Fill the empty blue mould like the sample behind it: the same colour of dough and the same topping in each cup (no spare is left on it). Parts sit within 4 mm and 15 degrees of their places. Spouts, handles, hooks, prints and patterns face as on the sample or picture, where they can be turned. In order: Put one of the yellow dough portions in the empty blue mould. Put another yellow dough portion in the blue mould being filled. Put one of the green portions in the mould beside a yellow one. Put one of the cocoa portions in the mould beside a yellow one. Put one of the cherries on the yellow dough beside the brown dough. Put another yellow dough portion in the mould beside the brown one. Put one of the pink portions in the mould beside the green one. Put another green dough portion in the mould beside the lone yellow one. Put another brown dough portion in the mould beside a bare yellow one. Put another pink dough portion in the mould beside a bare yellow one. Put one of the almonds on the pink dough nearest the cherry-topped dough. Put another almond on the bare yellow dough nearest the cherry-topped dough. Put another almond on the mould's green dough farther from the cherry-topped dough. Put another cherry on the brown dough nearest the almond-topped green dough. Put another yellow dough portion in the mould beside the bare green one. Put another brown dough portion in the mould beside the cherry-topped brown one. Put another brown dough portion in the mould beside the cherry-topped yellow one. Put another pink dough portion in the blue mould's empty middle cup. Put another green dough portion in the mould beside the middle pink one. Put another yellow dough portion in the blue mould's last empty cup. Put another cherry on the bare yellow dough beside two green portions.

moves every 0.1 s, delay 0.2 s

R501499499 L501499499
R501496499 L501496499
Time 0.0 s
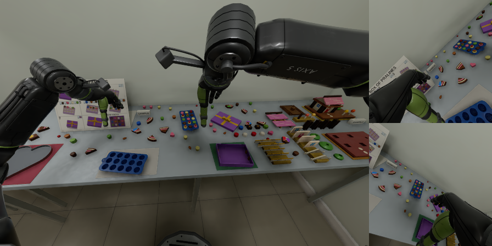C541 R513553325501600499510501600096t515488623i521606624m504606625r487607622l472604602e585515287 L425573349500600500490500401096t515512623i521394624m504394625r487393622l472396602e377564277

R501490498e499491500 L501489499e500491501
R501481498e500483500 L501480499e500483501
R501474499e499478500 L501474499e501478501
R501476499e499479500 L501475498e501479501
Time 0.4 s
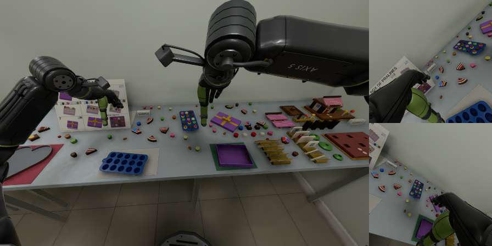C541 R513552325501600499510501600096t515488623i521606624m504606625r487607622l472604602e585514286 L425571349500600500490500401096t515512623i521394624m504394625r487393622l472396602e378564278

R501479499e499480500 L501478498e500481500
R501481499e500481501 L501480499e500482500
R501482498e500482501 L501483499e500481499
R501488498e501486502 L501489499e499485497
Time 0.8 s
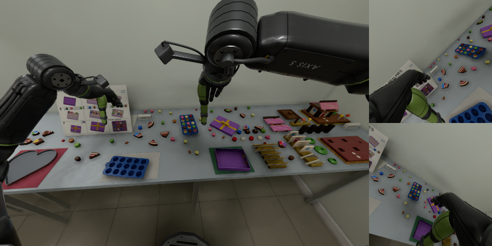C541 R513551325501600499510501600096t515488623i521606624m504606625r487607622l472604602e585514286 L425571349500600500490500401096t515512623i521394624m504394625r487393622l472396602e378564278

hold
hold
hold
hold
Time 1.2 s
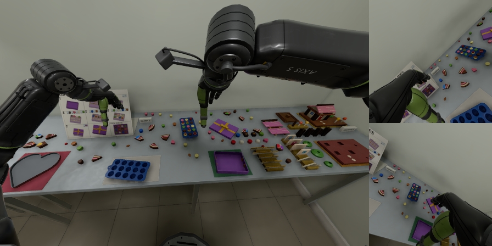C541 R513554325501600499510501600096t515488623i521606624m504606625r487607622l472604602e585515286 L425573349500600500490500401096t515512623i521394624m504394625r487393622l472396602e377565277

hold
R501499499 Lm500501500
Li498500500m500515500r500508501l500501501
Li496500500m500547485r500538496l502520507
Li495500500m501555465r502563471l505552498
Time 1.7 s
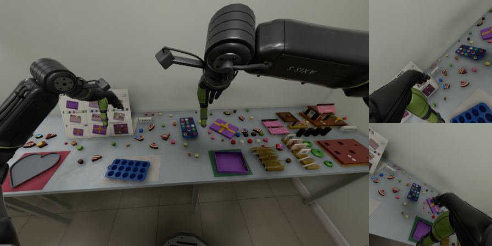C541 R513553325501600499510501600096t515488623i521606624m504606625r487607622l472604602e585515287 L425573349500600500490500401096t515512623i521394624m504395625r487393622l472396602e377565277

Lm502541453r502553451l507562471
Li498500500m502517465r502525452l505540452
Ll502513464
Lr501500491l500500483
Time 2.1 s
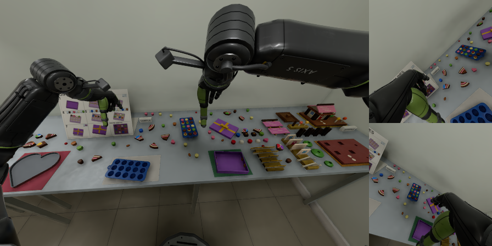C541 R513553325501600499510501600096t515488623i521606624m504606625r487607622l472604602e585515287 L425573349500600500490500401072t515512623i516396624m505455584r489459583l478458588e377565277

hold
L502499499r500500499l500499497
L505501501500501500500
L511505504500504501500
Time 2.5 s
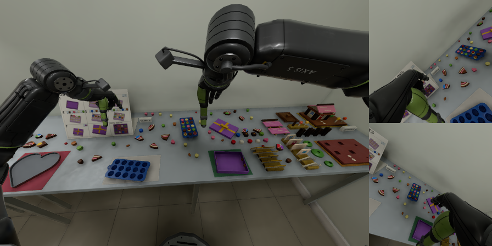C541 R513553325501600499510501600096t515488623i521606624m504606625r487607622l472604602e585515287 L425573349500600500490500401072t515512623i515395624m506457575r490460567l478462561e377565277

L518510508500507501500e511510513
L525515510499509501500e516516517
L532521512499511501500e522521520
L539525513499512501500e527525521
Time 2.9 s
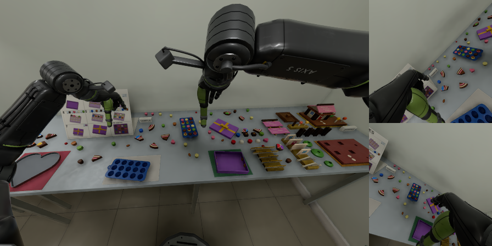C541 R513553325501600499510501600096t515488623i521606624m504606625r487607622l472604602e585515287 L431576351500600500482500402072t515512623i515394624m506457575r490460567l478461560e382568282

L546529512499514501500e532528521
L552531510500516501500e537530520
L557533508500517500500e542532518
L561534504500517500500e545532515
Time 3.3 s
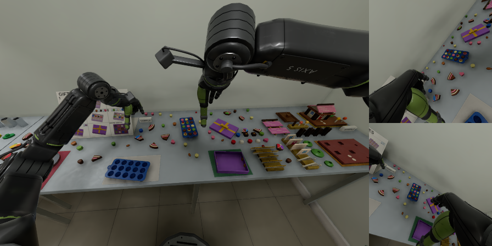C541 R513553325501600499510501600096t515488623i521606624m504606625r487607622l472604602e585515286 L448588357498600498463497407072t515512623i515394624m506457575r490460567l478461560e395580291

L564534499500517500500e548531511
L564532494500517499500e550530506
L564529490500516499500e550528502
L561525487501515499500e548524499
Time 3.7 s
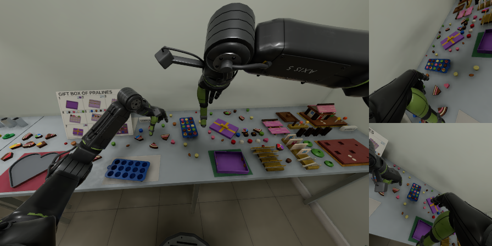C541 R513553325501600499510501600096t515488623i521606624m504606625r487607622l472604602e585515286 L474604358497600498441497420072t515512623i515394624m506457575r490460567l478461560e416594295

L557522485501514499500e545521496
L551517484501513499500e541517494
L544513484501511498500e535513493
L536509486501509498500e528510493
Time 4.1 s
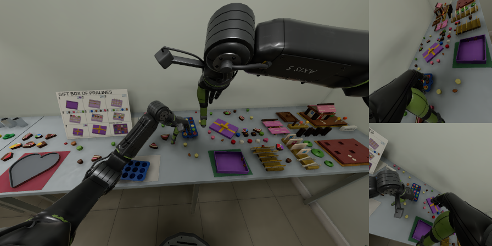C541 R513553324501600499510501600096t515488623i521606624m504606625r487607622l472604602e585515286 L503615352498600499423498437072t515512623i515394624m506457575r490460567l478461560e435603294

L526506489501506499500e521507494
L516504492501504499500e514504496
L507501496
L501499498
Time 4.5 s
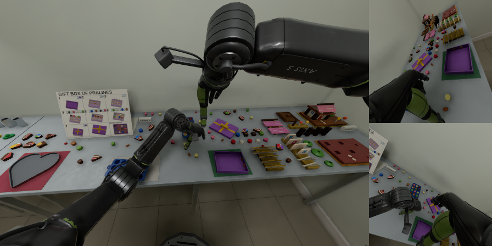C541 R513553325501600499510501600096t515488623i521606624m504606625r487607622l472604602e585515286 L515619347500600500417500445072t515512623i515394624m506457575r490460567l478461560e445606291

L499499499500500500500
hold
hold
hold
L500498499
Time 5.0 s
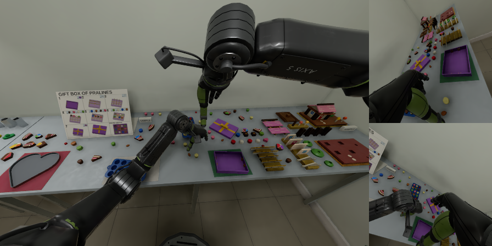C541 R513553325501600499510501600096t515488623i521606624m504606625r487607622l472604602e585515286 L515619347500600500416500445072t515512623i515394624m506457575r490460567l478461560e445607291

L499497498
hold
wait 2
L500505499t500489501i500511501e495499501
L500513499e489498502
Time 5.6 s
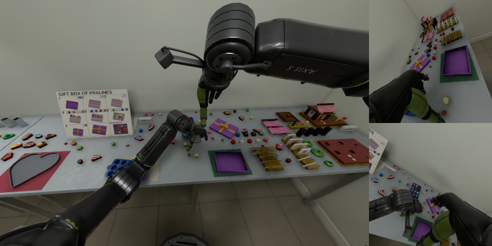C541 R513553325501600499510501600096t515488623i521606624m504606625r487607622l472604602e585515286 L515619347500600500416500445072t515512623i515394624m506457575r490460567l478461560e445607291

L499521499t500486501i500514501e483498502
L499526499t500488500i500513500e482497502
L499528499t500487500i500513500e485499500
L499526499t500488500i500512500e492502497
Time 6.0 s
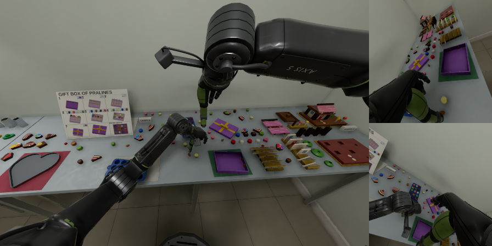C541 R513553325501600499510501600096t515488623i521606624m504606625r487607622l472604602e585515286 L515626347500600500416500445051t515499624i515409625m506457575r490460567l478461560e438606292

L500521498t500490500i500505500
L500513498t500497500i500504500
L500506499t500498500
Li500504500m500500499r500500499
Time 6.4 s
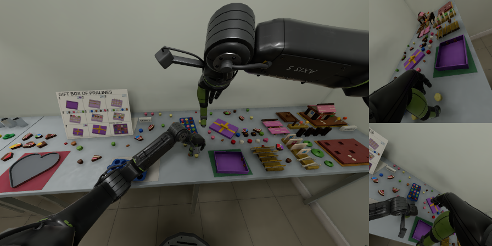C541 R513553325501600499510501600096t515488623i521606624m504606625r487607622l472604602e585515286 L515636346500600500416500445030t515484624i515422625m506457575r490460567l478461560e436607290

L500499499t501489498i501513498m500500497r500500497l501500498
Lt500496500i500504500m500500499r500500499l501500500
L500499499t499496500i499503500m500500501r500500501
L500504501t499498501i499501501l500500501
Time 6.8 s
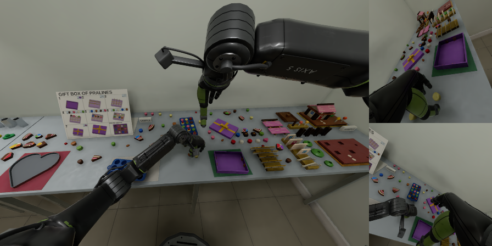C541 R513553325501600499510501600096t515488623i521606624m504606625r487607622l472604602e585515286 L515638347500600500416500445019t516478624i516431624m506457573r490460565l479461559e436607290

L500509502t500497500
L500511502t500496500i500504500
L500511501t500495500i500505500
L500508500i500505500
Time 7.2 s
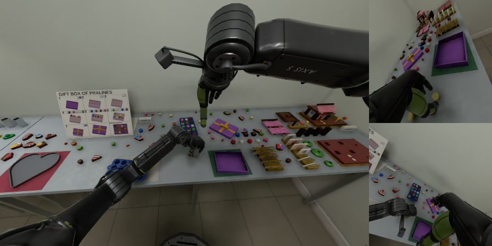C541 R513553325501600499510501600096t515488623i521606624m504606625r487607622l472604602e585515286 L515640347500600500416500445017t515476624i515432625m506457574r490460566l479461560e437608289

L500504499t500496500i500505500
Lt500496500i500505500
Lt500499500i500502500
Lt501496499i501504499m500500498r500500498l500500498
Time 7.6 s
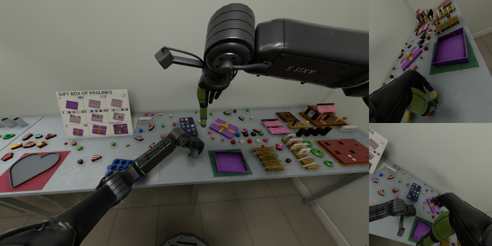C541 R513553325501600499510501600096t515488623i521606624m504606625r487607622l472604602e585515286 L515644348500600500416500445010t515472625i515437626m506457574r490460566l479461560e437609289

Li501504498m500500497r500500497
Lt501494499i501506499m500500497r500500497l501500497
Lt500494499m500500497r500500497
Lm500500497r500499498l501499498
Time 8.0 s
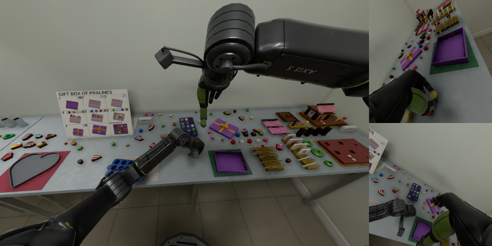C541 R513553325501600499510501600096t515488623i521606624m504606625r487607622l472604602e585515286 L515644348500600500416500445009t515471624i516438625m506457572r490460564l478461558e437609289

Lr500499498
L499498499
L499491499
L499483499
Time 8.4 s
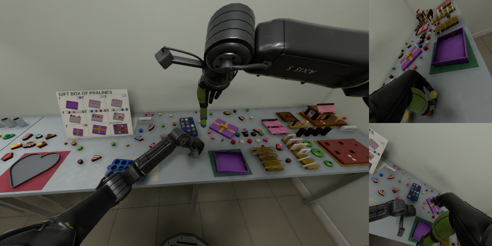C541 R513553325501600499510501600096t515488623i521606624m504606625r487607622l472604602e585515286 L515643348500600500416500445008t515470624i516439626m507457569r490459561l479460556e437609289

L493476497
L484474494
L470477489
L458483484
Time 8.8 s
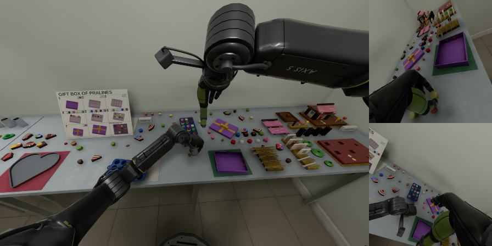C541 R513553325501600499510501600096t515488623i521606624m504606625r487607622l472604602e585515286 L512635347500600500416500445008t515470624i516439626m507457569r490459561l479460556e433607290

L451491482
L448497481
L447499480499499500500
L447499480
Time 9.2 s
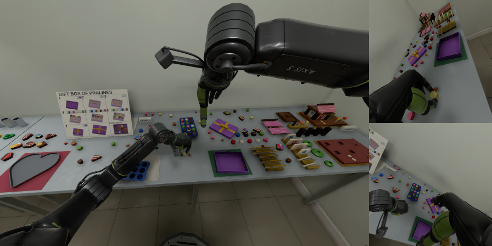C541 R513553325501600499510501600096t515488623i521606624m504606625r487607622l472604602e585515286 L492630340500600501416501445008t515470624i516439626m507457569r490459561l479460556e416607283

L447499481
L447499481
L448500480
L450500481
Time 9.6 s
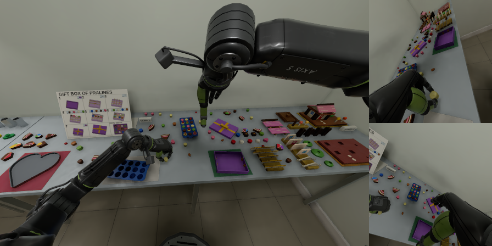C541 R513553325501600499510501600096t515488623i521606624m504606625r487607622l472604602e585515287 L469630332500600500417501444007t515470624i516439626m507457569r490459561l479460556e395604270

L456501483
L463504486
L475507490
L486508494t501495499m500500499l500500499
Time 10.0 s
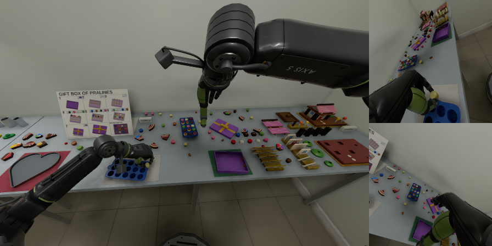C541 R513553325501600499510501600096t515488623i521606624m504606625r487607622l472604602e585515287 L448632325500600500417500444007t515470624i516439626m507457569r490459561l479460556e380594257

L494505497
hold
hold
hold
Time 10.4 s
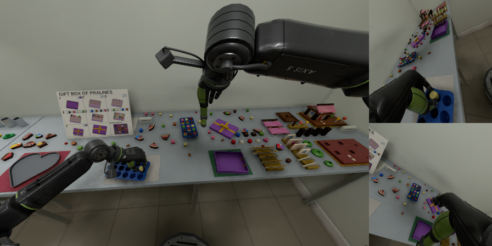C541 R513553325501600499510501600096t515488623i521606624m504606625r487607622l472604602e585515287 L445634324500600500417500444007t515470624i516439626m507457568r490459561l479460555e378592253

hold
hold
L502499499
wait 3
L500504502
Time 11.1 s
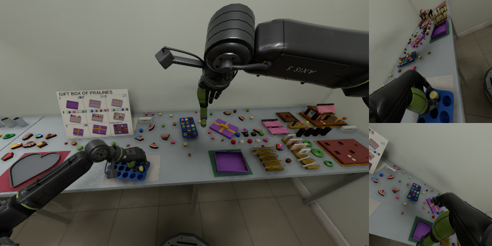C541 R513553325501600499510501600096t515488623i521606624m504606625r487607622l472604602e585515287 L445634324500600500417500444007t515470624i516439626m507457568r490459561l479460555e378592253

L498509504
L499510503
L500509502
L500506500
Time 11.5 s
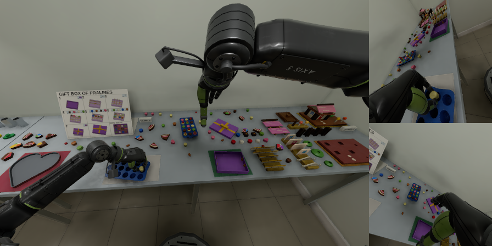C541 R513553325501600499510501600096t515488623i521606624m504606625r487607622l472604602e585515287 L445638326500600500417500444007t515470624i516439626m507457568r490459561l479460555e379593254

L500504499
hold
hold
hold
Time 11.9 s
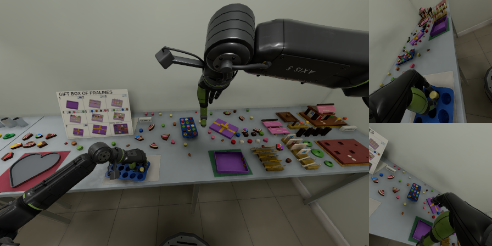C541 R513553325501600499510501600096t515488623i521606624m504606625r487607622l472604602e585515287 L445640326500600500417500444007t515470624i516439626m507457568r490459561l479460555e379594253

L501498499t501498499i500502499
L501497499t500501500i500501500
L501496499t500502500i500498500
L501494499t500504500i500496500
L501488500t500507500i500490500m500500502r500500501l500500501
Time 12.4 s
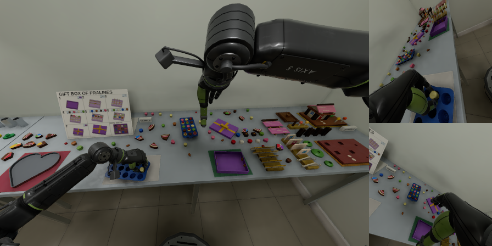C541 R513553325501600499510501600096t515488623i521606624m504606625r487607622l472604602e585515287 L445639326500600500417500444009t515472625i516438626m507457568r490459561l479460555e379594253

L502482501t500505500i499492500r500500502l500500502
L509479506t500501500i499496500m500500504r500501503
L518477512m500501503r500501503l500500502
L527473519m500500502r500500502l500500502
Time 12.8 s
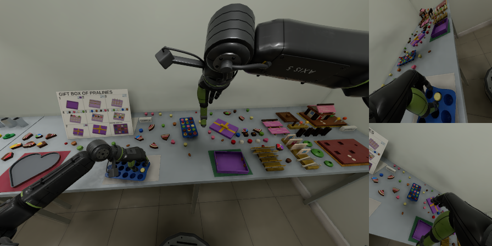C541 R513553325501600499510501600096t515488623i521606624m504606625r487607622l472604602e585515287 L446633327500600500417500444019t515477624i515430626m507457571r490460563l478460556e380593256

L532470523m500500502r500500502
L532472523
L529477521r500500501
L522486515l501501501
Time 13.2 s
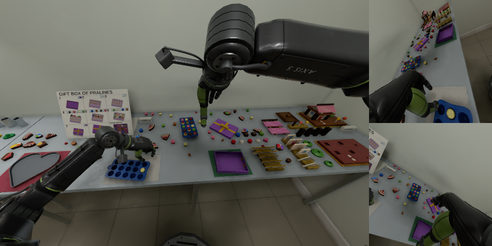C541 R513553325501600499510501600096t515488623i521606624m504606625r487607622l472604602e585515287 L458621336500600500417500444018t515476624i515430626m507457573r490460566l478460558e390596272

L515493510
L508497504
hold
hold
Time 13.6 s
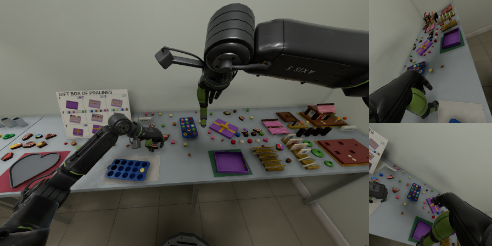C541 R513553325501600499510501600096t515488623i521606624m504606625r487607622l472604602e585515286 L465618341500600500417500444018t515476624i515430626m507457574r490460566l479461559e396597279

hold
hold
B500504496
B500514484
B501528469
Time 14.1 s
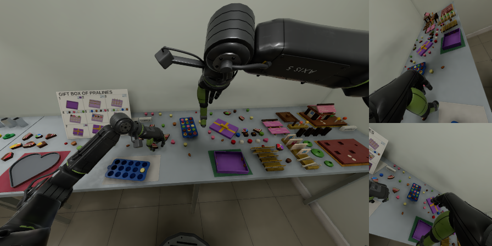C541 R513553325501600499510501600096t515488623i521606624m504606625r487607622l472604602e585515286 L465618341500600500417500444018t515476624i515430626m507457574r490460566l479461559e396597279

B502539458
L494500500 B502544453
B501542456
B501533465
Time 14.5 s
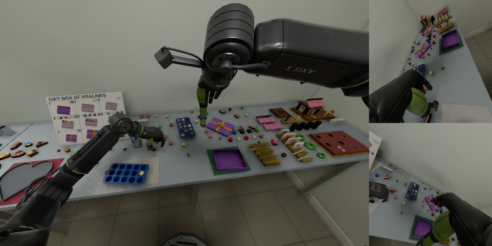C541 R512553325500600499510501600096t515488623i521606624m504606625r487607622l472604602e582515286 L464618342500600500417500444018t515476624i515430626m507457574r490460566l479461559e393597281

B501518480
hold
hold
hold
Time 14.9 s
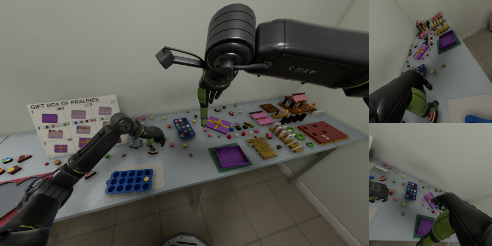C541 R514553325501600499510501600096t515488623i521606624m504606625r487607622l472604602e589515286 L467618341501600500417500444018t515476624i515430626m507457574r490460566l479461559e400597279

hold
hold
hold
hold
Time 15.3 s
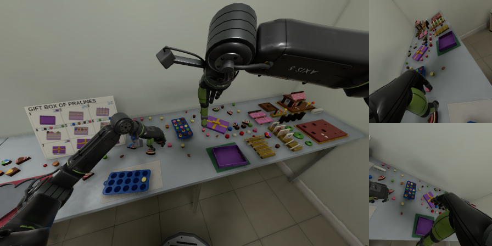C541 R513553325500600499510501600096t515488623i521606624m504606625r487607622l472604602e584515287 L465618341500600500417500444018t515476624i515430626m507457574r490460566l479461559e395597279

hold
hold
hold
L506499503500502500500t500507500i500494500
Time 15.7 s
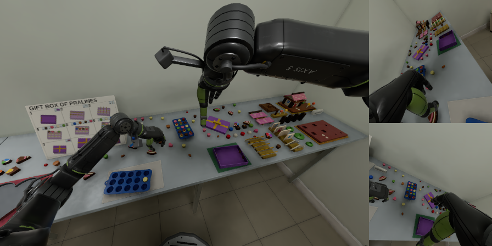C541 R513553325501600499510501600096t515488623i521606624m504606625r487607622l472604602e585515286 L465618341500600500417500444018t515476624i515430626m507457574r490460566l479461559e396597279

L512501509500504500500
L521505515500506500500
L527508519500508500500
L533513523501510500500
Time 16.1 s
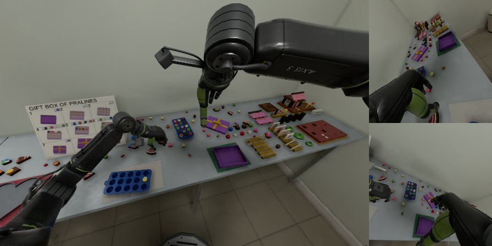C541 R513553325501600499510501600096t515488623i521606624m504606625r487607622l472604602e585515287 L469618344500600500415500448026t515482625i515425626m507457574r490460566l479461559e401598284

L537518526501512500500
L538521527501512500500
L536520526501511500500
L530519522501509500500
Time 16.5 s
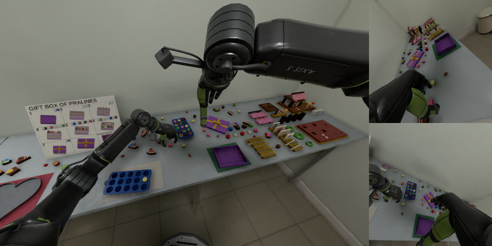C541 R513553325501600499510501600096t515488623i521606624m504606625r487607622l472604602e585515286 L485627356500600499407500464027t515483624i515424626m507457574r490460566l479461559e417597293

L524517517501508499500
L515515510501505499500
L508511505501502500500
L503506501
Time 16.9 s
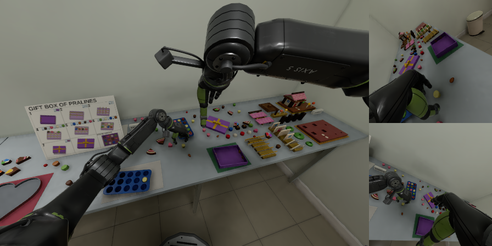C541 R513553324501600499510501600096t515488623i521606624m504606625r487607622l472604602e585515286 L496635364500600499403500475027t515483624i515424626m507457574r490460566l479461559e430595299

hold
L500499499500500500500
hold
hold
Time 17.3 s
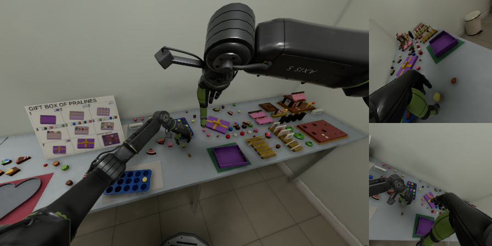C541 R513553324501600499510501600096t515488623i521606624m504606625r487607622l472604602e585515286 L497637365500600500403500476027t515483624i515424626m507457574r490460566l479461559e432595299

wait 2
L499499499
hold
L499498499
hold
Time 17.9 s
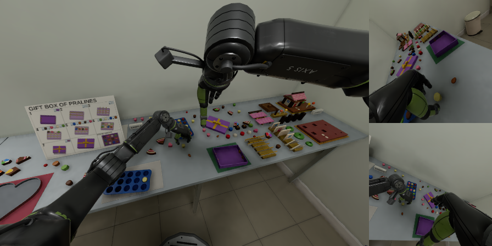C541 R513553324501600499510501600096t515488623i521606624m504606625r487607622l472604602e585515286 L497637365500600500403500476027t515483624i515424626m507457574r490460566l479461559e432595299

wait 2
L500505499t500494500i500507500
L501510499
L501512499i500508499
L501511499t499495500i500508499
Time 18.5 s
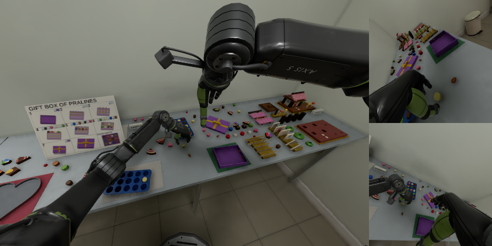C541 R513553324501600499510501600096t515488623i521606624m504606625r487607622l472604602e585515286 L497639365500600500403500476021t515479625i515429626m507457574r490460566l479461559e432596299

L501508499
L500504498t500496500i500505500
Lt500495500i500504500
Lt500495500i500504500
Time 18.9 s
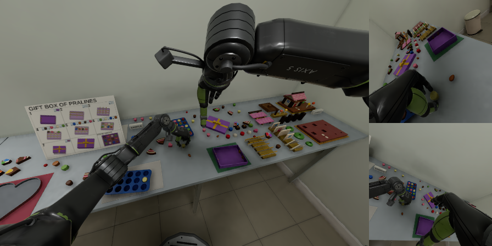C541 R513553324501600499510501600096t515488623i521606624m504606625r487607622l472604602e585515286 L497643365500600500403500476013t515474625i515436625m507457574r490460566l479461559e433597298

L500499499t500499500i500501500
Lt501496499i501504499m500499499r500499499l500500499
Lm500500497r500500497l500500498
Lt501494499i501506499l500500497
L500499499m500500497r500500497
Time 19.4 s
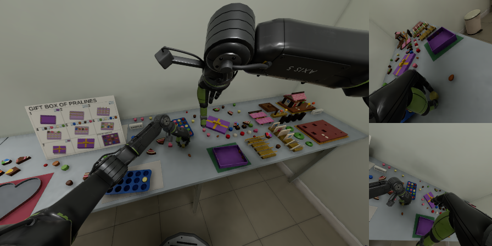C541 R513553324501600499510501600096t515488623i521606624m504606625r487607622l472604602e585515286 L497643365500600500403500476009t515472625i516438626m507456573r490460565l479461558e433597298

Lm500500497l500499498
L500498499t500495499r500499498
L500490499
L498481498
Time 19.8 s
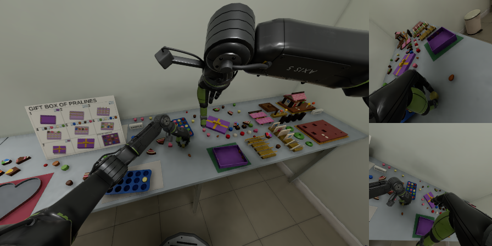C541 R513553324501600499510501600096t515488623i521606624m504606625r487607622l472604602e585515286 L497643365500600500403500476008t515471625i516439626m507457569r490460562l479460555e433597298

L490475496500498500500
L480474492500496500500
L465480486500494500500
L454487480500492500500
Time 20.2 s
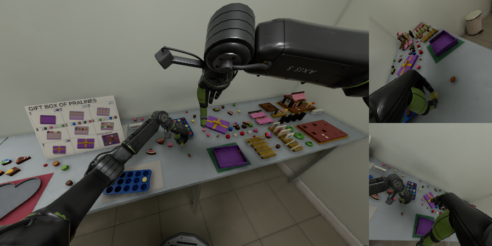C541 R513553324501600499510501600096t515488623i521606624m504606625r487607622l472604602e585515286 L491633363500600500404500472008t515471625i516440626m507457569r490459561l479460555e427596298

L448493475500491500500
L447497472499491500500
R500499499 L449499470499491500500
L451499469499490500500
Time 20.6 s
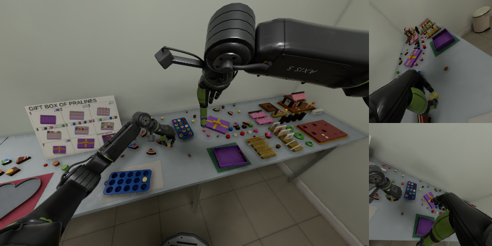C541 R513553324501600499510501600096t515488623i521606624m504606625r487607622l472604602e585515286 L471630354500600500408500461008t515471625i516440626m507457569r490459561l479460555e407599286

L453499467500490500500
L454499464500490500500
L455500461499490500500
L458500461499491500500
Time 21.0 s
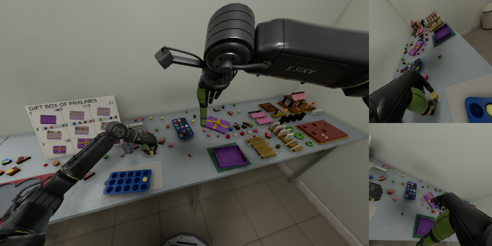C541 R513553325501600499510501600096t515488623i521606624m504606625r487607622l472604602e585515286 L450630340500600501415501447008t515471625i516440626m507457569r490459561l479460555e387597268

L464499463500492500500
L469499467500493500500e469456463
L474500470499493501500e473448472
L481500476499495501500
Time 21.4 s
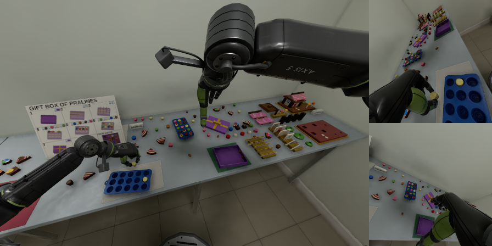C541 R513553325501600499510501600096t515488623i521606624m504606625r487607622l472604602e586515287 L433631325501600501422501437008t515471625i516440626m507457569r490459561l479460555e372582249

L487501481499497500500t501495499e489466486
L490501484500497500500e495482485
L490502483500497500500e499500479
L490504484499497500500e502516473
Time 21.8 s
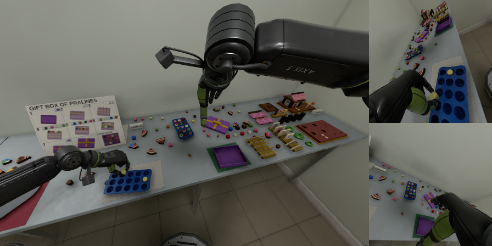C541 R513553325501600499510501600096t515488623i521606624m504606625r487607622l472604602e585515287 L426631316501600501427501432008t515471625i516440626m507457569r490459561l479460555e366566241

L491506486499497500500
L494504491
L498501496500500501500
hold
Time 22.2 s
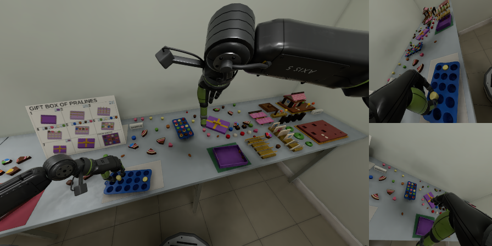C541 R513553325501600499510501600096t515488623i521606624m504606625r487607622l472604602e586515287 L422633312501600500429501429008t515471625i516440626m507457569r490459561l479460555e367572232

hold
hold
hold
hold
L502499498
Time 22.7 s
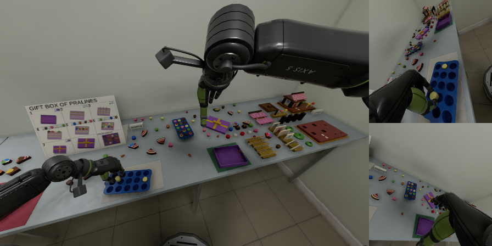C541 R513553325501600499510501600096t515488623i521606624m504606625r487607622l472604602e585515287 L422633312500600500429500429008t515471625i516440626m507457569r490459561l479460555e367572232

hold
L501499499
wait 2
L501505501
L501510502
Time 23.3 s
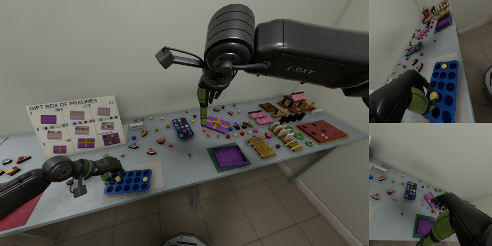C541 R513553325501600499510501600096t515488623i521606624m504606625r487607622l472604602e585515287 L422633311500600500429500429008t515471625i516440626m507457569r490459561l479460555e367572232

L501512501
L501511500t502495499
L500508499
L501504499
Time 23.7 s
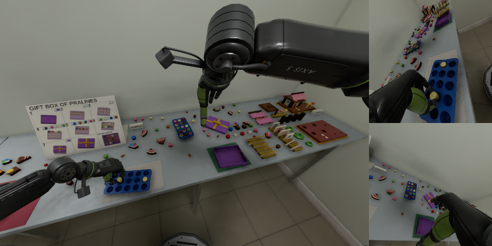C541 R513553325501600499510501600096t515488623i521606624m504606625r487607622l472604602e585515287 L422639312500600500429500429008t516471625i516440626m507457569r490459561l479460555e367572234

hold
L501499499
hold
hold
L501498499t500498499i500502499
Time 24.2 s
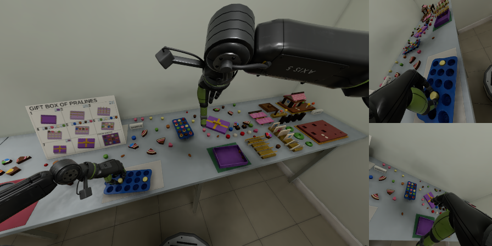C541 R513553325501600499510501600096t515488623i521606624m504606625r487607622l472604602e585515287 L422640312500600500429500429008t516471625i516440626m507457569r490459561l479460555e367573234

L501497499t500499500i500499500
L501496499t500502500i500498500
L501495499t500504500i500496500
L501489499t500511500i500488500m500500501r500500501l500500501
L500483501500499500500t499512500i499486500m500500502r500500502l500501502
L497481510500497500500t499507500l500501503
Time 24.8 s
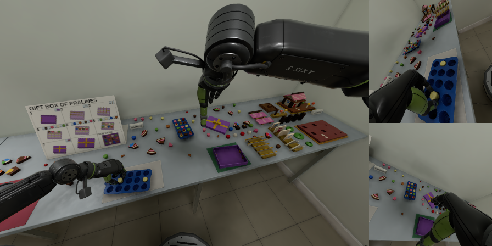C541 R513553325501600499510501600096t515488623i521606624m504606625r487607622l472604602e585515287 L422638312500600500429500429012t516474625i516436626m507457569r490459561l478460555e367572234

L493484520500494500500m499500504r500500502
L489489529500491500500r500500502
L485494533500490500500m500500503l501500501
L478496536500488501500r500500502l501500501e502503519
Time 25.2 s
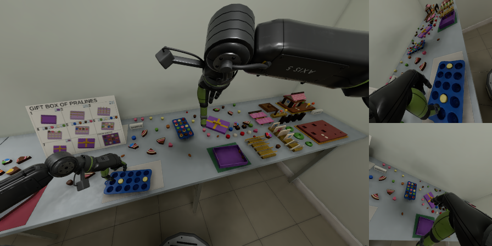C541 R513553325501600499510501600096t515488623i521606624m504606625r487607622l472604602e585515287 L420632319501600500434500425028t515483625i515424626m506457572r490459564l478461558e366568240

L470497538501486501500e507523513
L464498538501485500500e508526512
L457499534501485500500
L455501527500485500500
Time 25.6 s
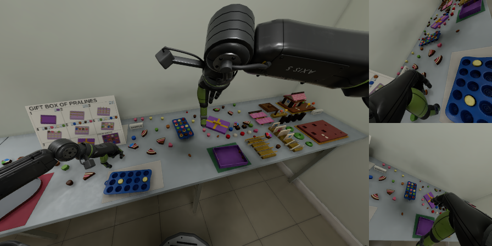C541 R513553325501600499510501600096t515488623i521606624m504606625r487607622l472604602e585515287 L409631335500600500449500414028t515483625i515423626m507457574r490459566l479461559e368573247

L459507519500487501500
L468511511501490501500
L480513505501494501500
L491511502501497501500
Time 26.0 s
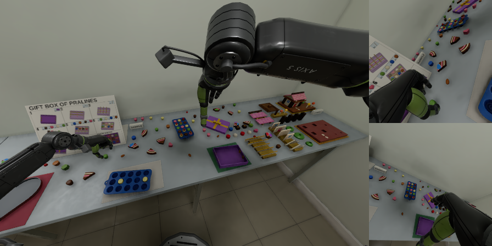C541 R513553325501600499510501600096t515488623i521606624m504606625r487607622l472604602e586515287 L391633346501600499468499405028t515483625i515423626m507457574r490459566l479461559e370578250

L497505500
hold
hold
L501503499t500496500i500505500
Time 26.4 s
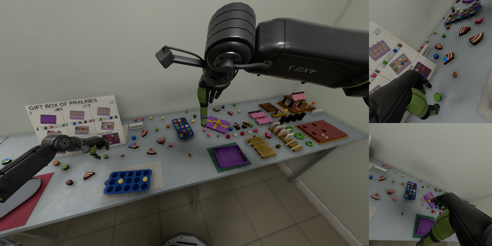C541 R513553325501600499510501600096t515488623i521606624m504606625r487607622l472604602e586515287 L387637347500600500472500404028t515483625i515423626m507457574r490459566l479461559e371580250

L501509499t500494500i500506500
L501512499i500506500
L501510499t500495500i500506500
L501506499t500495500i500506500
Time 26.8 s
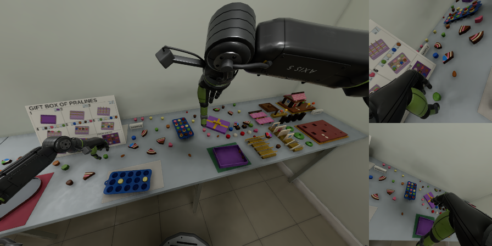C541 R513553325501600499510501600096t515488623i521606624m504606625r487607622l472604602e586515287 L387640348500600500472500404021t515479625i515428626m507457574r490459566l479461559e372582250

L501503499t500495500i500506500
Lt500495500i501507500
Lt500495500i501507500
Lt499497500i500505500
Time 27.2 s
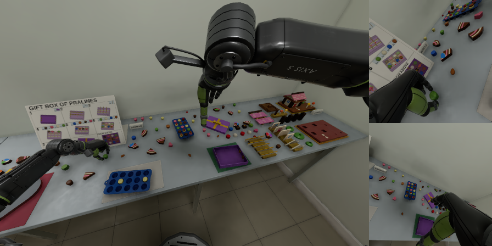C541 R513553325501600499510501600096t515488623i521606624m504606625r487607622l472604602e586515287 L387643348500600500472500404012t515473625i515435626m507457574r490459566l479461559e373583250

Lt500495498i500505498m500500499r500500499
Lm500500497r500500497l500500498
Lt501491498i501507498
Lt501492499m500500497r500500497l500500497
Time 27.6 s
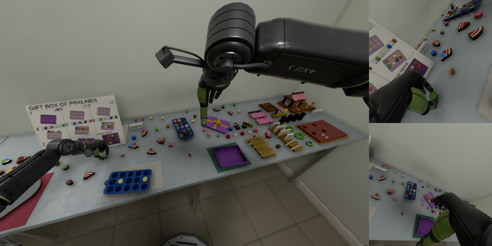C541 R513553325501600499510501600096t515488623i521606624m504606625r487607622l472604602e586515287 L387643348500600500472500404009t515472624i515438626m507457573r490459565l479461559e372583250

Lm500500497r499500498
L500497498
L501489498
L502480498
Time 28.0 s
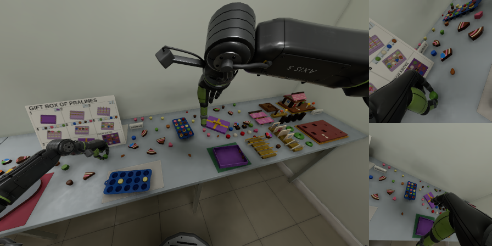C541 R513553325501600499510501600096t515488623i521606624m504606625r487607622l472604602e586515287 L387643347500600500472500404008t515470625i515439626m507457570r490459562l479461556e372583250

L507475491500502500500
L514474483500505500500r500499499l500499499
L519480477500507500500e488467488
L523488473500509500500
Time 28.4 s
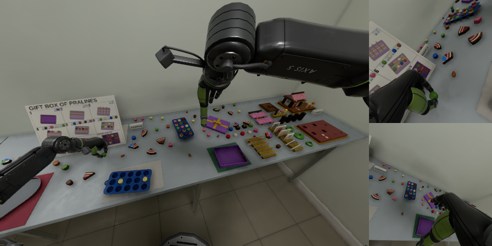C541 R513553325501600499510501600096t515488623i521606624m504606625r487607622l472604602e586515286 L390634344500600500469500405007t515470625i515439626m507457569r490459561l478460556e369575247

L526492471499510499500e494481486
L531495465499511499500e500509476
L535498457500513500500e505526467
L537499453500515500500e506523466
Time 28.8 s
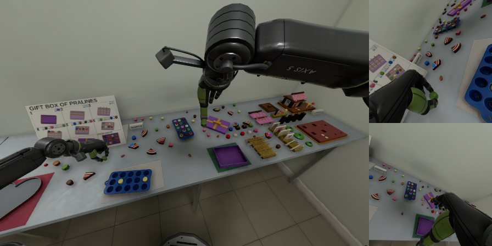C541 R513553325501600499510501600096t515488623i521606624m504606625r487607622l472604602e586515287 L401630331500600500455500411007t515470625i515439626m507457569r490459561l478460555e366568240

L539498453500515500500
L537500457499514500500
L531502463499513500500
L523505473499509499500
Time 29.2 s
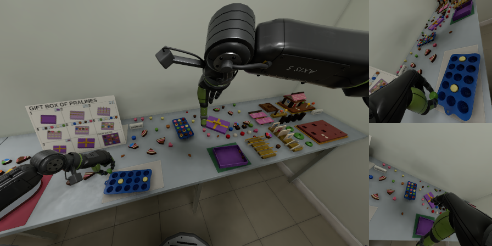C541 R513553325501600499510501600096t515488623i521606624m504606625r487607622l472604602e586515287 L414630314500600501439500421007t515470625i515439626m507457569r490459561l478460555e369576226

L515507483500505499500
L508505491500503500500
hold
hold
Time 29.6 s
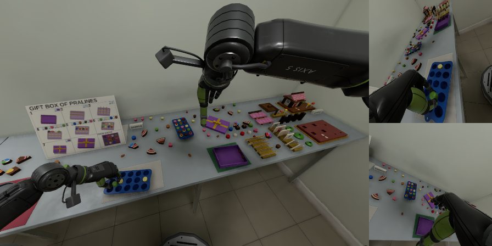C541 R513553325501600499510501600096t515488623i521606624m504606625r487607622l472604602e585515287 L423633304500600500430500429007t515470625i515439626m507457569r490459561l478460555e370578222

L501505499
L501511499
L500513500
L501511500
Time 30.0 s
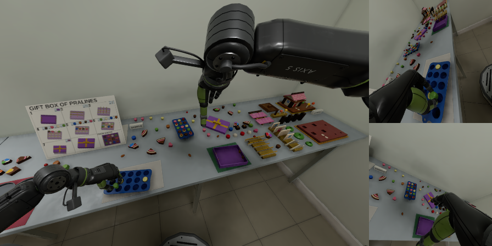C541 R513553325501600499510501600096t515488623i521606624m504606625r487607622l472604602e585515287 L423635304500600500429500429007t515470625i515439626m507457569r490459561l478460555e370579222

L501508499
L501504499
L501501499
hold
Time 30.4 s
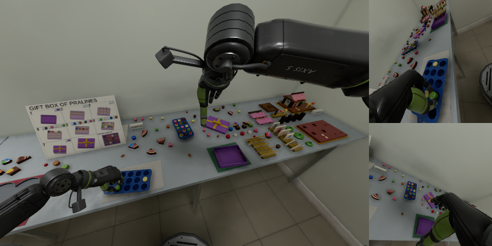C541 R513553325501600499510501600096t515488623i521606624m504606625r487607622l472604602e585515287 L423640304500600500430500429007t515470625i515439626m507457569r490459561l478460555e370579223

hold
L501498499t501497499i501503499
L501497499t500501500i500501500
L501496499t500502500i500498500
L501495499t500504500i499496500
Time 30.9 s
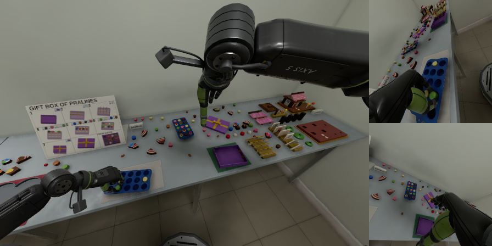C541 R513553325501600499510501600096t515488623i521606624m504606625r487607622l472604602e585515287 L423640304500600500430500429008t515471625i516439626m507457569r490459561l478460555e370579223

L500489499t500509500i499488500m500500501r500500501l500500501
L498483499500499500500t500512499i499485499m500500502r500500502l500500502
L490482500500496500500t500508500i500489500
L480484502500492500500m500500502r500500502l500500502
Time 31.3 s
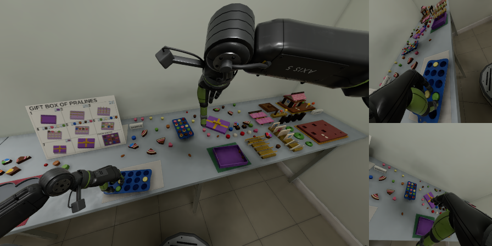C541 R513553325501600499510501600096t515488623i521606624m504606625r487607622l472604602e585515287 L423636304500600500430500429019t515477625i515431626m507457569r490459561l478460556e370579222

L467489503500487500500i500499500m499500503r500500502
L456493505500482500500m499500503r500500502
L449496505500479500500t500499500i500501500l501500501
L446498505500478501500r500501501e506503488
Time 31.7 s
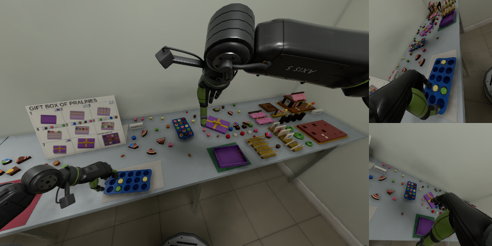C541 R513553325501600499510501600096t515488623i521606624m504606625r487607622l472604602e585515287 L411631305501600500441500419029t515483625i515423626m506457573r490459564l478460558e372581215

L445499506500478501500r500501501l501501501e503501492
L445499507500478501500
L446500506500478501500r500500501
L447501505500479501500
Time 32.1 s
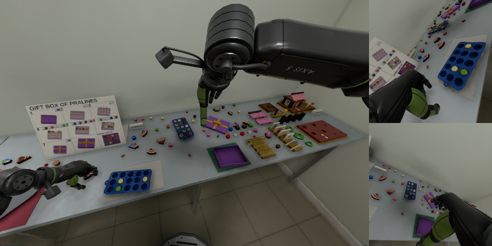C541 R513553325501600499510501600096t515488623i521606624m504606625r487607622l472604602e586515287 L388631308501600500471500404028t515483625i515424626m506457574r490460566l479460559e375582211

L455506504500482501500
L464510504500485501500
L477512503500490501500
L489511501500495501500
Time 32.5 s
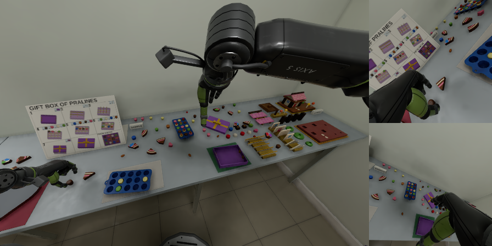C541 R513553325501600499510501600096t515488623i521606624m504606625r487607622l472604602e586515287 L365634311501600500502500400028t515483625i515424626m506457574r490460566l479461559e375584213

L497506500
hold
L501499499
hold
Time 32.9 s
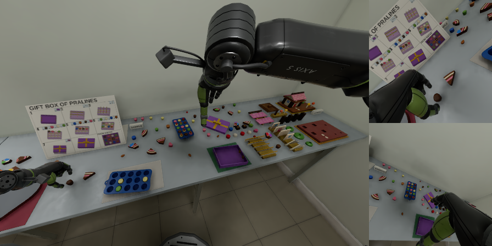C541 R513553325501600499510501600096t515488623i521606624m504606625r487607622l472604602e586515287 L361637312500600500507500400028t515483625i515424626m506457574r490460566l479461559e375585214

L501499499t500494500i500506500
L500504499
L500509498t500495500i500507500e500499500
L500510498t500495500i500507500
L500510499t500495500i500507500
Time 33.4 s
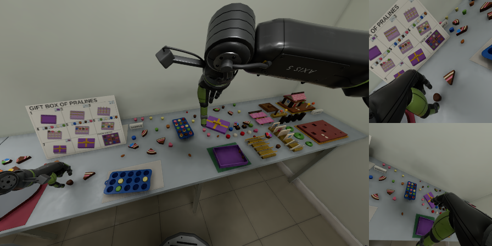C541 R513553325501600499510501600096t515488623i521606624m504606625r487607622l472604602e586515287 L361639312500600500507500400020t515478625i515428626m506457574r490460566l479461559e375585214

L500507499t500494500i500507500
L501503499t500494500i500507500
L501500499t500494500i501507500
Lt500497499i500504499
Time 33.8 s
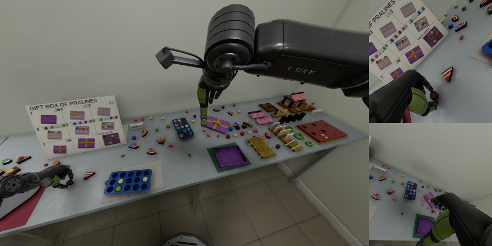C541 R513553325501600499510501600096t515488623i521606624m504606625r487607622l472604602e586515287 L361643311500600499507499400011t515472625i515436626m506457574r490460566l479461559e375586214

Lt501495498i501506498m500500498r500500498l500500499
Lm500500497r500500497l500500497
hold
Lt500495499m500500497r500500497
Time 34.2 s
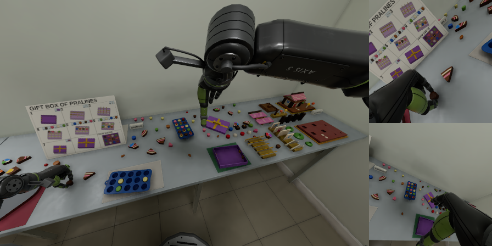C541 R513553325501600499510501600096t515488623i521606624m504606625r487607622l472604602e586515287 L361643311500600500507500400009t515471625i516439626m506456572r490460564l479461558e375586214

Li500504499m500500497r500499498l500499498
hold
L501497499
L501490499
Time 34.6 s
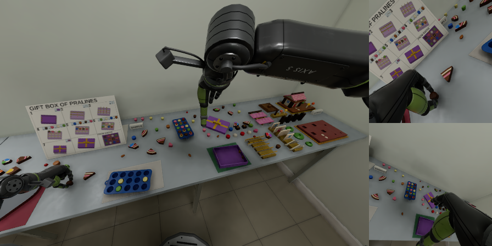C541 R513553325501600499510501600096t515488623i521606624m504606625r487607622l472604602e586515287 L361643311500600500507500400008t515471624i515439626m506456569r490459562l478460555e375586214

L502481500
L508475500500504500500
L518474499500508500500
L533478499500515500500
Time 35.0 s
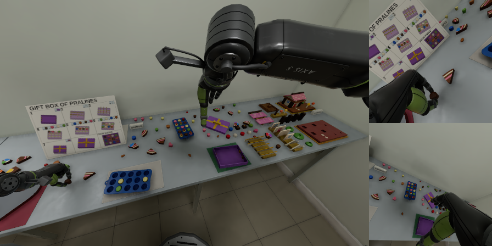C541 R513553325501600499510501600096t515488623i521606624m504606625r487607622l472604602e586515287 L362637312500600500505500400008t515471624i515439626m506456569r490459562l478460555e375584213

L546484499500521500500
L554491499500525499500
L557496499500527499500e494493507
L557498499500527500500e492491512
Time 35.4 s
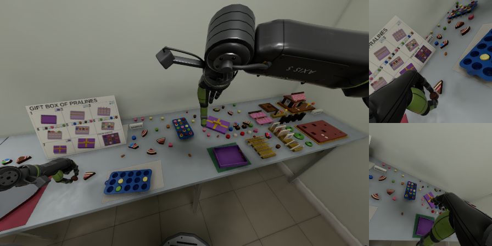C541 R513553325501600499510501600096t515488623i521606624m504606625r487607622l472604602e586515287 L380630311500600500476500403008t515471624i515439626m506456569r490459562l478460555e374582214

L557499499500526500500e492491517
L551500500500523499500e492491519
L543502500500520499500e492491520
L531505499500514499500e494493516
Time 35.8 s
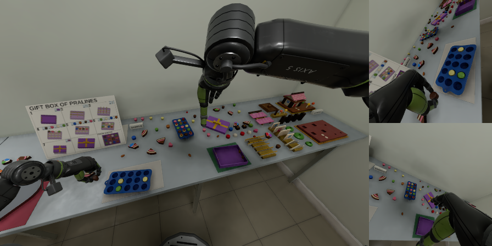C541 R513553325501600499510501600096t515488623i521606624m504606625r487607622l472604602e586515287 L404630311499600500441499419008t515471624i515439626m506456569r490459562l478460555e370578220

L519506499501509499500
L509503499
L503500499500501500500
hold
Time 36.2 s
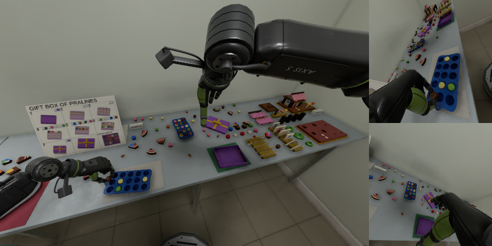C541 R513553325501600499510501600096t515488623i521606624m504606625r487607622l472604602e585515287 L413633311500600500430500429008t515471624i515439626m506456569r490459562l478460555e369576225

hold
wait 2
L501505499
L502512499
L502514500
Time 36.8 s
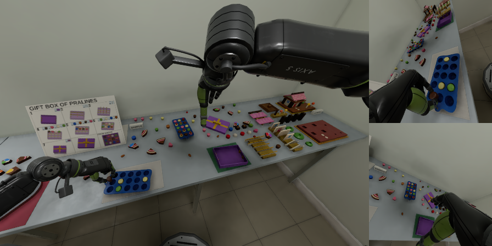C541 R513553325501600499510501600096t515488623i521606624m504606625r487607622l472604602e585515287 L413634311500600500430500429008t515471624i515439626m506456569r490459562l478460555e368576226

L501512500
L501509499
L501505499
hold
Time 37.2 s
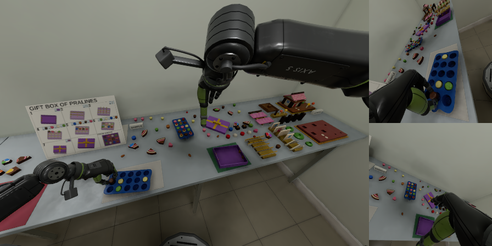C541 R513553325501600499510501600096t515488623i521606624m504606625r487607622l472604602e586515287 L413639311500600500430500429008t515471624i515439626m506456569r490459562l478460555e369576227

hold
hold
L501498499t500498499i500502499
L501497499t500501500i500501500
L501496499t500502500i500498500
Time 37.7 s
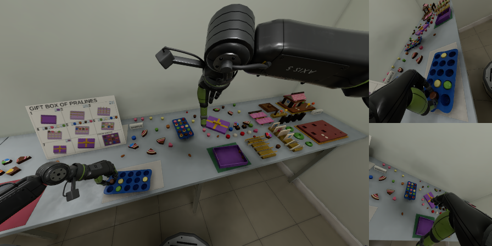C541 R513553325501600499510501600096t515488623i521606624m504606625r487607622l472604602e585515287 L413640311500600500430500429008t515471624i515439626m506456569r490459562l478460555e369577227

L501495499t500504500i499496500
L501492499t500510500i499487499m500500501r500500501l500500501
L501489498m500500502r500500502l501501502
L501488499t500504500i500492500r500501503l501501503
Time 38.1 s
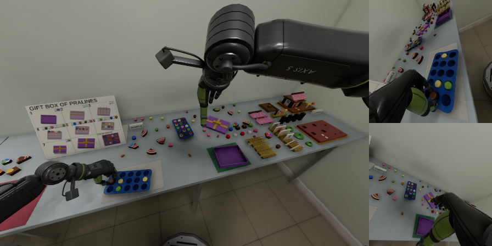C541 R513553325501600499510501600096t515488623i521606624m504606625r487607622l472604602e586515287 L413639311500600500430500429013t515474624i515437626m506456569r490459562l478460555e369576227

L501488499m500500502r500501503
L501489499m500500502r500500502l500500502
L501491499i500501500m500500502
Lm500500502r500500501l500500501
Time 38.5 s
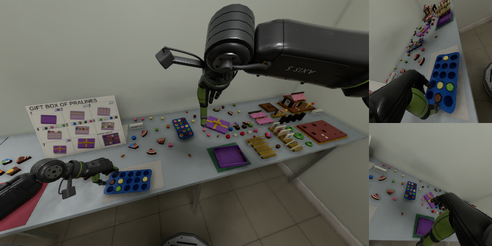C541 R513553325501600499510501600096t515488623i521606624m504606625r487607622l472604602e585515287 L413634311500600500430500429024t515480624i515426626m506457571r490460565l479461558e368576226

Lm500500502
hold
hold
hold
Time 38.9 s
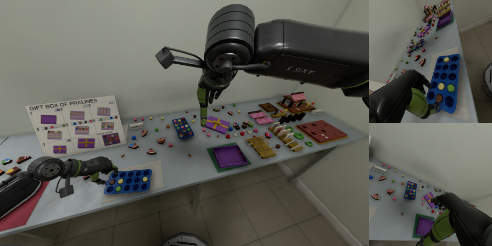C541 R513553325501600499510501600096t515488623i521606624m504606625r487607622l472604602e586515287 L413633311500600500430500429024t515480624i515426626m506457574r490460566l479461559e368576226

hold
Lt500503501i500496501
Lt500513502i500485502
Lt500524500i500476500
Lt500527498i500477498
Lt500520497i500483496
hold
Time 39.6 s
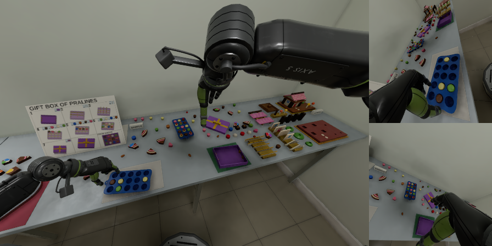C541 R513553325501600499510501600096t515488623i521606624m504606625r487607622l472604602e586515287 L413633311500600500430500429058t515502625i515403626m506457574r490460566l479461559e368576226

Lt500503499
hold
hold
hold
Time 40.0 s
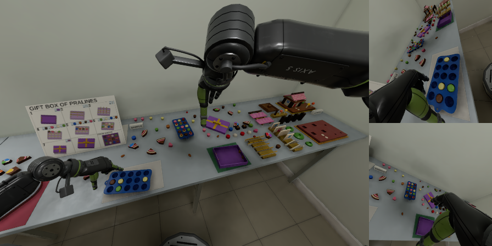C541 R513553325501600499510501600096t515488623i521606624m504606625r487607622l472604602e586515287 L413633311500600500430500429071t515512623i515396624m506457574r490460566l479461559e368576226

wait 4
L494496501500496500500t500487501i500508501
L485493503500492500500t500484500i500512501
L476494504500487500500t500486497i500511500
L468496506500482500500t500490492i500506498e503504489
L459497509500478500500t500488484i500508488e503504490
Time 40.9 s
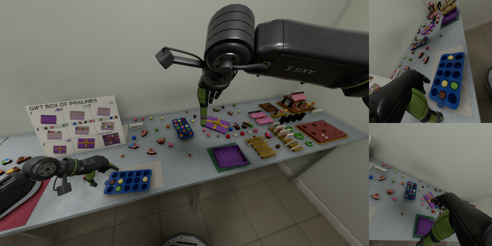C541 R513553325501600499510501600096t515488623i521606624m504606625r487607622l472604602e585515287 L405631313501600500441500419047t515496622i515410626m506457574r490460566l479461559e369577223

L455498511500476501500t501489486i501512482e503505493
L453499511500475501500t501488491i502510485e502504496
L453499511501474501500t501491497i502509493e501502499
L453498510501474501500t500495499i500503499
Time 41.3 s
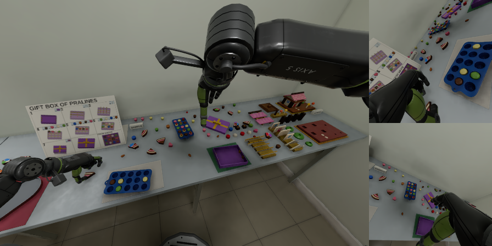C541 R513553325501600499510501600096t515488623i521606624m504606625r487607622l472604602e586515287 L388631318501600500469500405028t516483607i516422609m506457574r490460566l479461559e371579221

L453498510500474501500t500498499i500505499
L453499511500474500500i500504500
L453499511500474500500
L452499511500474501500t500499500
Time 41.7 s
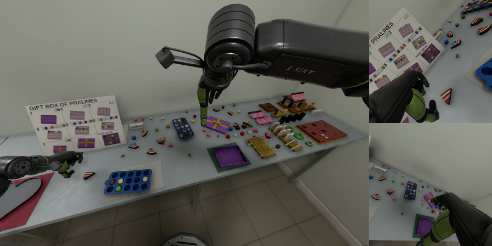C541 R513553325501600499510501600096t515488623i521606624m504606625r487607622l472604602e586515287 L364631323501600500513500401019t517477606i517429608m506457574r490460566l479461559e370580223

L452498511500474502500i501503499m500500499r500500499
L453498510500474501500t500501500i500500499m500500501r499500500e494489521
L453498511500474501500t500500501i500499500m500500501r499500500e493484525
L453498511500475501500t500499500r500500501
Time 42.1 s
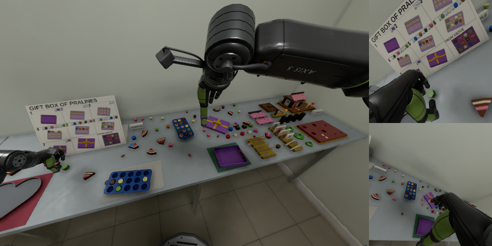C541 R513553325501600499510501600096t515488623i521606624m504606625r487607622l472604602e586515287 L346631328501600500546499411018t517477606i517431607m506457574r490460566l479461559e369577231

L454499510500475501500t500499500
L459502508500478501500
L465505506500481501500
L469509505500483501500
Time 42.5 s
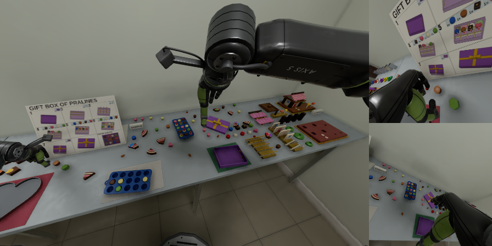C541 R513553325501600499510501600096t515488623i521606624m504606625r487607622l472604602e586515287 L326632333501600500574499433018t517476606i517430608m506457575r490460566l479461559e367571244

L472516506501484501500
L476523506500487501500
L487524504500492501500
L496518502500496501500
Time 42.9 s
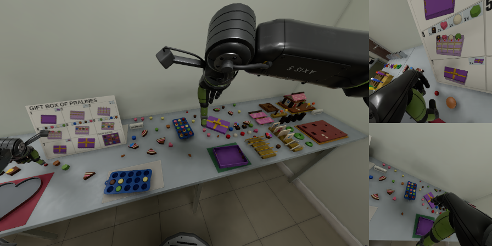C541 R513553325501600499510501600096t515488623i521606624m504606625r487607622l472604602e586515287 L312640336501600500589499454018t517476606i517430608m506457575r490460566l479461559e373579258

L500510499
hold
hold
hold
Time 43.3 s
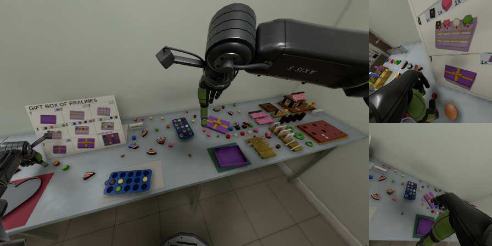C541 R513553325501600499510501600096t515488623i521606624m504606625r487607622l472604602e586515286 L311644336501600500590500456018t517476606i517430608m506457575r490460566l479461559e376582262

Lt500498500i500503500
L501500499i500503499m500500499r500500499
L500502498i500502500
L500504498t500498499i500502499m500500499
L500504497t500501500i500501500m500500501
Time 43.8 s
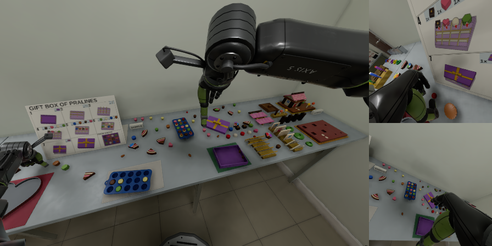C541 R513553325501600499510501600096t515488623i521606624m504606625r487607622l472604602e586515286 L311645336500600500590500456015t517474606i517432607m506457574r490460566l479461559e376582262

L500503497t500499500i500502500m500500499r500500499l500500499
L500503498t501500501i500500501m500500501r500500501l501500500
L501504499r500500501l500500501
L501504499i500499500
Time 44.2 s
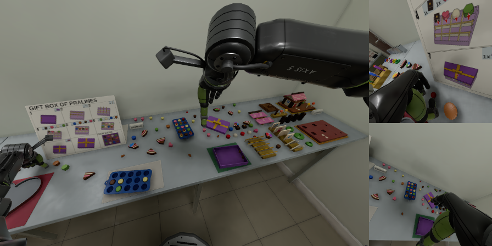C541 R513553325501600499510501600096t515488623i521606624m504606625r487607622l472604602e586515287 L311647336500600500590500456014t517474606i517433607m506457573r490460565l478461559e377583264

L501503499
L501503498
L501503498
L501503498
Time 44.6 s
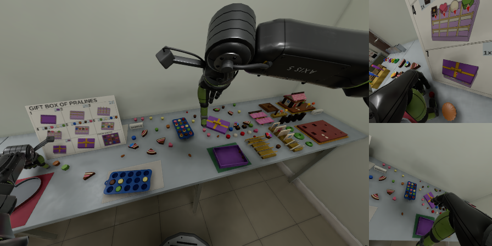C541 R513553325501600499510501600096t515488623i521606624m504606625r487607622l472604602e586515286 L310650336501600500590500456014t518473607i517432608m506457575r490460566l478461560e378584265

L502498498
Lt499501500
hold
hold
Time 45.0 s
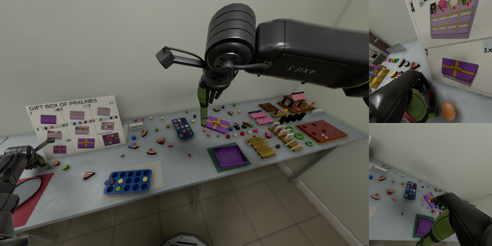C541 R513553325501600499510501600096t515488623i521606624m504606625r487607622l472604602e586515287 L310650336500600500590500456014t518473607i517432607m506457575r490460566l478461560e378584265

hold
hold
Lt500495500i500504501
hold
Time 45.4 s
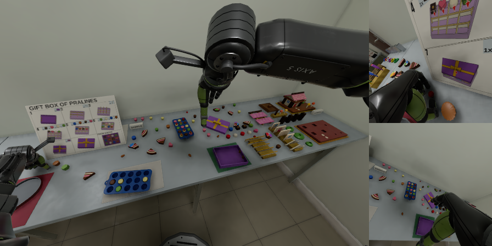C541 R513553325501600499510501600096t515488623i521606624m504606625r487607622l472604602e586515287 L310650336500600500590500456015t517474606i517433607m506457575r490460566l478461560e378584265

Lt501496500i501505500
Lt501498500i501505500
Li501505500
L501498499t500498500i500505500
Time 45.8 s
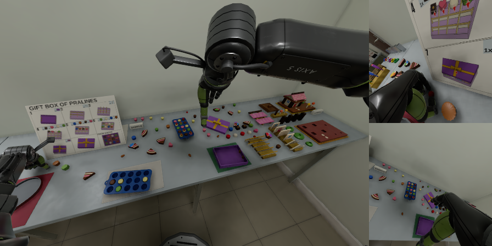C541 R513553325501600499510501600096t515488623i521606624m504606625r487607622l472604602e586515287 L310650336500600500590500456007t518469607i518438608m506457575r490460566l478461560e378584265

Lt500497500i500505500
Lt500500499i500501500
L501499498t500499498i500502498m500500499r500500499l501500499
Lt500497498i500503498m500500497r500500497l501500497
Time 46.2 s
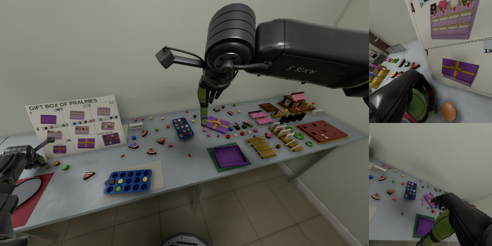C541 R513553325501600499510501600096t515488623i521606624m504606625r487607622l472604602e586515287 L310650336500600500590500456004t518468607i518442608m506457575r490460566l478461560e378584265

hold
L502499499t500497499i500503499m500500497r500500497l501500497
Lm500500497r500500497l500500498
Lm500500497r500500497l500500498
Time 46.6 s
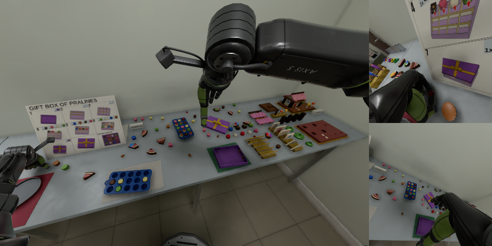C541 R513553325501600499510501600096t515488623i521606624m504606625r487607622l472604602e586515287 L310650336500600500590500456003t518467606i518442607m506457571r490460563l479461557e378584265

Lm500500497r500500497l500500498
hold
Lm500500497r500499498l500499498
hold
hold
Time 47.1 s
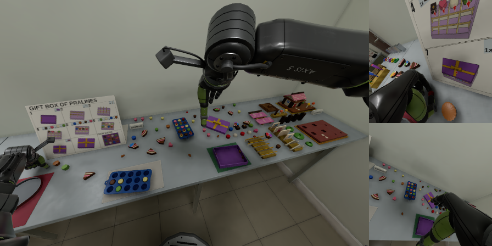C541 R513553325501600499510501600096t515488623i521606624m504606625r487607622l472604602e586515287 L310650336500600500590500456002t518467606i518442608m506457567r490460560l479460554e378584265

L501490499m500499498r500499499l500499499
L503480499
L508468498500502500500
L517463498500506500500i501504498r499499499
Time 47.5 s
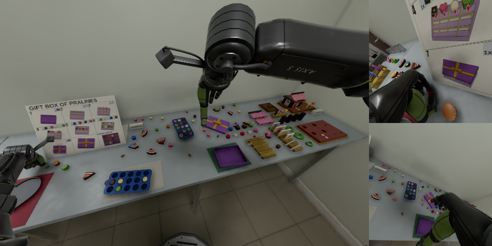C541 R513553325501600499510501600096t515488623i521606624m504606625r487607622l472604602e586515286 L311647336500600500590500456003t518466606i518442608m506456564r490459558l478459552e377583263

L531464499500511500500
L545470499500515500500
L554481499500518499500e488481469
L557491498500519499500e494493475
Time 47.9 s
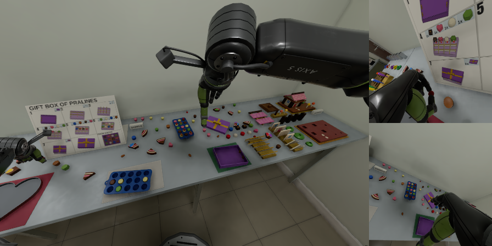C541 R513553325501600499510501600096t515488623i521606624m504606625r487607622l472604602e586515287 L322633336499600500582501443003t518466606i519442608m506456564r490458557l478459552e369575249

L558496496500520499500e498502477
L560498494500521499500
L561499492500521499500
L561499490500521499500
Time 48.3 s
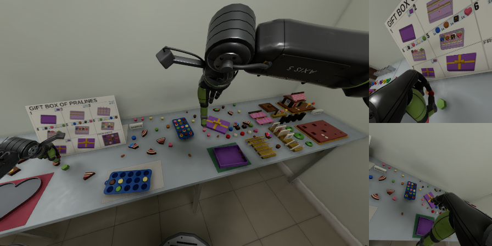C541 R513553325501600499510501600096t515488623i521606624m504606625r487607622l472604602e586515287 L350631334500600500559500420003t518466606i519442608m506456564r490458557l478459552e368574238

L561498488500521499500
L560499487500521500500e502505485
L560499485500521500500e502503487
L559499483500521499500e502502489
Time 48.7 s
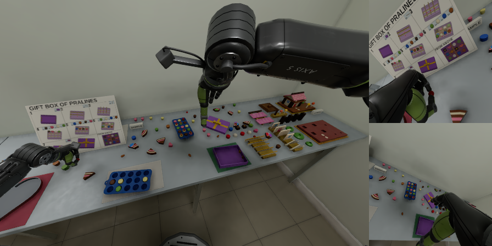C541 R513553325501600499510501600096t515488623i521606624m504606625r487607622l472604602e586515287 L373631330499600500535500407003t518466606i519442608m506456564r490458557l478459552e369578231

L558499482500521499500e501500491
L558499480500521499500
L557500479500521499500
L556503477500521499500
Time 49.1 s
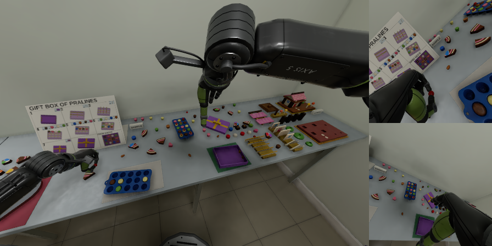C541 R513553325501600499510501600096t515488623i521606624m504606625r487607622l472604602e586515287 L398631322500600500505500400003t518466606i519442608m506456564r490458557l478459552e369578227

L549509479500518500500
L541515481500515500500
L528518487500510499500
L515517493500506499500e501503503
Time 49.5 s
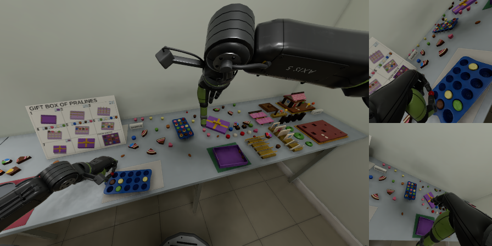C541 R513553325501600499510501600096t515488623i521606624m504606625r487607622l472604602e585515287 L420636312499600500476500403003t518466606i519442608m506456564r490458557l478459552e369579227

L506511497
hold
hold
L499502500
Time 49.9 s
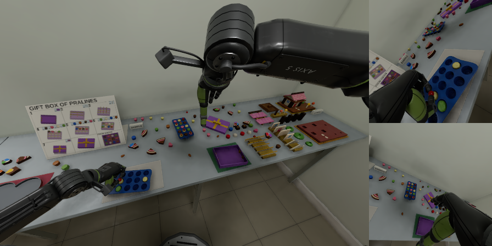C541 R513553325501600499510501600096t515488623i521606624m504606625r487607622l472604602e585515287 L423640311500600500472500404003t518466606i519442608m506456564r490458557l478459552e370581227

L497505502
L497506502
L499505501
L500503500
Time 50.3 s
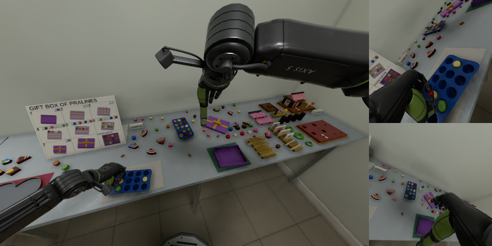C541 R513553325501600499510501600096t515488623i521606624m504606625r487607622l472604602e585515287 L421643312500600500473500404003t518466606i519442608m506456564r490458557l478459552e370581228

L501501499
hold
hold
hold
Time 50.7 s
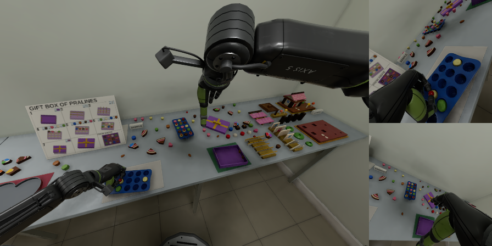C541 R513553325501600499510501600096t515488623i521606624m504606625r487607622l472604602e585515287 L421643312500600500473500404003t518466606i519442608m506456564r490458557l478459552e371582228

L501498499t500499500i500503499
L501497499t500501500i500501500
L501496499t500502500i500498500
L501494499t500504500i500495500
L501488499t499509500i499488499m500501503r500500502l500500502
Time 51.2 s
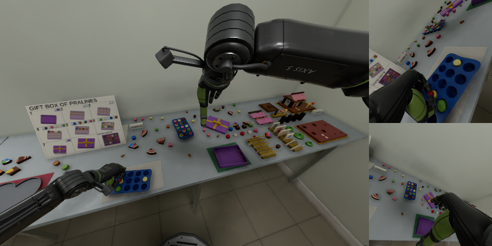C541 R513553325501600499510501600096t515488623i521606624m504606625r487607622l472604602e585515287 L421643312500600500473500404005t518468606i518441608m506456564r490458557l478459552e370581228

L500481501500499500500t500508501m500501506r500500503l500501504
L496476510500496500500t500504500i499494500m500500506r500501504
L493474521500492500500i499499500m500500506r500500504l501502503
L490476532500488500500m500500504r500500502l501501503e495490530
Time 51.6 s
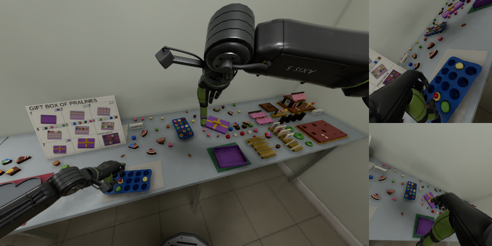C541 R513553325501600499510501600096t515488623i521606624m504606625r487607622l472604602e585515287 L421636314500600500475500403018t517476607i517430607m506457569r490458561l478460556e369579230

L488480538500485500500m500500503r500500502l501501503e497490537
L485482541500483501500r500500502e506512533
L484482543500483501500e519538531
L486482546501483500500r500500501e524539537
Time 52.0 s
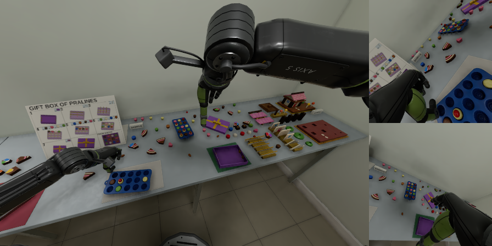C541 R513553325501600499510501600096t515488623i521606624m504606625r487607622l472604602e585515287 L415627330500600500496500400018t517476606i517430608m506457574r490459564l479461559e369578243

L485481549501481500500r500501501
L484482550501481500500
L486485546501482500500r500501501
L488489539501485501500
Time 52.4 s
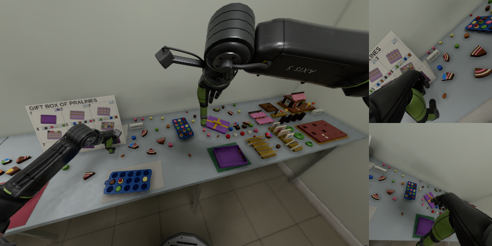C541 R513553325501600499510501600096t515488623i521606624m504606625r487607622l472604602e585515287 L408620351501600500523499403018t517476606i517430608m506456574r490459565l479461559e380590261

L491493527501489501500
L494496516501493501500
L497498507
hold
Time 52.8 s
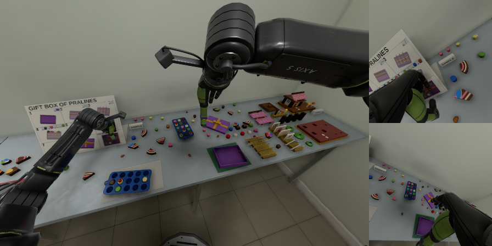C541 R513553325501600499510501600096t515488623i521606624m504606625r487607622l472604602e585515286 L404618364500600500540499408018t517476606i517430608m506456574r490460566l479461559e387592272

hold
hold
L501498499500499500500 B500499500
B503494498
B507484495
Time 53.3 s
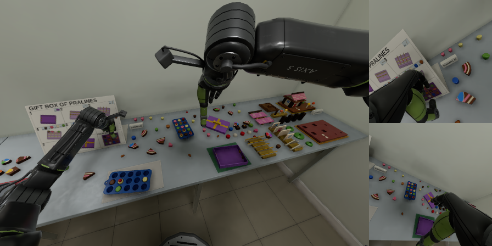C541 R513553325501600499510501600096t515488623i521606624m504606625r487607622l472604602e585515286 L404618365500600500540500409018t517476606i517430608m506456574r490460566l479461559e388592273

B511474491
B515464488
B519456486
B522449484
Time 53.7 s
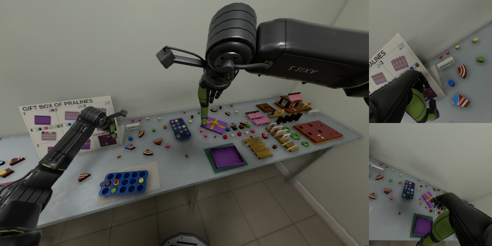C541 R514553325501600499510501600096t515488623i521606624m504606625r487607622l472604602e591515287 L405618365501600500541500409018t517476606i517430608m506456574r490460566l479461559e393592276

B524445482
B525441481
B526439481
B526439480
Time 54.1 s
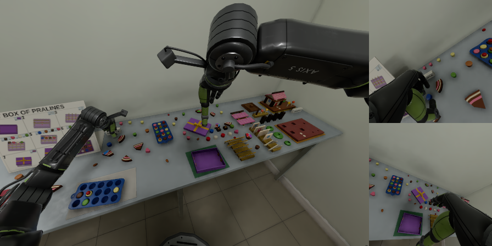C541 R513553325501600499510501600096t515488623i521606624m504606625r487607622l472604602e590515287 L404618365500600500541500409018t517476606i517430608m506456574r490460566l479461559e392592275

B525440480
B524442481
B522447483
B520454485
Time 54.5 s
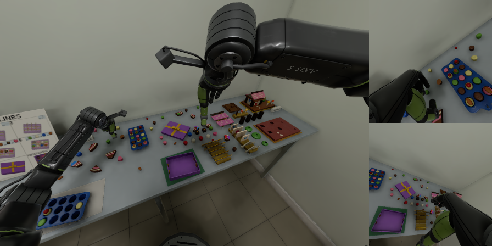C541 R513553325501600499510501600096t515488623i521606624m504606625r487607622l472604602e589515286 L404618364500600500541500409018t517476606i517430608m506456574r490460566l479461559e391592275

B517461487
B514469490
B510478493
B505488496
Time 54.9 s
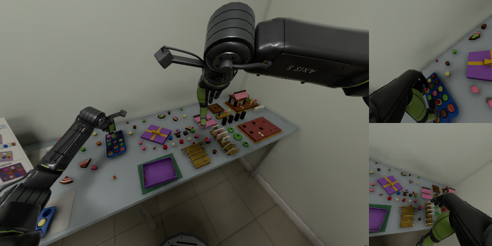C541 R512553324500600499510501600096t515488623i521606624m504606625r487607622l472604602e586515286 L403617364500600500541500409018t517476606i517430608m506456574r490460566l479461559e388592273

hold
hold
hold
hold
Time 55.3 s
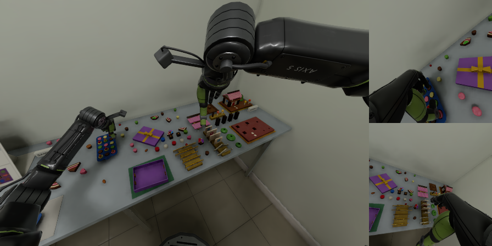C541 R512553324501600499510501600096t515488623i521606624m504606625r487607622l472604602e585515286 L403617364500600500541500409018t517476606i517430608m506456574r490460566l479461559e387592273

hold
hold
hold
hold
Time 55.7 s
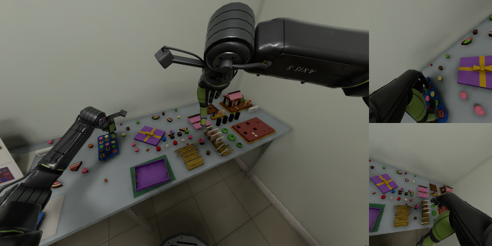C541 R513553325501600499510501600096t515488623i521606624m504606625r487607622l472604602e586515286 L404618365500600500541500409018t517476606i517430608m506456574r490460566l479461559e388592273

hold
hold
Lt500500501i500500502
Lt500505508i498493510
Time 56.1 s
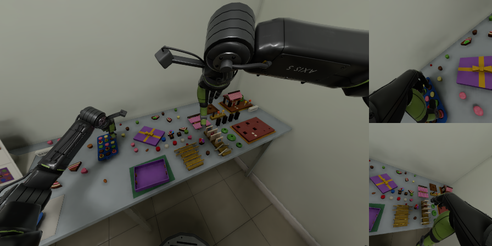C541 R513553325501600499510501600096t515488623i521606624m504606625r487607622l472604602e585515287 L404618365500600500541500409018t517476606i517430608m506456574r490460566l479461559e387592273

Lt500517516i498480516
Lt500528516i499473514
Lt500529508i501474505
Lt499518501i501486500
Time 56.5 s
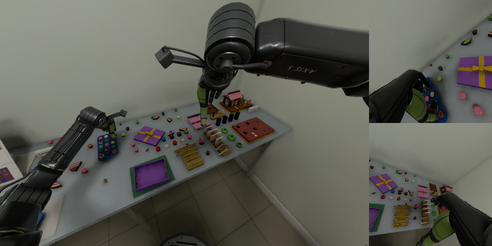C541 R513553325501600499510501600096t515488623i521606624m504606625r487607622l472604602e585515286 L404618365500600500541500409045t518492623i514409624m506456574r490460566l479461559e387592273

Lt497509498i500494498
Lt498504499
hold
hold
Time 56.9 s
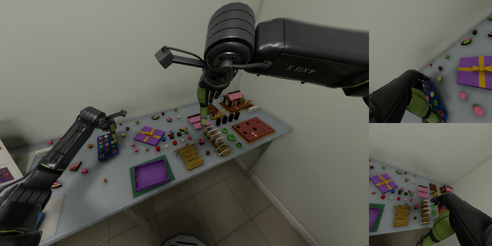C541 R513553325501600499510501600096t515488623i521606624m504606625r487607622l472604602e585515286 L404618365500600500541500409069t516511623i515397625m506456574r490460566l479461559e388592273

Li500496499
L500499502t500489501i500510500
L498500508t500487501i500512500
L496504516t500486501i500513500
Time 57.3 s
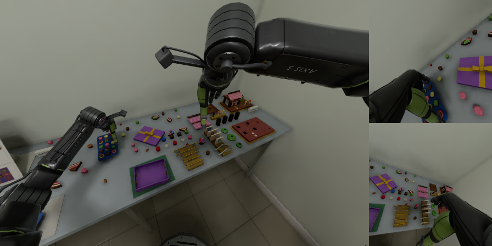C541 R513553325501600499510501600096t515488623i521606624m504606625r487607622l472604602e585515287 L404618366500600500541500409061t515506624i515404626m506456574r490460566l479461559e388592274

L494511523t500487500i500512500
L492519527t500487500i500513500
L490524531t500488500i500506500
L490526530t500496500i500505500
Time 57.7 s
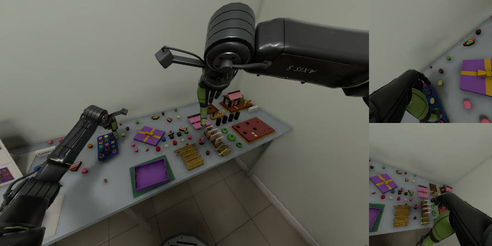C541 R513553325501600499510501600096t515488623i521606624m504606625r487607622l472604602e585515286 L400624376501600499541499409036t515490624i515420625m506456574r490460566l479461559e393592280

L492524526t500497500i500503500
L495520519t500498500
L497515511t500497500
L499509504t500497500i500504500
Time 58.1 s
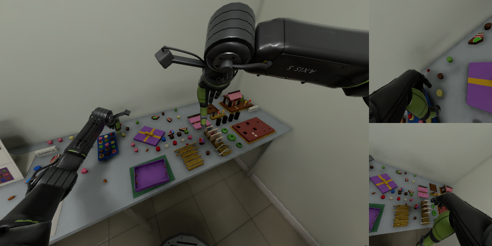C541 R513553325501600499510501600096t515488623i521606624m504606625r487607622l472604602e585515286 L397635387500600499541499409030t515485624i515423625m506456574r490460566l479461559e401592287

L500503500i500501500
Li500499500
Li500498500
hold
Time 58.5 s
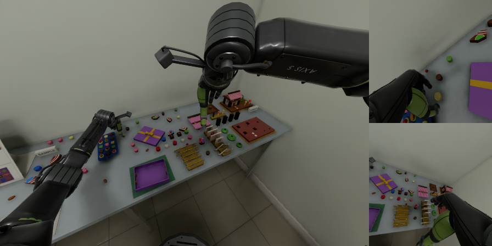C541 R513553324501600499510501600096t515488623i521606624m504606625r487607622l472604602e585515286 L397637388500600500541500409027t515483624i515424625m506456574r490460566l479461559e402592288

hold
hold
L501498500
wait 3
L503503499t500495500i500505500
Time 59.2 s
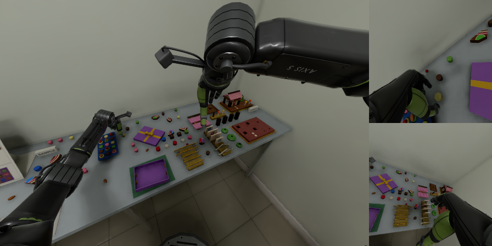C541 R513553325501600499510501600096t515488623i521606624m504606625r487607622l472604602e585515286 L397637388500600500541500409028t515483624i515424625m506456574r490460566l479461559e402592289

L504509498
L503512498t500495500i500505500
L502511498t500496500i500505500
L502507499t500496500
L501503499t500496500i500505500
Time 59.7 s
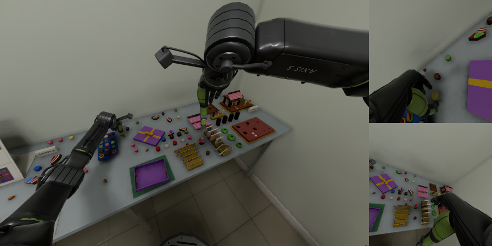C541 R513553325501600499510501600096t515488623i521606624m504606625r487607622l472604602e585515286 L397641388500600500541500409020t516478624i515429625m506456574r490460566l479461559e403594288

Lt500496500i500505500
Lt500495500i500505500
Lt499495500i500505500
Lt499495500i500505500
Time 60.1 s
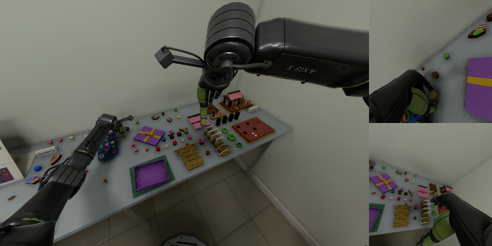C541 R513553325501600499510501600096t515488623i521606624m504606625r487607622l472604602e585515286 L398643388500600500541500409012t516473625i515435625m506456574r490460566l479461559e404594288

Lt500498499i500503499
Lt501496498i501504498m500500498r500500498l500500498
L501499499t501494498i501506498m500500497r500500497
Lm500500497r500500497l501500497
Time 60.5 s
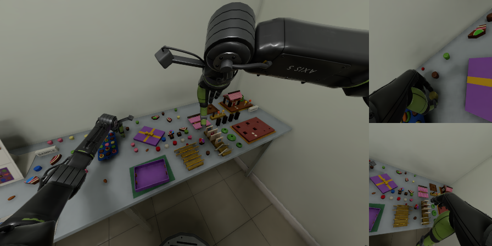C541 R513553325501600499510501600096t515488623i521606624m504606625r487607622l472604602e585515286 L398643388500600500541500409009t515471624i515437625m506456573r490460565l479461559e404594288

L501497499m500500497r500499497l501499498
L501489498
L500480497
L495475490500498500500
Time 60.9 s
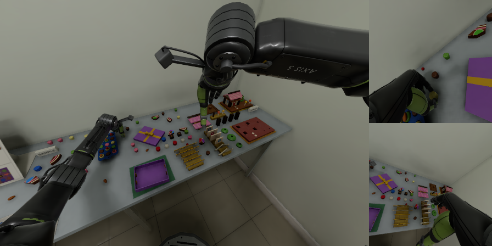C541 R513553325501600499510501600096t515488623i521606624m504606625r487607622l472604602e585515286 L398640388500600500541500409008t516470624i516438625m507456570r490459562l479460556e403594288

L489474480500497500500
L480479467500495500500
L472486457500493500500
L469493451500492500500e465497459
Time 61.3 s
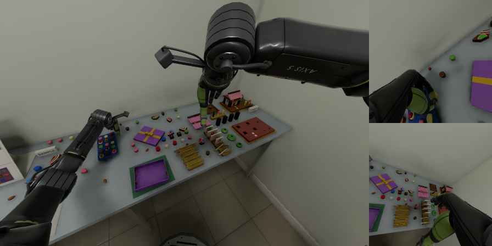C541 R513553324501600499510501600096t515488623i521606624m504606625r487607622l472604602e585515286 L391631378500600500547500411007t516469624i516438625m507456569r490459561l479460556e395593281

L468497449500492500500
L468499449499492500500
L467499449499492500500
L468499450499492499500
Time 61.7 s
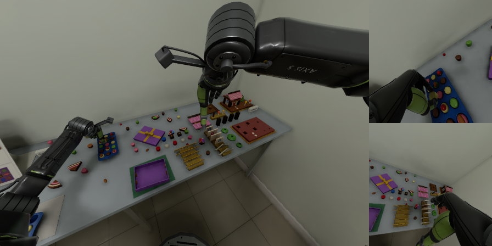C541 R513553325501600499510501600096t515488623i521606624m504606625r487607622l472604602e586515286 L378630359500600500556501417007t516469624i516438625m507456569r490459561l479460556e381591262

L470499452500492499500e481483456
L470498452500493500500e490494456
L469499450499493500500e497501456
L468500449499492500500
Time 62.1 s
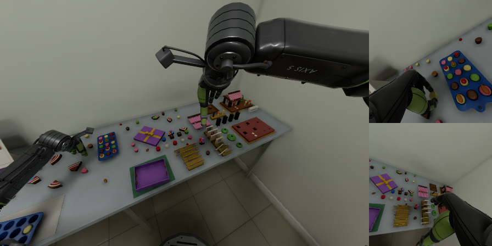C541 R513553325501600499510501600096t515488623i521606624m504606625r487607622l472604602e586515287 L364630339500600501565500424007t516469624i516438625m507456569r490459561l479460556e372584242

L468499450499492500500
L467500449499492500500
L467500449499491501500
L467500449499491501500
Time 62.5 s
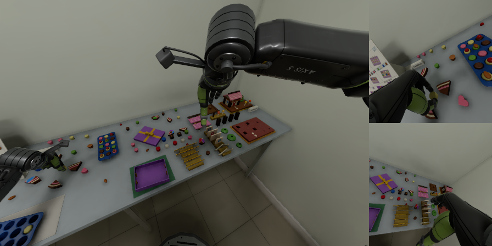C541 R513553325501600499510501600096t515488623i521606624m504606625r487607622l472604602e586515287 L350630318501600500573500432007t516469624i516438625m507456569r490459561l479460556e374588224

L468499449500492500500
L468499449500492500500e512502469
L468499450499492500500e511500473
L468499451499492500500e511499476
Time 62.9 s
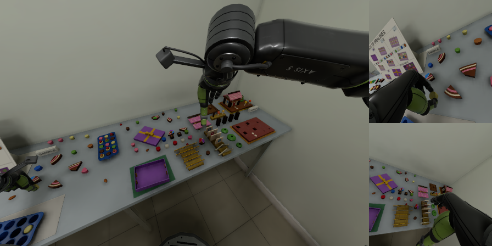C541 R513553325501600499510501600096t515488623i521606624m504606625r487607622l472604602e586515287 L335630296500600500581500442007t516469624i516438625m507456569r490459561l479460556e380591209

L468499451500492501500e510498479
L472501455500493501500
L476502462500494500500
L483504473500496500500
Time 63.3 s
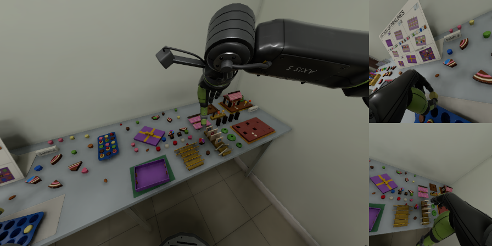C541 R513553325501600499510501600096t515488623i521606624m504606625r487607622l472604602e586515287 L321631275500600500587500451007t516469624i516438625m507456569r490459561l479460556e385591200

L490506483500497501500
L496505492
hold
L501499500499500500500
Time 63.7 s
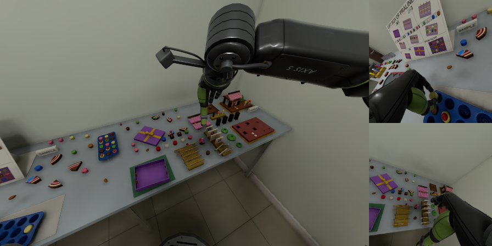C541 R513553325501600499510501600096t515488623i521606624m504606625r487607622l472604602e586515287 L315633267500600501590500456007t516469624i516438625m507456569r490459561l479460556e387591198

hold
hold
hold
hold
hold
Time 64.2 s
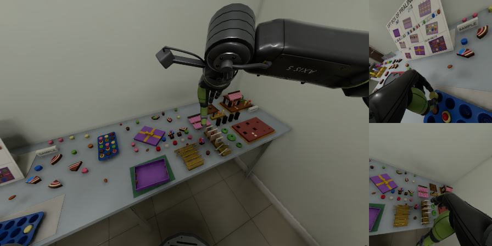C541 R513553325501600499510501600096t515488623i521606624m504606625r487607622l472604602e586515287 L315633267500600500590500456007t516469624i516438625m507456569r490459561l479460556e386591198

L501499501
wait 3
L501504499
L500510498
L500512498
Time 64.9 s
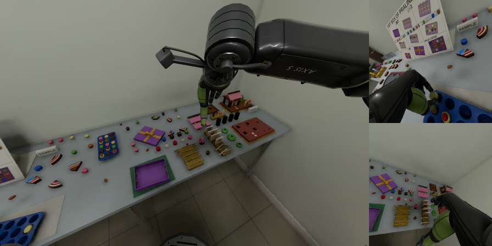C541 R513553325501600499510501600096t515488623i521606624m504606625r487607622l472604602e586515287 L315634267500600500590500456007t516469624i516438625m507456569r490459561l479460556e386591198

L500510499
L501508499
L501504500
L501501500
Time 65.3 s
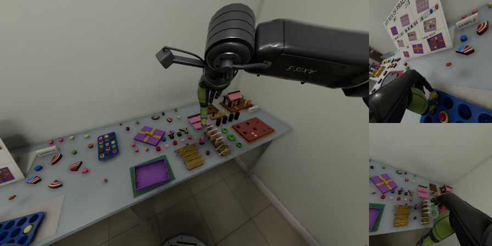C541 R513553325501600499510501600096t515488623i521606624m504606625r487607622l472604602e586515287 L315639267500600500590500456007t516469624i516438625m507456569r490459561l479460556e387593199

hold
hold
L501498499t500498500i500502500
L501496499t500499500i500501500
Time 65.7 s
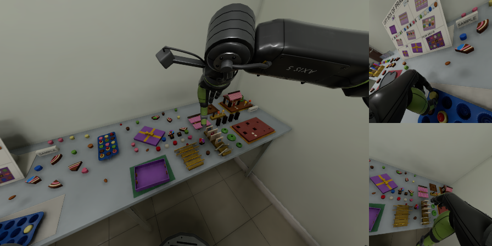C541 R513553325501600499510501600096t515488623i521606624m504606625r487607622l472604602e586515287 L315640267500600500590500456007t516469624i516438625m507456569r490459561l479460556e387593199

L501495500t500502500i500498500
L501494500t500504500i500496500
L501489500t500511500i500488500m500500501r500500501l500500501
L503483502t500511500i500487500m500500502r500500502l500500502
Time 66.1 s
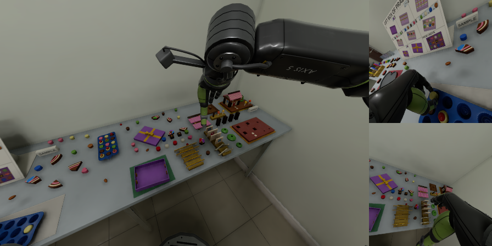C541 R513553325501600499510501600096t515488623i521606624m504606625r487607622l472604602e586515287 L315638267500600500590500456012t515473624i516435625m507456569r490459561l479460556e387593199

L510481508500499500500m500501503r500501503l500501502
L518483517m500500503r500500502l500501502
L528488527500499500500m500500503r500500502e496500506
L537494535500498500500r500500502l500500502e495503510
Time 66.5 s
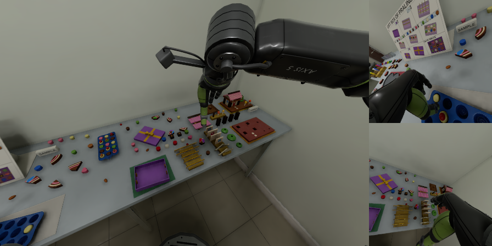C541 R513553325501600499510501600096t515488623i521606624m504606625r487607622l472604602e586515287 L319632271500600500590500456027t515482624i516424625m507457572r490460564l479461558e386592199

L541497539500498500500
L542498540500498500500
L542498541500498500500
L543499541500498499500
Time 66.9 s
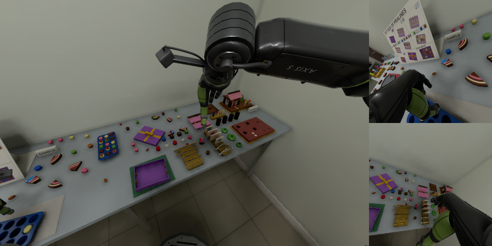C541 R513553325501600499510501600096t515488623i521606624m504606625r487607622l472604602e586515287 L336630287500600500591500459028t515483624i516423625m507457574r490460566l478461560e384594205

L543499540500498499500
L542499540500498500500e489499536
L543499540500498500500e489497540
L543498540501498500500
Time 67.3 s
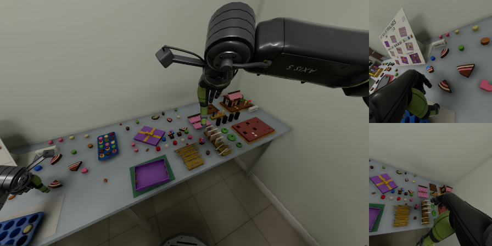C541 R513553325501600499510501600096t515488623i521606624m504606625r487607622l472604602e586515287 L354630304500600500593500462028t515483624i516423625m507457574r490460566l478461560e380595219

L542499540500498500500
L542499540500498499500
L542499539500498499500
L544499540501498500500
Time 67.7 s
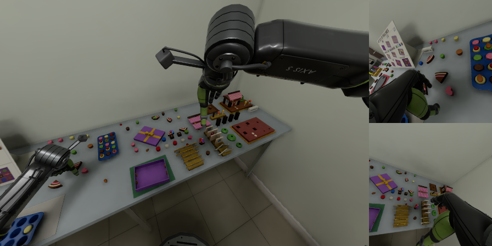C541 R513553325501600499510501600096t515488623i521606624m504606625r487607622l472604602e586515287 L372631322500600500594500465028t515483624i516423625m507457574r490460566l478461560e378596239

L544498540501498500500
L543498540500498499500
L543498541500498499500
L543498541501498500500
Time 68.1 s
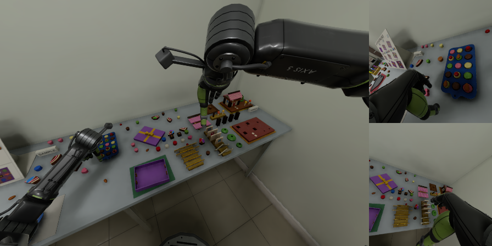C541 R513553325501600499510501600096t515488623i521606624m504606625r487607622l472604602e585515287 L391631339500600499595500469028t515483624i516423625m507457574r490460566l478461560e389602262

L543499540
L542500538501499500500
L537504534501498500500
L530509528
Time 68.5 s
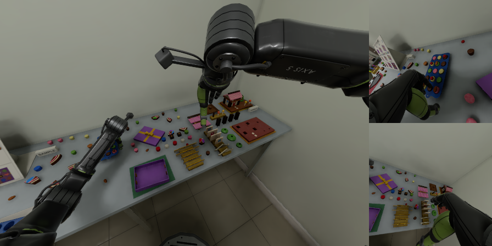C541 R513553325501600499510501600096t515488623i521606624m504606625r487607622l472604602e585515286 L409631357500600500596500471028t515483624i516423625m507457574r490460566l478461560e406604281

L520512518500499500500
L510512508
L504507502
hold
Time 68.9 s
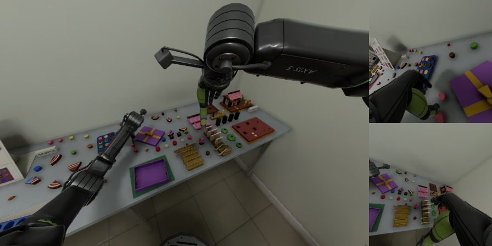C541 R513553324501600499510501600096t515488623i521606624m504606625r487607622l472604602e585515286 L418636366500600499596500473028t515483624i516423625m507457574r490460566l478461560e416603288

hold
hold
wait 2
L500499498
hold
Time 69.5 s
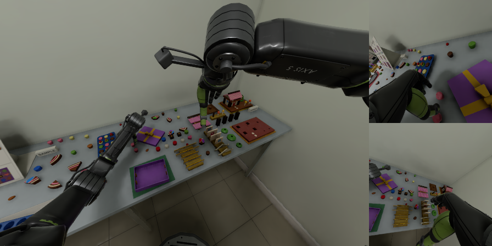C541 R513553325501600499510501600096t515488623i521606624m504606625r487607622l472604602e585515286 L419637366500600500596500473028t515483624i516423625m507457574r490460566l478461560e416603288

hold
hold
L502504501
L503510504
L503512504
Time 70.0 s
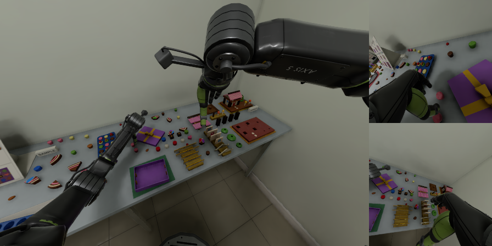C541 R513553325501600499510501600096t515488623i521606624m504606625r487607622l472604602e585515286 L418637366500600500596500473028t515483624i516423625m507457574r490460566l478461560e417603288

L501510502
L501507500
L501503499
hold
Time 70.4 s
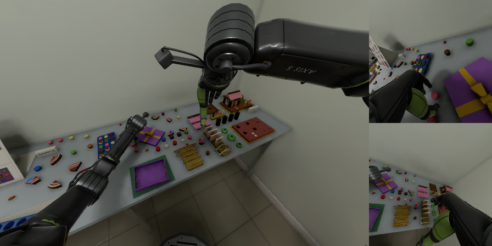C541 R513553325501600499510501600096t515488623i521606624m504606625r487607622l472604602e585515286 L419642368500600499596500473028t515483624i516423625m507457574r490460566l478461560e418604288

L500499499
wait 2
Lt500495500i500505500
hold
Li499505500
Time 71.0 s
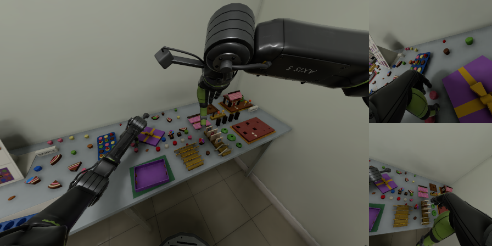C541 R513553325501600499510501600096t515488623i521606624m504606625r487607622l472604602e585515286 L419643368500600500596500473028t515482624i516423625m507457574r490460566l478461560e419604288

Lt499496500i499505500
Li500505500
Lt500496500i500505500
Lt500496500i500505500
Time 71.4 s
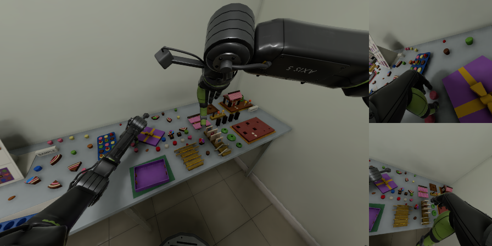C541 R513553325501600499510501600096t515488623i521606624m504606625r487607622l472604602e585515286 L419643368500600500596500473019t515477624i515430625m507457574r490460566l478461560e419604288

Lt500496500i500505500
Lt500496500i500505500
Lt500496500i500506500
Lt500499500i500502500
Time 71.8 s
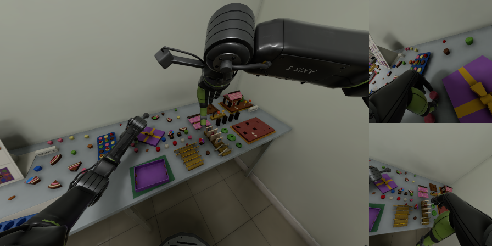C541 R513553325501600499510501600096t515488623i521606624m504606625r487607622l472604602e585515286 L419643368500600500596500473011t515472624i515436626m507457574r490460566l478461560e419604288

Lt501496499i501505498m500500498r500500498l501500498
Lm500500497r500500497l501500497
Lt500493499i501506499m500500497r500500497
Lm500500497r500500497l500500498
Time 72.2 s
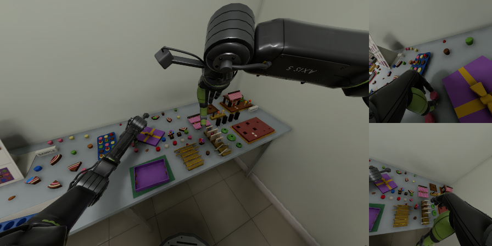C541 R513553325501600499510501600096t515488623i521606624m504606625r487607622l472604602e585515286 L419643368500600500596500473009t515472625i515438625m507456573r490460565l479461559e419604288

Lm500500497l500499498
Lt501495499r500499498
L501497499
L501490499e496496503
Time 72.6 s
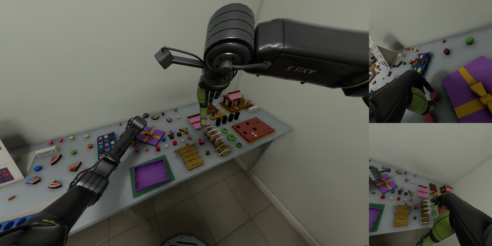C541 R513553325501600499510501600096t515488623i521606624m504606625r487607622l472604602e585515286 L419643368500600500596500473008t515470625i516439626m507456569r490460562l479460556e418604288

L499481498
L491475494
L482474489
L469479482500501500500
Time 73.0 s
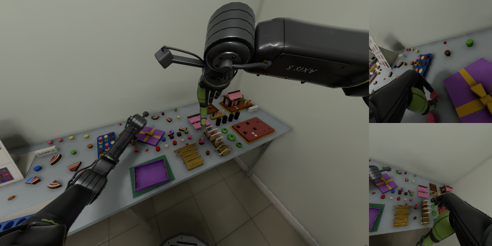C541 R513553325501600499510501600096t515488623i521606624m504606625r487607622l472604602e585515286 L419637367500600500596500473008t515470625i516439626m507456569r490459561l479460555e415602288

L459486475500502500500
L453493469500502500500
L451497467500502500500
L452498465500502500500e461494461
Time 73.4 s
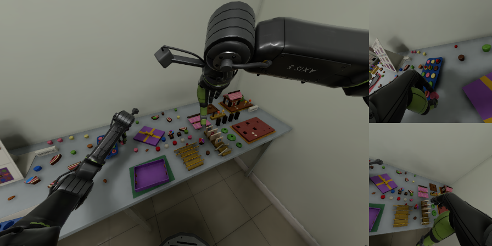C541 R513553325501600499510501600096t515488623i521606624m504606625r487607622l472604602e585515286 L404630359500600500596500471008t515470625i516439626m507456569r490459561l479460555e401602279

L454499464500502500500e463490459
L455499463500502500500
L456498461500502500500
L457498459500502500500
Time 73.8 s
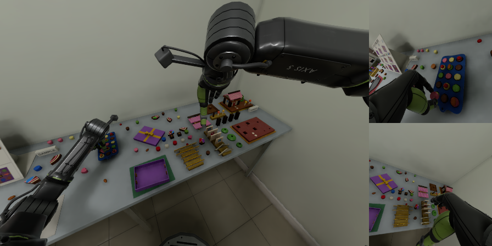C541 R513553325501600499510501600096t515488623i521606624m504606625r487607622l472604602e585515286 L383630344500600500595500468007t515470625i516439626m507456569r490459561l479460555e386599261

L459498458500502500500
L461499457499502500500
L462499456499502501500
L463499454500502501500
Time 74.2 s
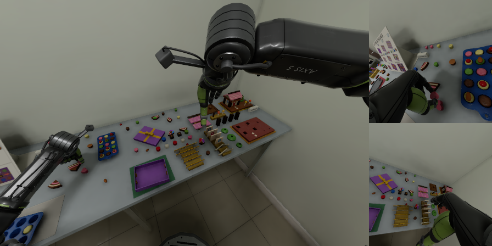C541 R513553325501600499510501600096t515488623i521606624m504606625r487607622l472604602e586515287 L364630327501600501594500465007t515470625i516439626m507456569r490459561l479460555e376592240

L464499452500502500500
L466499450
L468498449500501501500
L469499448500502501500
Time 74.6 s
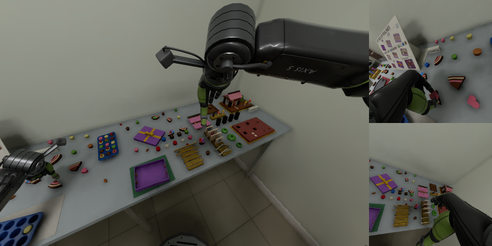C541 R513553325501600499510501600096t515488623i521606624m504606625r487607622l472604602e586515287 L346630305501600500593499462007t515470625i516439626m507456569r490459561l479460555e378592219

L471499448e515499462
L473499447499502500500e515496463
L475498447e517498467
L477498446500502500500e522507474
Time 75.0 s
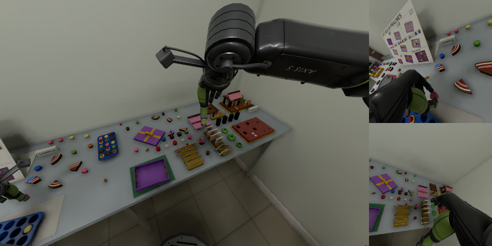C541 R513553325501600499510501600096t515488623i521606624m504606625r487607622l472604602e586515287 L332630283500600500591500459007t515470625i516439626m507456569r490459561l479460555e384592202

L479499446500502500500e523508478
L482501451500502501500e521510485
L486502458e516507489
L491505471500501500500e510503492
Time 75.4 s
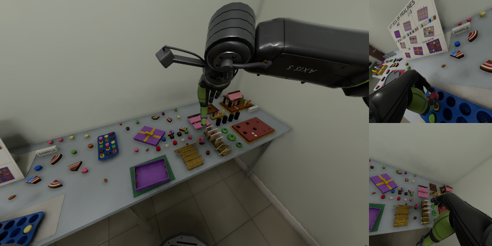C541 R513553325501600499510501600096t515488623i521606624m504606625r487607622l472604602e586515287 L323630263500600500590500457007t515470625i516439626m507456569r490459561l479460555e393595193

L495506482
L498504491
hold
hold
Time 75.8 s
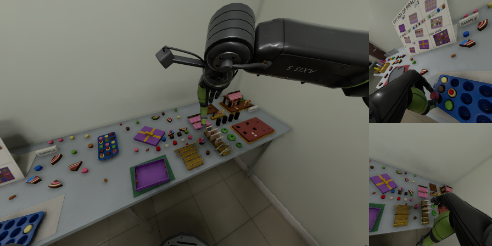C541 R513553325501600499510501600096t515488623i521606624m504606625r487607622l472604602e586515287 L319633251500600500590500456007t515470625i516439626m507456569r490459561l479460555e397596190

hold
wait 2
L501498502
hold
L501499501
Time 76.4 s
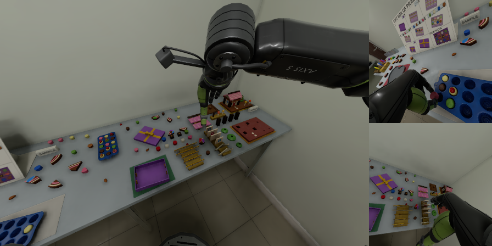C541 R513553325501600499510501600096t515488623i521606624m504606625r487607622l472604602e586515287 L319633251500600500590500456007t515470625i516439626m507456569r490459561l479460555e397596190

hold
hold
L501505499
L500511498
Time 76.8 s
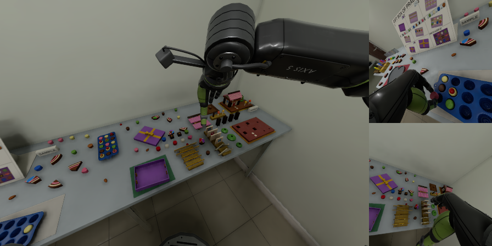C541 R513553325501600499510501600096t515488623i521606624m504606625r487607622l472604602e586515287 L319633252500600500590500456007t515470625i516439626m507456569r490459561l479460555e397596190

L500513498
L500512499
L501509500
L501505500
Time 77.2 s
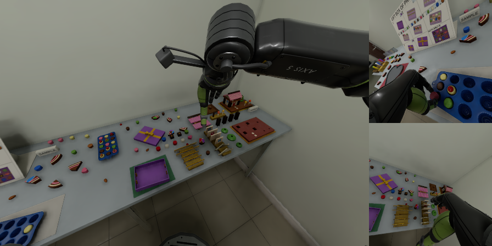C541 R513553325501600499510501600096t515488623i521606624m504606625r487607622l472604602e586515287 L319638251500600500590500456007t515470625i516439626m507456569r490459561l479460555e398598191

hold
hold
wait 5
L501498499t501497499i500502499
L501496499t499500500i500501500
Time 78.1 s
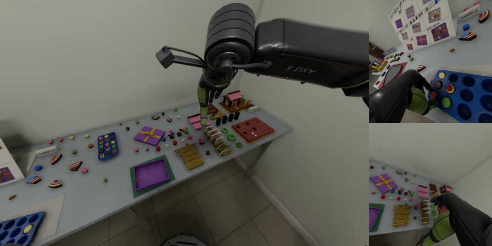C541 R513553325501600499510501600096t515488623i521606624m504606625r487607622l472604602e586515287 L319640251500600500590500456007t515470625i516439626m507456569r490459561l479460555e398598191

L501496500t500502500i500498500
L501495501t500504500i500496500
L501489501t500510500i499488500m500500501r500500501l500500501
L501482502t500513500i499485500m500500502r500500502l500500502
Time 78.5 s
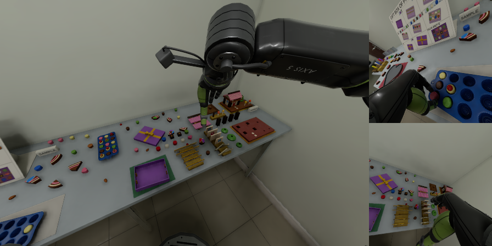C541 R513553325501600499510501600096t515488623i521606624m504606625r487607622l472604602e586515287 L319639251500600500590500456011t515472625i516437626m507456569r490459561l479460555e398598191

L503481512500501500500t500508500i500489500r500501503l500501503
L505483524m500500502r500501503
L508488538500502500500m499500504r500500502
L509493549500502500500r500500502l500500501
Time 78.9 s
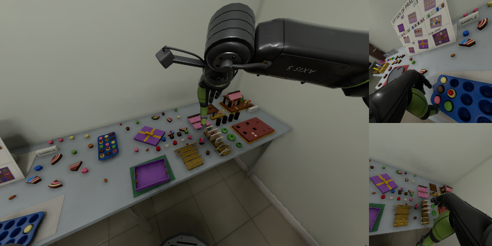C541 R513553325501600499510501600096t515488623i521606624m504606625r487607622l472604602e586515287 L320632256500600500589500455028t515483625i515423626m507456571r490460564l478461558e395596193

L510497556500502500500m500500502
L510498558500503500500
L510498557500503500500
L511498557500503500500e479494536
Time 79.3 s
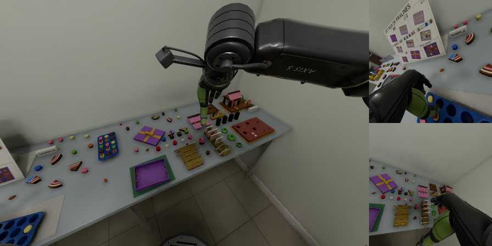C541 R513553325501600499510501600096t515488623i521606624m504606625r487607622l472604602e586515287 L324630282500600500587500451029t515483625i515423626m506457574r490460566l478461559e387597205

L511498557e480492538
L511498557500502501500e482491540
L510498557501503501500
L510499557501503500500
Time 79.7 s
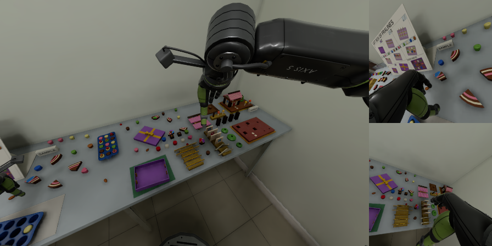C541 R513553325501600499510501600096t515488623i521606624m504606625r487607622l472604602e586515287 L328630304500600499586499449029t515483625i515423626m506456574r490460566l478461559e378594222

L511499557501503500500
L511498556501503500500
L510498554
L509499551501502500500
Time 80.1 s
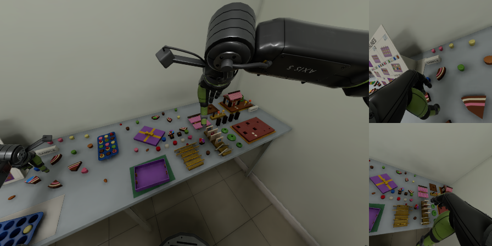C541 R513553325501600499510501600096t515488623i521606624m504606625r487607622l472604602e586515287 L333631329500600500583500445029t515483625i515423626m506456574r490460566l478461559e374589242

L509504546501502500500
L509510541501502500500
L507513529501502500500
L506513516
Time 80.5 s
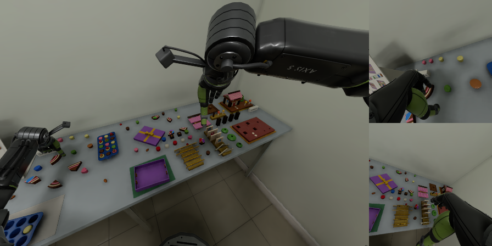C541 R513553325501600499510501600096t515488623i521606624m504606625r487607622l472604602e586515286 L336633350500600500582500443029t515483625i515423626m506456574r490460566l478461559e379588262

L504509506
hold
hold
L502499499500501500500
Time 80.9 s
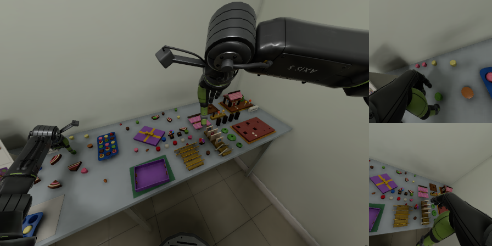C541 R513553325501600499510501600096t515488623i521606624m504606625r487607622l472604602e586515286 L337637354500600500582500442029t515483625i515423626m506456574r490460566l478461559e382590267

hold
hold
L502504499t500496500i500505500
L502509500t500494500i500507500
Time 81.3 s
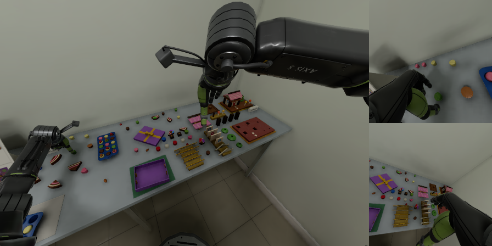C541 R513553325501600499510501600096t515488623i521606624m504606625r487607622l472604602e586515286 L337637354500600500581500441029t515483625i515423626m506456574r490460566l478461559e382590267

L502512500i500507500
L501510499t500495499i500507499
L501507499t500495500i500507500
L501503499i500506500
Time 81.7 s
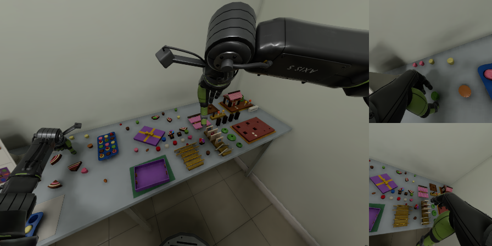C541 R513553325501600499510501600096t515488623i521606624m504606625r487607622l472604602e586515286 L337642355500600500581500441019t515477625i515431626m506457574r490460566l478461559e384591267

L501500499t500496500i500506500
Lt500495500i500507500
Lt500495500i501507500
Lt500497499i500504498
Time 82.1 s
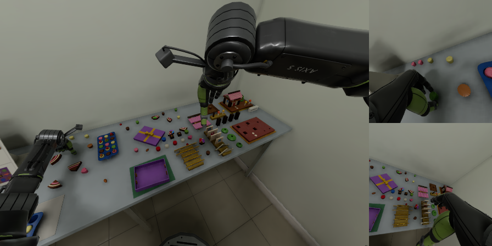C541 R513553325501600499510501600096t515488623i521606624m504606625r487607622l472604602e586515286 L337643355500600500581500441011t515473625i515438626m506457574r490460566l478461559e384592268

Lt500496499i501505498m500500498r500500498l501500499
Lt500495498m500500497r500500497l501500497
Lm500500497
Lm500500497r500500497
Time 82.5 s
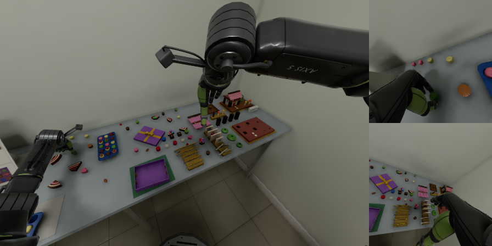C541 R513553325501600499510501600096t515488623i521606624m504606625r487607622l472604602e586515286 L337643355500600500581500441009t515472624i516439626m507456572r490460564l479461557e384592268

hold
Lm500500498r500499498l500499499
L501498498
hold
hold
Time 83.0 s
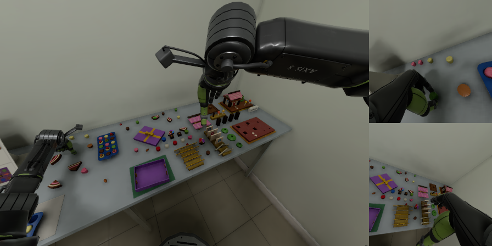C541 R513553325501600499510501600096t515488623i521606624m504606625r487607622l472604602e586515286 L337643355500600500581500441009t515471624i516440626m507456569r491459561l479460556e384592268

hold
L501489498
L501480497
L502475491500499500500
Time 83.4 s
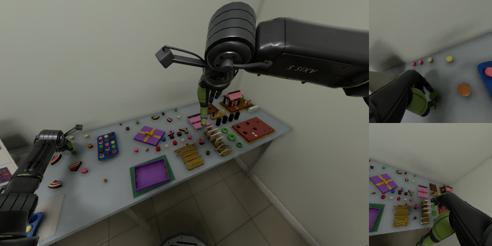C541 R513553325501600499510501600096t515488623i521606624m504606625r487607622l472604602e586515286 L338642355500600500581500441008t515471624i516440626m507456569r491459561l479460555e383591267

L502474481
L503478466500498500500t501497500m500500499
L505484454500498500500
L508492447500498500500e492506449
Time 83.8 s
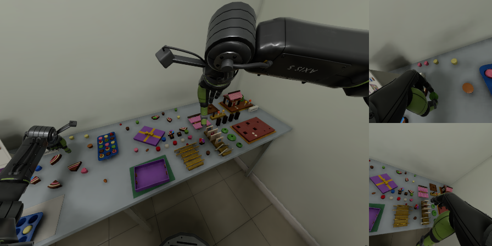C541 R513553325501600499510501600096t515488623i521606624m504606625r487607622l472604602e586515286 L338632346500600500582500443009t515471624i516440626m507456569r491459561l479460555e378589257

L508496443500497499500e501514449
L506499441499497499500e506515449
L506499442499497500500e510514450
L506500442499497500500e515514451
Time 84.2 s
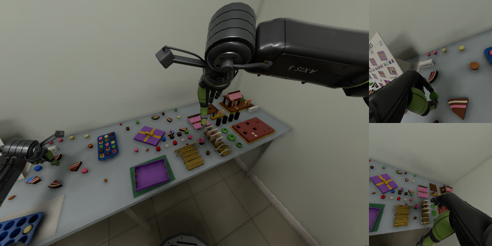C541 R513553325501600499510501600096t515488623i521606624m504606625r487607622l472604602e586515287 L340630323500600501584500446009t515472624i516440626m507456568r491459561l479460555e376593235

L505500441500497500500e518512451
L505500440500497500500e522510452
L506500440499496500500e524507453
L506499442499497500500
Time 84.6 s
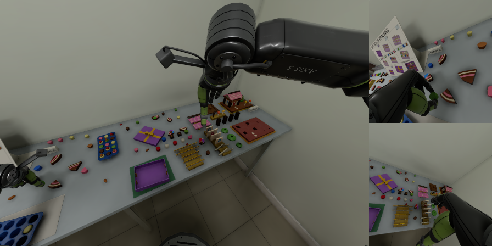C541 R513553325501600499510501600096t515488623i521606624m504606625r487607622l472604602e586515287 L342630295500600501587501451009t515472624i516440626m507456568r491459561l479460555e384599213

L506500444499497499500
L505501449500497499500
L504502458500498500500
L503505471
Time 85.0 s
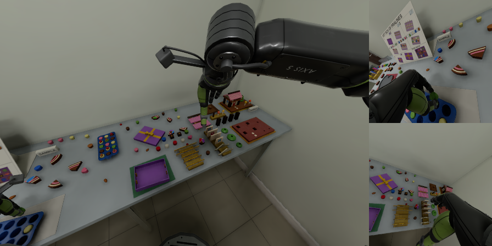C541 R513553325501600499510501600096t515488623i521606624m504606625r487607622l472604602e586515287 L344630275500600501589500454009t515472624i516440626m507456568r491459561l479460555e396600195

L502506482499499500500
L501504491
L501501498
hold
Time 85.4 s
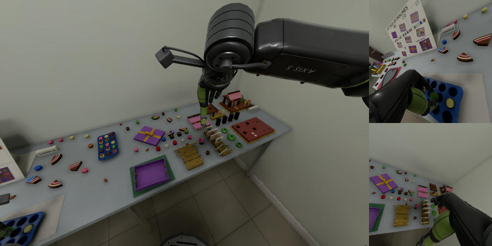C541 R513553325501600499510501600096t515488623i521606624m504606625r487607622l472604602e585515287 L345633266500600500590500455009t515472624i516440626m507456568r491459561l479460555e402600189

hold
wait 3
L501499501
hold
hold
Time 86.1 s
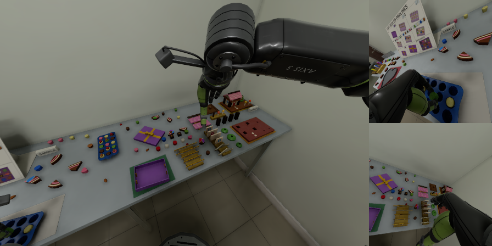C541 R513553325501600499510501600096t515488623i521606624m504606625r487607622l472604602e585515287 L345633266500600500590500455009t515472624i516440626m507456568r491459561l479460555e402600189

hold
L499505500
L499511501
L499513500
L500511500
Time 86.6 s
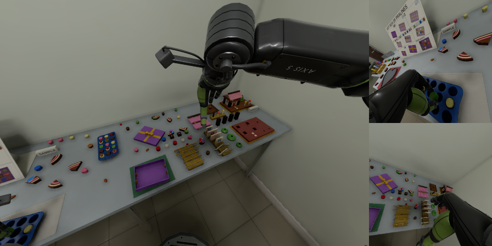C541 R513553325501600499510501600096t515488623i521606624m504606625r487607622l472604602e585515287 L344635266500600500590500455009t515472624i516440626m507456568r491459561l479460555e402601190

L501508500
L501504500e501499499
Le500498498
hold
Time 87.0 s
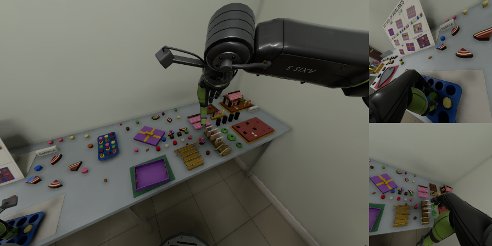C541 R513553325501600499510501600096t515488623i521606624m504606625r487607622l472604602e585515287 L344640267500600500590500455009t515472624i516440626m507456568r491459561l479460555e404602190

hold
Lt501498499i500501499
L501497500t500499500i500501500
L501496500t500502500i500498500
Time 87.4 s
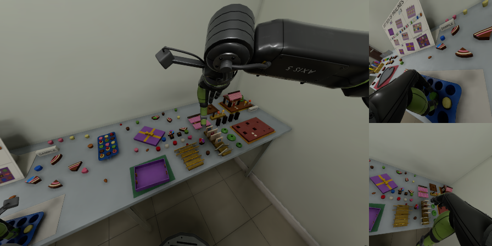C541 R513553325501600499510501600096t515488623i521606624m504606625r487607622l472604602e585515287 L344640267500600500590500455009t515472624i516440626m507456568r491459561l479460555e404602190

L501494499t500505500i500496500
L501488500t500511500i500487500m500500502r500500501l500500501
L502482502t499511500i499485500r500500502l500500502
L509481510500502500500t499506500i499489500m500500502r500501503
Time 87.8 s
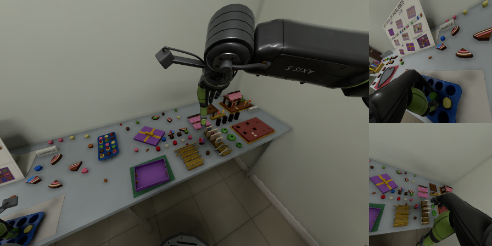C541 R513553325501600499510501600096t515488623i521606624m504606625r487607622l472604602e585515287 L344638266500600500590500455014t516475624i516437625m507456568r491459561l479460555e403601189

L517484521501504500500m500500504r500501503l500500502
L527489533501506500500
L535495540500507500500r499500502e485504521
L539497544499508500500m500500501l500501501
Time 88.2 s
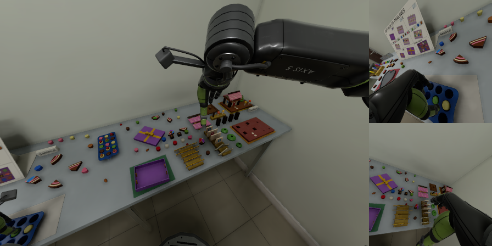C541 R513553325501600499510501600096t515488623i521606624m504606625r487607622l472604602e585515287 L349631273500600501588500452028t515483624i515424626m507456572r491460564l478460558e399601193

L541498544500508500500
L543498543500508500500
L544499542500508500500l501500501
L545499541500509500500
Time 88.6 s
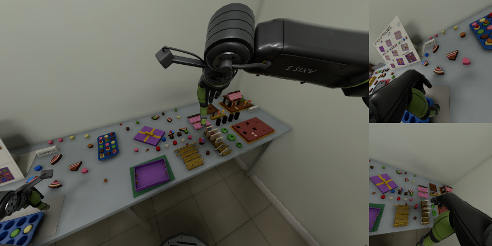C541 R513553325501600499510501600096t515488623i521606624m504606625r487607622l472604602e585515287 L366630292500600500582500442028t515483624i515423626m507456574r490460566l478461559e392604206

L546499539501509499500e489504539
L547498537501508499500
L549498536500508500500
L550499534500509500500
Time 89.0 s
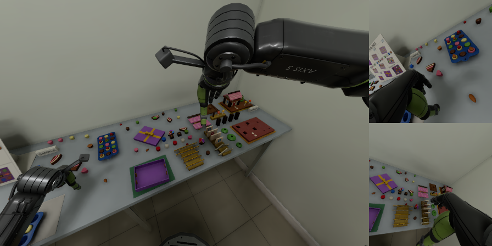C541 R513553325501600499510501600096t515488623i521606624m504606625r487607622l472604602e585515287 L386631309500600500573500432028t515483624i515423626m507456574r490460566l479461560e388606223

L551499533500509499500
L552499531500509499500
L553499529501508500500
L554499527501508500500
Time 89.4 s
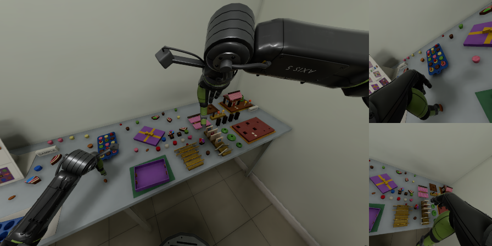C541 R513553325501600499510501600096t515488623i521606624m504606625r487607622l472604602e585515287 L407630324500600500564500423028t515483624i515423626m507456574r490460566l479461560e392610244

L556499525500509499500
L557499524500509499500
L557499522500508500500
L557498520501508500500
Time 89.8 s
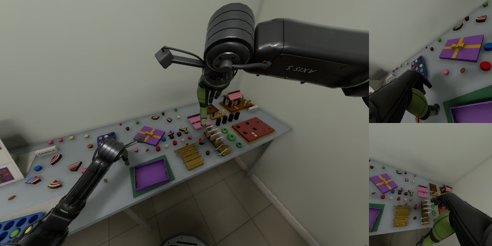C541 R513553325501600499510501600096t515488623i521606624m504606625r487607622l472604602e585515287 L431630336500600500554500416028t515483624i515423626m507456574r490460566l479461560e405615261

L558498518501509500500
L559499516500509499500e535499527
L558499514500508499500
L559499512501508500500
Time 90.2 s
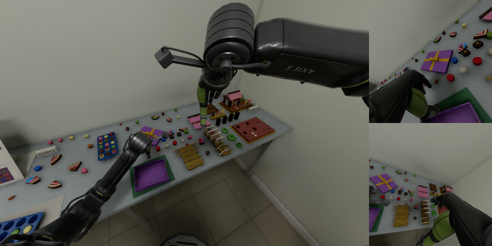C541 R513553325501600499510501600096t515488623i521606624m504606625r487607622l472604602e585515287 L456630345499600500543500410028t515483624i515423626m507456574r490460566l479461560e421616274

L560499510501508500500
L560499509500509499500
L559499507500509499500
L559499505500508500500e538489514
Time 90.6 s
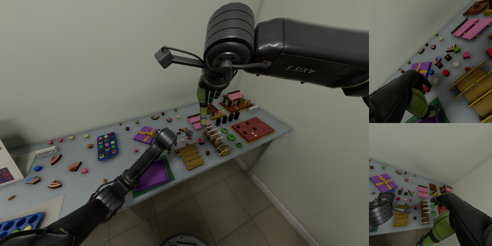C541 R513553325501600499510501600096t515488623i521606624m504606625r487607622l472604602e585515286 L482630350499600500531500405028t515483624i515423626m507456574r490460566l479461560e438614282

L560499504501508500500e536486514
L561499502501508499500e530479519
L559500500500508499500e524472524
L551504500500507499500e520470523
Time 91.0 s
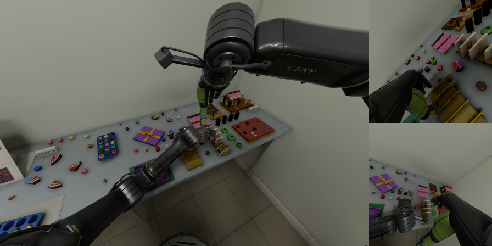C541 R513553325501600499510501600096t515488623i521606624m504606625r487607622l472604602e584515286 L508630352499600500519500402028t515483624i515423626m507456574r490460566l479461560e454607289

L542509499500506499500e517474517
L527512498500504499500e511482511
L514513498500502499500e505490506
L504508499
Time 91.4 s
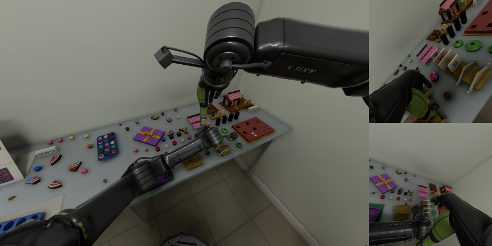C541 R513553325501600499510501600096t515488623i521606624m504606625r487607622l472604602e584515286 L529633352499600500509500400028t515483624i515423626m507456574r490460566l479461560e462597296

hold
hold
hold
L499499499
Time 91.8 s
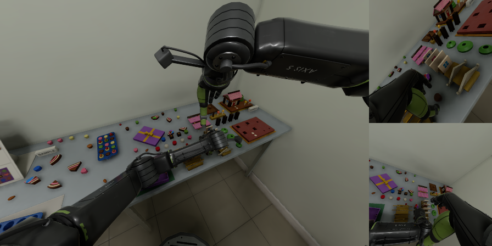C541 R513553325501600499510501600096t515488623i521606624m504606625r487607622l472604602e584515286 L532636352500600500508500400028t515483624i515423626m507456574r490460566l479461560e462596297

hold
L498499498
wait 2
L498499499
hold
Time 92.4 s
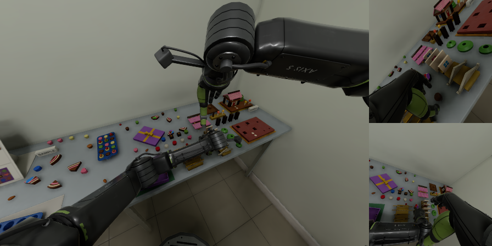C541 R513553325501600499510501600096t515488623i521606624m504606625r487607622l472604602e584515286 L531636351500600500508500400028t515483624i515423626m507456574r490460566l479461560e462596297

L499499499
L500502499t500495500i500506500
L500507499e500498501
L500510498t500495500i500506500e499498502
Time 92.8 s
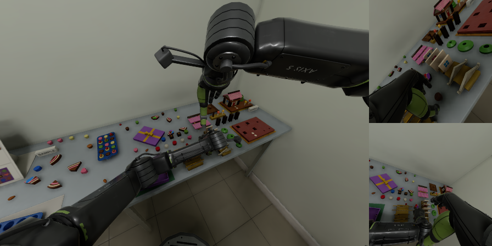C541 R513553325501600499510501600096t515488623i521606624m504606625r487607622l472604602e584515286 L531637352500600500508500400028t515483624i515424626m507456574r490460566l479461560e462596297

L500511499t500495500i500506500e499498502
L500509499t500496500i500506500e500498502
L499505500t500496500i500506500e499496502
L499502499t500495500i500506500e499497502
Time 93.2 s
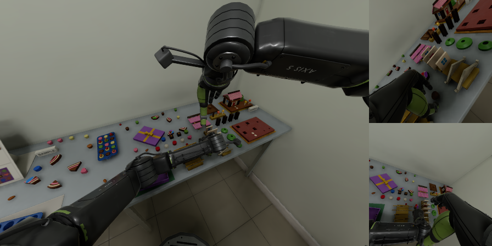C541 R513553325501600499510501600096t515488623i521606624m504606625r487607622l472604602e584515286 L532641351500600500508500400018t515477625i515432626m507456574r490460566l479461560e461595298

Lt500495500i500506500
Lt500495500i501507500
Lt501498499i501504499
L499499499t501496499i501505498m500500498r500500498l500500498
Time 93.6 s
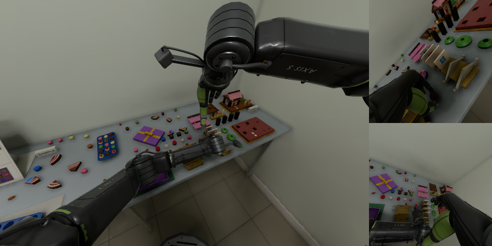C541 R513553325501600499510501600096t515488623i521606624m504606625r487607622l472604602e584515286 L532642351500600500508500400010t515472625i515438626m507456574r490460566l479461560e461595298

Lt501495498m500500497r500500497
Lt500492499i500506499m500500497l500500497
Li501506499m500500497r500500497
hold
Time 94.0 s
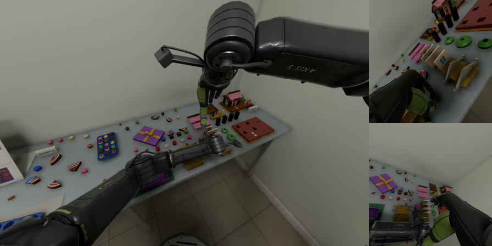C541 R513553325501600499510501600096t515488623i521606624m504606625r487607622l472604602e584515286 L532643351500600500508500400009t515472624i516439626m507456571r490460564l479460558e461595298

Le502504496
Li501507498m500500499r500499499l500499499e506512489
Le509517483
Le511518482
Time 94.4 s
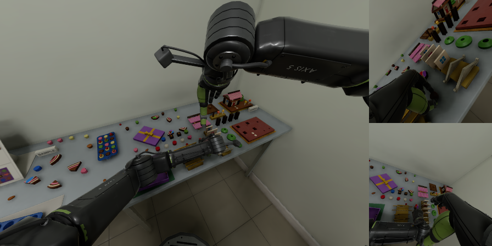C541 R513553325501600499510501600096t515488623i521606624m504606625r487607622l472604602e584515286 L532643351500600500508500400008t515470625i516439626m507456569r490460562l478460556e462597296

Le513516481
L500499499e514515480
Le515512480
Le515510481
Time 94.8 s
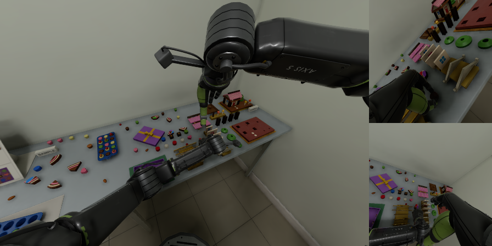C541 R513553325501600499510501600096t515488623i521606624m504606625r487607622l472604602e584515286 L532643351500600500508500400008t515471625i516440626m507456569r490459561l478459555e467604288

R499499499 L499499499
hold
Lt502494499i500505499r500499499
hold
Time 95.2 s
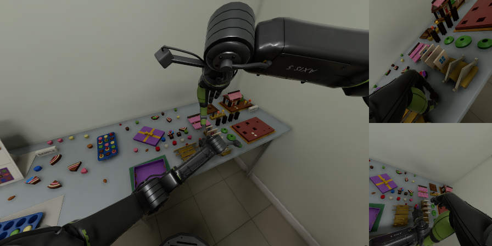C541 R513553325501600499510501600096t515488623i521606624m504606625r487607622l472604602e584515287 L532643351500600500508500400007t515471625i516440626m507456569r490459561l478459555e471607283

hold
L499489499
L497479499e494493511
L488474502500499500500e483490519
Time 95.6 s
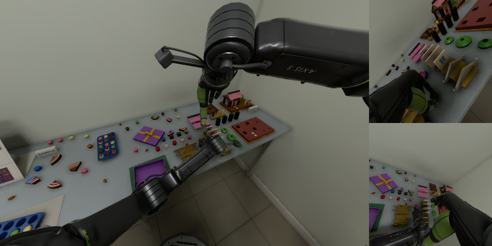C541 R513553325501600499510501600096t515488623i521606624m504606625r487607622l472604602e584515286 L532642351500600500508500400007t516470625i515440626m507456569r490458561l478459555e471607283

L475475504500497500500e473490522
L459480507500495500500e460491523
L447487508500493500500e453495517
L439494507499492500500e454502506
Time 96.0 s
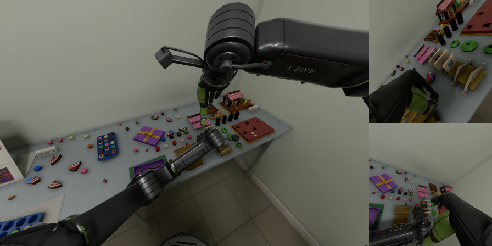C541 R513553325500600499510501600096t515488623i521606624m504606625r487607622l472604602e584515286 L525632353500600501511501401007t516470625i515440626m507456569r490458561l478459555e459603292

L438497506499492500500e457506498
L437499504500491500500e457507494
L438499502500491500500
L438499500500492500500
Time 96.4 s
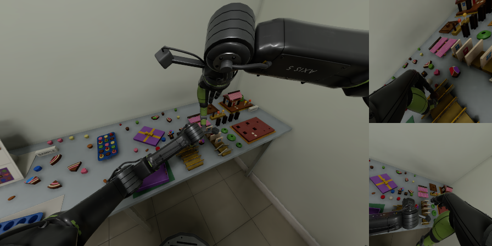C541 R513553325501600499510501600096t515488623i521606624m504606625r487607622l472604602e585515286 L499630356500600500523500403007t516470625i515440626m507456569r490458561l478459555e440605292

L438499498500492500500
L439499494500492500500t500495499i501506498
L439499491500492501500e459499483
L439499489499491501500e458496481
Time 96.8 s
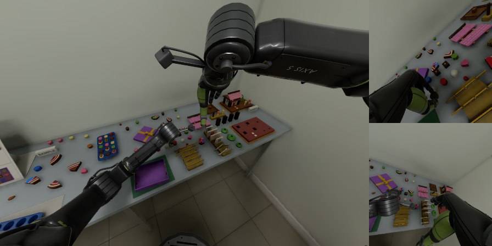C541 R513553325501600499510501600096t515488623i521606624m504606625r487607622l472604602e585515286 L472630357501600500535500406007t516470625i515440626m507456569r490458561l478459555e421607286

L440499486499491500500e460496478
L442499482500492500500e460495473
L443499479500492501500
L443499476500492501500
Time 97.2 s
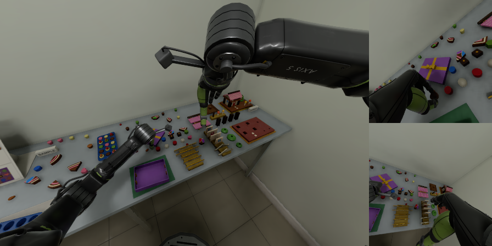C541 R513553325501600499510501600096t515488623i521606624m504606625r487607622l472604602e585515286 L446630352501600500547500411007t516471625i516440626m507456569r490458561l478459555e403606276

L445499474500492500500
L447499470500491500500
L449498467500491500500
L451499464500492500500
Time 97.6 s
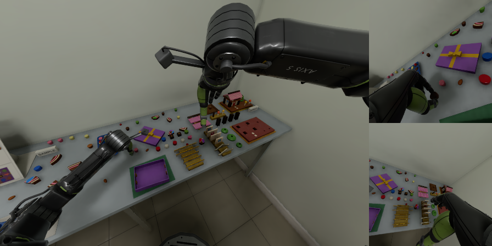C541 R513553325501600499510501600096t515488623i521606624m504606625r487607622l472604602e585515287 L421630342500600501557500418007t516471625i516440626m507456569r490458561l478459555e387600260

L452499461500492501500e471473453
L457498459499492501500e484485451
L459499458499492500500e495495448
L461500455499492500500e502498444
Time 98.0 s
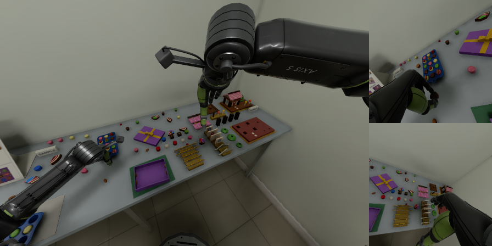C541 R513553325501600499510501600096t515488623i521606624m504606625r487607622l472604602e586515287 L397630324500600501568500427007t516471625i516440626m507456569r490458561l478459555e375591240

L461500452500491501500
L462499450500491501500
L464499448499491501500
L466499447499492500500
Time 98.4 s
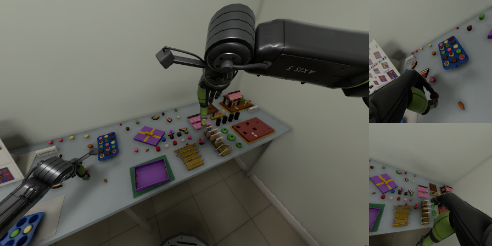C541 R513553325501600499510501600096t515488623i521606624m504606625r487607622l472604602e586515287 L382631308501600501575500434007t516471625i516440626m507456569r490458561l478459555e378591214

L468499447500492500500e535509450
L470499446500491501500e546520458
L473499445500491501500e548520466
L477500449500492500500e545517474
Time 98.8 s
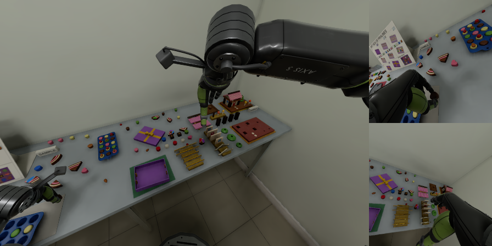C541 R513553325501600499510501600096t515488623i521606624m504606625r487607622l472604602e586515287 L367630285501600501583500444007t516471625i516440626m507456569r490458561l478459555e393595193

L481502455499494500500e539515483
L487505468499496501500e530514493
L492507480500497501500e520510496
L497505491500498500500
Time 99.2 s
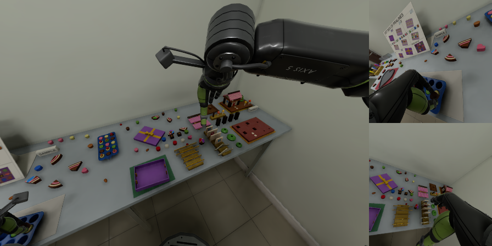C541 R513553325501600499510501600096t515488623i521606624m504606625r487607622l472604602e585515288 L356632263500600500589500454007t515471625i516440626m507456569r490458561l478459555e410602185

L500501497
hold
hold
hold
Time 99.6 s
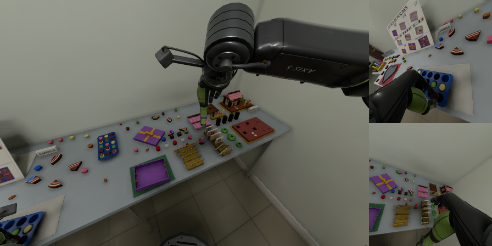C541 R513553325501600499510501600096t515488623i521606624m504606625r487607622l472604602e585515287 L355633261500600500589500455007t515471625i516440626m507456569r490458561l478459555e412603184

hold
L502499501
hold
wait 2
L501504500
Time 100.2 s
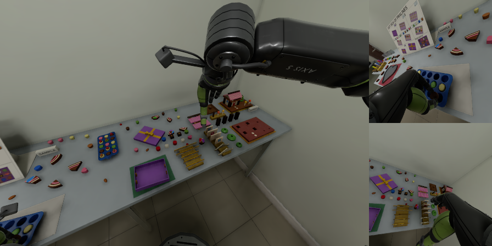C541 R513553325501600499510501600096t515488623i521606624m504606625r487607622l472604602e585515287 L355633261500600500589500455007t515471625i516440626m507456569r490458561l478459555e412603184

L500510500
L500512499
L501511499
L501508499
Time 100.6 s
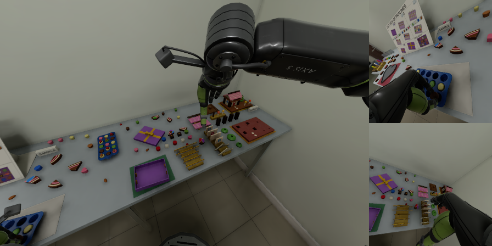C541 R513553325501600499510501600096t515488623i521606624m504606625r487607622l472604602e585515287 L355637261500600500589500455007t515471625i516440626m507456569r490458561l478459555e414604184

L501505500
hold
hold
hold
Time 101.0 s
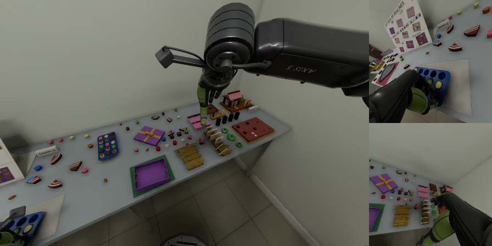C541 R513553325501600499510501600096t515488623i521606624m504606625r487607622l472604602e585515287 L355639261500600500589500455007t515471625i516440626m507456569r490458561l478459555e415605185

L501497500t500497499i501503499
Lt500499500i500501500
L501496500t500502500i500498500
L501494499t500504500i499496500
L501488500t500509499i499489499m500500501r500500501l500500501
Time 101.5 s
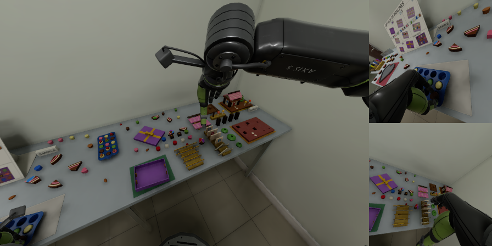C541 R513553325501600499510501600096t515488623i521606624m504606625r487607622l472604602e585515287 L355639261500600500589500455009t515472625i516439626m507456569r490458561l478459555e415604185

L502483502500501500500t500506499i499491499m500500502r500500502l500501502
L508482510500506500500t500502500l501501503
L516484521500512500500t500498500i500499500m499500502r500500502l501501503
L524490532500518500500m499500502r500500502
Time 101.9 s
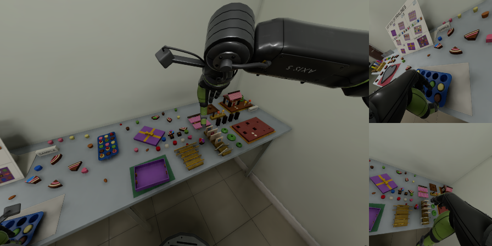C541 R513553325501600499510501600096t515488623i521606624m504606625r487607622l472604602e585515287 L357633263500600500588500452021t515479624i515430625m507456570r490459562l478460557e412603185

L530495541500523500500m500500502r500500502
L534497546500526500500i500501500m500500502l500500501
L536498548500527500500m500500502r500501501
L536499547500527500500m500500502r500501501e470496525
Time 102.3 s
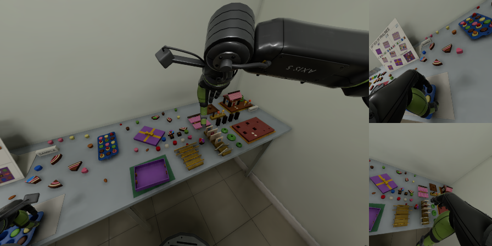C541 R513553325501600499510501600096t515488623i521606624m504606625r487607622l472604602e585515287 L371630282500600500564500423018t515476624i515430625m506456573r490459565l479461559e403602190

L536499548501527500500e469494530
L536499548501527500500
L536499548500527499500r500500501
L535499547500527499500
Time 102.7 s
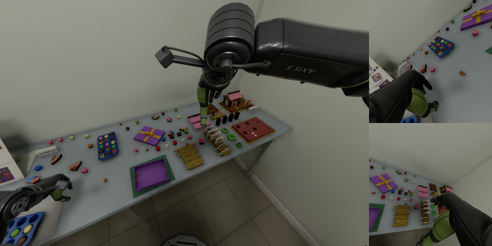C541 R513553325501600499510501600096t515488623i521606624m504606625r487607622l472604602e585515287 L384630300499600500533500406018t515476624i515430625m506457574r490460565l478461560e390600203

L535498548501527500500
L536498548501527500500
L536498548501527499500
L534498546501526499500
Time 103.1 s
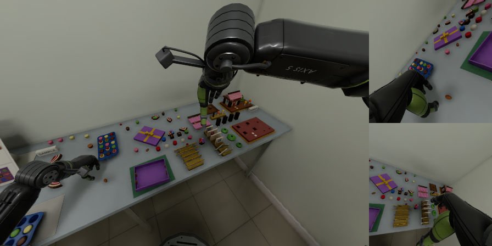C541 R513553325501600499510501600096t515488623i521606624m504606625r487607622l472604602e586515287 L402630323499600499487499401018t515476624i515430625m506457574r490460566l478461560e378595225

L532498544501524499500e499495555
L531499543501524499500e511506555
L532499544501524499500e520513556
L531502541501523499500
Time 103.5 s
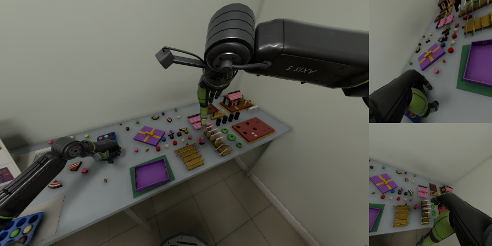C541 R513553325501600499510501600096t515488623i521606624m504606625r487607622l472604602e586515287 L415631342499600499452499412018t515476624i515430625m506457574r490460566l478461560e377592249

L529506537501521499500
L522510527501516500500
L513512515501509500500
L506509505501504500500
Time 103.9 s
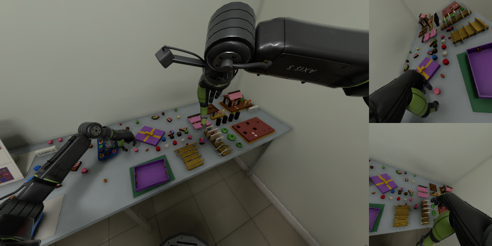C541 R513553325501600499510501600096t515488623i521606624m504606625r487607622l472604602e585515286 L425633356500600500431499428018t515476624i515430625m506457574r490460566l478461560e388596268

L502504501
hold
hold
L501498499
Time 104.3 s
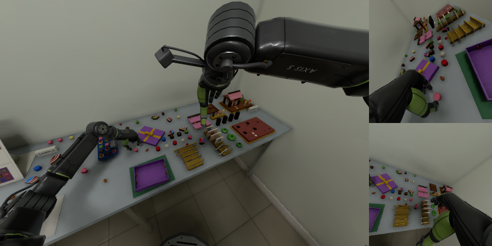C541 R513553325501600499510501600096t515488623i521606624m504606625r487607622l472604602e585515287 L427636358500600500428500430018t515476624i515430625m506457574r490460566l478461560e390598270

hold
hold
L500498498
hold
L501498498
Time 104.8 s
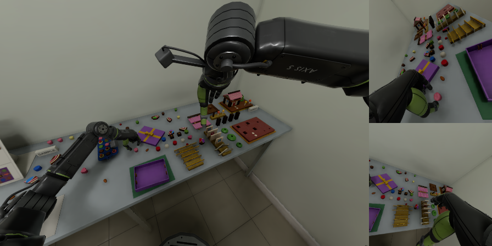C541 R513553325501600499510501600096t515488623i521606624m504606625r487607622l472604602e585515286 L427636357500600500429500430018t515476624i515430625m506457574r490460566l478461560e390598270

hold
hold
L501504500
L502510500
L502513500
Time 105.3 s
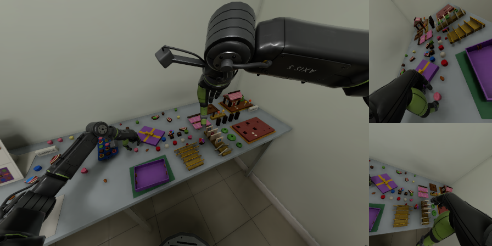C541 R513553325501600499510501600096t515488623i521606624m504606625r487607622l472604602e585515286 L427636357500600500429500430018t515476624i515430625m506457574r490460566l478461560e390598270

L501511500
L501507500
L501503499
L501500499
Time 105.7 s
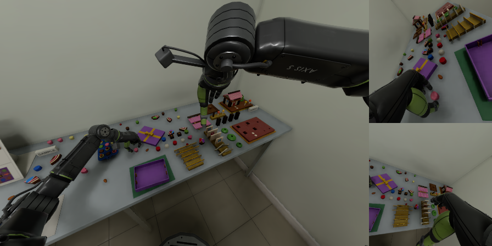C541 R513553325501600499510501600096t515488623i521606624m504606625r487607622l472604602e585515286 L427642358500600500429500430018t515476624i515430625m506457574r490460566l478461560e391599270

hold
L501499499
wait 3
Lt500495500i500505500
hold
Lt500495500i500505500
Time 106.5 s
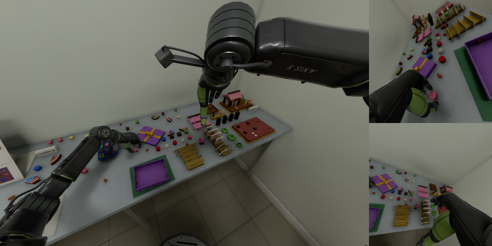C541 R513553325501600499510501600096t515488623i521606624m504606625r487607622l472604602e585515286 L427643358500600500429500430018t515476624i515430625m506457574r490460566l478461560e391600270

Lt499496500i500505500
Lt499496500i500505500
Lt499500500i500501500
Lt501496499i501504499m500500499r500500499l500500499
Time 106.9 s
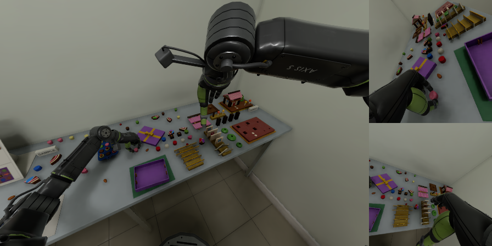C541 R513553325501600499510501600096t515488623i521606624m504606625r487607622l472604602e585515286 L427643358500600500429500430010t515471625i515436626m506457574r490460566l478461560e391600270

Lm500500497r500500497l500500497
Lt501494499i501505499
Lm500500497r500500497l501500497
Li500505499m500500497r500500497l501499498
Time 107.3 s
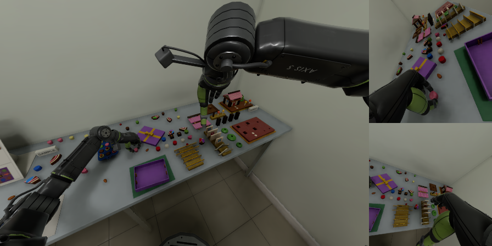C541 R513553325501600499510501600096t515488623i521606624m504606625r487607622l472604602e585515286 L427643358500600500429500430008t515470624i516437626m507456572r490460564l478461557e391600270

Lr500499498
hold
L501494499
L501485499
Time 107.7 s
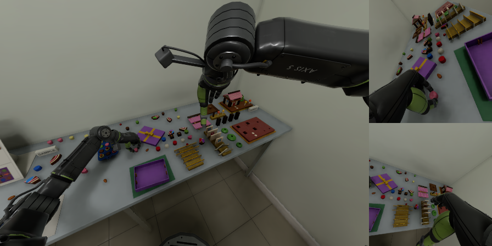C541 R513553325501600499510501600096t515488623i521606624m504606625r487607622l472604602e585515286 L427643358500600500429500430008t515469625i515438626m507456569r490459561l479460555e391600270

L498477495500498500500
L494474487500493500500
L487477474500486500500
L479483462500480500500
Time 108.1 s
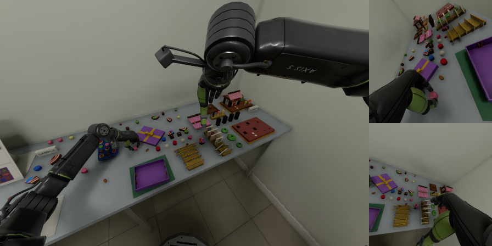C541 R513553325501600499510501600096t515488623i521606624m504606625r487607622l472604602e585515286 L426636356500600500430500428007t515469625i515438626m507456569r490459561l479460555e388597267

L475489455500476500500e472485449
L474495454500475500500e478486447
L474498455499474500500e492501447
L472499456499473500500e503511446
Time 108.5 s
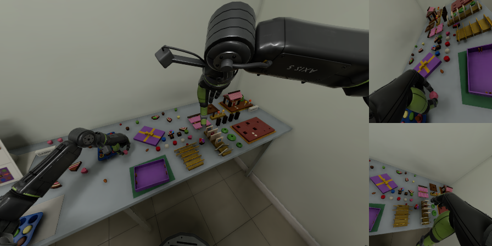C541 R513553325501600499510501600096t515488623i521606624m504606625r487607622l472604602e586515287 L417630341500600501455501410007t515469625i515438626m507456569r490459561l479460555e376591247

L469500455499473500500e510513445
L466500455499473500500
L464500456499472500500
L463500457499472500500
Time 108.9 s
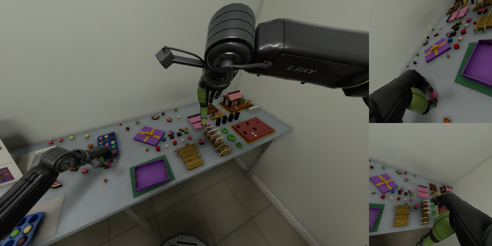C541 R513553325501600499510501600096t515488623i521606624m504606625r487607622l472604602e586515287 L402630319501600501498501400007t515469625i515438626m507456569r490459561l479460555e379596223

L462501458499472501500
L461501459499473501500
L460501460499473500500
L459501462499472500500
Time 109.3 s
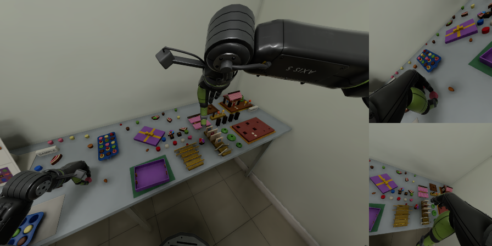C541 R513553325501600499510501600096t515488623i521606624m504606625r487607622l472604602e586515287 L385630302500600501539501408007t515469625i515438626m507456569r490459561l479460555e389600205

L458501463499472500500
L457501464499473500500
L459502467499474500500
L463503471499477500500
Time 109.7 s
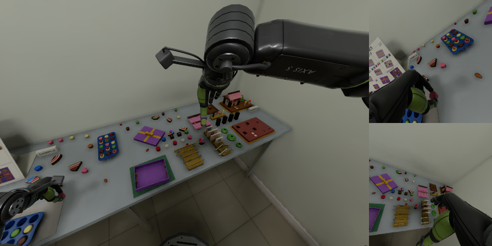C541 R513553325501600499510501600096t515488623i521606624m504606625r487607622l472604602e585515287 L369630288500600501569500427007t515469625i515438626m507456569r490459561l479460555e397603197

L471504478500481500500
L480506485500487500500
L489506491499493501500
L496503496499497501500
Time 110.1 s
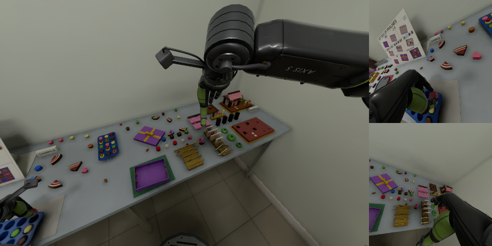C541 R513553325501600499510501600096t515488623i521606624m504606625r487607622l472604602e586515287 L354631278500600501588500452007t515469625i515438626m507456569r490459561l479460555e400605196

hold
hold
hold
hold
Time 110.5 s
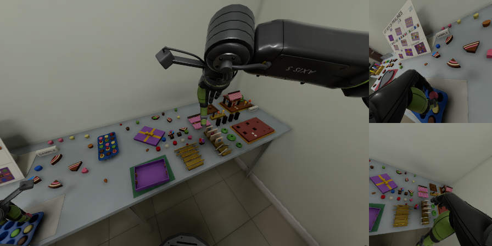C541 R513553325501600499510501600096t515488623i521606624m504606625r487607622l472604602e586515287 L352633276500600500590500456007t515469625i515438626m507456569r490459561l479460555e401605196

L501499500
L501499501
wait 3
L501505499
L501511499e503501497
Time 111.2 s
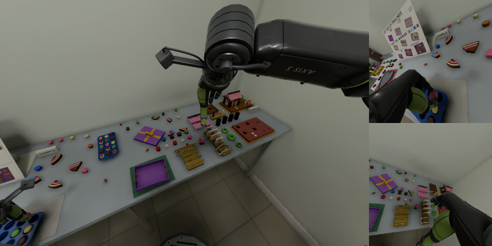C541 R513553325501600499510501600096t515488623i521606624m504606625r487607622l472604602e586515287 L352633276500600500590500456007t515469625i515438626m507456569r490459561l479460555e400605197

L501513499
L501512499
L501508500
L501504500
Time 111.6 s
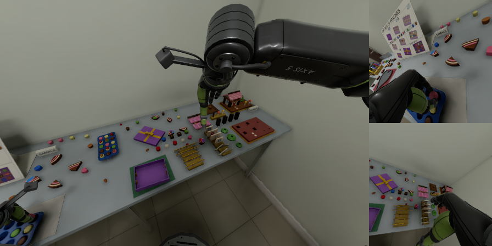C541 R513553325501600499510501600096t515488623i521606624m504606625r487607622l472604602e585515287 L352638276500600500590500456007t515469625i515438626m507456569r490459561l479460555e402606196

L501501500
hold
hold
L501497499t500497499i500503499m500500499
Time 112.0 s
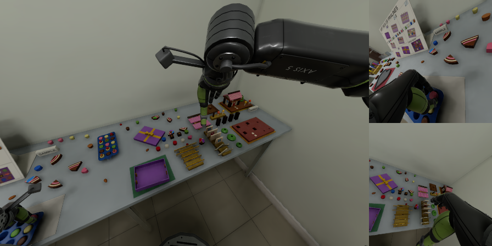C541 R513553325501600499510501600096t515488623i521606624m504606625r487607622l472604602e585515287 L352640276500600500590500456007t515469625i515438626m507456569r490459561l479460555e403606196

L501496499t500499500i500501500m500500499
L501496499t500501500i500499500m500500501
L501495500t500503500i500497500m500500501
L501492500t500505500i500495500
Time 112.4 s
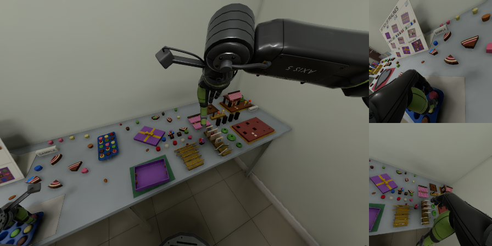C541 R513553325501600499510501600096t515488623i521606624m504606625r487607622l472604602e585515287 L352639276500600500590500456009t515470625i515437626m507456569r490459561l479460555e403606196

L501489500t500510500i500489500m500500502r500500502l500500502
L501489499t500508500i500491500l500501503
L500489499i500495500m500501503r500500502
L500490499m500500503r500500502l500501502
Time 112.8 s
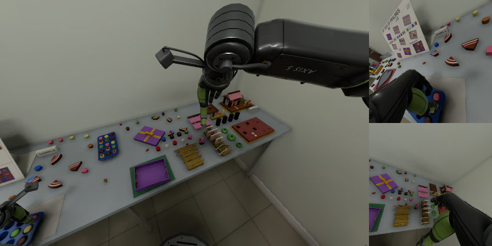C541 R513553325501600499510501600096t515488623i521606624m504606625r487607622l472604602e585515287 L352635276500600500590500456022t515479625i515428626m507456571r490459563l479460557e401605196

L501492500
L501495500r500500502l500500501
Lr500501501
Lr500501501
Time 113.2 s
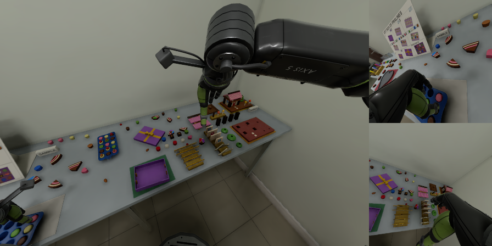C541 R513553325501600499510501600096t515488623i521606624m504606625r487607622l472604602e585515287 L352633276500600500590500456024t515480625i515426626m507456574r490459565l479461559e400605196

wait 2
Lt500503501i500495501
Lt500513501i499485501
Lt500524500i500475499
Lt500527498i500475497
Lt500520497i501483497
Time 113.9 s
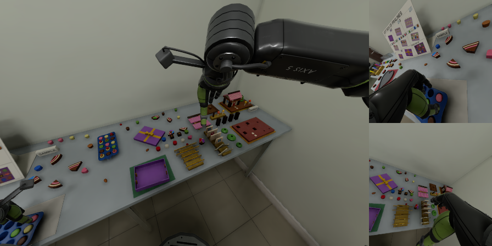C541 R513553325501600499510501600096t515488623i521606624m504606625r487607622l472604602e585515287 L352633276500600500590500456037t515488626i515416627m507456574r490460566l478461559e400605196

hold
Lt500503499
hold
L502498500t500495502i499506502
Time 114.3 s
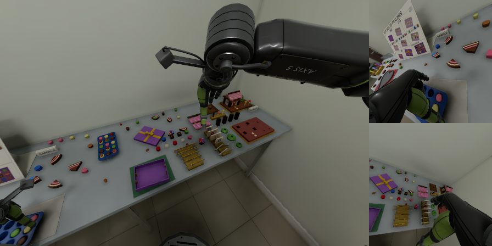C541 R513553325501600499510501600096t515488623i521606624m504606625r487607622l472604602e585515287 L352633276500600500590500456072t515512623i516394624m507456574r490460566l478461559e400605196

L505495506t500485501i499512502
L510493514t500485500i500512501
L518494524t500489500i500511497
L526496533500501500500i500510491e487504524
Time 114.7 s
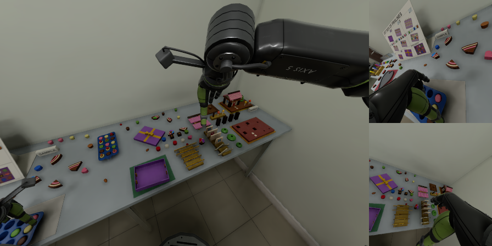C541 R513553325501600499510501600096t515488623i521606624m504606625r487607622l472604602e585515287 L354631279500600500590500456056t515502624i515406626m507456574r490460566l478461559e399605199

L531497541i501513483e485505532
L535498544500501500500t500501497i501511485e486507539
L538498545500502500500t500496493i501510491e488508543
L539498544t501490486i501508498e491507546
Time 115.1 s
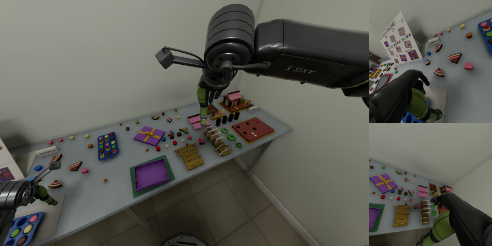C541 R513553325501600499510501600096t515488623i521606624m504606625r487607622l472604602e585515287 L369631298500600500589500454041t515496624i516423608m507456574r490460566l478461559e393608212

L540498542t501489484i501505500e496507548
L541499541501501499500t500490488i500503500e501507549
L542499540501502499500t501491494i500501500
L543499539500502500500t499499501i500502500
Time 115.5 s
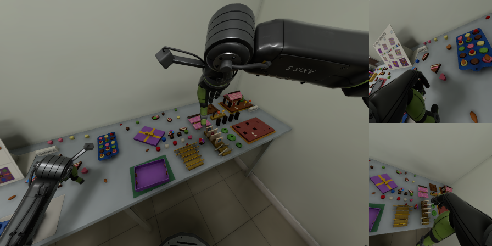C541 R513553325501600499510501600096t515488623i521606624m504606625r487607622l472604602e585515287 L384630315500600500588500453025t516483608i517430608m507456574r490460566l478461559e391611233

L545499538t500501500i501503499m500500498r500500498l501500499
L546499537t500497499i500500501m499500501r499500500l501500500
L546498536501502499500i500499500r500500501
L547498535t501496499r500500501l500500501
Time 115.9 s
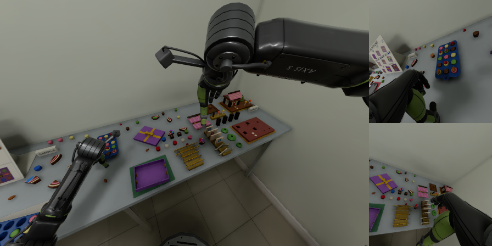C541 R513553325501600499510501600096t515488623i521606624m504606625r487607622l472604602e585515287 L405630333500600500588500452020t516479607i517432608m506456574r490460565l479461559e399614254

L548499533
L549500532500501500500
L548504530500502500500
L546511527
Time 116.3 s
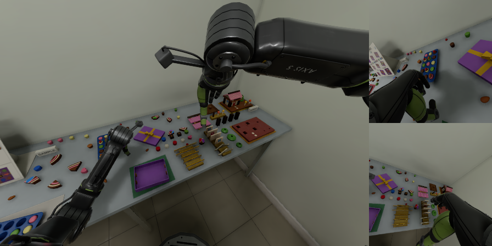C541 R513553325501600499510501600096t515488623i521606624m504606625r487607622l472604602e585515287 L423630346500600500587500450018t517476606i517431607m506456575r490460566l479461560e414615272

L539519522501501500500
L530524515
L517523508e511501502
L507518503
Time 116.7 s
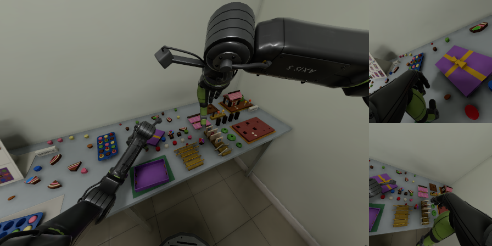C541 R513553325501600499510501600096t515488623i521606624m504606625r487607622l472604602e585515286 L440638356500600500586500449018t517476606i517431607m506456575r490460566l479461560e427615279

L501509500
hold
hold
L500499499
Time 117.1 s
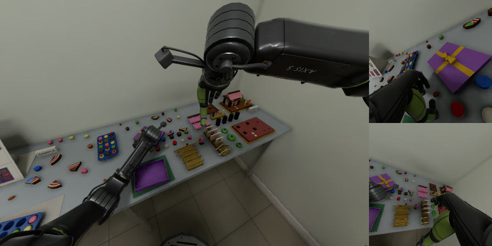C541 R513553325501600499510501600096t515488623i521606624m504606625r487607622l472604602e585515286 L442643357500600500586500449018t517476606i517431607m506456575r490460566l479461560e428615279

hold
hold
L499499498
hold
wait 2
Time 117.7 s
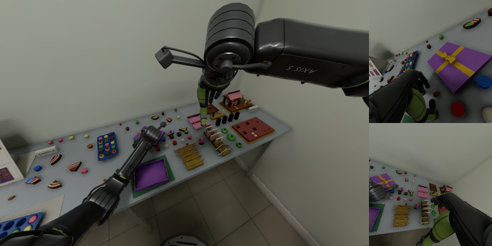C541 R513553325501600499510501600096t515488623i521606624m504606625r487607622l472604602e585515286 L442643357500600500586500449018t517476606i517431607m506456575r490460566l479461560e428615278

L500500499500501500500i500501500m500500499
L500502500500503500500t500498500i500502500m501500497r500499498l500500498
L500504500500504500500t500500501i500501500m501500500r500499500l501500500
L500505500500503500500t500499500i500501500m500500501r500500501l500500501
L500504501500503500500t500499500i500501500m500500501r500500501l500500501
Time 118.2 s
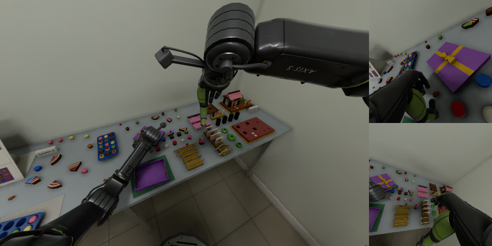C541 R513553325501600499510501600096t515488623i521606624m504606625r487607622l472604602e585515286 L442645357500600500584500446016t517475606i517432607m507456573r490459565l479461559e427615278

L500504500
L500504500t500498500i500501500r500500499l500500499
L500504500501501500500t501500500r500501500l501500500
L500504499t500499500
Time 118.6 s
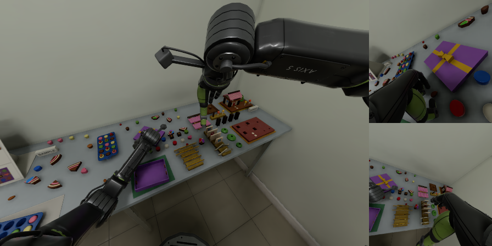C541 R513553325501600499510501600096t515488623i521606624m504606625r487607622l472604602e585515286 L442647358500600500582500443014t517474606i517433607m506456574r490459566l479461560e426616277

L500504499
L500504499
L501504499r500499500
L501504499
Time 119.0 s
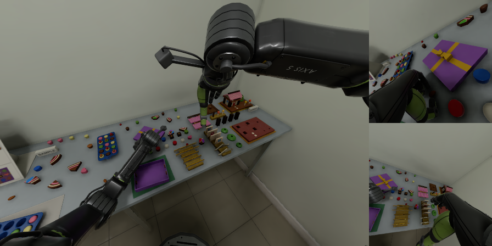C541 R513553325501600499510501600096t515488623i521606624m504606625r487607622l472604602e585515286 L441649358500600500582500443013t517473606i517433607m507456574r490460566l479461560e426616276

L500504499
L500498499
hold
Li500499501
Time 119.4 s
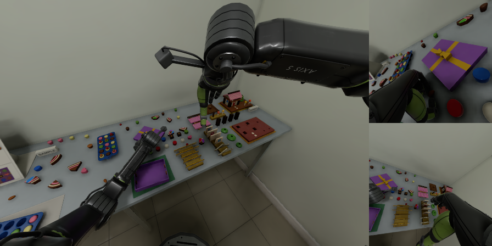C541 R513553325501600499510501600096t515488623i521606624m504606625r487607622l472604602e585515287 L441650358500600500582500443013t517473606i517433607m507456574r490460566l479461560e426617276

hold
hold
hold
Lt500495500i500505500
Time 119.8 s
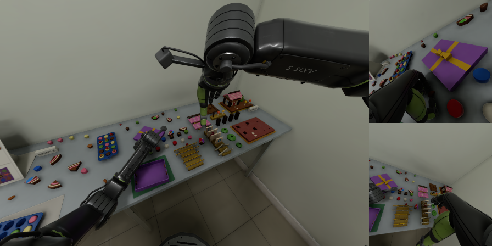C541 R513553325501600499510501600096t515488623i521606624m504606625r487607622l472604602e585515286 L442650358500600501582500443013t517473606i517433608m507456574r490460566l479461560e427616276

hold
Li501505500
Li501505500
Li501505500
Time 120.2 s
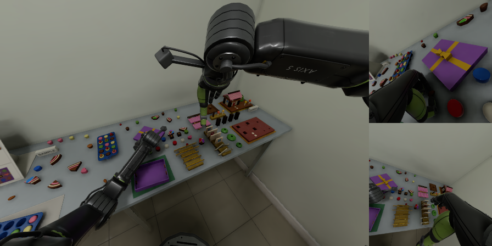C541 R513553325501600499510501600096t515488623i521606624m504606625r487607622l472604602e585515286 L441650358500600500582500443006t517468606i518438608m507456574r490460566l479461560e427616276

L501499499t500499500i500505500
Lt500497500i500505500
Lt500496500i500505500
L500500499t501499499i500501499
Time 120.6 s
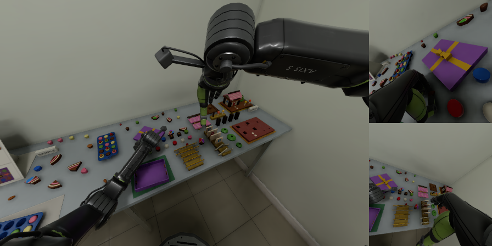C541 R513553325501600499510501600096t515488623i521606624m504606625r487607622l472604602e585515286 L442650358500600501582500443002t517467606i518443608m507456574r490460566l479461560e427616276

Lm500500498r500500498l500500498
Lm500500497r500500497
Lm500500497l500500497
Lm500500498r500500497
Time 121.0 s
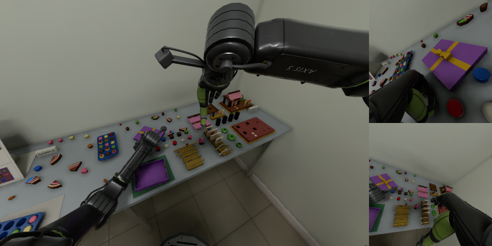C541 R513553325501600499510501600096t515488623i521606624m504606625r487607622l472604602e585515287 L442650358500600500582500443002t518467606i519443607m507456572r490460564l479461558e427617276

hold
hold
L500490499
L499479499
L491468498500501500500
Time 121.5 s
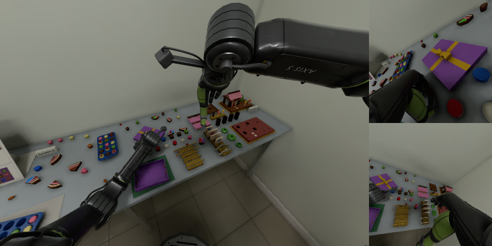C541 R513553325501600499510501600096t515488623i521606624m504606625r487607622l472604602e585515287 L442649358500600500582500443002t518467606i519443607m507456570r491460562l479461556e426616276

L481462496500503500500
L465465493500505500500
L452472490500506500500
L444484486499506500500e457492481
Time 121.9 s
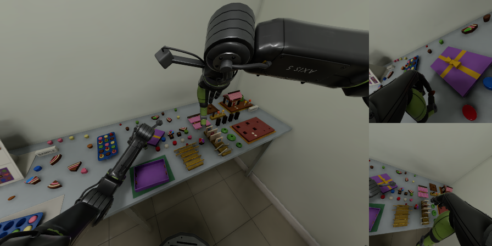C541 R513553325501600499510501600096t515488623i521606624m504606625r487607622l472604602e585515286 L433635357500600501579500439002t518467606i519443607m507456570r491460562l479461556e419614277

L441493484499507500500e455491474
L441497481500507500500
L443498479500507500500
L445499476500507500500
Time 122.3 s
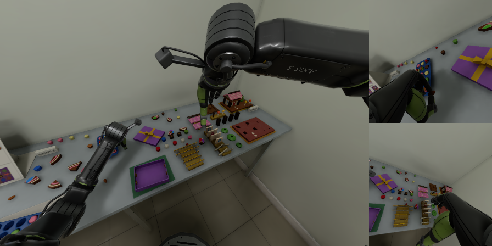C541 R513553325501600499510501600096t515488623i521606624m504606625r487607622l472604602e585515286 L405631349500600500572500431002t518467606i519443607m507456570r491460562l479461556e401610266

L445498474501507500500
L446498471501507500500
L449498469500507500500
L450499465500507501500
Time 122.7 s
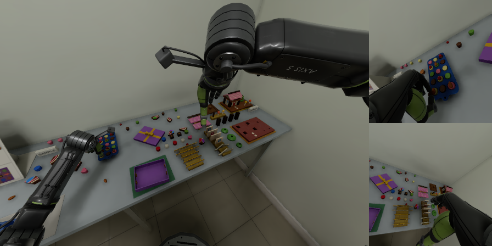C541 R513553325501600499510501600096t515488623i521606624m504606625r487607622l472604602e585515287 L383631340501600501565500424002t518467606i519443607m507456570r491460562l479461556e387605248

L452499463500507501500
L454499460500507500500
L455498458500507500500
L458499455500507500500t499499500i500502500m500500499r499499500l500499499
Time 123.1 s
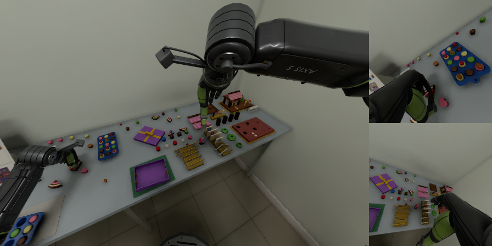C541 R513553325501600499510501600096t515488623i521606624m504606625r487607622l472604602e586515287 L362631325501600500556500417002t518467606i519443607m507456570r491460562l479461556e381599230

L461499453500507501500
L463499451500507501500
L465498449499507500500t500498499i501503499
L468499447499507500500
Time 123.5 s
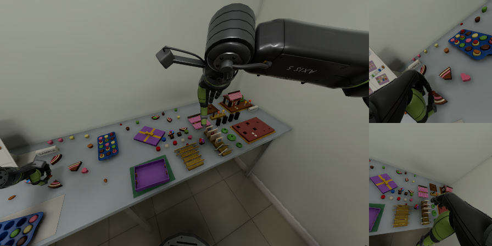C541 R513553325501600499510501600096t515488623i521606624m504606625r487607622l472604602e586515287 L344631305500600501547501412002t517466606i518443608m507456569r490459562l479460555e383597214

L471499446500507501500
L473499444500507501500
L475499444500508500500
L478501443500508500500
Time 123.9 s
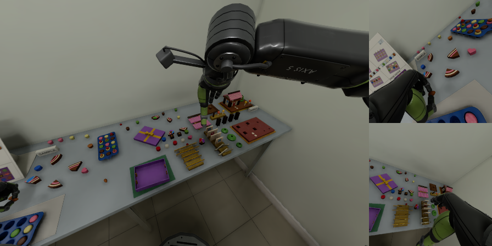C541 R513553325501600499510501600096t515488623i521606624m504606625r487607622l472604602e586515287 L330631282500600500538500407001t517466606i519444608m507456569r490459562l479460555e386595203

L481503444499507500500
L485511450499506500500
L489517460500505500500
L494519475500503500500
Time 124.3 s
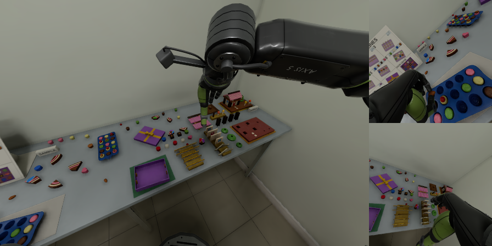C541 R513553325501600499510501600096t515488623i521606624m504606625r487607622l472604602e586515287 L321635256500600501527500404001t517466606i519444608m507456569r490459562l479460555e389593196

L497516489499502501500
L499509497
L501503499
L502499500500500500500
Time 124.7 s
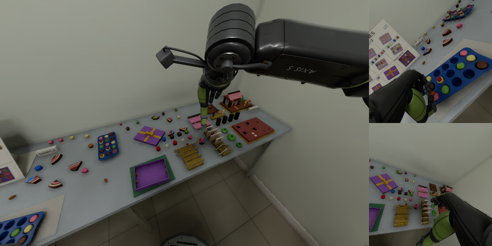C541 R513553325501600499510501600096t515488623i521606624m504606625r487607622l472604602e586515287 L319640251500600500525500403001t517466606i519444608m507456569r490459562l479460555e390594196

hold
L500499500
L499502500500498500500
L497504501500497500500
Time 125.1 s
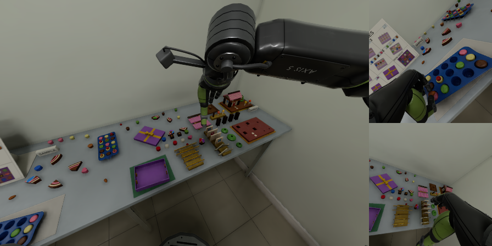C541 R513553325501600499510501600096t515488623i521606624m504606625r487607622l472604602e586515287 L319641251500600500525500403001t517466606i519444608m507456569r490459562l479460555e390594196

L498504500500496500500
L499503500500496500500
L500502500500497500500
L501501500
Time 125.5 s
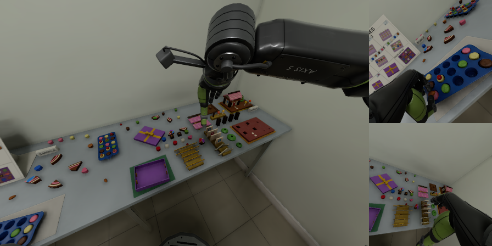C541 R513553325501600499510501600096t515488623i521606624m504606625r487607622l472604602e586515287 L318643251501600500530500405001t517466606i519444608m507456569r490459562l479460555e390595197

L501500500
hold
hold
hold
hold
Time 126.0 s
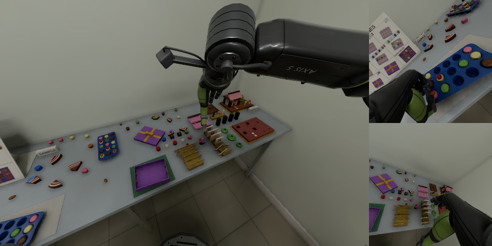C541 R513553325501600499510501600096t515488623i521606624m504606625r487607622l472604602e586515287 L318644251501600500531500405001t517466606i519444608m507456569r490459562l479460555e390595197

L502498501
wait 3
L501498500t500499500i500501499
L501497499t501500500i500501500
L501496499t500502500i500498500
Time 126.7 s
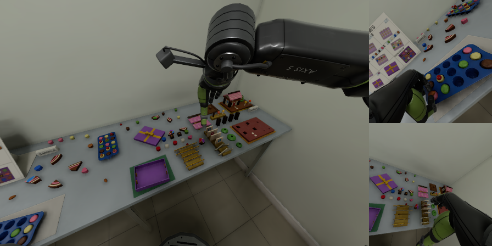C541 R513553325501600499510501600096t515488623i521606624m504606625r487607622l472604602e586515287 L318643252500600500531500405001t517466606i519444608m507456569r490459562l479460555e390595197

L501494500t500505501i500496500
L501488500t499511499i499487499m500500501r500500501l500500501
L500482502t499508500i498488500m500500503r500500502l500500502
L498477510500497500500t500504500i498492500m500500504
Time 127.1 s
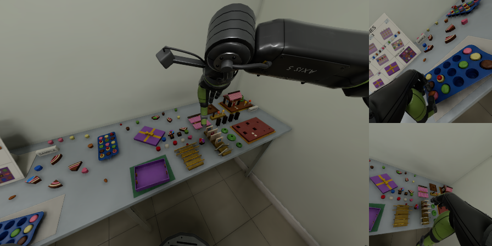C541 R513553325501600499510501600096t515488623i521606624m504606625r487607622l472604602e586515287 L318642252501600500531500405006t517470607i519440608m507456569r490459562l479460555e390594196

L495476521500493500500i499498500r500500502l500500502
L492480535500489501500r500500502
L489487546500485500500m500500501
L488493553500483500500l501501501
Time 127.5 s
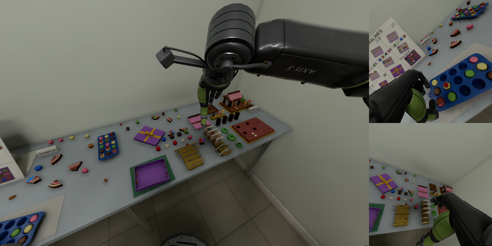C541 R513553325501600499510501600096t515488623i521606624m504606625r487607622l472604602e586515287 L316632260500600500540500408018t517476607i517430608m507456573r490459564l478460558e386592199

L487499554500482500500r500501501
L487506553500483501500
L488513550500484501500
L490520540500487501500
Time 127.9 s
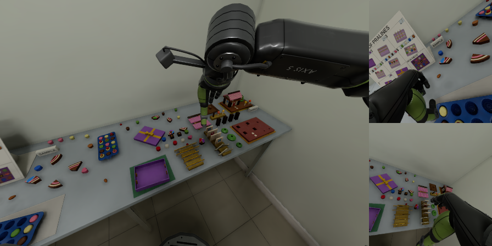C541 R513553325501600499510501600096t515488623i521606624m504606625r487607622l472604602e586515287 L310632283501600500562500421018t517476607i517430608m507456574r490460566l479461559e379590213

L493524528500490501500
L497522515500494500500e498502517
L500517506e500502509
L501509500501499500500e501502503
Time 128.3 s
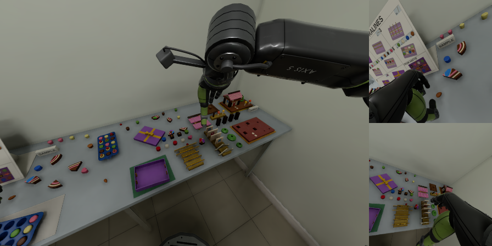C541 R513553325501600499510501600096t515488623i521606624m504606625r487607622l472604602e586515287 L307640296500600500573500431018t517476607i517430608m507456574r490460566l479461559e376591225

hold
hold
hold
hold
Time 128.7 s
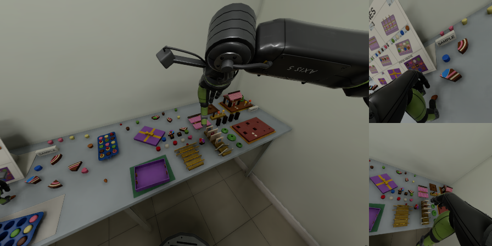C541 R513553325501600499510501600096t515488623i521606624m504606625r487607622l472604602e586515287 L307644297500600500574500432018t517476607i517430608m507456574r490460566l479461559e376591225

hold
hold
L501498498
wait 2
L501499499
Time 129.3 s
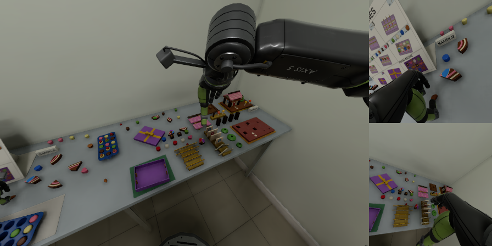C541 R513553325501600499510501600096t515488623i521606624m504606625r487607622l472604602e586515287 L307644297500600500573500432018t517476607i517430608m507456574r490460566l479461559e376591225

hold
L501500499t500498499i500502499
L500501498500501500500m500500498r500500498l500500499
L499503496m499500500r500499500l501500500
L499503496500501501500t500499500i500501500m500500499r500500498l500500499
L500503497t500499500i500501500m500500498r500500498l500500498
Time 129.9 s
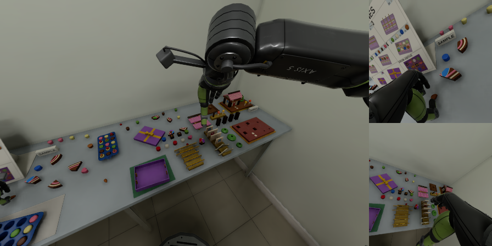C541 R513553325501600499510501600096t515488623i521606624m504606625r487607622l472604602e586515287 L306645296501600500573500432015t517474606i517432607m506456573r490460565l479461559e376591225

L500504498500501500500i500501501m500500501r500500501l500500501
L501504498t500499500i500501500m500500501r500500501l500500501
L501503498m500500502r500500502l500500502
L501503499
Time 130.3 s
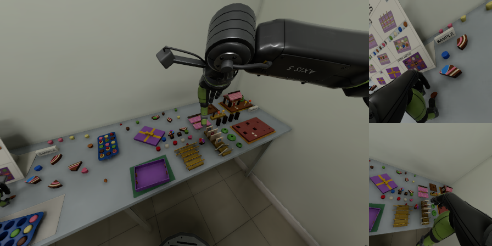C541 R513553325501600499510501600096t515488623i521606624m504606625r487607622l472604602e586515287 L306648296500600500572500431014t517473606i517433608m506457573r490460565l479461558e376592226

L500504499
L501504499t500501500
L501504499
L501503499
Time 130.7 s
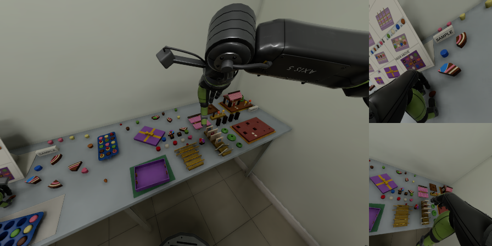C541 R513553325501600499510501600096t515488623i521606624m504606625r487607622l472604602e586515287 L306650296500600500572500431013t517472606i517433607m506456574r490460566l478461560e377593226

L501498499i500499501
hold
hold
hold
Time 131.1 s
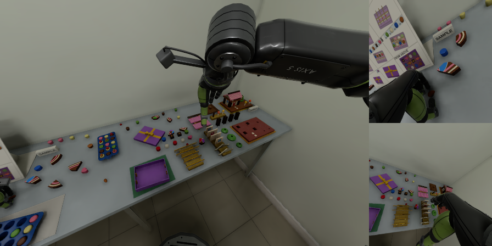C541 R513553325501600499510501600096t515488623i521606624m504606625r487607622l472604602e586515287 L305650296500600500572500431014t517473606i517433607m506456574r490460566l478461560e377593226

hold
Li499499501
Lt501497500i500503501
Lt500495500i500504500
Li501505500
Lt500497500i500505500
Li500505500
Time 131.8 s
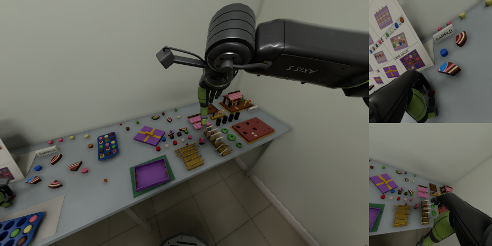C541 R513553325501600499510501600096t515488623i521606624m504606625r487607622l472604602e586515287 L305650296500600500572500431009t517470606i518436608m506456574r490460566l478461560e377593226

Lt500498500i500505500
Lt500498500i500505500
Lt500497500i500505500
Lt500501500i500501500
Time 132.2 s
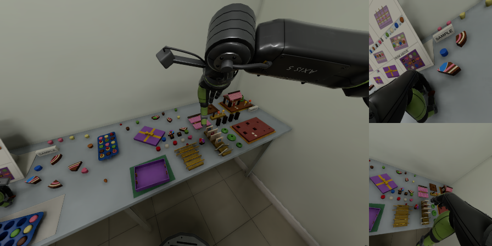C541 R513553325501600499510501600096t515488623i521606624m504606625r487607622l472604602e586515287 L305650296500600500572500431003t517467606i518442608m506456574r490460566l478461560e377593226

Lt500500499i500501499m500500499r500500498l501500499
L501500499t501499499m500500497r500500497l501500498
Lt501497499i500502499l501500497
Lm500500497r500499498
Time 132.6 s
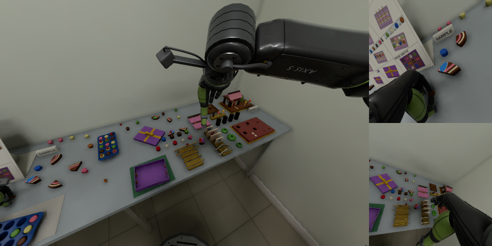C541 R513553325501600499510501600096t515488623i521606624m504606625r487607622l472604602e586515287 L305650296500600500572500431003t517467606i519443608m506456573r490460565l479461559e377593226

Lr500499498l500499498
hold
Lm500500499
hold
L501498499
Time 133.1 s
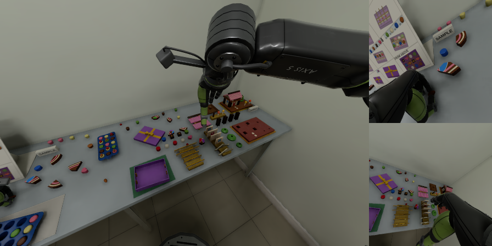C541 R513553325501600499510501600096t515488623i521606624m504606625r487607622l472604602e586515287 L305650296500600500572500431001t518466606i519443607m507456569r490459562l479460556e377593226

L501492499
L501483499
L503471495500503500500
L505462490500506500500
L508463479500511500500
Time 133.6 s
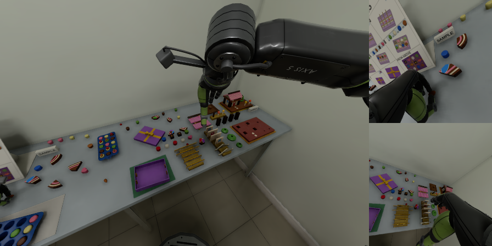C541 R513553325501600499510501600096t515488623i521606624m504606625r487607622l472604602e586515287 L306644295500600500571500429001t518466606i519443608m507456569r490459562l479460556e376591224

L512469468500516500500
L515481459500521500500
L516494455500524499500
L515508457500523499500
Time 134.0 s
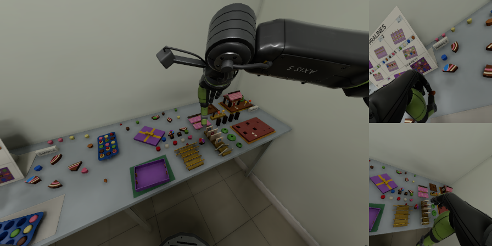C541 R513553325501600499510501600096t515488623i521606624m504606625r487607622l472604602e586515287 L311631280499600500549500413001t518466606i519443608m507456569r490459562l479460556e378589212

L513517464501519500500
L509520476500512499500
L505517488500506499500
L502510497500503500500
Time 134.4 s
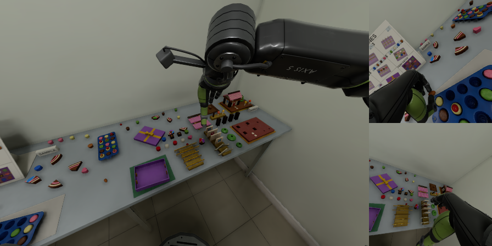C541 R513553325501600499510501600096t515488623i521606624m504606625r487607622l472604602e586515287 L315637268500600500528500404001t518466606i519443608m507456569r490459562l479460556e383592205

L501503499
hold
hold
L498501500500498500500
L496504501500497500500
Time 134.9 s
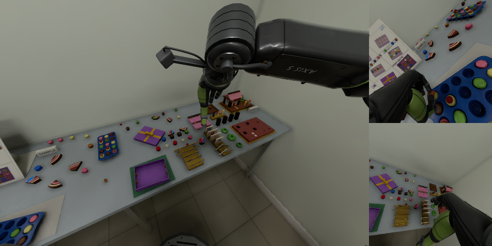C541 R513553325501600499510501600096t515488623i521606624m504606625r487607622l472604602e586515287 L315640266500600500526500403001t518466606i519443608m507456569r490459562l479460556e383592205

L496506502500497500500
L498505501500497500500
L500503500
L501501499
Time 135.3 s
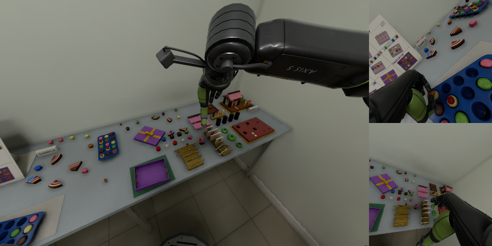C541 R513553325501600499510501600096t515488623i521606624m504606625r487607622l472604602e586515287 L314643267500600500530500405001t518466606i519443608m507456569r490459562l479460556e383593207

L501500499
hold
hold
hold
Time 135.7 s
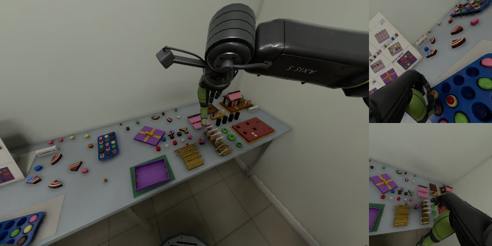C541 R513553325501600499510501600096t515488623i521606624m504606625r487607622l472604602e586515287 L313644267500600500530500405001t518466606i519443608m507456569r490459562l479460556e383593207

L501497500
L501496500t500500501i500501500
L501496500t500502500i500498500
L501495500t500505501i499495500
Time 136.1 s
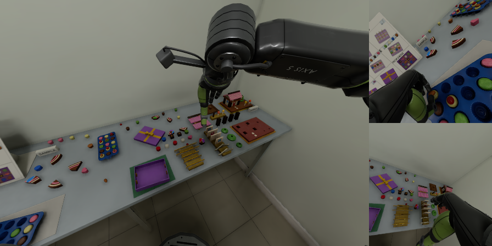C541 R513553325501600499510501600096t515488623i521606624m504606625r487607622l472604602e586515287 L313643267500600500530500405001t518466606i519443608m507456569r490459562l479460556e383593207

L501492500t500505500
L501489500t500502500i499495500m500500502r500500502l500500501
L501492499l500500502
Lm500501503r500500502
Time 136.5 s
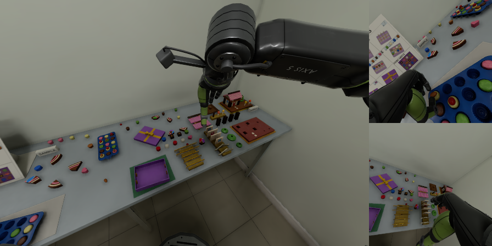C541 R513553325501600499510501600096t515488623i521606624m504606625r487607622l472604602e586515287 L313640267500600500530500405009t518471606i518438608m507456570r490459563l479460556e383592206

Lm500500502r500500502l500500502
Lm500500502
L502497500t499506500i499494500m500499502r500500502
L504490501500501500500r500501501l500501501
L509482504500503500500
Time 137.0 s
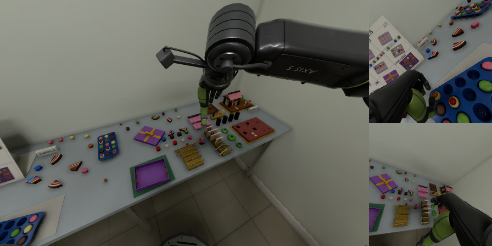C541 R513553325501600499510501600096t515488623i521606624m504606625r487607622l472604602e586515287 L314639267500600500530500405013t517473606i517433608m507456574r490459566l478460559e383592206

L521478511500508500500t500501500
L535480518500514500500l501500500
L546486523500518500500e504500493
L553493526500521500500e504501495
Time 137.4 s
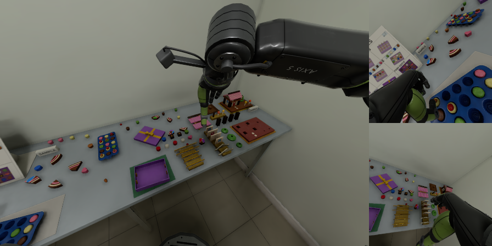C541 R513553325501600499510501600096t515488623i521606624m504606625r487607622l472604602e586515287 L322632272500600500519500402018t517476606i517431608m507456574r490460566l478461559e383591203

L555498528500522500500
L556499529500522499500
L556500529500523499500
L555499529500523499500
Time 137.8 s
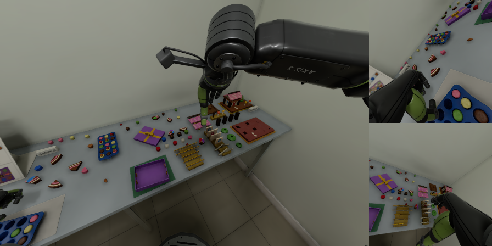C541 R513553325501600499510501600096t515488623i521606624m504606625r487607622l472604602e586515287 L348631285500600500483500401017t517476606i517431608m507456574r490460566l479461559e385592202

L555499529500522499500
L555499529501522500500
L555499528501522500500
L555499528500522499500e487496523
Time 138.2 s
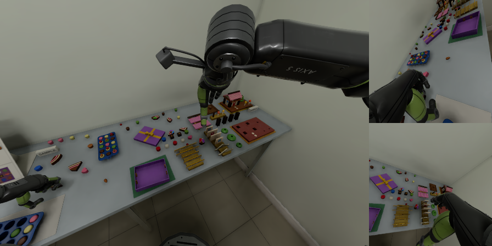C541 R513553325501600499510501600096t515488623i521606624m504606625r487607622l472604602e586515287 L369631296499600500455499411017t517476606i517431608m507456574r490460566l479461559e382593208

L555504528500522499500e485494529
L551510526500521499500
L542519522501517499500
L532525517501513500500
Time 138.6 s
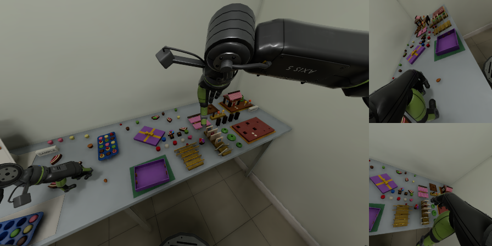C541 R513553325501600499510501600096t515488623i521606624m504606625r487607622l472604602e586515287 L392633308500600499428499430017t517476606i517431608m507456574r490460566l479461559e377591220

L519524509501507500500
L509518503501503500500
L503510500
L501503500
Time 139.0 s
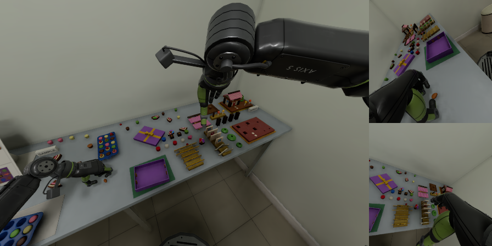C541 R513553325501600499510501600096t515488623i521606624m504606625r487607622l472604602e585515287 L402643312500600499420499440017t517476606i517431608m507456574r490460566l479461559e377593226

hold
hold
Li500501500
L500500500500498500500t500498499i500502499m500500499r500500499l500500499
L499502502500496500500t500499500i500501500m500501500r500500501l500500501
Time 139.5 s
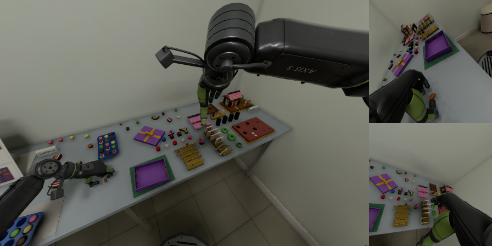C541 R513553325501600499510501600096t515488623i521606624m504606625r487607622l472604602e586515287 L402644313500600500420500440017t517476606i517431608m507456574r490460566l479461559e377594227

L499503503500495500500t500498500i500502500m500500499r500500499l500500499
L499502503500495500500i500501500m500500498r500499498l500500498
L499503502500495500500t500501500m500500501r500499500l500501500
L500504502500496500500t500499500i500502500m499500500r499500500l501500500
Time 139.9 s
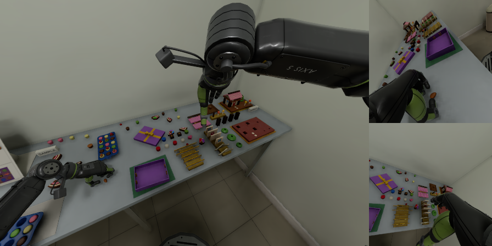C541 R513553325501600499510501600096t515488623i521606624m504606625r487607622l472604602e586515287 L401645314500600500424500435014t517474606i517433608m507456573r490460565l479461558e378595227

L500504501500497500500i500500501m500500502r500500502l500500502
L500504501501497500500i500500501m500500501
L500504501i500499500r500500501l500500501
L500504500500499500500
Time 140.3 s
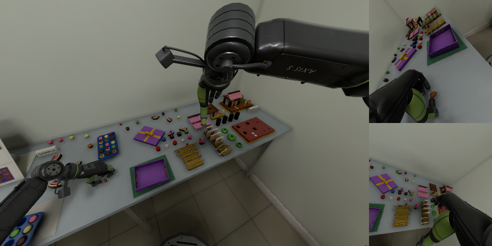C541 R513553325501600499510501600096t515488623i521606624m504606625r487607622l472604602e586515287 L401648315500600500427500431013t517473606i517433608m506456574r490460566l479461560e379596226

L501503499
L501503499
L501504499
L501504499
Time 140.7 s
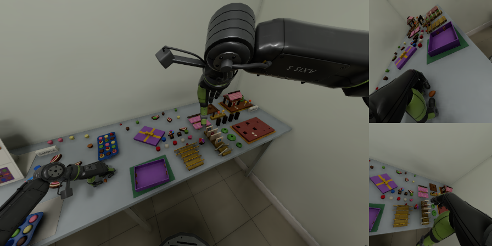C541 R513553325501600499510501600096t515488623i521606624m504606625r487607622l472604602e586515287 L401650315500600500428500431013t517473606i517433608m506456574r490460566l479461560e379597227

L500498499
hold
hold
hold
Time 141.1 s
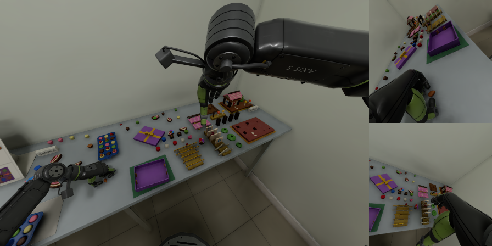C541 R513553325501600499510501600096t515488623i521606624m504606625r487607622l472604602e585515287 L400650316500600500428500431013t517473606i517433608m506456574r490460566l479461560e379597227

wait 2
Lt500495500i500505500
hold
Li500505500
Li500505500
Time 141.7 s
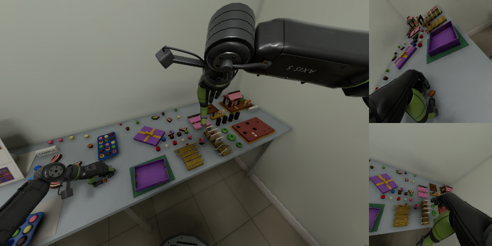C541 R513553325501600499510501600096t515488623i521606624m504606625r487607622l472604602e585515287 L401650316500600500428500431010t517470606i517435608m506456574r490460566l479461560e379597227

Li500505500
Lt500499500i500505500
Lt500497500i500505500
Lt500496500i500505500
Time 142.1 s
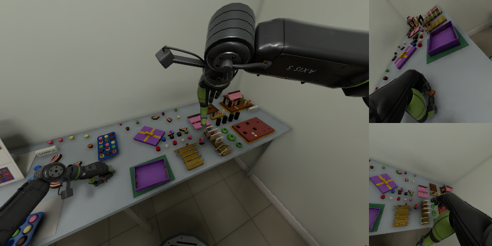C541 R513553325501600499510501600096t515488623i521606624m504606625r487607622l472604602e585515287 L401650316500600500428500431003t517467606i518442608m506456574r490460566l479461560e379597227

Lt500500499i500501499
L501500498t501500499m500500498r500500498l500500498
Lm500500497r500500497
Lt500497499i500502499m500500497r500500497l501500497
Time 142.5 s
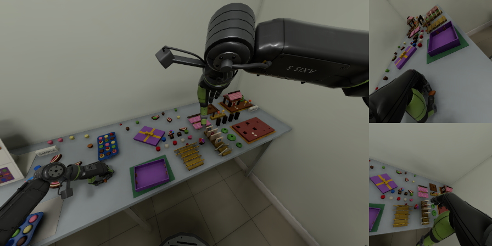C541 R513553325501600499510501600096t515488623i521606624m504606625r487607622l472604602e585515287 L401650315500600500428500431002t517467606i519443607m506456573r490460565l478461559e379597227

Lm500500497r500500497l501499498
hold
hold
L501490499
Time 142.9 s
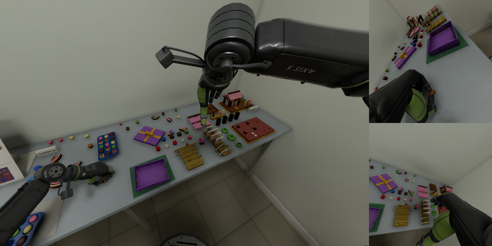C541 R513553325501600499510501600096t515488623i521606624m504606625r487607622l472604602e585515287 L401650315500600500428500431001t517466606i519443607m507456570r490460562l479460556e379597226

L500480499
L495470495500497501500
L489465488500493501500
L478465478500488500500
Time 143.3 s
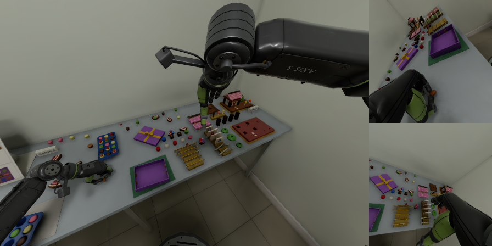C541 R513553325501600499510501600096t515488623i521606624m504606625r487607622l472604602e586515287 L400643315500600500429500429001t517466606i519444607m507456570r490460562l479460556e378594225

L468471470500483499500
L462482464500479500500
L459491461500478500500
L457497460499477500500
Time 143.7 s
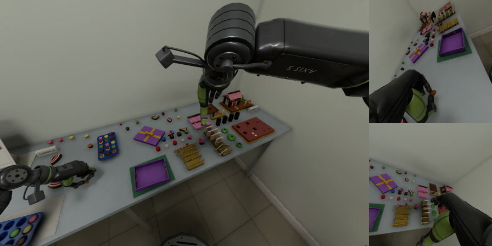C541 R513553325501600499510501600096t515488623i521606624m504606625r487607622l472604602e586515287 L387631303500600500448501415001t517466606i519444607m507456570r490460562l479460556e381593211

L456499460499477500500
L456500460499477501500
L457500460500477501500
L458501461500477500500
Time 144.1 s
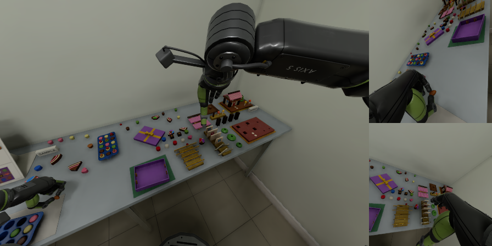C541 R513553325501600499510501600096t515488623i521606624m504606625r487607622l472604602e586515287 L367630286500600500480500402001t517466606i519444607m507456570r490460562l479460556e390594196

L459505462499477500500e517507488
L464512467499481501500e518516497
L473518475500485501500
L484519485500491501500
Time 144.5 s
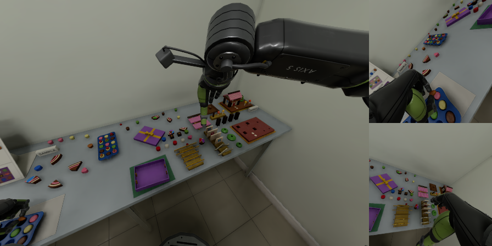C541 R513553325501600499510501600096t515488623i521606624m504606625r487607622l472604602e586515287 L349633271501600500513500401001t517466606i519444607m507456570r490460562l479460556e398598191

L493515493500496501500
L498508498
L501502500
L501499501500500500500
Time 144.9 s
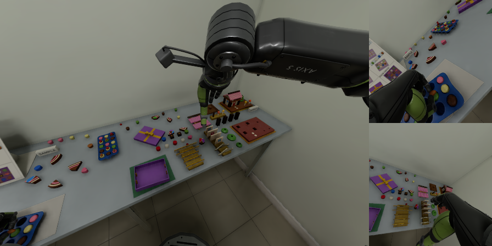C541 R513553325501600499510501600096t515488623i521606624m504606625r487607622l472604602e586515287 L344640266500600500522500402001t517466606i519444607m507456570r490460562l479460556e401600191

L501499500
hold
L498501500500498500500
L494504500500497500500
L494505500500496500500
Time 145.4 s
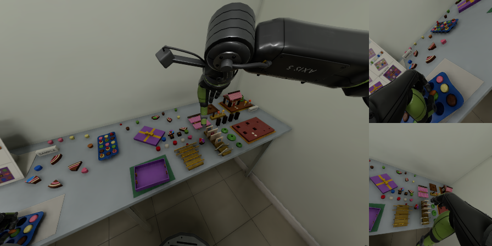C541 R513553325501600499510501600096t515488623i521606624m504606625r487607622l472604602e586515287 L344640266500600500522500402001t517466606i519444607m507456570r490460562l479460556e400601191

L497505500499496500500
L500503500
L501501500
hold
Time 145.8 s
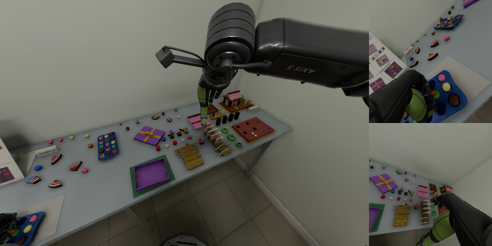C541 R513553325501600499510501600096t515488623i521606624m504606625r487607622l472604602e586515287 L342643266501600500527499404001t517466606i519444607m507456570r490460562l479460556e400601192

L501500499
hold
hold
hold
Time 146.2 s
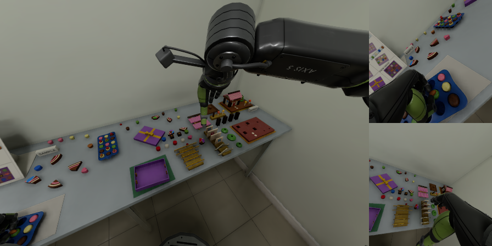C541 R513553325501600499510501600096t515488623i521606624m504606625r487607622l472604602e586515287 L342643266500600500527499404001t517466606i519444607m507456570r490460562l479460556e400602192

hold
hold
L501499501
hold
hold
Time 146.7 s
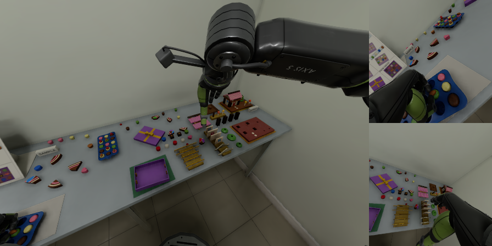C541 R513553325501600499510501600096t515488623i521606624m504606625r487607622l472604602e586515287 L342643266500600500527499404001t517466606i519444607m507456570r490460562l479460556e400602192

hold
L501497500t501499500i500501500
L501496499
L500496499t500501500i500499500
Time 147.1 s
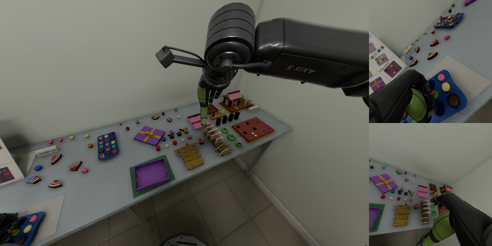C541 R513553325501600499510501600096t515488623i521606624m504606625r487607622l472604602e586515287 L342643267500600500527499404001t517466606i519444607m507456570r490460562l479460556e400602192

L501495500t500504500i500497499
L501488500t499506500i499494499
L503481501t500505500i499491500m500500502r500500502l500500501
L511476506500503500500t500503500i499493501l500500502
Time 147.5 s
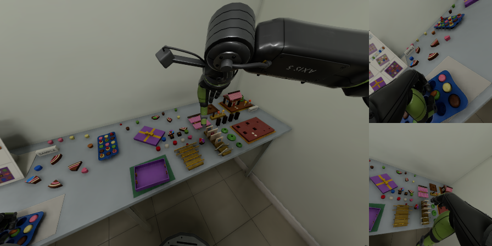C541 R513553325501600499510501600096t515488623i521606624m504606625r487607622l472604602e586515287 L342639266500600499527499404008t517470606i518439607m507456570r490460562l479460556e400601192

L520476513501506500500m500500502r500500502
L533481521500509500500m500500503r500500502
L543488527500512500500r500500502l500501501
L548494531500514500500
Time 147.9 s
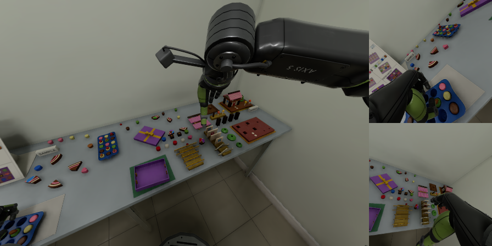C541 R513553325501600499510501600096t515488623i521606624m504606625r487607622l472604602e586515287 L350632272500600500519500402012t517472606i517434608m507457572r490460564l479460558e398599191

L549497532500514500500
L550499532500514500500l500500501
L550499532500514499500
L550499531500514499500
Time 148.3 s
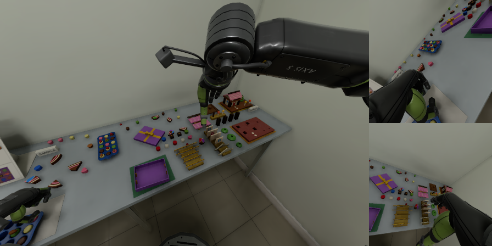C541 R513553325501600499510501600096t515488623i521606624m504606625r487607622l472604602e585515287 L374630287500600499496499400012t517472606i517434608m507457574r490460566l478461559e396600195

L550499531501514500500
L550499532501514500500
L550498532500514499500
L550498531500514499500e486505537
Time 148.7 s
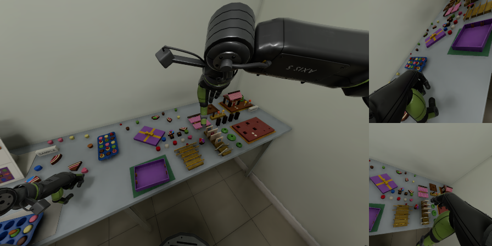C541 R513553325501600499510501600096t515488623i521606624m504606625r487607622l472604602e585515287 L393630299500600500478500403012t517472606i517434608m507457574r490460566l478461560e391602205

L549499531501514500500e489505541
L549499531501514500500e490503545
L549499531501514499500e492502549
L549499532501514499500e498504552
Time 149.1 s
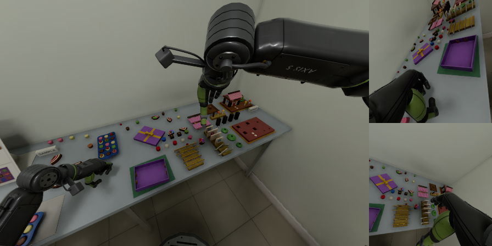C541 R513553325501600499510501600096t515488623i521606624m504606625r487607622l472604602e585515287 L417630314499600499455499411012t517472606i517434608m507457574r490460566l478461560e385603223

L550498532501514499500e506507554
L549498531500514500500e514510554
L550499531500514500500e522512553
L550498532501514499500e528511552
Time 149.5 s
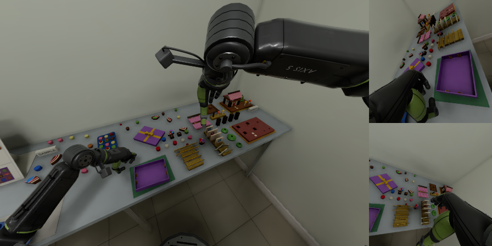C541 R513553325501600499510501600096t515488623i521606624m504606625r487607622l472604602e585515287 L438630328499600499437499422012t517472606i517434608m507457574r490460566l478461560e387606246

L550498532501514499500
L550499531501514499500
L550499531501514499500
L550499531500514499500
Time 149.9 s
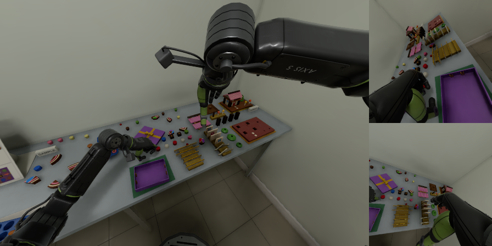C541 R513553325501600499510501600096t515488623i521606624m504606625r487607622l472604602e585515287 L457630340500600500424499436012t517472606i517434608m507457574r490460566l478461560e400609268

L550498531500514499500
L549498531501514500500
L549500531501514500500
L549505530501513499500
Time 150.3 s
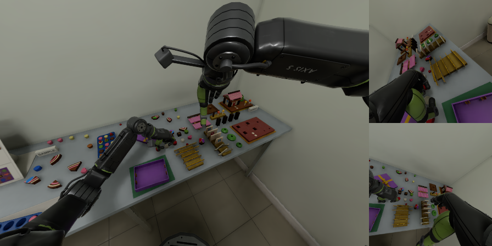C541 R513553325501600499510501600096t515488623i521606624m504606625r487607622l472604602e585515286 L479630354500600499412499453012t517472606i517434608m507457574r490460566l478461560e418606286

L547511529501513499500
L538519523501511499500
L527524517501507499500
L515524509501504499500
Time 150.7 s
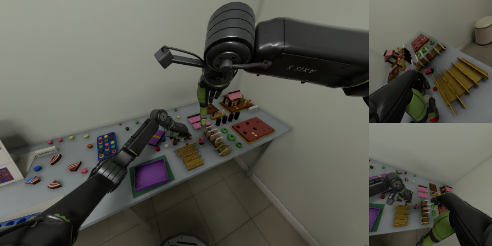C541 R513553325501600499510501600096t515488623i521606624m504606625r487607622l472604602e585515286 L498635366500600499404499471012t517472606i517434608m507457574r490460566l478461560e437598298

L507518503
L501509500
L499503499500500500500
hold
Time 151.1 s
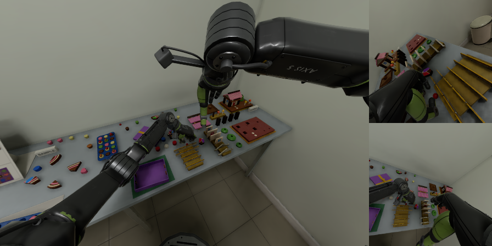C541 R513553324501600499510501600096t515488623i521606624m504606625r487607622l472604602e585515286 L503643369500600500403500475012t517472606i517434608m507457574r490460566l478461560e444596300

hold
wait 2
L499498498
hold
L499499498
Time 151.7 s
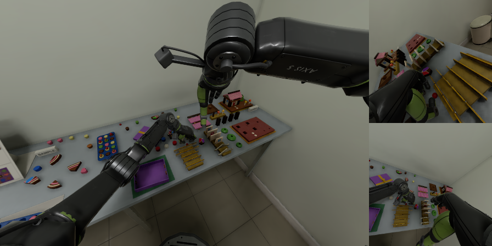C541 R513553324501600499510501600096t515488623i521606624m504606625r487607622l472604602e585515286 L502643369500600500403500475012t517472606i517434608m507457574r490460566l478461560e444596300

hold
hold
hold
L500500500
L500502500
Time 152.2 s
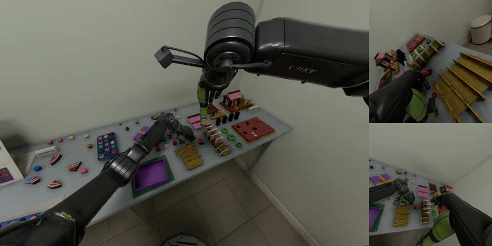C541 R513553325501600499510501600096t515488623i521606624m504606625r487607622l472604602e585515286 L502643369500600500403500475012t517472606i517434608m507457574r490460566l478461560e443596299

L501503500
L501504501
L501504501
L501504500
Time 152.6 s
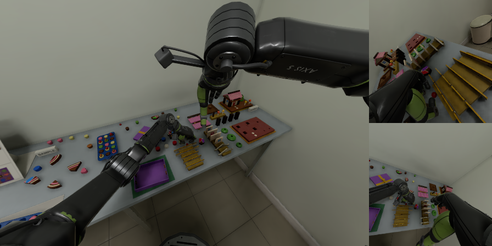C541 R513553325501600499510501600096t515488623i521606624m504606625r487607622l472604602e585515286 L503646370500600500403500475012t517472606i517434608m507457574r490460566l478461560e445596300

L500504499
L500504499
L499505499
L499504499
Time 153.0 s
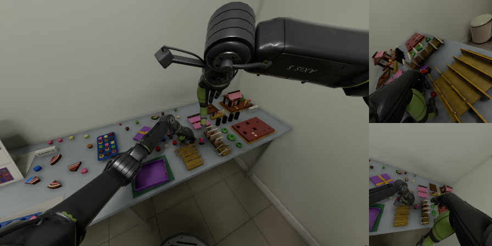C541 R513553324501600499510501600096t515488623i521606624m504606625r487607622l472604602e585515286 L503648370500600500403500475012t517472606i517434608m507457574r490460566l478461560e446596300

L500504498
L500504498
L500504499
L499498498
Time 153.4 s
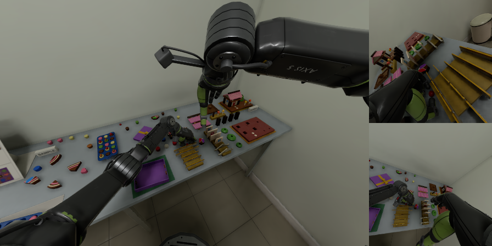C541 R513553325501600499510501600096t515488623i521606624m504606625r487607622l472604602e585515286 L503650370500600500403500475012t517472606i518434607m507457574r490460566l478461560e446596300

L499498498
hold
hold
hold
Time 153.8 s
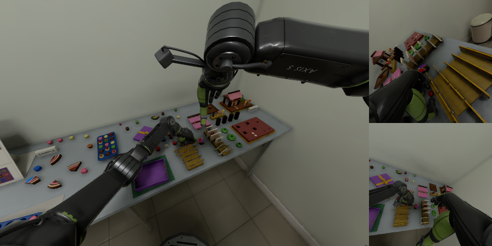C541 R513553325501600499510501600096t515488623i521606624m504606625r487607622l472604602e585515286 L503650370500600500403500475012t517472606i518434607m507457574r490460566l478461560e446596300

Li500499501
Lt500495501i500504501
hold
Lt500496500i500505500
Lt500498500i501505500
Li501505500
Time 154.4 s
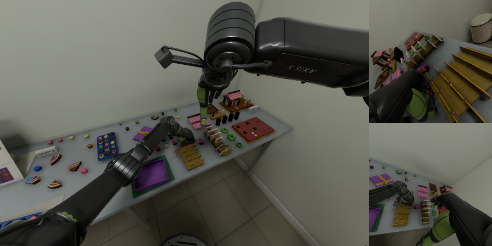C541 R513553325501600499510501600096t515488623i521606624m504606625r487607622l472604602e585515286 L503650370500600500403500475006t517468607i518438608m507457574r490460566l478461560e446596300

Lt500498500i501505500
Lt500501499i500501499
Lt501498498i500502498m500500497r500500497l501500497
hold
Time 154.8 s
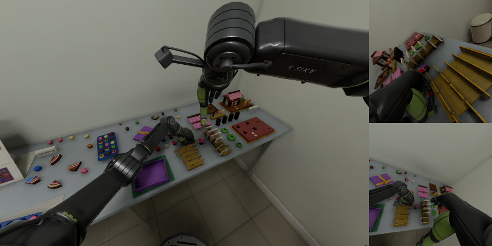C541 R513553325501600499510501600096t515488623i521606624m504606625r487607622l472604602e585515286 L503649370500600500403500475004t517468607i519442608m507457574r490460566l478461560e446596300

Lt500496498i500503499m500500497r500500497
L500500499m500500497r500500497l501500498
Lt500497499i501504499m500500497l501500498
Lm500500497r500500497l500500498
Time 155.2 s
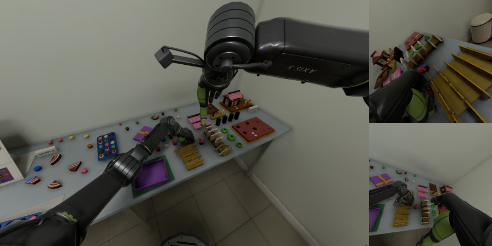C541 R513553325501600499510501600096t515488623i521606624m504606625r487607622l472604602e585515286 L503650370500600500403500475003t518467606i518442607m507456570r490460562l479461556e446596300

Lm500500497r500500497l500500498
hold
Lm500500497r500499498l500499498
hold
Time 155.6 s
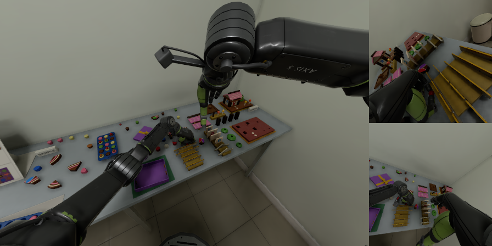C541 R513553325501600499510501600096t515488623i521606624m504606625r487607622l472604602e585515286 L503650370500600500403500475003t518467606i519442607m507456566r490460559l479461554e446596300

hold
L500490498m500499500r499498499l500499499
L498480498
L491469496501498500500
L480463493500495500500
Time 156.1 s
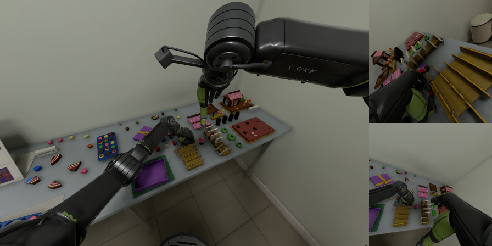C541 R513553325501600499510501600096t515488623i521606624m504606625r487607622l472604602e585515286 L503647370500600500403500475003t518466606i519442608m507456565r490458557l478459552e445596300

L466465487500491500500
L453473482500488500500
L446484478499486500500
L444493476499486500500
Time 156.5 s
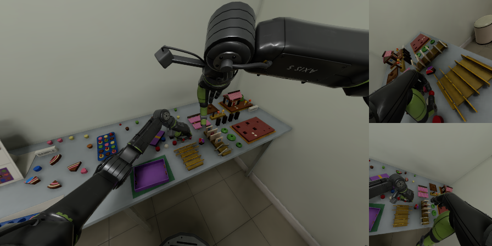C541 R513553324501600499510501600096t515488623i521606624m504606625r487607622l472604602e585515286 L492633366500600501406500466003t518466606i519442608m507455565r490457557l478459552e429600295

L443498474499485500500
L444499473499485500500
L445499472500485500500
L446499471500486500500
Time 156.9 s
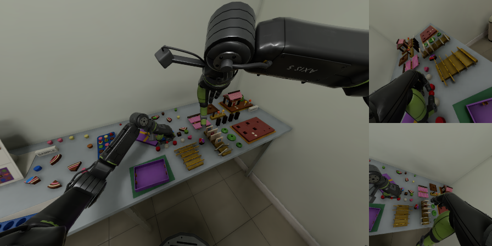C541 R513553325501600499510501600096t515488623i521606624m504606625r487607622l472604602e585515286 L468630356500600500416500446003t518466606i519442608m507455565r490457557l478459552e409606281

L447499470499486500500
L448499469499485500500
L450500467499485501500e469493452
L450499465500485501500e473491450
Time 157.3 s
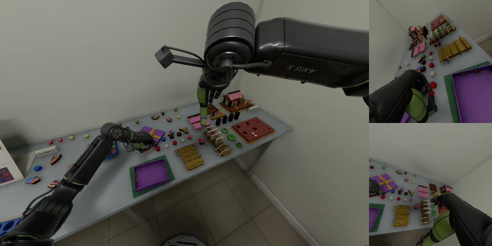C541 R513553325501600499510501600096t515488623i521606624m504606625r487607622l472604602e585515287 L444630344501600500430501429003t518466606i519442608m507455565r490457557l478459552e392605262

L451499464500485501500e476488447
L452499463499486500500e482488447
L453499462499486500500e492492446
L454500461500485500500e501497446
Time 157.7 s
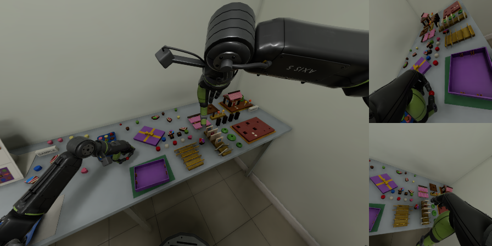C541 R513553325501600499510501600096t515488623i521606624m504606625r487607622l472604602e585515287 L419630328500600500450501413003t518466606i519442608m507455565r490457557l478459552e381600239

L454500459500485501500e508500447
L455500457499485501500e514502450
L456500456499485500500
L457501455499485500500
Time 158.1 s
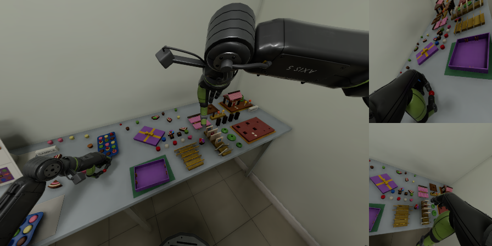C541 R513553325501600499510501600096t515488623i521606624m504606625r487607622l472604602e586515287 L401630313500600501468501405003t518466606i519442608m507455565r490457557l478459552e384600216

L458501454499485500500
L459500453499485500500
L460500452499485500500
L461501452500485500500
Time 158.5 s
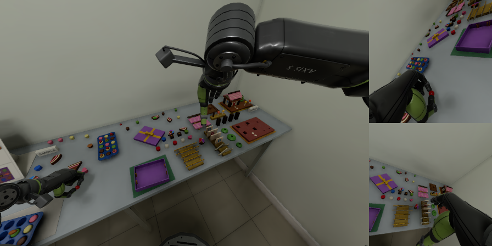C541 R513553325501600499510501600096t515488623i521606624m504606625r487607622l472604602e586515287 L382630294500600501490501400003t518466606i519442608m507455565r490457557l478459552e393599197

L463502451500485500500
L465504452499485501500t500498499e526504482
L470511457499487501500t500499499i500503498r500500501l501500501e526512492
L477518466500490500500t500498499e521511496
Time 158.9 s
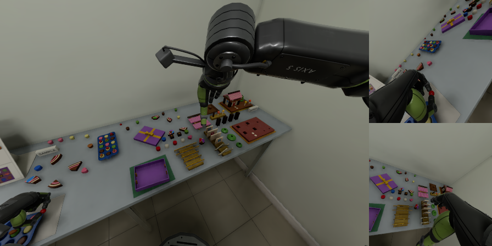C541 R513553325501600499510501600096t515488623i521606624m504606625r487607622l472604602e585515287 L363631271500600500516500401003t518466606i519442608m507455565r490457557l478459552e404599186

L486519479500494500500t500499499m500500501e514507498
L494516490499497501500t500499500m500501502r500501501l500501501
L499509497r500501502
L501503499m500500502l500501502
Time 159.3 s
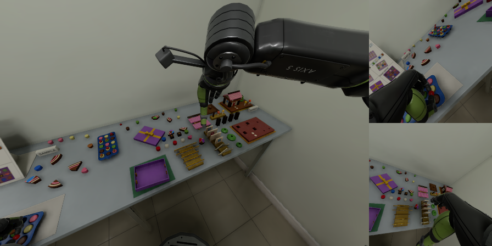C541 R513553325501600499510501600096t515488623i521606624m504606625r487607622l472604602e585515287 L356638261500600501525500403003t518467606i518442608m507455565r490458558l479459553e411603185

L501500500500500500500
hold
hold
L500501501
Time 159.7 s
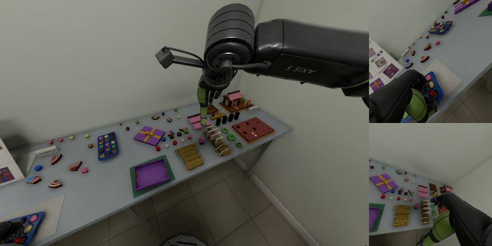C541 R513553325501600499510501600096t515488623i521606624m504606625r487607622l472604602e585515287 L355640260500600500526500403003t518467607i518442608m507456568r490459560l478460555e411603185

L498504502
L498506502
L499506501
L501504500
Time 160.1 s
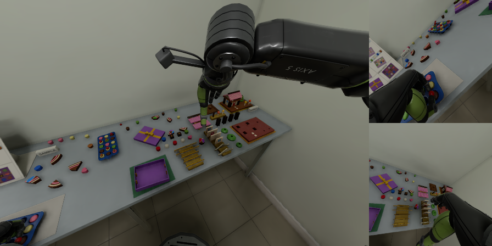C541 R513553325501600499510501600096t515488623i521606624m504606625r487607622l472604602e585515287 L354642261500600500526500403003t518467607i518442607m507456568r490459560l478460555e411603186

L501502499
hold
hold
hold
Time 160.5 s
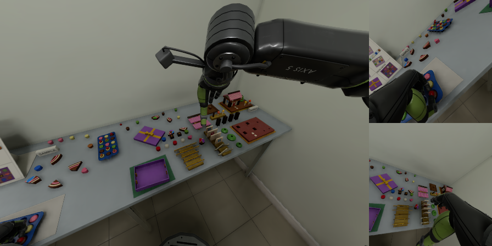C541 R513553325501600499510501600096t515488623i521606624m504606625r487607622l472604602e585515287 L354644261500600500526500403003t518467607i518442607m507456568r490459560l478460555e411604186

hold
L501499500
L502499501
hold
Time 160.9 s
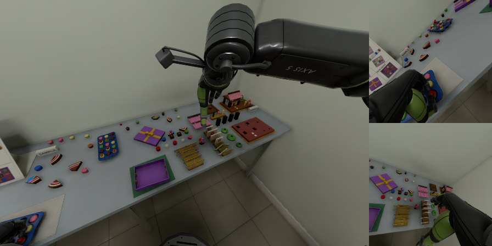C541 R513553325501600499510501600096t515488623i521606624m504606625r487607622l472604602e585515287 L354644261500600500526500403003t518467607i518442607m507456568r490459560l478460555e411604186

hold
hold
L501498500i500501500
L501497499t501500500i500501500
L501496499t500502500i500498500
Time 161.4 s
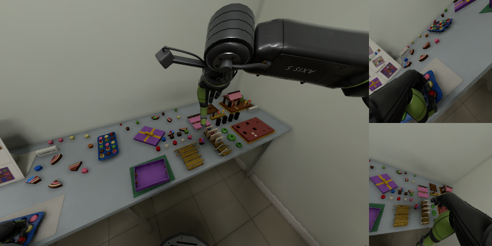C541 R513553325501600499510501600096t515488623i521606624m504606625r487607622l472604602e585515287 L355644261500600500526500403003t518467607i518442608m507456568r490459560l478460555e411604186

L501495500t500505501i500496499
L501489500t499510500i499489499m500500502r500500501l500500501
L500482502t499507501m500501504r500501503l501501502
L499477509500497500500t499503499m500501505r500501504l501501504
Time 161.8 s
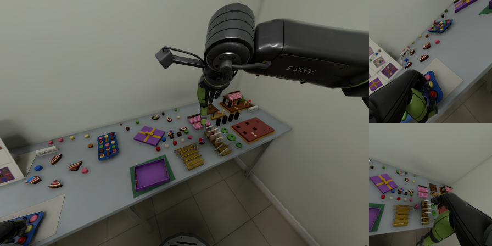C541 R513553325501600499510501600096t515488623i521606624m504606625r487607622l472604602e585515287 L355640261500600500526500403015t518475607i518434607m507456569r490459561l478460555e411603185

L499474518500494500500i499498501r500501503l501501503
L497473531500490500500m500500502r500500502
L495475542500487500500r500500502l500500501
L494477549500486500500m499500501
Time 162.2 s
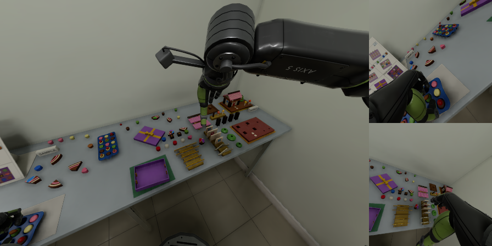C541 R513553325501600499510501600096t515488623i521606624m504606625r487607622l472604602e585515287 L354631269500600500534500406017t517476607i517430608m507457573r490460564l479462559e404602189

L494479551500485500500
L495480550500484501500m500500501
L495481549500484501500
L495484544500486500500
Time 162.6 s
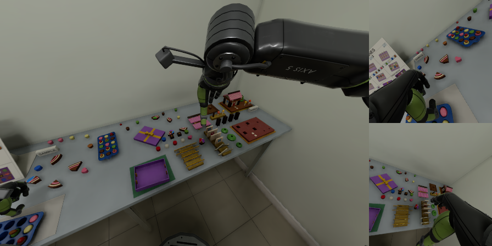C541 R513553325501600499510501600096t515488623i521606624m504606625r487607622l472604602e586515287 L351621293500600500557500418017t517476606i517430608m506457574r490460566l478461559e391602205

L496489536501488500500
L498494527501491501500
L499497517500494501500
L500498508
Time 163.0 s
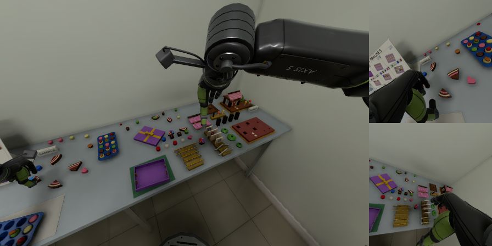C541 R513553325501600499510501600096t515488623i521606624m504606625r487607622l472604602e586515287 L349618307500600500568500427017t517476606i517430608m506457574r490460566l478461559e382599220

hold
hold
hold
hold
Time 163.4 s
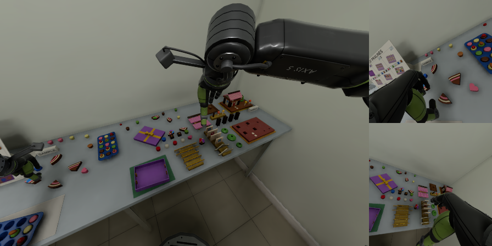C541 R513553325501600499510501600096t515488623i521606624m504606625r487607622l472604602e586515287 L349618309500600499570500429017t517476606i517430608m506457574r490460566l478461559e381598223

hold
B504500501
B512499503
B522498506
L501499503500500500500 B530498509
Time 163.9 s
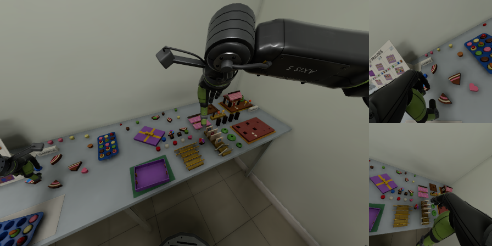C541 R513553325501600500510500600096t515488623i521606624m504606625r487607622l472604602e586515289 L349618310500600500570500429017t517476606i517430608m506457574r490460566l478461559e381598225

B538497511
B544497512
B549496514
B554496515
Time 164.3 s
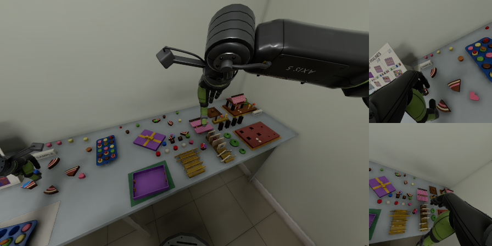C541 R513553326501600499510500600096t515488623i521606624m504606625r487607622l472604602e586515291 L349618310500600500570500429017t517476606i517430608m506457574r490460566l478461559e382598226

B557496516
B559496517
B559496517
B558496516
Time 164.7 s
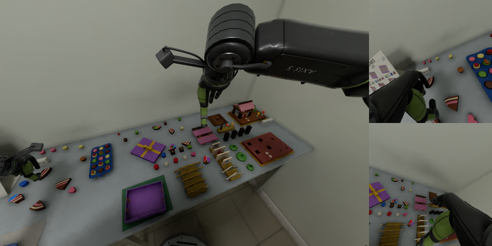C541 R513553325501600499510501600096t515488623i521606624m504606625r487607622l472604602e586515291 L349618309500600500570500429017t517476606i517430608m506457574r490460566l478461559e381598225

L501499499 B555496515
B552496515
B548497514
B541497512
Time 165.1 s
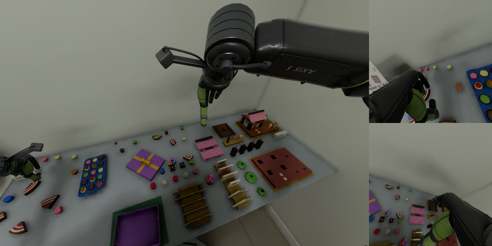C541 R513553325501600499510501600096t515488623i521606624m504606625r487607622l472604602e586515289 L349618309500600500570500429017t517476606i517430608m506457574r490460566l478461559e381598224

B534497510
B527498508
B519499505
B510499502
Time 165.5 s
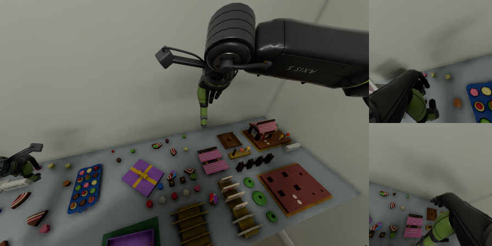C541 R513553324501600499510501600096t515488623i521606624m504606625r487607622l472604602e586515287 L349618309500600500570500429017t517476606i517430608m506457574r490460566l478461559e381598222

hold
hold
hold
hold
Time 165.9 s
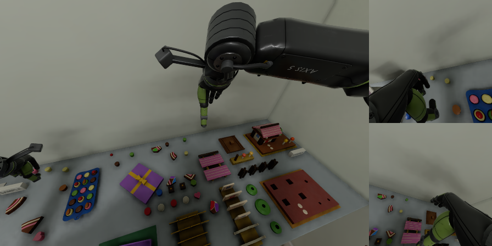C541 R513553324501600499510501600096t515488623i521606624m504606625r487607622l472604602e586515286 L349618308500600500570500429017t517476606i517430608m506457574r490460566l478461559e381598221

hold
hold
hold
hold
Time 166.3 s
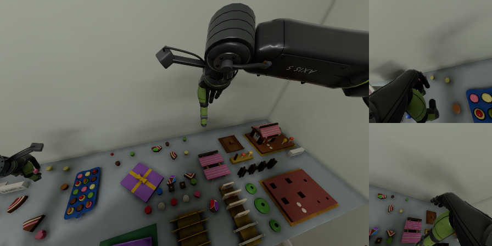C541 R513553325501600499510501600096t515488623i521606624m504606625r487607622l472604602e586515287 L349618309500600500570500429017t517476606i517430608m506457574r490460566l478461559e381598223

hold
Lt500501501i500499502
Lt501506508i499492510
Lt501518516i498479516
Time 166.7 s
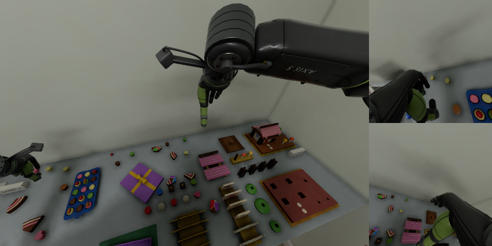C541 R513553325501600499510501600096t515488623i521606624m504606625r487607622l472604602e586515287 L349618309500600500570500429017t517476606i517430608m506457574r490460566l478461559e381598223

Lt501528516i499472513
Lt498529508i500478505
Lt498518501i501489500
Lt497509498i500494498
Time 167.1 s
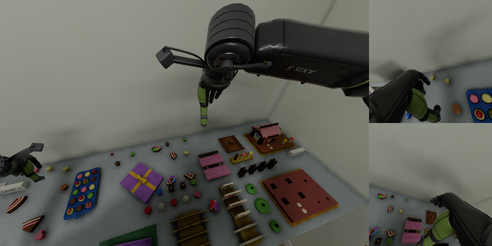C541 R513553325501600499510501600096t515488623i521606624m504606625r487607622l472604602e586515287 L349618309500600500570500429060t518504625i515400625m506457574r490460566l478461559e381598223

Li500497499
hold
L497499502500499500500t500488501i500511501
L490500506500496500500t500483502i500512501
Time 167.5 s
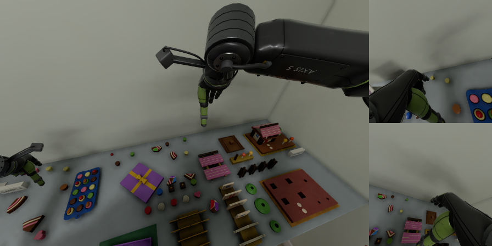C541 R513553325501600499510501600096t515488623i521606624m504606625r487607622l472604602e586515287 L349618309500600500570500429071t515512623i515397625m506457574r490460566l478461559e381598223

L482504512500493500500t500485501i500512500
L474510518500490500500t500488500i500510500
L468518522500487501500t500489500i500511500
L464524526501485501500t500488500i500511500
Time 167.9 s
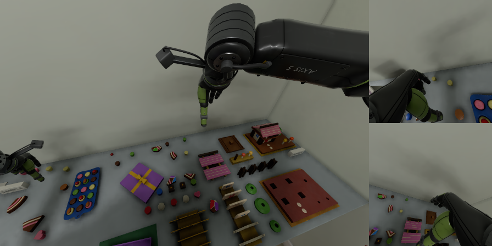C541 R513553325501600499510501600096t515488623i521606624m504606625r487607622l472604602e586515287 L343620314500600500575499434047t515496625i515411626m506457574r490460566l478461559e379596229

L464525525501486501500t500497500i500501500
L469523520501488501500t500493499i500505499m500500497r500500498l501499498
L478520514501491501500t500498500i500503500m500499500r500500501l501500500
L487516508500494501500t500502500i500501500m500500501r500500501l500500501
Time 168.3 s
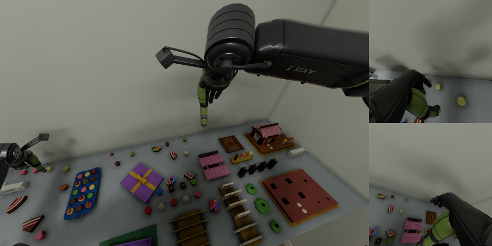C541 R513553325501600499510501600096t515488623i521606624m504606625r487607622l472604602e586515287 L328630324500600499587499450032t515486625i515420626m506457574r490460566l478461559e377593243

L494510504500497501500t500497500i500505500m500500501r500500501l500500501
L499504501t500499500i500501500
hold
hold
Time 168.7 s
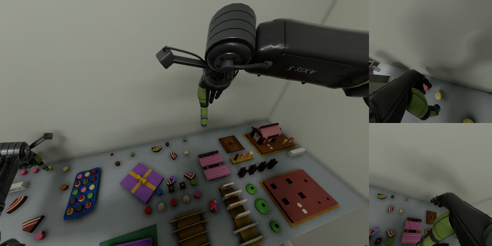C541 R513553325501600499510501600096t515488623i521606624m504606625r487607622l472604602e586515287 L322637328500600499590500457027t515483624i515425625m506457574r490460566l479461559e378594248

hold
hold
hold
L501498498
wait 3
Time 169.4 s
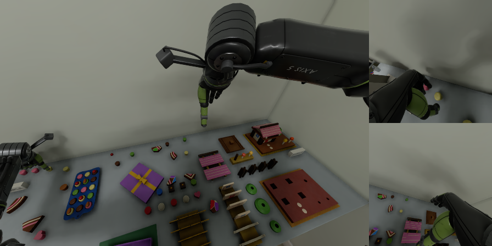C541 R513553325501600499510501600096t515488623i521606624m504606625r487607622l472604602e586515287 L322637328500600500590500457027t515482624i515424626m506457574r490460566l479461559e378594248

L501503500t500495500i500505500
L501509501
L501512500t500495500i500505500
L501510500t500496500i500505500
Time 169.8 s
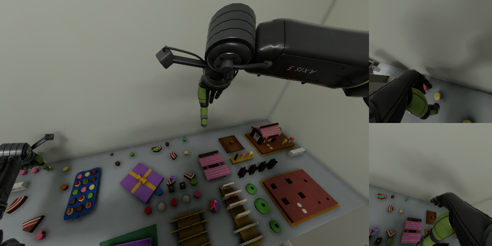C541 R513553325501600499510501600096t515488623i521606624m504606625r487607622l472604602e586515287 L323639328500600500590500457022t515479625i515428626m506457574r490460566l479461559e379594249

L501507499t500496500i500505500
L501503499t500496500i500506500
Lt500495500i500506500
L501499499t500495500i500506500
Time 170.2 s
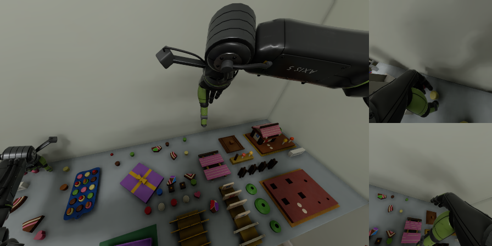C541 R513553325501600499510501600096t515488623i521606624m504606625r487607622l472604602e586515287 L323643329500600500590500457014t515474625i515434626m506457574r490460566l479461559e380596249

Lt499495500i500506500
Lt500498499i500503499
Lt501496498i501505498m500500498r500500498l500500499
Lm500500497r500500497l500500498
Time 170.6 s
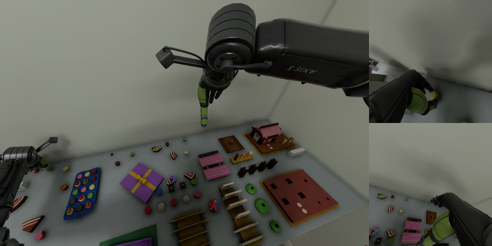C541 R513553325501600499510501600096t515488623i521606624m504606625r487607622l472604602e586515287 L322643329500600500590500457010t515472625i515438626m506457574r490460566l479461559e380596249

Lt501493499i501506499m500500497r500500497l501500497
Lt500494499m500500497r500500497
L501496499
L501489499t500495499m500500498r500499498l500499499
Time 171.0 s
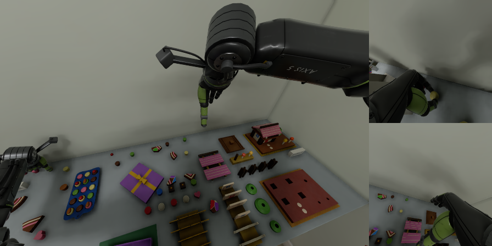C541 R513553325501600499510501600096t515488623i521606624m504606625r487607622l472604602e586515287 L323643329500600500590500457008t515471624i516439626m507456570r490460563l479461556e380596249

L501481498
L503475490501498500500
L506474480500495500500
L509478465500492500500
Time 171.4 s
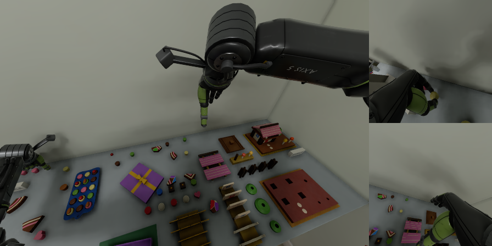C541 R513553325501600499510501600096t515488623i521606624m504606625r487607622l472604602e586515286 L323637327500600500591500458008t515471624i516440626m507456569r490459561l479460555e378594247

L511484453500489500500
L511492445500487500500e508511459
L511497442500486499500
L510499441499486499500
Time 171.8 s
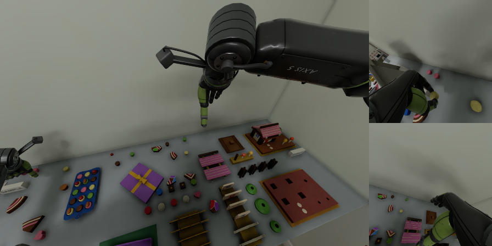C541 R513553325501600499510501600096t515488623i521606624m504606625r487607622l472604602e586515287 L327630306499600501597501475008t515471624i516440626m507456569r490459561l479460555e379598232

L508500441499486500500
L506500440499486500500
L506500440500486500500e521508464
L505500441500486500500e521505466
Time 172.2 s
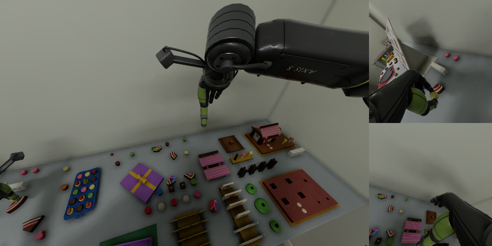C541 R513553325501600499510501600096t515488623i521606624m504606625r487607622l472604602e586515287 L329630284499600500600501493008t515470624i516440626m507456569r490459561l479460555e388604216

R501499499 L503500440499486499500e522504469
L501499441499486499500e522503472
L500499441500487500500e522502473
L499500441500487500500e522501475
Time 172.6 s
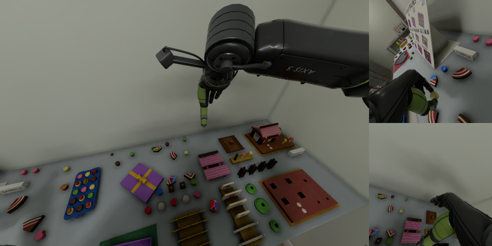C541 R513553325501600499510501600096t515488623i521606624m504606625r487607622l472604602e586515287 L330630258500600500599500514008t515470624i516440626m507456569r490459561l479460555e397606202

L498499442500486500500e520499478
L496499442499486500500e518497481
L494499442499486500500e516496482
L493499443500486500500e513495484
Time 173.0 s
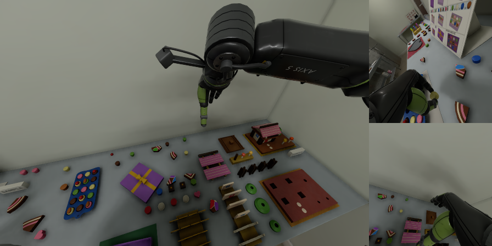C541 R513553325501600499510501600096t515488623i521606624m504606625r487607622l472604602e586515287 L329630233500600500594500534008t515470624i516440626m507456569r490459561l479460555e406605192

L493500444500487500500
L493501449499488500500
L493502458499490500500
L495505471500493501500
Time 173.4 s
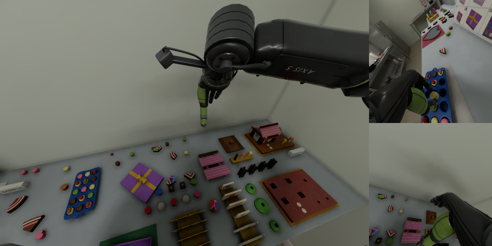C541 R513553325501600499510501600096t515488623i521606624m504606625r487607622l472604602e585515288 L324631207500600500585500553008t515470624i516440626m507456569r490459561l479460555e411603186

L497507483500496501500
L500504493499498500500
Lt501495499
L501499501
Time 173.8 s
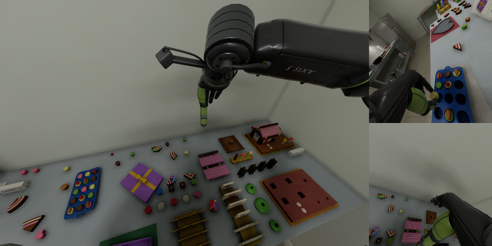C541 R513553325501600499510501600096t515488623i521606624m504606625r487607622l472604602e586515288 L323633200500600500582500558008t515470624i516440626m507456569r490459561l479460555e412603185

hold
hold
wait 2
L500499502
hold
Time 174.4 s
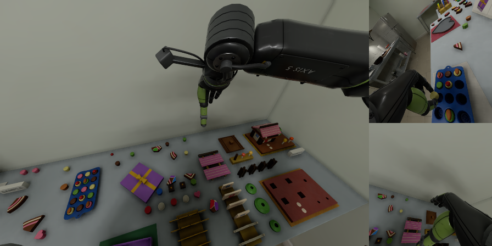C541 R513553325501600499510501600096t515488623i521606624m504606625r487607622l472604602e586515288 L323633200500600500582500558008t515470624i516440626m507456569r490459561l479460555e412603185

hold
hold
L502504499
L503510497
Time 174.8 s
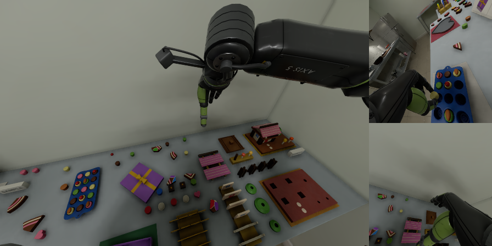C541 R513553325501600499510501600096t515488623i521606624m504606625r487607622l472604602e586515287 L323634200500600500582500558008t515470624i516440626m507456569r490459561l479460555e412603185

L502512497
L501511498
L501508499
L501504500
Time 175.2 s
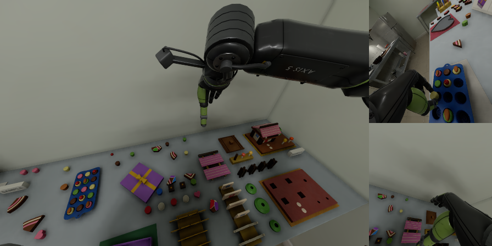C541 R513553325501600499510501600096t515488623i521606624m504606625r487607622l472604602e586515287 L323639199500600500582500558008t515470624i516440626m507456569r490459561l479460555e414605186

hold
hold
hold
L501498500t501498500i500502500
L501497500t500499500i500501500
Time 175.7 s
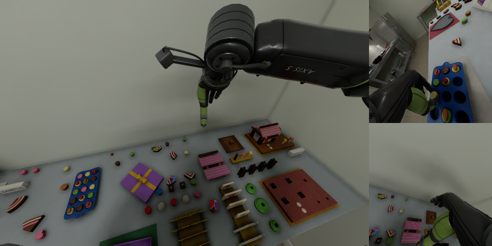C541 R513553325501600499510501600096t515488623i521606624m504606625r487607622l472604602e585515287 L323640199500600500582500558008t515470624i516440626m507456569r490459561l479460555e414605186

L501496500t500502500i500498500
L501494501t500504500i500496500
L501488501t500511499i500487499m500500502r500500501l500500501
L502481503500501500500t500512500i500485499r500500502l500500502
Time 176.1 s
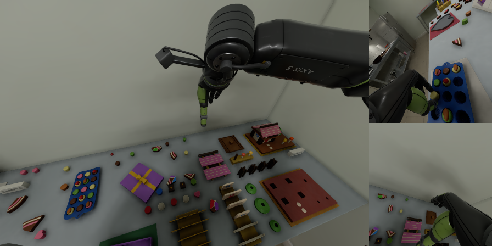C541 R513553325501600499510501600096t515488623i521606624m504606625r487607622l472604602e585515288 L323639199500600500582500558011t516473624i516437626m507456569r490459561l479460555e414605186

L505480513500506500500t499507500i499489500m500501503r500501503e498493494
L510482525500512500500i499496500m500500504r500501503l500500502
L516489538500518500500r500500502
L519495549500523500500r500500502l500500501
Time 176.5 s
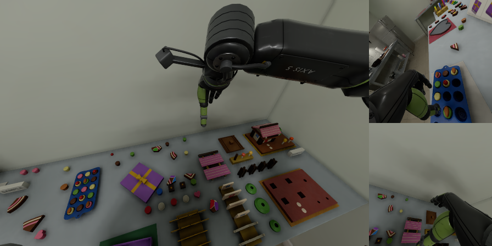C541 R513553325501600499510501600096t515488623i521606624m504606625r487607622l472604602e586515288 L325631205500600500586500550028t515483624i515423626m507457572r490460564l478460557e413603184

L522498555500525500500
L523499556500525500500l500501501e501502501
L524500556501525500500e498501502
L524499556501525500500e494501504
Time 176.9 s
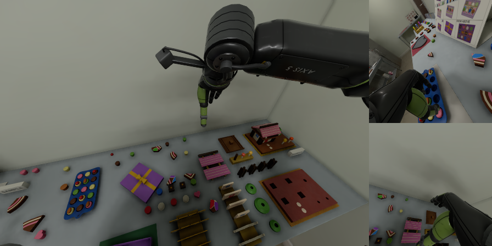C541 R513553325501600499510501600096t515488623i521606624m504606625r487607622l472604602e585515287 L334630227499600499599501517028t515483624i515424625m507456574r490460566l478460559e415604184

L524499555501525499500l501500501e491500506
L523499553500526499500e488499506
L523499550500527500500e487497506
L523499547501528500500
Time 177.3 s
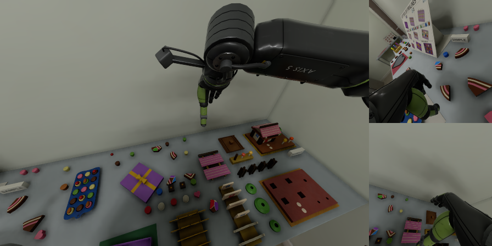C541 R513553325501600499510501600096t515488623i521606624m504606625r487607622l472604602e585515287 L345631251500600499598500478028t515483624i515424625m507456574r490460566l479461560e411604186

L525498545501528500500
L528499543500527500500
L532499542500525500500
L535499543501523499500
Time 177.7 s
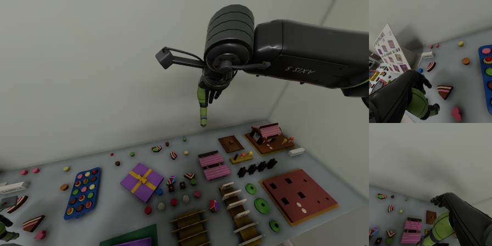C541 R513553325501600499510501600096t515488623i521606624m504606625r487607622l472604602e585515287 L357631273499600499578500437028t515483624i515424625m507456574r490460566l479461560e405603189

L539499543501517499500
L543499542500512500500
L544498541500507500500
L545498541501504500500
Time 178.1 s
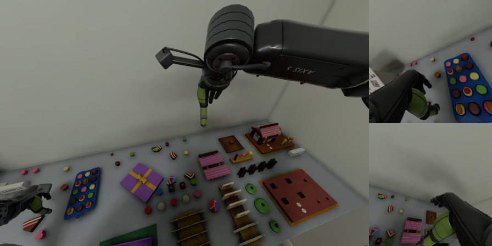C541 R513553325501600499510501600096t515488623i521606624m504606625r487607622l472604602e585515287 L372631290500600500562500421028t515483624i515424625m507456574r490460566l479461560e398604198

L546499540501503500500e487511542
L546499539500502500500
L545499538
L546499538500501500500
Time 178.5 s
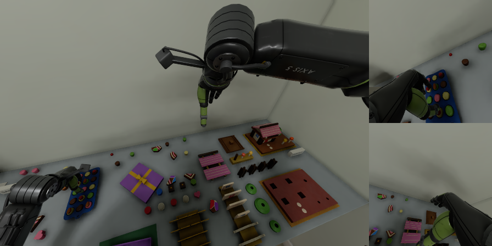C541 R513553325501600499510501600096t515488623i521606624m504606625r487607622l472604602e585515287 L392630307499600500558500418028t515483624i515424625m507456574r490460566l479461560e393609217

L547499538
L548499538
L549499536
L549499536501500499500
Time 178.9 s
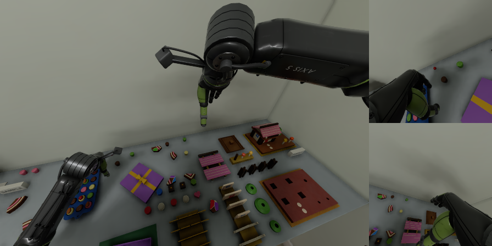C541 R513553325501600499510501600096t515488623i521606624m504606625r487607622l472604602e585515287 L415630326499600500557500418028t515483624i515424625m507456574r490460566l479461560e397615241

L549498535501499499500
L550498535500498500500
L550499534500497500500
L551499533501495500500
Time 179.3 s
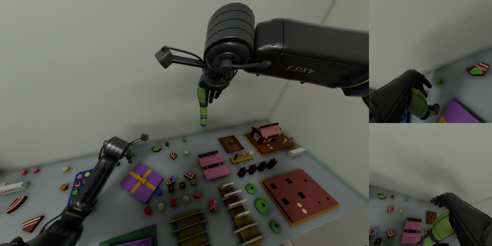C541 R513553325501600499510501600096t515488623i521606624m504606625r487607622l472604602e585515287 L436630341499600499559500419028t515483624i515424625m507456574r490460566l479461560e412618262

L551499532501492500500
L549499533501489500500
L545499533501483499500
L540500531501478499500
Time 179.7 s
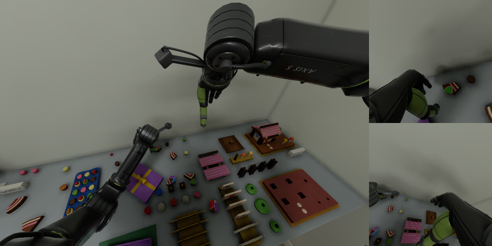C541 R513553325501600499510501600096t515488623i521606624m504606625r487607622l472604602e585515287 L455631354499600500568500426028t515483624i515424625m507456574r490460566l479461560e433616279

L532504527501478500500
L524509521500480500500e533474524
L514513513500486500500e515480518
L506514506501492500500e504488510
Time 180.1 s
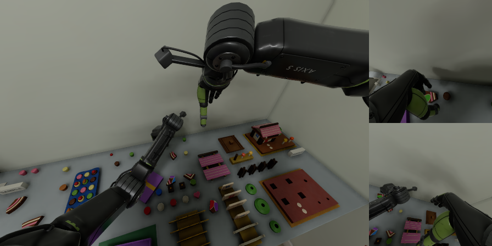C541 R513553325501600499510501600096t515488623i521606624m504606625r487607622l472604602e584515286 L469633366500600500587500451028t515483624i515424625m507456574r490460566l479461560e452606291

L501509501e500496504
hold
hold
hold
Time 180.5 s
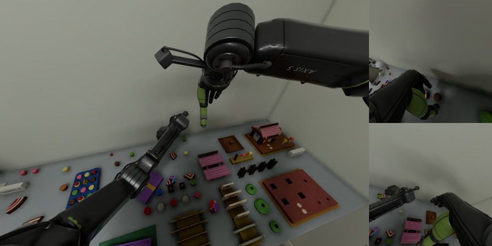C541 R513553325501600499510501600096t515488623i521606624m504606625r487607622l472604602e585515286 L471637368500600500591500458028t515483624i515424625m507456574r490460566l479461560e453603293

hold
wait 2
L498500498
hold
L499499498
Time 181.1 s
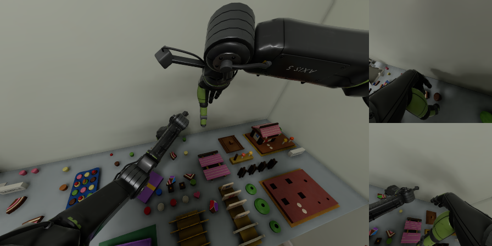C541 R513553325501600499510501600096t515488623i521606624m504606625r487607622l472604602e585515286 L471637368500600500590500457028t515483624i515424625m507456574r490460566l479461560e453604293

hold
hold
L500504499t500495500i500505500
L500509500
L500511500t500495500i500505500
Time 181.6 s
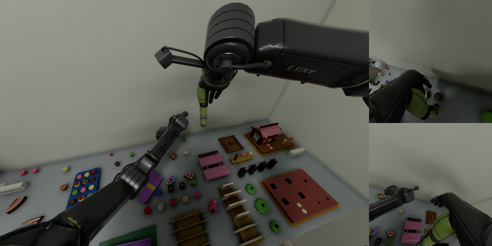C541 R513553325501600499510501600096t515488623i521606624m504606625r487607622l472604602e585515286 L471637368500600500590500457027t515482624i515424625m507456574r490460566l479461560e453604293

L500510499t500496500i500505500
L500507498t500496500i500505500
L500504499t500496500i500505500e498498503
Lt500496500i500505500
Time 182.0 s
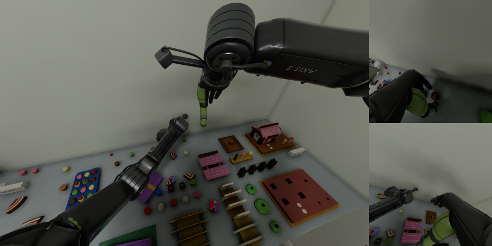C541 R513553325501600499510501600096t515488623i521606624m504606625r487607622l472604602e585515286 L471642368500600500590500457018t515476624i515431625m507456574r490460566l479461560e453605292

Lt500496500i500505500
Lt500495500i500506500
Lt500495500i501506500
Lt500497499i500504499l500500499
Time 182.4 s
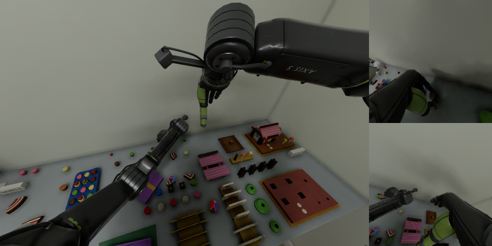C541 R513553325501600499510501600096t515488623i521606624m504606625r487607622l472604602e585515286 L471643368500600500590500457011t515472625i515436626m507456574r490460566l479461560e452604292

Lt501496498i501504498m500500498r500500498l500500498
Lm500500497r500500497l500500497
Lt501493499i501506499m500500497r500500497
L500497499m500500497r500500497l500500498
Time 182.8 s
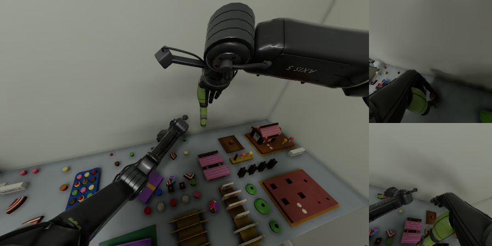C541 R513553325501600499510501600096t515488623i521606624m504606625r487607622l472604602e585515286 L471643368500600500590500457009t515471624i516438625m507456572r490460564l479461558e452604292

L500489499
L499480498t500495499m500500498r500499498l500499498
L496475495500503500500
L492476491500507500500
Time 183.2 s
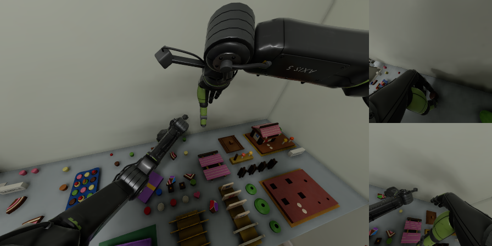C541 R513553325501600499510501600096t515488623i521606624m504606625r487607622l472604602e585515286 L471640368500600500590500457008t515470625i516438626m507456569r490460562l479461556e452604293

L487481486499512500500
L481487481499516500500
L474493476500519500500
L467497471500520500500e450516475
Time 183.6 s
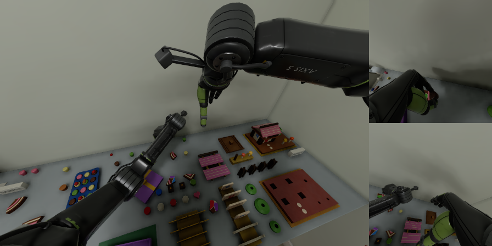C541 R513553325501600499510501600096t515488623i521606624m504606625r487607622l472604602e585515286 L467631364500600500584500446008t515470625i516439626m507456569r490459561l478460555e442608290

L459499468500518500500e444513470
L453499466500515500500e444509465
L450499464499511500500e447504461
L451498465499507500500e451499460
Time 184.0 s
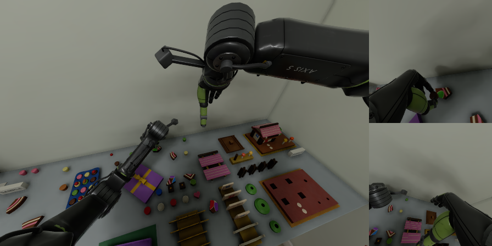C541 R513553325501600499510501600096t515488623i521606624m504606625r487607622l472604602e585515286 L451630351500600500566501425007t515470624i516439626m507456569r490459561l478460555e419614276

L451498464500504500500e453495457
L451499463500502500500
L452499463500501500500
L453498462500501500500
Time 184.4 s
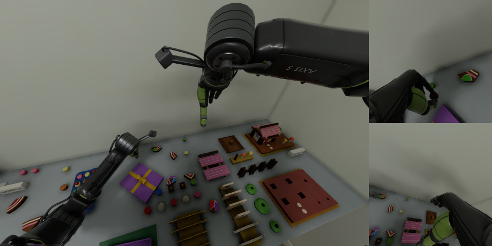C541 R513553325501600499510501600096t515488623i521606624m504606625r487607622l472604602e585515287 L427630334500600500558500418007t515470624i516439626m507456569r490459561l478460555e398612257

L453498461
L453499461
L454499460
L455499459
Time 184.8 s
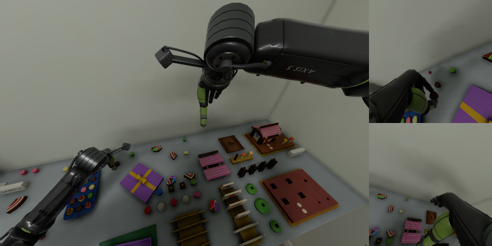C541 R513553325501600499510501600096t515488623i521606624m504606625r487607622l472604602e585515287 L408630320500600501557501418007t515470624i516439626m507456569r490459561l478460555e383603233

L454499459
L454499459499498500500
L454499458499496500500
L455498458500495501500
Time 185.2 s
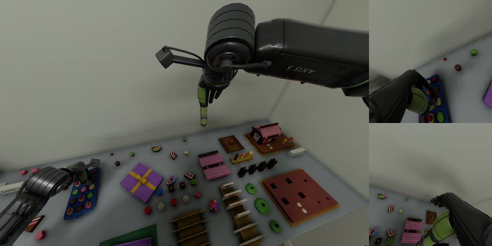C541 R513553325501600499510501600096t515488623i521606624m504606625r487607622l472604602e586515287 L388630304500600500557500418007t515470624i516439626m507456569r490459561l478460555e384596207

L455498457500493501500t502495499e529503463
L457498456500490501500e535514474
L459499454500484501500e534517482
L462500453500478501500
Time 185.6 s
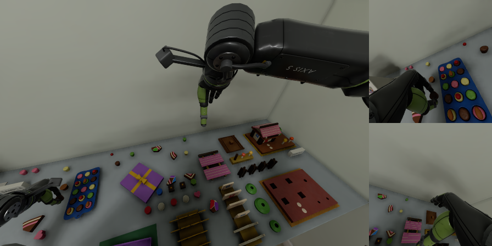C541 R513553325501600499510501600096t515488623i521606624m504606625r487607622l472604602e586515287 L368630286500600500564500423007t516470625i516439626m507456569r490459561l478460555e396596191

L465500453500474500500
L466499453500472500500
L469499452499472500500
L472498450499472501500
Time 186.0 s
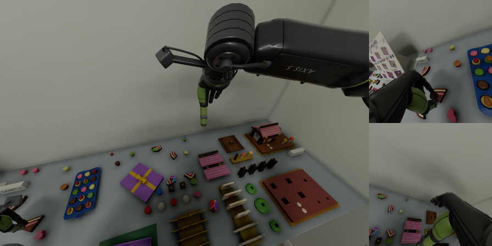C541 R513553325501600499510501600096t515488623i521606624m504606625r487607622l472604602e585515287 L351630265500600501586500449007t516470625i516439626m507456569r490459561l478460555e406600185

L476498448500472501500
L479499447500472501500
L483499445499472500500e510500494
L486499445499472500500e509498494
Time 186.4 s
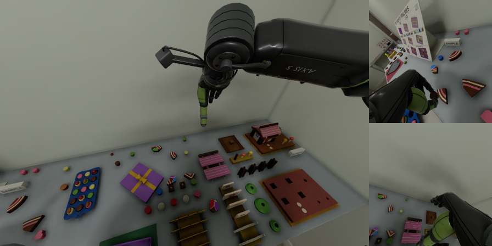C541 R513553325501600499510501600096t515488623i521606624m504606625r487607622l472604602e585515287 L339630243500600501599500489008t516470625i516439626m507456569r490459561l478460555e412601183

L490498444500472500500e510500495
L494499445500473501500e509501496
L497501449499475501500t499495499
L499502456499479500500
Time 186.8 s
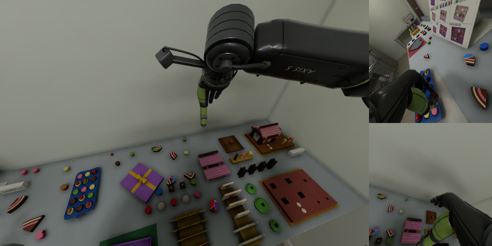C541 R513553325501600499510501600096t515488623i521606624m504606625r487607622l472604602e585515287 L333630219500600501595500530008t516470625i516439626m507456569r490459561l478460555e417601181

L501505469500485500500
L502507481499490500500
L501504492499495500500
L501500498
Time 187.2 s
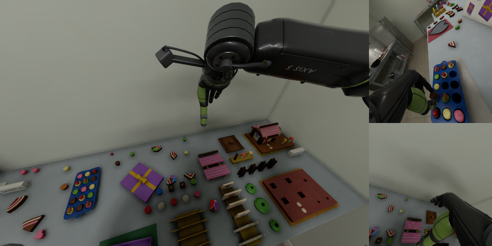C541 R513553325501600499510501600096t515488623i521606624m504606625r487607622l472604602e585515288 L332632202500600501583500556007t515470625i516439626m507456569r490459561l478460555e419602180

hold
hold
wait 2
L502498502t502495499
hold
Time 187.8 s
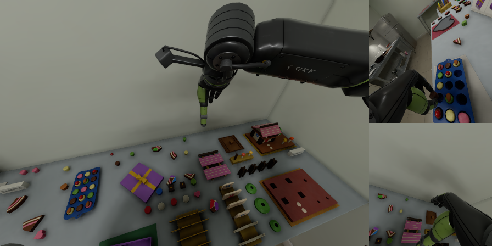C541 R513553325501600499510501600096t515488623i521606624m504606625r487607622l472604602e585515288 L332633201500600500582500558007t515470625i516439626m507456569r490459561l478460555e419602180

hold
hold
L501505500
L500511499
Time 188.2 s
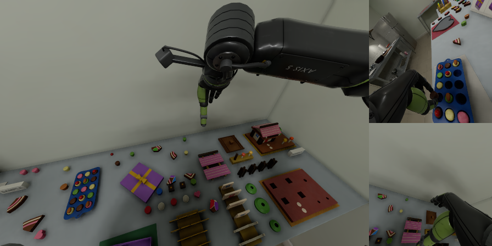C541 R513553325501600499510501600096t515488623i521606624m504606625r487607622l472604602e585515287 L333633201500600500582500558007t516470625i516439626m507456569r490459561l478460555e419602180

L501514499
L501513500
L501509500
L501504500
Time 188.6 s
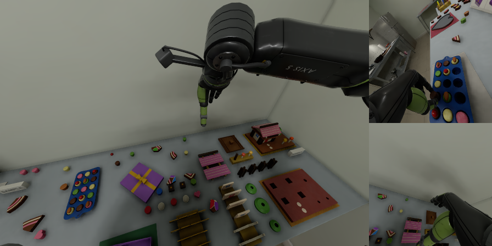C541 R513553325501600499510501600096t515488623i521606624m504606625r487607622l472604602e585515288 L333638201500600500582500558007t516470625i516439626m507456569r490459561l478460555e421604182

L501501500
hold
hold
L501497500t500496499i501504499
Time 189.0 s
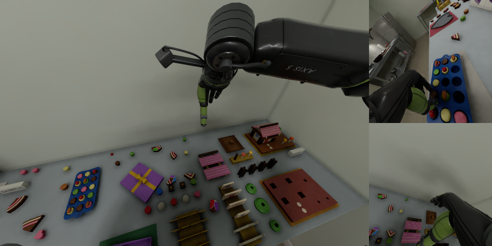C541 R513553325501600499510501600096t515488623i521606624m504606625r487607622l472604602e585515287 L333640201500600500582500558007t516470625i516439626m507456569r490459561l478460555e421605182

L501496500t500499500i500501500
L500496500t500501500i500499500
L500495501t500503500i499497500
L501488501t500505500i499495500
L502481503500501500500t500514499i500484499m500500502r500500502l500500502
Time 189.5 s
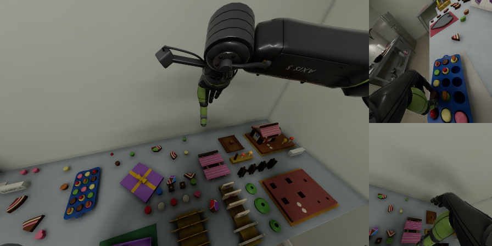C541 R513553325501600499510501600096t515488623i521606624m504606625r487607622l472604602e585515287 L333638201500600500582500558011t516472625i515437626m507456569r490459561l478460555e421604182

L506480514500503500500t500510499i500487499l500501503
L510483527500506500500t499506500e496497499
L515489541500510500500i500498500m499500504r500500502l501501503e496500503
L519494551500513500500e496505507
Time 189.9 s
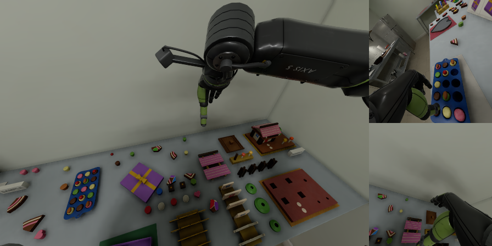C541 R513553325501600499510500600096t515488623i521606624m504606625r487607622l472604602e585515288 L335631209500600500585500552028t515483624i515423625m507456571r490459563l478461558e419603181

L522498557500514500500r500500502e494508510
L523499558500514500500m500500501e491508512
L525499557500514500500r500501501e489508514
L525499556501514499500r500501501e487508516
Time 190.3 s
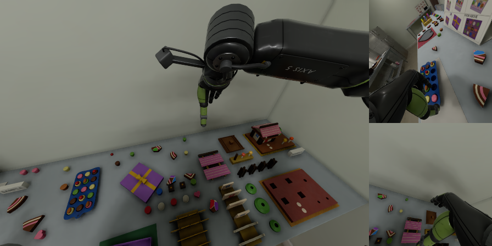C541 R513553325501600499510501600096t515488623i521606624m504606625r487607622l472604602e585515287 L343630230499600500593501536028t515483625i515423625m506456574r490459565l479461559e416606185

L526499556501515499500e485508519
L527498556500515500500e484507522
L529499555500514500500e482507525
L529499555500514500500e481507527
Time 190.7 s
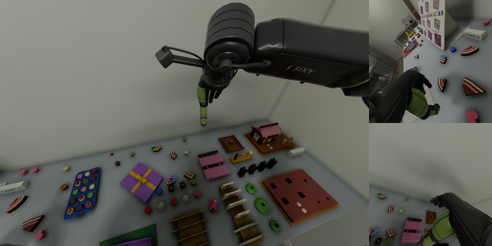C541 R513553325501600499510501600096t515488623i521606624m504606625r487607622l472604602e585515287 L355630254499600500599501515028t515483625i515423625m506456574r490460566l479461560e410609193

L530499554500514499500e480507531
L531498553501514499500e482506534
L532499553501515500500e483506536
L532499552500515500500e485505539
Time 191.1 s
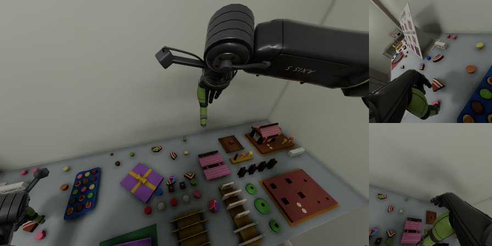C541 R513553325501600499510501600096t515488623i521606624m504606625r487607622l472604602e585515287 L370630281500600500600500491028t515483625i515423625m506456574r491460566l479461560e402612206

L534499551500514499500e487505542
L535499550501514499500
L535499550501514500500
L536499549500514500500
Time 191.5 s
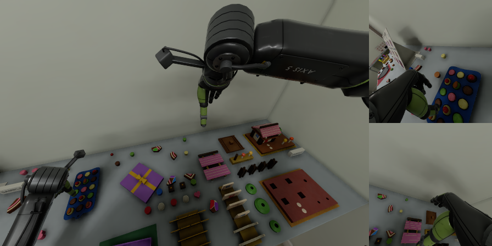C541 R513553325501600499510501600096t515488623i521606624m504606625r487607622l472604602e585515287 L382631301500600500596500472028t515483625i515423625m506456574r491460566l479461560e397614225

L537499549500515499500
L537500547501515499500
L534505541501513499500
L530510534501510499500e510502526
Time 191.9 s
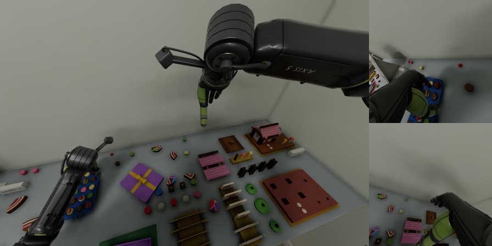C541 R513553325501600499510501600096t515488623i521606624m504606625r487607622l472604602e585515287 L398631322499600499588500452028t515483625i515423625m506456574r491460566l479461560e398615244

L521514522501507500500
L511514511501504500500
L505509503
hold
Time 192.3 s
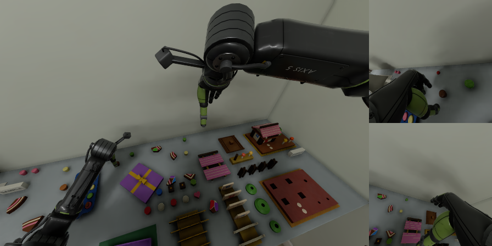C541 R513553325501600499510501600096t515488623i521606624m504606625r487607622l472604602e585515287 L407636333499600500582501443028t515483625i515423625m506456574r491460566l479461560e401616251

L501499499
hold
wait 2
L501499498
hold
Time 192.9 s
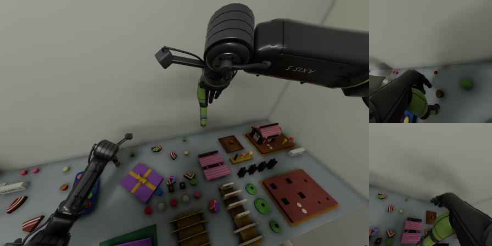C541 R513553325501600499510501600096t515488623i521606624m504606625r487607622l472604602e585515287 L407637333500600500582501443028t515483625i515423625m506456574r491460566l479461560e402616251

hold
hold
L501504502
L501509506
L501511506
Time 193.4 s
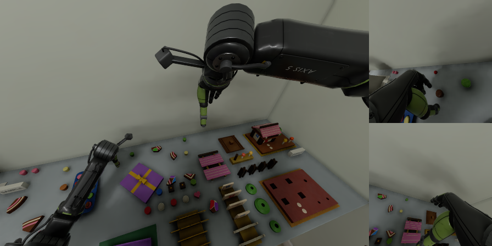C541 R513553325501600499510501600096t515488623i521606624m504606625r487607622l472604602e585515287 L407638333500600500582501443028t515483625i515423625m506456574r490460566l479461560e402617251

L501510504
L501507501500500500500
L501503499
L501500499
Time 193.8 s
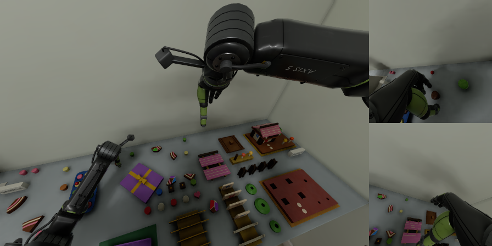C541 R513553325501600499510501600096t515488623i521606624m504606625r487607622l472604602e585515287 L408642335500600500582500443028t515483625i515423625m506456574r491460566l479461560e403617251

hold
hold
Lt500494500i500505500
hold
Lt500495500i500505500
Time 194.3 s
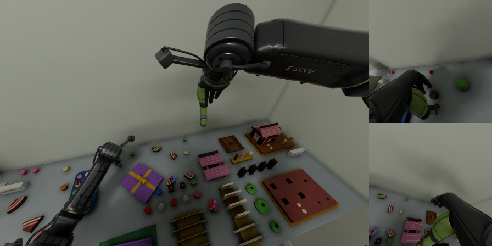C541 R513553325501600499510501600096t515488623i521606624m504606625r487607622l472604602e585515287 L408643336500600500582500443024t515480625i515426625m506456574r491460566l479461560e404617251

Lt500495500i500505500
Lt500495500i500505500
Lt500495500i500505500
Lt500494500i500505500
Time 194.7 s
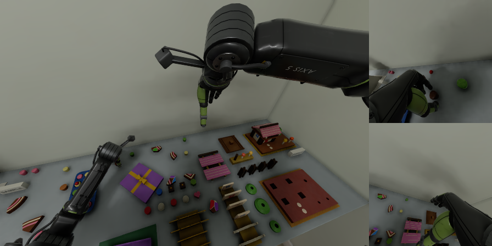C541 R513553325501600499510501600096t515488623i521606624m504606625r487607622l472604602e585515287 L408643336500600500582500443016t515475625i516431625m506456574r491460566l479461560e404617251

Lt500495500i500505500
Lt500495500i500505500
Lt500498499i500502499
Lt500495498i500504498m500500498r500500498l500500498
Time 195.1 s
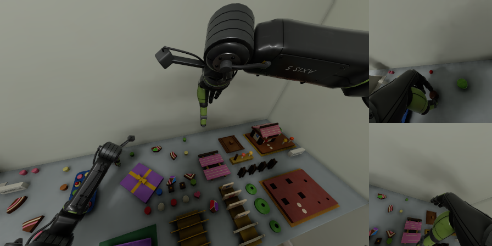C541 R513553325501600499510501600096t515488623i521606624m504606625r487607622l472604602e585515287 L408643336500600500582500443009t515470625i516435626m506456574r491460566l479461560e404617251

Lm500500497r500500497
Lt500494499i500505499m500500497l500500497
Lm500500497r499499498
hold
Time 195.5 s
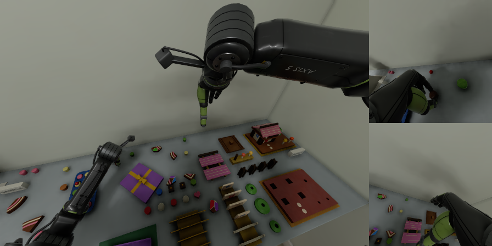C541 R513553325501600499510501600096t515488623i521606624m504606625r487607622l472604602e585515287 L408643336500600500582500443008t515469624i515436625m506456571r491460563l479461557e404617251

Lm500500498r500499498l500499499
hold
L501494499
L501486499
L498478496500499500500
L493474489500498500500
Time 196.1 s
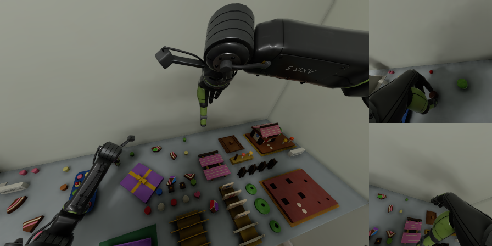C541 R513553325501600499510501600096t515488623i521606624m504606625r487607622l472604602e585515287 L408642335500600500582500443007t515468625i515436625m506456569r490459561l479460556e403617252

L485476479500495500500
L476482467500491500500
L469488458500488500500e485496470
L466494454500487500500e487496463
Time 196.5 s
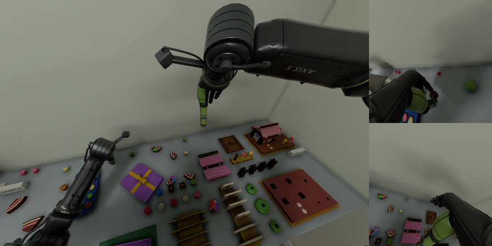C541 R513553325501600499510501600096t515488623i521606624m504606625r487607622l472604602e585515287 L403632329500600500585500447007t515468625i515436625m506456569r490459561l479460556e399616248

L466498454500486500500e492496460
L466499454499486500500
L466499454499487500500
L466499454500487501500
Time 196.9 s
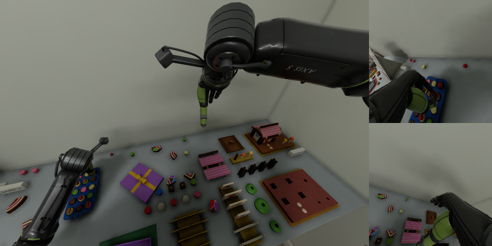C541 R513553325501600499510501600096t515488623i521606624m504606625r487607622l472604602e585515287 L388630310500600501594500465007t515468625i515436625m506456569r490459561l479460556e396614231

L466499454500487501500
L465499454500487501500
L465499453499486500500e508495468
L466499454499486500500e508494471
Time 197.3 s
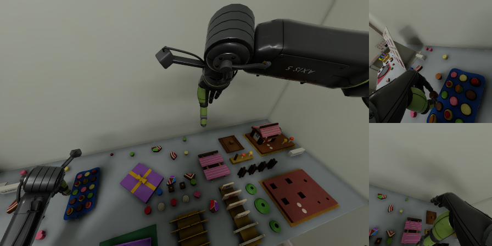C541 R513553325501600499510501600096t515488623i521606624m504606625r487607622l472604602e585515287 L372630291500600501599500484007t515468625i515436625m506456569r490459561l479460556e399613214

L465499454500486501500e509494474
L465499454500487501500e510495476
L466499454499487500500e508495480
L466498454500487500500e507494484
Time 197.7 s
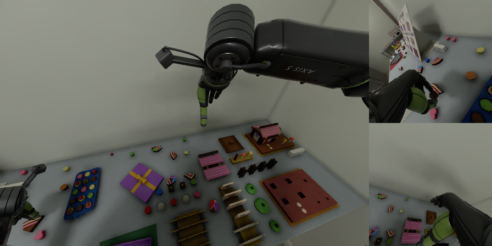C541 R513553325501600499510501600096t515488623i521606624m504606625r487607622l472604602e585515287 L356630271500600500600500505007t515468625i515436625m506456569r490459561l479460556e403610202

L465498454500486501500e505494486
L465499454499486501500e502494488
L466499454499487501500e499494491
L466499454500487501500e498493493
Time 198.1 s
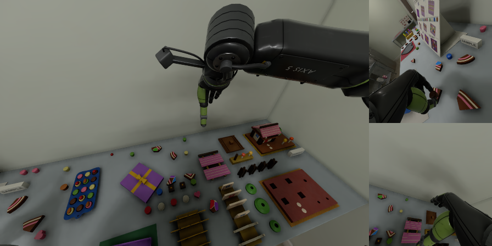C541 R513553325501600499510501600096t515488623i521606624m504606625r487607622l472604602e585515287 L340630251500600500597500525007t515468625i515436625m506456569r490459561l479460556e404608196

L466498454500487501500e495492495
L466498455500487501500e491491497
L468499458500487501500
L472501463499489501500
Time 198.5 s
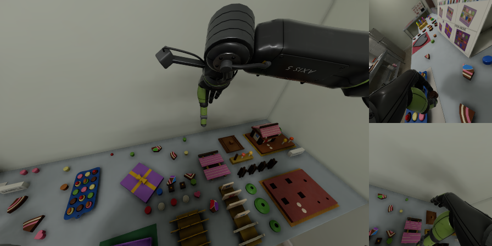C541 R513553325501600499510501600096t515488623i521606624m504606625r487607622l472604602e586515287 L325630231500600500590500543007t515468625i515436625m506456569r490459561l479460556e403605194

L478503472499492500500
L486506482500494500500
L493505491
L499502497499499501500
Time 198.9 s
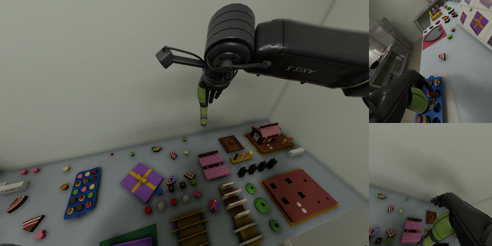C541 R513553325501600499510501600096t515488623i521606624m504606625r487607622l472604602e586515287 L314632217501600500583499556007t515468625i515436625m506456569r490459561l479460556e399602195

L501499500
hold
hold
hold
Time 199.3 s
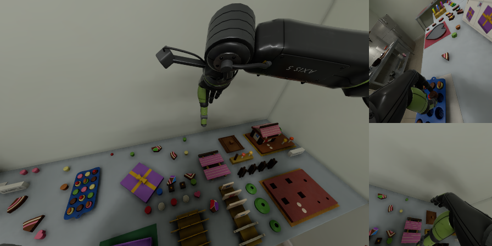C541 R513553325501600499510501600096t515488623i521606624m504606625r487607622l472604602e586515287 L312633215500600500582500558007t515468625i515436625m506456569r490459561l479460556e399602195

hold
L501499502
hold
hold
hold
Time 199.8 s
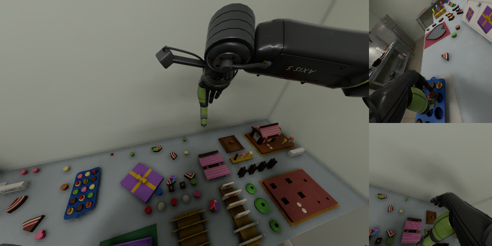C541 R513553325501600499510501600096t515488623i521606624m504606625r487607622l472604602e586515287 L312633216500600500582500558007t515468625i515436625m506456569r490459561l479460556e399602195

L501505499
L501511499
L502513499
L502512500
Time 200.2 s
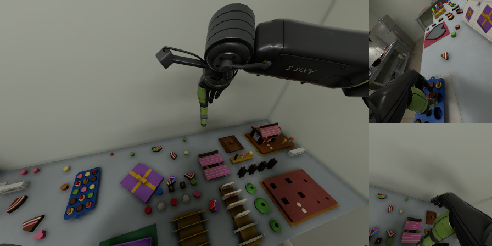C541 R513553325501600499510501600096t515488623i521606624m504606625r487607622l472604602e586515287 L312636215500600500582500558007t515468625i515436625m506456569r490459561l479460556e400603195

L501509500
L501505500
hold
hold
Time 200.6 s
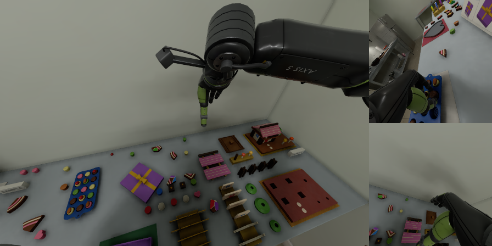C541 R513553325501600499510501600096t515488623i521606624m504606625r487607622l472604602e586515287 L313640215500600500582500558007t515468625i515436625m506456569r490459561l479460556e401605196

hold
L501498500t500498500i500502500
L501497500t501500500i500501500
L501496500t500502500i500498500
L501494500t500504500i500496500
L501491500t500507500i500494500m500500501r500500501l500500501
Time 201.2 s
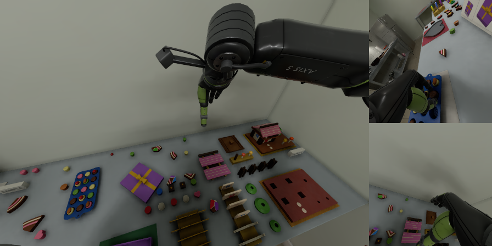C541 R513553325501600499510501600096t515488623i521606624m504606625r487607622l472604602e586515287 L313640215500600500582500558009t515470625i515436625m506456569r490459561l479460556e401605196

L501490500i500496500m500500502r500500502l500500502
L501493500t500503500r500501503l500501503
Lm500500502r500501503
L501498500m500500502
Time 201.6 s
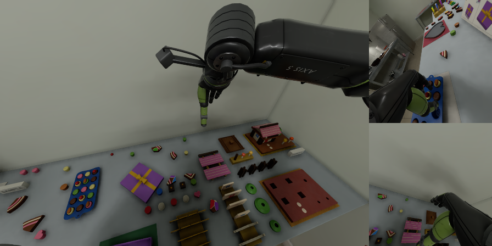C541 R513553325501600499510501600096t515488623i521606624m504606625r487607622l472604602e586515287 L313637215500600500582500558018t515476625i515430625m506456571r490459563l478460557e400604195

Lm500500502r500500502l501500501
Lm500500502
Lm500500502
L502495502t500507500i500494500
L504488506500502500500e498495497
L508484517500505500500e498496497
L515485531500509500500e499500501
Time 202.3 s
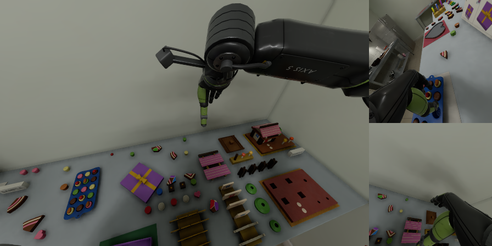C541 R513553325501600499510501600096t515488623i521606624m504606625r487607622l472604602e586515287 L313635216500600500582500558022t515479625i515427625m506456574r490460566l479461559e400603195

L519490544500512500500e499504505
L520495552500514500500e497505509
L518498557501516500500e494505513
L516498560501516500500e490503517
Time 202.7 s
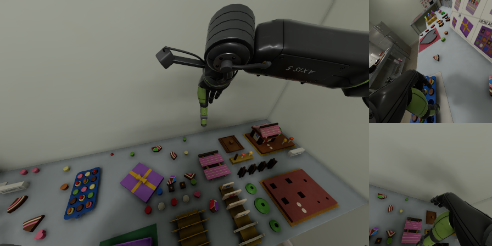C541 R513553325501600499510501600096t515488623i521606624m504606625r487607622l472604602e586515287 L319630231500600500589501545027t515482625i515424625m506456574r490460566l479461559e399604197

L512499560500516499500e485500521
L508499560500516500500e482499524
L504499560500516500500e480497527
L500499560501516500500e479494530
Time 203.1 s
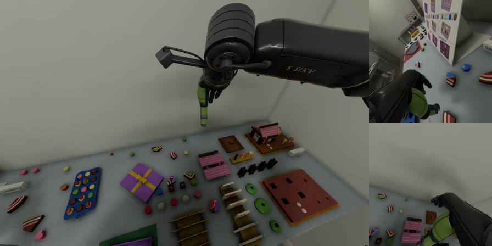C541 R513553325501600499510501600096t515488623i521606624m504606625r487607622l472604602e586515287 L325630257500600500597500522027t515483625i515424625m506456574r490460566l479461559e393605205

L495498560501516500500e478491533
L492498559500516500500e477488535
L488498559500516500500e478485537
L483498557501515500500e479483539
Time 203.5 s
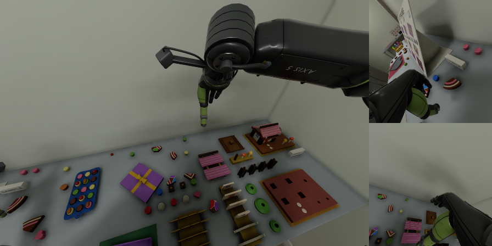C541 R513553325501600499510501600096t515488623i521606624m504606625r487607622l472604602e586515287 L325630283500600499600500498027t515483625i515424625m506456574r490460566l479461559e384601219

L479499557501516500500e481480541
L477499555501516500500e483477544
L475501550501515500500
L476507541501513500500
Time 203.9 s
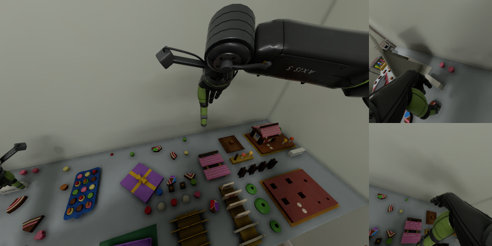C541 R513553325501600499510501600096t515488623i521606624m504606625r487607622l472604602e586515287 L317631309500600499597499474027t515483625i515424625m506456574r490460566l479461559e375592238

L481511529502509501500
L489513517502505501500
L496511508501503501500
L500506502
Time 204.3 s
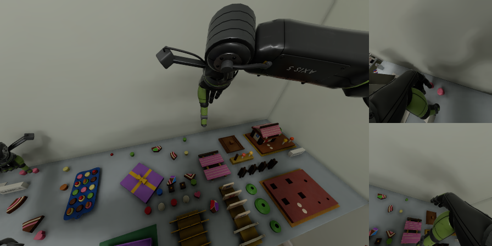C541 R513553325501600499510501600096t515488623i521606624m504606625r487607622l472604602e586515286 L308634325500600499591500459027t515483625i515424625m506456574r490460566l479461559e375586252

hold
hold
hold
hold
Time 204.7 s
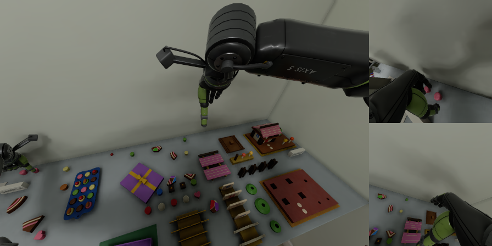C541 R513553325501600499510501600096t515488623i521606624m504606625r487607622l472604602e586515287 L307637326500600500590500457027t515483625i515424625m506456574r490460566l479461559e375587254

hold
L502498497
hold
hold
hold
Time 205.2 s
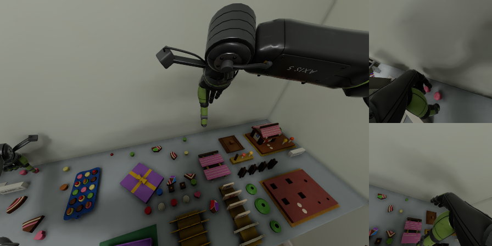C541 R513553325501600499510501600096t515488623i521606624m504606625r487607622l472604602e586515287 L307637326500600500590500457027t515483625i515424625m506456574r490460566l479461559e375587253

hold
L500504500t500492500i500505500
L500509501
L500511501t500492500i500505500
L500510499t500494500i500505500
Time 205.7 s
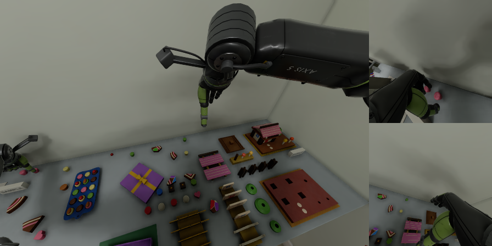C541 R513553325501600499510501600096t515488623i521606624m504606625r487607622l472604602e586515287 L307639326500600500591500457022t515479625i515427625m506456574r490460566l479461559e376587255

L501507499t500494500i500505500
L501504499t500494500i500505500
Lt500495500i500505500
Li500505500
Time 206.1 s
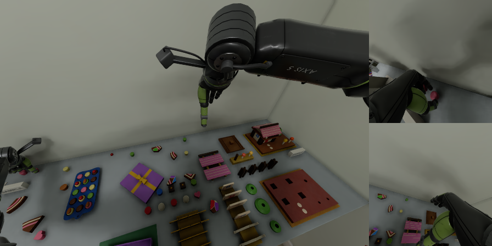C541 R513553325501600499510501600096t515488623i521606624m504606625r487607622l472604602e586515287 L307643327500600500590500457011t515471625i515433626m506456574r490460566l479461559e377588256

Lt500495499i500504499m500500499
Lt500495498i500504498m500500497r500500497l500500498
Lt501492498i501507498
Lm500500497r500500497l500500497
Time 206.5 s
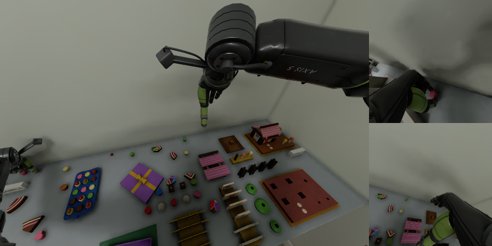C541 R513553325501600499510501600096t515488623i521606624m504606625r487607622l472604602e586515287 L307643327500600500590500457008t515468625i515435625m506456573r490460565l479461559e377588256

Lm500500497r499499498
hold
L502496498m500500498r500499498l500499499
L502489498
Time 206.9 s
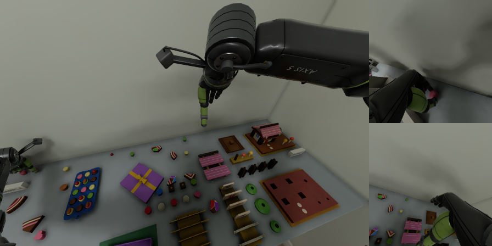C541 R513553325501600499510501600096t515488623i521606624m504606625r487607622l472604602e586515287 L307643327500600500590500457006t515467625i516436625m507456569r490459562l479461556e377588256

L501480497
L504474490500498499500
L510474480500495499500
L515479466500491500500e500512465
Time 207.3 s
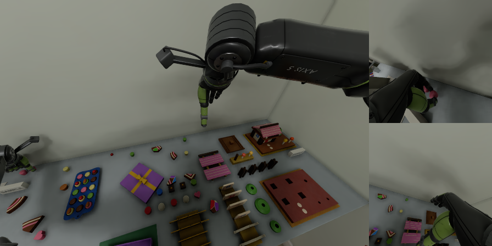C541 R513553325501600499510501600096t515488623i521606624m504606625r487607622l472604602e586515286 L307637325500600500591500458006t515467625i516436625m507456568r490459561l479460555e375587252

L519485453500488500500e508522459
L519493444500486500500
L518497441500485500500
L517499440500484499500
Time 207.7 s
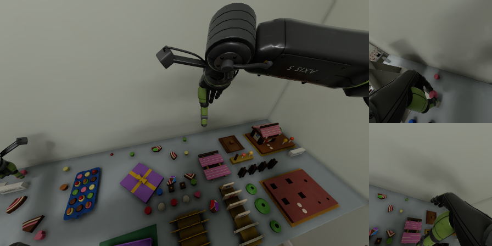C541 R513553325501600499510501600096t515488623i521606624m504606625r487607622l472604602e586515287 L314630307499600501597501474006t515467625i516436625m507456568r490459561l479460555e377594235

L516499440499484499500
L514500440499485499500
L512501440500485499500e521511465
L511501439500484500500e521508466
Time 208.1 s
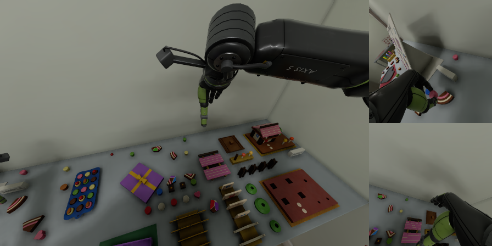C541 R513553325501600499510501600096t515488623i521606624m504606625r487607622l472604602e586515287 L320630282500600501600500497006t515467625i516436625m507456568r490459561l479460555e386602218

L510500438499484500500
L508500439499485499500
L505500440500485499500
L504500440500485500500
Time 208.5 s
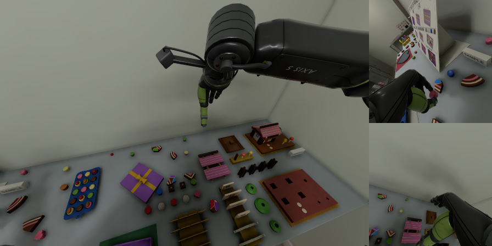C541 R513553325501600499510501600096t515488623i521606624m504606625r487607622l472604602e586515287 L323630256500600501598500520006t515467625i516436625m507456568r490459561l479460555e395606204

L503500439499485500500e520499476
L501500439499485500500e517496478
L499499441500485500500e515497482
L498501448500487500500e512498486
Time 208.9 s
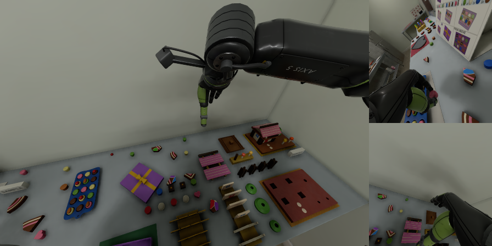C541 R513553325501600499510501600096t515488623i521606624m504606625r487607622l472604602e586515287 L324630226500600500590500544006t515467625i516436625m507456568r490459561l479460555e404606194

L498503456499489500500
L499506468499492500500
L499507481500495500500
L500505492
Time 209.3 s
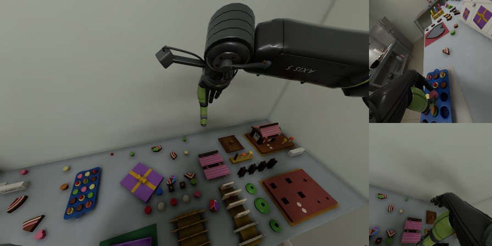C541 R513553325501600499510501600096t515488623i521606624m504606625r487607622l472604602e585515288 L323632210500600500583500556006t515467625i516436625m507456568r490459561l479460555e409605190

hold
hold
hold
hold
hold
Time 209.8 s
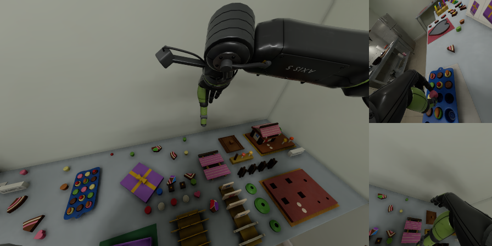C541 R513553325501600499510501600096t515488623i521606624m504606625r487607622l472604602e585515287 L322634208500600500582500557006t515467625i516436625m507456568r490459561l479460555e410606189

L500498501
hold
L501499501
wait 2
L502504500
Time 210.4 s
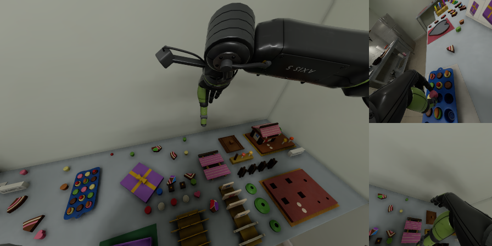C541 R513553325501600499510501600096t515488623i521606624m504606625r487607622l472604602e586515287 L322633208500600500582500557006t515467625i516436625m507456568r490459561l479460555e409606189

L503510500
L503512500
L502511500
L502508500
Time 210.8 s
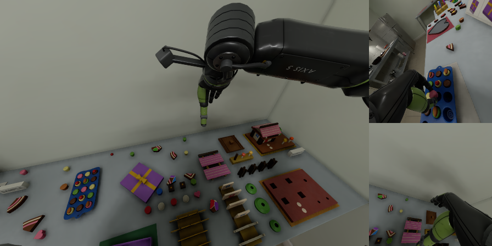C541 R513553325501600499510501600096t515488623i521606624m504606625r487607622l472604602e586515287 L323637208500600500582500557006t515467625i516436625m507456568r490459561l479460555e411607190

L501504500
L501501500
hold
hold
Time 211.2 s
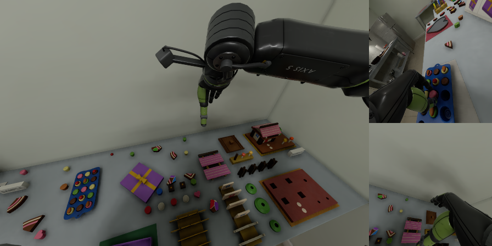C541 R513553325501600499510501600096t515488623i521606624m504606625r487607622l472604602e586515287 L323640208500600500582500557006t515467625i516436625m507456568r490459561l479460555e412608190

hold
L501498500t500497499i500503499
L501496500t501500500i500501500
L501495500t500502500i500498500
L501495500t500504500i500496500
L501492500t500509500i500493500m500500502r500500501l500500501
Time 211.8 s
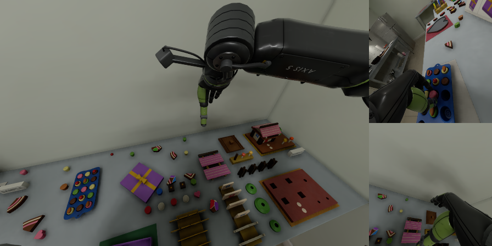C541 R513553325501600499510501600096t515488623i521606624m504606625r487607622l472604602e585515287 L323639208500600500582500557008t515468625i515435626m507456568r490459561l479460555e412608190

L501489500t500507500i500495500m500501503r500501503l500500502
L501492500i500499500m500501503r500502503l500501503
Lm500500504r500501503
hold
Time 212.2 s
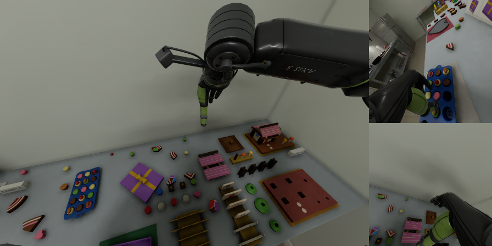C541 R513553325501600499510501600096t515488623i521606624m504606625r487607622l472604602e585515287 L323636208500600500582500557018t515476625i516429625m507457571r490460563l478460557e411607190

Lr500500502l501500501
L501498501t500505500i499495500
L503491504500501500500t500507500i499493500
L506485511500504500500l500500501
L512485524499509500500e500497497
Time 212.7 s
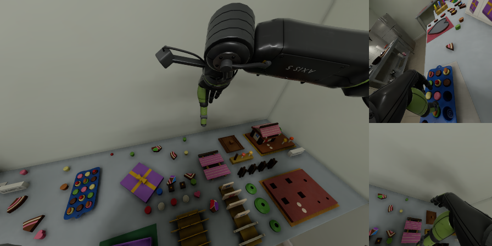C541 R513553325501600499510501600096t515488623i521606624m504606625r487607622l472604602e586515287 L323636208500600500582500557021t515478625i515428625m507457574r490460566l479461559e411607190

L519488537499514500500e502499498
L524493547500518500500e504503501
L528497553501520500500e504506504
L530499555501521500500e503505505
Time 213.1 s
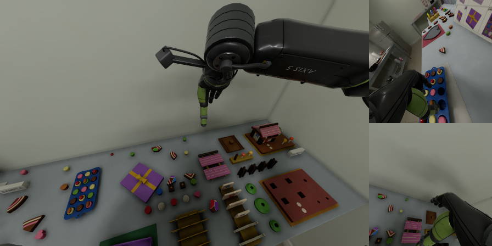C541 R513553325501600499510501600096t515488623i521606624m504606625r487607622l472604602e586515287 L329630221500600499590501543028t515483625i515423625m507457574r490460566l479461560e412607189

L530499554500521500500
L530499553500521499500
L531499553500521499500
L532499553501521500500
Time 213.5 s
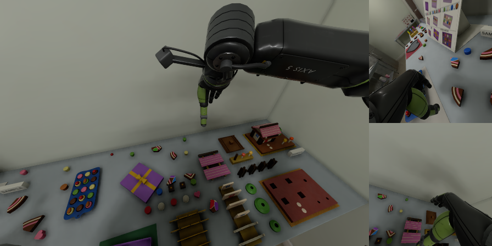C541 R513553325501600499510501600096t515488623i521606624m504606625r487607622l472604602e585515287 L342630244499600499599501513028t515483625i515423625m507457574r490460566l479461560e412609192

L533499551501521500500e489502511
L534499551500521500500e486501513
L534499551500521499500e485502518
L535499550501521499500e484502521
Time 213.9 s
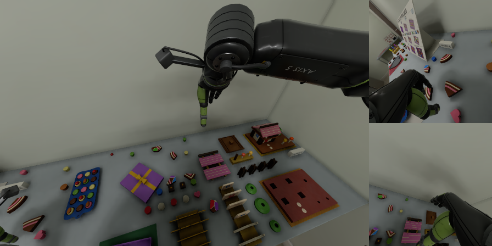C541 R513553325501600499510501600096t515488623i521606624m504606625r487607622l472604602e585515287 L358630270499600499598501478028t515483625i515423625m507457574r490460566l479461560e407610197

L536499550501521499500
L536499549500519500500
L536499549500516500500
L538499548501509500500
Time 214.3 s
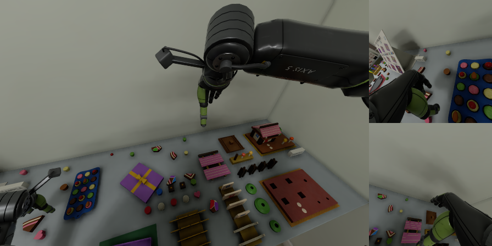C541 R513553325501600499510501600096t515488623i521606624m504606625r487607622l472604602e585515287 L371630289500600500588500452028t515483625i515423625m507457574r490460566l479461560e400612209

L538499547
L539499547
L539499546
L540498546e510505556
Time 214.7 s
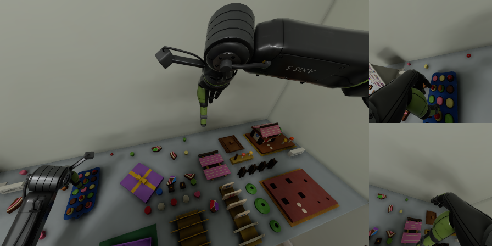C541 R513553325501600499510501600096t515488623i521606624m504606625r487607622l472604602e585515287 L388631310499600500582501443028t515483625i515423625m507457574r490460566l479461560e398615230

L541498545
L542499544
L542501543
L538504538
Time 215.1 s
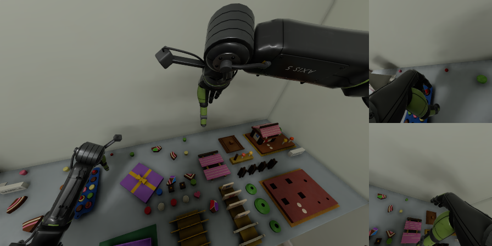C541 R513553325501600499510501600096t515488623i521606624m504606625r487607622l472604602e585515287 L407631332499600500582500443028t515483625i515423625m507457574r490460566l479461560e405618254

L532509532
L521513520
L512513509
L505508503
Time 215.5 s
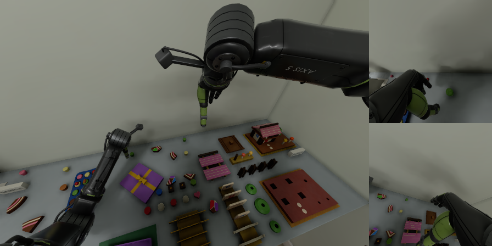C541 R513553325501600499510501600096t515488623i521606624m504606625r487607622l472604602e585515286 L420634345499600500582500443028t515483625i515423625m507457574r490460566l479461560e415618266

hold
hold
hold
hold
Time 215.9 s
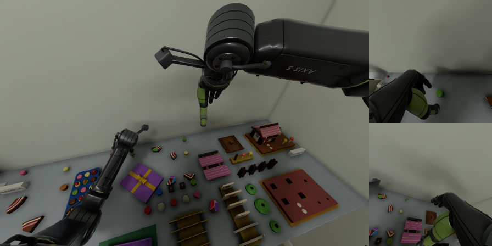C541 R513553325501600499510501600096t515488623i521606624m504606625r487607622l472604602e585515287 L422637347500600500582500442028t515483625i515423625m507457574r490460566l479461560e416618266

L500498498
L500498497
hold
hold
L500499499
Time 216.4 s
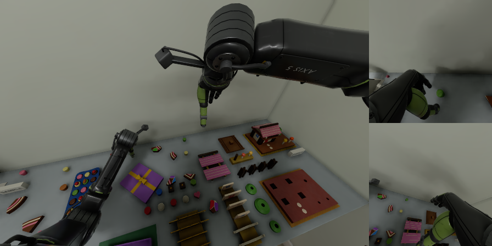C541 R513553325501600499510501600096t515488623i521606624m504606625r487607622l472604602e585515287 L422637347500600500582500443028t515483625i515423625m507457574r490460566l479461560e416619266

hold
L500499499500501500500t500493500i500505500
L501499500500503500500
L501498501500507500500i500505500
L502499503500512500500t500495499i500504499l500500499
L502499504500515500500t500500499i500502500l501500500e487496497
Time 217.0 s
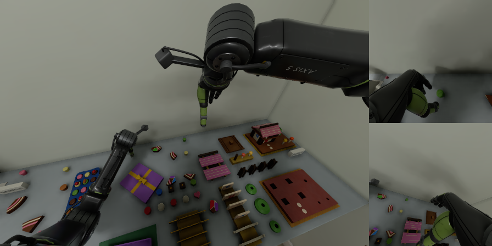C541 R513553325501600499510501600096t515488623i521606624m504606625r487607622l472604602e585515287 L422637347500600500579500438019t515477625i515428625m507457574r490460566l479461560e415618266

L502499504500515500500l501500500e486495497
L502498504500515500500t500502500l500500501
L502498503500512500500
L501498502500508499500
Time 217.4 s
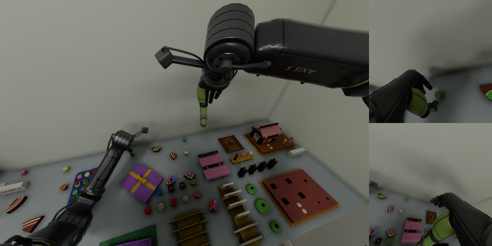C541 R513553325501600499510501600096t515488623i521606624m504606625r487607622l472604602e585515287 L423637349499600500563500422018t515476624i515430625m507457574r490460566l479461560e410616264

hold
L501499500501501500500l500500499
L501499499
hold
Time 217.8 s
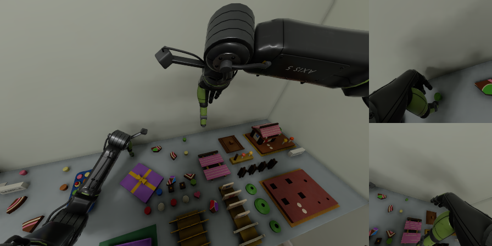C541 R513553325501600499510501600096t515488623i521606624m504606625r487607622l472604602e585515287 L423637350500600500557500418019t515477624i515430625m507457574r490460566l479461560e408616264

L501499499
L501504499
L501509498
L501512498
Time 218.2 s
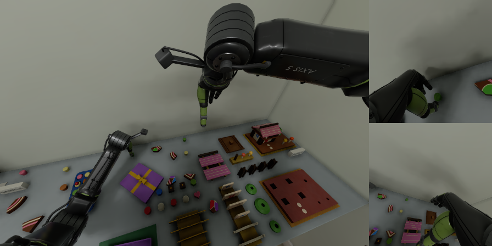C541 R513553325501600499510501600096t515488623i521606624m504606625r487607622l472604602e585515287 L423638350500600500557500418019t515477624i515430625m507457574r490460566l479461559e408616263

L501511499
L501507499
L500503499
L500501499
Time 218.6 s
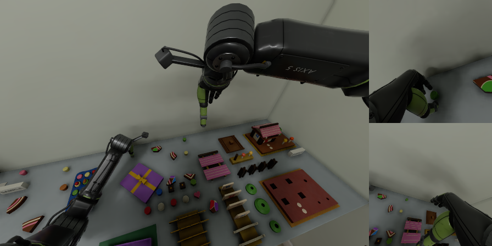C541 R513553325501600499510501600096t515488623i521606624m504606625r487607622l472604602e585515287 L423643350500600500557500418019t515477624i515430625m507457574r490460566l479461559e409617261

hold
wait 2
Lt500496500i500506500
hold
Lt500496500i500506500
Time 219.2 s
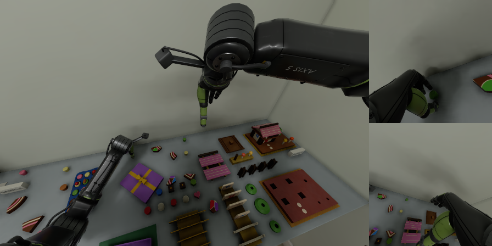C541 R513553325501600499510501600096t515488623i521606624m504606625r487607622l472604602e585515287 L423643350500600500557500418018t515477624i515430626m507457574r490460566l479461559e409617261

Lt500496500i501506500
Li501506500
Lt500501500i500502499
Lt500496499i500505498m500500499r500499499
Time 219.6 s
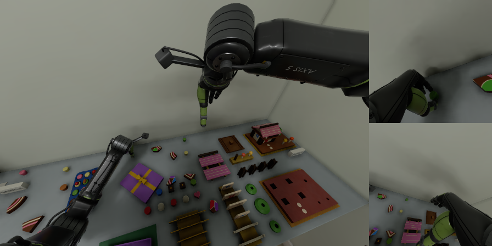C541 R513553325501600499510501600096t515488623i521606624m504606625r487607622l472604602e585515287 L423643350500600500557500418010t515472624i515437626m507457574r490460566l479461559e409617261

Lm500500497r500500498l500499498
Lt501494499r500500497
Lm500500497r500500497l501500497
Lm500500497l501500498
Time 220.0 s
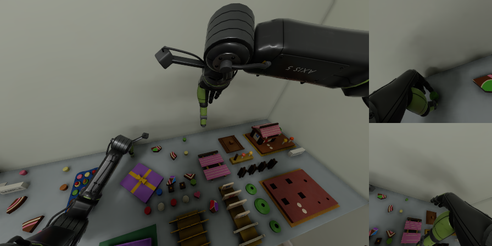C541 R513553325501600499510501600096t515488623i521606624m504606625r487607622l472604602e585515287 L423643350500600500557500418009t515472624i515439625m507456572r491460564l478460558e409617261

Lt500496499r499499498l500500498
hold
L501494499
L501485499
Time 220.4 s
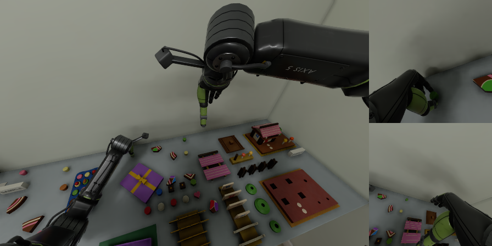C541 R513553325501600499510501600096t515488623i521606624m504606625r487607622l472604602e585515287 L423643350500600500557500418009t515471624i515439625m507456569r490459561l479460556e409617261

L498477496
L493474489
L485476478
L476482466499500500500
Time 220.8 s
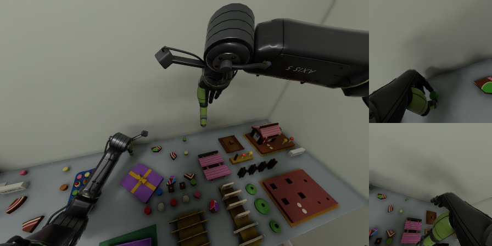C541 R513553325501600499510501600096t515488623i521606624m504606625r487607622l472604602e585515286 L421635348500600500557500418008t515471624i515439625m507456569r490459561l478460555e407616262

L470489457
L467494453
L466497452
L467499453
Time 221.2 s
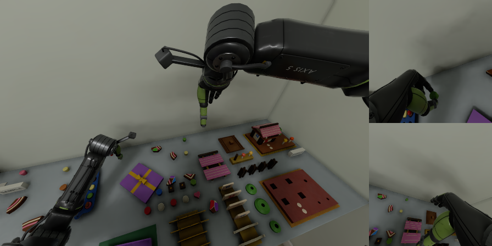C541 R513553325501600499510501600096t515488623i521606624m504606625r487607622l472604602e585515287 L411630334500600500557500418008t515471624i515439625m507456569r490459561l478460555e397614246

L467499453
L467499453
L467499452500500500500
L466499452
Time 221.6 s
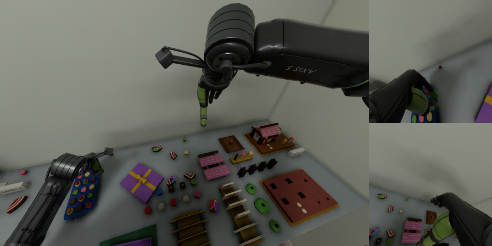C541 R513553325501600499510501600096t515488623i521606624m504606625r487607622l472604602e585515287 L396630314500600500557500418008t515471624i515439625m507456569r490459561l478460555e392610222

L466499452500494500500
L466498452500484501500e519493460
L466499453499477501500e521497469
L465499453499474500500e522500476
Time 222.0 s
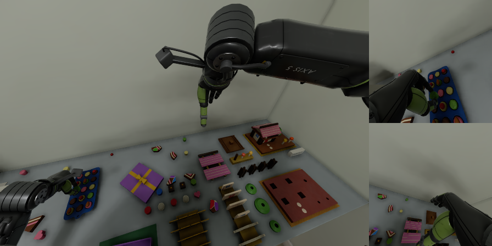C541 R513553325501600499510501600096t515488623i521606624m504606625r487607622l472604602e585515287 L381630294501600500562500422008t515471624i515439625m507456569r490459561l478460555e398606200

L466499453500473500500e522501481
L466499453500473501500e520501484
L466499453499473501500e516501489
L466499453499473500500e512501492
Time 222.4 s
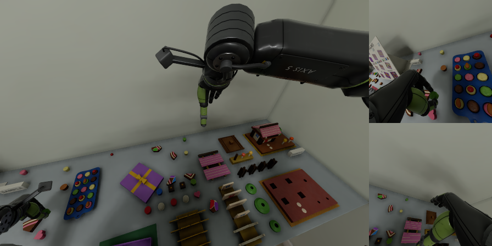C541 R513553325501600499510501600096t515488623i521606624m504606625r487607622l472604602e585515287 L365630273500600500587500451008t515471624i515439625m507456569r490459561l478460555e408606190

L466499453500473500500e509501495
L466499453500473501500e506501497
L467499454499474501500
L467499453499474500500
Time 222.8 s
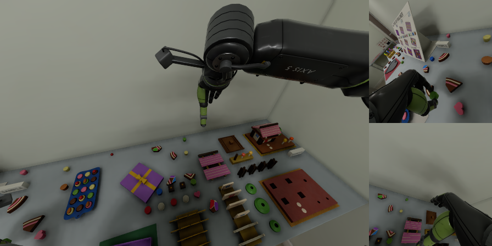C541 R513553325501600499510501600096t515488623i521606624m504606625r487607622l472604602e585515287 L347630250500600500600500494008t515471624i515439625m507456569r490459561l478460555e412606188

L466498454500474500500
L466498454500474501500
L468500457499475501500e487496504
L472501462499478501500
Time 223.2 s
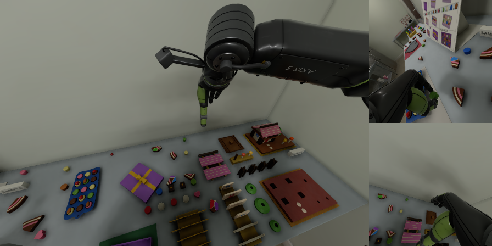C541 R513553325501600499510501600096t515488623i521606624m504606625r487607622l472604602e585515287 L334630232501600501596499528008t515471624i515439625m507456569r490459561l478460555e410606189

L479503471499483501500
L487506481499489500500
L494506490500494500500
L498502497500498501500
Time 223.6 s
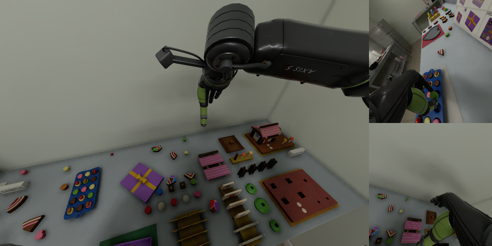C541 R513553325501600499510501600096t515488623i521606624m504606625r487607622l472604602e586515287 L323632218500600500583500555008t515471624i515439625m507456569r490459561l478460555e406605191

L500499500
hold
hold
hold
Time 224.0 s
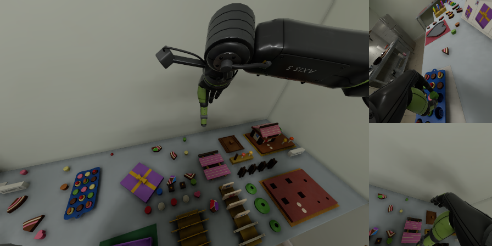C541 R513553325501600499510501600096t515488623i521606624m504606625r487607622l472604602e586515287 L322633216500600500582500558008t515471624i515439625m507456569r490459561l478460555e406605192

hold
L502499501
L502499502
hold
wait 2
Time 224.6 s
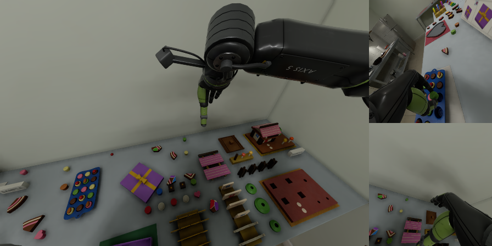C541 R513553325501600499510501600096t515488623i521606624m504606625r487607622l472604602e586515287 L322633216500600500582500558008t515471624i515439625m507456569r490459561l478460555e406605192

L500505499
L500511498
L501513498
L501512498
L501509499
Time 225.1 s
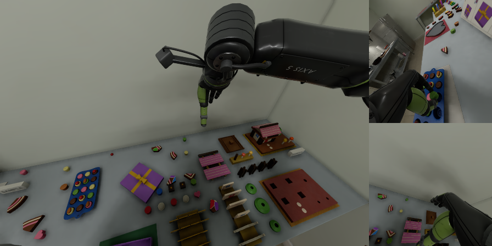C541 R513553325501600499510501600096t515488623i521606624m504606625r487607622l472604602e586515287 L322637216500600500582500558008t515471624i515439625m507456569r490459561l478460555e407606192

L501505500
hold
L501500500
L501499500
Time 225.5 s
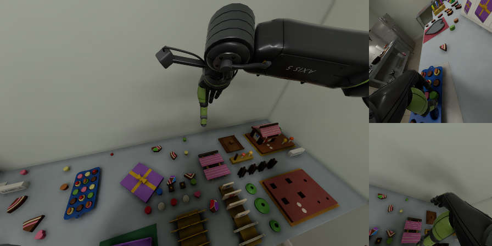C541 R513553325501600499510501600096t515488623i521606624m504606625r487607622l472604602e586515287 L322640216500600500582500558008t515471624i515439625m507456569r490459561l478460555e408607193

hold
Li500502500
L501497500t500499500i500501500
L501496500t500501500i500499500
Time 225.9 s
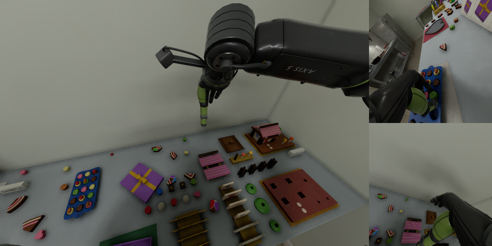C541 R513553325501600499510501600096t515488623i521606624m504606625r487607622l472604602e586515287 L322640216500600500582500558008t515471624i515439625m507456569r490459561l478460555e408607193

L501496500t500504500i500497500
L501495500t500505500i500495500
L501489500t500512500i500487500m500500502r500500502l500500502
L501483502t500509500m500501503r500501503
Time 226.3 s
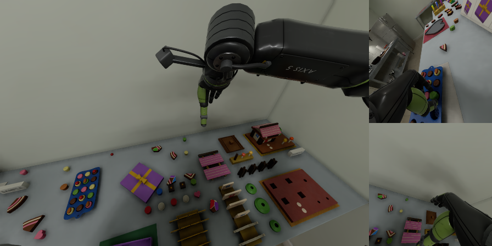C541 R513553325501600499510501600096t515488623i521606624m504606625r487607622l472604602e586515287 L322639216500600500582500558012t515473624i515436625m507456569r490459561l478460555e408607192

L503481511500502500500m500501503
L505482523500504500500m499500503r500500502l501500502e490495502
L508487537500507500500m499499503r500500502
L510493547500509500500
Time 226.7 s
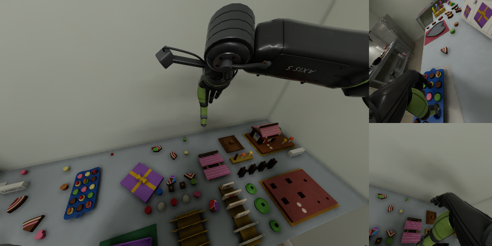C541 R513553325501600499510501600096t515488623i521606624m504606625r487607622l472604602e586515287 L322633219500600500583500556027t515482624i515424625m507457572r490460564l478460557e405605193

L511497553500510500500l500501501
L512498556500510500500r500500501
L512498557500510500500e484501522
L512499556500510499500e483499523
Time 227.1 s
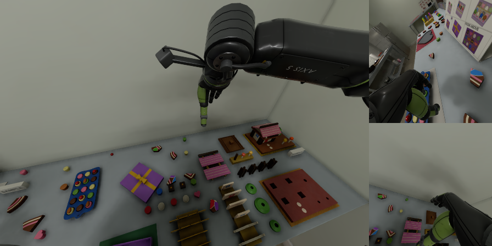C541 R513553325501600499510501600096t515488623i521606624m504606625r487607622l472604602e586515287 L327630243500600500590500543028t515483624i515424625m506456574r490460566l478461559e400607200

L512499555500510499500e483500526
L512499555500510500500e484500528
L512499556500510500500e484499530
L512498556501510500500e485497532
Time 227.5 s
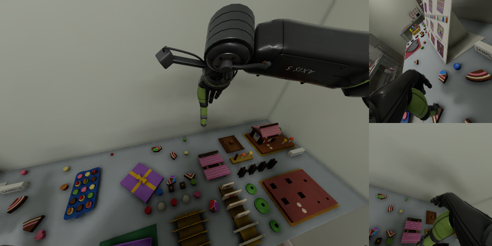C541 R513553325501600499510501600096t515488623i521606624m504606625r487607622l472604602e586515287 L332630264500600499595500531028t515483624i515424625m506456574r490460566l478461559e393607211

L512498555501510500500e486496533
L512499555501510500500e487495535
L512499555501511500500
L512498555501511500500
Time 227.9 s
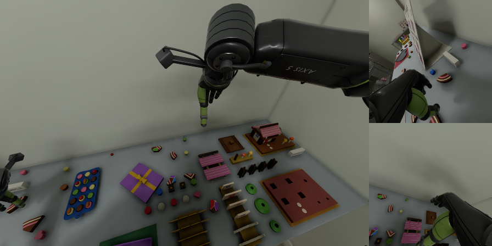C541 R513553325501600499510501600096t515488623i521606624m504606625r487607622l472604602e586515287 L337630289500600499599500516028t515483624i515424625m506456574r490460566l478461559e386605226

L512499555500510500500
L511501553500510500500
L510505547501509500500
L509510537501507500500e502497526
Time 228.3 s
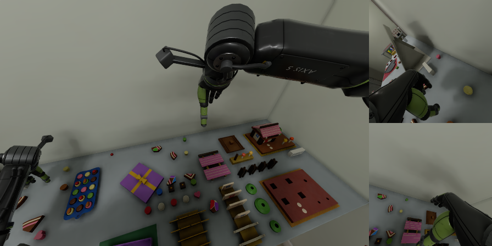C541 R513553325501600499510501600096t515488623i521606624m504606625r487607622l472604602e586515287 L342631313500600499600500501028t515483624i515424625m506456574r490460566l478461559e384602243

L506513524501505500500
L503512511
L502507503
hold
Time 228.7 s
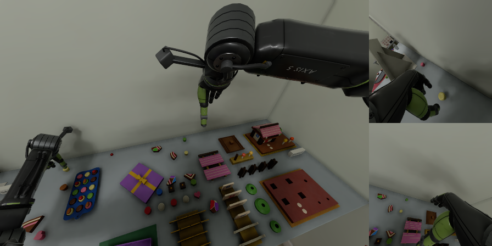C541 R513553325501600499510501600096t515488623i521606624m504606625r487607622l472604602e586515286 L345636327500600499600500491028t515483624i515424625m506456574r490460566l478461559e385602251

L501499499
hold
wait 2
L501498498
hold
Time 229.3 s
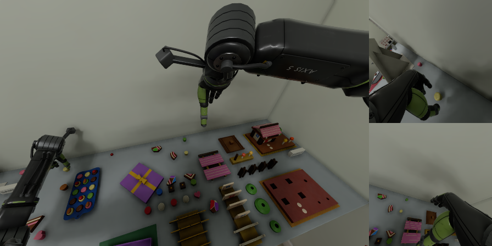C541 R513553325501600499510501600096t515488623i521606624m504606625r487607622l472604602e586515287 L345637328500600500600500491028t515483624i515424625m506456574r490460566l478461559e385602251

L501498498
hold
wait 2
L500504500t500495500i500505500
L500509501
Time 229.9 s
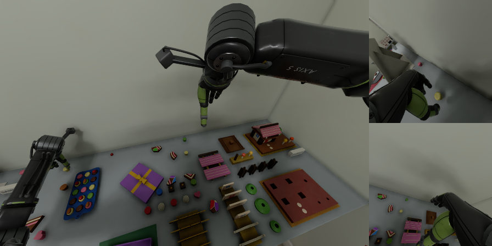C541 R513553325501600499510501600096t515488623i521606624m504606625r487607622l472604602e586515287 L345637328500600500600500491028t515483624i515424625m506456574r490460566l478461559e385602251

L500512501i500505500
L501511500t500496500i500505500
L501507499i500505500
L501503499t499497500i499505500
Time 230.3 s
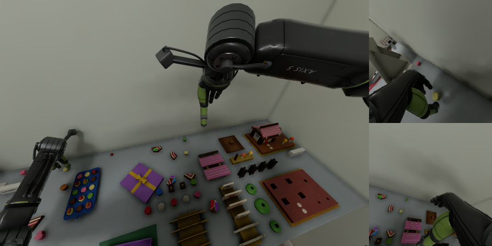C541 R513553325501600499510501600096t515488623i521606624m504606625r487607622l472604602e586515287 L345641328500600499600500491021t515478624i516429626m506456574r490460566l478461559e386604251

Lt499497500i499505500
L501499499t500496500i500505500
Lt500496500i500506500
Lt500496500i500506500
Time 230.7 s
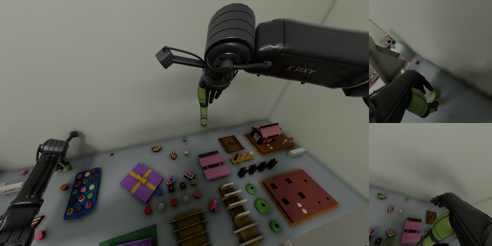C541 R513553325501600499510501600096t515488623i521606624m504606625r487607622l472604602e586515287 L345643328500600500600500491014t515475624i515435626m506456574r490460566l478461559e387604251

Lt500499500i500502499
Lt501496499i501505498m500500499r500500499
Lm500500497r500500497l501499498
Lt501495499
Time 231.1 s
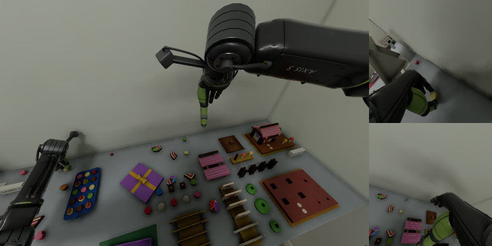C541 R513553325501600499510501600096t515488623i521606624m504606625r487607622l472604602e586515287 L345643328500600500600500491011t515473624i515439626m506456574r490460566l478461559e387604251

L501497499t500495499m500500497r500500497l501500497
L501489499m500500497r500499498l500500498
L500480498m500500497r500499498
L496474492500501500500
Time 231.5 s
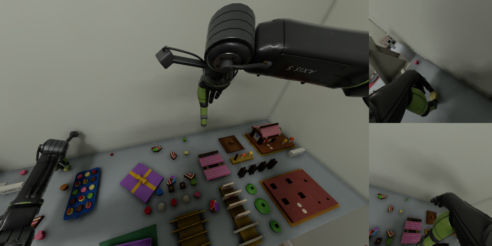C541 R513553325501600499510501600096t515488623i521606624m504606625r487607622l472604602e586515287 L345643328500600499600500491009t515472624i516439625m506456571r490460563l479461557e386604251

L490474484500503499500
L482479471500505499500
L476485459500506500500
L474491451500507500500
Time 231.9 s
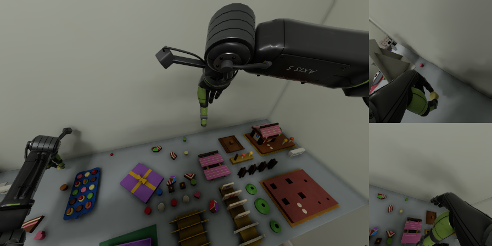C541 R513553325501600499510501600096t515488623i521606624m504606625r487607622l472604602e586515286 L340632322500600500599499487009t515471624i516439625m506456569r490459562l478460556e382600245

L474496447500508500500
L477498445500508500500e505500453
L480498445500507500500e509500454
L484498443500507500500e513501456
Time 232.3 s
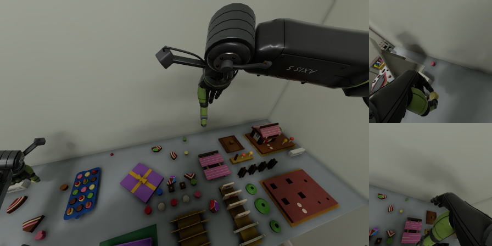C541 R513553325501600499510501600096t515488623i521606624m504606625r487607622l472604602e586515287 L329630300501600500597499476009t515471624i516439625m506456569r490459562l478460556e382600225

L487499442500508500500e516501457
L491499441500508501500e519500458
L494499441500507500500e521498459
L498499441500507500500
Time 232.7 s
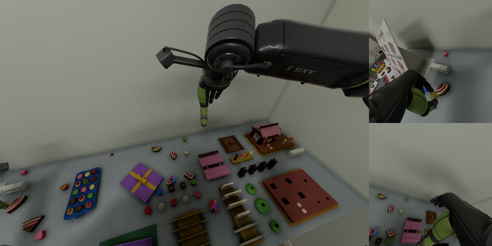C541 R513553325501600499510501600096t515488623i521606624m504606625r487607622l472604602e586515287 L323630278500600500594500466009t515471624i516439625m506456569r490459562l478460556e389600206

L502499441500508500500
L506499441500508500500
L509499442500508500500
L512499443500507500500e532502477
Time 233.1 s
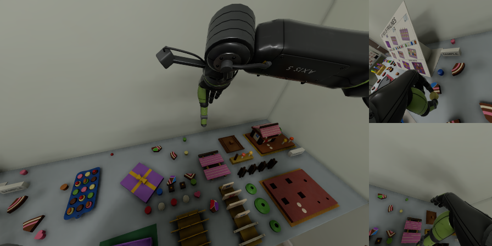C541 R513553325501600499510501600096t515488623i521606624m504606625r487607622l472604602e586515287 L322630253500600500590500455009t515471624i516440625m506456569r490459562l478460556e400598190

L515500444500507500500e533505482
L516501451500507500500e529508489
L515503459500506500500e524507492
L512506472500504500500e517503494
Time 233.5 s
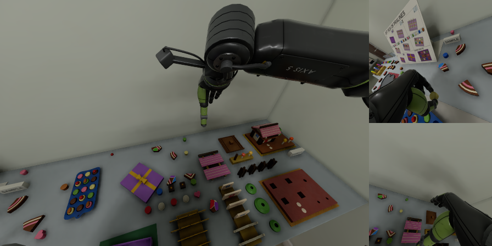C541 R513553325501600499510501600096t515488623i521606624m504606625r487607622l472604602e586515288 L327630228500600500584500446009t515471624i516440625m506456569r490459562l478460556e413600181

L508507483499503499500e511500496
L504504493
L502501499
hold
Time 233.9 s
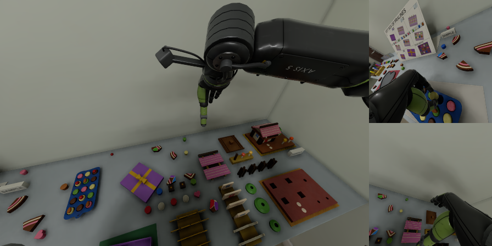C541 R513553325501600499510500600096t515488623i521606624m504606625r487607622l472604602e585515288 L331633217500600500581500441009t515471624i516440625m506456569r490459562l478460556e419601179

hold
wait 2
L501499501
L501499502
hold
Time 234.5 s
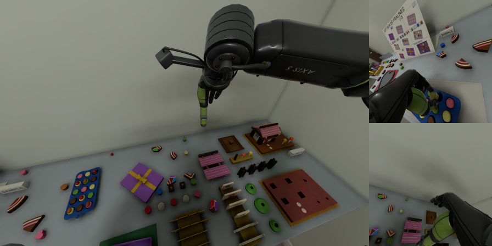C541 R513553325501600499510501600096t515488623i521606624m504606625r487607622l472604602e585515288 L331633217501600500581499441009t515471624i516440625m506456569r490459562l478460556e419601179

hold
hold
L500504500
L499510500
L499512500
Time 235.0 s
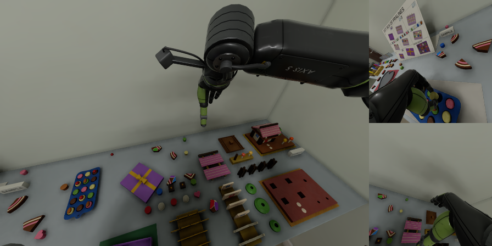C541 R513553325501600499510501600096t515488623i521606624m504606625r487607622l472604602e585515288 L331634217501600500581499441009t515471624i516440625m506456569r490459562l478460556e419601179

L500511500500500501500
L501508500
L501504500
L501501500
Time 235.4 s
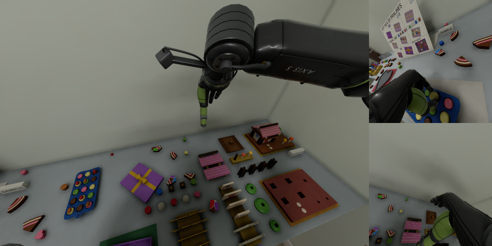C541 R513553325501600499510501600096t515488623i521606624m504606625r487607622l472604602e586515288 L330639217500600500581500441009t515471624i516440625m506456569r490459562l478460556e420603181

hold
hold
L501498500t500497500i500503500l500500499
L501497500t500499500i500501500l500500499
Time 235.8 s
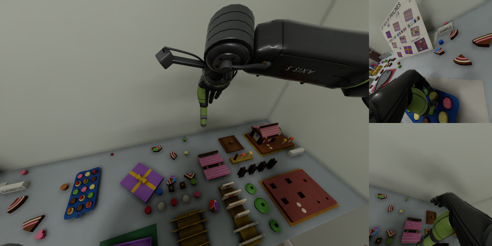C541 R513553325501600499510501600096t515488623i521606624m504606625r487607622l472604602e585515288 L330640217500600500581500441009t515471624i516440625m506456569r490459562l478460556e420603181

L501496500t500501500i500499500l500500501
L501495500t500503500i500497500l500500501
L501492501t500505500i500495500
L501489501t500509500i499489500m500500502r500500502l501500501
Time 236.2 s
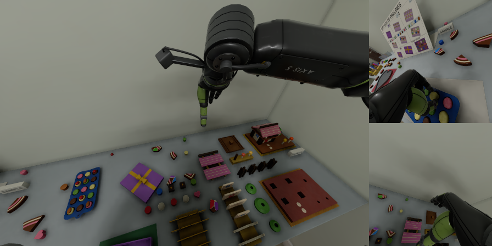C541 R513553325501600499510501600096t515488623i521606624m504606625r487607622l472604602e585515288 L330639217500600500581500441011t515473624i516438625m506456569r490459561l478460556e419603181

L501488500t500505500l501500502
L501488500m500500502r500501503l501501502
L501489500m500500502r500500502l500500502
L501492501i500499500m500500502r500500502
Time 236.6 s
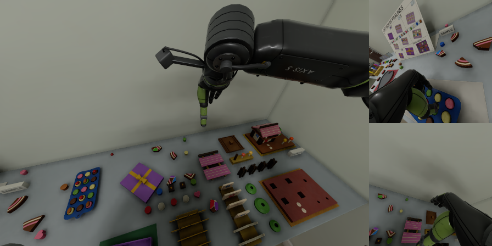C541 R513553325501600499510501600096t515488623i521606624m504606625r487607622l472604602e585515288 L330635217500600500581500441023t515480624i515428626m506456571r490459564l479461558e419601179

L501495501m500500502l500500501
Lm500500502
hold
hold
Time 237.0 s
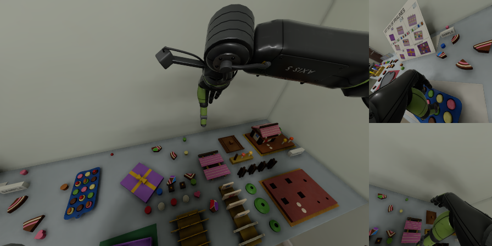C541 R513553325501600499510501600096t515488623i521606624m504606625r487607622l472604602e585515288 L331633217500600500581500441023t515479624i515426626m506456573r490460566l478461559e418600179

Lt500501500i500499500m500500501
Lt500508501i500491501
Lt500519501i500480501
Lt500527499i500476499
Lt500524498i500478497
hold
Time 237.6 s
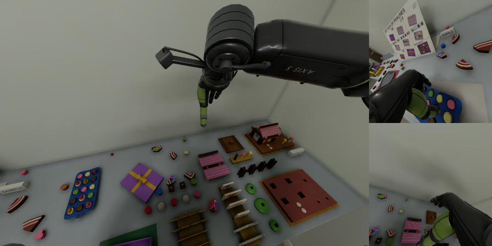C541 R513553325501600499510501600096t515488623i521606624m504606625r487607622l472604602e585515288 L331633217500600500581500441051t515497625i515407627m506456574r490460566l478461559e418600179

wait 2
Lt500501500
hold
L503497504500499500500t500488501i500511501
L506494511i500511502
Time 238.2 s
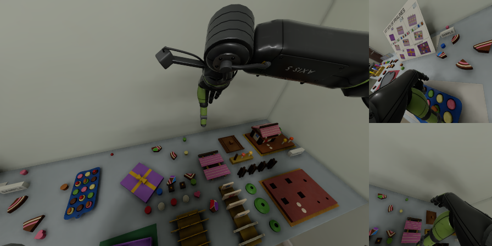C541 R513553325501600499510501600096t515488623i521606624m504606625r487607622l472604602e585515288 L331633217500600500581500441072t515512623i515394624m506456574r490460566l478461559e418600179

L510493521500499500500t500487501i500514498
L515495532500498500500i500513490
L520497542500497500500t500497497i500513484
L523498549500497500500t500494493i501511486
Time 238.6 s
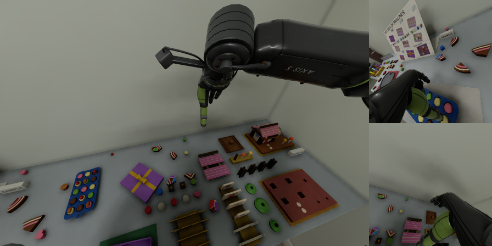C541 R513553325501600499510500600096t515488623i521606624m504606625r487607622l472604602e585515288 L334631226500600500582500443048t515497625i515413622m506456574r490460566l478461559e419602180

L525499553500497500500t501489485i502510492e497518520
L525499553500497500500t501489484i502509497
L525499553500497500500t501490489i501505500
L525498553500497500500t501492496i499500500
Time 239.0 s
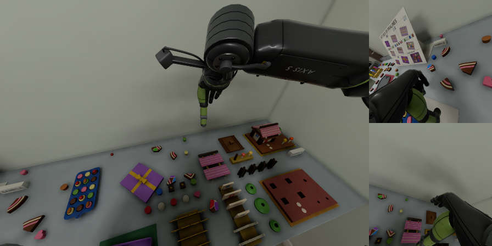C541 R513553325501600499510501600096t515488623i521606624m504606625r487607622l472604602e585515287 L343631245500600500584500446031t516488614i517426608m506456574r490460566l478461559e418609188

L525498553500497500500t500499499i500503499m500500499r500500499l501500499
L525499552500497500500t500499500i500501500m500501500r500500501l501500500
L525499552501497500500t500497499m500500501
L525499552501497500500m500500501r500500501l500500501
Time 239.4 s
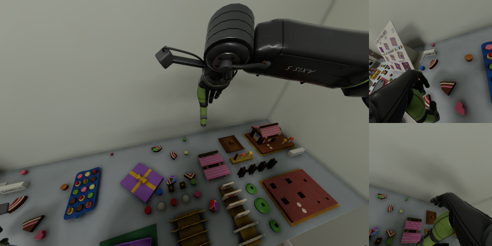C541 R513553325501600499510501600096t515488623i521606624m504606625r487607622l472604602e585515287 L354630268500600500587500451022t516480607i517430607m506456574r490460565l479461559e413615201

L525499553500497500500t500499499i500501499m500500499
L525499552500497500500t500499499i500502499m500500497r500500497l500500498
L525499552500497500500t500499500i500499500m500499500r500501500l501500500
L525498552500497499500i500499501m500500501r500500501l500500501
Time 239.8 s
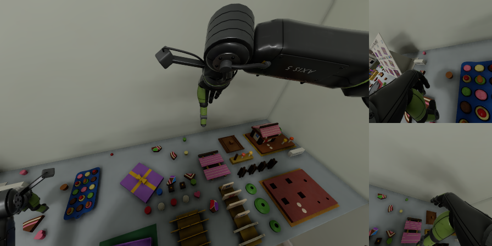C541 R513553325501600499510501600096t515488623i521606624m504606625r487607622l472604602e585515287 L365630291500600500589500455019t516478606i517431607m506457574r490460566l479461560e408620219

L524498552500497499500l500500501
L525499551500497500500
L525499551501497500500
L525499551501497500500e507495549
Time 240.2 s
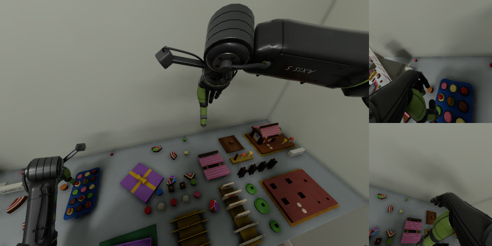C541 R513553325501600499510501600096t515488623i521606624m504606625r487607622l472604602e585515287 L375630314500600499591500459018t516476606i517430608m506456574r490460566l479461560e408621241

L525502551500497500500
L524508550500497500500
L521516543501498500500
L517522533501498500500
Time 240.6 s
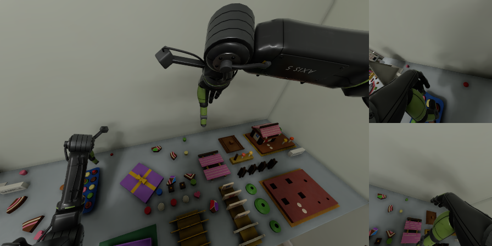C541 R513553325501600499510501600096t515488623i521606624m504606625r487607622l472604602e585515287 L386631336500600499593500464018t516476606i517430608m506457574r490460566l479461560e413619262

L511524521
L506521510
L502513502
L501505499
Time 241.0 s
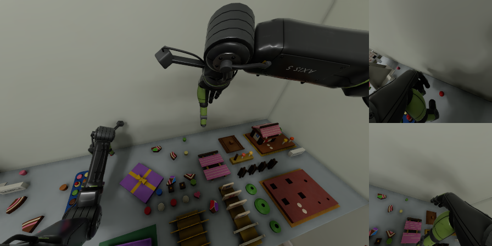C541 R513553325501600499510501600096t515488623i521606624m504606625r487607622l472604602e585515286 L392641349500600499594499466018t516476606i517430608m506457574r490460566l479461560e418618268

L501500499
hold
hold
hold
hold
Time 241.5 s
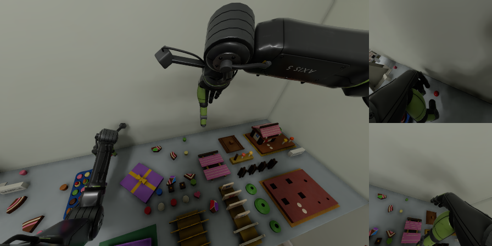C541 R513553325501600499510501600096t515488623i521606624m504606625r487607622l472604602e585515287 L393644350500600500594500466018t516476606i517430608m506457574r490460566l479461560e419619268

L501498498
hold
L500498498
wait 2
L501499499t501499500
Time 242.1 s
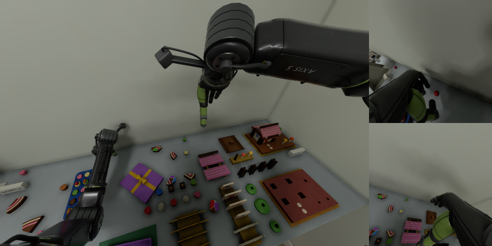C541 R513553325501600499510501600096t515488623i521606624m504606625r487607622l472604602e585515287 L393644349500600500594500466018t516476606i517430608m506457574r490460566l479461560e419619267

L501501500t500498500i500503499m500500499r500500498l500500499
L500503501t500498500i500502500m500499500r500500499l501500500
L500504501i500502499m500500499r500500499l500500499
L500504501t500501500m500500501r500500501l500500501
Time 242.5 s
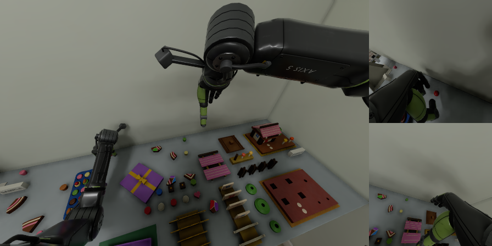C541 R513553325501600499510501600096t515488623i521606624m504606625r487607622l472604602e585515287 L392645350500600500594500466016t517475606i517432608m506456574r490460565l479461559e419619267

L500504500t500499499i500502499m500500499r500500499l500500499
L500504500t500499500m500500497r500500497l500499498
L501504500l501500497
L501504499i500499501m500500502r500500502l500500501
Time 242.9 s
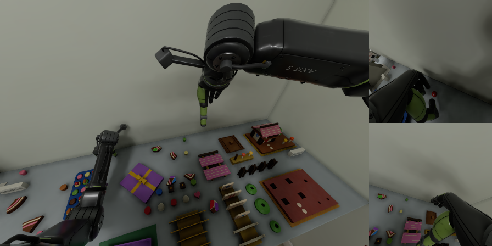C541 R513553325501600499510501600096t515488623i521606624m504606625r487607622l472604602e585515287 L392647350500600500594500466014t517474606i517434607m506456572r490460564l478460558e419619267

L501504499r500500502
L500504499r500500502l500500502
L500503499r500500501
L501503499
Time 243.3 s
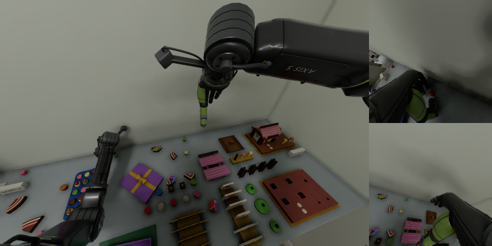C541 R513553325501600499510501600096t515488623i521606624m504606625r487607622l472604602e585515287 L392649350500600500594500466014t517473606i517432608m506456574r490460565l478461559e420619267

L501503499
L501498499
hold
hold
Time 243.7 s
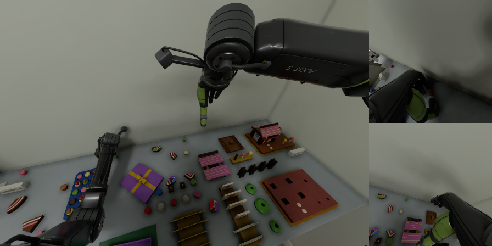C541 R513553325501600499510501600096t515488623i521606624m504606625r487607622l472604602e585515287 L392650351500600500594500466014t517474606i518433607m506456574r490460566l479461559e420620267

hold
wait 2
Lt501496500i500504500
L501499499t501495500i500505500
hold
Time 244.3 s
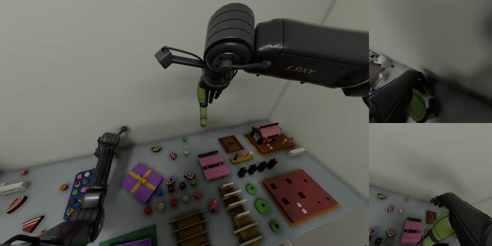C541 R513553325501600499510501600096t515488623i521606624m504606625r487607622l472604602e585515287 L392650350500600500594500466013t517473606i517433608m506456574r490460566l479461559e420619267

Li500505500
Lt500499500i501505500
Lt500499500i501505500
Lt500497500i501505500
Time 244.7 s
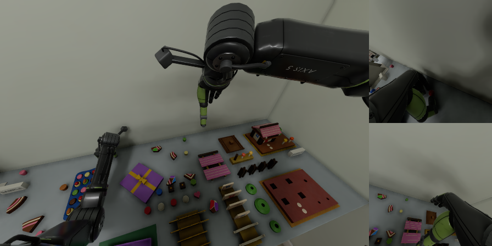C541 R513553325501600499510501600096t515488623i521606624m504606625r487607622l472604602e585515287 L392650350500600500594500466005t518468606i518440608m506456574r490460566l479461559e420619267

Lt500498500i500502500
Lt500499499i500501499m500500499r500500499
L501500499t500498498i500503498m500500497r500500497l500500498
Ll501500497
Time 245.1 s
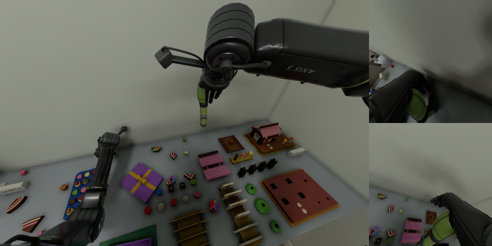C541 R513553325501600499510501600096t515488623i521606624m504606625r487607622l472604602e585515287 L392650350500600500594500466004t517467606i519442608m506456574r490460565l479461559e420619267

Lt501497499i501504499m500500497r500500497
Lm500500497r500500497l501499498
Lt500497499m500500497r500500497l500500498
Lm500500497r500500497l500500498
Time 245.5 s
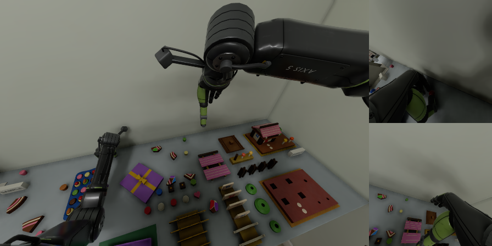C541 R513553325501600499510501600096t515488623i521606624m504606625r487607622l472604602e585515287 L392650350500600500594500466003t518467606i519442608m506456570r490460562l479461556e420620267

hold
Lm500500497r500499498l500499498
hold
hold
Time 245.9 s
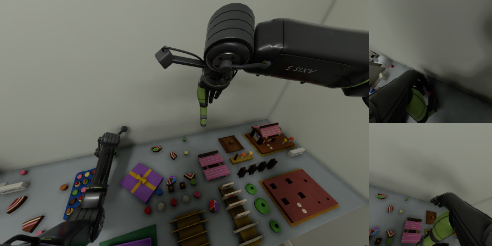C541 R513553325501600499510501600096t515488623i521606624m504606625r487607622l472604602e585515287 L392650350500600500594500466002t518467606i519442608m506456567r491460559l479460554e420620267

L501490499m500499499r499499499l500499499
L500480498
L496468492
L493463482500499500500
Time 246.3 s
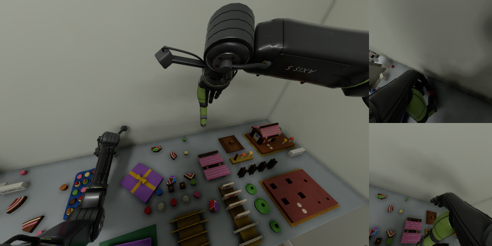C541 R513553325501600499510501600096t515488623i521606624m504606625r487607622l472604602e585515287 L392646350500600500594500466003t518467606i519442608m506455565r490459558l478459552e419619267

L487465467500498500500
L481472454500497500500
L477483447500497500500
L476492444500497500500e485506458
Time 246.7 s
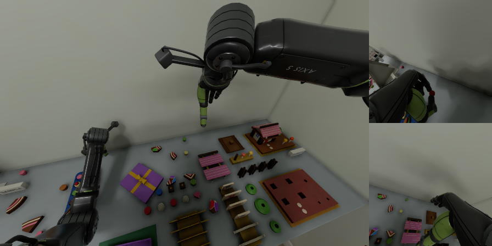C541 R513553325501600499510501600096t515488623i521606624m504606625r487607622l472604602e585515286 L386632337500600500595500469003t518467606i519442608m506455565r490459558l478459552e414620261

L476497443499497500500e488505454
L476499443499497500500e493504453
L476499443500497500500e497502453
L476499443500497500500e500501453
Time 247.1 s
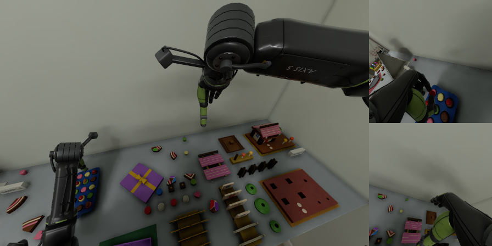C541 R513553325501600499510501600096t515488623i521606624m504606625r487607622l472604602e585515287 L375631314500600500596500473003t518467606i519442608m506455565r490459558l478459552e409622242

L477499443500496500500e503499455
L476499443499496501500e506497456
L476499443499497501500e509495457
L476499444500497500500e511493460
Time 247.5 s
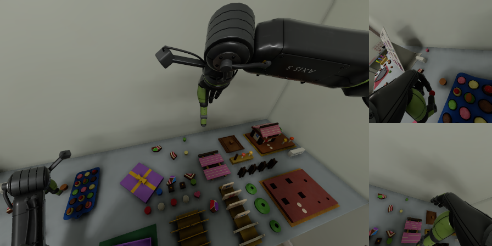C541 R513553325501600499510501600096t515488623i521606624m504606625r487607622l472604602e585515287 L364631289500600501598500478003t518467606i519442608m506455565r490459558l478459552e411622222

L476499444500497500500e512492462
L476499443499497500500e512491465
L476499443499497500500e512490468
L476499444500497501500e512489470
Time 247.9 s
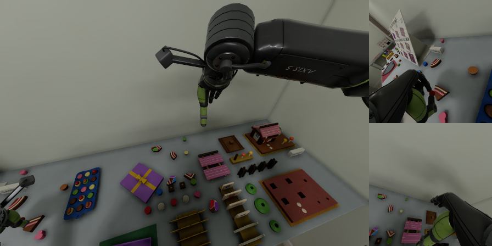C541 R513553325501600499510501600096t515488623i521606624m504606625r487607622l472604602e585515287 L352631262501600500598499483003t518467606i519442608m506455565r490459558l478459552e415619205

L476499444500496501500
L476500443500496500500
L476501444500497500500
L477503446500497500500
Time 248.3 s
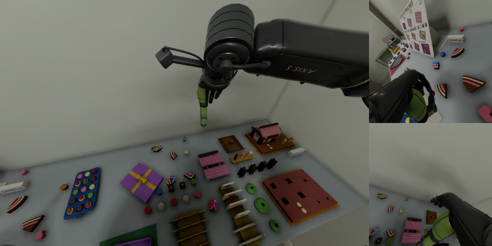C541 R513553325501600499510501600096t515488623i521606624m504606625r487607622l472604602e585515287 L342631240500600500599500487003t518467606i519442608m506455565r490459558l478459552e420614193

L480510452500497501500
L484517462500498501500
L491519477
L496517489499499500500
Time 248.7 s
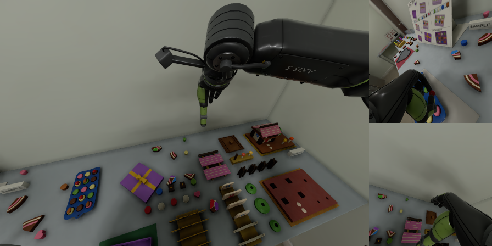C541 R513553325501600499510501600096t515488623i521606624m504606625r487607622l472604602e585515288 L333636220500600501600500491003t518467606i519442608m506455565r490458558l478459552e423610187

L500510497
hold
hold
hold
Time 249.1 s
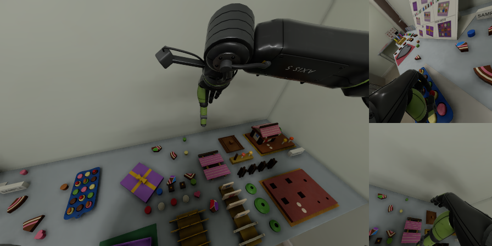C541 R513553325501600499510501600096t515488623i521606624m504606625r487607622l472604602e585515287 L331641217501600500600499491003t518467606i519442608m506455565r490459558l478459552e424610187

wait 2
L500499501
hold
L501499501
hold
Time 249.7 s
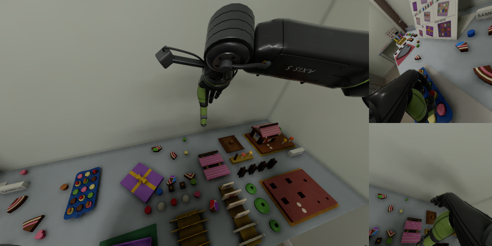C541 R513553325501600499510501600096t515488623i521606624m504606625r487607622l472604602e585515287 L331641217500600500600500491003t518467606i519442608m506455565r490458558l478459552e423611187

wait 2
L499502497
L498505494
L498505495
L499504497500500501500
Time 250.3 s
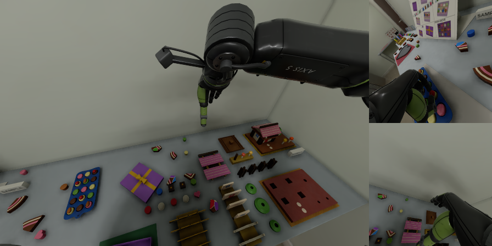C541 R513553325501600499510501600096t515488623i521606624m504606625r487607622l472604602e585515287 L331642216501600500600499492003t518467606i519442608m506455565r490458558l478459552e424611187

L500503499
L501502500
Lt501497499i500504498r500499500
hold
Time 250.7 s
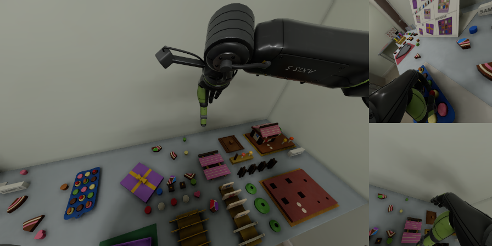C541 R513553325501600499510501600096t515488623i521606624m504606625r487607622l472604602e585515287 L330644215500600500600500492003t518467606i519442608m506455565r490458558l478459552e424611188

hold
L501498500t501499499i501502499
L501496500t500499500i500501500
L501495500t500501500i500499500
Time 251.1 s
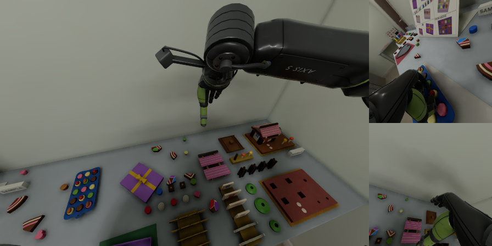C541 R513553325501600499510501600096t515488623i521606624m504606625r487607622l472604602e585515288 L330644215500600500600500492003t518467606i518442608m506455565r490458558l478459552e424611188

L501494501t499504500i499496500
L501489501t499506500i499493499r500501500
L501481499t498516500i498482499m500501504r500502503l500501503
L506474492t497517508i498479507m500500506r500502504
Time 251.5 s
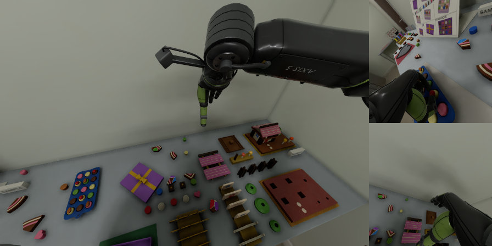C541 R513553325501600499510501600096t515488623i521606624m504606625r487607622l472604602e585515287 L330641215500600500600500492009t518470607i518438608m506455565r490458558l478459552e424610187

L512469485t497514507m500500506r500502504l500501503
L519466475t499508506i499491507m500501505r500501503l500500503
L524465469t498505503l500500502
L525470469m500500502r500500502e518493489
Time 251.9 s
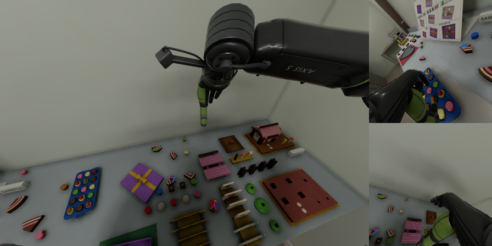C541 R513553325501600499510501600096t515488623i521606624m504606625r487607622l472604602e586515287 L334631211500600500600500492036t515487613i516418615m506456571r490460562l478460556e426606181

L521478473t500501501m500500501r500500502l501500502e516501497
L516488479e511505503
L511494486r500499501e507507506
L506498493r500499501l500501501e503506505
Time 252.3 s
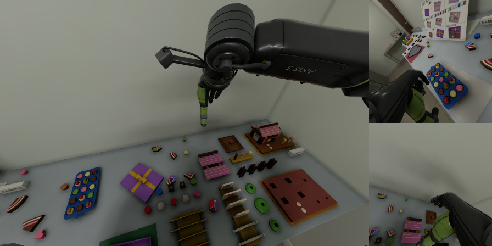C541 R513553325501600499510501600096t515488623i521606624m504606625r487607622l472604602e585515288 L342620198499600500600501492040t514491616i515415617m506457574r490461564l478460558e433605179

L503499498
hold
hold
hold
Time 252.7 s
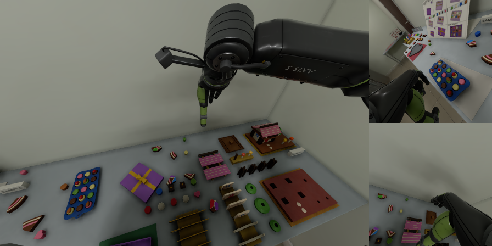C541 R513553325501600499510501600096t515488623i521606624m504606625r487607622l472604602e585515288 L345619195500600500600500492040t515491616i515415617m506457574r490460566l478461559e434606180

hold
hold
hold
hold
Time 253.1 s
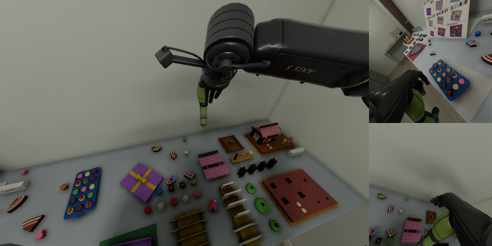C541 R513553325501600499510501600096t515488623i521606624m504606625r487607622l472604602e585515288 L345619195500600500600500492040t515491616i515415617m506457574r490460566l478461559e434606180

hold
hold
hold
hold
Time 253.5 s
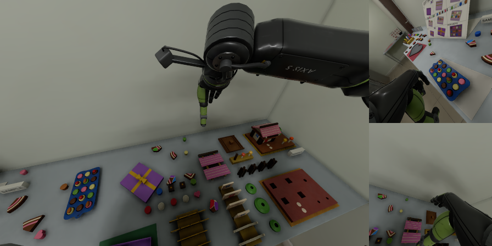C541 R513553325501600499510501600096t515488623i521606624m504606625r487607622l472604602e585515288 L345619195500600500600500492040t515491616i515415617m506457574r490460566l478461559e434606180

done
